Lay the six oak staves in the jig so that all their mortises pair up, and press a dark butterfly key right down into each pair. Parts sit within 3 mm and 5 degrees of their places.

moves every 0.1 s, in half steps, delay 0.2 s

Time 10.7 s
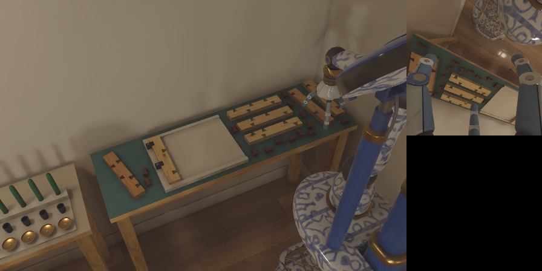C545 R601759531500600500407500463142t500418647i571541647m429541647e625674457

hold
R499498504500502500500
R496490513503510497500
R486480531509524492500
R473470553514538490500
R459466571516550488500
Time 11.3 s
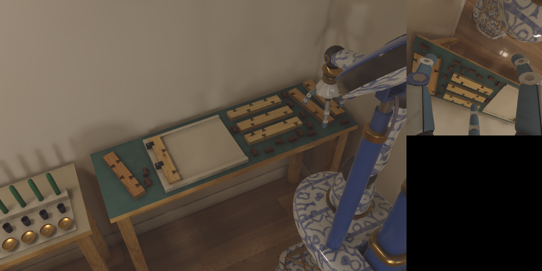C545 R601757533502600501405502468142t500418647i571541647m429541647e624674457

R447472586518560489500e404506548
R433488597519568493500e402516568
R423514602517574499500e410528590
R416538604513574504500e422542604
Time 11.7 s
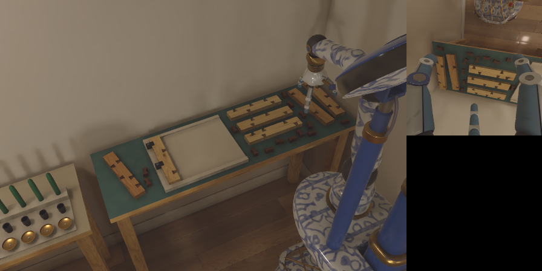C545 R592751549513599510401512508142t500418647i571541647m429541647e607674464

R418560603510576509500e442554614
R427576595505574516500e464562617
R439582584500570521500e485564610
R454578570497566522500e502562597
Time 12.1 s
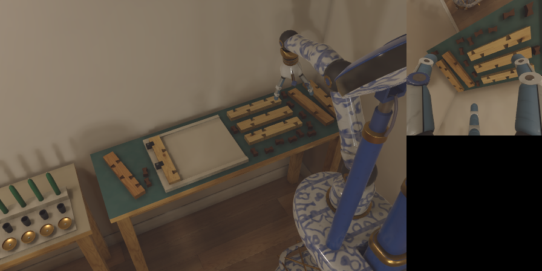C545 R575760571516598509420508560142t500418647i571541647m429541647e590682486

R466568557497556522500e512554577
R477552541496544520500e517542555
R488530526498528514500e515526534
R496514511500512506500e510510514
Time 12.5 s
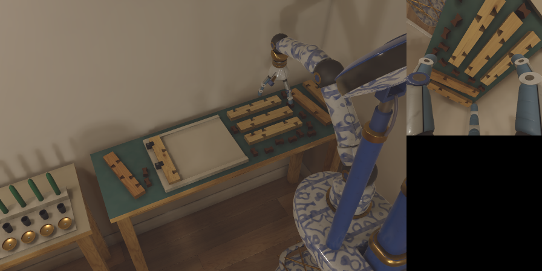C545 R565776585505600501454501589142t500418647i571541647m429541647e589696508

R499502502501504502500
R500498500
hold
R500500500
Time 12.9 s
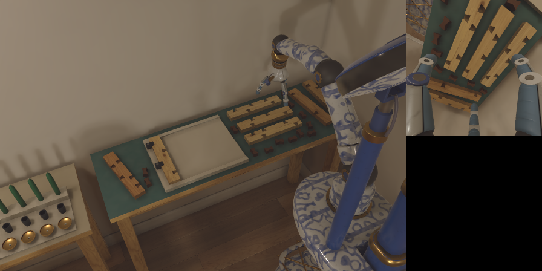C545 R564779588500600500463500593142t500418647i571541647m429541647e591700513

B503501500
B509503500
B518506500
B526509500
B532511500
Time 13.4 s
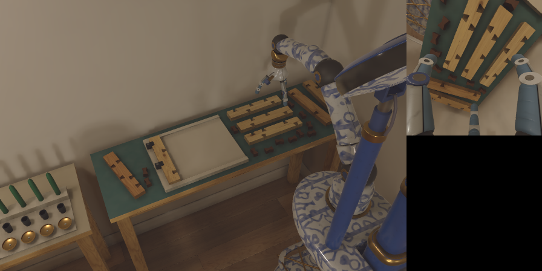C545 R563779589500600500463500593142t500418647i571541647m429541647e590700514

B536512500
B538513501
B537513501
B532511500
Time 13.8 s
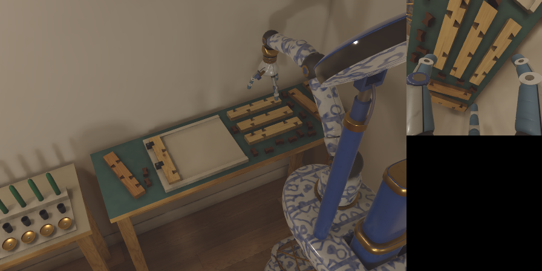C545 R554779599500600500463500593142t500418647i571541647m429541647e581700524

B526509500
B518506500
B509503500
hold
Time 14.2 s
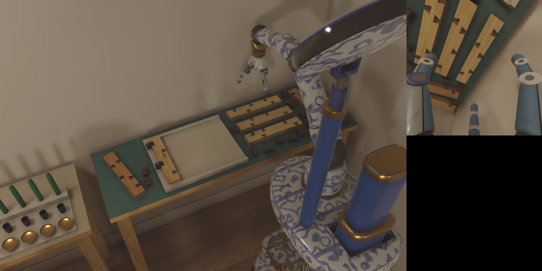C545 R544779610500600500462500593142t500418647i571541647m429541647e571700535

hold
hold
R500518500t500502500i499499500m501499500
R500540500t500507500i494497500m506497500
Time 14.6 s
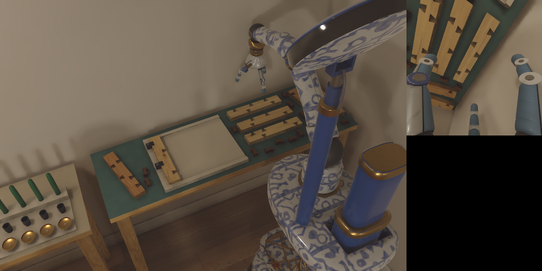C545 R543779612500600500462500593142t500418647i571541647m429541647e570700537

R499570502t500512500i490494500m510494500
R500590500500498500500t500511500i490495500m510495500
R502594501t500504501i493496502m507496502
R502582499t500495500i500500499m500500499
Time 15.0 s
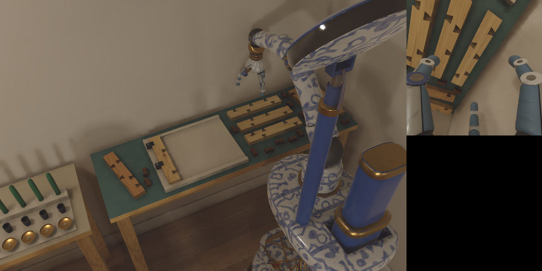C545 R542787612500600500462500593133t500426647i565537647m435537647e569702538

R501556498t500498499i499499499m501499499
R500532500t500502499
R500514500t500505500
Rt500512501i487492501m513492501
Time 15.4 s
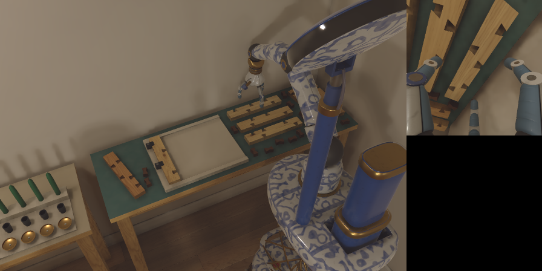C545 R543804612500600500462500592124t500427647i559534647m441534647e568707542

Rt500502500i501500500m499500500
Ri503502500m497502500
hold
hold
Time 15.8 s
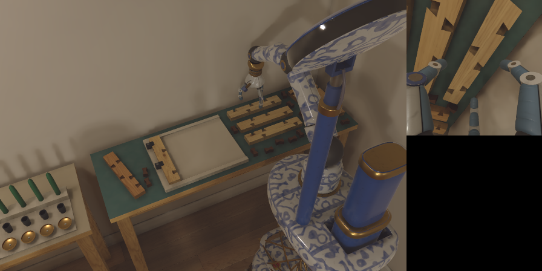C545 R543806612500600500462500592107t500437647i552530647m448530647e567708543

R500506500t500503500i498499500m502499500
R498516499t500509500i493496500m507496500
R498528501t500513500i490494500m510494500
R498536501i490494500m510494500
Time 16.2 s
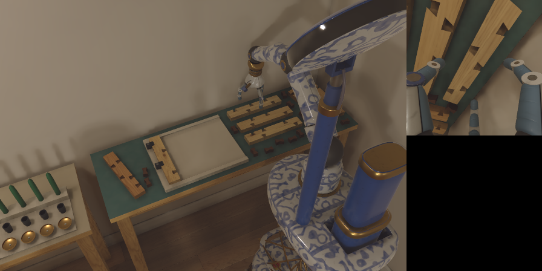C545 R543806612500600500462500592118t500433647i558534647m442534647e567708543

R498542501i490494500m510494500
R498540499t500503500i490494500m510494500
R500532500t500504500i490494500m510494500
R500520500t500506500i490494500m510494500
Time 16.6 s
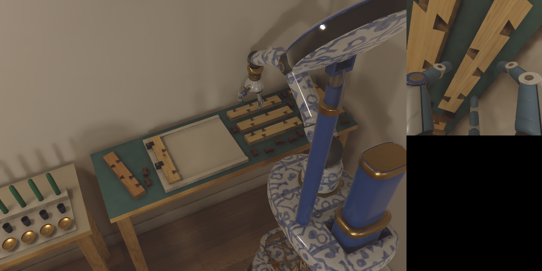C545 R542814612500600500462500592092t500446647i547527647m453527647e566712545

R500510500t500508500i489494500m511494500
Rt500511500i489494500m511494500
Rt500512500m511494500
Rt500501500i499499500
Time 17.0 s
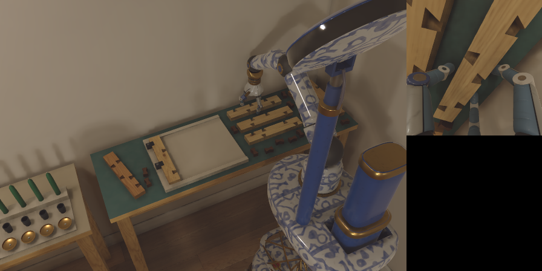C545 R542819612500600500462500592069t500452647i535520647m465520647e566714547

Rt500505498i494495497m505495497
Rt500512497i487490494m510490494
Rt500517496i483488493m513488493
Rt500517496i488489495m510489495
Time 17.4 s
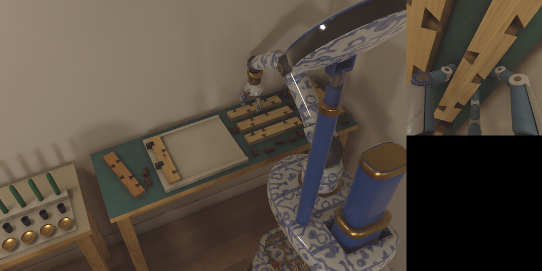C545 R542819612500600500461500592058t500455647i529518647m474518647e566714547

Rt500520496i493489497m509489496
Rt500518496i497488497m506488496
Rm505488496
R500496500i497487497m504487496
hold
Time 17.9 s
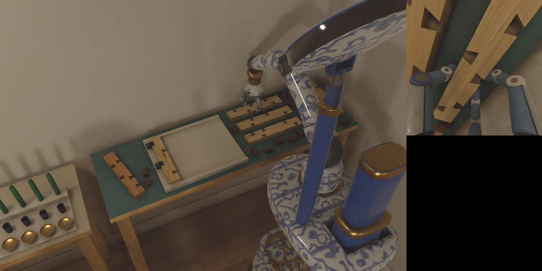C545 R542819612500600500462500592048t500455647i520516644m479516644e566714547

hold
Ri498487497m503487497
hold
R500492500i499487497m502486497
R500482500
R500464500i500487498m501486498
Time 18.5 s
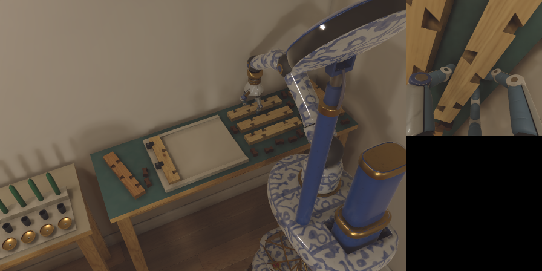C545 R542819612500600500462500592048t500455647i521514644m479515644e566714547

R501444498
R490436491501504498500
R472444475501514498500
R451458456498526499500
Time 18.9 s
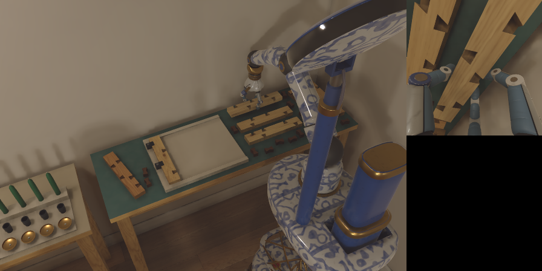C545 R542810612500600500462500592048t500454647i521514645m479514645e566711545

R435470440498536499500
R425480431500540500500
R422488428500542500500
R420492427498544501500
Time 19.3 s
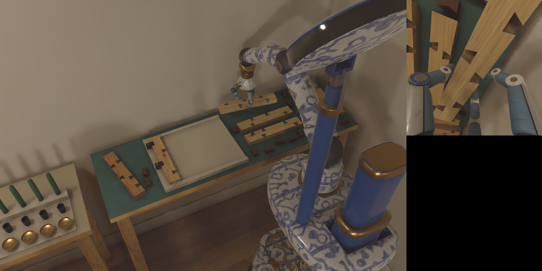C545 R530802602501600500482500598048t500454647i521514645m479514645e562704537

R420496427498544499500
R418498425500544500500
R420498425500544500500
R420496427498542501500
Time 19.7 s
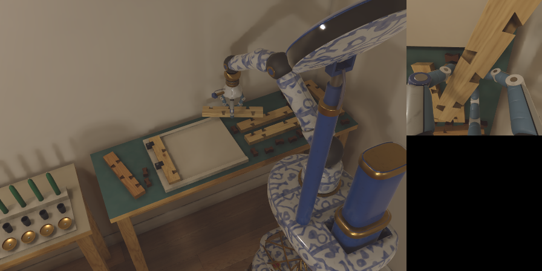C545 R513801587501600500514500599048t500454647i521514645m479514645e552700527

R420498427498542501500
R420500427500544500500
R420498427500544500500
R420498427499544502500
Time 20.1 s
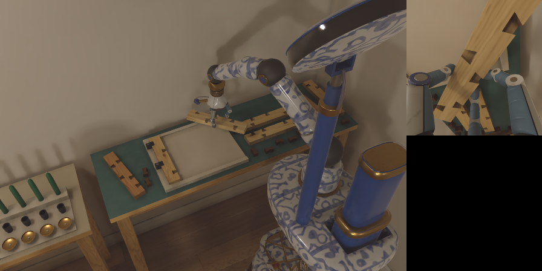C545 R495801571500600500545500589048t500454647i521513645m479514645e543700518

R420498427499544502500
R420498427500544500500
R420498427500544500500
R422500428499542502500
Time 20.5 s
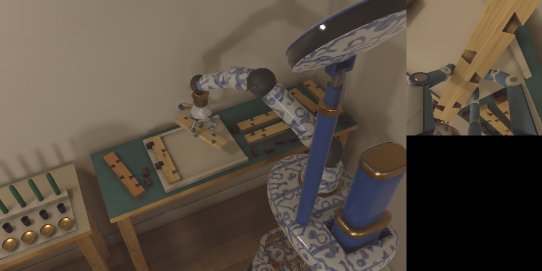C545 R477801556500600500571500570048t500454647i521513645m479514645e534703509

R425502431499540502500
R441512446499532502500
R462526467499520502500
R482530484498510501500
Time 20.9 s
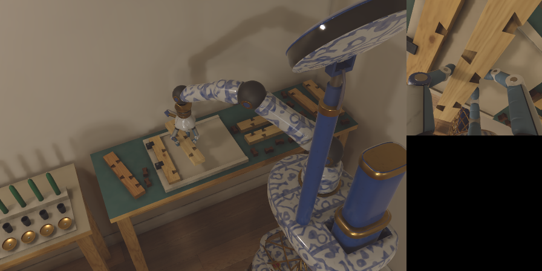C545 R461801541500600500589500545048t500454647i521513645m479514645e526709501

R495526494
R500516500
hold
hold
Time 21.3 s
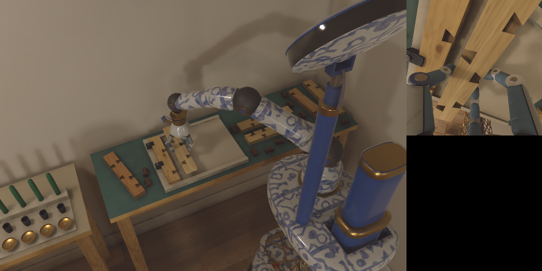C545 R457807538500600499592500539048t500454647i521513645m479514645e522714499

R500498500502500501500
hold
hold
hold
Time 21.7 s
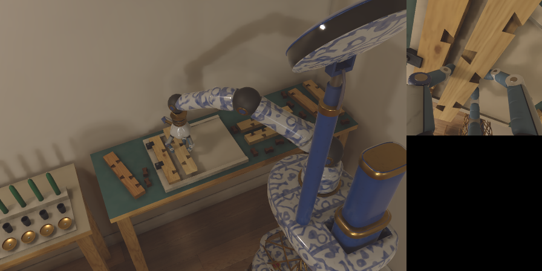C545 R457808538500600500592500539048t500454647i521513645m479514645e521714499

R501510502502500501500
R501520504506502502500
R499526504506502502500
R500522500504500501500
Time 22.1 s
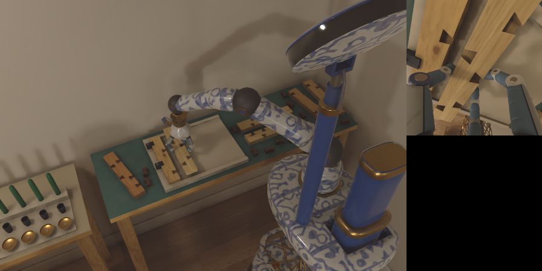C545 R457810539500600501592500539048t500454647i521513645m479514645e521714499

R501514496
R504506493
R504504495498500499500
R501506498496500499500
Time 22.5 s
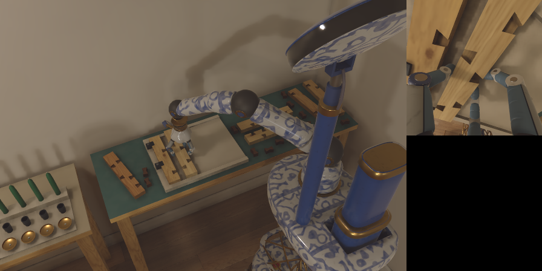C545 R457814538499600504592499539048t500454647i521513645m479514645e520716498

R500508500496500499500
R500508500496500499500
hold
hold
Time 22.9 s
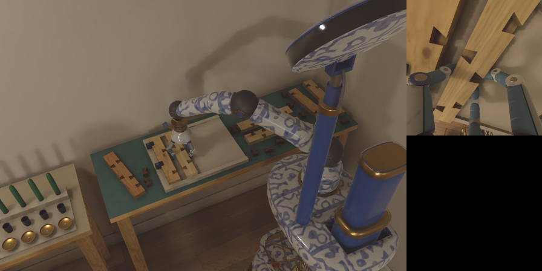C545 R457816538500600501592499538048t500454647i521513645m479514645e520717499

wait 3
Rt500510499i499496499m501496499
Rt500499500i499500500m501500500
Ri501500500m499500500
Rt500498500i502500500m498500500
Rt500498500i503500500m497500500
R500498500499500502500t500498500i504501500m496501500
R502494501497500510500t500493500i514506501m486506501
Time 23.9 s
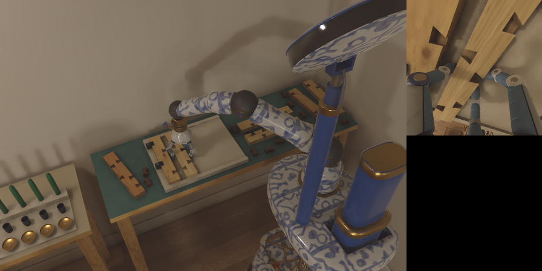C545 R457816538500600501592500538051t500451647i522515645m479516645e519717499

R503490503492498519500t500495500i519509501m481508501
R507488504488498526500t500498500i514507501m485506501
R503486503486498531500t500502500
R496490499489500524500t500504500i502501500m498501500
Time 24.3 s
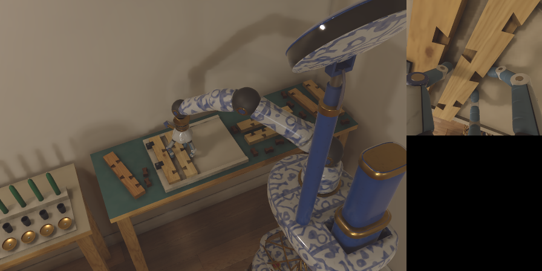C545 R457815538493600498592507539072t500446647i533520646m467520646e522714501

R489494496494500513500t500504500
R480498492496500505500t500504500
R472498487t500504500
R472500487
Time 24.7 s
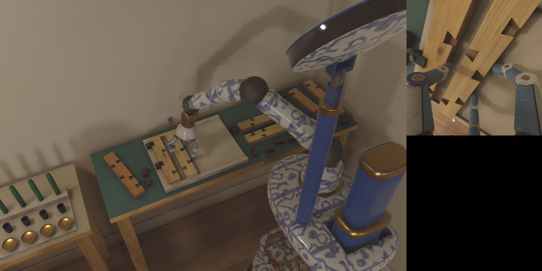C545 R456813538477597491589524538080t500449647i540524646m460523647e528708506

R476502489
R485500493
R491500495
hold
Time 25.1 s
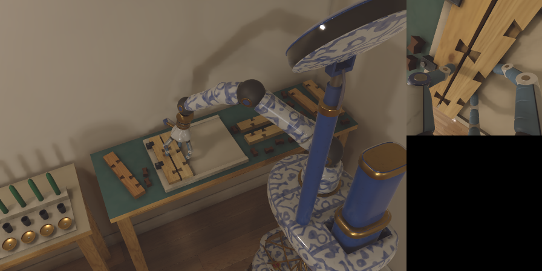C545 R451813535477597490589525538078t500453647i541524646m460524647e525711505

hold
Rm499499500
hold
Ri500499500
hold
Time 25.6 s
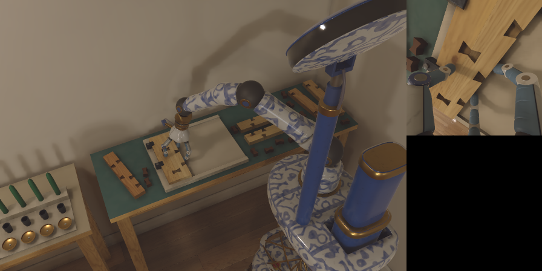C545 R449813535476597490589526538078t500453647i541524646m460524647e525712505

hold
R502494501t500495500i506502501m494503500
R506488502t500489500i512506500m487506499
R507474504t500488500i512506500m488507500
R509458505500498500500i507504500m494504500
R516450509502494501500t500497500i502502500
R529454515504486501500
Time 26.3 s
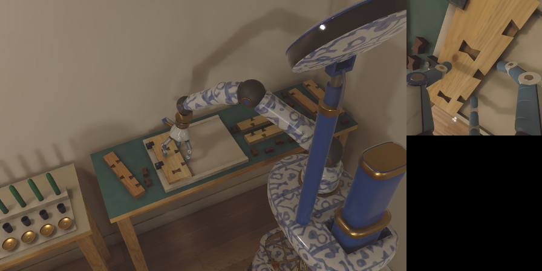C545 R450810535476597490589526538099t500443647i550528647m449529647e526710505

R556470528508472500500
R581484542511460499500
R594494548513452500500
R597498551513450500500
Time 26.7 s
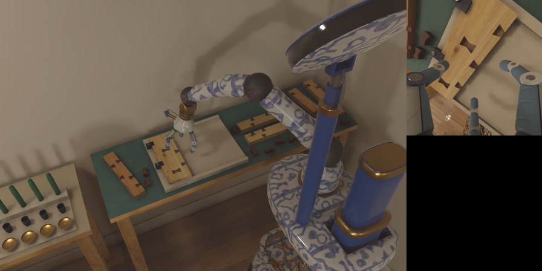C545 R457802539477597491584525549104t500440647i552530647m448530647e532703505

R600500549511450499500
R602500550511450499500
R601500552511450499500
R599498551511450499500
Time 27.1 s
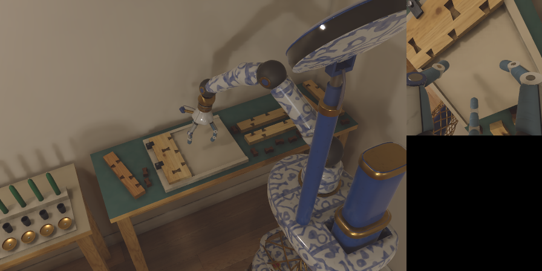C545 R478801549479597492561520577104t500440647i552530647m448530647e544695511

R599498551511448497500
R600500549511448497500
R598500549511448499500
R599500551509450499500
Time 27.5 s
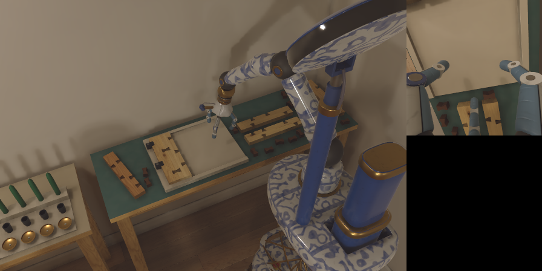C545 R500801560482598493528512595104t500440647i552530647m448530647e556691516

R599500551509450499500
R599500551509450497500
R600500549509448499500
R600500549509448499500
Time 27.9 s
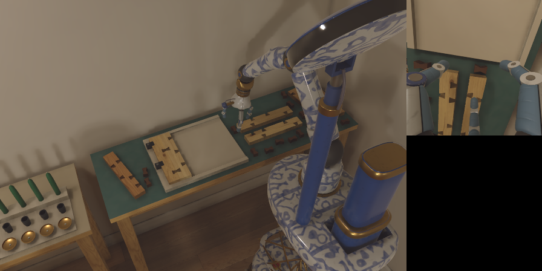C545 R521801570485599494490505599104t500440647i552530647m448530647e566689521

R599500551509448499500
R597498551507450496500
R597500551507450496500
R597500551507448498500
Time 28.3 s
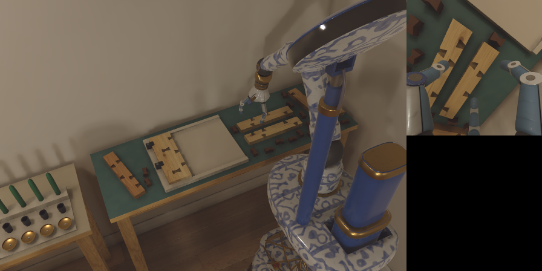C545 R543801581488599495454498589104t500440647i552530647m448530647e577688525

R599500551507448498500
R599498551507450496500
R599500551507450496500
R599500551507448498500
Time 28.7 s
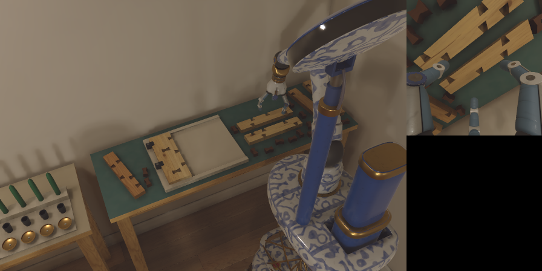C545 R565801591491599496424496565104t500440647i552530647m448530647e587691530

R599500551505448497500
R599500551506448495500
R597500551506448495500
R597500551506450495500
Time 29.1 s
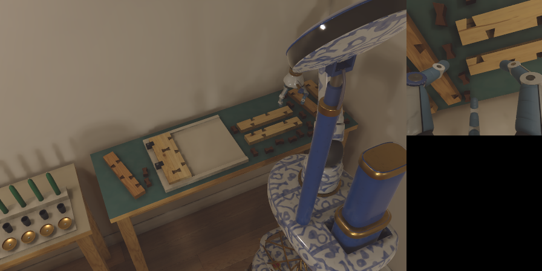C545 R586801602494600497405495531104t500440647i552530647m448530647e598695535

R599500551506450495500
R597500551505448497500
R594502548505452497500
R585508545504456495500
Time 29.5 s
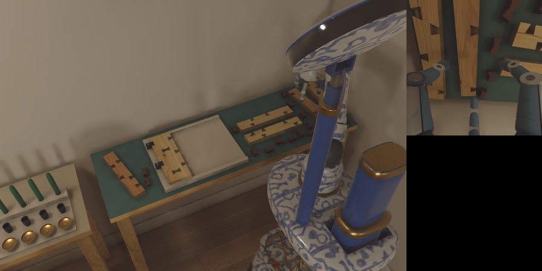C545 R608801613497600498400497493104t500440647i552530647m448530647e608703540

R558522530504470495500
R530534518502484499500
R510532507502494499500
R501526502
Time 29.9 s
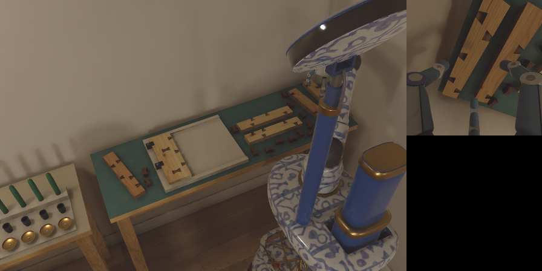C545 R626803621500600499407499463104t500440647i552530647m448530647e617713545

hold
R500504500500500500500
hold
hold
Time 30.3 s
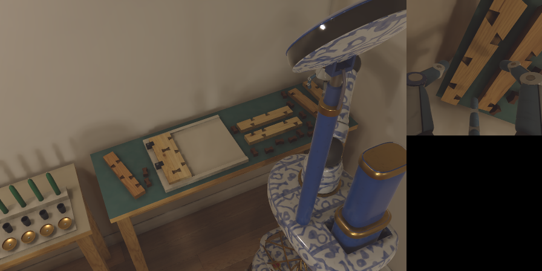C545 R627808622500600500408500461104t500440647i552530647m448530647e618716547

hold
R501510498t500507500i496498500m505497500
R501522496t500513500i491495500m509495500
R501536496i491494500m510494500
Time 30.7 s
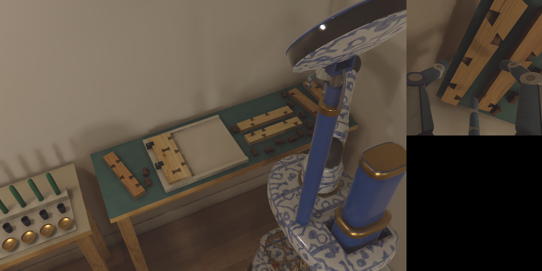C545 R627809622500600500408500461104t500440647i552530647m448530647e618716547

R502542499i491494500m510494500
R502538501i490494500m510494500
R500526500t500504500i490494500m510494500
R500512500501502498500t500509500i489494500m511494500
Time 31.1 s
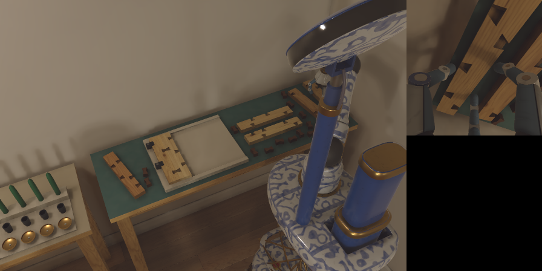C545 R627817621500600500408500461079t500453647i542524647m459523647e618719548

Rt500512500i489494500m511494500
R501500498500500500500t500500499i489493500m499500500
Rt500502499i492494499m500498499
Rt500508498i495494497m507493497
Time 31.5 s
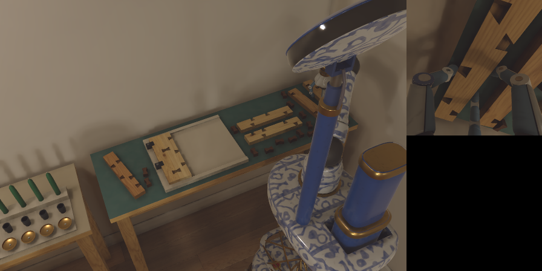C545 R627819622501600500408501461060t500458648i531520648m470520647e618720549

Rt500515497i489491494m515490495
Rt500519496i484488492m519488493
Rt500519496i486488494m514489495
R500496500i492488496m507489497
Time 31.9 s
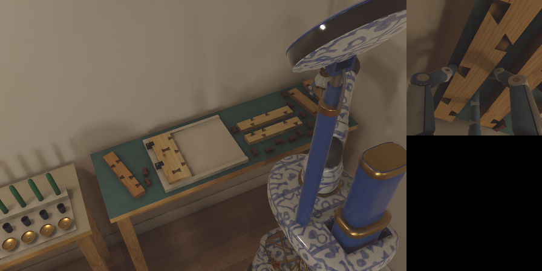C545 R627819621500600500408500461053t500457647i524518646m475518645e618720549

R500486500i496488497m503489498
R500472500i498488497m501488498
R498452499
R492438498500504500500i499486497m501487497
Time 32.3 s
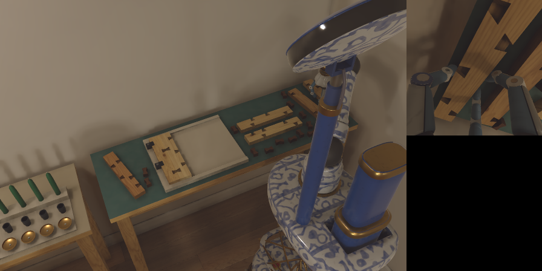C545 R627817621500600500408500461047t500457647i518517644m480517644e618720549

R473438486500516500500
R449450474500528500500i500486497
R424464460498542499500t500520495i500487498m500488498
R410474452498552499500
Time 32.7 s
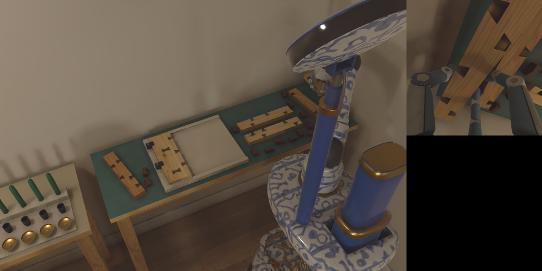C545 R624806619500600500405500469047t500456647i519516644m480516644e616713546

R401484449500556500500i493491496m508491496
R399490446500556500500
R399496446498556501500
R399498448498558501500
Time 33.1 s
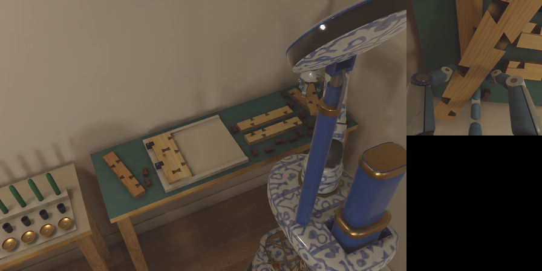C545 R604801610501600501400501506046t500456647i519516644m481516644e606700539

R399498448498558501500
R399498446500558500500
R399498446500558500500
R401498447498556501500t500519496i494489496m506489496
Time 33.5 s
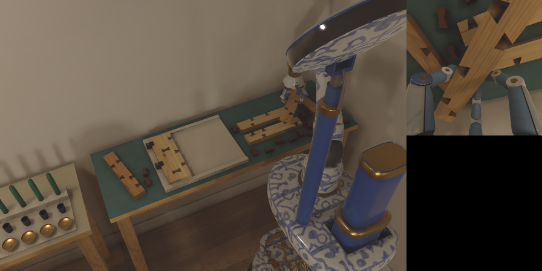C545 R585801600501600500409501542046t500457647i518517644m482517644e593693533

R401498449498556501500
R401498449500558500500
R399498448500558500500
R401500447499558502500
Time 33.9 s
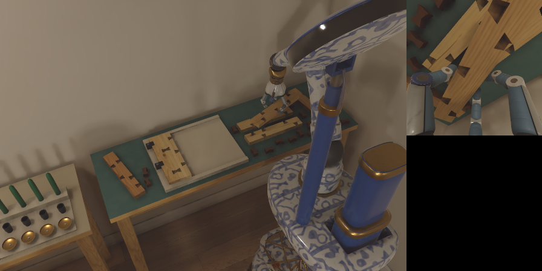C545 R561801588501600500439500579046t500457647i518517644m482517644e581689527

R399500446499558502500
R401498447500558500500m505488496
R399498448500556500500
R399498448499556502500
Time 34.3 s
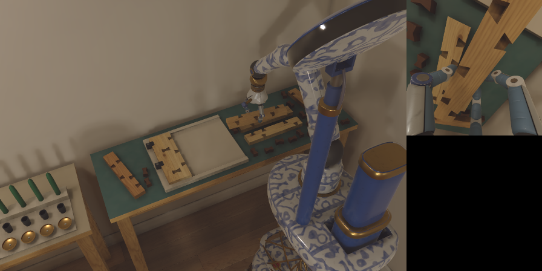C545 R539801577501600501478500597046t500457647i518517644m482517644e569688521

R401498449499558502500
R401498449499558502500i494490496m506490496
R401500449500558500500
R401498449500558500500
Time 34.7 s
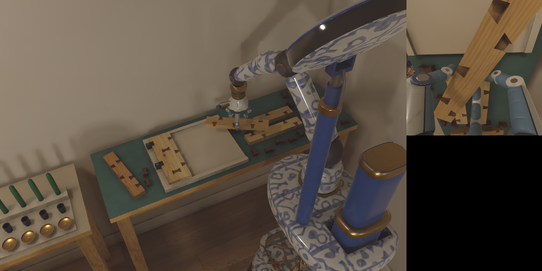C545 R517801566501600500520499598046t500456647i518517644m482517644e558689515

R401498449499558502500
R401498449499558502500
R401500449501556502500
R401500449501556502500
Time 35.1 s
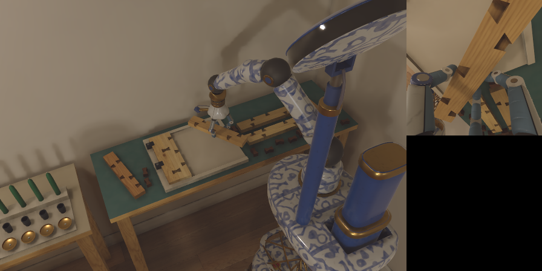C545 R495801556501600500559499581046t500456647i518517644m482517644e545693509

R408502451499554502500
R417508458500548500500
R442522470500534500500
R469534484501518502500
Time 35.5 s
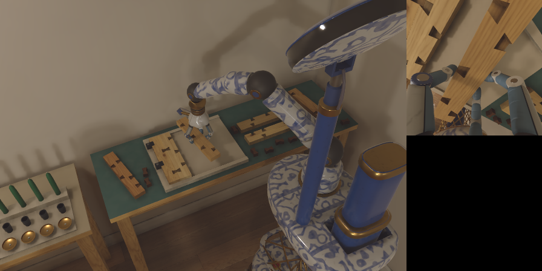C545 R474802545501600500586499551046t500457647i518517644m482517644e533700503

R491532495
R498522499499502502500
R502512501
hold
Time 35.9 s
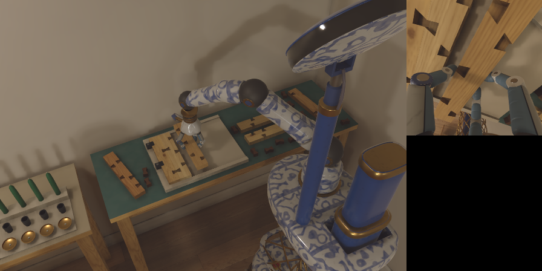C545 R468808542501600501592499540046t500457647i518517644m482517644e527707501

hold
hold
hold
R499508502503500505500
R499518504504500507500
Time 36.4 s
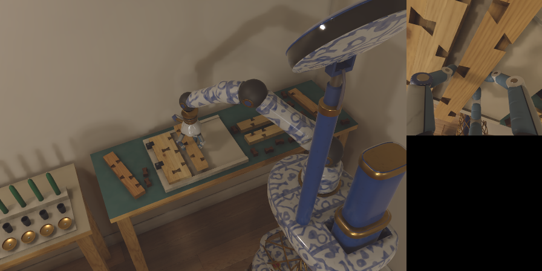C545 R468809542500600500592499540046t500457647i518517644m482517644e527707501

R499520502504500507500
R502518499
R504510495
R504504493
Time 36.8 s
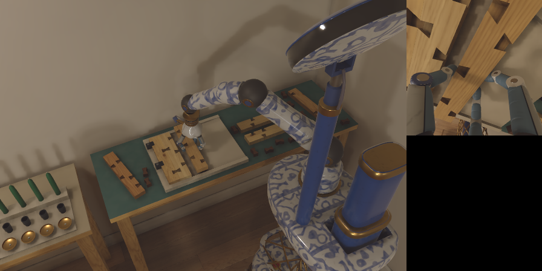C545 R468813543497600502592502539046t500457647i518517644m482517644e527707501

R502504494498500499500
R501506498496500499500
R500508500494498498500
R500506500
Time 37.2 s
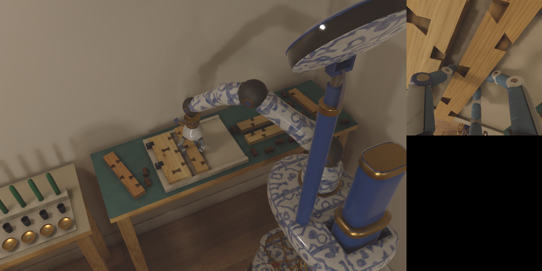C545 R468815542496600502592503539046t500457647i518517644m482517644e526707501

R502504499498500499500
R501500498
hold
hold
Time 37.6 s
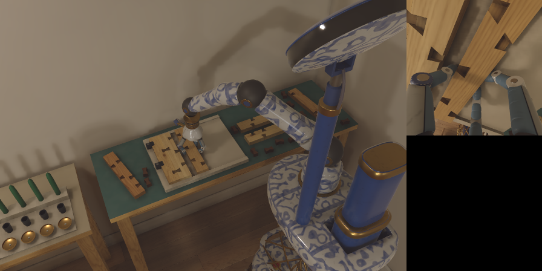C545 R468816542497600500592503540046t500457647i518517644m482517643e526709502

hold
Rt500510498i497495498m503495498
Rt500501500i499500500m501500500
R502498499t500499500i501500500m499500500
Rt500498500i502500500m498500500
Rt500498500i503500500m497500500
R500498500t500498500i503501500m497501500
R499494502496500507500t500492500i515505502m484506502
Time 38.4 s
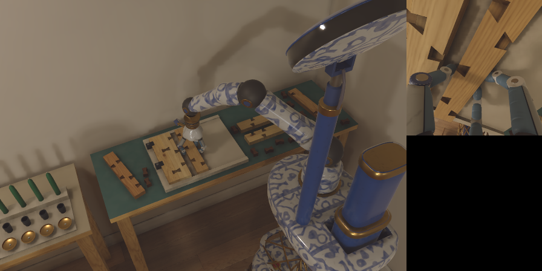C545 R468816542497600500592503540049t500454647i519518644m482518644e526709502

R501490504493500517500t500493500i519506502m481506503
R505488506488500526500t500497500i517504502m483504502
R505486506487500529500t500502500
R495488503489500522500t500504499
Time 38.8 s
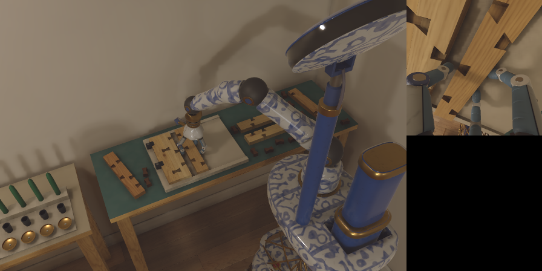C545 R468815542491600497591509539070t500448647i531522646m469522646e528707504

R486492498495500511500t500504499m498500500
R480498492496500505500t500504500
R476500489
R476500489
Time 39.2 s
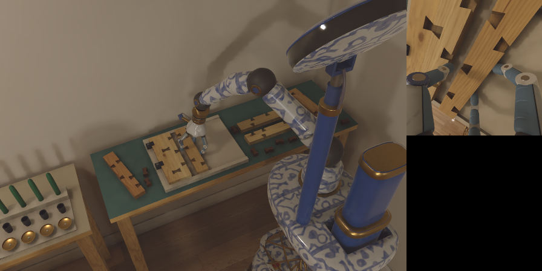C545 R467813542477597491589525538079t500451646i540524647m460524646e534703510

R478500491
R485500493i501499500m499499501
R493500496
R497500497
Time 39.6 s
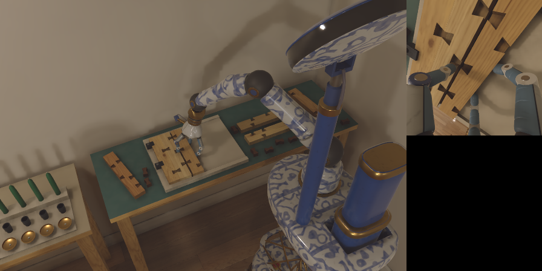C545 R462813540476596490589527538078t500453647i540524647m460524646e532705510

R498500499
Rm500499500
Ri500499500
Rm500499499
hold
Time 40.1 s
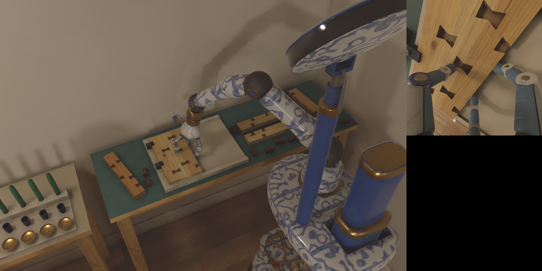C545 R461813540475596490589527538078t500453647i541524647m459524646e532706509

hold
R502494501t500494500i505502500m495502500
R506488502t500489500i512505500m489506500
R508472502t500488500i514506500m488507500
R511458505500498500500t500493500i507504500m493504500
R519452512502492499500i501502500m498501500
R533456521505484497500
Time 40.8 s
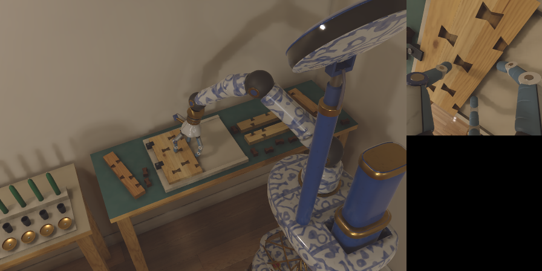C545 R462810540475596490588527538099t500444647i551528647m450529647e533704509

R558470535509472499500
R582486548511460497500
R594496556514454496500
R598498557514450496500
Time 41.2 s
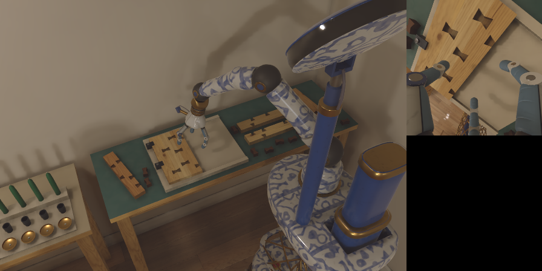C545 R469801544477597491583524550103t500441647i552530647m448530647e539698509

R600500556512450495500
R600500556512452495500
R598500557511452493500
R598500557511450493500
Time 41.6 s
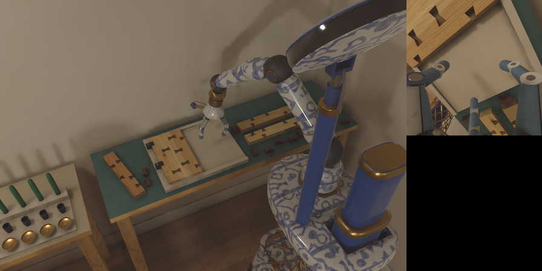C545 R490801556482598493561517578103t500441647i552530647m448530647e550693514

R597500559511450493500
R598498557509450492500
R598498557509450492500
R598500557508450494500
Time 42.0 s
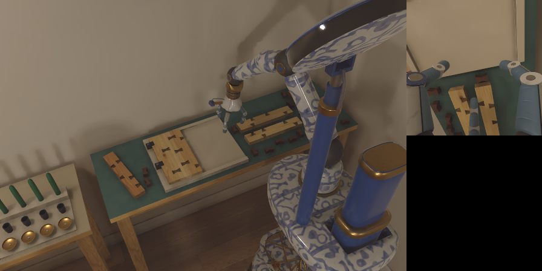C545 R512801568488599496529508595103t500441647i552530647m448530647e559690519

R598500557506450494500
R598500557507452492500
R592502555507454492500
R583508548504456493500
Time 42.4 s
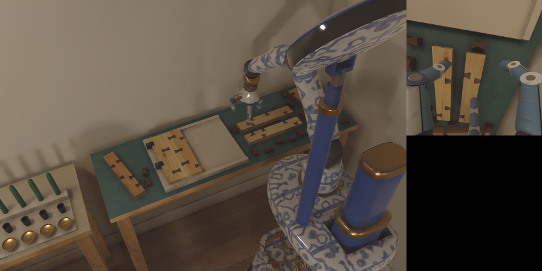C545 R533801580494600498493502600103t500441647i552530647m448530647e568690524

R558522535502470494500
R534534519501484496500
R512532508
R504524501
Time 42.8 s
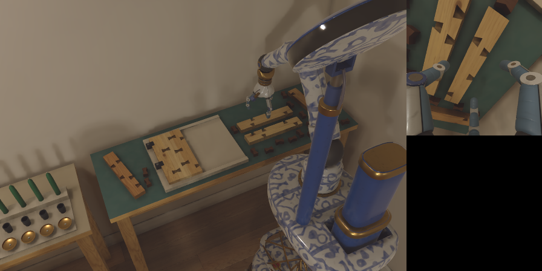C545 R551803590499600499463500593103t500441647i552530647m448530647e575692529

R501514498
hold
hold
R500498500
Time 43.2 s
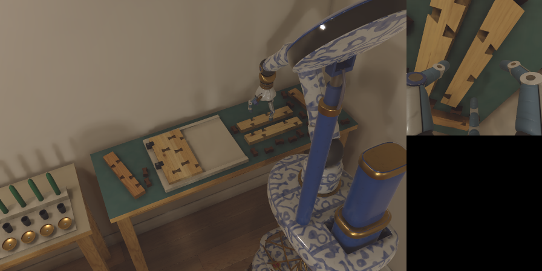C545 R553809591500600500461500592103t500441647i552530647m448530647e574694532

hold
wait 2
R499510502t500507500i496497500m505497500
R499522502502500499500t500512500i491495500m510495500
R499534502t500512500i490494500m511494500
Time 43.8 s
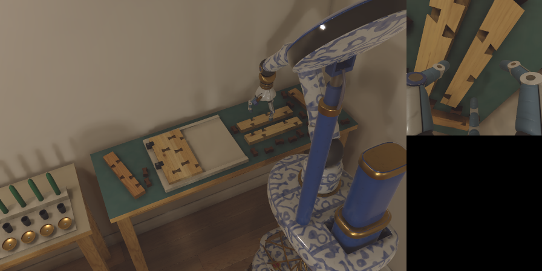C545 R553809591500600500461500592103t500441647i552530647m448530647e574694532

R500540500t500506500i490494500m511494500
R500536500t500503500i490494500m510494500
R500526500t500505500i490494500m510494500
Rt500511500i489494500m510494500
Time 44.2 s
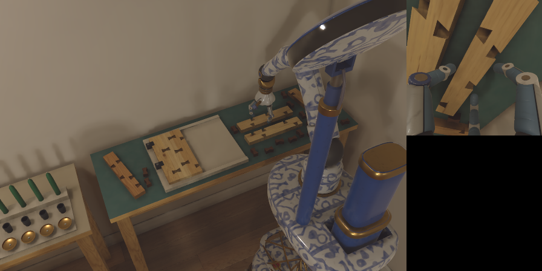C545 R553815591501600501461500592079t500453647i542524647m459524647e573697535

Rt500512500i489494500m510494500
R500500500t500499500i489493500m499500500
Rt500504499i497496499m503497499
Rt500511497i494493496m509492496
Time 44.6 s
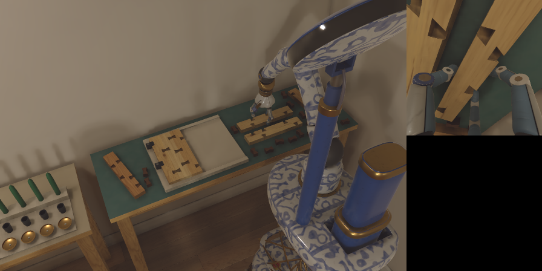C545 R553819591501600501461499592060t500458648i530519648m470519647e572699536

Rt500518496i489490494m516489494
Rt500520495i486488493m516488493
Ri489488494m511488495
R500496500t500518496i489489495m509489496
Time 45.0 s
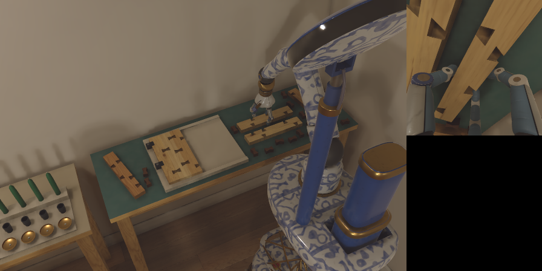C545 R553819591501600501461499592054t500457647i526518646m474518645e572699537

R500488500
R500476500
R500456500
R497440497500502500500
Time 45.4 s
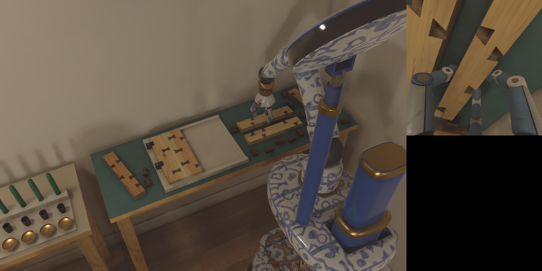C545 R553817591501600501461499592047t500457647i519518644m481517644e572698536

R481440488500512500500
R461450476498524499500
R438464462498538499500
R421474451500550500500i494489496
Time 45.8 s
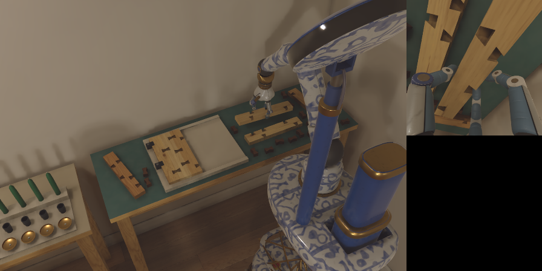C545 R550806590501600501467499594046t500457647i519518644m481517644e573693531

R412482446500554500500
R411488443499556502500
R411494443499556502500
R409498443499556502500
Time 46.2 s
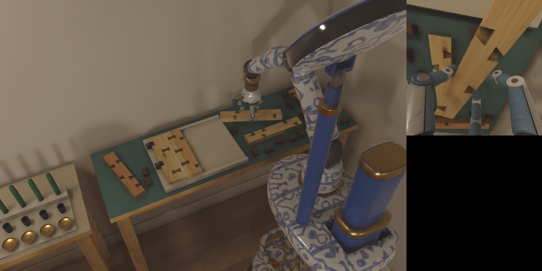C545 R533801580501600501502499600046t500457647i519518644m481517644e565690523

R411500443500556500500
R411500443498558499500
R409498443499558502500i495488496m506489496
R408498445499556502500
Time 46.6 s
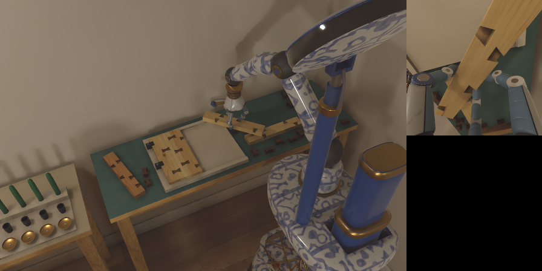C545 R513801568501600501543499590046t500457647i519518644m481517644e554691515

R411498443499556502500
R412500446499556502500
R419504450500552500500
R430510456500544500500
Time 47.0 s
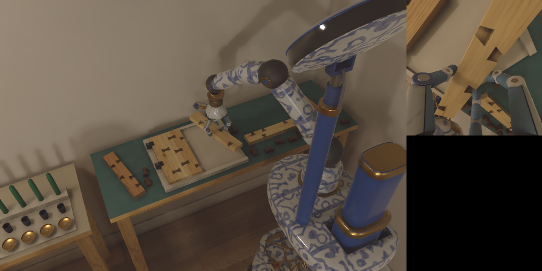C545 R493801556501600500576499565046t500457647i519517644m482517644e544694508

R452522471499530502500
R477532487501516502500
R493532496
R499522498
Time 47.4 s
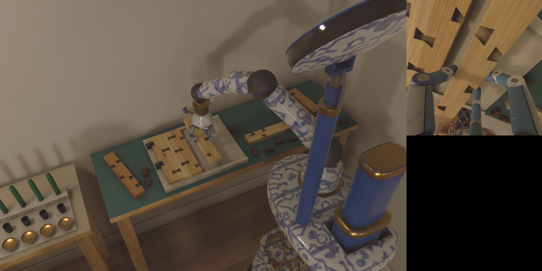C545 R480805548501600500591499541046t500457647i519517644m482517644e534700503

hold
R502500501
hold
hold
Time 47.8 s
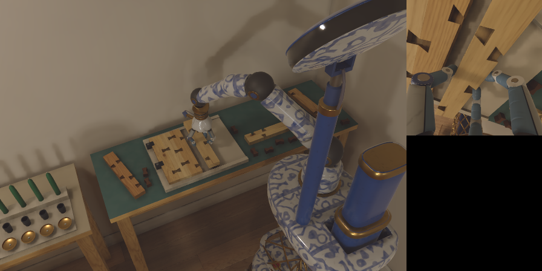C545 R480809548500600501592499540046t500457647i519517644m482517644e532702504

Ri496488497m505488496
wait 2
R497508503499502498500
R496518505499504496500
R497522503499502496500
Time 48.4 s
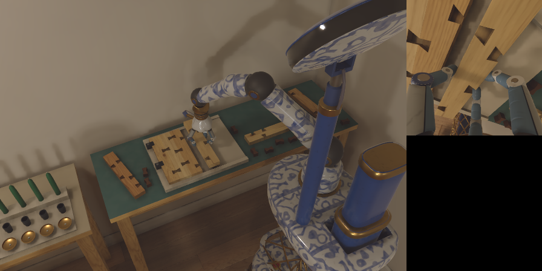C545 R480809548500600501592499540046t500457647i520517644m482516644e532702504

R498518499
R501510496501500498500
R504504493
R502502494498500499500
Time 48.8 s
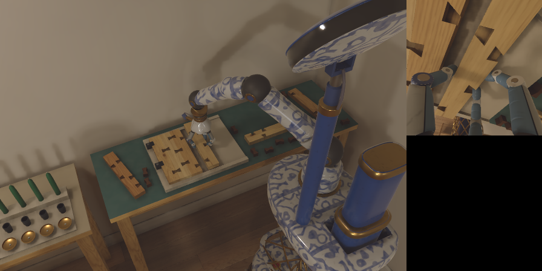C545 R479813548503600500592497539046t500457647i520517644m482516644e529706505

R501506498494500498500
R500508500
R500506500496500499500
Ri495487496m504487496
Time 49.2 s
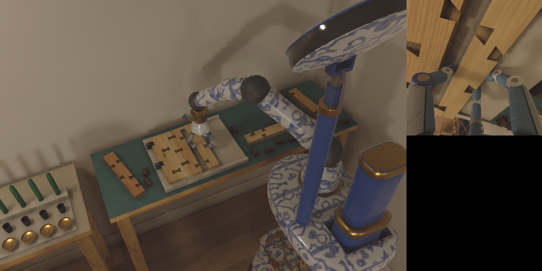C545 R479815548505600499592496538046t500457647i520517644m482516644e529707505

R502502499
hold
hold
hold
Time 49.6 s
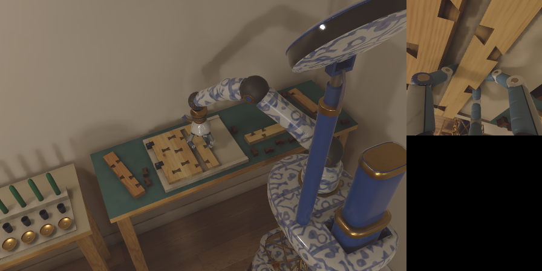C545 R479815548505600497592497538046t500457647i520516644m482516643e528708506

Rt500510498i497495498m502495498
R501500498t500501500i499500500m501500500
Rt500499500i501500500m499500500
Rt500498500i502500500m498501500
Rt500498500i503500500m497501500
R500500500499500502500t500498500i503500500m496501500
R501496502497500510500t500493500i515505501m484506502
R503492503496500520500i521507502m477508503
R506490502493500529500t500497499i518506501m479506502
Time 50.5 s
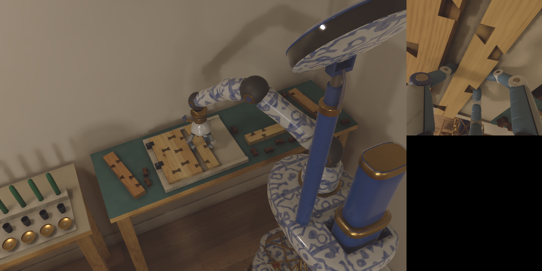C545 R479816547505600497592497538052t500453647i522519645m480518643e529708506

R506490502492500533500t500502500i508502501m490502501
R501492502491500529500t500504500i501500500m498499500
R494494498494500521500t500504500i499499500
R483496493496500513500
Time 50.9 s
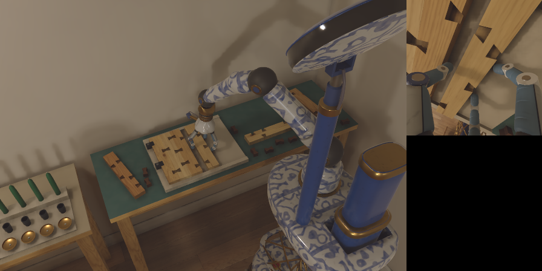C545 R480814548486599493591516538083t500449647i542525646m458525646e537701511

R474498488
R472500487t500501500
R476500489
R483498493
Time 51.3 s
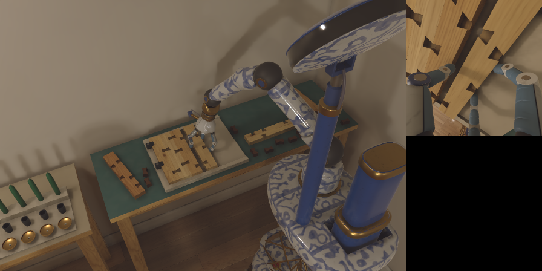C545 R476813546476596490589527538079t500452647i541524646m459524646e540700514

R490498497
R496500499
Rm501499501
hold
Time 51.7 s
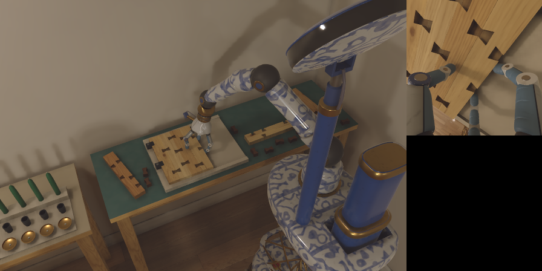C545 R472813545476596490589526538079t500453647i541524646m459524646e538701513

hold
Ri500499500
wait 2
Ri500498501
hold
R502498501m501498499
R504492501i499498500
R506482502501500498500
R507472504501500496500
R504466501505498489500i500501499m499501500
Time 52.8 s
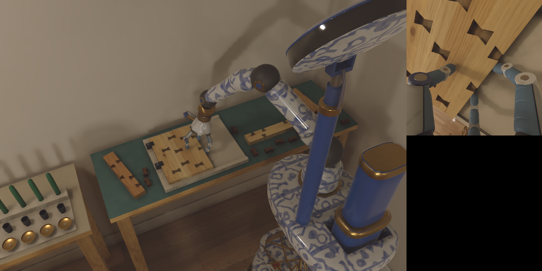C545 R473812545476596490589527538078t500453647i541523647m460523647e538701512

R500464500508498481500
R498468499510500474500
R498472499513500472500
R496480499511500478500
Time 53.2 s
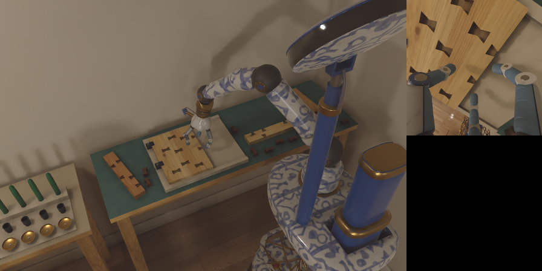C545 R474807545481598492590521539077t500453647i540523647m460523646e538699508

R498486499507500485500
R499492502505500491500
R500498500
hold
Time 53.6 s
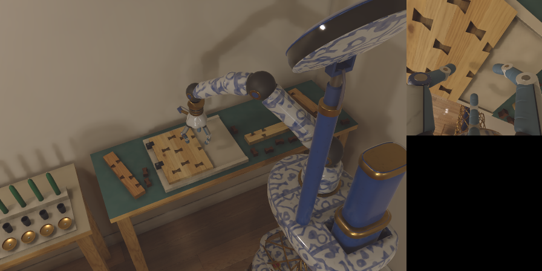C545 R474801545498600499592502540078t500453647i541523646m459523646e533701503

hold
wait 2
R500500500
R500502500
hold
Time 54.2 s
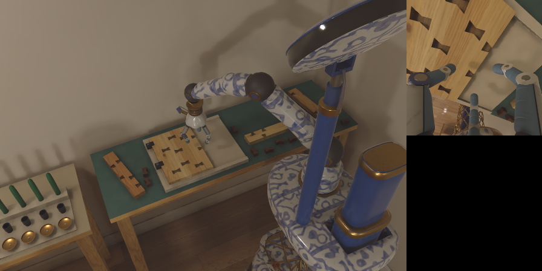C545 R474801545500600501592500540078t500453647i541523646m459523646e532701502

hold
hold
B500502500
B500507500
B500513500
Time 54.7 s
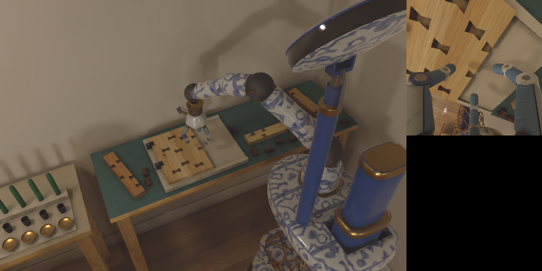C545 R474801545500600501592500540078t500453647i541523646m459523646e532701502

R498500499498500499500 B500520500
B500527500
B500534500
B500539500
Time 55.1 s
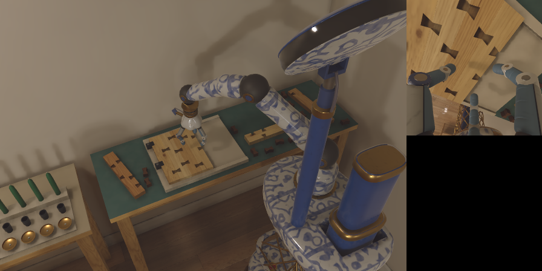C545 R468801543500600500592500540078t500453647i541523646m459523646e527702500

B500543500
B499546500
B499548500
B500549500
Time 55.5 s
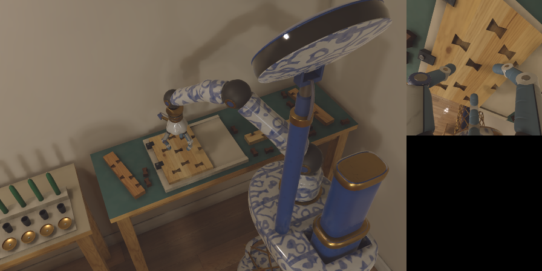C545 R452801536500600500592500540078t500453647i541523646m459523646e512702494

R500500500 B500548500
B500547500
B500545500
B500541500
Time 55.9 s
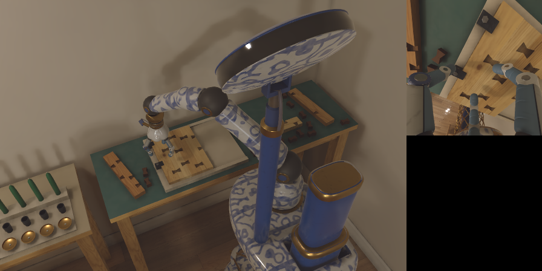C545 R433801528500600500592500540078t500453647i541523646m459523646e493702486

B499536500
B499530500
B500524500
B500517500
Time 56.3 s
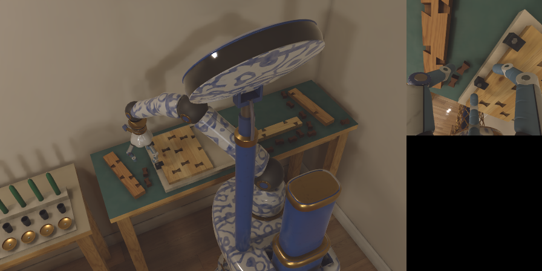C545 R417801521500600500592500540078t500453647i541523646m459523646e477702479

B500509500
hold
hold
hold
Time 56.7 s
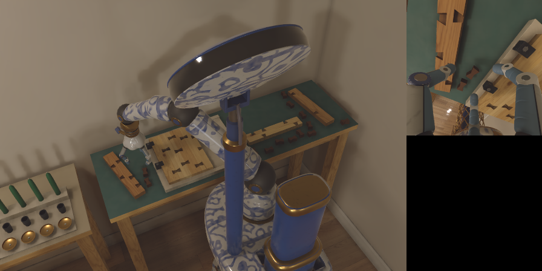C545 R412801519500600500592500540078t500453647i541523646m459523646e470702476

hold
R482498497500492500500t500495500i504503500m496503500
R459498490500484500500t500489500i509505500m491506500
R432502481500474500500t500488500i510506500m490506500
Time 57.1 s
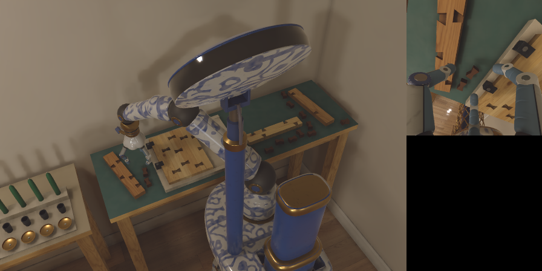C545 R412801519500600500592500540078t500453647i541523646m459523646e470702476

R418506479500468500500
R434520484499474502500t500497500i504502500
R459534490499486502500
R483534495501494502500
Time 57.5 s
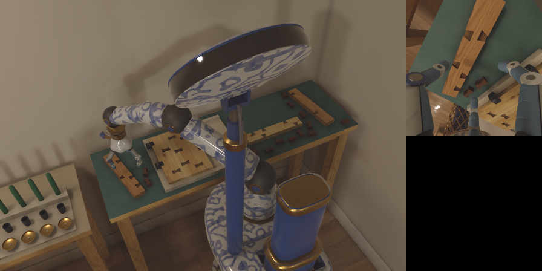C545 R397802516501600500582499557101t500441647i550529646m450529646e464710477

R494526498
R502514501
hold
R500500500
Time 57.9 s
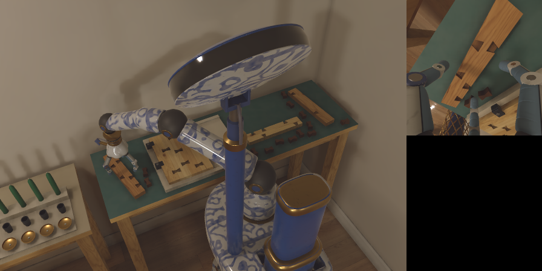C545 R394808515500600500579500561102t500440647i551530646m449530646e460716478

hold
hold
hold
R502510499t500508500i495497500m505497500
R505520497t500514500i490494500m510494500
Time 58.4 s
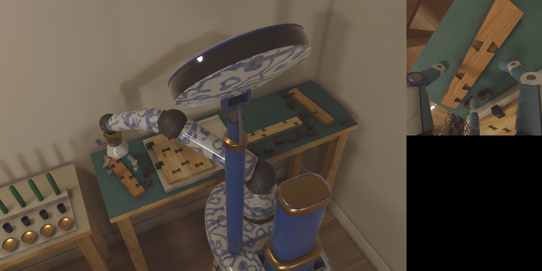C545 R394809515500600500580500561102t500440647i551530646m449530646e460716478

R506534495i489494500m511494500
R505540497i489494500m511494500
R502536499t500503500i490494500m510494500
R501524498t500508500i490494500m510494500
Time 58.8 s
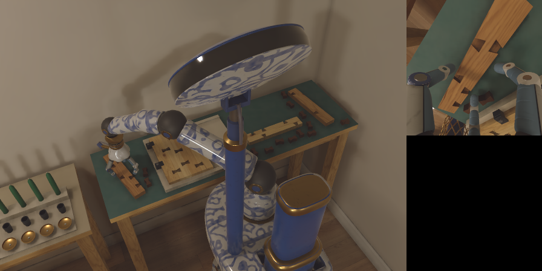C545 R395814514500600500580500561079t500453647i542524646m459524646e459717478

R501512498t500512500i490494500m510494500
Rt500505500i501500500m510494500
Rt500499499m510493500
Rt500503499i499498500m504495500
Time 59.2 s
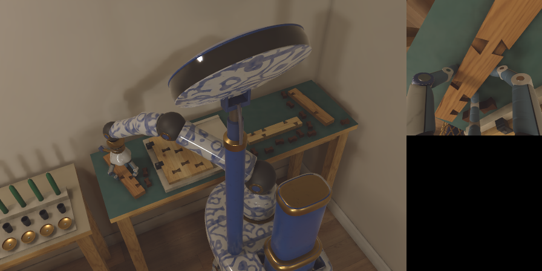C545 R395818514500600500580500561062t500458647i532520647m469520647e458719478

Rt500510498i490493498m505494497
R500500500t500517496i483490495m510491494
Rt500520495i482488493m515488492
Rt500520495i488489495
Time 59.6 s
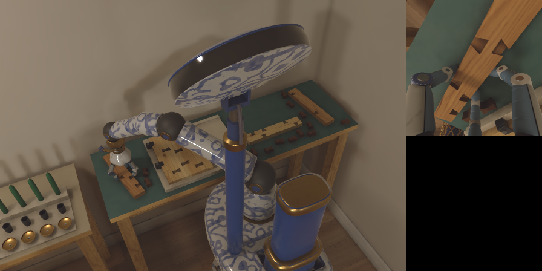C545 R395819514500600500579500561057t500457647i530519646m474519647e458719478

Rt500518496i494488497m509487496
Ri497488498m505487497
Ri497487498m504486497
R500498500
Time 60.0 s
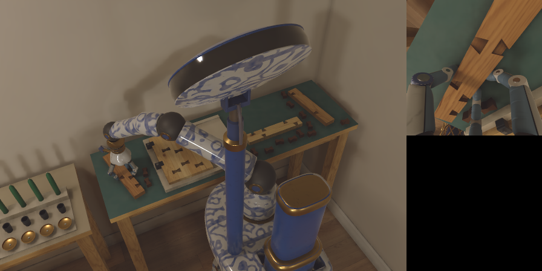C545 R395819514500600500580500561049t500458647i522518644m480518644e458719478

Ri497486497m503486497
R500498500i491490495m508489495
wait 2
R500486500
R500472500
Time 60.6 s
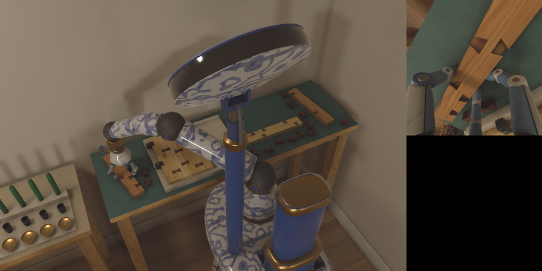C545 R395819514500600500580500561048t500457647i521518644m480518644e458719478

R502452501t500519495i494490497
R508438502
R528438513
R552450522498504499500
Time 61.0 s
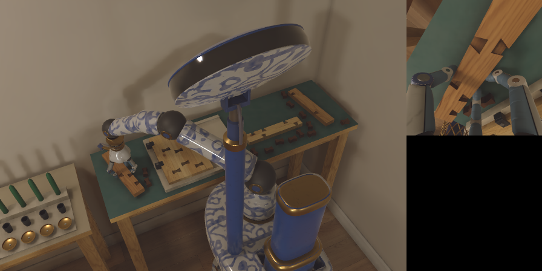C545 R395813514500600500580500561048t500457647i520518644m481518644e459717478

R576464532498506499500
R595476537501508498500i495489497m506488497
R605486540501508498500
R604490542501508498500
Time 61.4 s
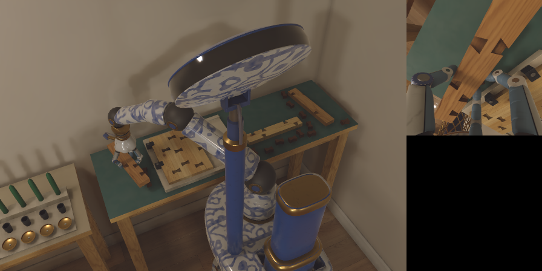C545 R405803518500600500581501559048t500457647i520518644m481518644e467706478

R604494542501508498500
R604496542501508498500
R604498542498508499500
R604498542498508499500i495488497m506487496
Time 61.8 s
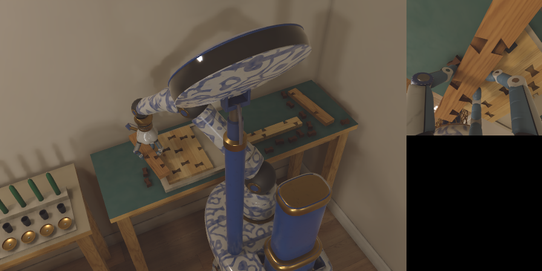C545 R427801527500600500584500554048t500457647i520518644m481518644e478696480

R604498542501508498500
R605498540501508498500
R605498540501508498500
R604498542500506500500
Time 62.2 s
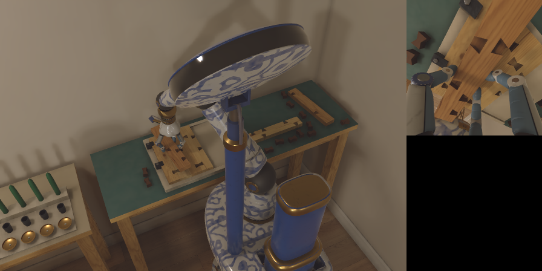C545 R450801536500600500587500549048t500457647i521517644m481518644e488690483

R604498542500508500500
R602500542501508498500i496488496m505486495
R597502540501508498500
R585506536501506498500
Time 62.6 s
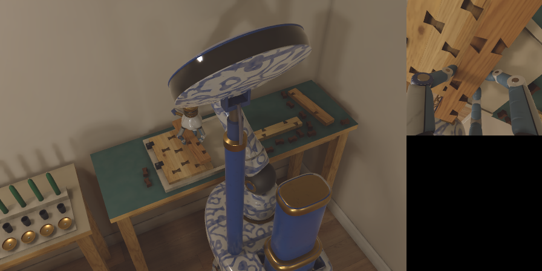C545 R472801544499600500590500544048t500457647i521517644m481518644e498687486

R559520524500504500500
R534532512i496489497m504487496
R513532504
R504522501
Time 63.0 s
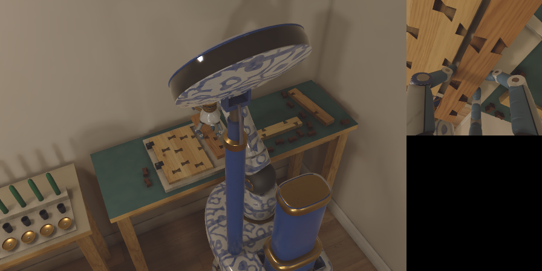C545 R490803551500600500592500540047t500457647i521516644m481517644e503687491

R500510500
hold
hold
R500498500
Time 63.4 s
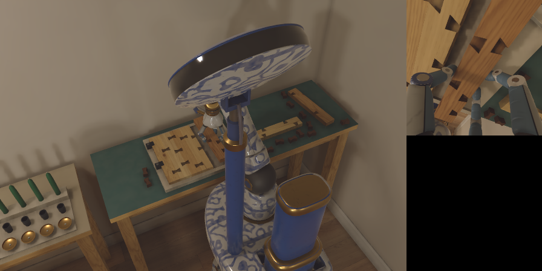C545 R492809552500600500592500540047t500457647i521517644m481517644e502689494

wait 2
R499510502501502502500t500520495i497489497m503486496
R499520504502504507500
R499522504504502507500
R500520500
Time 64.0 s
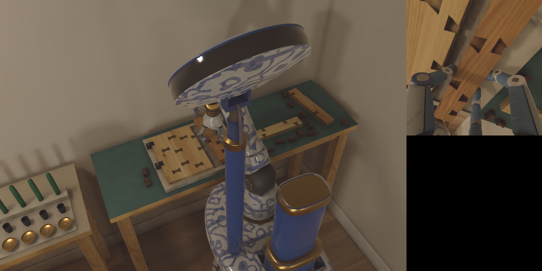C545 R491810552499600501592501539048t500457647i521516644m481517644e502689495

R502512494501500502500
R502506492
R502504494498500499500i498488498
R501508498496500499500
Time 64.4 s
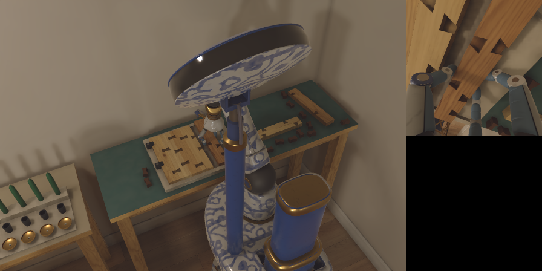C545 R491814552496600503592503538048t500457647i521516644m481517644e503691497

R501508498494500498500
R502506499
hold
hold
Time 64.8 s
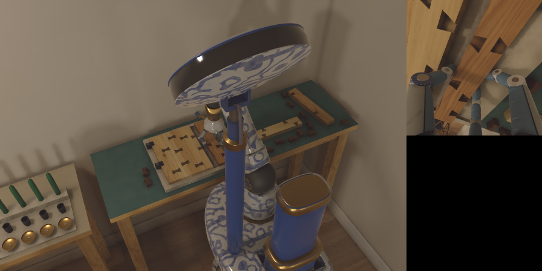C545 R491816552497600500592503538048t500456647i521516645m481516644e502692499

R501500498
Rm502486497
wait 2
Rt500511498i498495499m502495499
Rt500499500i499500500m501500500
Ri501500500m499500500
Rt500499500i502500500m498500500
Rt500499500i503500500m497500500
R500498500t500498500i503501500m496501500
R501494504496500507500t500492500i515506501m484505502
R500492506491500516500i519507501m478508502
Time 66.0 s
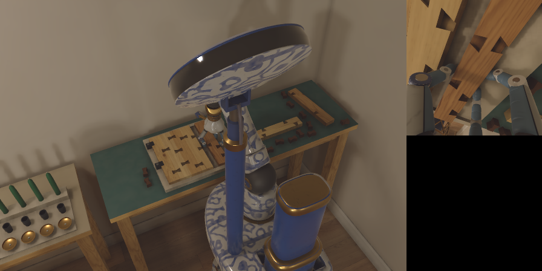C545 R492816552497600500592503538052t500454647i523518645m480518644e502692499

R501490511488498526500t500497500i515505501m482505502
R500488513487498529500t500502500i507502501m492502501
R494490506489498522500t500504500
R485494500494500513500t500504499
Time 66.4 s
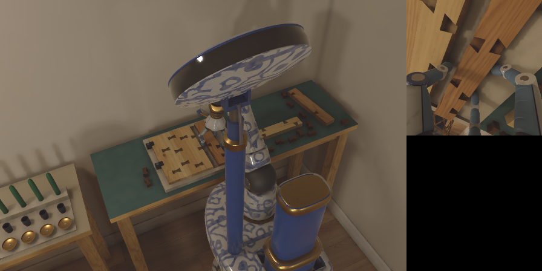C545 R491815552489599495592512538078t500447647i537523646m463523646e508692502

R478498491t500504500
R474500488m500499500
R476500489i499499500
R480498490
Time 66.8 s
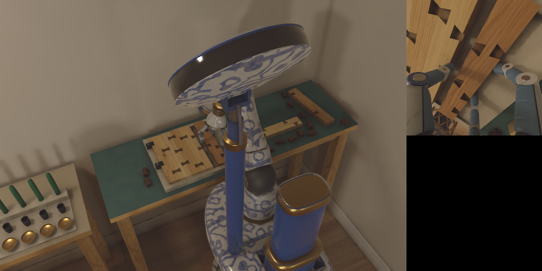C545 R488813553476596489589526537080t500452646i541524647m459525647e512693505

R485498493
R490500497m501498500
R496500499i500499500
hold
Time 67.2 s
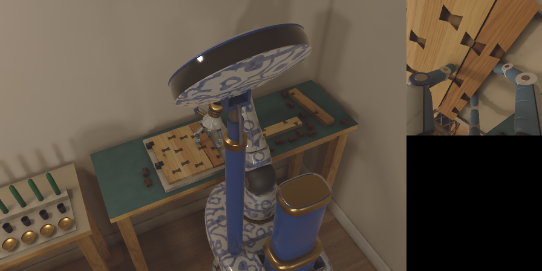C545 R484813551476596489589526538079t500453647i541524647m459524647e511693504

hold
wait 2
R502496501t500494500i505502500m495501500
R506490502t500489500i512506500m489505500
R507476504t500489500i512506500m486507500
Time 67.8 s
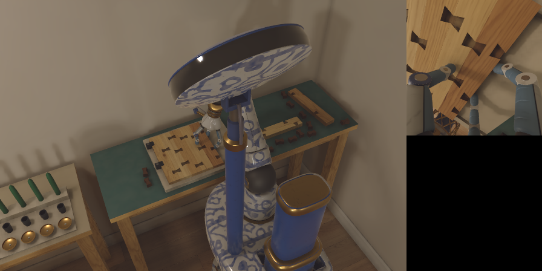C545 R484813551476596489589527538079t500453647i541524647m459524647e510693504

R509462505i507504500m493505500
R513454504499504498500i502501500
R525454506497512497500m501500500
R551468509496530493500
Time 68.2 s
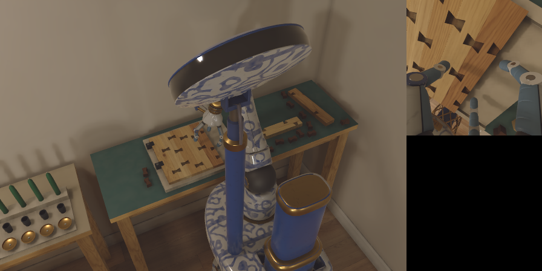C545 R485807551476596490589526537103t500441647i552530647m447530647e511691501

R578484513493544489500
R591494517491552487500
R599498520492556485500
R601500518492558485500
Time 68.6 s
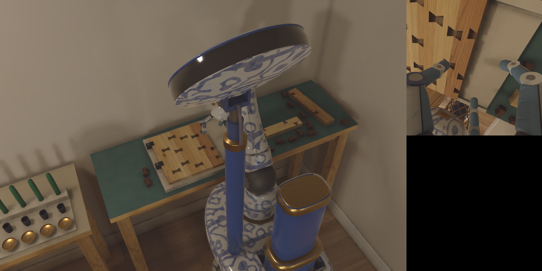C545 R498801554479597491597522513103t500441647i552530647m448530647e514687497

R601500518494558486500
R603500519496558484500
R601500518496558484500
R601500518498560487500
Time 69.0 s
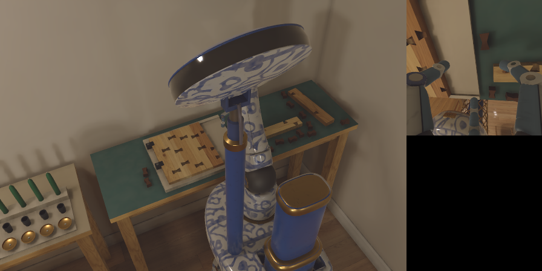C545 R520801557485599494595512470103t500441647i552530647m448530647e517688499

R601500518500560487500
R603500519500558487500
R600502520500558487500
R593506518502554488500
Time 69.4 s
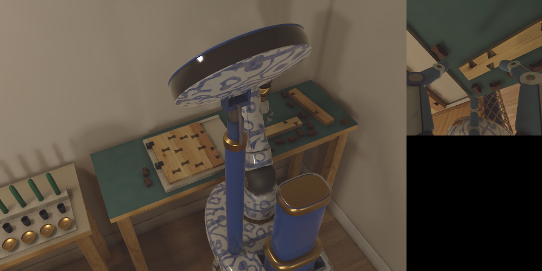C545 R542801561492600497573503432103t500441647i552530647m448530647e519690503

R581510514503548490500
R556522509502532492500
R528534504501516496500
R510532503
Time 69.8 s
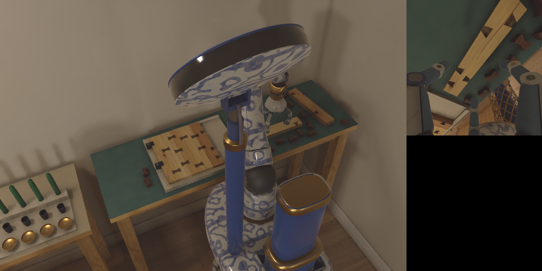C545 R561803564499600499543500410103t500441647i552530647m448530647e522695509

R502522501
R498510499502500499500
R498504499
hold
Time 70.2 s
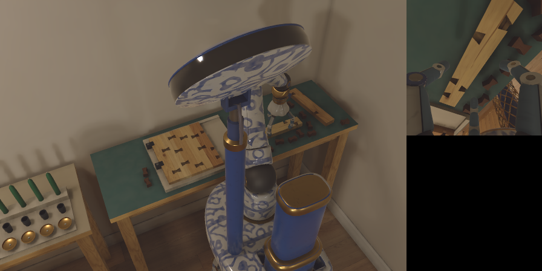C545 R563809565500600499539500408103t500441647i552530647m448530647e523698513

hold
hold
R500508500t500502500i498499500m502499500
R499518502t500508500i493497500m507496500
R498532501t500511500i490495500m510495500
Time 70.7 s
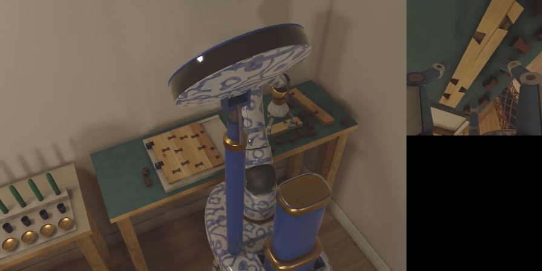C545 R563809565500600500539500408103t500441647i552530647m448530647e523698513

R498540501i490495500m510495500
R500536500t500505500i490494500m510494500
R500524500t500504500i490494500m510494500
R500512500t500507500i490494500m510494500
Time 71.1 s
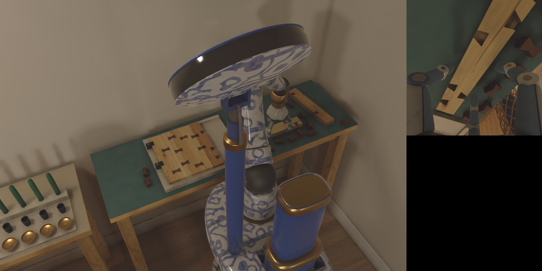C545 R563815565500600500539500408083t500451647i543525647m457525647e524702516

Rt500511500i489494500m511494500
R500500500t500505500i489493500m511494500
Rt500499499i501500499m511493499
Rt500507498i495495498m505495498
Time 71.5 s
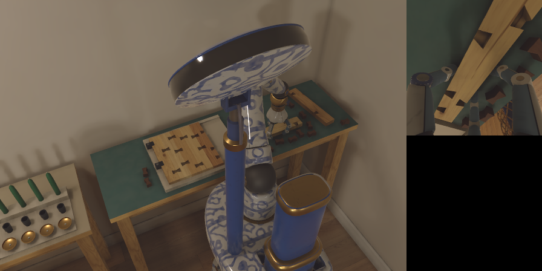C545 R563819566500600500539500408063t500457647i532519647m468519647e524703517

Rt500515496i490491495m507492495
Rt500521495i483488493m511489493
Ri487489494
R500496500t500518496i492488496m508488496
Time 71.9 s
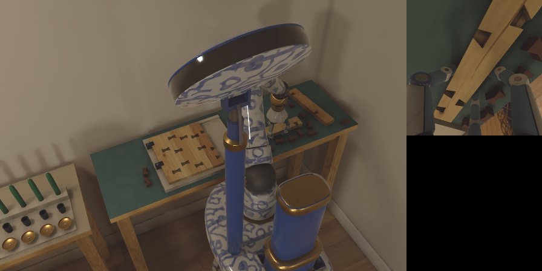C545 R563819565500600500539500408055t500456647i527517646m475517646e524703517

R500486500i491490495m510490495
R500472500
R498452499500498500500
R494438500500496500500i493489496m506490496
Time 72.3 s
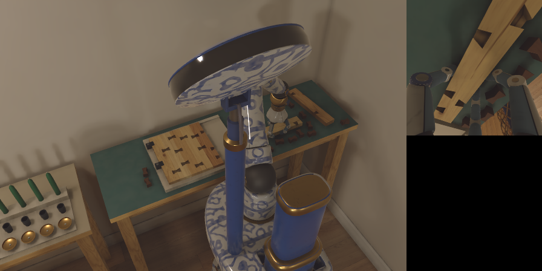C545 R563818565500600500539500408049t500456646i521517644m478517645e524703517

R478442497500484500500
R458454493500468500500
R438468491498452499500i495489497m505489497
R424478489498442499500
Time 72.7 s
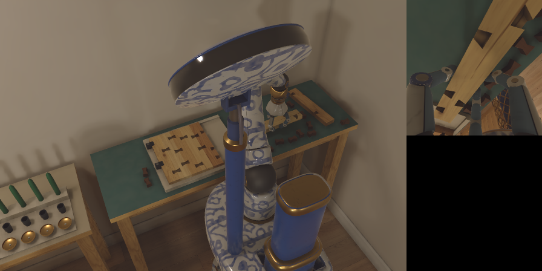C545 R561807565500600500544500410046t500456646i518517643m481517644e522697511

R416484487499438502500
R414488488499436502500
R416492487500436500500
R416496487500436500500i496488497m504488497
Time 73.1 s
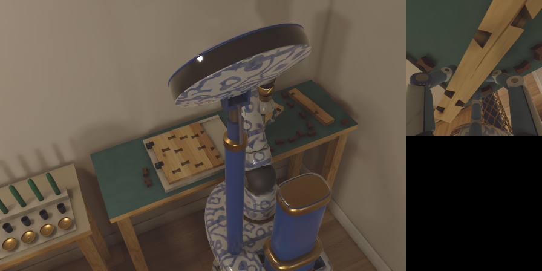C545 R545802563500600500575500434046t500456646i519517644m481517644e518691503

R416498487499436502500
R416498487499438502500
R418498488500438500500
R418498488500438500500
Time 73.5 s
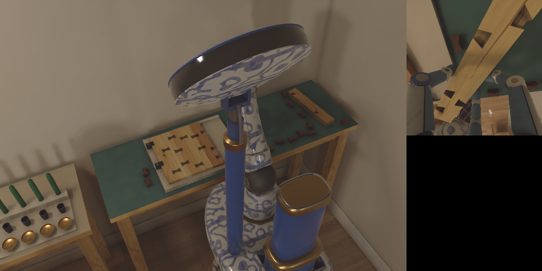C545 R527801561500600500597500477046t500456646i519517644m481516644e514688498

R422502489499442502500
R430508491499448502500
R452522494500464500500i496487497m503488497
R475534494500482500500
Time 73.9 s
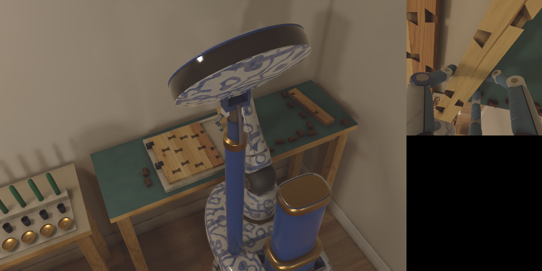C545 R510801558501600500598499522046t500456646i519516644m481516644e510687495

R492532498499492502500
R498522499499498502500
R502510501
hold
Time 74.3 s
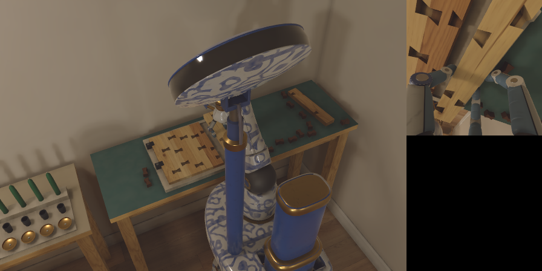C545 R503808557501600500592499539046t500456647i519516644m481516644e508689498

Ri497487496m502488497
hold
hold
R499510502501500502500
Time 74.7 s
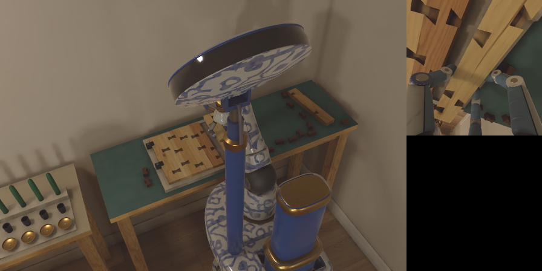C545 R503809557500600500592500539046t500456647i519516644m481516644e508690499

R499520504504500507500
R499522504i498487497
R502518501503500505500
R502512494
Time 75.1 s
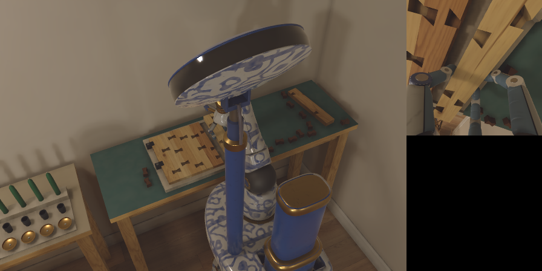C545 R503811558498600501592501539046t500455647i518516644m480515644e508691500

R504506493
R502504494498498499500i499487497m501488498
R501506498494498498500
R501508498494500498500
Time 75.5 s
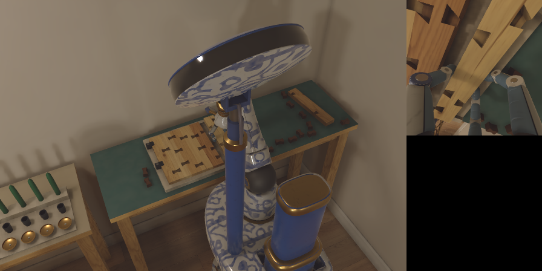C545 R503815557496600503592503539046t500455647i519515644m481515644e509691501

R501508498
R501504498498500499500
hold
hold
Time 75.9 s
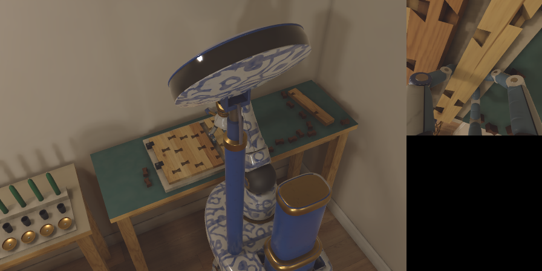C545 R503816557497600500592503539047t500455647i519515644m481515644e508693503

hold
Rm499488498
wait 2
Rt500510498i498495499m501496499
R501498498t500501500i499500500m501500500
Rt500499500i501500500m499500500
Rt500499500i502500500m498500500
Rt500498500i503500500m497500500
Rt500498500i503501500m496501500
R502496501497500510500t500492500i515506501m485506501
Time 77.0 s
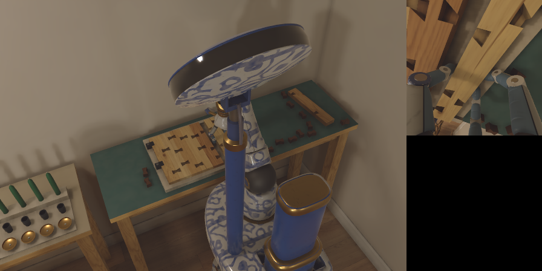C545 R503816557497600499592503540050t500453647i520516644m481516644e508693503

R504492501492500519500t500494500i521508502m479508502
R507488504489500524500t500498500i517506502m483506502
R503486503486500527500t500502500i508503501m492503501
R496490499489502522500t500504500
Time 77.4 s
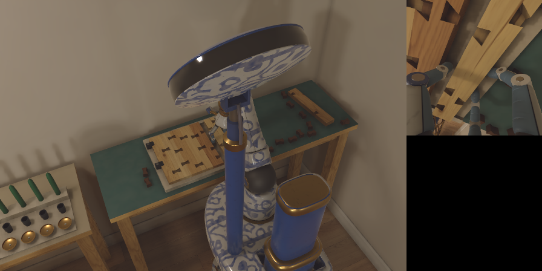C545 R503815557491600497591510539071t500446647i533521646m468521646e512693504

R487494496494502513500t500504500
R478498491t500505500
R474500488499500502500
R474500488i500499500
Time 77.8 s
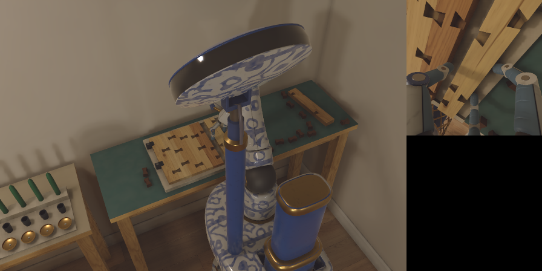C545 R502813557476597490589526538080t500449647i541524647m460524647e519694507

R478500491m499499500
R485500493
R491498495
hold
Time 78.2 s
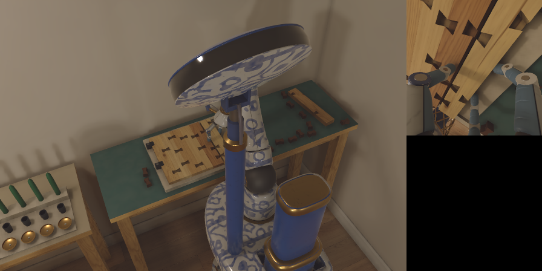C545 R497813555476596489589526537078t500453647i541524647m460524647e517693506

hold
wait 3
R502498501i500499500
R504492501
R508480502
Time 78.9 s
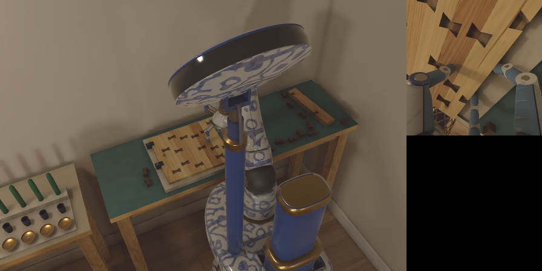C545 R496813554476596489589527538078t500453647i541524647m459524647e517693506

R508470502501500496500
R503466503505500489500
R499466502508500481500
R498470499510500474500
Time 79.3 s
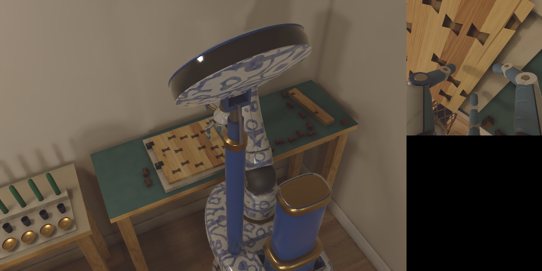C545 R497809554477597490589526538078t500453647i541523647m459523647e517691504

R498472499513500472500
R496478499511498478500
R498486499507498485500
R500494500503500490500
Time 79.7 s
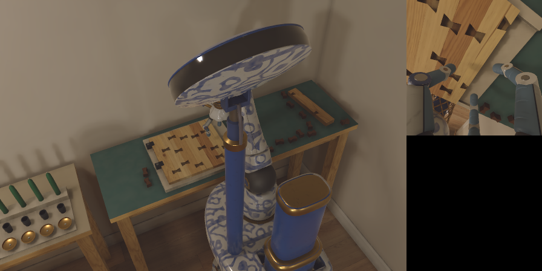C545 R497802555495600498592506539078t500453647i541523647m459523647e511687496

hold
hold
hold
hold
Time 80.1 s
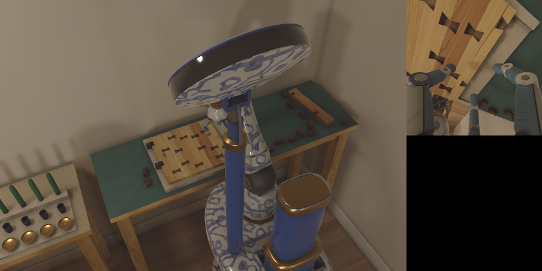C545 R497801555500600500592500539078t500453647i541523647m459523647e508686493

hold
R500500500
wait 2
R500500500 B500497500
B500489500
B500478500
B500466500
R502500501 B500457500
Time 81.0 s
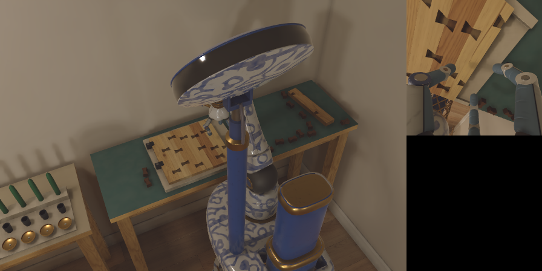C545 R500801556500600500592500539078t500453647i541523647m459523647e510686494

B501450500
B501446500
B500445500
B500448500
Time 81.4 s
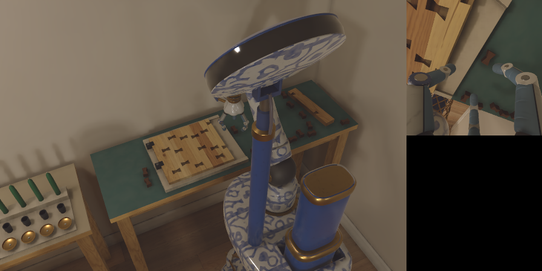C545 R517801563500600500592500539078t500453647i541523647m459523647e526686501

B500454500
B500462500
B500471500
B501483500
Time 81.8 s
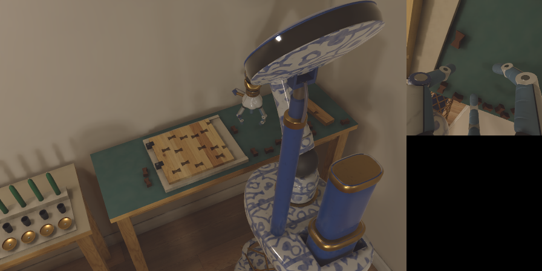C545 R537801572500600500592500539078t500453647i541523647m459523647e546686509

hold
hold
hold
hold
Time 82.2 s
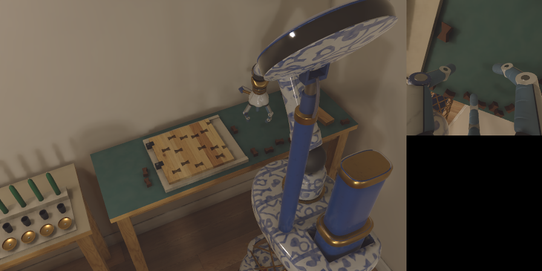C545 R542801574500600500592500539078t500453647i541523647m459523647e554686513

hold
hold
R519500508t500495500i504503500m496503500
R540500521500498500500t500489500i509506500m491506500
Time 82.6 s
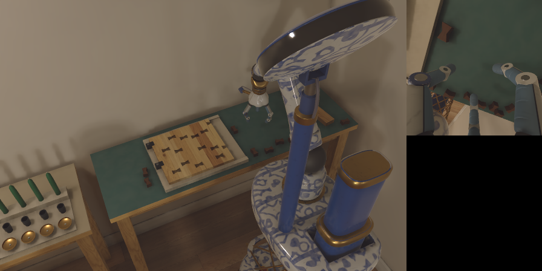C545 R542801574500600500592500539078t500453647i541523647m459523647e553686513

R567500533500496500500t500489500i510506500m490506500
R589500544500496500500
R600500549500496500500t500497500m497502500
R604500551500494500500
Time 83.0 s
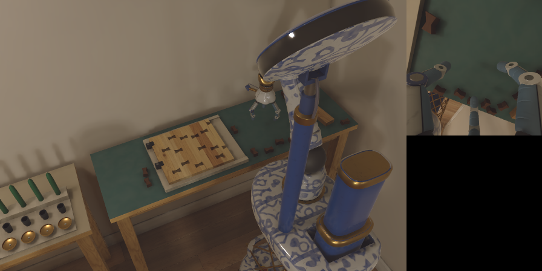C545 R553801579500600500591500541098t500442647i549529647m450528647e556687515

R603500552
R603500552502496501500
R604500551502494501500
R604500551
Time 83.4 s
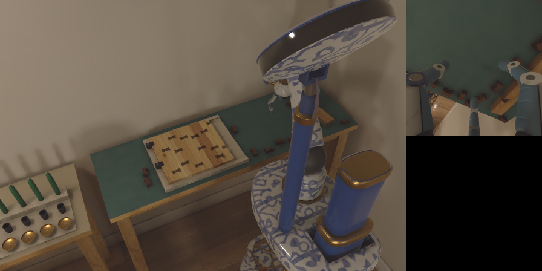C545 R575801590500600499590501544102t500441647i551529647m449530647e565691523

R604500551501496498500
R602502550502494499500
R598504549
R589508544502496501500
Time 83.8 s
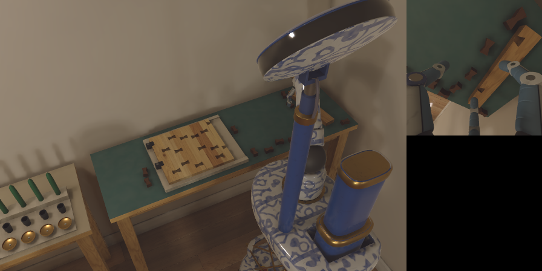C545 R598801600500600499588501548102t500441647i551530647m449530647e575698532

R563520532
R537534517
R514534508
R503526503
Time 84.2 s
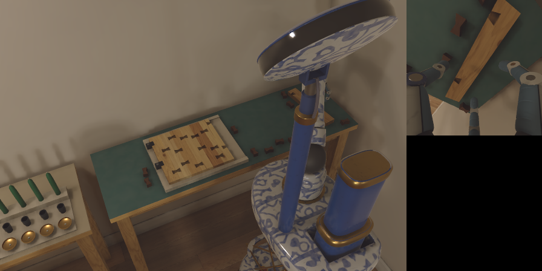C545 R614804608499600500587501550102t500441647i551530647m449530647e585708539

R498512499
hold
hold
hold
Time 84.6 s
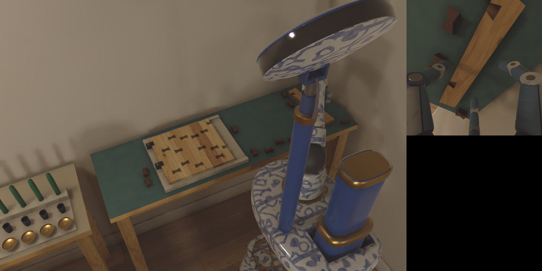C545 R615809609499600500587500550102t500441647i551530647m449530647e586711541

hold
R498510501499498498500t500508500i495497500m504497500
R496522501t500513500i491495500m509495500
R494536500t500512500i490494500m510494500
R496540501i490494500m510494500
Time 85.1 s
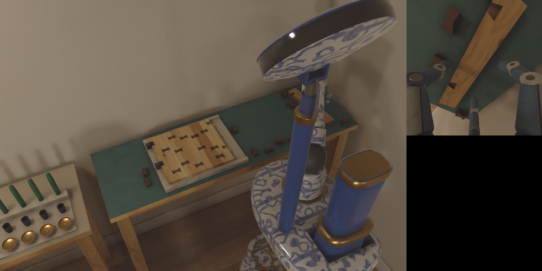C545 R614810609500600500586500551096t500445647i549528647m451528647e586711541

R498534501t500503500i490494500m510494500
R500522500t500507500i490494500m510494500
R501510498t500512500i489494500m511494500
Rt500509500i489494500m511494500
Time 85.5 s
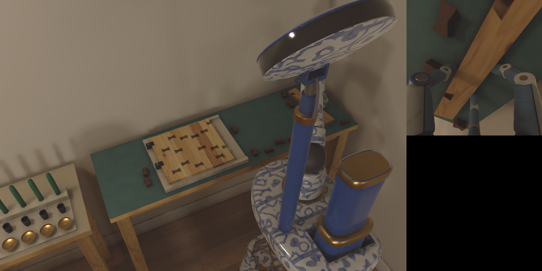C545 R614818609501600499586500551071t500455647i537521647m463521647e586715544

Rt500499499i489493499m499500499
Rt500504499i498496499m501497499
Rt500511497i496493497m507493497
Rt500518496i491491495m515489495
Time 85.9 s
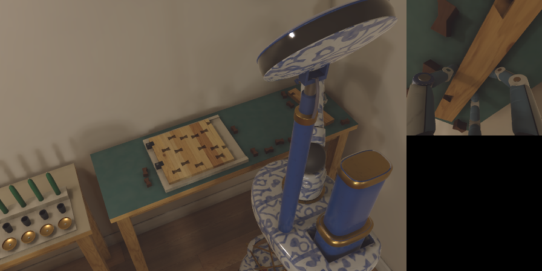C545 R614819609500600500586500551059t500456647i527519647m469520647e586715544

Rt500521495i486487493m518487493
Ri487487494m513487494
Rt500519495i491487495m507488496
Ri494487496m504487497
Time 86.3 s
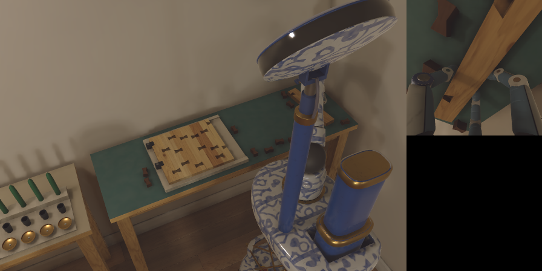C545 R614819609500600500586500551050t500458647i523518645m478518645e586715544

R499498502
R501498502i495486497m504486497
hold
Ri496485497m503486497
hold
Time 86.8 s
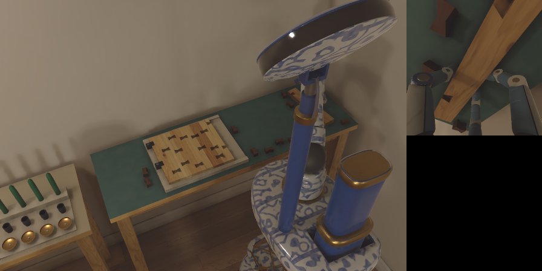C545 R614819609501600500586500551050t500457647i522518645m478517645e586716544

Ri497485496
R500492500i498485497m502486497
R500482500
R498464499
R498446499i499485496m501486497
R487438494
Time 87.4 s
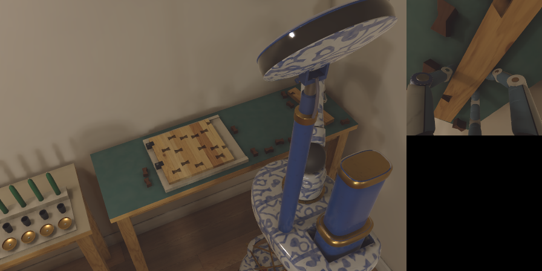C545 R614817609501600500586500551050t500456647i522516645m477516645e586715544

R467444484500502500500
R442456472
R422468461498504499500
R407478455
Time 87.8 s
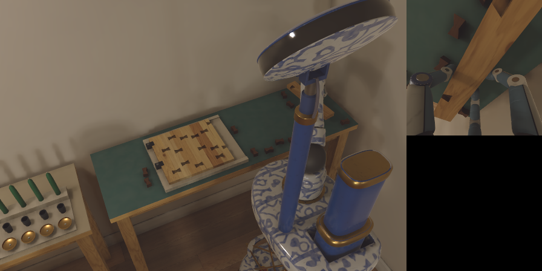C545 R611806608501600500586499550050t500456647i523516645m477516645e583708539

R402486451499504502500
R402492451
R402496451498504501500
R401498453
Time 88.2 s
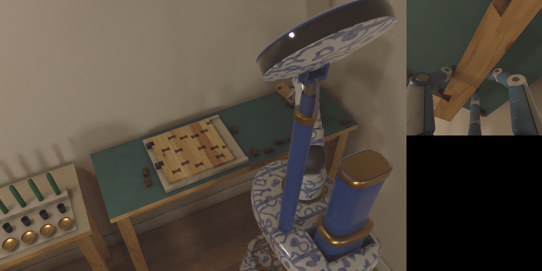C545 R592801599501600500588499548050t500456647i523516645m477515645e573697531

R402498451498502499500
R404498452500504500500
R404498452
R402498451498504501500
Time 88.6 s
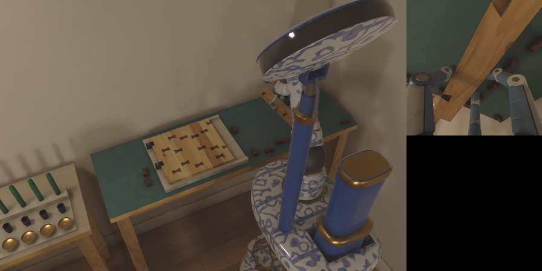C545 R571801589501600500589499546050t500456647i523516645m477515645e563691523

R401498453
R401498453499504502500
R404498452
R404498452500502500500t500522495i499486498
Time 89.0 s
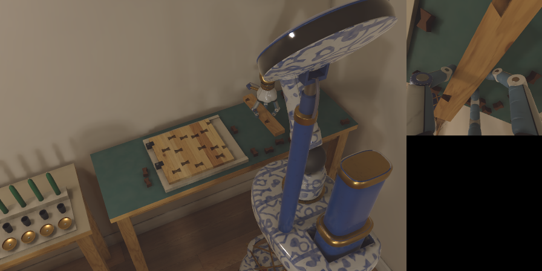C545 R550801579501600500590499543050t500456647i523516645m477515645e555688515

R402498451500504500500
R405500454499504502500
R415504457
R437516468498502501500
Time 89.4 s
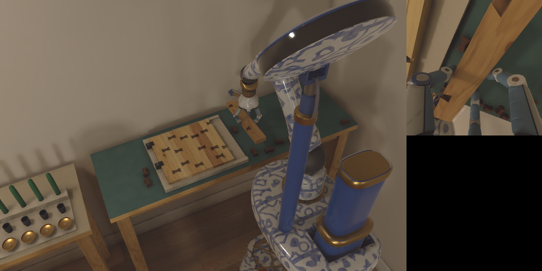C545 R529801569501600501591499541050t500456647i523516645m477515645e547686509

R463530483
R485534493
R495526496
R499516498
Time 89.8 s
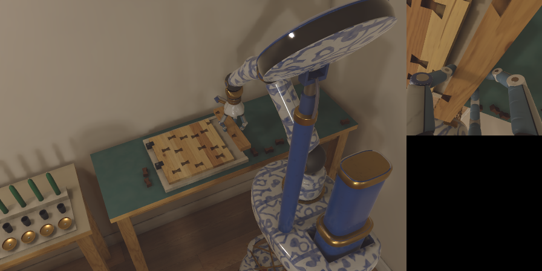C545 R515805562501600500592499539050t500456647i523516645m477515645e541688507

hold
hold
hold
hold
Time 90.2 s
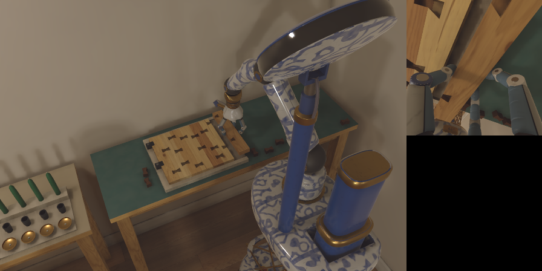C545 R514809562500600499592500539050t500456647i523516645m477515645e539690509

hold
R499510502503500505500
R499520504504500507500
R501522504505500506500
R502518501503500505500
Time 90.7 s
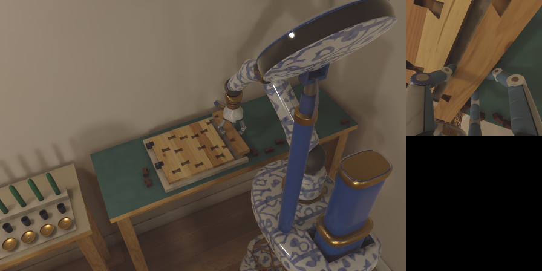C545 R513811562498600501592501540050t500456647i523516645m477515645e540690510

R504510495
R504504493
R501504496498500499500
R501506498496500499500
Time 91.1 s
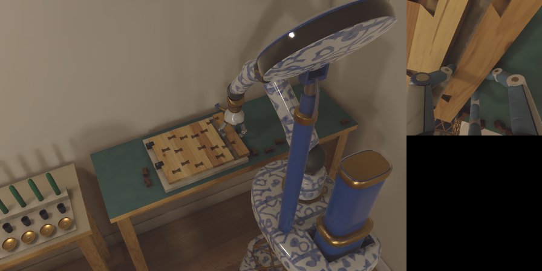C545 R514814562496600502592503540050t500456647i523516645m477515645e540691511

R500508500496500499500m500487498
R501510498496500499500
hold
R501508498
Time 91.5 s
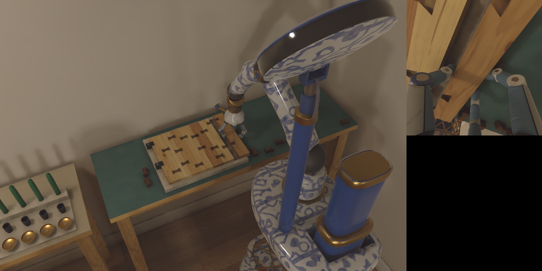C545 R514815562496600501592503540050t500455647i522515644m477515645e539692512

hold
Ri501487499
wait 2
R501504498
R501502496
R501498496499500502500
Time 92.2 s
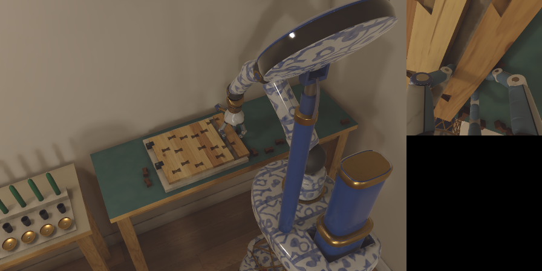C545 R514815562497600500592503540050t500455647i522515644m477515645e539692512

R504496495
R503500497498498499500
R501506496496498499500
R501508498494500498500
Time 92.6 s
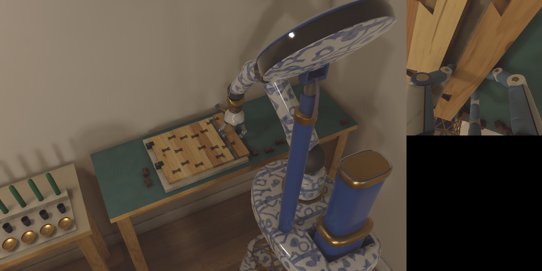C545 R514815562496600501592503540050t500455647i523515645m478515645e540692512

R501510498494500498500
R501510496
hold
hold
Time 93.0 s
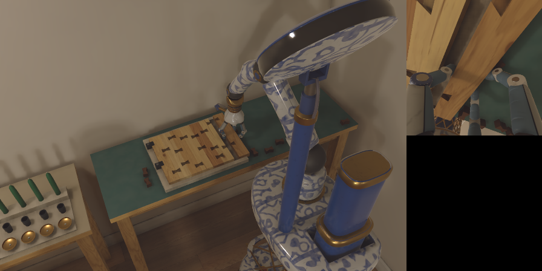C545 R514815562497600499592503540050t500455647i522515644m477515645e539692513

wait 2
R501506496
R504502495
R504498493499500502500
R504496493
R504500495498498499500
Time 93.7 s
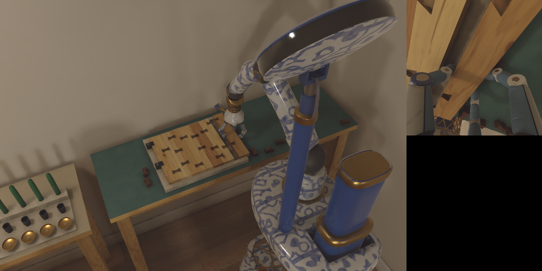C545 R514815562497600499592503540050t500455647i523515644m477515645e539692513

R502506494494498498500
R502508494
R504510495494498498500
R502510494
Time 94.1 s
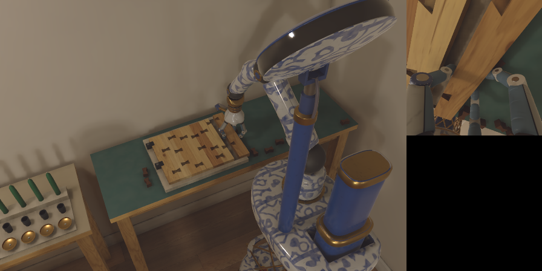C545 R514815562497600499592504539050t500455647i523515645m478515645e539692513

R502510494
hold
hold
hold
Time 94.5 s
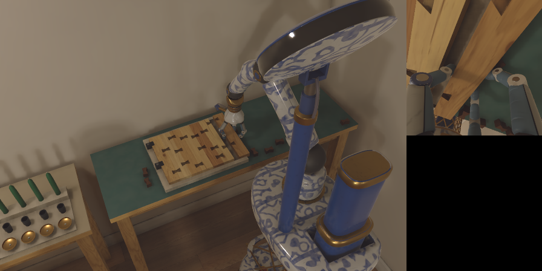C545 R514815562497600498592503539050t500455647i523515644m478515645e539693513

R502508494497500497500
R499506496500500494500
R499504496502498488500
R499502496504498487500
R497502497504498489500
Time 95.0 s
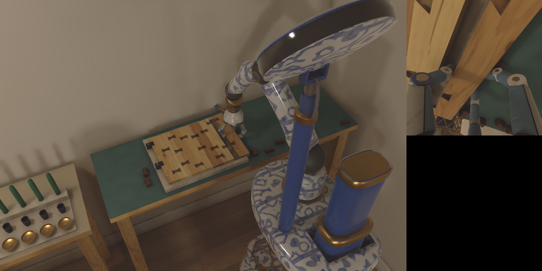C545 R514815562500600499592500539050t500455647i523515644m478515645e538693512

R499500498503500490500
hold
hold
hold
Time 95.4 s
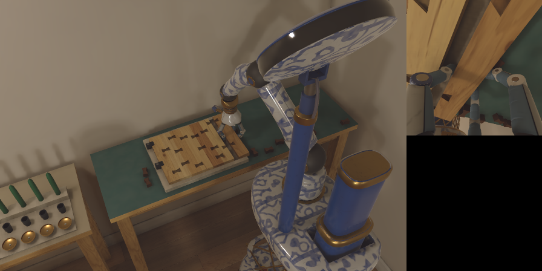C545 R514815562508600502592492539050t500455647i523515645m478515645e533694509

hold
hold
Rt500512498i498495499m501496499
R501498498t500499500i499500500m501500500
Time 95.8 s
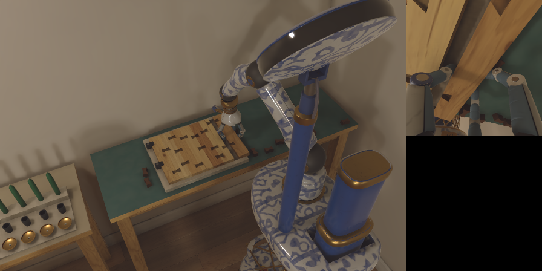C545 R514815562508600502592491539050t500455647i523515645m478515645e533694509

Ri501500500m499500500
Rt500498500i502500500m498500500
Rt500499500i503500500m497500500
Rt500498500i503501500m496500500
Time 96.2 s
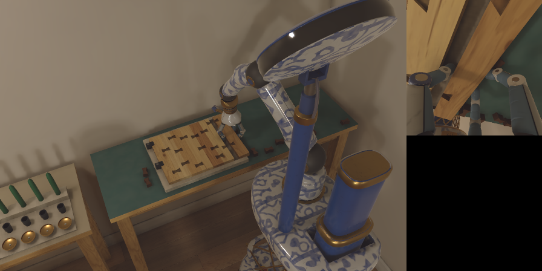C545 R514815562508600502592492539053t500453647i524516645m478516645e533694509

R500498500498500508500t500493500i514506501m486506501
R502496501493500515500i517508501m480508501
R506496502490500524500t500497499i513506500m482508500
R506496502489500530500t500502499i507503500m493503500
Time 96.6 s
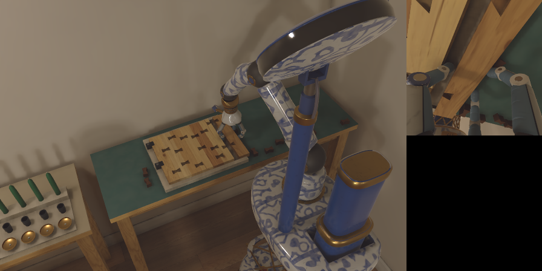C545 R513815562505600501592495539068t500448647i532520646m469519646e534694510

R505494504486500531500t500504499
R504494501487500529500t500505500i503501500m502499500
R498496499491502522500t500505501i503501501
R489498495494500513500t500503500
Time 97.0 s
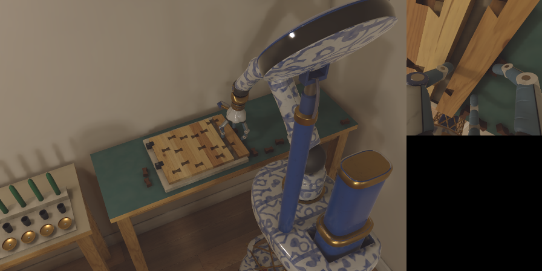C545 R514813562484599493590517539082t500449646i540524646m458524646e545691516

R480500492496500507500
R476502489
R476504489
R480502492500500500500i500500501
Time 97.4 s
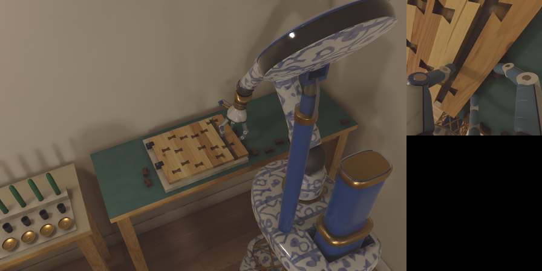C545 R511813561476596490589526538080t500453646i542524646m459524646e550691518

R487500496i499499500
R493498496m501499501
R497500497i498499500
R498500499i498499500
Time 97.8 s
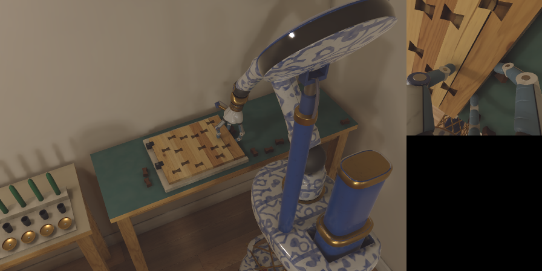C545 R508813559476597490589526538080t500453646i543525647m459524646e548692518

hold
Ri498498500
Ri499498499
Rm501499499
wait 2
R504498501m500499500
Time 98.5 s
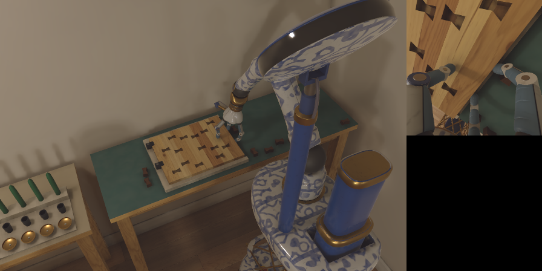C545 R507813559476596490589526538078t500453646i540523646m460524647e548692518

R508498502
R513496506
R517494507i500501500
R515484507501500498500m500501500
R511472505501500496500
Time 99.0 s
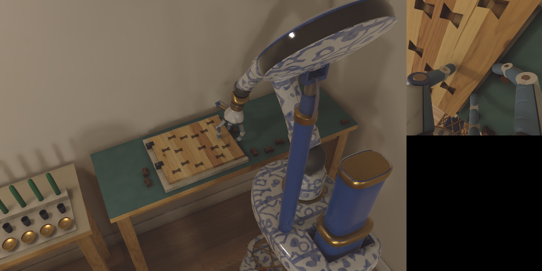C545 R509813560476596490589526538077t500453646i540523646m460523646e549691518

R503466503505500489500
R500466500508500481500
R499468498510500476500
R498472499513500472500
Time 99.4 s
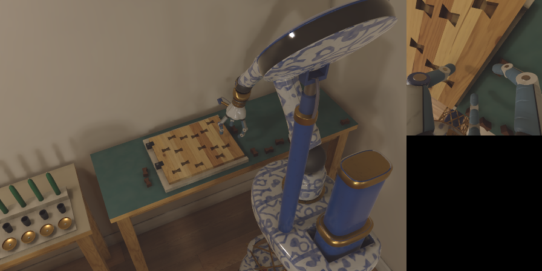C545 R511808561479597491590523538078t500453646i540523646m460524646e549689514

R496480499511498476500
R496486499507500483500e486498485
hold
hold
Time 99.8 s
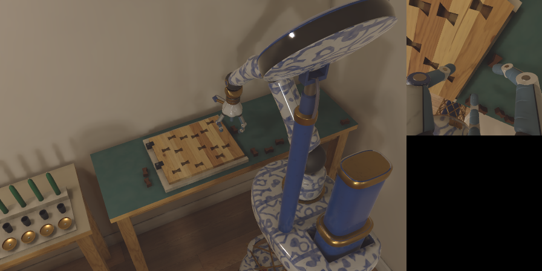C545 R511802561496600499592504539078t500453646i540523646m460524646e543687506

hold
hold
hold
B500495500
B501484500
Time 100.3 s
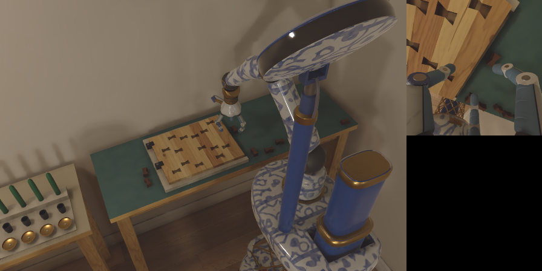C545 R511801561500600500592500539078t500453646i540523646m460524646e543687506

B501471500
B501463500
B501464500
B501474500
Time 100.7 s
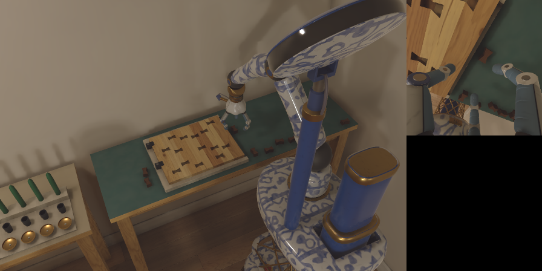C545 R519801564500600500592500539078t500453646i540523646m460524646e549687509

B500488500
hold
hold
hold
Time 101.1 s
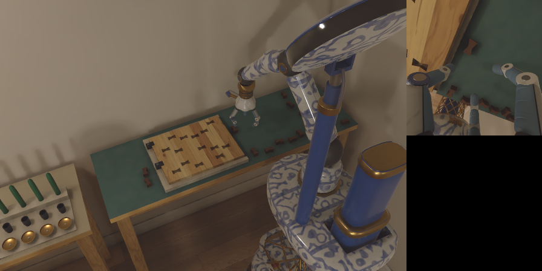C545 R527801568500600500592500539078t500453646i540523646m460524646e559687513

hold
hold
R504500489500506500500t500503500i497498500m503498500
R508500473500514500500t500509500i492495500m507495500
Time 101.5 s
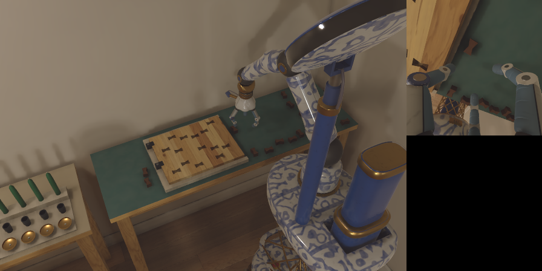C545 R527801568500600500592500539078t500453646i540523646m460524646e559687513

R515498450500522500500t500512500i490494500m510494500
R518498434500530500500t500512500i490494500m510494500
R520500427500536500500t500501500i499499500m501499500
R523500425498538499500t500504499i494497499m506496498
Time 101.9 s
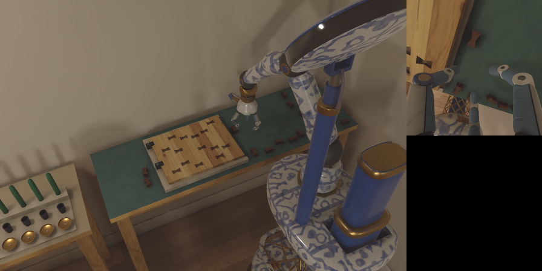C545 R529801562500600500595500530063t500460646i534520646m466520647e560685509

R523498423498536499500t500502500i499499500m502499500
R523500425499536498500t500504500i497498500m504498500
R518506434499532498500t500503501i498499501m502499501
R514516448498524499500t500503499i494497499m505497499
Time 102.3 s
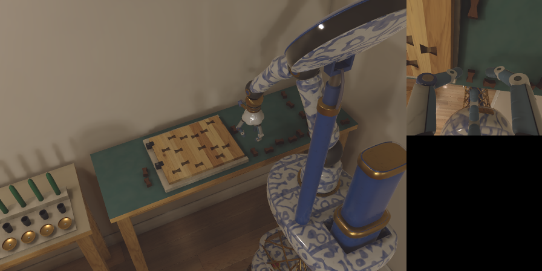C545 R534801544499600500600501500049t500467646i528516646m472516646e565679499

R510530467500514500500t500501500i499500500m501500500
R505538485500506500500t500503499i496498499m504498499
R501534496t500507498i492495497m508495497
R500524500t500500501i500499500m500499500
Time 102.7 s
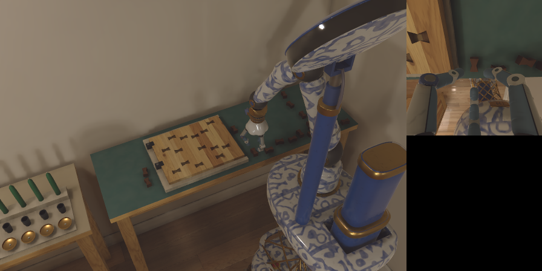C545 R536806534500600501599500485043t500470646i525515646m475514646e566678495

R502512501500500500500i504502501m496502501
hold
Ri503502501m497502501
hold
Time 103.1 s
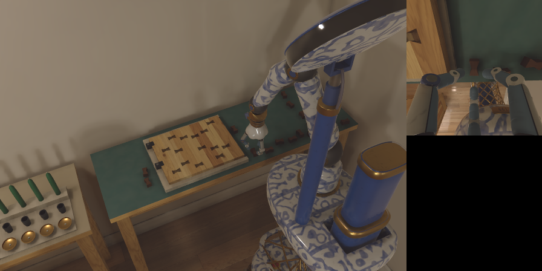C545 R536810534500600500599500484038t500472646i523513645m477513645e562680498

hold
R498506499t500505500i497498501m504498501
R498516501
R499526502t500506500i496498500m504498500
R499532502t500505500i495497500m505497500
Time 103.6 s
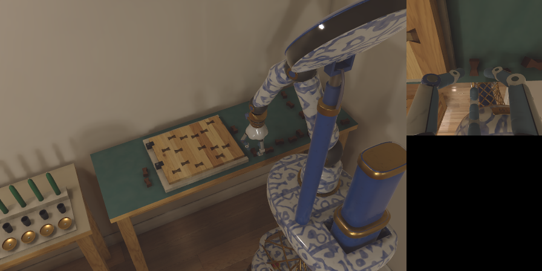C545 R536811534500600500599500484040t500473647i525514647m476514647e562680498

R500526500t500505500i495497500m505497500
R500518500t500505500i495497500m505497500
Rt500505500i495497500m505497500
R500502500t500505500i495497500m505497500
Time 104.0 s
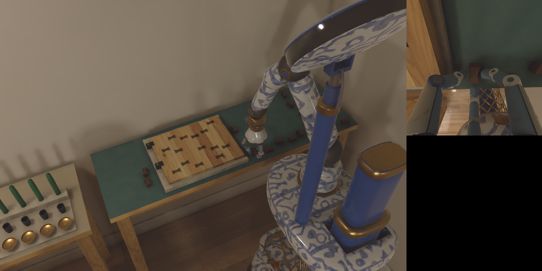C545 R536817535500600500599500484027t500479647i520511647m481511647e558683502

Rt500505500i495497500m505497500
Rt500505500i495497500m505497500
Rt500506500i494497500m506497500
Rt500503498i495497497m505497497
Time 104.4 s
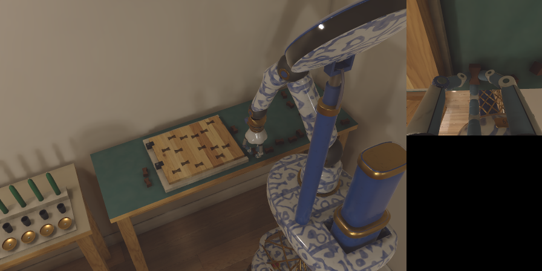C545 R536818535500600500599500484015t500485647i514508647m486508647e557683503

Rt500507496i490494494m510494494
Rt500510494i486492491m514492491
R500498500t500511494i486492491m514492491
R500488500
R500476500
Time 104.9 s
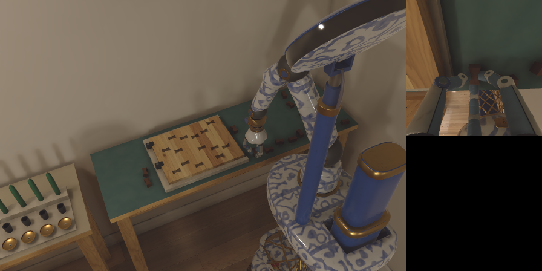C545 R536818535500600500599500484012t500487647i513507647m488507647e557683503

R496460499500498500500
R487446496500492500500
R464448489500480500500
R438456483500466500500
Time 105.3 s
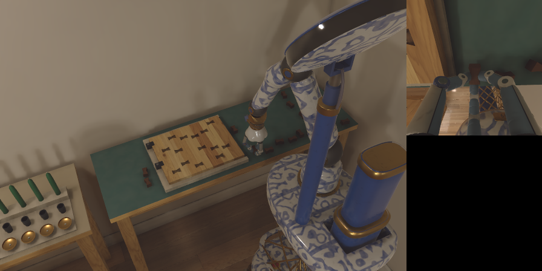C545 R536813535500600500599500485011t500487646i513507646m488507646e560681499

R415466476499454498500
R404474473498446499500
R399486469500444500500
R399494469499442502500
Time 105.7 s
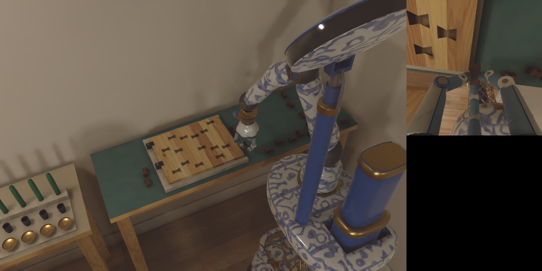C545 R524803531500600500600500508011t500487646i513507646m488507646e562679494

R397496468499442502500
R398498471499442502500
R396500470499442502500
R396502470499442502500
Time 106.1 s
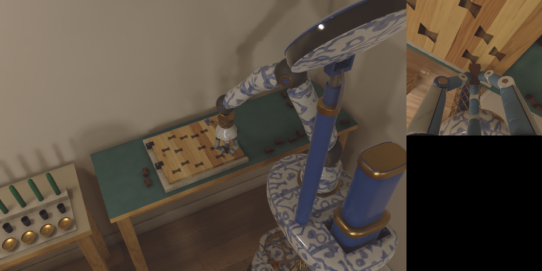C545 R502801525501600500587499548011t500487646i513507646m488507646e553683494

R397502468499442502500
R397500468499444502500
R396500470499444502500
R400502472499444502500
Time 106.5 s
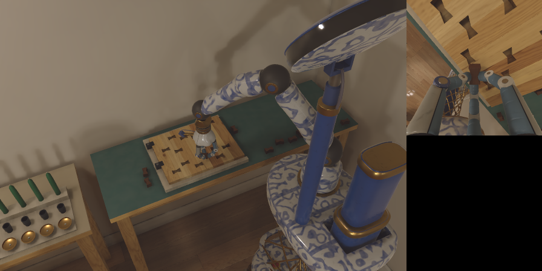C545 R480801519501600500559499581011t500487646i513507646m488507646e541691496

R414508474499450502500
R431514479499460504500
R457516489499476504500
R482516497
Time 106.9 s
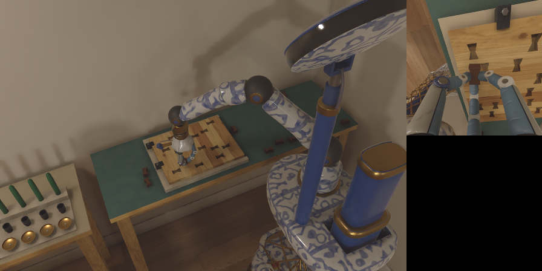C545 R459801513502600500523499597011t500487646i513507646m488507646e529702497

R496510499499498502500
hold
hold
hold
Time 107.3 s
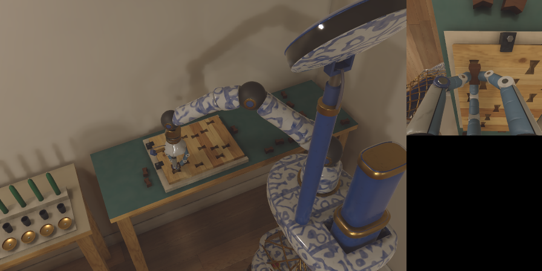C545 R453805511500600500512500599011t500487646i513507646m488507646e525707497

hold
Ri487491493m513493493
hold
hold
hold
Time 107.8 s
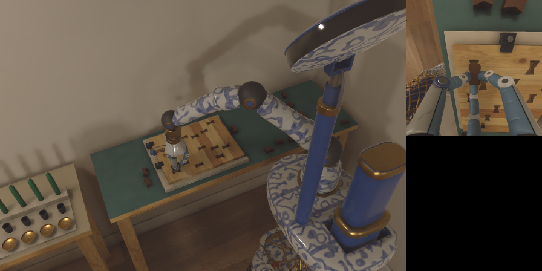C545 R453805511500600500512500599011t500487646i513507646m488507646e525707497

R500506500
R501514498
R501518498
R501520498
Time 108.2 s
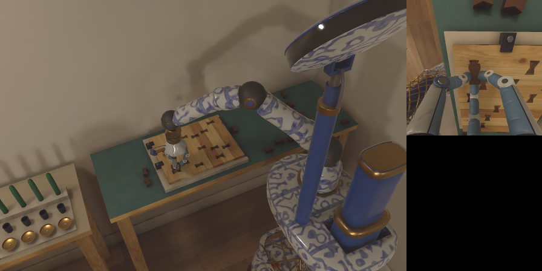C545 R453805511500600500512500599012t500487646i513507647m488507646e525707497

R501518498
R500514500
R502508501
R502506501
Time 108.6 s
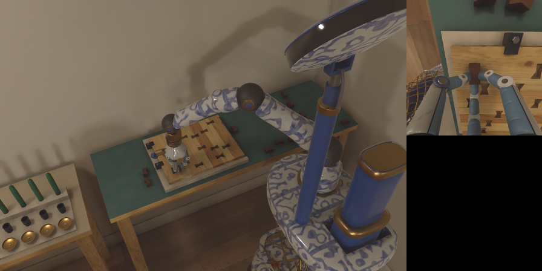C545 R453809511500600500512500599012t500487646i513507647m488507646e524709498

R500504500
hold
R500500500
hold
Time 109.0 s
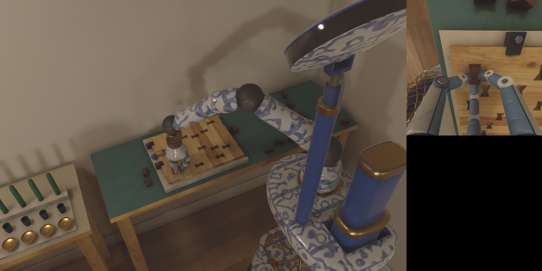C545 R453811511500600500512500599012t500487646i513507647m488507647e523709498

hold
R500498500t500508496i490493494m510494495
Rt500503499i496498498m503498498
R500498500t500499500i501500500m499500500
Rt500499500i501501500m499501500
Rt500498500i501501500m499501500
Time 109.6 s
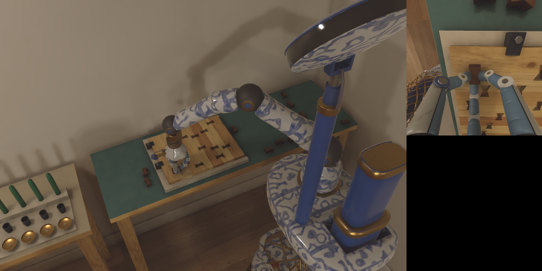C545 R453811511500600500512500599013t500486647i513508647m487507647e523709498

R500498500t500498500i502501500m498501500
R500490500499500502500t500495500i505502500m495503500
R498480499499500504500t500490500i509505500m491505500
R492474498496500511500t500491500m492505500
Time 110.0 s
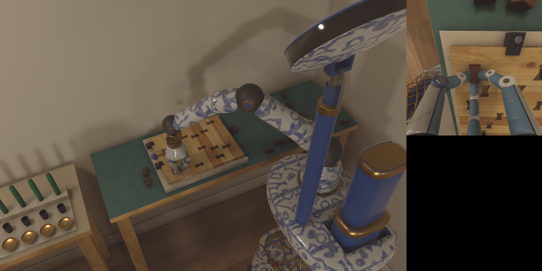C545 R453810511500600500512500599018t500483647i515509647m486508647e523709498

R485474493492500519500t500494500
R476484490492502519500
R468494488495502511500t500499500
R472506487
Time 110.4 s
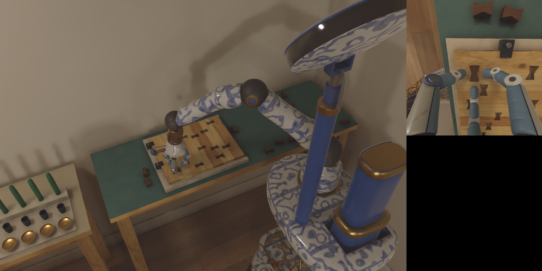C545 R450805510490599496512505599037t500474647i523513647m477513647e527705499

R484512491499500502500
R492514498
R498512501
R500506500
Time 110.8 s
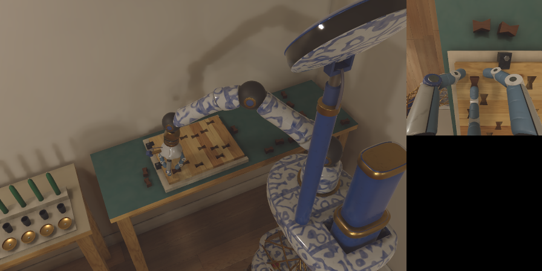C545 R445807507487599495512507599038t500473647i524513647m477513647e525707499

hold
hold
hold
R500492500t500497500i502502500m495502501
R502482501
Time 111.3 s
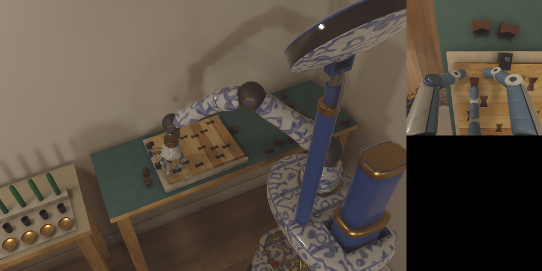C545 R445808508487599495512507599037t500473647i524513647m478513646e525708499

R517470505i502501499
R540466512m499501500
R571476522501502498500
R594490529502502494500
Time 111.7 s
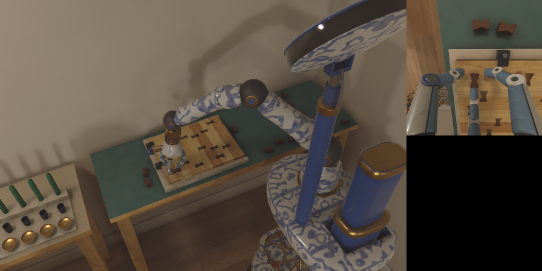C545 R446804508487599495512507599044t500471647i526515647m474515647e526706499

R605496532502502494500e562450515
R611498534502502494500
R611498534500502494500
R611498534500502494500
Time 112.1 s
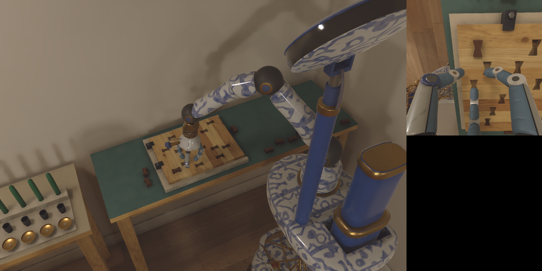C545 R467801514488599496514505599044t500470647i526515646m474515647e538694500

R611500534502504494500
R611500534502504494500
R611500534502502492500
R611500534500502492500
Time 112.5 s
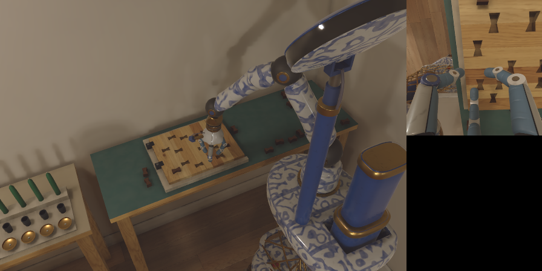C545 R491801521491600497516504599044t500470647i526515646m474515647e552685501

R613500534500502494500
R610498536502502494500
R610498536502502494500
R611500534502504492500
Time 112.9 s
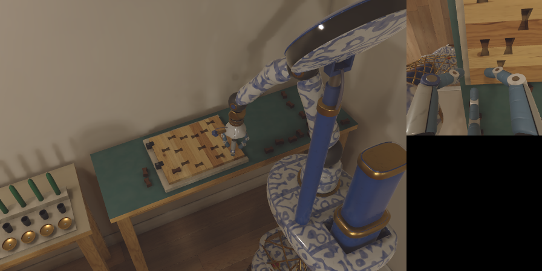C545 R515801528494600498518503598044t500470647i526515646m474515647e564680500

R611500534
R609500533502502494500
R599504530502502494500
R584512526502502494500
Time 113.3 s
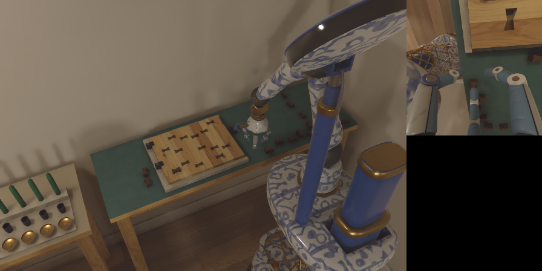C545 R538801535497600499520501598044t500470647i526515646m474515647e575676497

R555528519
R526540510
R507536504
R502526501501502498500
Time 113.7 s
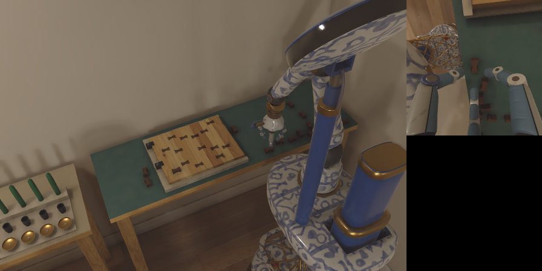C545 R554805539499600500521500598044t500470647i526515646m474515647e579676498

hold
R500504500
hold
hold
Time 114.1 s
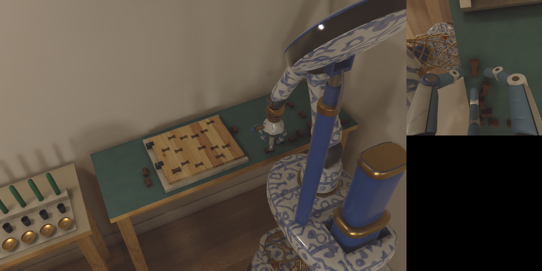C545 R554810539500600500522500598044t500470647i526515646m474515647e576678503

hold
R500508500500498500500t500506500i496498501m505497500
R500516500
R500526500t500506500i496498500m505497500
R500532500t500506500i495497500m505497500
R500528500t500506500i495497500m505497500
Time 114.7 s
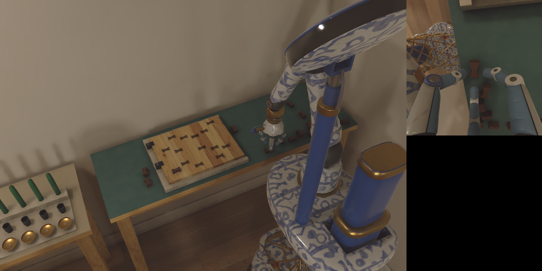C545 R554812540500600500521500598036t500476647i523513647m477513647e575679505

R500518500t500506500i495497500m505497500
R500508500t500506500i495497500m506497500
Rt500506500i495497500m506497500
R500500500t500506500i495497500m506497500
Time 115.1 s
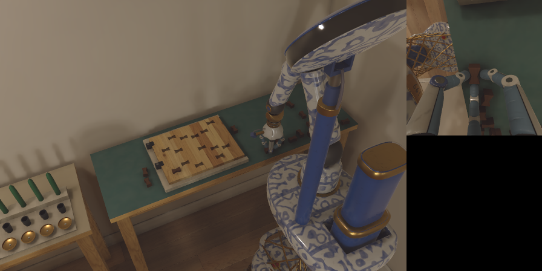C545 R554818540500600500521500598022t500483647i518510647m483510647e572681510

R500500500500498500500i494497499m506496499
Rt500503499i496498498m504497498
Rt500507496i491495494m509494494
Rt500511494i486492492m514492491
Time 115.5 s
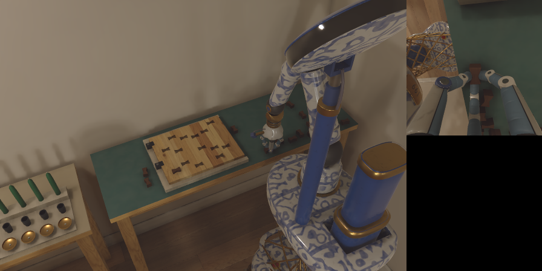C545 R554818540500600500521500598014t500487648i515508648m487508648e571681510

Rt500511494i486491492m515492491
R500496500m514492492
R500486500
R500474500
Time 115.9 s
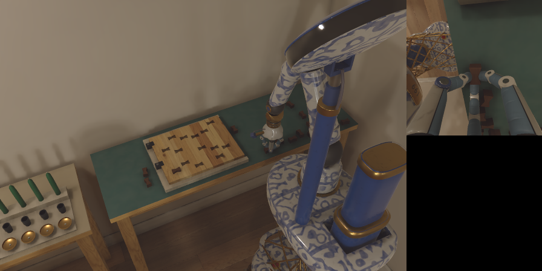C545 R554818540500600500520500598012t500488647i514508647m488507647e571681510

R494456498
R482444497
R455448490
R427458486500498500500
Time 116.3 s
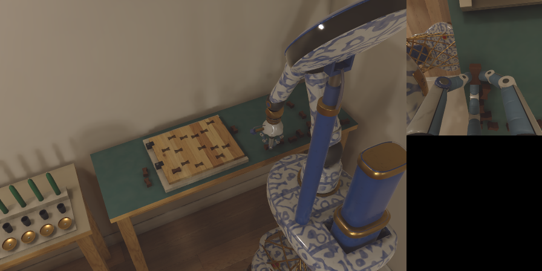C545 R553811539500600500520500598012t500488647i514508647m488507647e574679505

R405468482
R396476479500496500500
R392488476
R390496477499498502500
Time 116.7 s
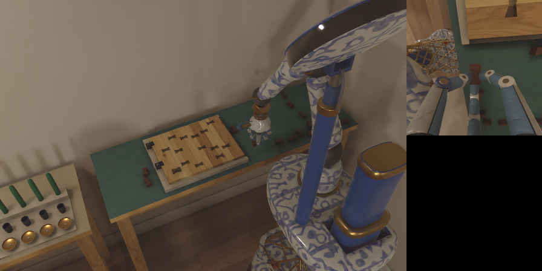C545 R540803537500600501519499598012t500488647i514508647m488507647e574677498

R388498476499498502500
R388500476499496502500
R388500476
R390500477499496502500
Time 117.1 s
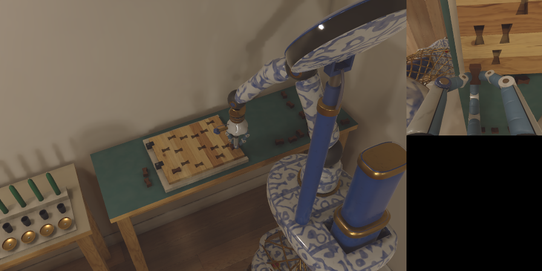C545 R513801532501600501517499599012t500488647i514508647m488507647e563680500

R390500477
R390502477499496502500
R387502478
R391502479499498502500
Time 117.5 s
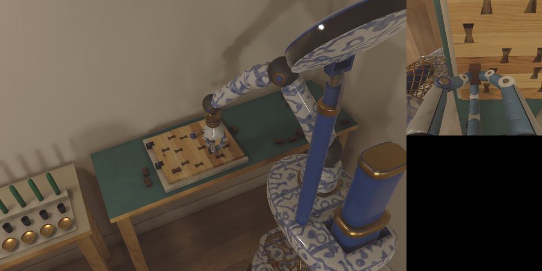C545 R489801527501600500515499599012t500488647i514508647m488507647e550687502

R403506481499498502500
R421514484
R453518490501498502500
R480516496
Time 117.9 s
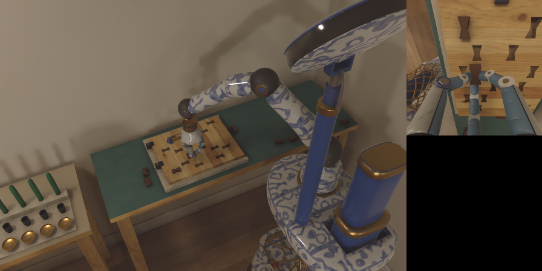C545 R467802522502600500513500599012t500488647i514508647m488507647e536697502

R496510501
hold
R499500502499500502500
hold
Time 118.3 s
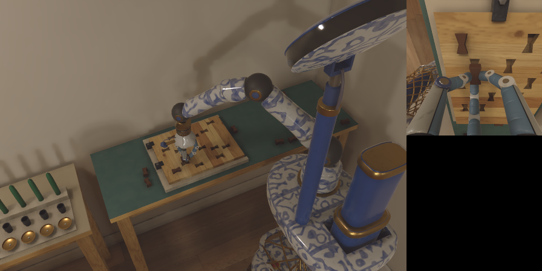C545 R463805521501600500512499599012t500488647i514508647m488507647e531702502

hold
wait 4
R501506498
R501512496500502500500
R499518496500504500500
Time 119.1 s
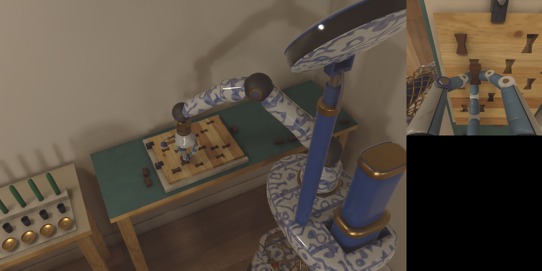C545 R462805522500600500512500599012t500488647i514508647m488507647e531702502

R499518498500504500500
R499518498
R500514500
R500510500
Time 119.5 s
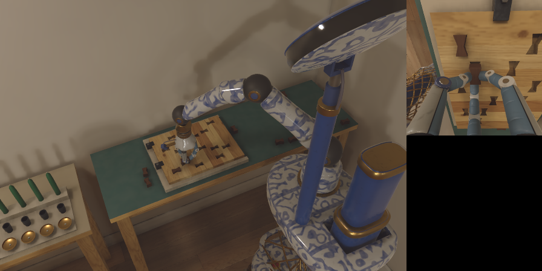C545 R462808521500600500514500599012t500488647i514508647m488507647e530704502

R500506500
hold
hold
R502500501
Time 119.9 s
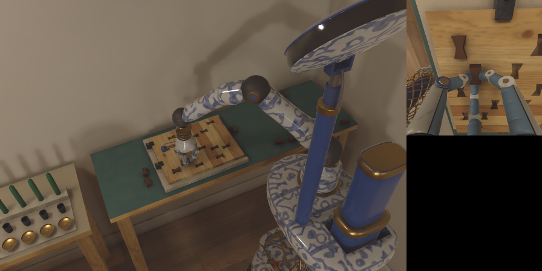C545 R462811521500600500514500599012t500488646i514508647m488507647e529705502

hold
hold
R500498500t500508496i490493495m510494495
Rt500503498i496498498m503498498
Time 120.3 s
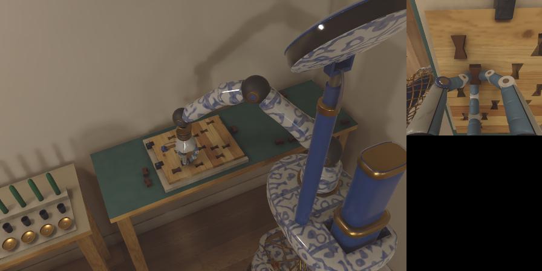C545 R462811521500600500514500599011t500488647i514508647m488507647e529705502

Rt500499500i501500500m499500500
Rt500499500i501501500m499501500
Rt500498500i501501500m499501500
R500496500t500498500i502501500m498501500
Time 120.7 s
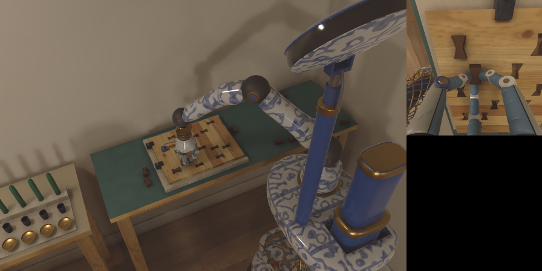C545 R462811521500600500514500599015t500487647i515509647m487508647e529705502

R500490500499500502500t500494500i505503500m496502500
R498482499499500504500t500489500i509505500m491505500
R492476498494498513500t500489500i507504500
R485474495492496520500i504502500m494503500
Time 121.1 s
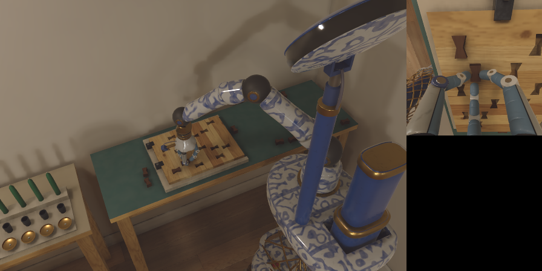C545 R462809521499600500514500599022t500482647i518511647m484509647e529704502

R475482492493496517500
R468494488495498511500
R472506489
R483512493
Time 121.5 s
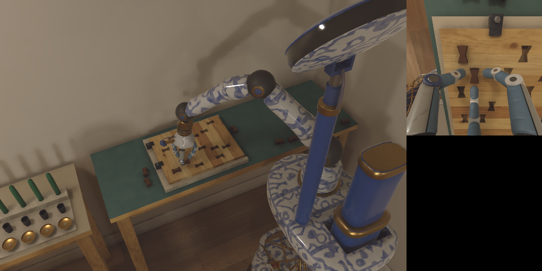C545 R458805519488599495512506599038t500473647i524514647m477513647e533701504

R493514496
R498512499
R500506500
hold
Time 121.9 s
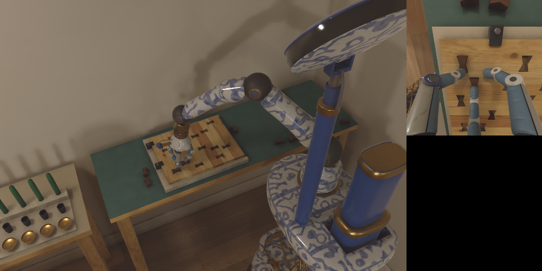C545 R454807518487599495512507599038t500473647i524514647m477513647e530704504

Rm499501500
hold
Rm498501501
Rm498501501
Rt500498500i502501500m496503501
R500494500t500497500m495503501
R502482501m494504501
R515470505m497502501
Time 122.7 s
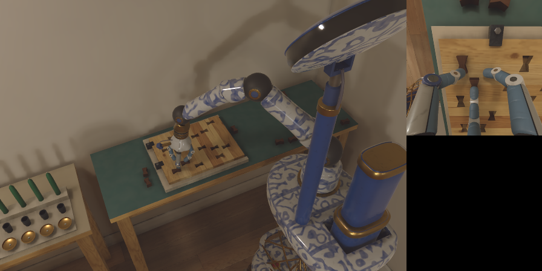C545 R454808518487599495512507599039t500472647i525514647m477513646e530704505

R534466511501502498500m500500499
R563476519501504498500m501499500e544460507
R586488526501506496500e555454511
R599496530501506496500m501499500
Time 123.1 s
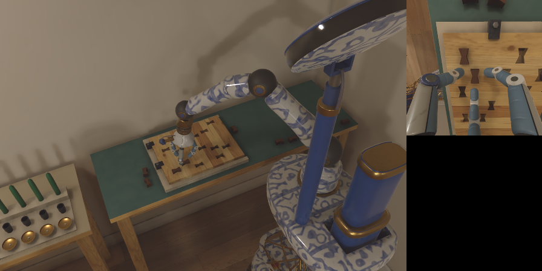C545 R459802520487599495513507599044t500470647i526515647m473516647e534700504

R603498532502506494500
R607500533500506494500
R605500532500506494500
R605500532500506494500
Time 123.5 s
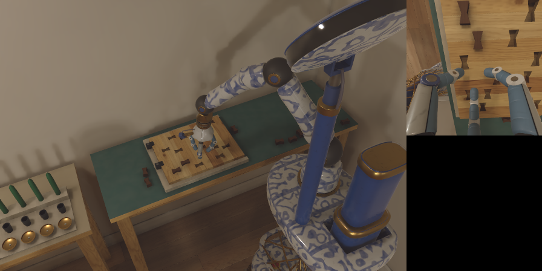C545 R481801526489599497517505598044t500470647i526515647m474515647e546690505

R605498532502506494500
R605498532502506494500
R605500532502506494500
R605500534500506494500
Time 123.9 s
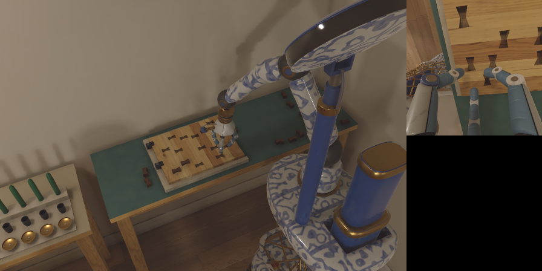C545 R503801532492600498522504597044t500470647i526515647m474515647e558683505

R605500534500506494500
R605500532502506494500
R605500532502506494500
R605498532502506494500
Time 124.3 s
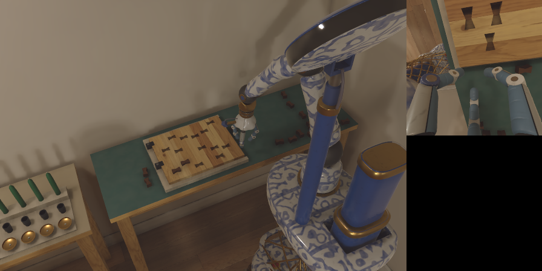C545 R526801539495600498526503596044t500470647i526515647m474515647e569679503

R605498534502506494500
R605500534502506494500
R601502533501506496500
R589506529501506496500
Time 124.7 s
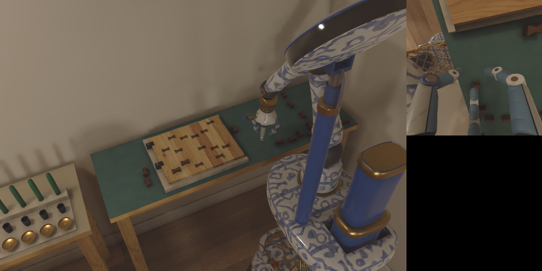C545 R549801545497600499531501595044t500470647i526515647m474515647e577677501

R574514525502506494500
R548528515
R521538506
R506536502
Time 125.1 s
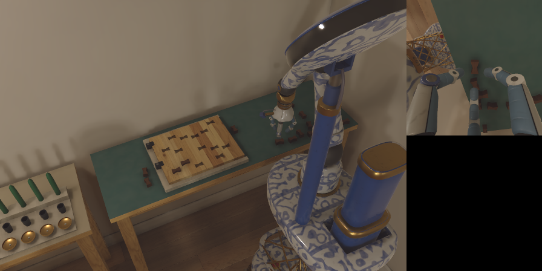C545 R566803551499600500535500594044t500470647i526515647m474515647e582676502

R502524501
R500512500
hold
hold
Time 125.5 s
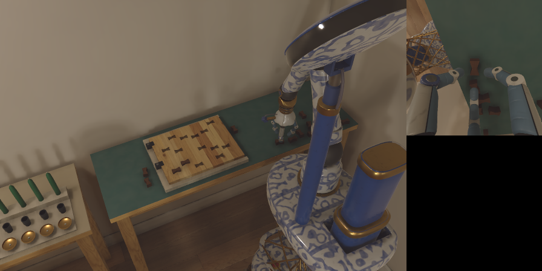C545 R568810551500600500535500594044t500470647i526515647m474515647e580679508

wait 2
R500506500t500506500i495497500m504498500
R499516502
R499526502t500506500i495497500m504498500
R500530500t500506500i494497500m504497500
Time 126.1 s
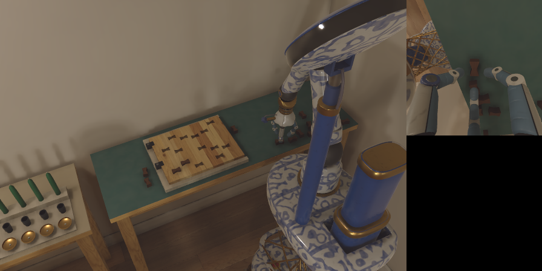C545 R568811551500600500535500594042t500471647i525514647m475515647e580679509

R500526500t500506500i495497500m504497500
R500518500t500506500i494497500m504497500
R500510500t500506500i494497500m505498500
Rt500506500i494497499m505498500
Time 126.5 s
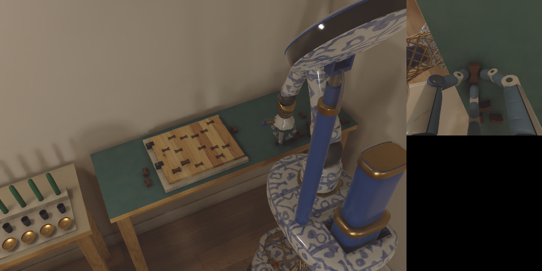C545 R568817551500600500535500594027t500480647i518510647m480511647e578682515

Rt500506500i494497499m505498500
Rt500501500i499499500m505497500
Rt500502499i498498499m501499499
Rt500506497i493495496m506496497
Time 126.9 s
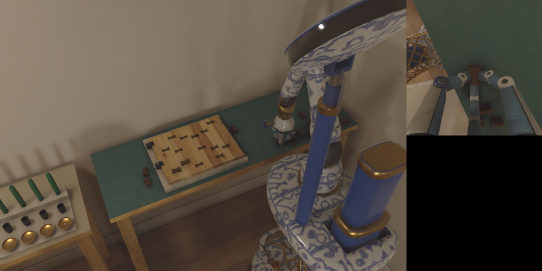C545 R568818551500600500535500594015t500486647i513508647m485509647e577682516

Rt500511495i488492493m510494494
Rt500509496i489493494
R500498500m509495495
R500488500
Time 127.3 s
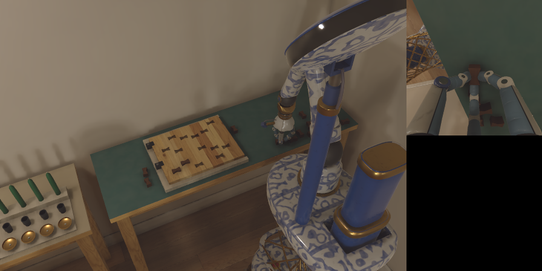C545 R568818551500600500535500594013t500487647i512507647m486508646e578682516

R500474500
R494456498
R484446497
R459448496500498500500
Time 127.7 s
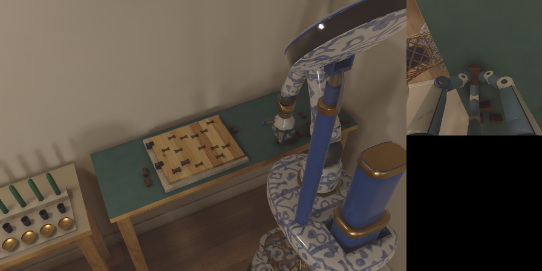C545 R568815551500600500535500594012t500487647i512507647m487508646e578681514

R431456494498496499500t500510495i488492493m510494495
R409468491498494499500t500511495i486491492m512493494
R397476489500494500500t500512494i486491491m512493493
R393486488499494502500
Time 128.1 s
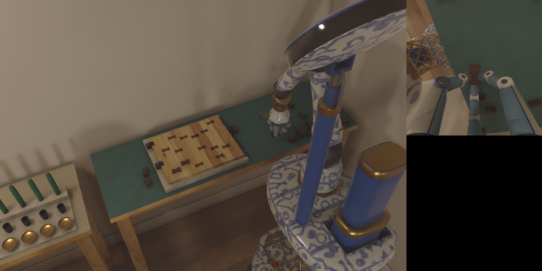C545 R559804550500600500533499594012t500487647i512507647m487508646e578677504

R391494488499492502500
R391498488499492502500
R391500488499494502500
R391500488499494502500
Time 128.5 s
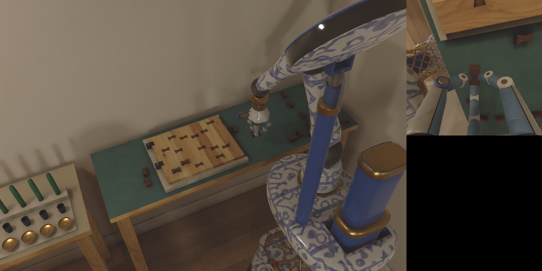C545 R537801548501600500528499596012t500487647i511507647m487508646e571679504

R389500487499494502500
R389500487499494502500
R391500488501492502500
R393500488501492502500
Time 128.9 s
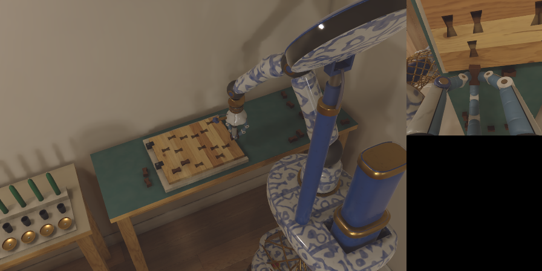C545 R513801546501600500524500597012t500487647i511507647m487508646e560684508

R391500488499494502500
R390500490499494502500e442546514
R391500488501494502500e442550512
R391500488501494502500
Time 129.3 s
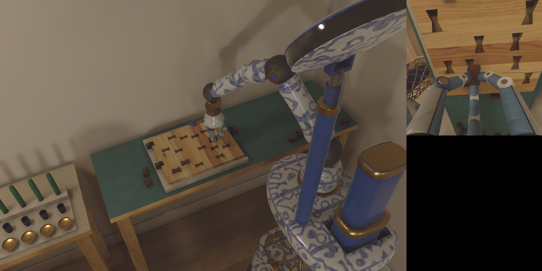C545 R489801544501600500519500598012t500487647i511507647m487508646e547692510

R393502488501494502500
R405508490499494502500
R425514494499494502500
R455518497i487490492
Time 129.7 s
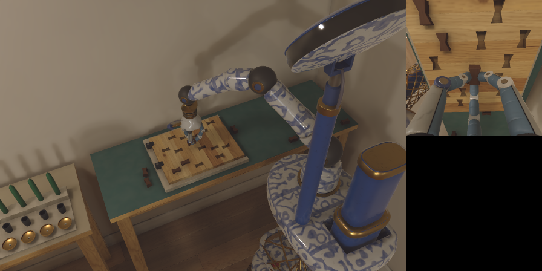C545 R466801541501600500515500599012t500487647i511507647m487508646e533704511

R482516499
R496508501
hold
R500500500502500501500
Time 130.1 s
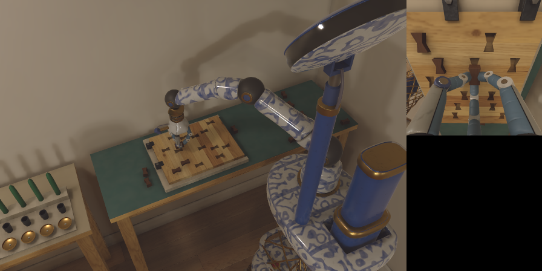C545 R455804540501600500512500599012t500487647i511507647m487508646e526714512

R500500500
hold
hold
hold
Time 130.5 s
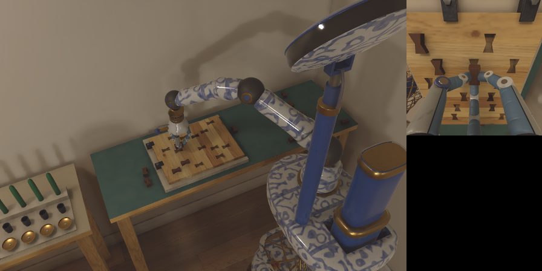C545 R455804540500600501512499599012t500487647i512507647m487508646e526714512

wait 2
R499506498
R497514497498498501500
R497518497
R499518498
R499516498
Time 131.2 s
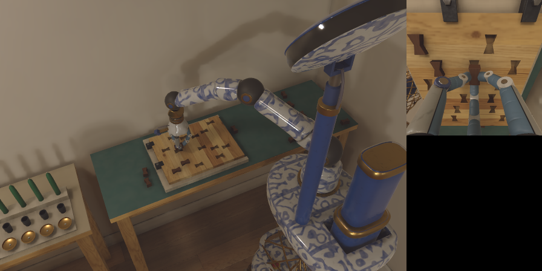C545 R454806540500600500512500599012t500487647i512507647m487508646e525714512

R500514500
R500510500
R502508501
hold
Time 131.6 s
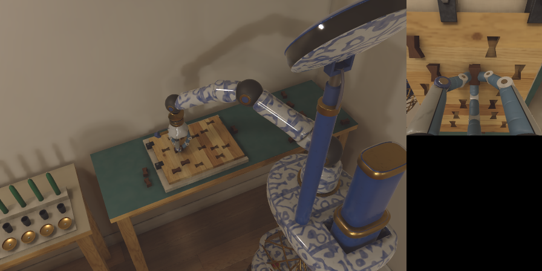C545 R454810539500600500511500599012t500487647i512507647m487508646e524716512

hold
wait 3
R500498500t500506497i493494496m506497497
Rt500501500i499500500m501500500
Rt500499500i501500500m499500500
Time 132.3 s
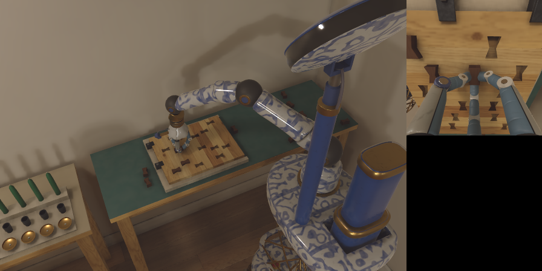C545 R454811539500600500511500599012t500487647i512507647m487508646e524716512

Rt500499500i501501500m499501500
Rt500498499i501501499m498501499
R500498500t500497499i502501499m498501499
R500490500499500502500t500490499i508504499m493504500
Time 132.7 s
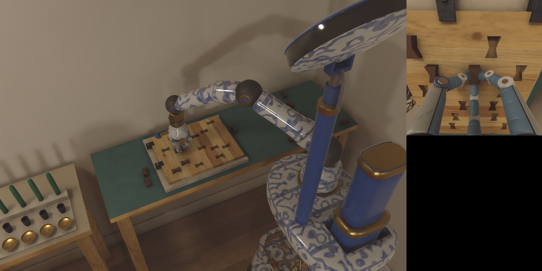C545 R454811540500600500511500599016t500485647i513508647m485509646e524717512

R498480499497500503500t500489500i510505500m491505501
R495474496495500511500m493504501
R487474494494502519500m497502500
R478482491495502517500m499500500
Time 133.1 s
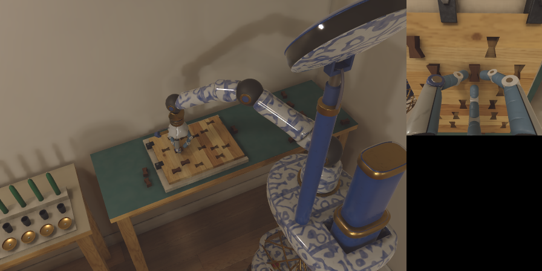C545 R454809539498600499511501599030t500477646i519511646m480512646e525715513

R468494488495500511500
R474508490
R483512493
R493512496
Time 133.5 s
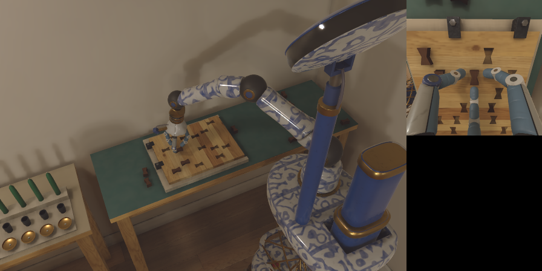C545 R449805537488599495512506599038t500473647i524514647m477513646e527713514

R496512499
R500506500
hold
hold
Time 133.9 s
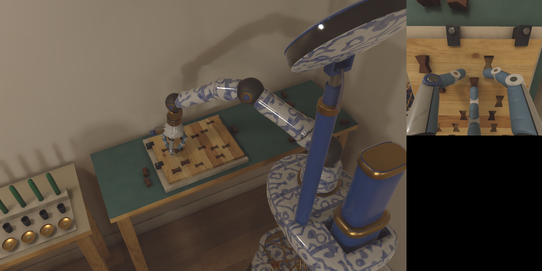C545 R447808537487599495511507599038t500473647i524514647m477513646e526716514

R500492500t500497500i502501500m497502501
R504482499m496503501
R518470501m497502500
R540466506m499501500
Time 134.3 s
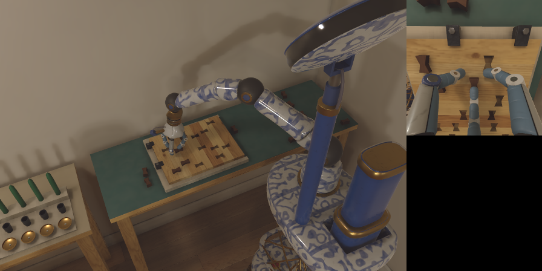C545 R447807537487599495511507599041t500472647i525514647m475514647e526715513

R571476513501500498500
R597488519501502496500
R609496519
R611498519501500496500
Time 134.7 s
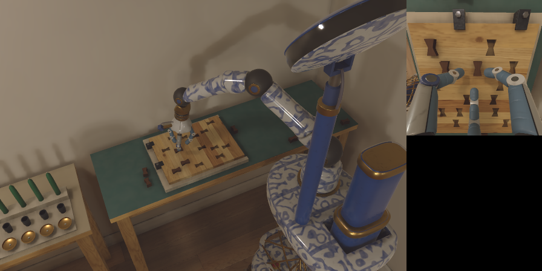C545 R458801538487599495512506599044t500470647i526515647m474515647e532706513

R613500520501500496500
R613500520499502496500
R613498520500502494500
R613498520
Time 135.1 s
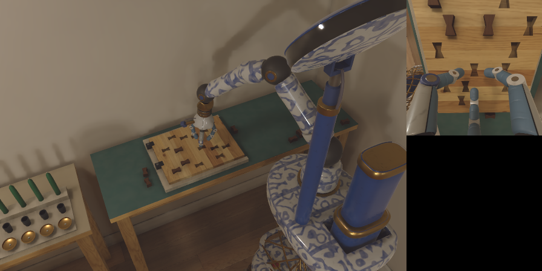C545 R482801542488599496513505599044t500470647i526515647m474515647e546694513

R613500520501500496500
R615500520501500496500
R613500520500502494500
R611500521500502494500
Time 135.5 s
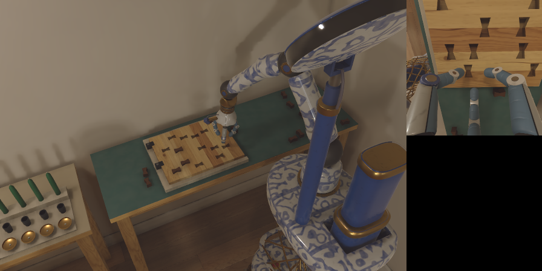C545 R506801546490599497513504599044t500470647i526515647m474515647e559686512

R613500522
R613498522501500496500
R613498520502502494500
R611500519
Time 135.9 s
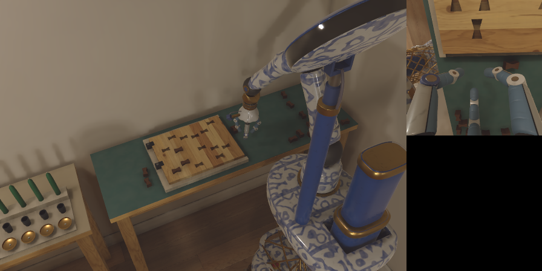C545 R530801550492600497514504599044t500470647i526515647m474515647e570681509

R613500522501500496500
R613500522502500494500
R613500522
R611500519499502496500
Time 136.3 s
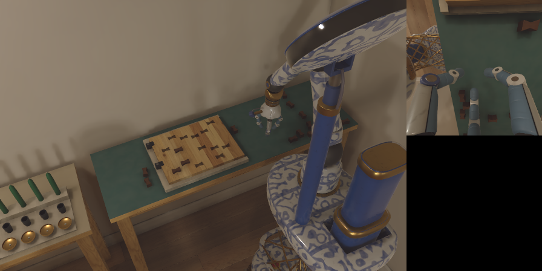C545 R554801554494600499515502599044t500470647i526515647m474515647e579678506

R613498522499502496500
R613498522502502494500
R611500521
R609502521502502494500
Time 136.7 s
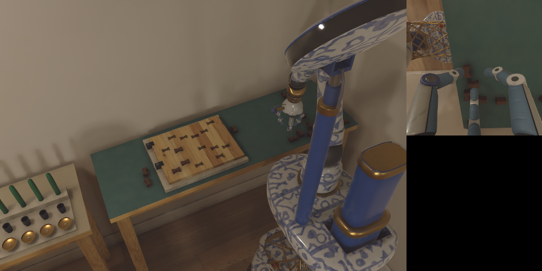C545 R578801558497600499516502599044t500470647i526515647m474515647e586677505

R600506520
R587512518
R557528511501500496500
R527540506
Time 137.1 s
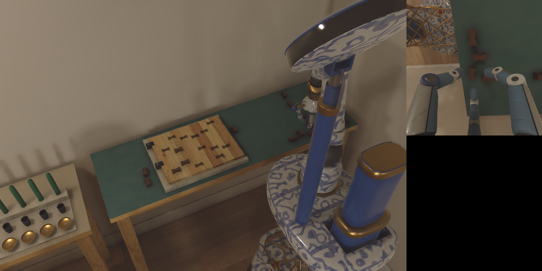C545 R600802561498600499517501598044t500470647i526515647m474515647e592678508

R506536502
R500524500
R500512500
R500504500
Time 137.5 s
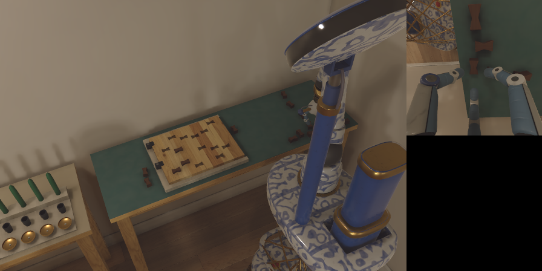C545 R606809562500600500517500599044t500470647i526515647m474515647e595681515

hold
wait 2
R500508500t500505500i496497500m504497500
R500516500
R500526500t500505500i496498500m504497500e513512521
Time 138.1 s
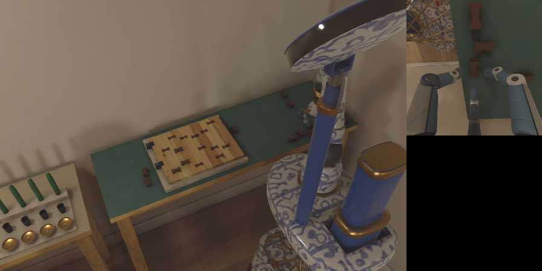C545 R606810562500600500517500599044t500470647i526515647m474515647e595681516

R501530498500502500500t500505500i495498500m505498500
R501528498t500505500i495498500m505498500
R500518500t500505500i495497500m505498500
R500508500t500505500i495497500m505497500
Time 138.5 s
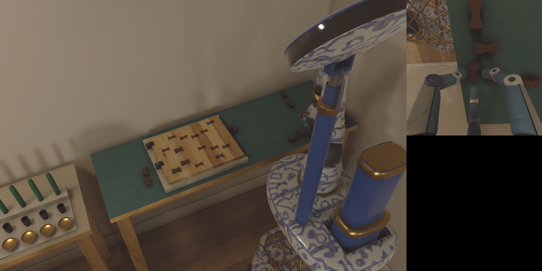C545 R606815562500600500518500598033t500476647i521512647m478512647e597684520

R500502500t500505500i495497500m504497500
Rt500505500i495497500m505497500
Rt500505500i495497500m505497500
Rt500505500i495497500m505497500
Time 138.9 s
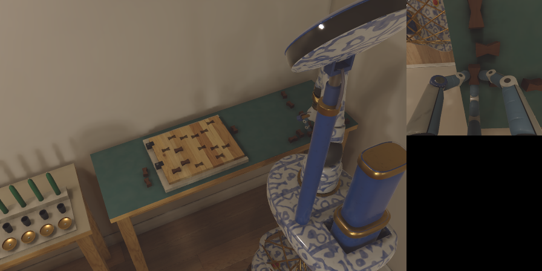C545 R606818562500600500518500598019t500483647i515509647m484509647e597685522

Rt500503499i496498498m504498498
Rt500506496i491495494m509495494
Rt500510494i486492491m514492491
R500498500t500511494i486492491
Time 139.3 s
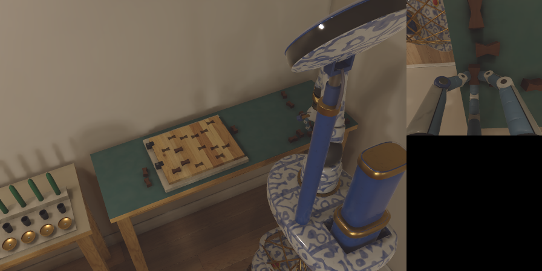C545 R606818562500600500518500598014t500486648i513508648m486508648e597685522

R500488500t500510495i487492492
R500474500
R496458499
R487446496
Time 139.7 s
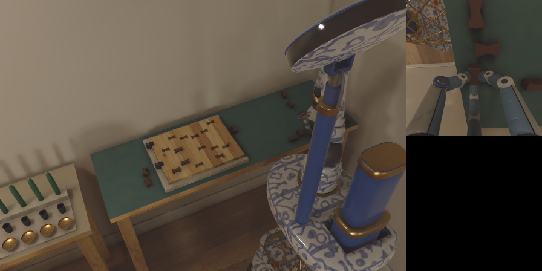C545 R606817562500600500518500598012t500486646i512507646m487507646e597684521

R460448486
R436456476500498500500
R415466470
R406476467
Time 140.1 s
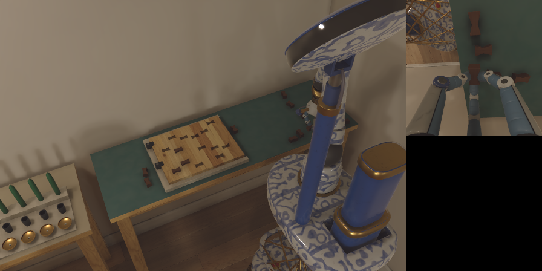C545 R602807561500600500518500598012t500486646i512507646m487507646e594680512

R397486467
R395494466498498501500
R395498466
R395500466499498502500
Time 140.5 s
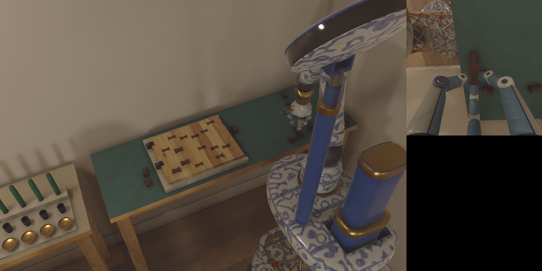C545 R583801555501600501517499598012t500486646i512507646m487507646e588676502

R396500464
R397500460
R398500458499498502500
R397500460
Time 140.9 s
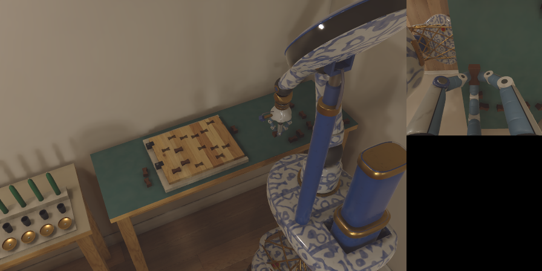C545 R560801547501600500516499599012t500486646i512507646m487507646e582676500

R395500462
R394500463
R394502463499498502500
R394502463
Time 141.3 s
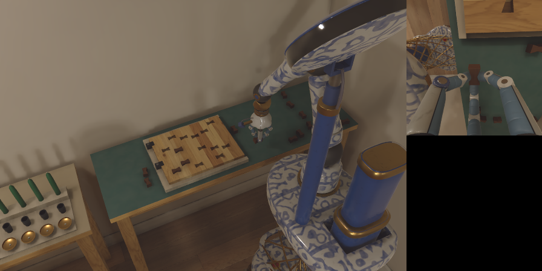C545 R538801539501600501515499599012t500486646i512507646m487507646e575677500

R395500462499498502500
R396500464
R396500464499498504500
R396500464
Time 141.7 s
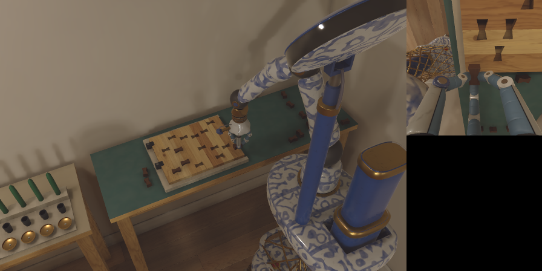C545 R516801532502600501514499599012t500486646i512507646m487507646e564680502

R397500462499498502500
R398502463
R409508468i488491492
R428512476
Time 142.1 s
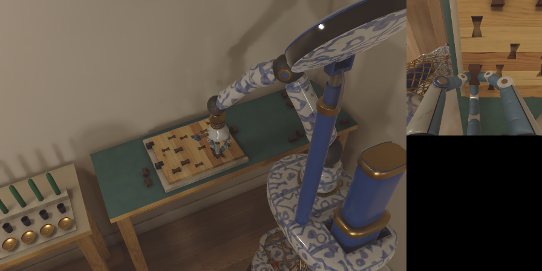C545 R493801524501600500513499599012t500486646i512507646m487507646e552686503

R459516485e472524508
R483516495e486514510
R496510501
hold
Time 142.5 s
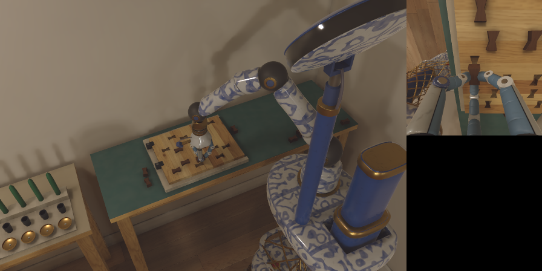C545 R478803519501600500513499599012t500486646i512507646m488507646e542693504

hold
hold
hold
hold
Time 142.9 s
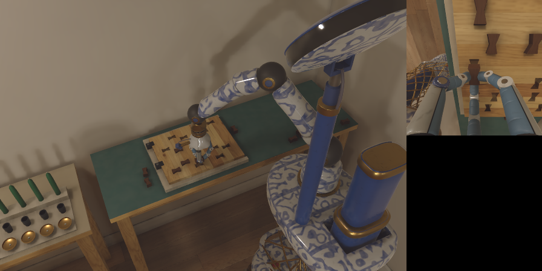C545 R477805519500600501513499599012t500486646i512507646m488507646e541694505

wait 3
R498506499
R498514499
R497518497
R497518497
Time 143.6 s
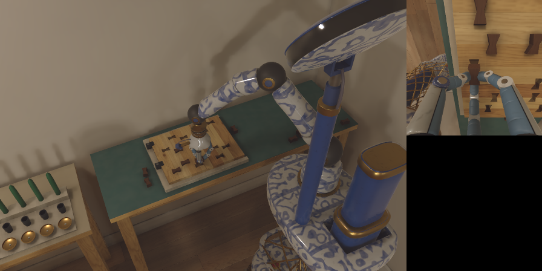C545 R477806519500600500513499599012t500486646i512507646m488507646e541694505

R498516499
R500514500
R502510501m512493493
R502506501
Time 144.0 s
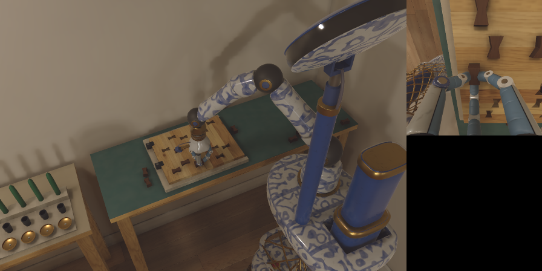C545 R477809518500600501512499599012t500486646i512507646m488507646e539696505

R500504500
hold
hold
hold
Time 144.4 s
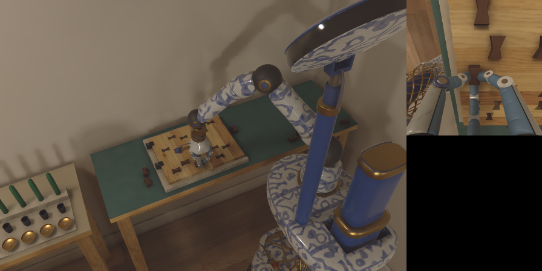C545 R477811518500600501513499599012t500486646i512507646m488507646e538696505

hold
R502498501t500505497i494495496m506496497
Rt500501500i499500500m501500500
R500498500t500499500i501501500m499501500
R500498500t500499500i501501500m499501500
Rt500498499i501501499m498501499
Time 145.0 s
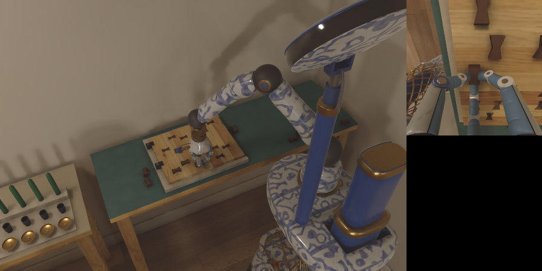C545 R477811518500600501513499599013t500485646i513507646m487507646e538696505

R500498500t500497500i502501500m498501500
R500490500498500501500t500492500i507504500m493504500
R498480499497500503500t500490500i509505500m492505500
R494476498496500513500m493504500
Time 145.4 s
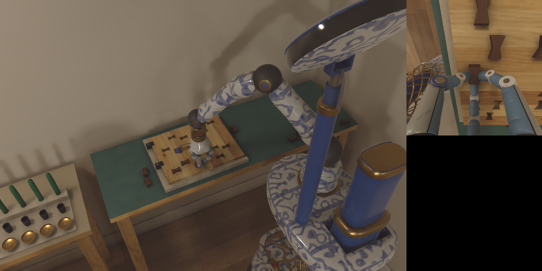C545 R477811518500600501513499599017t500484646i514508646m486508646e538696505

R487476494494498521500t500496500
R478482489493498517500
R469494486495500511500
R472506487
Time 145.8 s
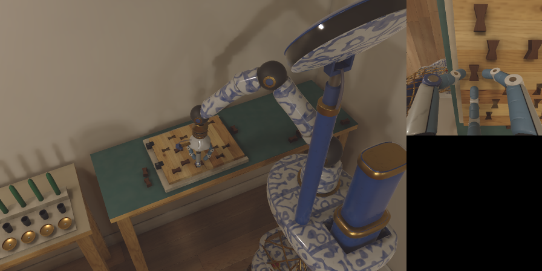C545 R475806518492600497512504599036t500473646i523513646m477513646e543693506

R483512493
R492514498
R496512499
hold
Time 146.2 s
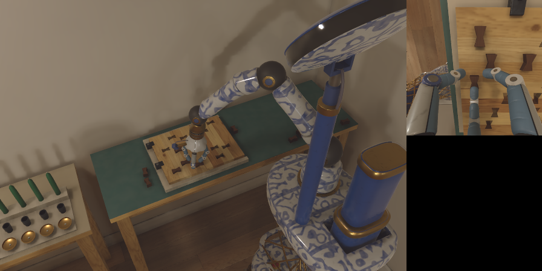C545 R470806515487599495512506599038t500473646i523513646m477513646e541694507

hold
R500502500
Rm499500501
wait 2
R500494500t500497500i503502500m496502501
R502482501m495502501
R515470505498504499500m497502500
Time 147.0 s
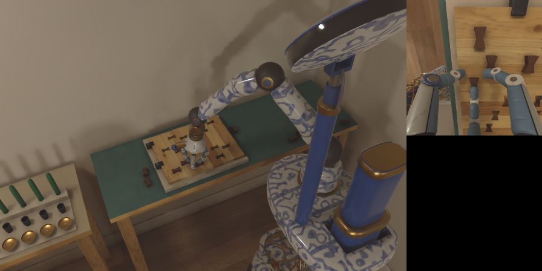C545 R469808515487599495512506599037t500473646i523513646m477513646e540695507

R532466512498512499500
R559476524497522497500m501500500
R584488532497530495500
R599496539497536495500
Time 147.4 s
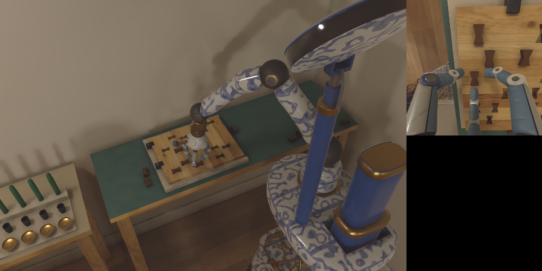C545 R471803516487599495514507599044t500470646i526515646m473515647e544692506

R603498540498538493500
R603498540496538493500
R603500540496538493500
R603500540498538493500
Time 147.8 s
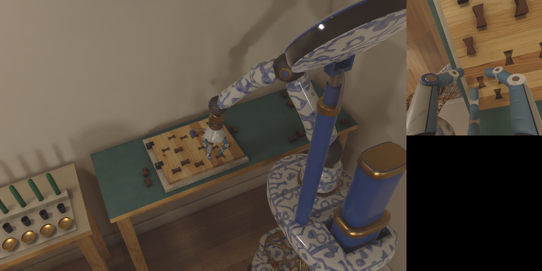C545 R492801524488599496540508591044t500470646i526515646m474515647e556684504

R603500540498536493500
R603500540498536493500
R603500540500538494500
R601500539500538494500
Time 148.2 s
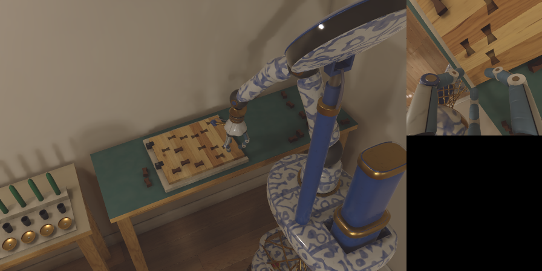C545 R514801532491600496564508577044t500470646i526515646m474515647e566680502

R603500540500538494500
R603500540498538493500
R603498540500538494500
R603500540500536494500
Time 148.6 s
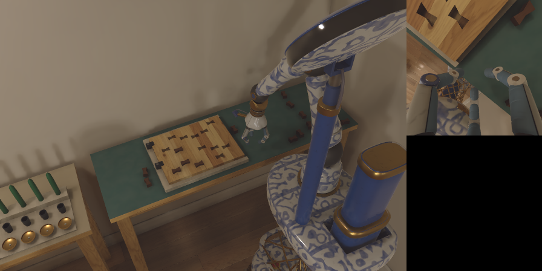C545 R536801540493600498583507556044t500470646i526515646m474515647e574677500

R602500542500536494500
R602500542500538494500
R602500542502538494500
R603500540502538494500
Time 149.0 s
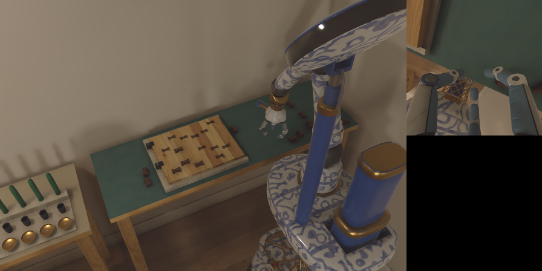C545 R559801548496600498595505531044t500470646i526515646m474515647e580676500

R600502541502536494500
R591506538502532494500
R575514529501528496500
R547528518501518496500
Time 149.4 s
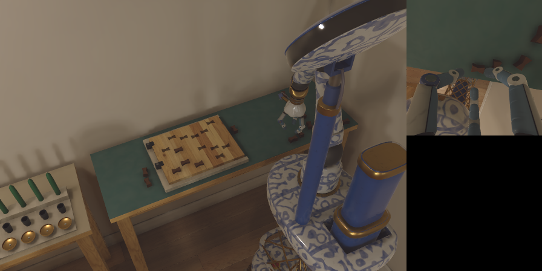C545 R581801556498600500600502503044t500470646i526515646m474515647e584677503

R522540511
R507536504501502498500
R502524501
R500512500
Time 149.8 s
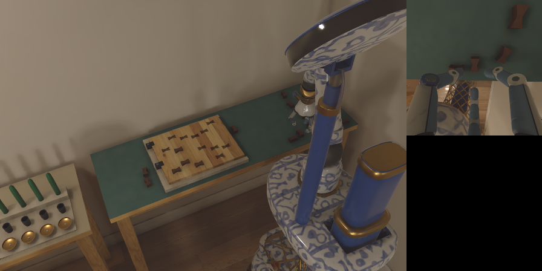C545 R592807560500600500599500490044t500470646i526515646m474515647e585679511

hold
hold
hold
hold
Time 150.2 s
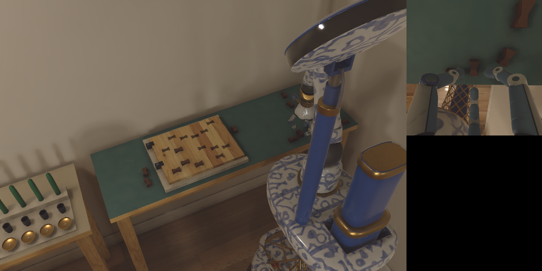C545 R592810560500600500599500489044t500470646i526515646m474515647e585681514

R500508500t500505500i496498500m505497500
R500516500500502500500
R500526500t500505500i496498500m505497500e506510523
R500530500500502500500t500505500i496498500m505497499
R500526500t500505500i496498500m505497499
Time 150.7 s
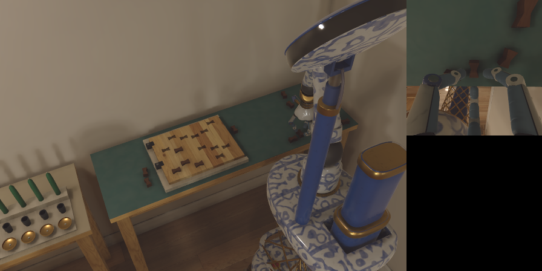C545 R592813560500600500599500488036t500474646i523514646m478513647e584681516

R498518499t500505500i496498500m505497500
Rt500505500i496497500
R500502500t500505500i496497500m504498500
Rt500505500i496497500m504497500
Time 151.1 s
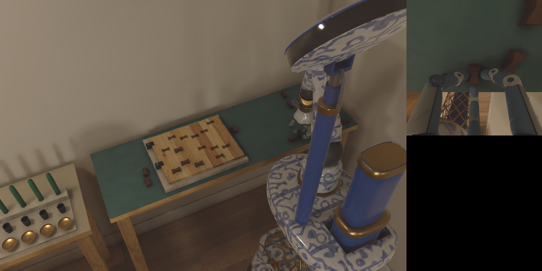C545 R592817560500600500599500488026t500480646i519512646m483510646e585684521

Rt500505500i496498500m504497500
Rt500505500i496498500m504497500
Rt500501500i499500500m501500500
Rt500504498i495497497m506497497
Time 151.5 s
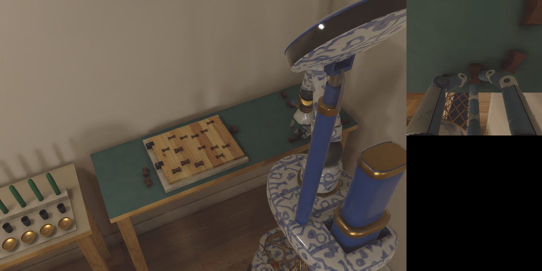C545 R592818560500600500599500488014t500486647i515509647m487507647e585684521

Rt500508495i490494494m511494493
R500498500t500511494i486492492m514492491
R500488500t500510495i487492493
R500474500
R494454500500498500500m512493493
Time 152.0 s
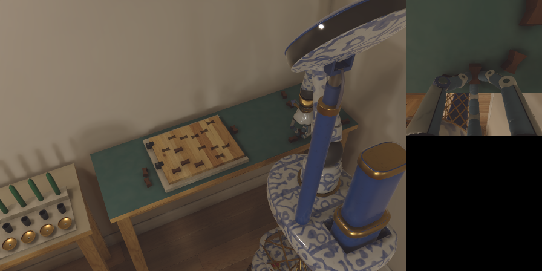C545 R592818560500600500599500488012t500487646i514508646m489507646e585684521

R481442500500494500500
R452446500500484500500
R423458499500474500500
R400470499498466499500
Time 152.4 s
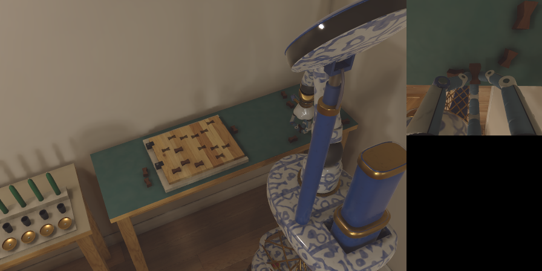C545 R590809560500600500599500490011t500487646i514508646m489506646e585680513

R392478498498462499500
R387488499500460500500
R386496497499460502500
R386498497499460502500
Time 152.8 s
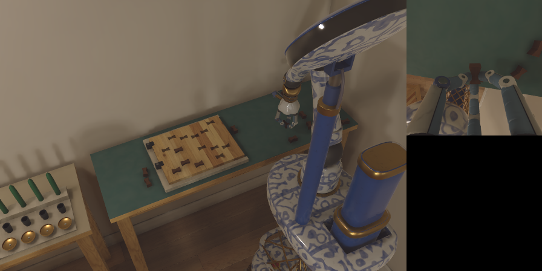C545 R570802560501600500599499513011t500487646i514508646m489506646e580678507

R385500498499460502500
R385500498499462502500
R385500498499462502500
R386500497499460502500
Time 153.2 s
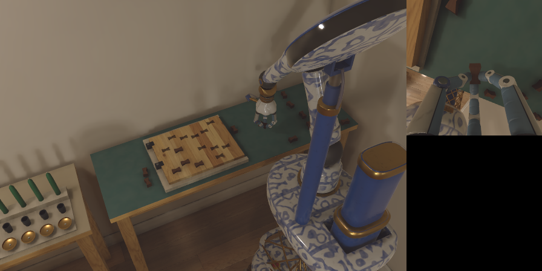C545 R546801560501600500591499542011t500487646i514508646m489506646e572680509

R386500497501460502500
R387500499501460502500
R387500499499462502500
R385500498499462502500e452540527
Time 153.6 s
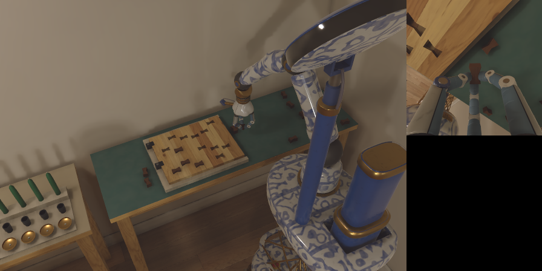C545 R521801560501600500575499566011t500487646i514508646m489506646e561686513

R385500498501460502500
R387500499501460502500
R385500498499460502500
R385500498499462502500
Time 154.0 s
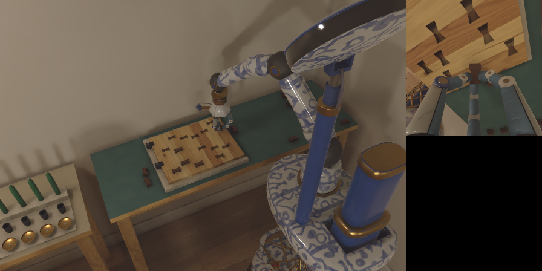C545 R497801560501600500553499585011t500487646i514508646m489506646e550694518

R387502499501462502500
R400508499502466501500
R418514500502472501500
R449516501501482502500
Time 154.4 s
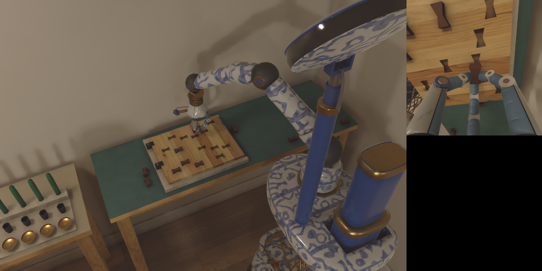C545 R472801560501600500526500596011t500487646i514508646m489506646e537708522

R479516500501492502500
R496510501
hold
hold
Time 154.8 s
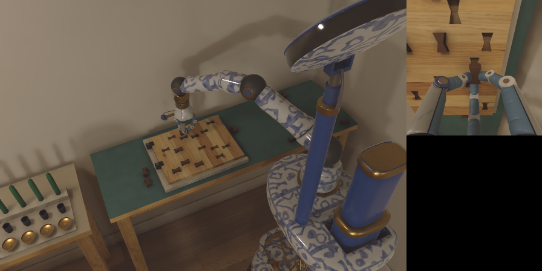C545 R461804560501600500512500599011t500487646i514508646m489506646e529719523

hold
R500500500
hold
hold
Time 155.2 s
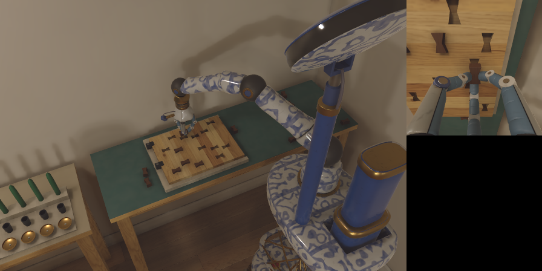C545 R460805560501600501512499599011t500487646i514508646m489506646e529719523

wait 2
R501506498499500502500
R499512498i488491493m511493494
R499516498
R499520498498502501500
R501518498
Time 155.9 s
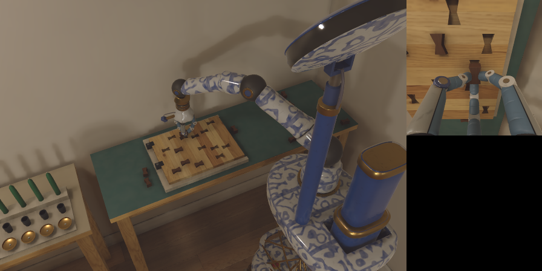C545 R460806560500600501512500599011t500487646i514508646m489506646e529719523

R500514500
R500510500
R500506500
hold
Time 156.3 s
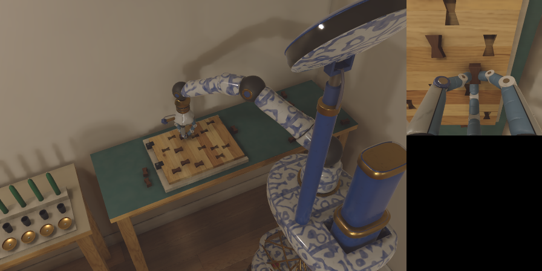C545 R460810559499600499513501599011t500487646i514508646m489506646e528721523

hold
hold
R500500500
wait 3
Rt500505498i494496497m506496497
R500498500t500501500i499500500m501500500
Rt500499500i501500500m499500500
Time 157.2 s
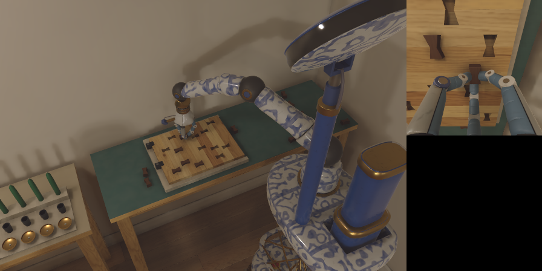C545 R460811559499600499513501599012t500487646i514508646m489506646e528721524

Rt500499500i501501500m499501500
Rt500498499i502501499m498501499
R500498500t500497499i502501499m498501499
R500490500t500491500i507504500m492505500
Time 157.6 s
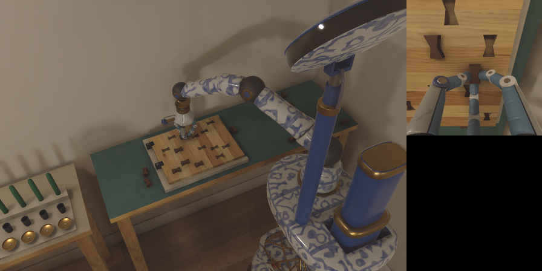C545 R460810559499600499513501599016t500485647i515509646m487507647e528721524

R498480499499500504500t500489501i508505501m490506501
R493474496496498513500i506503501
R485474495492498519500t500496500
R473482492493500517500
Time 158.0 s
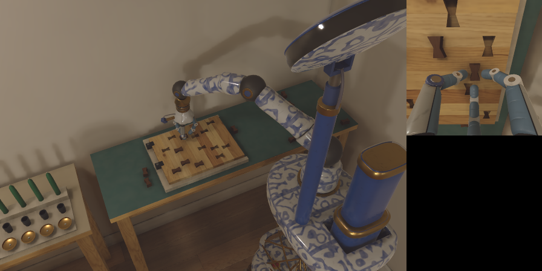C545 R459808559497600499513502599033t500475647i522513646m479512646e529720523

R466494488495500511500
R472506487
R483514493
R493514496
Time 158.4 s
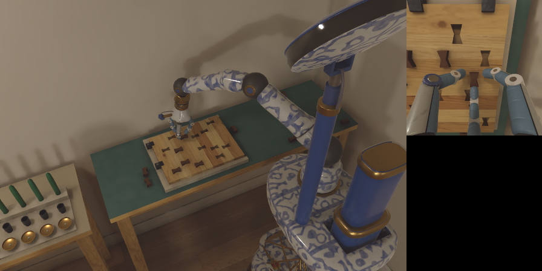C545 R453805557487599495512507599038t500473647i523513647m477514647e531718525

R499510498
R500506500
hold
hold
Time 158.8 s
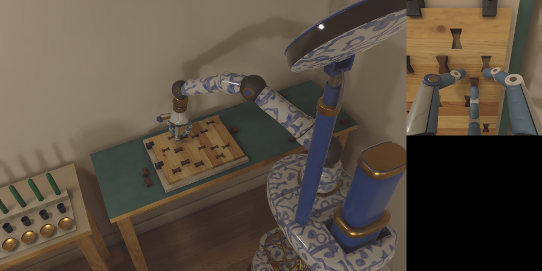C545 R452808556487599494512507599037t500473647i523513647m477513646e529721525

hold
R498494499t500497500i503502500m496503500
R502482499
R517470499m497502500
R535466500m499500500
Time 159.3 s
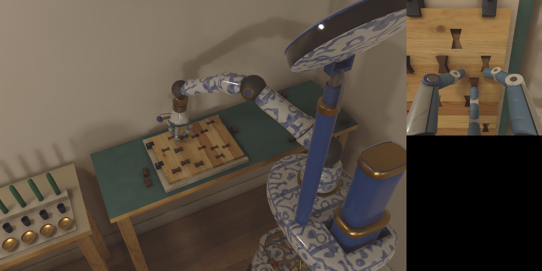C545 R452807556487599495512507599041t500472647i525514647m475514646e529721524

R565474501501500498500
R592488501501500496500
R607494499501498496500m501500500e567432500
R611498498501498496500e568438498
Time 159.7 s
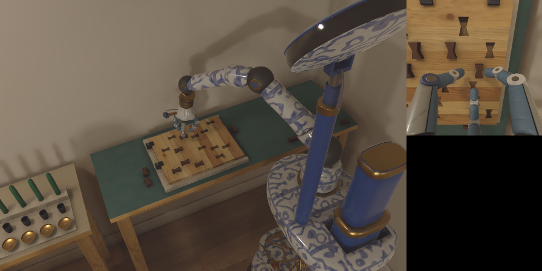C545 R462801556487599495512506599044t500470647i526515647m473515646e535712524

R611498500502500494500e564444495
R611498500e562450490
R611500500500500494500
R611500500
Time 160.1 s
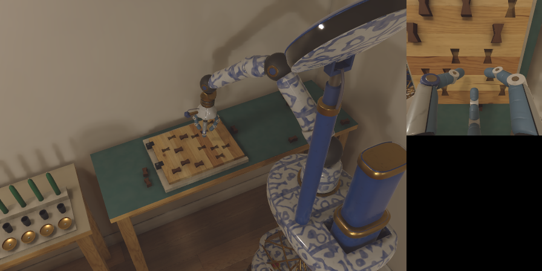C545 R485801556489599497511504599044t500470647i526515647m474515646e550697523

R611500500500498494500
R613500501
R613500501502500494500
R611498500
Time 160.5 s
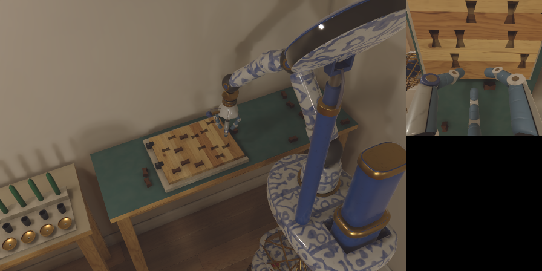C545 R509801556492600497511504599044t500470647i526515647m474515646e562688519

R611498500500500494500
R610500502
R611500500501500496500
R611500500502500494500
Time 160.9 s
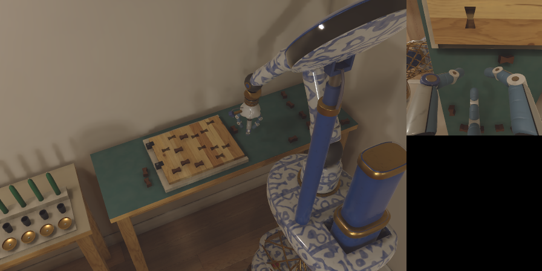C545 R533801555494600498511503599044t500470647i526515647m474515646e574682513

R611500500
R610500502500500494500
R611500500
R608500502502500494500
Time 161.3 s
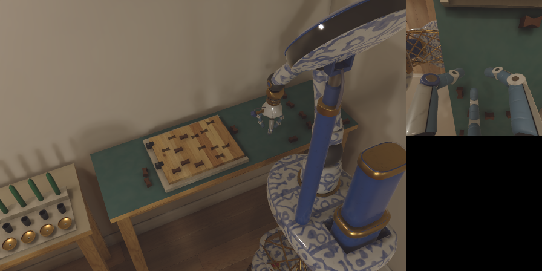C545 R556801555496600499511502599044t500470647i526515647m474515646e582678508

R596506500
R579514501501498496500
R549528503
R523538501
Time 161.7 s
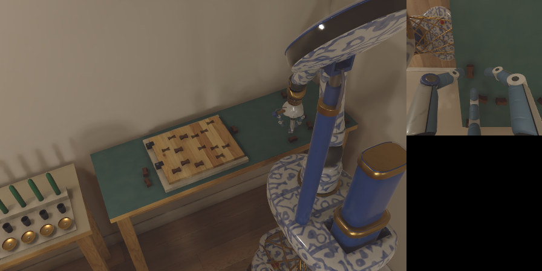C545 R578802555498600500511500599044t500470647i526515647m474515646e588677504

R506536500
R500524500
R500512500
hold
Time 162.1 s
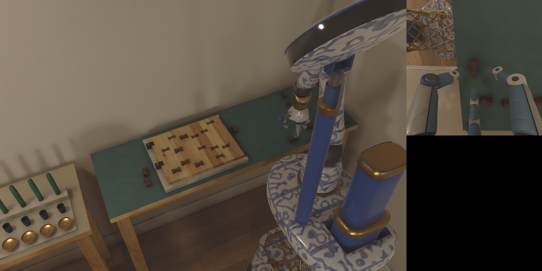C545 R583809555499600500510500599044t500470647i526515647m474515646e590679510

hold
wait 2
R500506500500502500500t500505500i495498500m504498500
R502516501
R502526501t500505500i496497500m504498500
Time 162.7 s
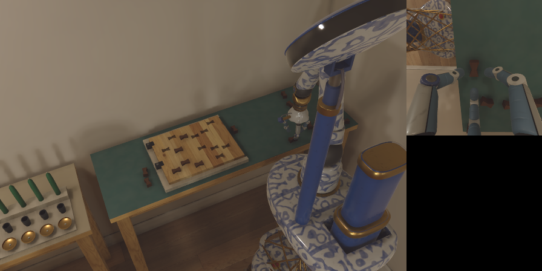C545 R583810555500600500510500599044t500470647i526515647m474515646e590679511

R502530501t500505500i496497500m504498500
R500526500t500505500i496497500m504498500
R500518500t500505500i495497500m504497500
R501510498500502500500t500505500i495497500m504497500
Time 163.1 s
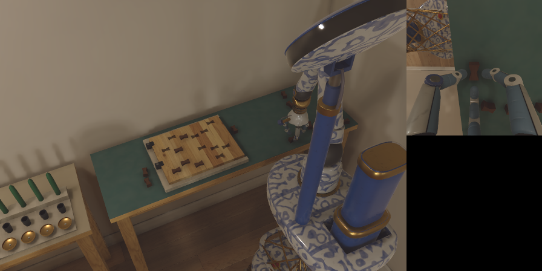C545 R583815555500600500511500599033t500477647i521512647m479513646e590681516

Rt500505500i495497500m504497500
Rt500505500i495497500m504498500
Rt500505500i495497500m504498500
Rt500505500i495497500m504498500
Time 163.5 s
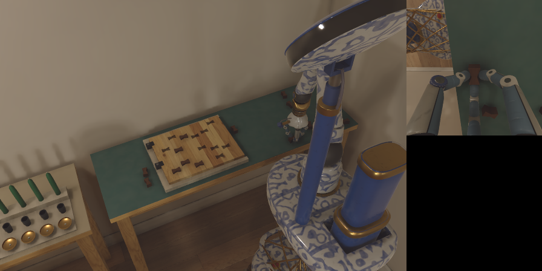C545 R583818555500600500512500599020t500483647i516509647m483510646e589683518

Rt500501499i498499498m501499499
Rt500505497i493496495m506496496
Rt500509495i488493492m511493493
R500498500t500511495i486492492m513492493
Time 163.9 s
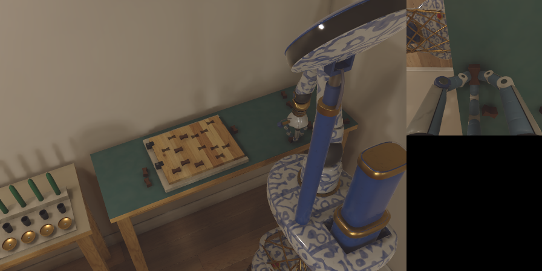C545 R583818555500600500512500599014t500486647i513508648m486509647e589683518

R500488500m513493494
R500474500t500510495i487492493
R496456501
R484444499m512493493
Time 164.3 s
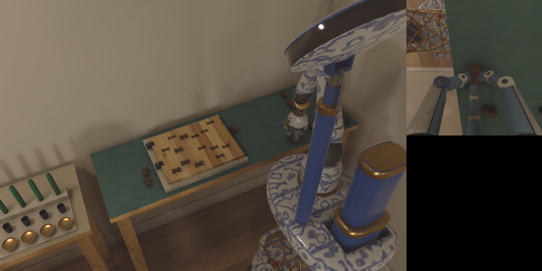C545 R583817555500600500512500599012t500487646i512507646m487507646e589682517

R457448495
R430458491
R407470488
R396478485500500500500
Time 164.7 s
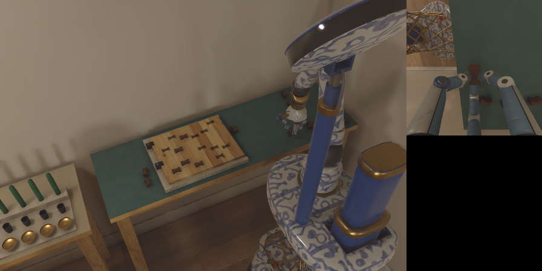C545 R579806554500600500512500599012t500487646i512507646m487507646e588678508

R391486486
R391494486
R389498487e468512524
R387500486
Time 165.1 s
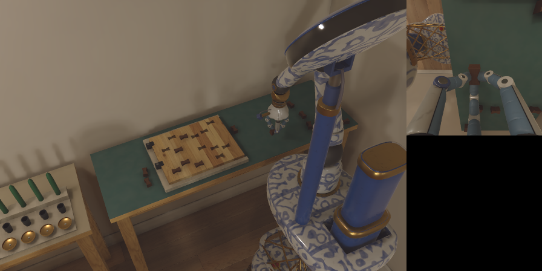C545 R560801552500600501512499599012t500487646i512507646m487507646e582677504

R390500485
R388500485
R388500485
R389500487
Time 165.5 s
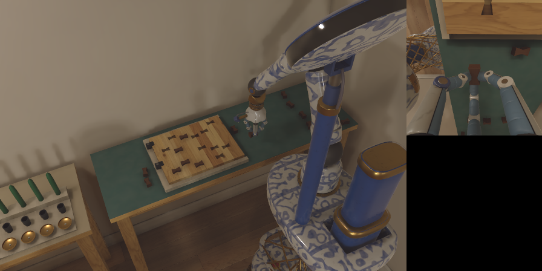C545 R534801549501600500512499599012t500487646i512507646m487507646e574680509

R389500487i488491493
R390500485
R390500485
R391502486
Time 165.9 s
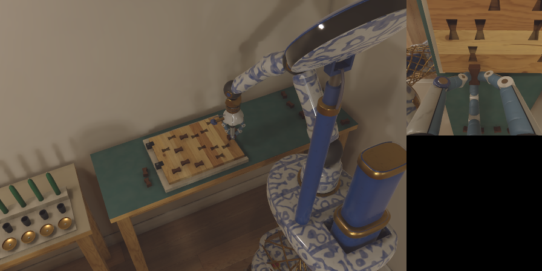C545 R510801546501600500512500599012t500487646i512507646m487507646e562685513

R405508488
R423514491
R454516494
R482516499
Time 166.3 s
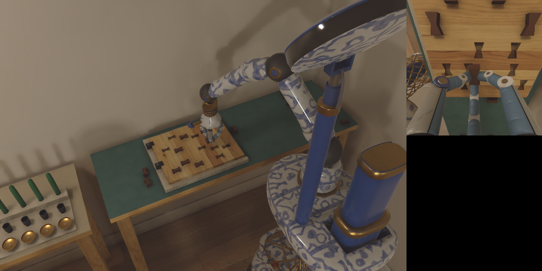C545 R487802544501600500512499599012t500487646i512507646m487507646e548694515

R498510501
R500504500500500500500
R500500500
hold
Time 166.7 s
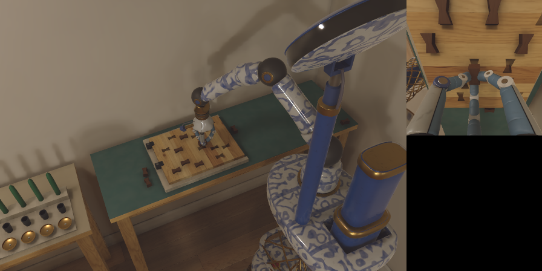C545 R481805543500600501512499599012t500487646i512507646m487507646e543698516

hold
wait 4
R498506499499502502500
R499512498
R499518498498502501500
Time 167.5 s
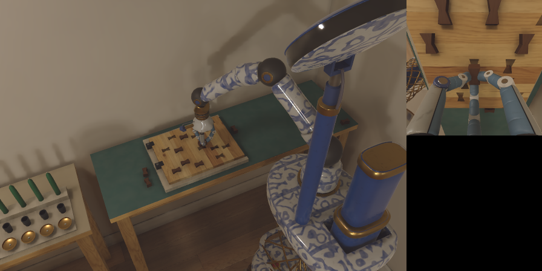C545 R481805543501600501512499599012t500487646i512507646m487507646e543698516

R496518499498502501500
R498516499499502502500
R500514500
R500510500
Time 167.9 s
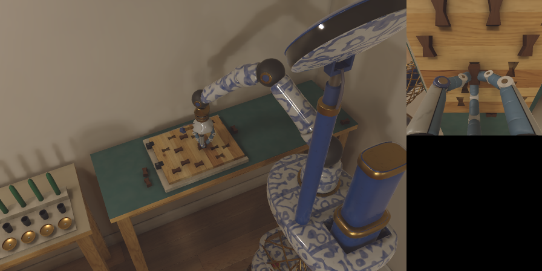C545 R480808543500600499513501599012t500487646i512507646m487507646e542699517

R500506500
R500504500t500511494m511494494
hold
hold
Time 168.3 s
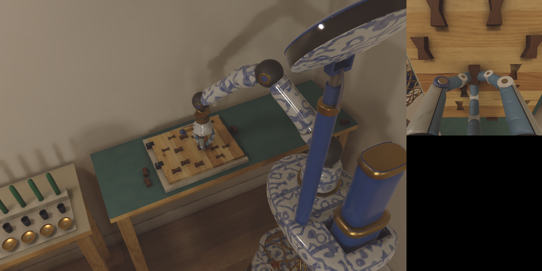C545 R480811543499600500514501599012t500487646i512506646m487507646e542700518

hold
hold
R500498500t500506497i494495496m506497497
R500496500t500499500i499500500m501500500
Ri501500500m499500500
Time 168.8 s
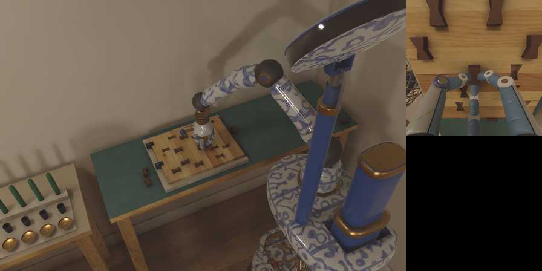C545 R480811543499600500514501599012t500487646i512507646m487508646e541700518

Rt500499500i501501500m499501500
Rt500498500i502501500m498501500
Rt500498500m498501500
R500490500499500502500t500491500i507504500m492504500
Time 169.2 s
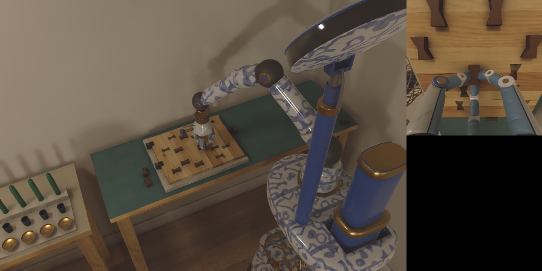C545 R480810543499600500514501599016t500485646i514508647m486509646e542700518

R498482499499500504500t500490500i508505500m492505500
R493474496496498511500m494504500
R487474494492496519500t500496500i504503500
R478484491493498517500
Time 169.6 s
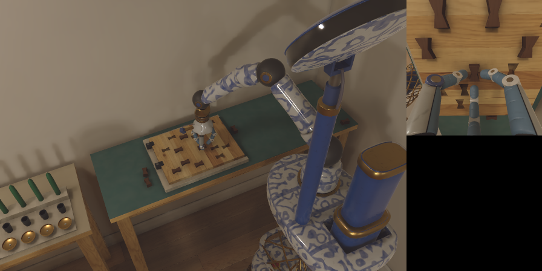C545 R479808542497600499514502599032t500476647i521511647m479513646e543699517

R470496489497500510500e501506511
R472506487499500504500e491512508
R483512493m499500500
R493514496
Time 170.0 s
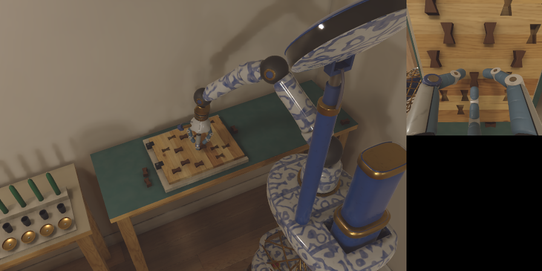C545 R474805540487599496512506599037t500473647i523513647m477514646e546698519

R498512499
R500506500
Rm500500501
hold
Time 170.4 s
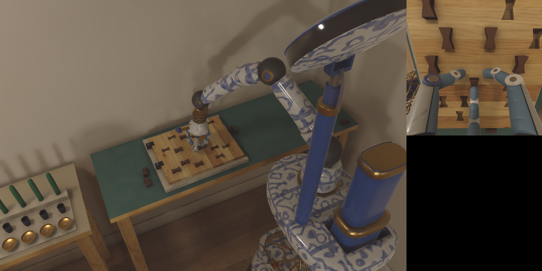C545 R473808540487599495512506599037t500473647i523513647m477513646e544700520

hold
R500492500t500497500i503502500m496502501
R502480501m495503501
R516470509500504500500i502501500m497502500
R533466521498512499500
R559476539497520497500
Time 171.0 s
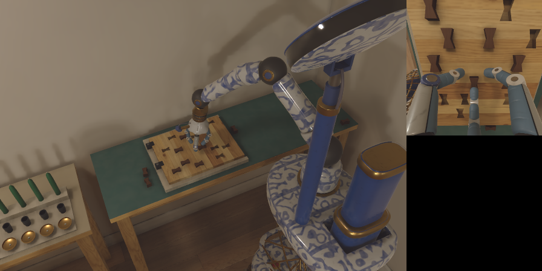C545 R473805540487599495512506599043t500471647i526515647m474515647e545699519

R582490552497528495500
R595498558497532495500
R597500559497534495500
R596500561497534495500
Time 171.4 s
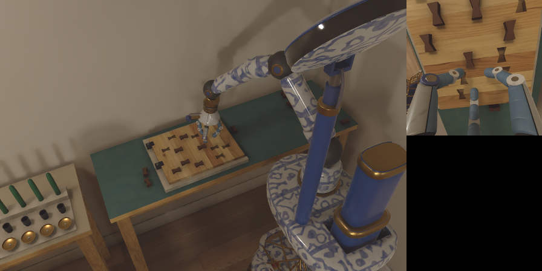C545 R487801548488599496529507595044t500470647i526515647m474515647e552693519

R596500561498532493500
R596500561498532493500
R596500561497534495500
R596500561497534495500
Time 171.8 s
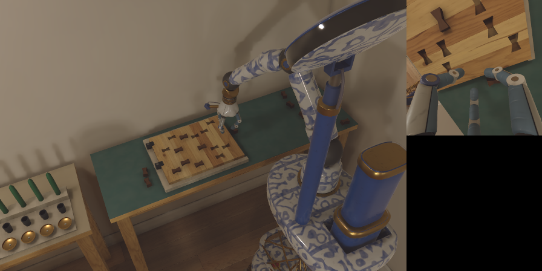C545 R508801561490599497551508585044t500470647i526515647m474515647e562689520

R597500559498532493500
R595500560500532494500
R596500561499534496500e534502519
R596500561499534496500e533504521
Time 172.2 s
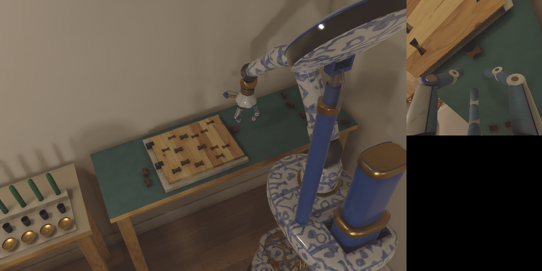C545 R529801574493600497571507570044t500470647i526515647m474515647e569688522

R596500561500534494500e530508519
R595500560500534494500e525510520
R596500561501534496500
R596500561501532496500
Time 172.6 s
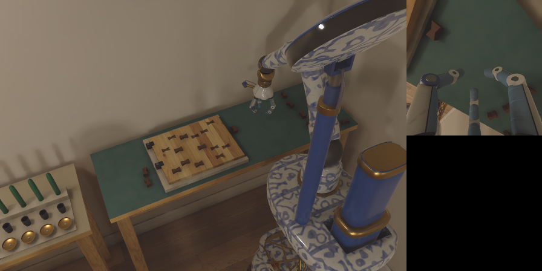C545 R550801586495600498587505550044t500470647i526515647m474515647e576689527

R596500561501532496500
R596500561501534496500
R595502558501534496500
R586506553502530494500
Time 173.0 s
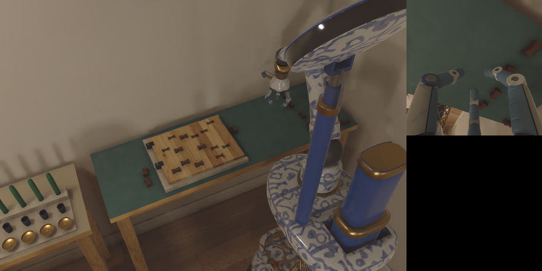C545 R571801599497600499596503527044t500470647i526515647m474515647e581692532

R573514547501526496500
R546528529501516498500
R523538513502508499500
R505536504
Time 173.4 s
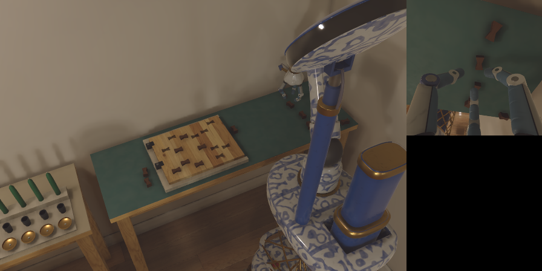C545 R588803609499600499600501506044t500470647i526515647m474515647e586698539

R500526500
R500514500
hold
hold
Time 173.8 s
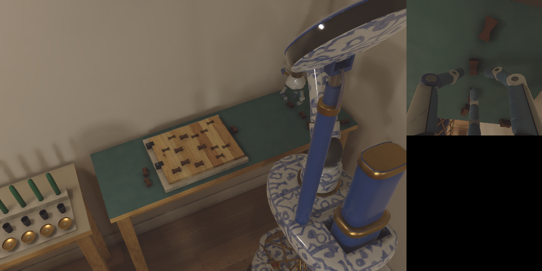C545 R590810610500600500600500504044t500470647i526515647m474515647e587702543

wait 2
R498506499t500505500i495497500m504497500
R498516499
R498526499t500505500i495497500m504497500
R498530499501500498500t500505500i495497500m505498500
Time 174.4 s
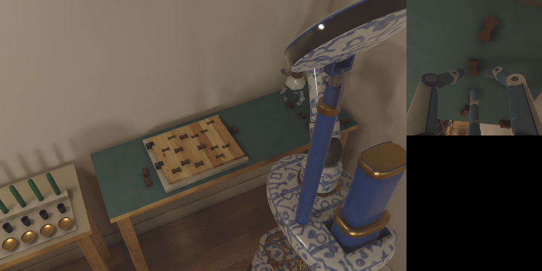C545 R590811610500600500600500505042t500471647i525514647m474515647e587703543

R498526499t500505500i495497500m505498500
R498518499t500505500i495497500m505498500
R500510500t500505500i495497500m505497500
Rt500505500i495497500m504497500
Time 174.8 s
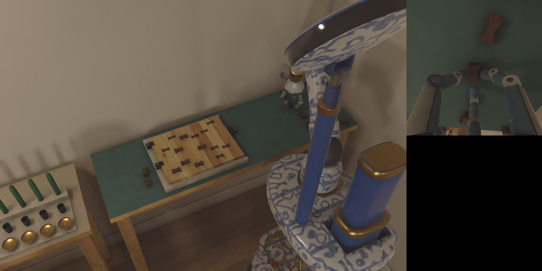C545 R589817611501600500600499505028t500478647i519511647m480512647e586705545

Rt500505500i495497500m505497500
Rt500505500i495497500m505497500
Rt500501500i499499499m505497500
Rt500502499i496497498m503498499
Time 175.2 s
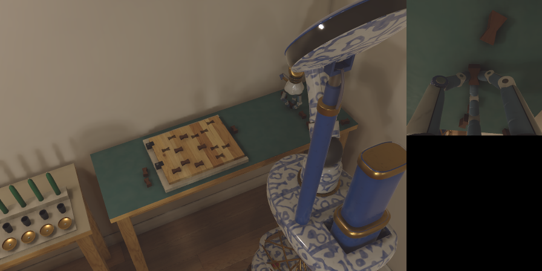C545 R589818611501600500600499505016t500484647i513508647m485509647e586706546

Rt500507496i490494494m508495495
Rt500509496i488493494m510495494
R500498500
R500488500m509495495
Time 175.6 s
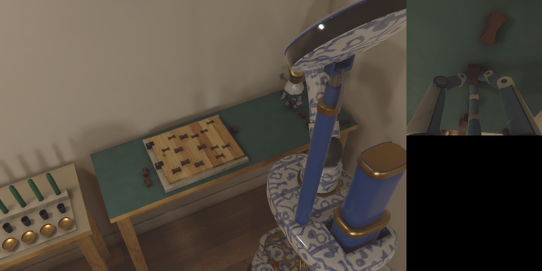C545 R589818611501600500600499505013t500485647i512507647m487507647e586706546

R500474500
R495456496500498500500
R485444493500494500500
R461446484498486499500
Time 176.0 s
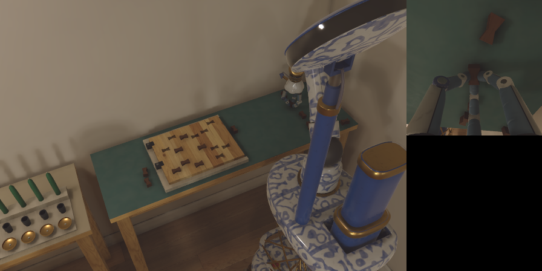C545 R589815611501600501600499505012t500486647i512507647m488507647e586704545

R435456472498478499500
R415468464500470500500t500509495i488493493m510494494e479470466
R405476456500466500500
R401484455498466499500t500509496
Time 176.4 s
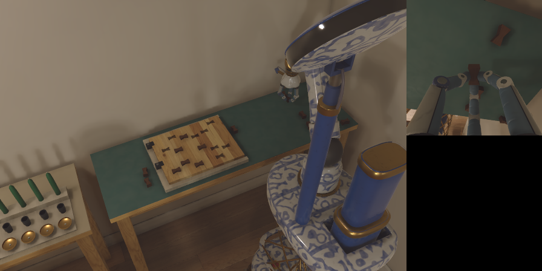C545 R581805607501600500599499514012t500486647i512507647m488507647e583698538

R397492454498464501500i489492493
R398498456499464502500
R399500454500466500500
R399498454500466500500
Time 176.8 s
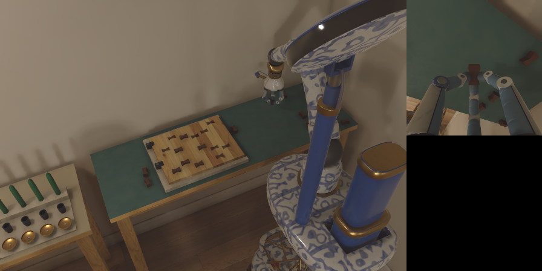C545 R560801598501600500592499539012t500486646i511507647m487507646e577693532

R397498454498464501500
R399500454498464501500
R399500454500464500500
R398500456500464500500
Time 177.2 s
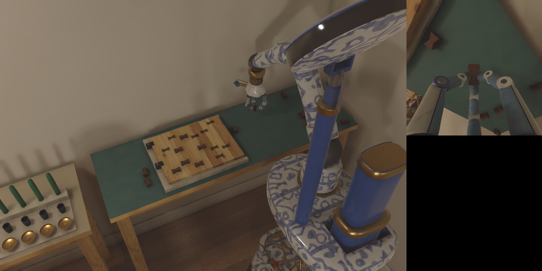C545 R538801589501600500579499562012t500486647i512506647m488507646e569693529

R399500454499464502500
R399500454499466502500e463516497
R399498454500466500500e461518498
R398500456500464500500
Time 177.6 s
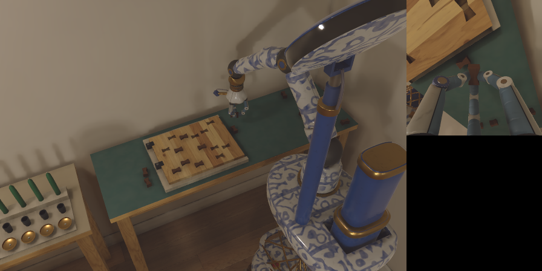C545 R519801581501600500562499578012t500486647i512506647m488507646e560695527

R398500456501464502500
R401500455501466502500
R401500455499466502500
R412508460500470500500
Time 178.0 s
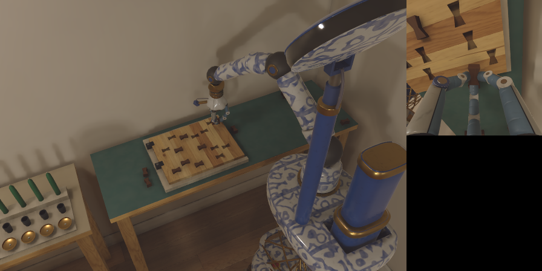C545 R494801570501600501537499593012t500486647i512506647m488507646e550700526

R430514470500476500500t500511494i487491492m512493493
R458516481499484502500t500512494
R483516493
R496510499t500511495
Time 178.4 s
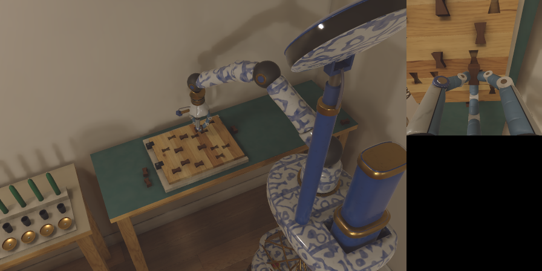C545 R476802562501600500515499599012t500486646i512506647m488507646e540708525

R500504500
hold
hold
hold
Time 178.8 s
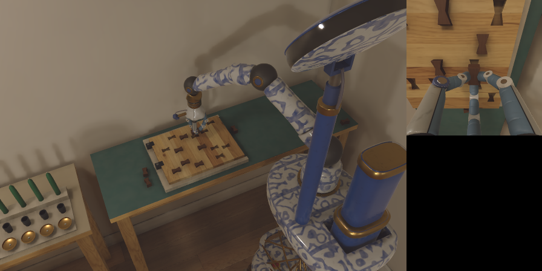C545 R473805561500600500512500599012t500486646i512506647m488507646e538709525

hold
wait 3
R498510499500498500500
R496520499501498502500
R498522499501498504500
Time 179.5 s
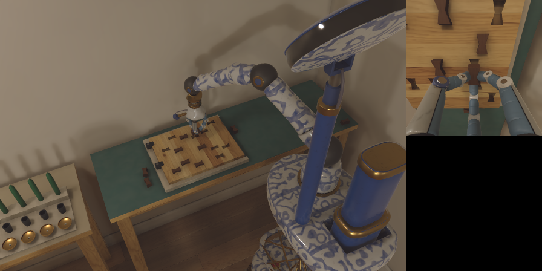C545 R473805561500600500513500599012t500486646i512506647m488507646e538709525

R500520500
R500516500
R498512499
hold
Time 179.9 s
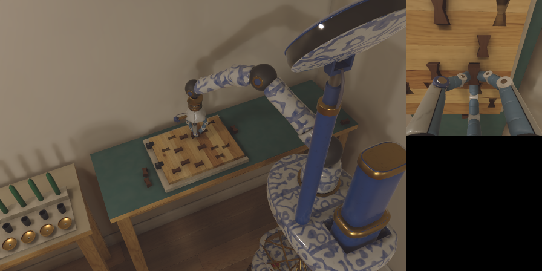C545 R473809561498600501511500599012t500486646i512506647m488507646e538711526

hold
hold
hold
hold
Rt500506497i493495496m506496497
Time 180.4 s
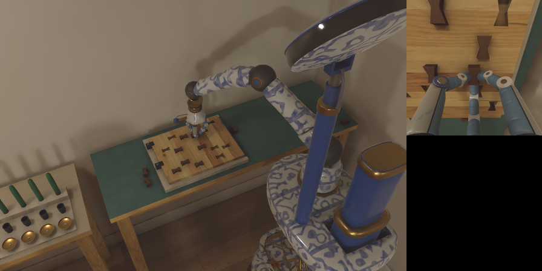C545 R472811561498600501511499599012t500486646i512506647m488507646e537711526

R502498501t500501500i499500500m501500500
Rt500499500i501500500m499500500
Rt500498500i501501500m499501500
Rt500498499i502501499m498501499
R500498500t500498499m498501499
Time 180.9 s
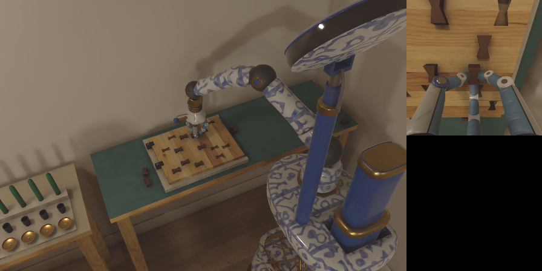C545 R473811561498600501511500599015t500484647i513507647m486507647e537711526

R498490499t500492500i508505500m493504500
R496482499497500503500t500491500i510506500m492505500
R493474496493500510500i508505500m493504501
R485474493490502518500
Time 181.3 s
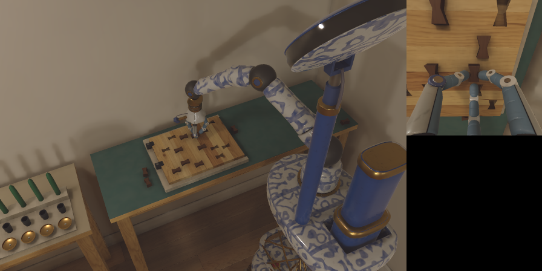C545 R472809561498600500511500599025t500478646i517510647m482510646e538711526

R474482488493502515500
R469494486495502509500t500499500m499501500
R472506487
R485514493
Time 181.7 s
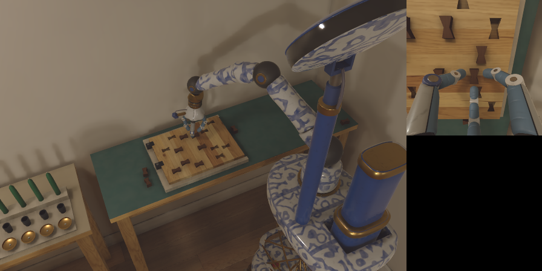C545 R468805559488599496512506599037t500474646i523514647m477513647e541709527

R492514498
R498510499
R500506500
hold
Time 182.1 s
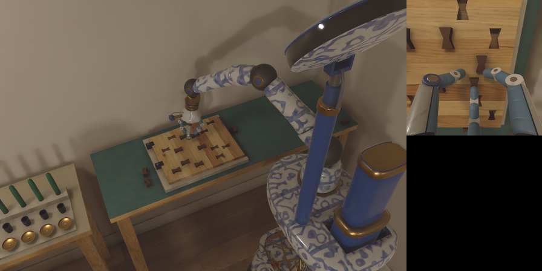C545 R465808558487599495512507599038t500473646i524514647m477513646e538711527

hold
R500494500t500497500i502501500m496502501
R502482499500498500500m495503501
R515470500500496500500i502501500m497502500
R532466504502492501500
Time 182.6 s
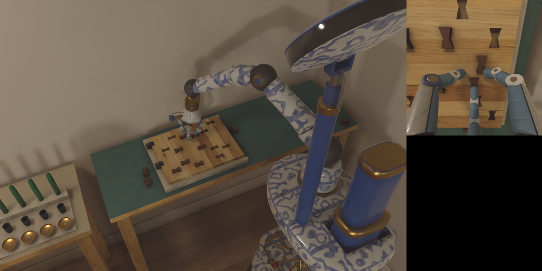C545 R465807558488599495512507599039t500472646i524514647m477513646e538711527

R562474510504484501500e550460507
R588486514504478499500
R604494517503474497500
R608498516503472497500
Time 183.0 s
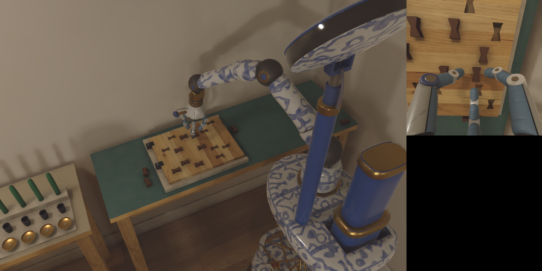C545 R472802559487599496505505600044t500470646i526515647m474515646e545705527

R610500517503472497500
R608498516503472497500
R608498516503472497500
R610500517503472497500
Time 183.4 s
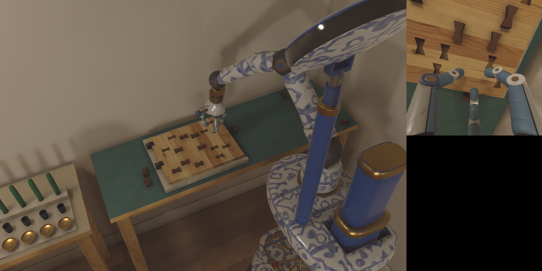C545 R491801562489599496489503599044t500470646i526515647m474515646e559696527

R610500517503474497500
R607500518503474497500
R605498518503472497500
R608500516504472495500
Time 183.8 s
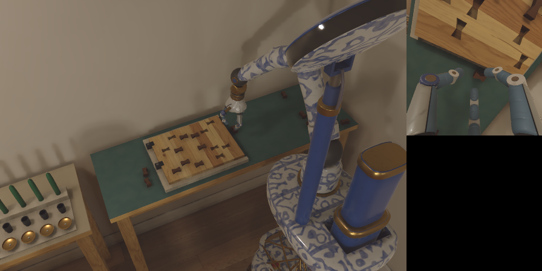C545 R518801565491600497466500594044t500470646i526515647m474515646e573689525

R608500516504474495500
R608500516501474496500
R607500518501472496500e553492491
R607498518501472496500e551492490
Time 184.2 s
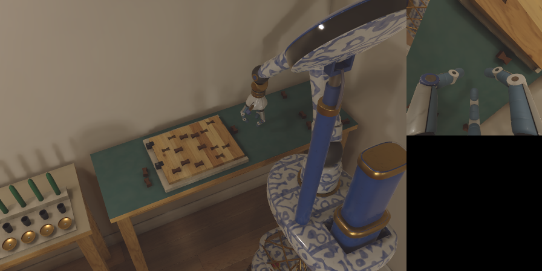C545 R541801568494600498448498585044t500470646i526515647m474515646e584685522

R606498516503472497500e547494489
R606500516503474497500
R605500518504474495500
R607500518502472494500
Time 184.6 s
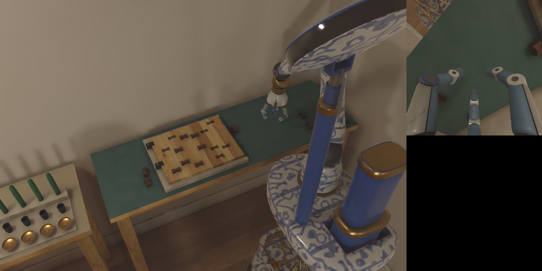C545 R564801572496600498431498573044t500470646i526515647m474515646e595683520

R608500516501472496500
R606500516501474496500
R592506513501476496500
R574514512501480496500
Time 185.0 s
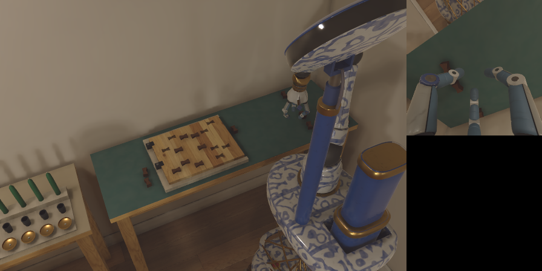C545 R587801575498600499418499557044t500470646i526515647m474515646e604683517

R546528508
R520538504501496498500
R506536502
R500524500
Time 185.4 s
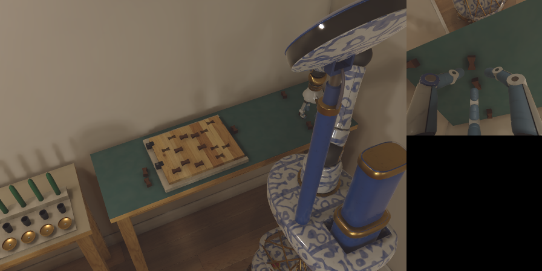C545 R603804577499600500411500546044t500470646i526515647m474515646e612686519

R498512499
hold
R500500500
hold
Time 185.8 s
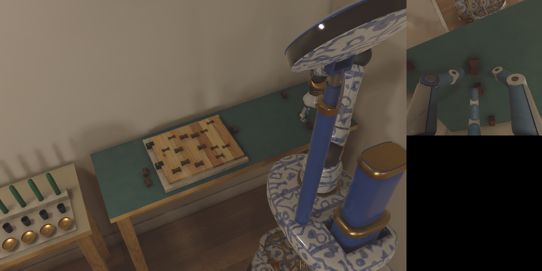C545 R604810577500600500411500545044t500470646i526515647m474515646e613688522

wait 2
R501508498t500504500i496497500m504498500
R501516498
R501526498t500504500i496497500m504498500
R502532499500498500500t500504500i495498500m504498500
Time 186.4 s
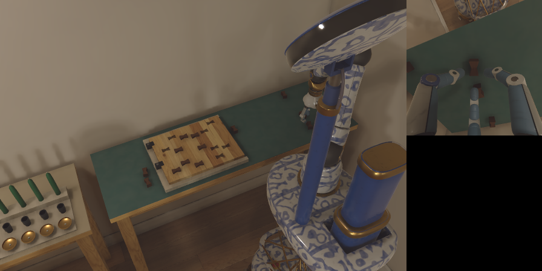C545 R604811577500600500411500545040t500472646i524514647m475514646e613688523

R502528499t500504500i495498500m504498500
R501518498t500504500i495498500m504498500
Rt500504500i495497500m504497500
R500502500t500504500i495497500m504497500
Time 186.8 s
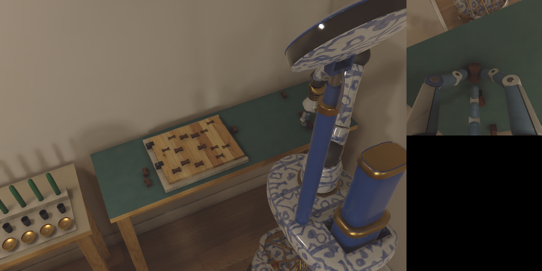C545 R605817577500600500410500544029t500477646i519511647m480512646e614691526

Rt500504500i495497500m504497500
Rt500504500i495497499m504498500
Rt500504500i495497499m504498500
Rt500504500i496497500m504498500
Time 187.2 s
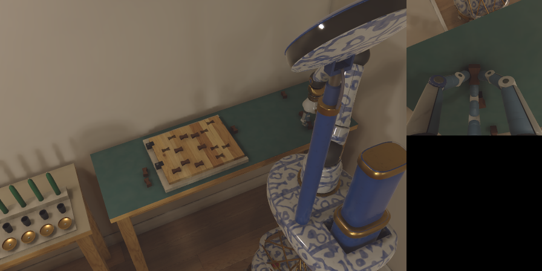C545 R605818577500600500410500544018t500482646i513508647m484509646e613692527

Rt500501500i498498499m503499499
Rt500505497i493495495m507496495
R500498500t500509495i488493492m512493493
R500488500t500510495i487493492m513493493
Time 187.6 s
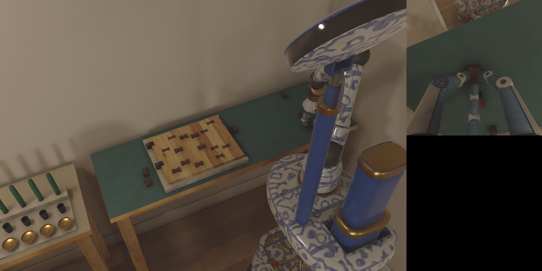C545 R605818577500600500410500544014t500484647i511507647m486508647e613692527

R500474500
R494458498502502501500m512493494
R485446493500506500500m511493494
R462448480500514500500
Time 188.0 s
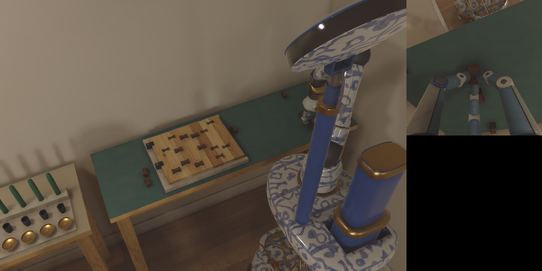C545 R605814577500600500410500544012t500485646i510506646m487507646e613690525

R437458468500522500500
R416468460500528500500
R405476454498532499500e454478471
R401486453498534501500e457484476
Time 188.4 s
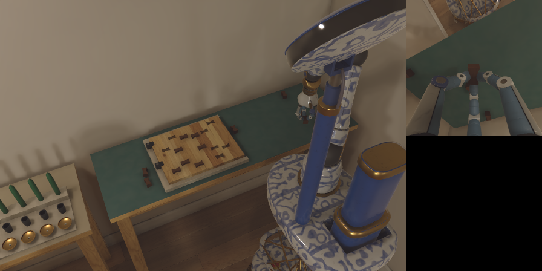C545 R594804572500600501417500555012t500485646i510506646m487507646e607683517

R401494453498534501500e455488482
R399498453499534502500e456492487
R399500453499534502500
R400502451499534502500
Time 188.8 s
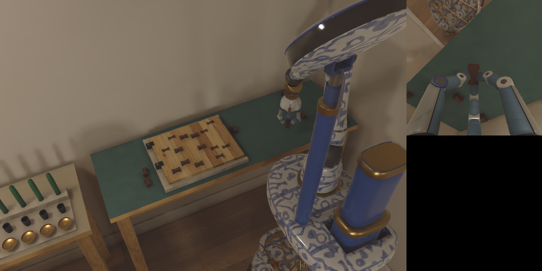C545 R573801563501600501433500574012t500485646i510506646m487507646e596679511

R398500452499534502500
R399500453499534502500
R399500453499534502500
R399500453499534502500
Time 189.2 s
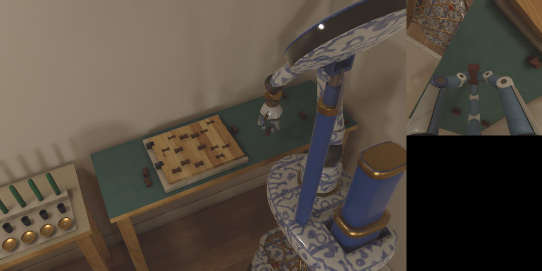C545 R551801553501600501454499589012t500485646i510506646m487507646e587678509

R399500453498534501500
R399500453498536501500
R399500453499536502500
R399500453501534502500
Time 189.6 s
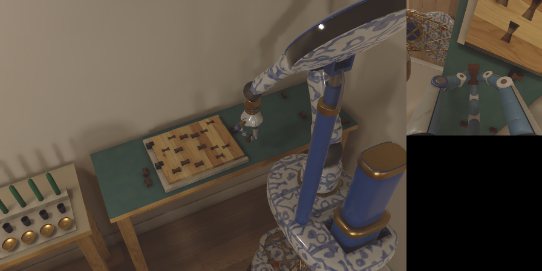C545 R529801543501600501478500597012t500485646i510506646m487507646e577680510

R403502454499534502500e448520507
R414508459499530502500e449522510
R430512468499524502500
R456516478499514502500
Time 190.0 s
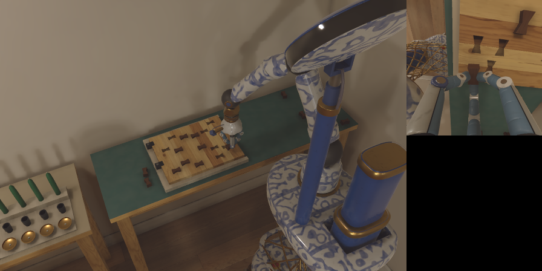C545 R508802533501600501503499600012t500485646i510506646m487507646e565683511

R482516490
R496510499
hold
hold
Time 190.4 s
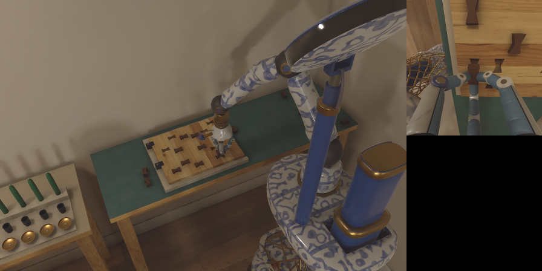C545 R500805529501600500512499599012t500485646i510506646m487507646e557687512

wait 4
Rt500510495i488492493m511494494
hold
hold
R498506501
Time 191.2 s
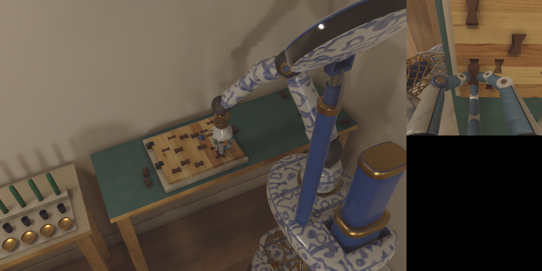C545 R500805529501600501512499599012t500485646i510506646m487507646e557687512

R496514501499498498500
R494518500499496498500
R496518501
R498516501
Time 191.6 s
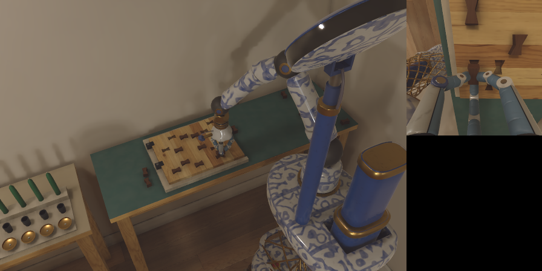C545 R500806530501600500511500599012t500485646i510506646m487507646e556688513

R500512500
R500510500
R500508500
hold
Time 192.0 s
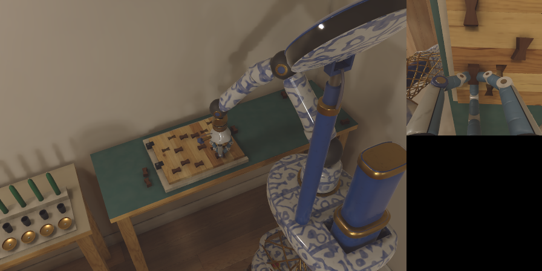C545 R499810530502600500510500600012t500485646i510506646m487507646e554690515

hold
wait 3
Rt500505498i494496497m506497498
R500498500t500499500i499500500m501500500
Ri501500500m499500500
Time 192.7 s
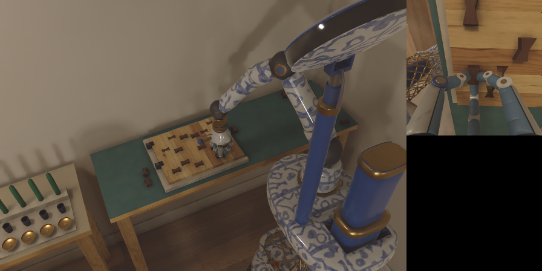C545 R499811530502600500510500600012t500485646i510506646m487507646e553690515

Rt500499500i501501500m499501500
Rt500498499i502501499m498501499
R502498501t500497499i502501499m498501499
R500490500499500502500t500491500i510505500m493504500
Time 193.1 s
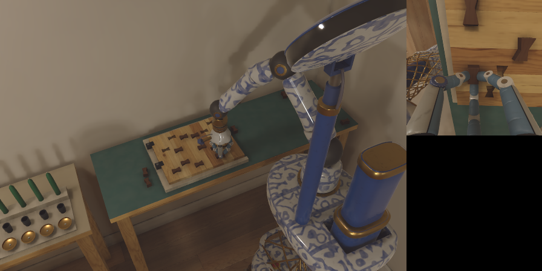C545 R499811530502600500510500600016t500483646i512507647m486508647e553690515

R499480498499500504500t500492501i510506501m492505501
R495476496494502513500
R490476493492504520500
R478484489494504519500i502501500
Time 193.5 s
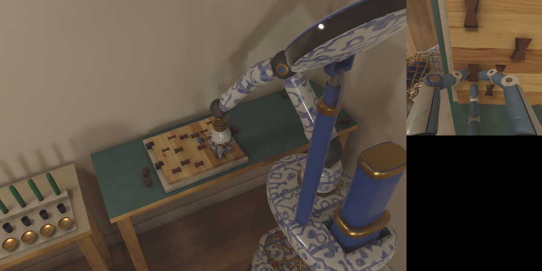C545 R499809530500600500510500600030t500475646i519511646m480511646e555689514

R471494485496502513500
R472504487
R481512492
R491514495
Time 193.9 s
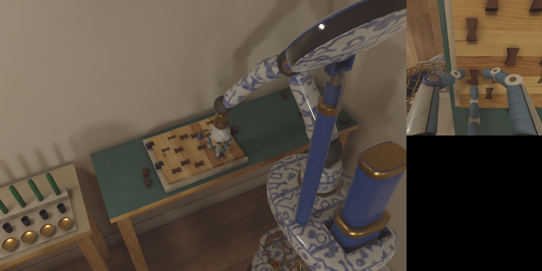C545 R494805527488599496512506599037t500473646i523513647m477513647e559687514

R496512499
R500506500
hold
hold
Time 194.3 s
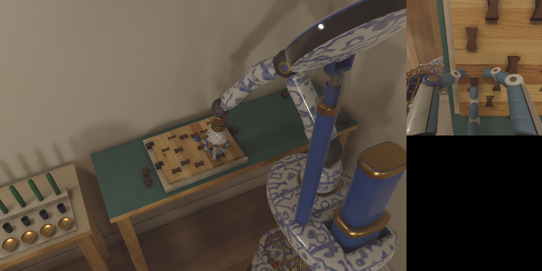C545 R492808526487599495512506599037t500473646i523513647m477513646e556689515

R500494500t500497500i503502500m496503501
R502484501m495503501
R512472508500496500500i502501500m496502500
R526466518502490501500m499500500
R550474534502480501500
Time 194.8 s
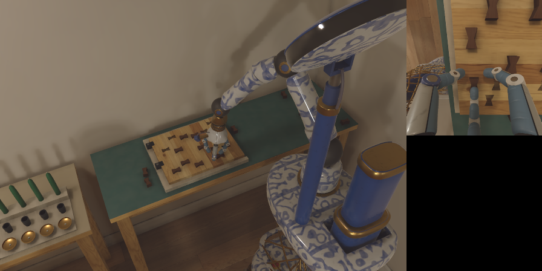C545 R492806526487599495511506599042t500471646i525515647m475515647e557688515

R573486547504470499500
R585494557505464497500
R587498558505464497500e556492515
R589500558505464497500e556494515
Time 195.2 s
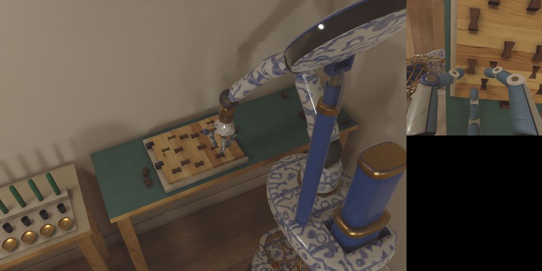C545 R502801533488599496497504600044t500471646i526515647m474515647e566684514

R591500559505464497500e553496510
R590500561505462497500e550496509
R590500561505462497500e548498508
R590500561506464495500e548500508
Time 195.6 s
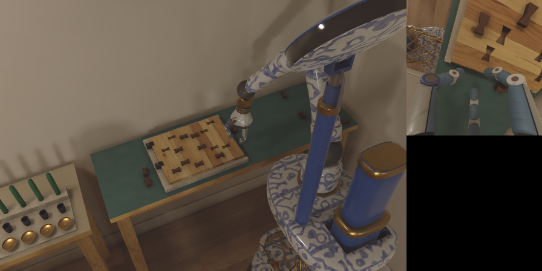C545 R519801543490599496474501597044t500471646i526515647m474515647e578683517

R589500558506464495500e547502510
R589500558505462497500
R588500560505462497500
R588500560506464495500
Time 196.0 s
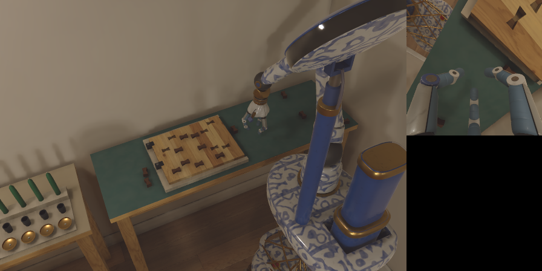C545 R541801558493600497446499584044t500471646i526515647m474515647e589683519

R591500559506464495500
R591498559505462497500
R589500558503462497500
R588500560504464495500
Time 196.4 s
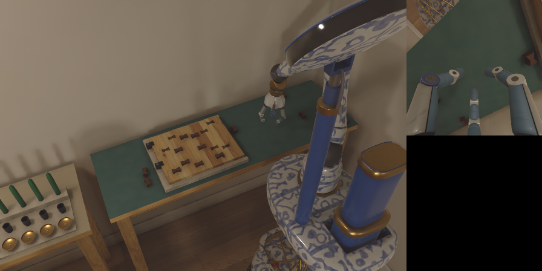C545 R560801570495600498425497566044t500471646i526515647m474515647e599685521

R588500560504464495500
R590498561504462495500e551528518
R588500560503464497500
R576508552503468497500
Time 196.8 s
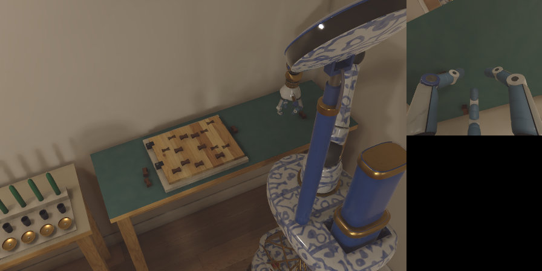C545 R580801583497600499410498543044t500470646i526515647m474515647e609689525

R561516541503474497500
R536528526503484497500
R515538511
R503534503501498498500
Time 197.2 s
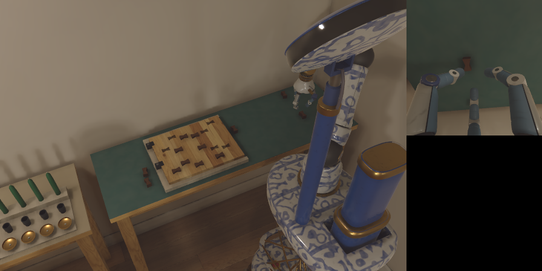C545 R597803593499600499402499520044t500470646i526515647m474515647e619696529

R500524500
R500512500
hold
hold
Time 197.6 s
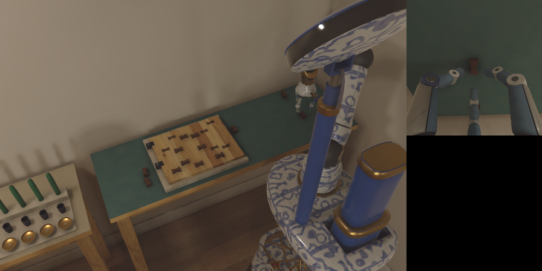C545 R599809595500600500401500517044t500470646i526515647m474515647e620699533

hold
hold
R500508500t500505500i495497500m505497500
R500516500
R502526499502500501500t500505500i495497500m505497500
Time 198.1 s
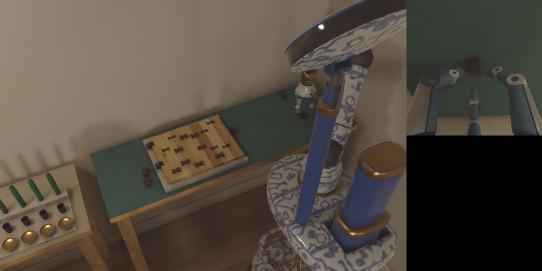C545 R599810595500600500401500517043t500471646i526515647m474515647e620699533

R502532499t500505500i495497500m505497500
R500526500t500505500i495497500m505497500
R498518499t500505500i495497500m505497500
Rt500505500i495497500m505497500
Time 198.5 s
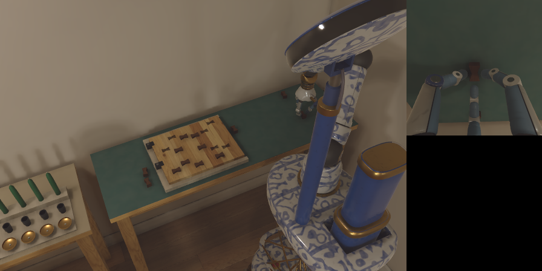C545 R600816595500600501401500517029t500478646i519511647m480511647e621701535

R500502500t500505500i495497500m505497500
Rt500505500i495497500m505497500
R500500500t500505500i495497499m505497499
Rt500501500i498499499m502499499
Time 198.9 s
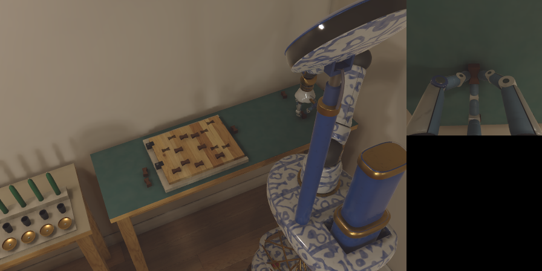C545 R600818595500600501401500517016t500484647i514508647m486508647e620703536

Rt500504498i493496496m507496496
Rt500508495i488493493m512493493
Rt500511494i486492491m515492491
R500498500i486492492m514492492
R500488500
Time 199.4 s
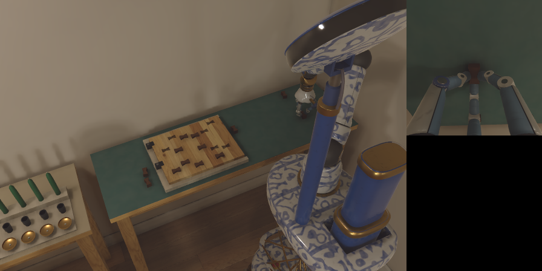C545 R600818595500600501401500517012t500485647i512507647m488507647e620703536

R500474500
R495456496500502500500
R488444492498506499500
R464448481498514499500
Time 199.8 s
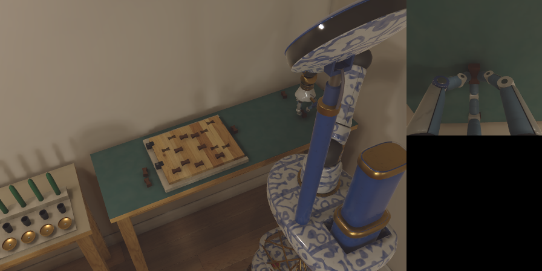C545 R599815595500600501401500517012t500486646i512507646m488507646e620701534

R440460469500524500500e468466476
R421470459500534500500
R413476455499538502500
R410486452498538501500
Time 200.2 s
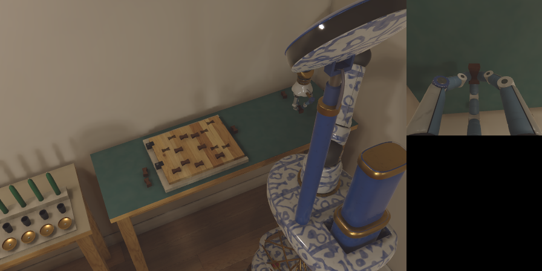C545 R592805591501600501404500527012t500486646i512507646m488506646e615694529

R410492452498538501500
R408496453498538501500
R410498452499538502500
R410500452499538502500
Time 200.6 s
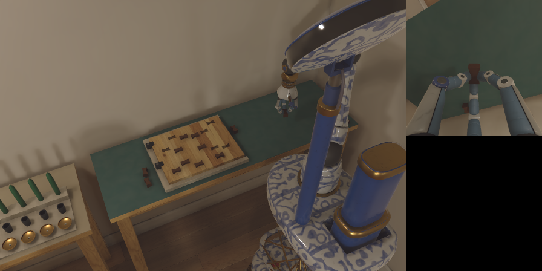C545 R573801581500600501415500553012t500486646i512507646m488506646e603688525

R410500454499538502500e453494496
R410500454498538499500e453498498
R410500454498538499500e451498497
R410500452499538502500e449500495
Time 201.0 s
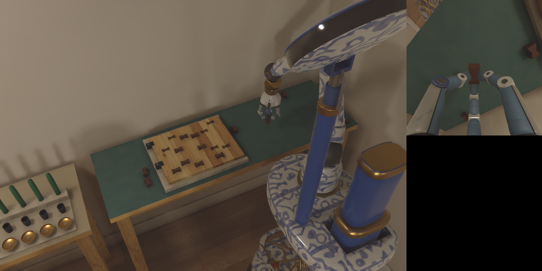C545 R553801571500600501434499575012t500486646i512507646m488506646e592685523

R410500452499538502500i488491493m513493493e450502493
R410500452499538502500e447504494
R410500454499540502500e447506494
R410498454499540502500e445508494
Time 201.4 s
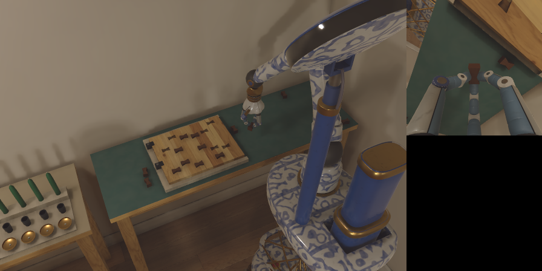C545 R533801562501600501457500590012t500486646i512507646m488506646e581685522

R410500454500538500500e445512494
R410500454500538500500
R412500454499538502500
R421506459499532502500
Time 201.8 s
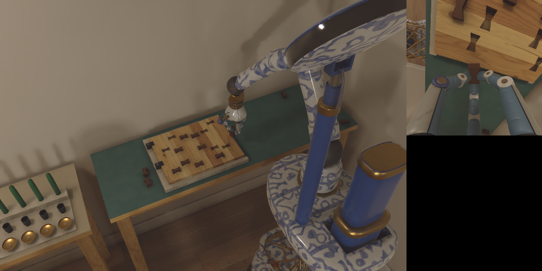C545 R514801552501600501485499599012t500486646i512506646m488507646e569687521

R439512467499526502500
R462516480501516502500
R483516493501508502500
R497510497
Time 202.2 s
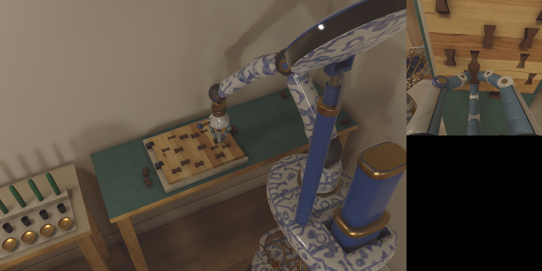C545 R497803543501600500509500600012t500486646i512506646m488507646e557691520

R500502500500500500500
hold
R502500501
hold
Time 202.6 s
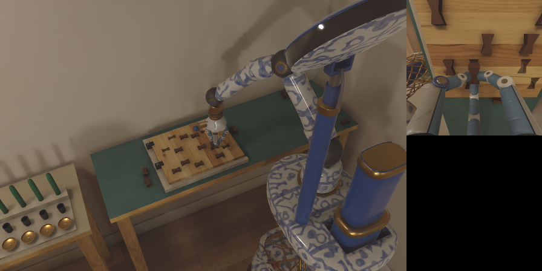C545 R495805542501600501513499599012t500486646i512506646m488507646e555692520

hold
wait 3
R498506499
R496514499500502500500
R496518499500504500500
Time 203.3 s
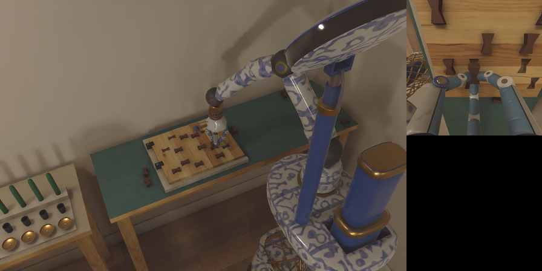C545 R495805542501600501512499599012t500486646i512506646m488507646e555692520

R499518498
R501516498i487492492m511492493
R500514500
R500510500
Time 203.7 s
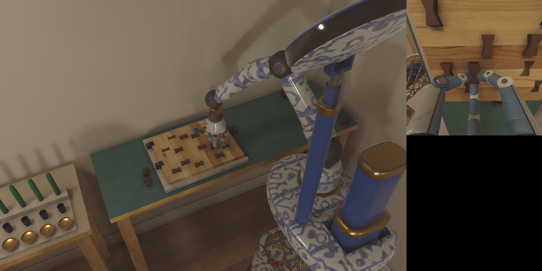C545 R494808542501600501514499599012t500486646i512506646m488507646e553694520

R500506500
R500504500
hold
hold
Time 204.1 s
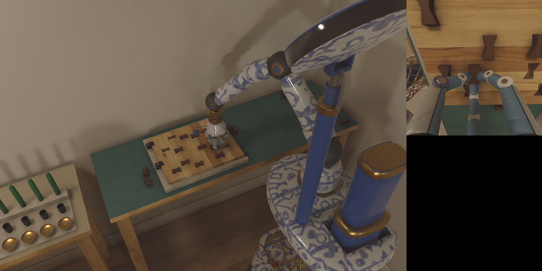C545 R494811542501600501514499599011t500486646i512506646m488506646e552695521

hold
hold
R500498500t500505497i493496496m506496497
Rt500501500i499500500m501500500
R500498500t500499500i501500500m499500500
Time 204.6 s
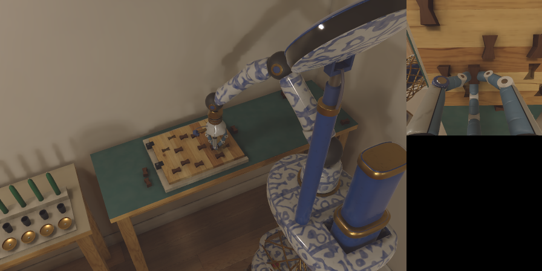C545 R494811542501600501514499599012t500486646i512506646m488506646e552695521

Rt500499500i501501500m499501500
Rt500498499i502501499m498501499
R500498500t500497500m498501500
R500490500499500502500t500491500i508504500m492505500
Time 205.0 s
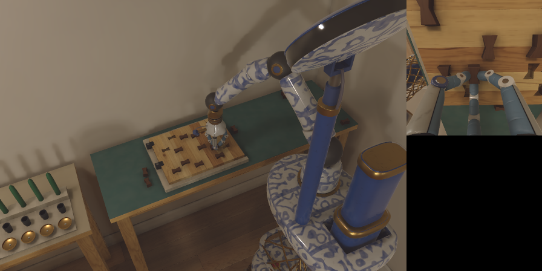C545 R494811542501600501514499599016t500484646i514508647m486507647e552695521

R498480499499500504500t500491500i509505500m491505500
R493476496494498513500t500493500
R485476493490498520500i504503500
R476484490492498519500m498501500
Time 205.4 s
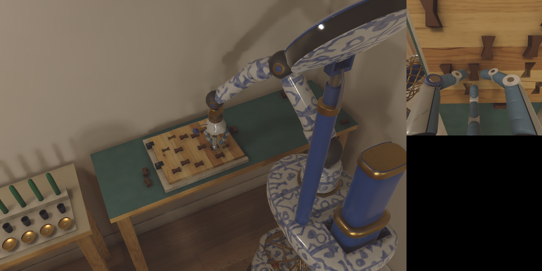C545 R494808542498600500514500599032t500475646i521511646m479512646e553694521

R471494487495498511500
R472504487
R483512493
R490514497
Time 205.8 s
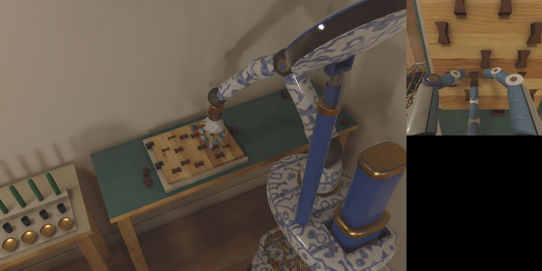C545 R488806539488599495512506599038t500473646i523513646m477513646e557693522

R496512499
hold
hold
Rm500501501
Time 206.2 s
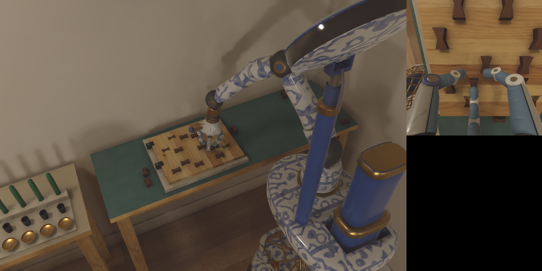C545 R486808539488599495512507599038t500473646i523514646m477513646e554695523

hold
Rm499501501
R500502500499500502500m499501501
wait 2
R500492500t500497500i503501500m496503501
R501482502m495503501
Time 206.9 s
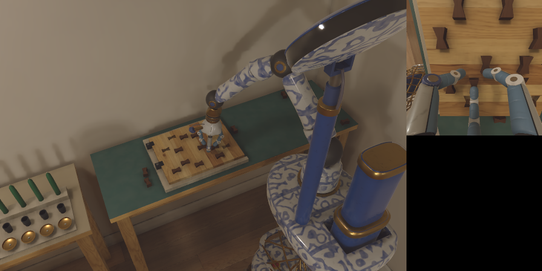C545 R486808539487599495512507599037t500473646i523514646m477513646e555695523

R511470512502496501500m497502500
R525466527502490499500m499500500e534486506
R548476548502480499500
R567488569504472499500m501499500
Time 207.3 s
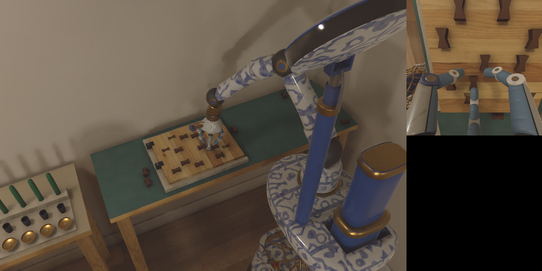C545 R487804540487599495511506599044t500470646i526514646m473516647e557693522

R577496578504470499500
R579500578505470497500
R580502581505468497500
R580500581505468497500
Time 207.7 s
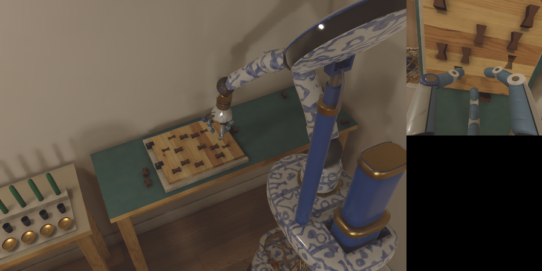C545 R500801553488599496493503600044t500470646i526515646m474515647e567691526

R580498581505468497500
R578500580505468497500
R580500581505468497500e549518530
R580500581505468497500
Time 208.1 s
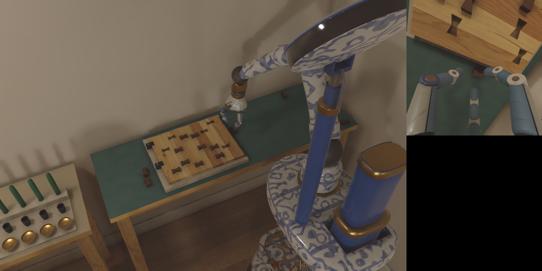C545 R518801569491599496470501595044t500470646i526515646m474515647e578693532

R578500580505468497500
R577500582505468497500
R578500580505470497500
R580500581506470495500
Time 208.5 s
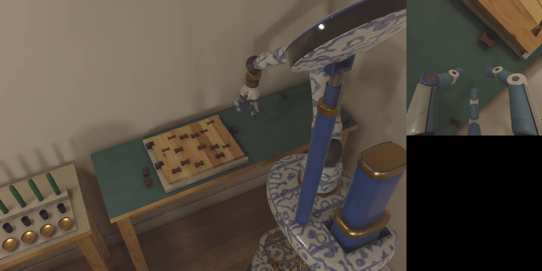C545 R533801584492600497450499587044t500470646i526515646m474515647e588697538

R578500580504468495500
R578500580503468497500e537542530
R580500581505468497500e537544530
R580500581505468497500
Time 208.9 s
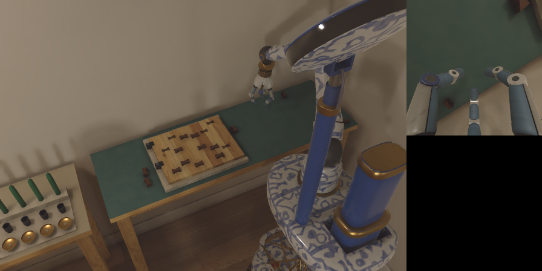C545 R553801604496600498429498571044t500470646i526515646m474515647e596703544

R580500581504468495500
R578502580504470495500
R570506574503472497500
R559514562505476497500
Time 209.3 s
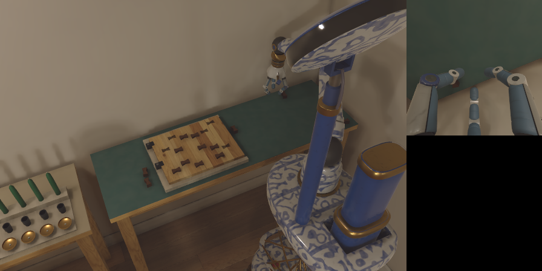C545 R570801620498600499414499552044t500470646i526515646m474515647e603714550

R538530541503484497500
R517540520
R502536507502498499500
R498524501
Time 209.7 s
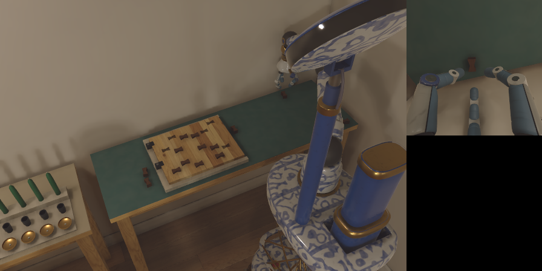C545 R583804633499600499407500536044t500470646i526515646m474515647e603726556

R498512499m499501500
R498506499
Rm498502500
hold
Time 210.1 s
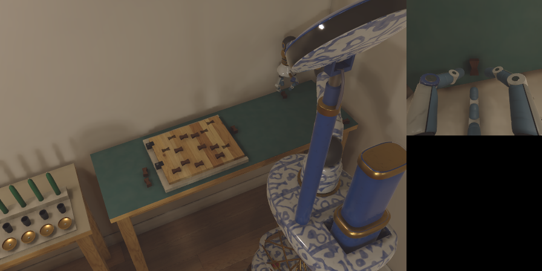C545 R584810634500600500406500535043t500470646i526515646m475514647e604728557

hold
R500506500t500504500i496498500m504498500
R500516500
R500526500t500504500i496498500m505498500
R498532499t500504500i496498500m505498500
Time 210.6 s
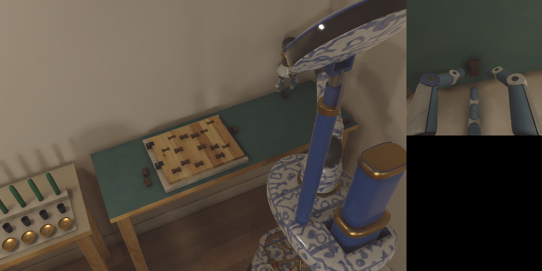C545 R584811634500600501407500535040t500472646i525514646m476514647e604728557

R498528499t500504500i496498500m504498500
R500518500t500504500i496498500m504497500
R501508498t500504500i496498500m504497500
Rt500504500i496498500m504497500
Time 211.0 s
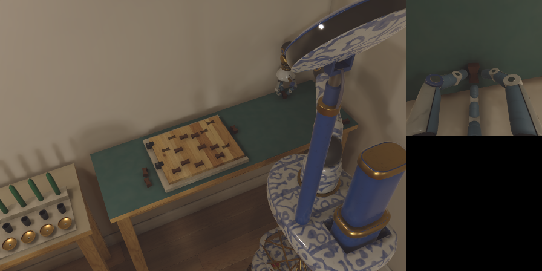C545 R583817634500600500406500535029t500477646i520511646m481511647e603731558

R500500500t500504500i496498500m505497500
Rt500504500i496498500m505497500
Rt500504500i496498500m505497500
Rt500504500i496498500m505497499
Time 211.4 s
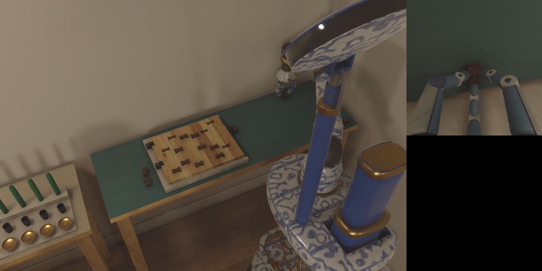C545 R583818634500600500406500535019t500482646i516509646m486508647e604732558

Rt500500501i498499500m501500499
Rt500503498i495497497m506497496
R500498500t500508496i490494494m511494494
R500486500t500511494i487492492m514492492
R500472500t500507496i491495495m509495495
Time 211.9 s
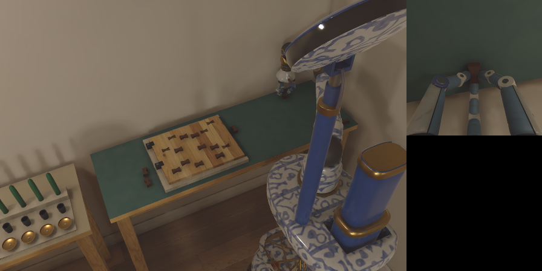C545 R583818634500600500406500535014t500484647i513508647m489506647e604732558

R495454496t500507497m508495496
R485442489500506500500e502468488
R461446471500516500500
R436458455498524499500
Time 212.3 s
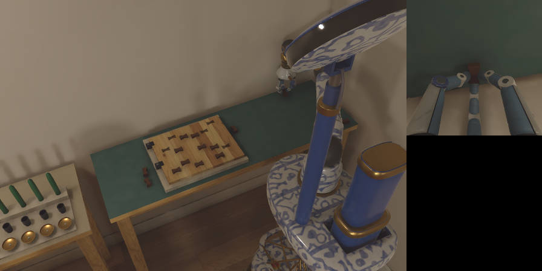C545 R583814633500600500406500535011t500485646i513507646m490506646e603729557

R419468444498530499500
R410476439498536499500t500509496i490494494m511494494
R407486436498538501500t500510495i489493493m512493493
R405494435499536502500i488492493m513493493
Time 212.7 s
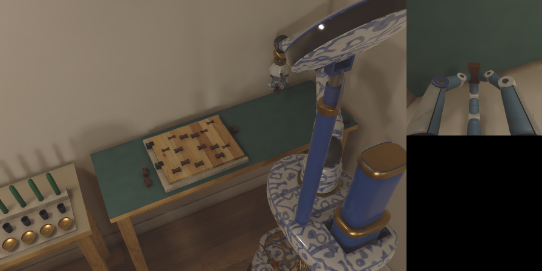C545 R571803625501600501413500550012t500485646i513507646m489506646e600718553

R405498435499536502500e460470481
R405498433498538501500m512493493e457476485
R407500436498538501500e451480483
R407500436498536499500e445482481
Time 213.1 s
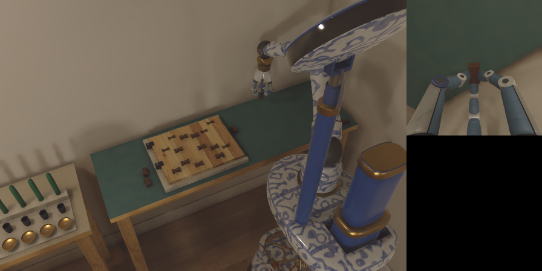C545 R550801612500600501430499572011t500485646i513507646m490505646e591709548

R407500436500536500500e445486481
R405498435499536502500
R405498435499538502500
R405500435498538499500
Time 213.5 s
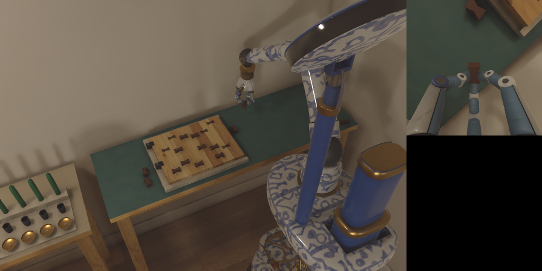C545 R530801599501600501453500588011t500485646i513507646m490505646e580705544

R407500436498536499500
R407500436499536502500
R407498436501538502500
R407500436500536500500e440512477
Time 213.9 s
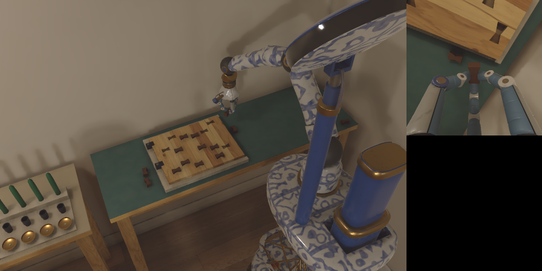C545 R509801585501600500478500598011t500485646i513507646m490505646e566704539

R417506443500532500500e446518484
R432514454500526500500
R458516473499516502500
R483516488
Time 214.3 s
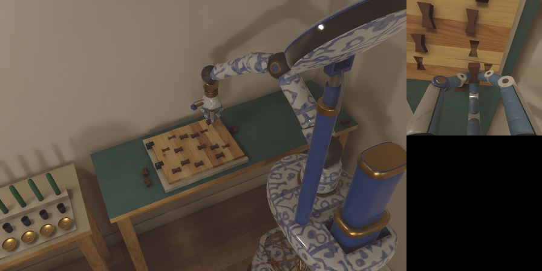C545 R490802572501600501505499600011t500485646i513507646m490505646e553706535

R499510498499502502500
hold
R500500500
hold
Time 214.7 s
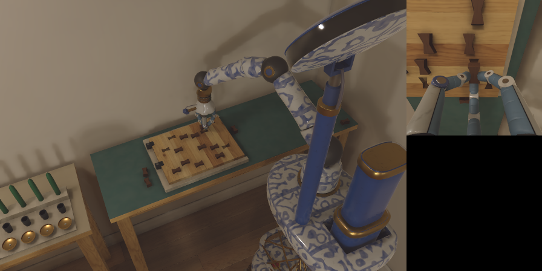C545 R484805569501600500512500599011t500485646i513507646m490505646e549708534

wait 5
R500506500501500498500
R500514500
R500518500501500498500
R500518500501500498500
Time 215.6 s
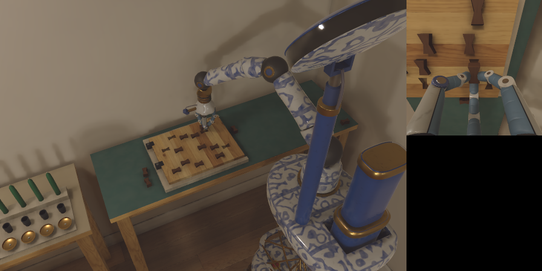C545 R484805569501600500512500599011t500485646i513507646m490505646e548709534

R500516500
R500514500
R500510500
R500506500
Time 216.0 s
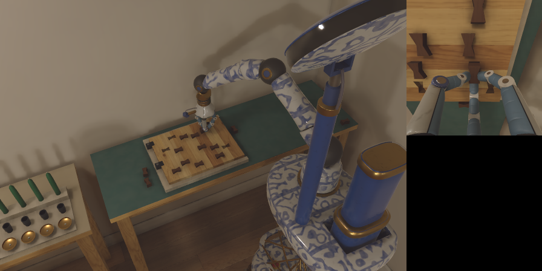C545 R484809569502600501512499599011t500485646i513507646m490505646e547711534

R500504500t500511495i489492494m511493494
hold
hold
hold
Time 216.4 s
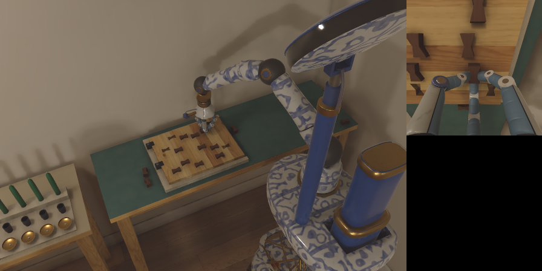C545 R484811569502600501512499599011t500485646i513507646m490505646e547711535

hold
R500498500t500505497i494496497m506496497
Rt500500499i499500500m501500500
R500498500t500499500i501500500m499500500
Rt500499500i501501500m499501500
Rt500498500i502501499m498501499
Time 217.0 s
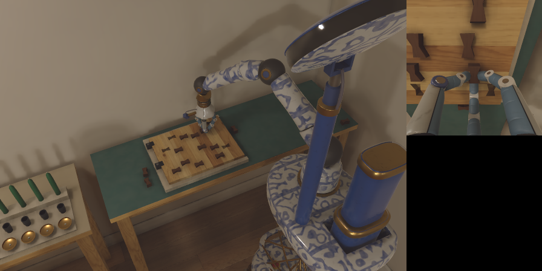C545 R484811569502600501512499599013t500484646i514508647m489506647e547711535

R500498500t500497500i502501500m498501500
R500490500t500492500i507504500m490506500
R498480499499500504500t500492500i508505500m489507500
R493476496494500513500t500494500
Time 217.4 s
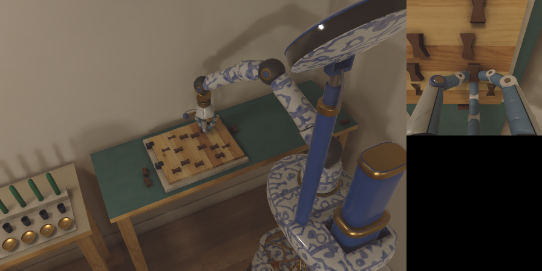C545 R484810569502600501512499599019t500481646i516509646m487507646e547711534

R485476493491500522500t500497500i504502500
R476482490492500520500
R469492486494500513500
R471506487
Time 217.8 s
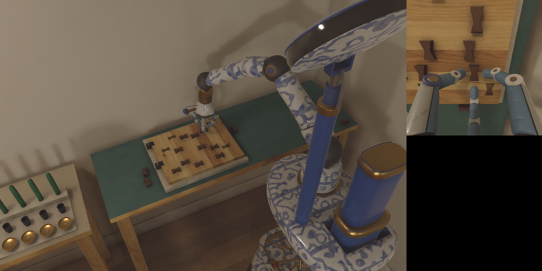C545 R481806568491600497512504599037t500474646i523513646m477513646e551709535

R481512492
R491514495499500502500
R497512497
R500508500
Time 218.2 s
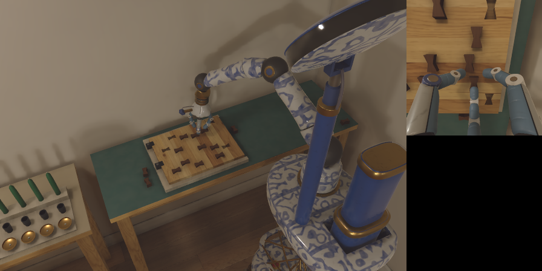C545 R476807565488599495512507599038t500473646i523513646m477514646e549710536

hold
hold
R500492500t500497500i503502500m497502501
R502482501m496503501
R518470501m497502501
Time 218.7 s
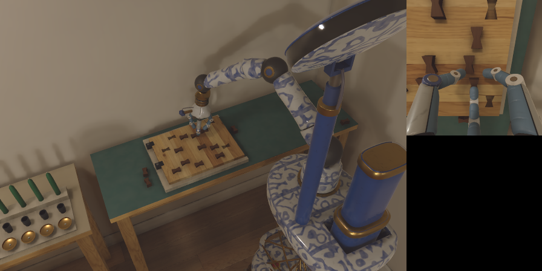C545 R476808565487599495512507599037t500473646i523513646m477513646e549711536

R539464503m499501500
R569474506501502498500
R596488508e564456496
R610496510501502496500e570456496
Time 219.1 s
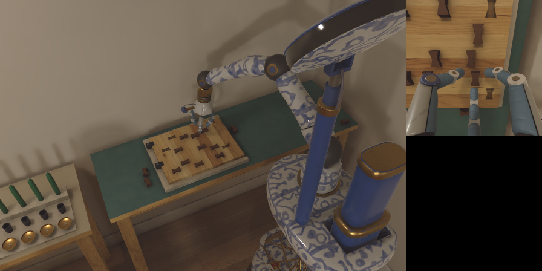C545 R479803565487599495512507599044t500470646i526515646m474515647e553706535

R614498512
R614500510499502496500
R616500510499502496500
R614500512499502496500
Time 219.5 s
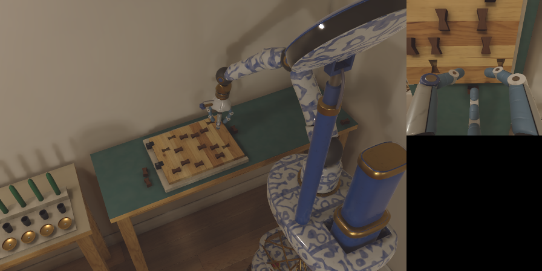C545 R501801567488599496513505599044t500470646i526515646m474515646e567696533

R614500512499502496500
R614500512501502496500
R614498510501502496500
R614498510499502496500
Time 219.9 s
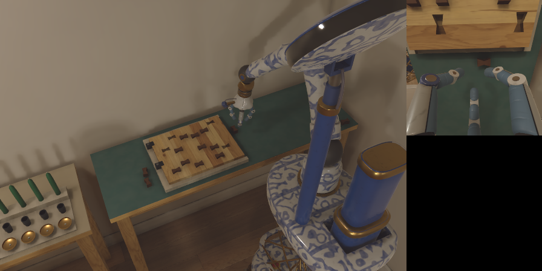C545 R526801569490599496515505599044t500470646i526515646m474515646e580689528

R614500512499502496500e552486480
R614500512499502496500e550490482
R614500510501502496500e544490480
R612500509501502496500e540492479
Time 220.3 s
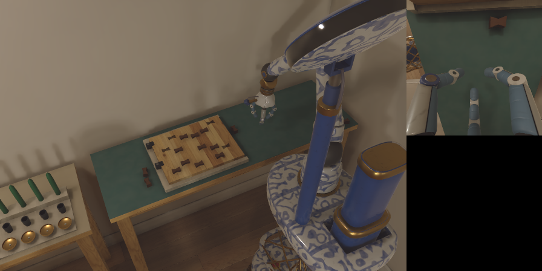C545 R550801571492600497517504599044t500470646i526515646m474515646e591685523

R612500511501502496500
R614500512501504496500
R614500512
R614500512499502496500
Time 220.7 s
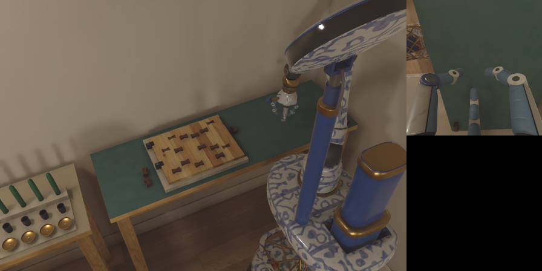C545 R575801573494600498518503598044t500470646i526515646m474515646e601683519

R614500512500502494500
R612500511502502494500
R612500509501502496500
R614500512501502496500e547512498
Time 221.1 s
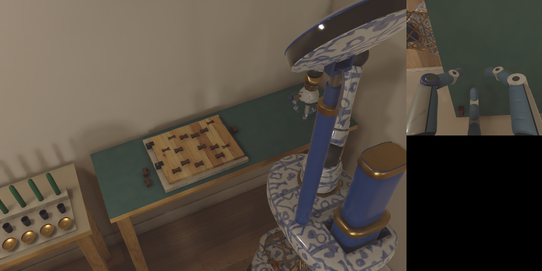C545 R599801575496600498520503598044t500470646i526515646m474515646e608684516

R614500512501502496500
R614500512501502496500
R612500511501504496500
R600506509
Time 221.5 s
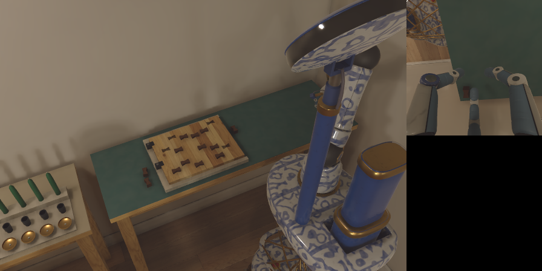C545 R624801577498600499521502598044t500470646i526515646m474515646e618686516

R586512507503502497500
R555526506
R527538502
R508538502
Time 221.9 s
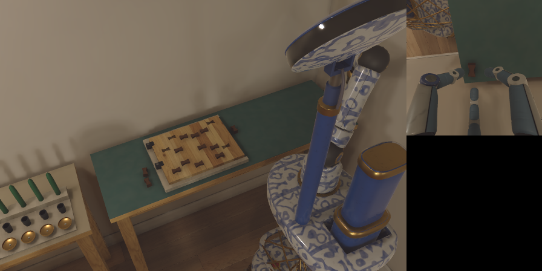C545 R645803578499600500523501597044t500470646i526515646m474515646e627691517

R500526500
R498512499
hold
hold
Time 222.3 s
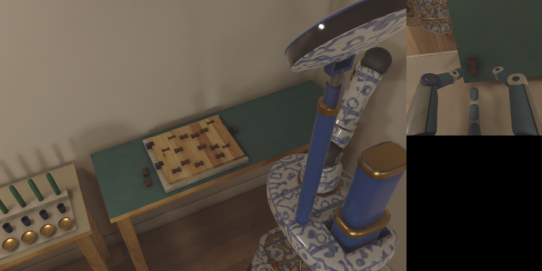C545 R649810579499600500523500597044t500470646i526515646m474515646e630695520

R500500500
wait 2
R501506498t500502500i498499500m502499500
R501516498t500504500i496498500m504497500
R499526498t500504500
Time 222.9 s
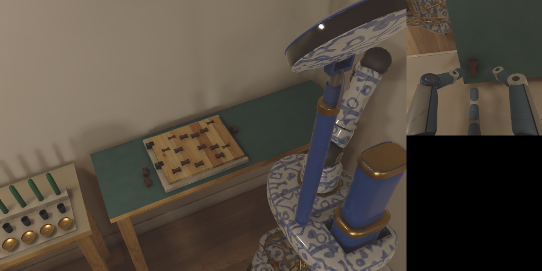C545 R649810579500600500523500597044t500470646i526515646m474515646e630695520

R499532498t500504500i496498500m504497500
R501528498t500504500i496498500m504498500e512514508
R501518498t500504500m504498500e509510505
R501508498t500504500i496498500m504498500e503504503
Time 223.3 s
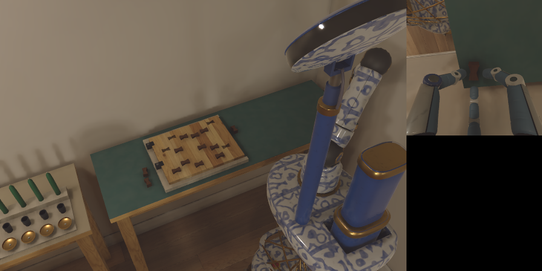C545 R649815578500600500523500597035t500475646i523513646m478513646e631697522

Rt500504500i496498500m504498500e499502502
Rt500504500i496498500m504498500
Rt500504500i496498500m504498500
Rt500504500i496498500m504497500
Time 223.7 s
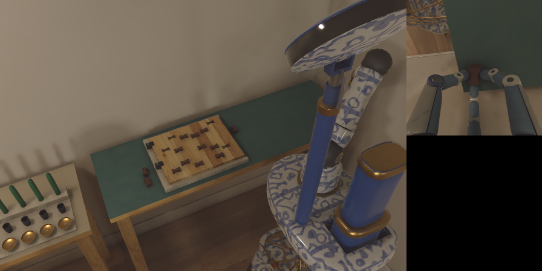C545 R649818578500600500523500597025t500480646i518511646m482510647e632698522

Rt500504500i496498500m504497500
Rt500504500i496497500m504497500
Rt500500501i498499500m501500500
R500498500t500503498i495497497m506497497
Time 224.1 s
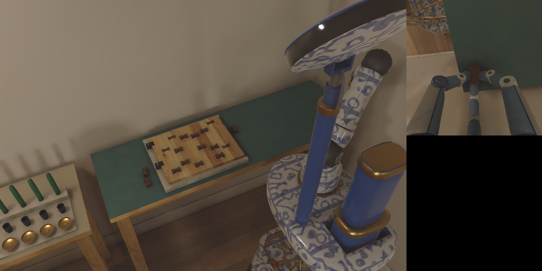C545 R649818578500600500523500597015t500485646i514509646m487508647e632698522

R500488500t500507496i490494494m511494494
R498474499t500511494i487492492m514492491
R492454498m513493492
R480442496
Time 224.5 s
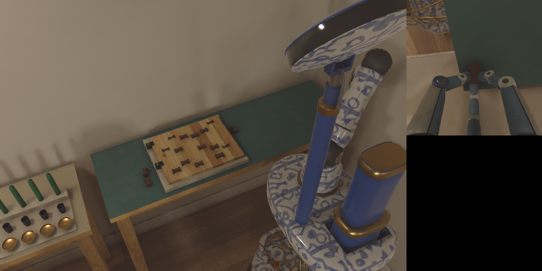C545 R649816578500600500523500597012t500486646i513507646m488506646e632698522

R454446488498500499500m512493493
R425458479498498499500
R403470475
R394478472500498500500e449466476
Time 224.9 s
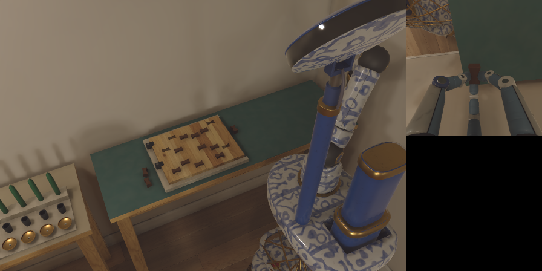C545 R642805576500600500523500597011t500486646i512507646m489506646e626691517

R390488471e454472480
R390494471498496501500e453478483
R387498472e453482490
R388500470499496502500
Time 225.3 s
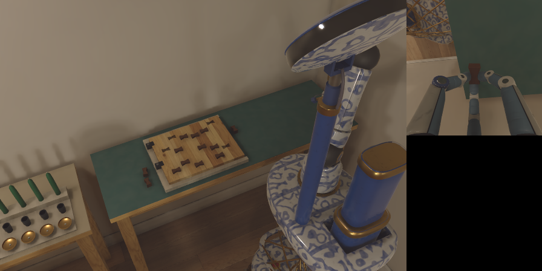C545 R619801571501600501522499598011t500486646i512507646m489506646e614683512

R388500470
R388500470499498502500
R387500472499498502500
R388500470
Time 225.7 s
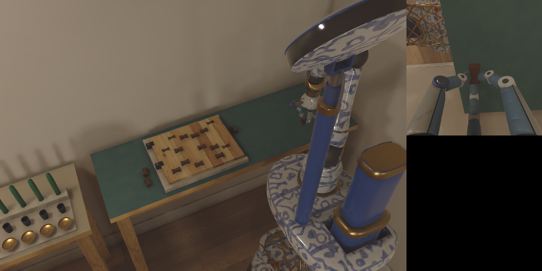C545 R595801565501600501519499598011t500486646i512507646m489506646e604679509

R390500471498496501500
R390500471
R387500472499496502500
R388500470e468508515
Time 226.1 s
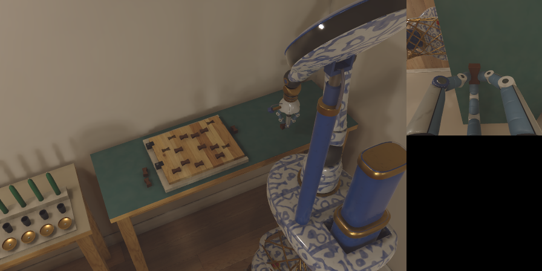C545 R571801559501600500517500598011t500486646i512507646m489506646e595678509

R388500470499498502500e468510522
R389500472499498502500
R387500472499496502500
R387500472
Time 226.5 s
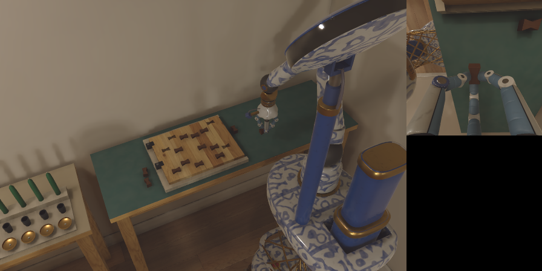C545 R547801553501600500516499599011t500486646i512507646m489506646e587680512

R389500472499498502500
R392500471499498502500
R403506475499496502500
R418512479e456528522
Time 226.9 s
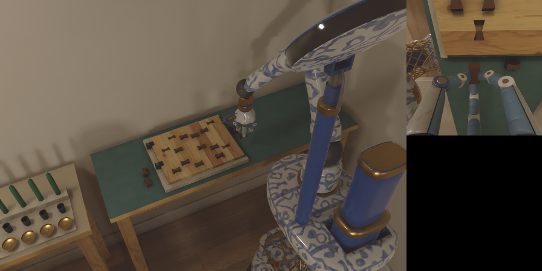C545 R523801547502600500514500599011t500486646i512507646m489506646e576683517

R450516487m511493493e469522518
R479516494e484512512
R496510499
hold
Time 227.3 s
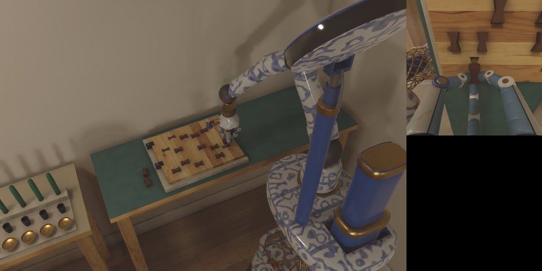C545 R508804544501600500512500599011t500486646i512507646m489506646e566689522

hold
hold
hold
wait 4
R500506500
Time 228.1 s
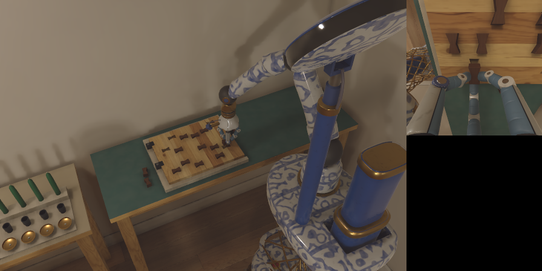C545 R508805544501600500512500599011t500486646i512507646m489506646e565689523

R499514498501498502500
R499518498
R499518498501498502500
R498516499
R500514500
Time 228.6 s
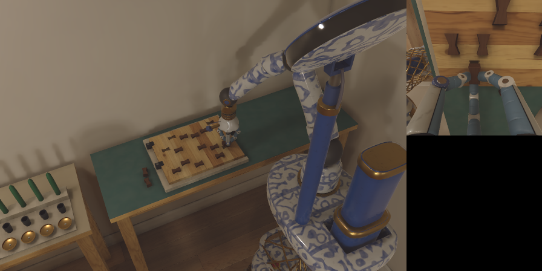C545 R508807544500600501512499599011t500486646i512507646m489506646e565690523

R502510501
R502506501
R500504500
hold
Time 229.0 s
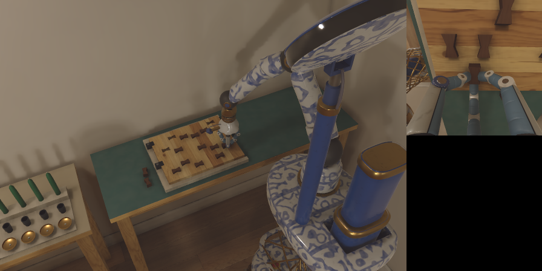C545 R508811544499600501511499599011t500486646i512507646m489506646e563691524

Ri489492493m510493494
hold
hold
R500498500t500505498i494496497m505496497
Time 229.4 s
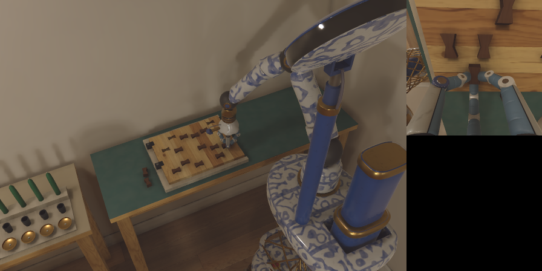C545 R508811544499600501511499599011t500486646i512507646m489506646e563691524

R500496500t500501500i500500501m501500500
Rt500499500i501501500m499501500
Rt500498500i501501500m499501500
Rt500498499i501501499m498501499
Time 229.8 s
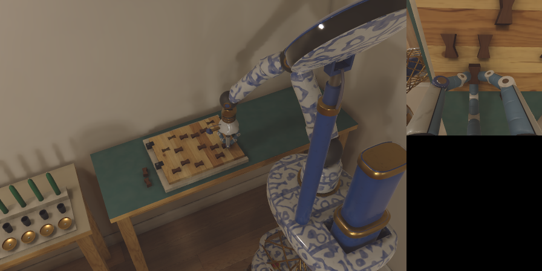C545 R507811544499600501511499599014t500485646i513508647m488507646e563691524

Rt500497499i502501499
R500490500499500502500t500492500i507504500m492505500
R498482499497500503500t500491501i508504501m491506501
R493476496495502511500t500493501i507504501
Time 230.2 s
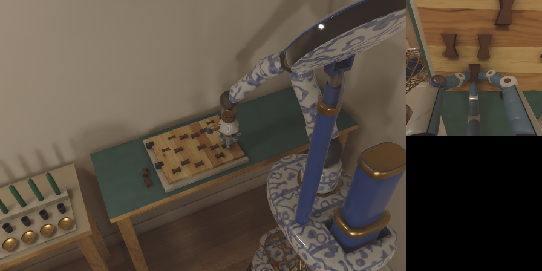C545 R507811544499600501511499599019t500482646i515509646m486508646e563691524

R483476493490502518500
R474482490491502516500i502501500m498501500
R468494488495500511500t500499500
R472506489
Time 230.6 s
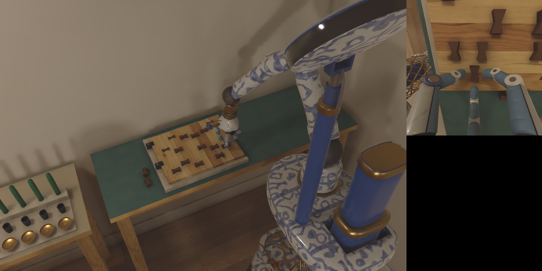C545 R505806542490599497512505599036t500474647i523513647m477513647e568689524

R483512493
R493514496
R499512498
R500506500
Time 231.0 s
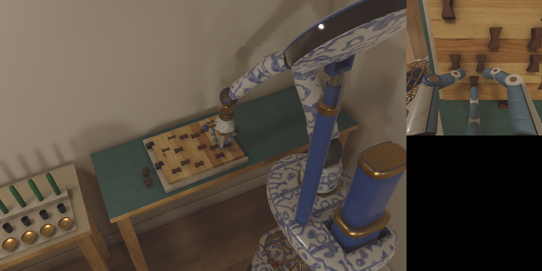C545 R500807540487599495511506599038t500473647i523514647m477513646e566691525

hold
hold
Rm499501501
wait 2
R500494500t500497500i503501500m495503502
R500484500498502499500
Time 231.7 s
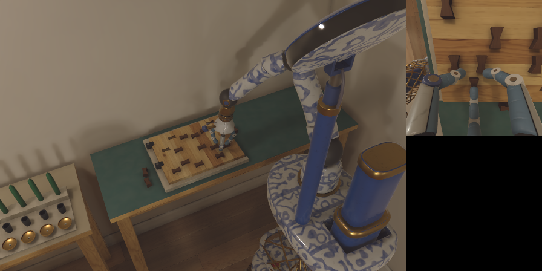C545 R500808540487599495511506599037t500473647i523514647m477513646e565691526

R503472505498508499500m497502501
R507466512499516498500i501501500m500500499
R514474523497532495500
R517488532495548494500e506496495
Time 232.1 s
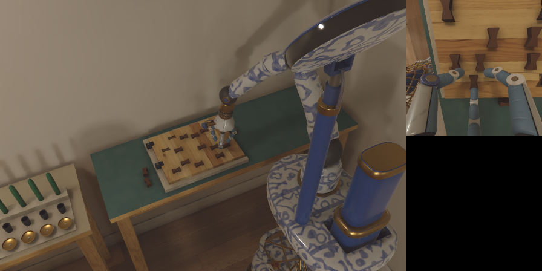C545 R500804541487599495516507599044t500470647i526514647m473515648e567690524

R521496540496556493500e502500501
R523498542496558493500
R523498542496560493500
R523500542496560493500
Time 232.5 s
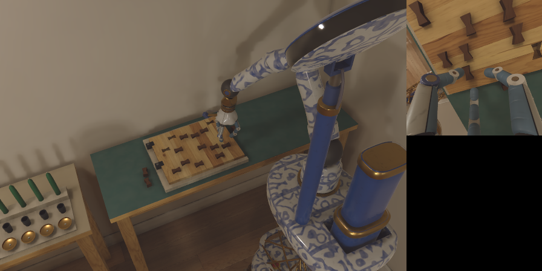C545 R504801548490599496549508587044t500470647i526515647m474515646e568689523

R523500542499560491500
R521500540500560492500
R521500540500560494500
R523500542500560494500
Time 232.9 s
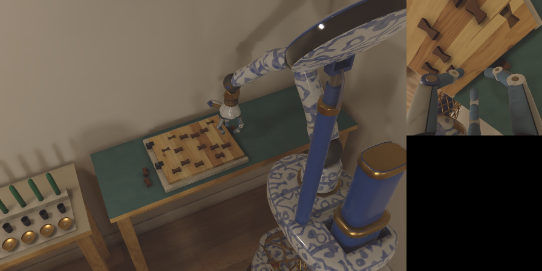C545 R509801557494600497582506556044t500470647i526515647m474515646e567689523

R523500542500560494500
R521500540502558494500e494508506
R521508536502552494500
R516516530501542496500
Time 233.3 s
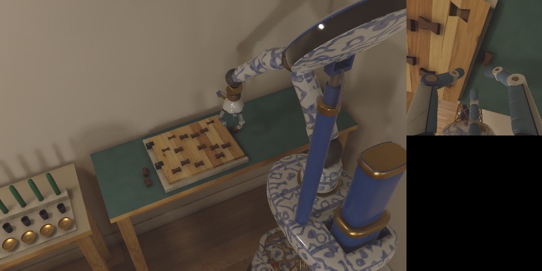C545 R514801566497600499599503515044t500470647i526515647m474515646e564690523

R509530517501524496500
R505538506501510498500
R502534501
R500524500
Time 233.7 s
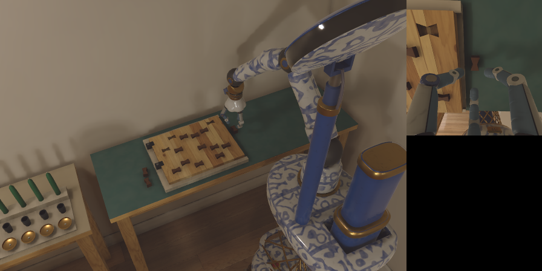C545 R517806571500600500599500489044t500470647i526515647m474515646e562693525

R500512500
hold
hold
hold
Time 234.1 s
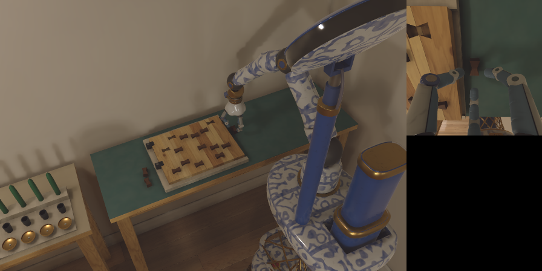C545 R517810571500600500599500489044t500470647i526515647m474515646e561695527

hold
R501506502t500505500i496497500m504498500
R503516503
R503526503t500505500i496497500m504498500
R501532502t500505500i495498500m504498500
R499526502t500505500i495498500m504498500
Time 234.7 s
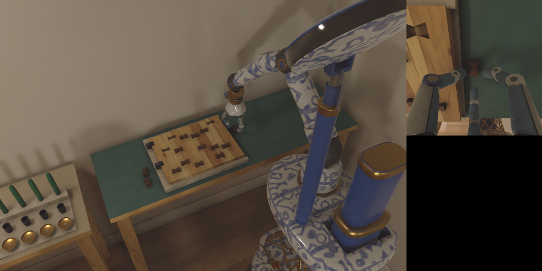C545 R517812571500600500599500489038t500474647i523513647m476514646e560696528

R500518500t500505500i495498500m504498500
R500508500t500505500i495497500m504497500
Rt500505500i496497500m504497500
Rt500505500i495497500m504497500
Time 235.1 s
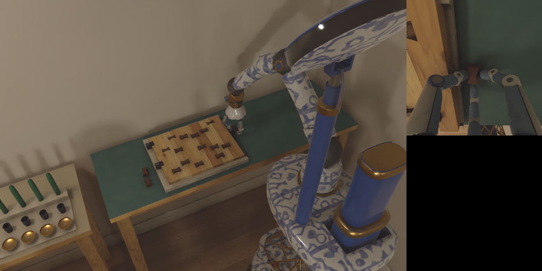C545 R517817572500600500599500489027t500480647i518511647m481511646e559698530

Rt500505500i495497500m504498500
Rt500505500i495497500m504498500
Rt500501499i498499499m501499499
Rt500505497i493496496m506496497
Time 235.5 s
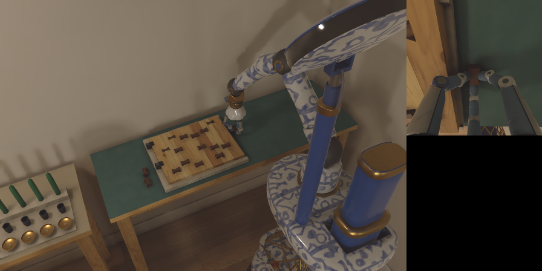C545 R517818572500600500599500489016t500485647i513508647m485508647e558699530

Rt500509495i488493493m511494494
R500498500t500511494i486491491m514493492
R500488500
R500474500t500510495m513493493
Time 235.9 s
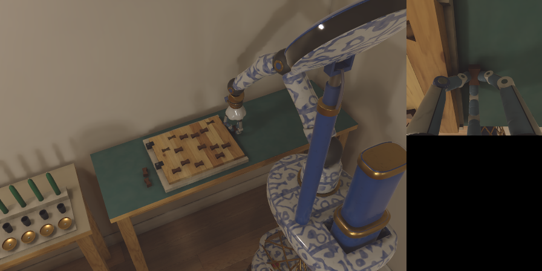C545 R517818572500600500599500489013t500487646i512507647m486507646e558698530

R500458500502498501500
R495448503500490500500
R486454506500474500500
R476468511500458500500e508502509
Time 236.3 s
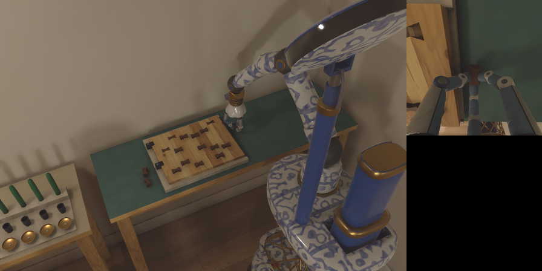C545 R517814572500600500599500489012t500487646i512507646m487507646e560696528

R467480513500446500500e503512518
R464488514501440498500e498518520
R464490514501438498500
R464490516500438500500
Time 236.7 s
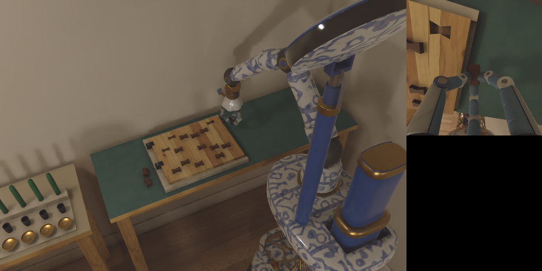C545 R513805574500600500598500517012t500487646i512507646m487507646e562695529

R464490516499436502500
R462490514500438500500
R464490514502438501500
R462492514502438501500
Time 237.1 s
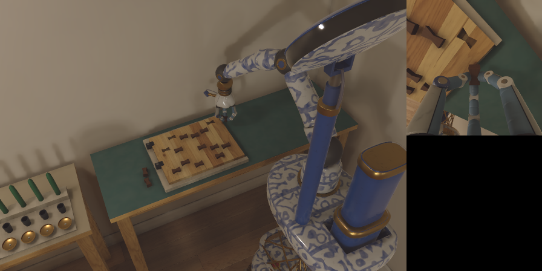C545 R505803577501600500580499560012t500487646i512507646m487507646e560700533

R464494516500436500500
R464498516500438500500
R467506511500446500500
R474512509500456500500
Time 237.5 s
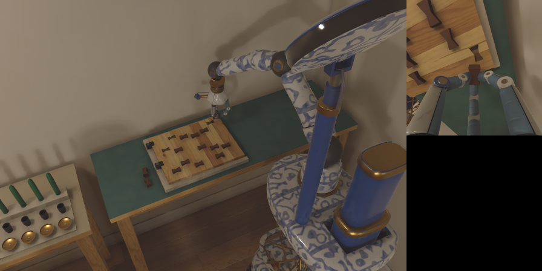C545 R497801581501600501544499590012t500487646i512507646m487507646e557706537

R486516506502474501500
R494516505501490502500
R498510499
R500504500
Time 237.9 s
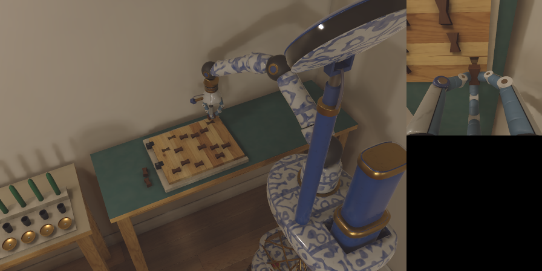C545 R492803583501600501514499599012t500487646i512507646m487507646e554712540

R500500500500500500500
hold
hold
hold
hold
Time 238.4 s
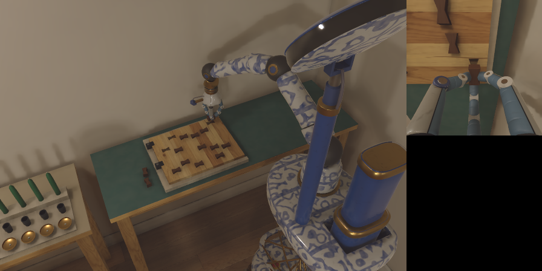C545 R492805583501600501513499599012t500487646i512507646m487507646e554712540

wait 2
R499506498
R497514497502500501500i487490492
R497518497504498501500
R497518497e502506507
R499516498e502508507
R500514500
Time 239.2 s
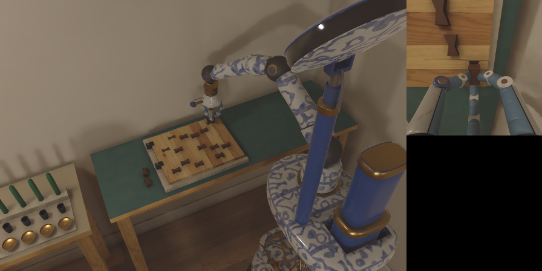C545 R491807582500600502512498599012t500487646i512507646m487507646e553713540

R500510500
R500506500
R500504500
hold
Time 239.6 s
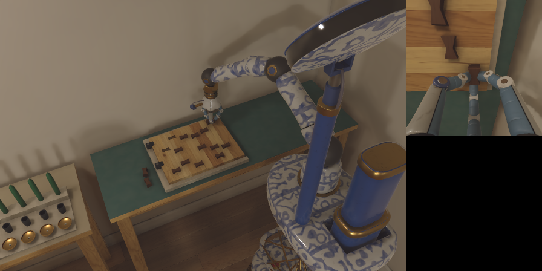C545 R491810582500600502512498599012t500487646i512507646m487507646e553714541

hold
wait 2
Rt500505498i493495496m506497497
R500498500t500500499i499500500m501500500
Rt500499500i501500500m499500500
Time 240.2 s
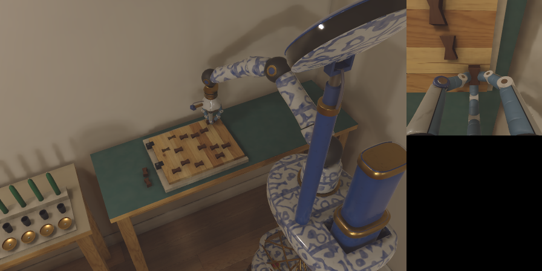C545 R491811582500600502512498599012t500487646i512507646m487507646e553714541

Rt500499500i501501500m499501500
Rt500498500i502501500m498501500
R502496501t500497500m498501500
R500490500499500502500t500491500i508504500m493504500
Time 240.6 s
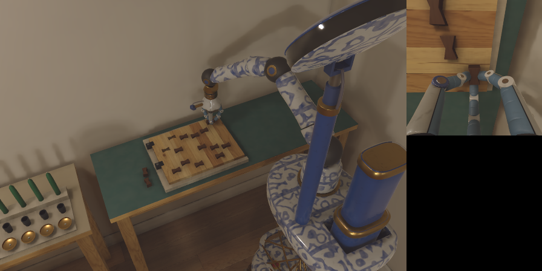C545 R491811582500600502512498599016t500485646i514508647m485508646e553714541

R499482498499500504500t500490500i509505499m492505500
R495476496492500512500m494504500
R489474496488502519500
R477482493488502517500i502501500
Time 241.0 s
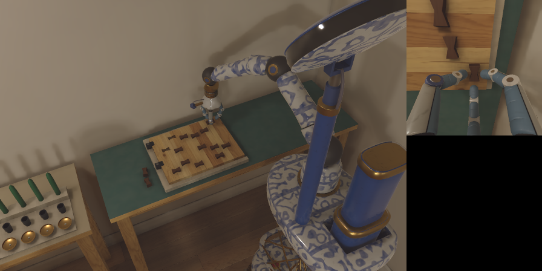C545 R490808582498600501512499599033t500475646i521512646m479512646e554713541

R469494486493500510500
R472506487
R483512493499500502500
R492514498
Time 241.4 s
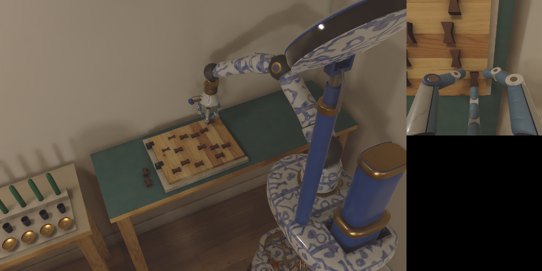C545 R485806580488599495512507599037t500473646i523513646m477513646e557713543

R496512499
R500508500
hold
Rm499501501
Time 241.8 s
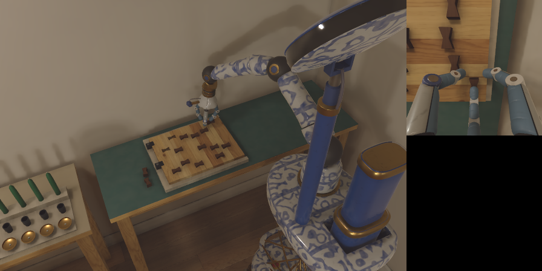C545 R483808579487599495512507599037t500473646i523513646m477513646e555715543

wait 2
R498494499
R498484499501500498500m497502502
R499474498505500491500m499501501
R501468498507500483500
R498474499507500483500
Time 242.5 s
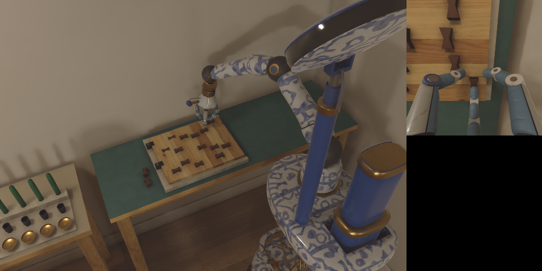C545 R483807579488599495512506599038t500473646i523513646m476514647e555715543

R500484500507500485500m501499499
R500492500
hold
hold
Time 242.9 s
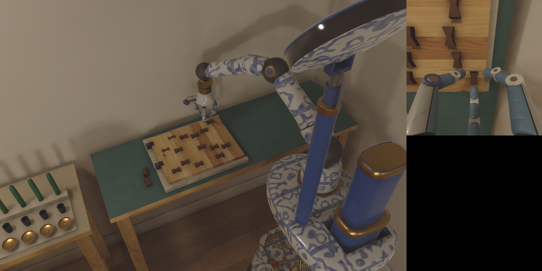C545 R483801579499600500512500599038t500473646i523513646m476514647e550714539

hold
hold
R500500500 B500505500
B500515500
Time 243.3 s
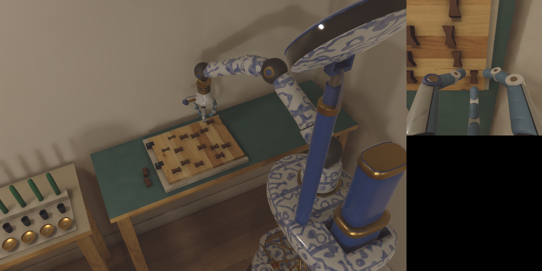C545 R483801579500600500512500599037t500473646i523513646m477513646e550714539

B499526500
B499534500
B499540500
B498544500
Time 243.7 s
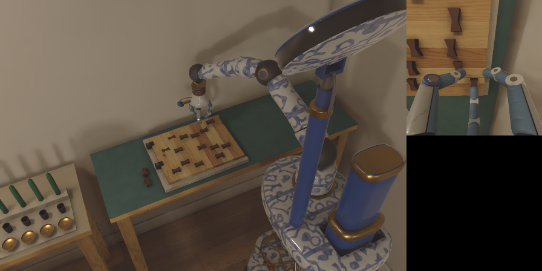C545 R476801576500600500512500599037t500473646i523513646m477513646e544714536

B498546500
B499544500
B499539501
B499531501
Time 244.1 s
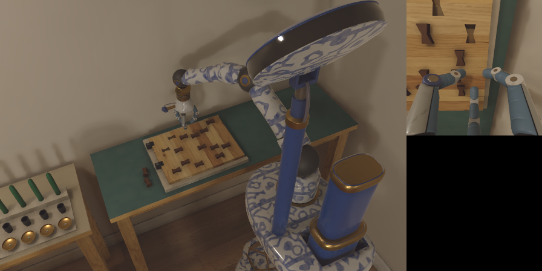C545 R459801568500600500512500599037t500473646i523513646m477513646e528714529

B499522500
B500512500
hold
hold
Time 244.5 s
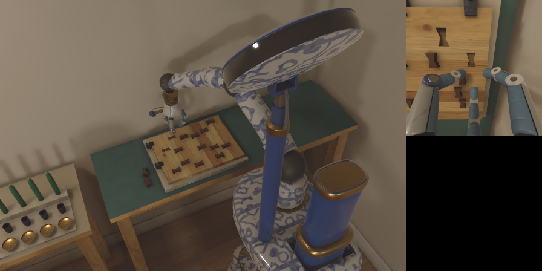C545 R448801563500600500512500599037t500473646i523513646m477513646e515714523

hold
hold
R493498489500490500500t500497500i503502500m497502500
R483498474500478500500
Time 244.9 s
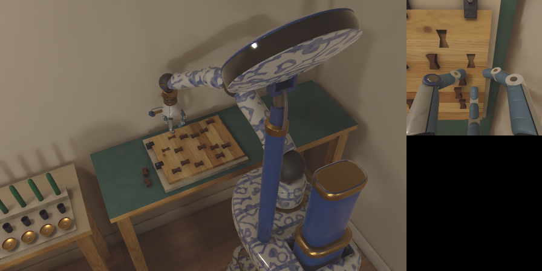C545 R448801563500600500512500599037t500473646i523513646m477513646e514714523

R470498455500462500500
R458498439500450500500t500499500
R453498429500442500500
R451500427500440500500
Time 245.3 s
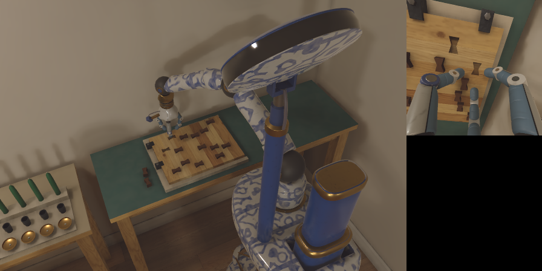C545 R443801556500600500492500600043t500471646i526515646m474515646e513713521

R451500428500438500500
R451500428500438500500
R451500428500440500500
R451500428500440500500
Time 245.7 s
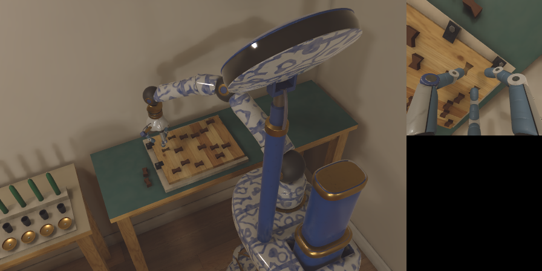C545 R432801541500600500449500586044t500470646i526515646m474515646e507714517

R453498429500440500500e470520482
R453500429499440502500
R458506439499448502500
R465516450500458500500
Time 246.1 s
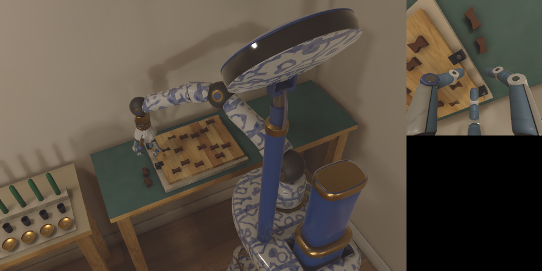C545 R422801526500600500417500555044t500470646i526515646m474515646e500718513

R480530469500474500500
R491538487
R499534498499498502500
R500524500
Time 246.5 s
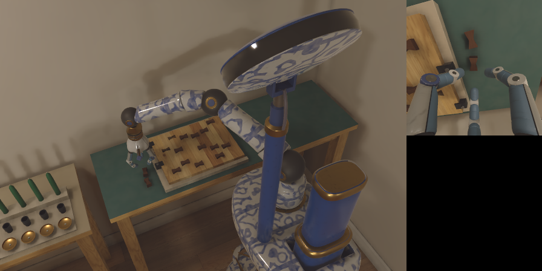C545 R415806517501600500405501531044t500470646i526515646m474515646e494723509

R502512501
hold
hold
hold
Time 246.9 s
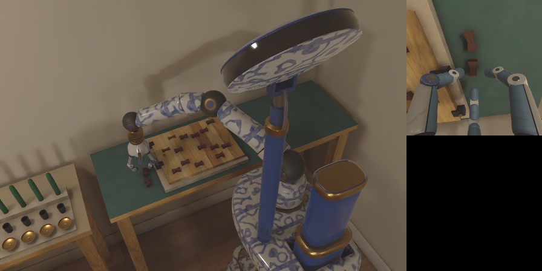C545 R415810517500600500405500531044t500470646i526515646m474515646e493725510

hold
R502506501t500504500i496498500m504498500
R504516501
R504526499t500504500m504498500
R502532499t500504500i496498500m504498500
R502528499t500504500m504498500
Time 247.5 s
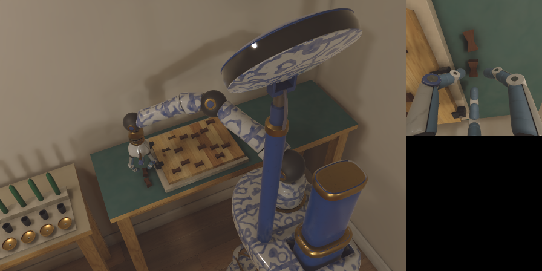C545 R416812517500600500405500531038t500473646i524514646m477514646e493725510

R502520501t500504500i496498500m504497500
Rt500504500i496498500m504497500
R500502500t500504500i496498500m504497500
Rt500504500i496498500m504498500
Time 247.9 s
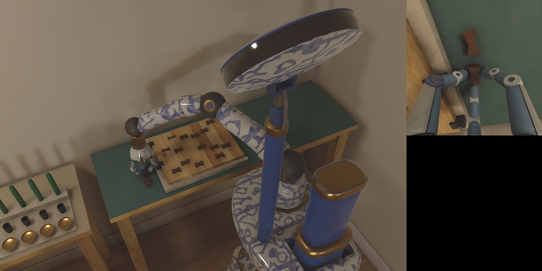C545 R416817517500600500405500531029t500478646i520512646m481511646e492727511

Rt500504500i496498500m504498500
Rt500504500i496498500m504498500
Rt500504500i496497500m504498500
Rt500504500i496497500m504497500
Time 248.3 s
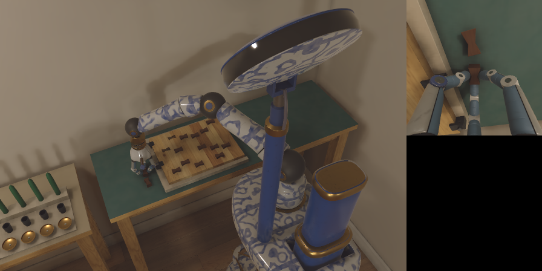C545 R416818517500600500405500531019t500483646i516509646m485508647e492727511

Rt500501499i498498499m503498499
R500498500t500505497i493496496m508496495
R500488500t500509495i488493492m512493492
R500472500t500511495i487493492m513493492
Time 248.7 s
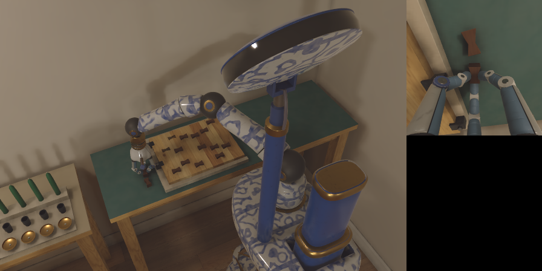C545 R416818517500600500405500531014t500485647i513508647m488507647e492727511

R503454503500504500500m512493493
R508446507500512500500e513476504
R518452518501528498500
R527466529501544498500
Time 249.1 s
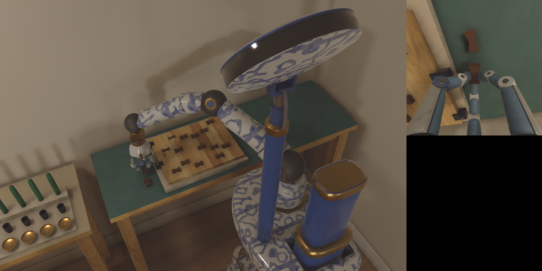C545 R416811518500600500406500533011t500486646i512508646m489506646e493724510

R534476538500556500500
R540482539500562500500
R542484542499566498500
R542486542499566498500
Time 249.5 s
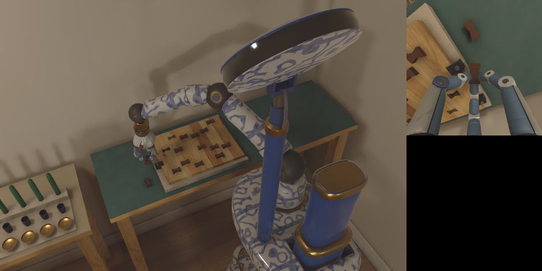C545 R423804524500600501422499563011t500486646i512508646m489506646e499718512

R542490542500564500500
R539492543500564500500
R540496541501564498500e522484509
R540500541501562498500
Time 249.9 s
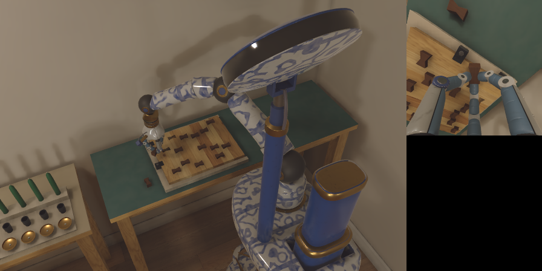C545 R432801533500600500461500592011t500486646i512508646m489506646e505711513

R536506538501556498500
R529512530500546500500
R516516517500528500500
R508516507500512500500
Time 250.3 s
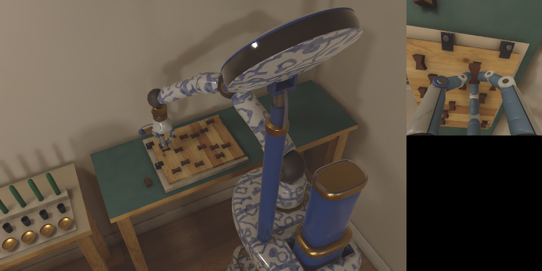C545 R440802541501600500504500600011t500486646i512508646m489506646e509708515

R502512501
hold
hold
hold
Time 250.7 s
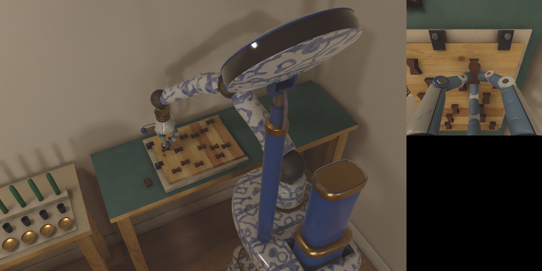C545 R441805542501600500513500599011t500486646i512508646m489506646e510709515

Ri489492493
hold
hold
hold
hold
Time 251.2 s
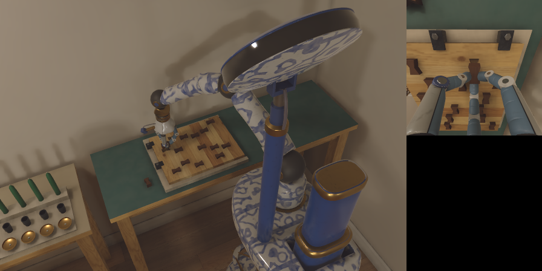C545 R441805542501600500512500599011t500486646i513507646m489506646e510709515

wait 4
R499506498
R497514497499502502500
R497520497
R499518498498502501500
R500516500
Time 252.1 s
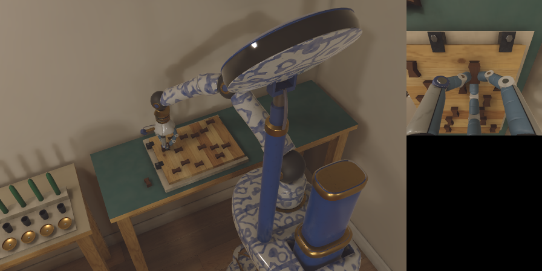C545 R440807542500600500513500599011t500486646i513507646m489506646e509709515

R500514500
R500510500
R500508500
R500508500
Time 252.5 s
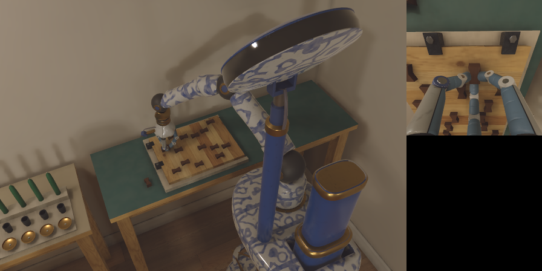C545 R440810542500600499514501599011t500486646i512507645m489506646e509711516

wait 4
R500496500t500510495m511493494
R502486501
R504478501
R504474501
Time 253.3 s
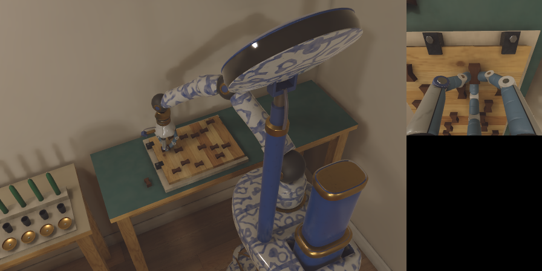C545 R440810542500600499514501599011t500486646i513507645m489506646e509711516

R502482501
hold
hold
hold
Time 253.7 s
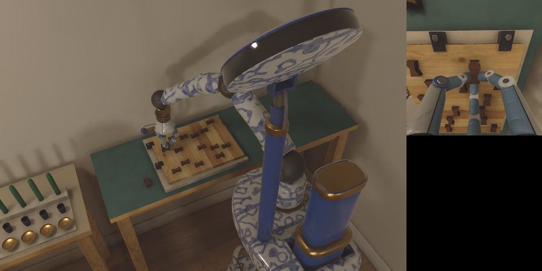C545 R441805542500600499514501599011t500486646i513507645m489506646e510709515

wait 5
R498510499502498499500
R496518499
R496520499502500499500
R500518500502500499500
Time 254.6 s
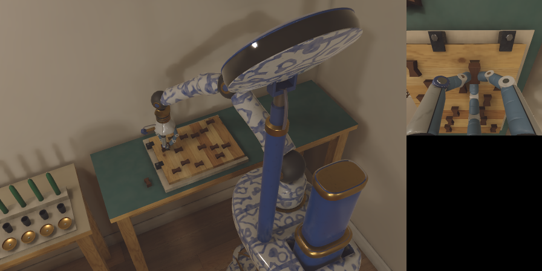C545 R441807542500600500513500599011t500486646i513507645m489506646e509709515

R501516498
R501512498
hold
hold
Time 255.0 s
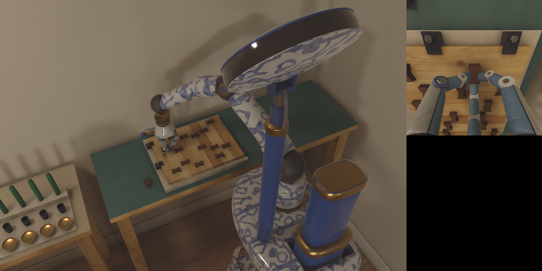C545 R440811542501600501513499599011t500486646i513507645m489506646e508711515

Ri489493495
hold
hold
R500498500t500505497i494496497m505496497
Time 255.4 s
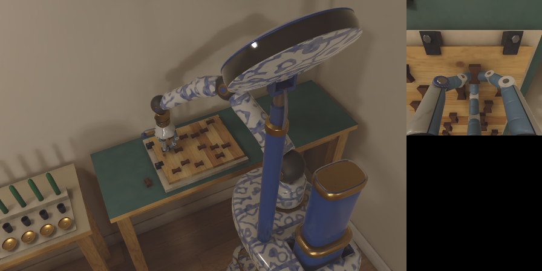C545 R441811542501600501513499599011t500486646i513508646m489506646e507711515

Rt500499500i500500499m501500500
Ri501500500m499500500
Rt500499500i501501500m499501500
Rt500498500i502501500m498501500
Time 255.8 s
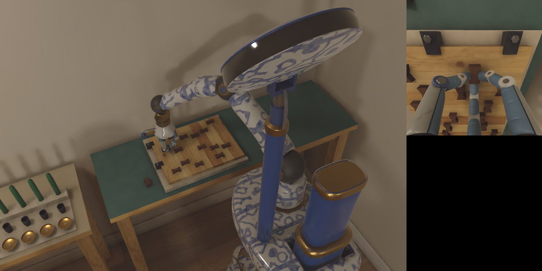C545 R441811542501600501513499599014t500485646i514508646m488507646e507711515

R500498500t500497500m498501500
R498490499499500502500t500492500i508504500m492505500
R498480499499500504500t500491500i508504500m491506500
R492474498494500513500t500492500m492505500
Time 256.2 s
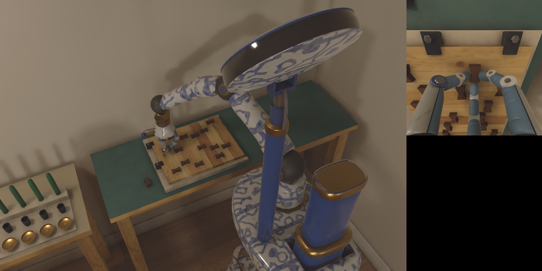C545 R440810542501600501513499599019t500482646i516509646m486508646e507711515

R485476493490500520500
R476484490490500518500e522500517
R468494488494500513500
R472506489
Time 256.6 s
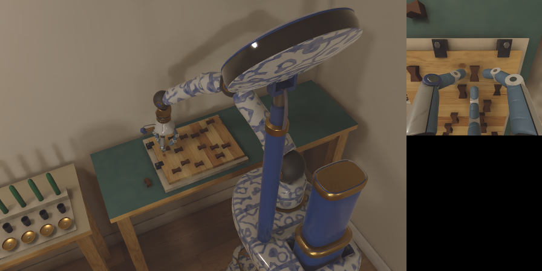C545 R438806541491600497513504599037t500473646i523513646m477513646e511708516

R482512490
R493514496
R498512499
hold
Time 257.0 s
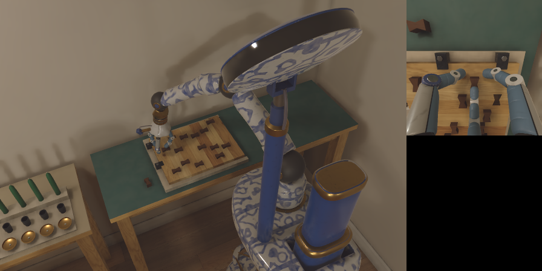C545 R433807539487599495512507599038t500473646i523513646m477514646e510711517

hold
Rm499500501
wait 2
R498494499t500497500i503502500m495502501
R499482498500498500500m495503501
R498470493502492501500
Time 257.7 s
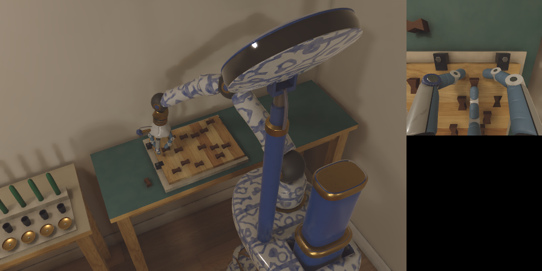C545 R433808539487599495512506599037t500473646i523513646m477513646e510711518

R496464486502482501500m500501500
R490474472504464499500
R484488462507450498500
R483496453509442499500
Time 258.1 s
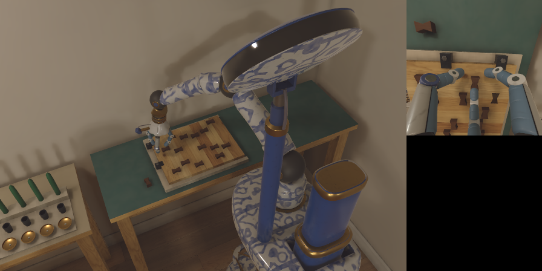C545 R432803537487599495506506600045t500470646i526515646m473516647e511709516

R483498453509438499500
R483500453509438499500
R483500453507438496500e483512495
R484500451507438496500
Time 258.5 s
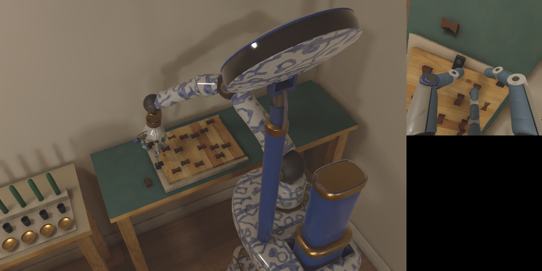C545 R428801528490599496465500594044t500470646i526515646m474516647e508709514

R484500451505440497500
R484500451505440497500
R483498453505438497500
R483500453506438495500
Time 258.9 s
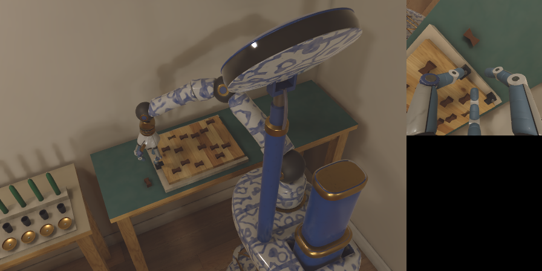C545 R425801518494600498427497568044t500470646i526515646m474516647e504711512

R483502453504440495500
R484506457503446497500
R488514465501456498500
R494528479501472498500e485524502
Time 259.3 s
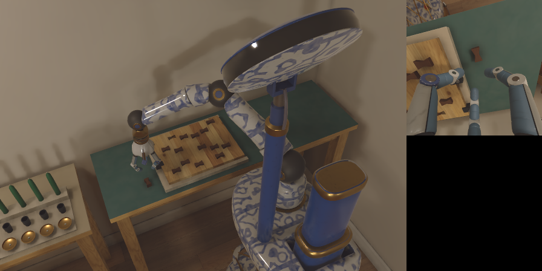C545 R421801508498600500404499529044t500470646i526515646m474516647e499714509

R497538491501488498500e488524505
R499536496e493518504
R501524498
R500512500
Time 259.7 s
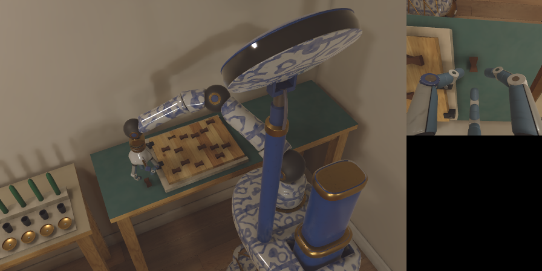C545 R419807503500600500400500507044t500470646i526515646m474516647e496718509

hold
hold
hold
hold
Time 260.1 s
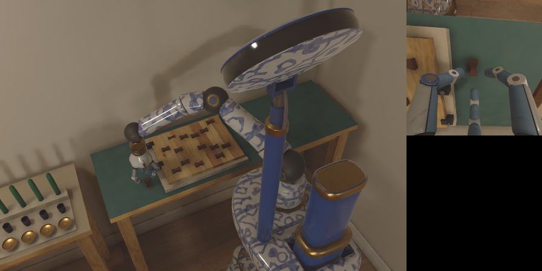C545 R419810503500600500400500507044t500470646i526515646m474516647e495720509

R502506501t500504500i496498500m505497499
R504516501m505497499
R504526501t500504500m504497500
R502532501t500504500i496498500m503497500
R502528499t500504500i497498500m503498500
R502518499t500504500i497498500m504498500
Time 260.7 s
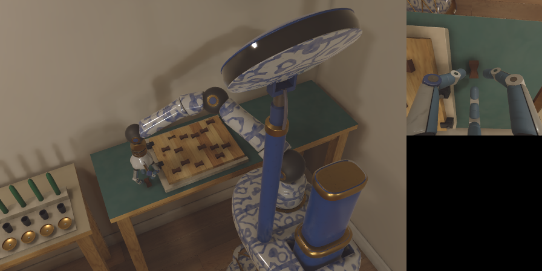C545 R419813503500600500400500507036t500474646i523513646m478513646e495721509

R500508500t500504500i497498500m504498500
Rt500504500i497498500m504498500
Rt500504500i496498500m504498500
Rt500504500i496498500m504498500
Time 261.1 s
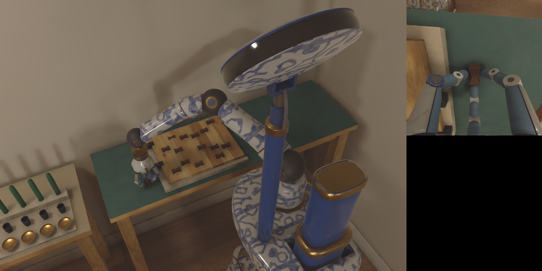C545 R420818503500600500400500507027t500479646i519511646m482511646e494723510

Rt500504500i496498500m504498500
Rt500504500i496498500m504497500
Rt500504500i496497500m504497500
Rt500501500i500499500m501499500
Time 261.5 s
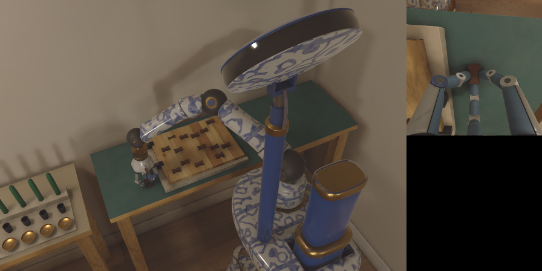C545 R419818503500600500400500507017t500484646i515509646m486508647e494723510

R500498500t500504498i495497497m506497497
R500488500t500508495i489494493m511494493
R502472501t500510494i486492492m513492491
R503454505502504501500i487493493
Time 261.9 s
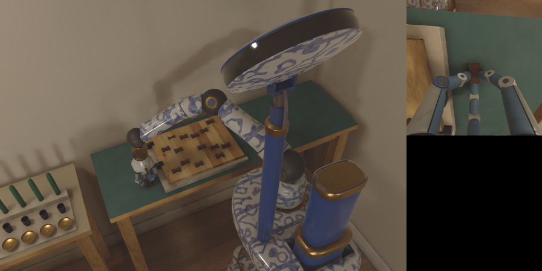C545 R419818503500600500400500507013t500486646i513508646m488507647e494723510

R506444514500512500500t500509496i488493493m512493493
R517450534500528500500
R526462558500544500500e532476518
R532472573500556500500
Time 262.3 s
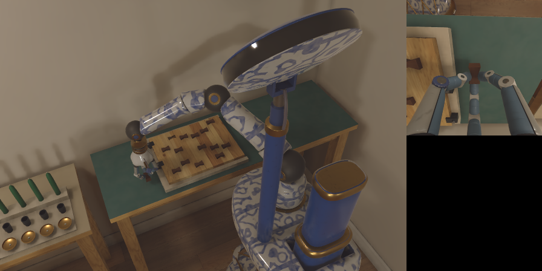C545 R420809504500600500401500511011t500486646i513508646m489506646e496718509

R534478579498562499500
R536484580499564498500
R538490581501566498500
R536496580501566498500
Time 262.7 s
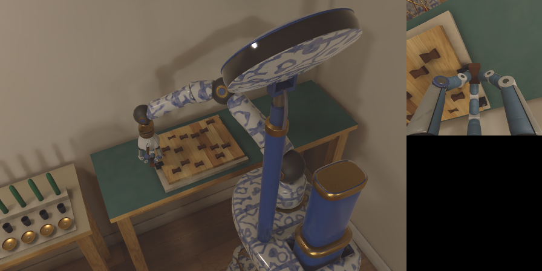C545 R427803518499600500412499547011t500486646i513507646m489506646e503713513

R536500582500564500500
R536500582500564500500
R538500581500564500500e521504521
R536500580502564499500e519508520
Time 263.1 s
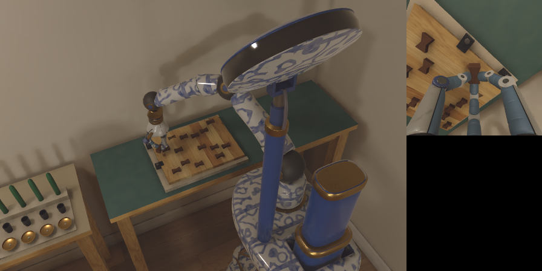C545 R435801535500600500444500583011t500486646i513507646m489506646e508711516

R536502580502562499500
R531506570500556500500
R526512558500546500500
R516516536502528501500
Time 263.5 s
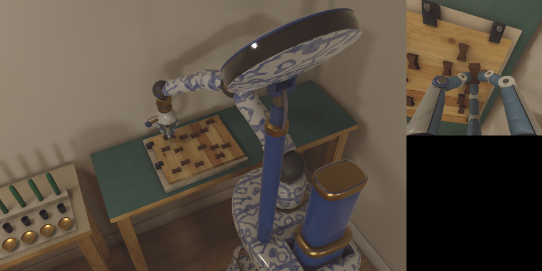C545 R444802554501600501494500600011t500486646i513507646m489506646e512712520

R506516514502512501500
R503510503
hold
R500500500500500500500
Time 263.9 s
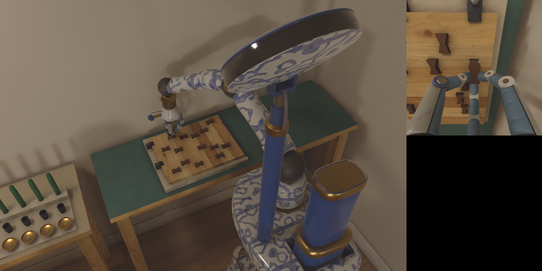C545 R447805561501600501512499599011t500486646i513507646m489506646e513715522

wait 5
Rt500510495i489492493m511494494
hold
hold
R501506498
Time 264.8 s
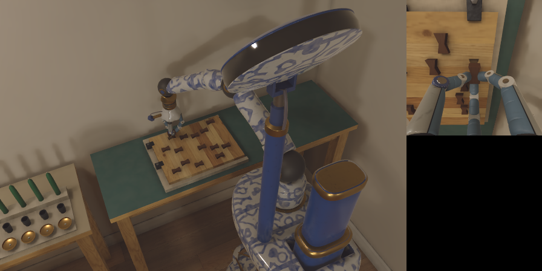C545 R447805561501600501512499599011t500486646i513507646m489506646e513715522

R499514498498500501500
R499518498
R498518499499500502500
R501516498
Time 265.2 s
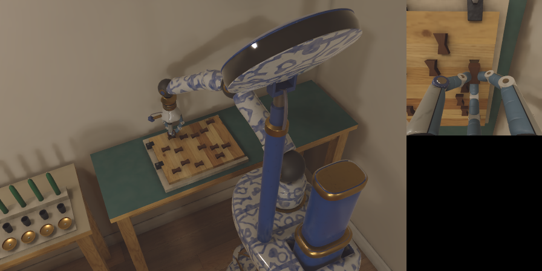C545 R447806561500600500512500599011t500486646i513507646m489506646e513715523

R500512500
R500508500
R500508500
hold
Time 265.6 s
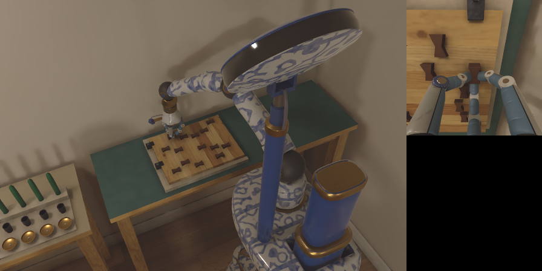C545 R446810560500600500512500599011t500486646i513507646m489506646e512717523

hold
hold
hold
hold
R500498500t500505498i494496497m506497497
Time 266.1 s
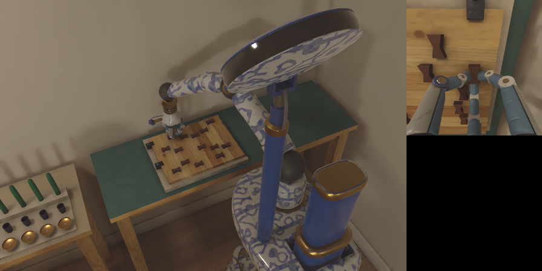C545 R446811560499600500512500599012t500486646i513507646m489506646e512717524

Rt500501500i499500500m501500500
Rt500499500i501500500m499500500
Rt500498500i501501500m499501500
Rt500498499i502501499m498501499
R500496500t500497499m498501499
R500490500499500502500t500492500i507504500m491505500
R498482499499500504500t500491501i508504501m491505501
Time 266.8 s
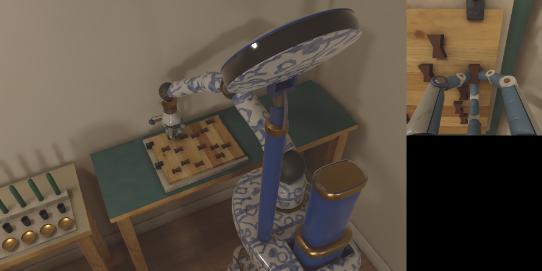C545 R446811560499600500512500599016t500484646i515509646m487508646e512717524

R491474495495500511500t500493501m492504501
R483474493492500519500i503502501m496502501
R476484490493500517500t500498500
R467494486495500511500i501501500m499501500
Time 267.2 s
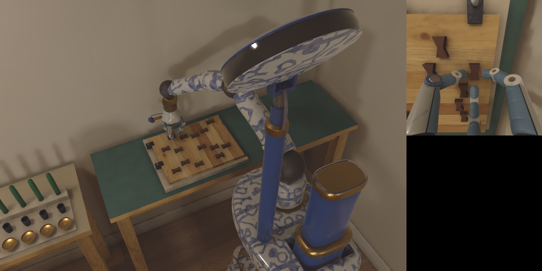C545 R445807560496600498512502599034t500475646i522512646m479512646e514715524

R472506487
R483514493
R492514498
R496510499
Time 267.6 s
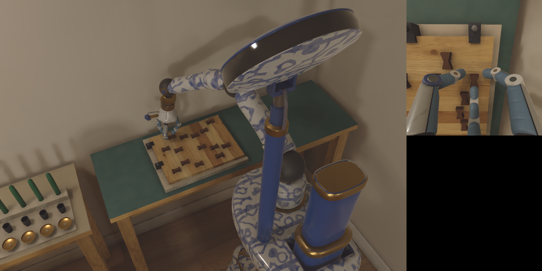C545 R439806558487599495512507599037t500473646i523513647m477513646e514716524

hold
hold
hold
R500496500t500494500i505503500m493504501
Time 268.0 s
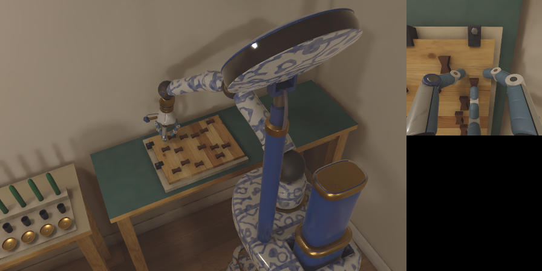C545 R438808557487599495512507599038t500473646i523513646m477513646e513717524

R500484500501500498500t500488500i510506500m486507501
R500466500502500494500t500484500i514508500m483509500
R502450499505500489500t500483500i516509500m485509500
R509440490507500485500t500483500i516509500m486509500
R521436479507500485500t500483500i516509500m486509500e503464476
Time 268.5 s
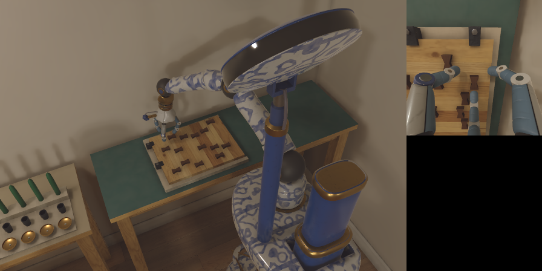C545 R438803557490599496512506599066t500459647i534520647m464521647e513716523

R542438465505500489500t500482500i516509500m485509500
R563446452502500492500t500483500i516509500m484509500
R576450442t500482500i516509500m484509500
R582452435t500484499i515509499m485508499
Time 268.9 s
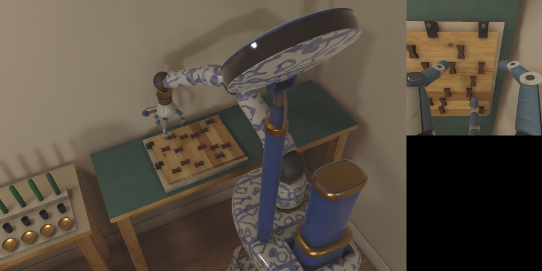C545 R445790552498600500512500599109t500437647i554531647m446532647e514707518

R586452432t500491500m491505499
R586452432499500498500t500496500
R585454434t500498500
R585454434t500499500
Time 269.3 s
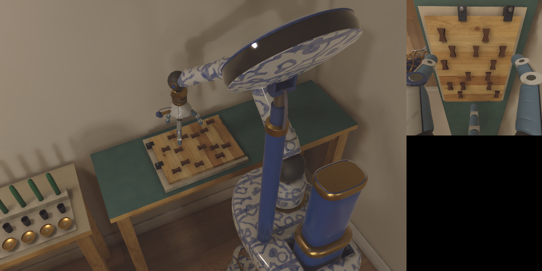C545 R462780538499600501512499599142t500419647i571541646m429541646e529690506

R579456439
R571462444
R552472459
R535482475
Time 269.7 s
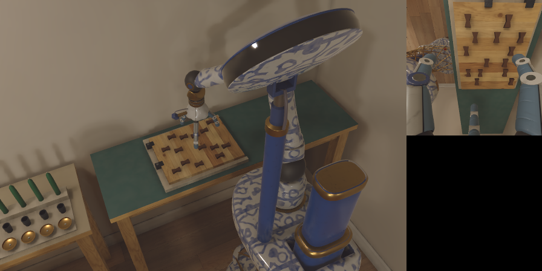C545 R479770524499600501512499599142t500417647i572541646m429541646e542677487

R516492488
R506498495
hold
hold
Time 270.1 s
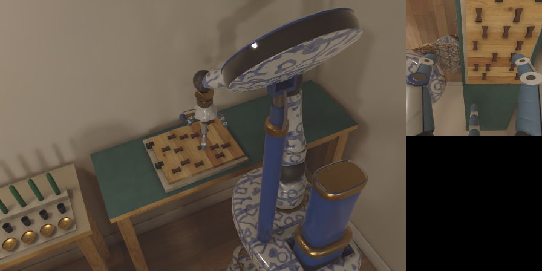C545 R485767519499600500512500599142t500418647i572541646m429541646e546674475

hold
hold
hold
hold
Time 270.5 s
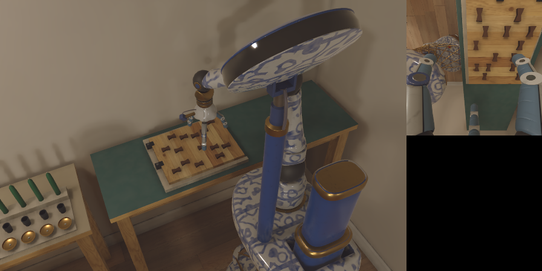C545 R485767519500600500512500599142t500418647i572541646m429541646e546674475

hold
hold
hold
hold
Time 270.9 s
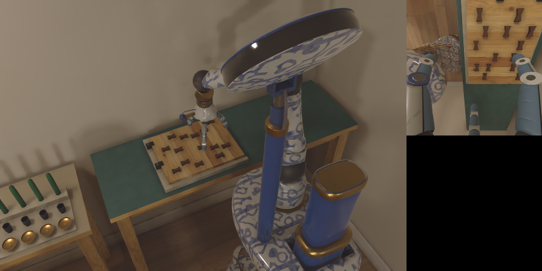C545 R485767519500600500512500599142t500418647i572541646m429541646e546674475

done
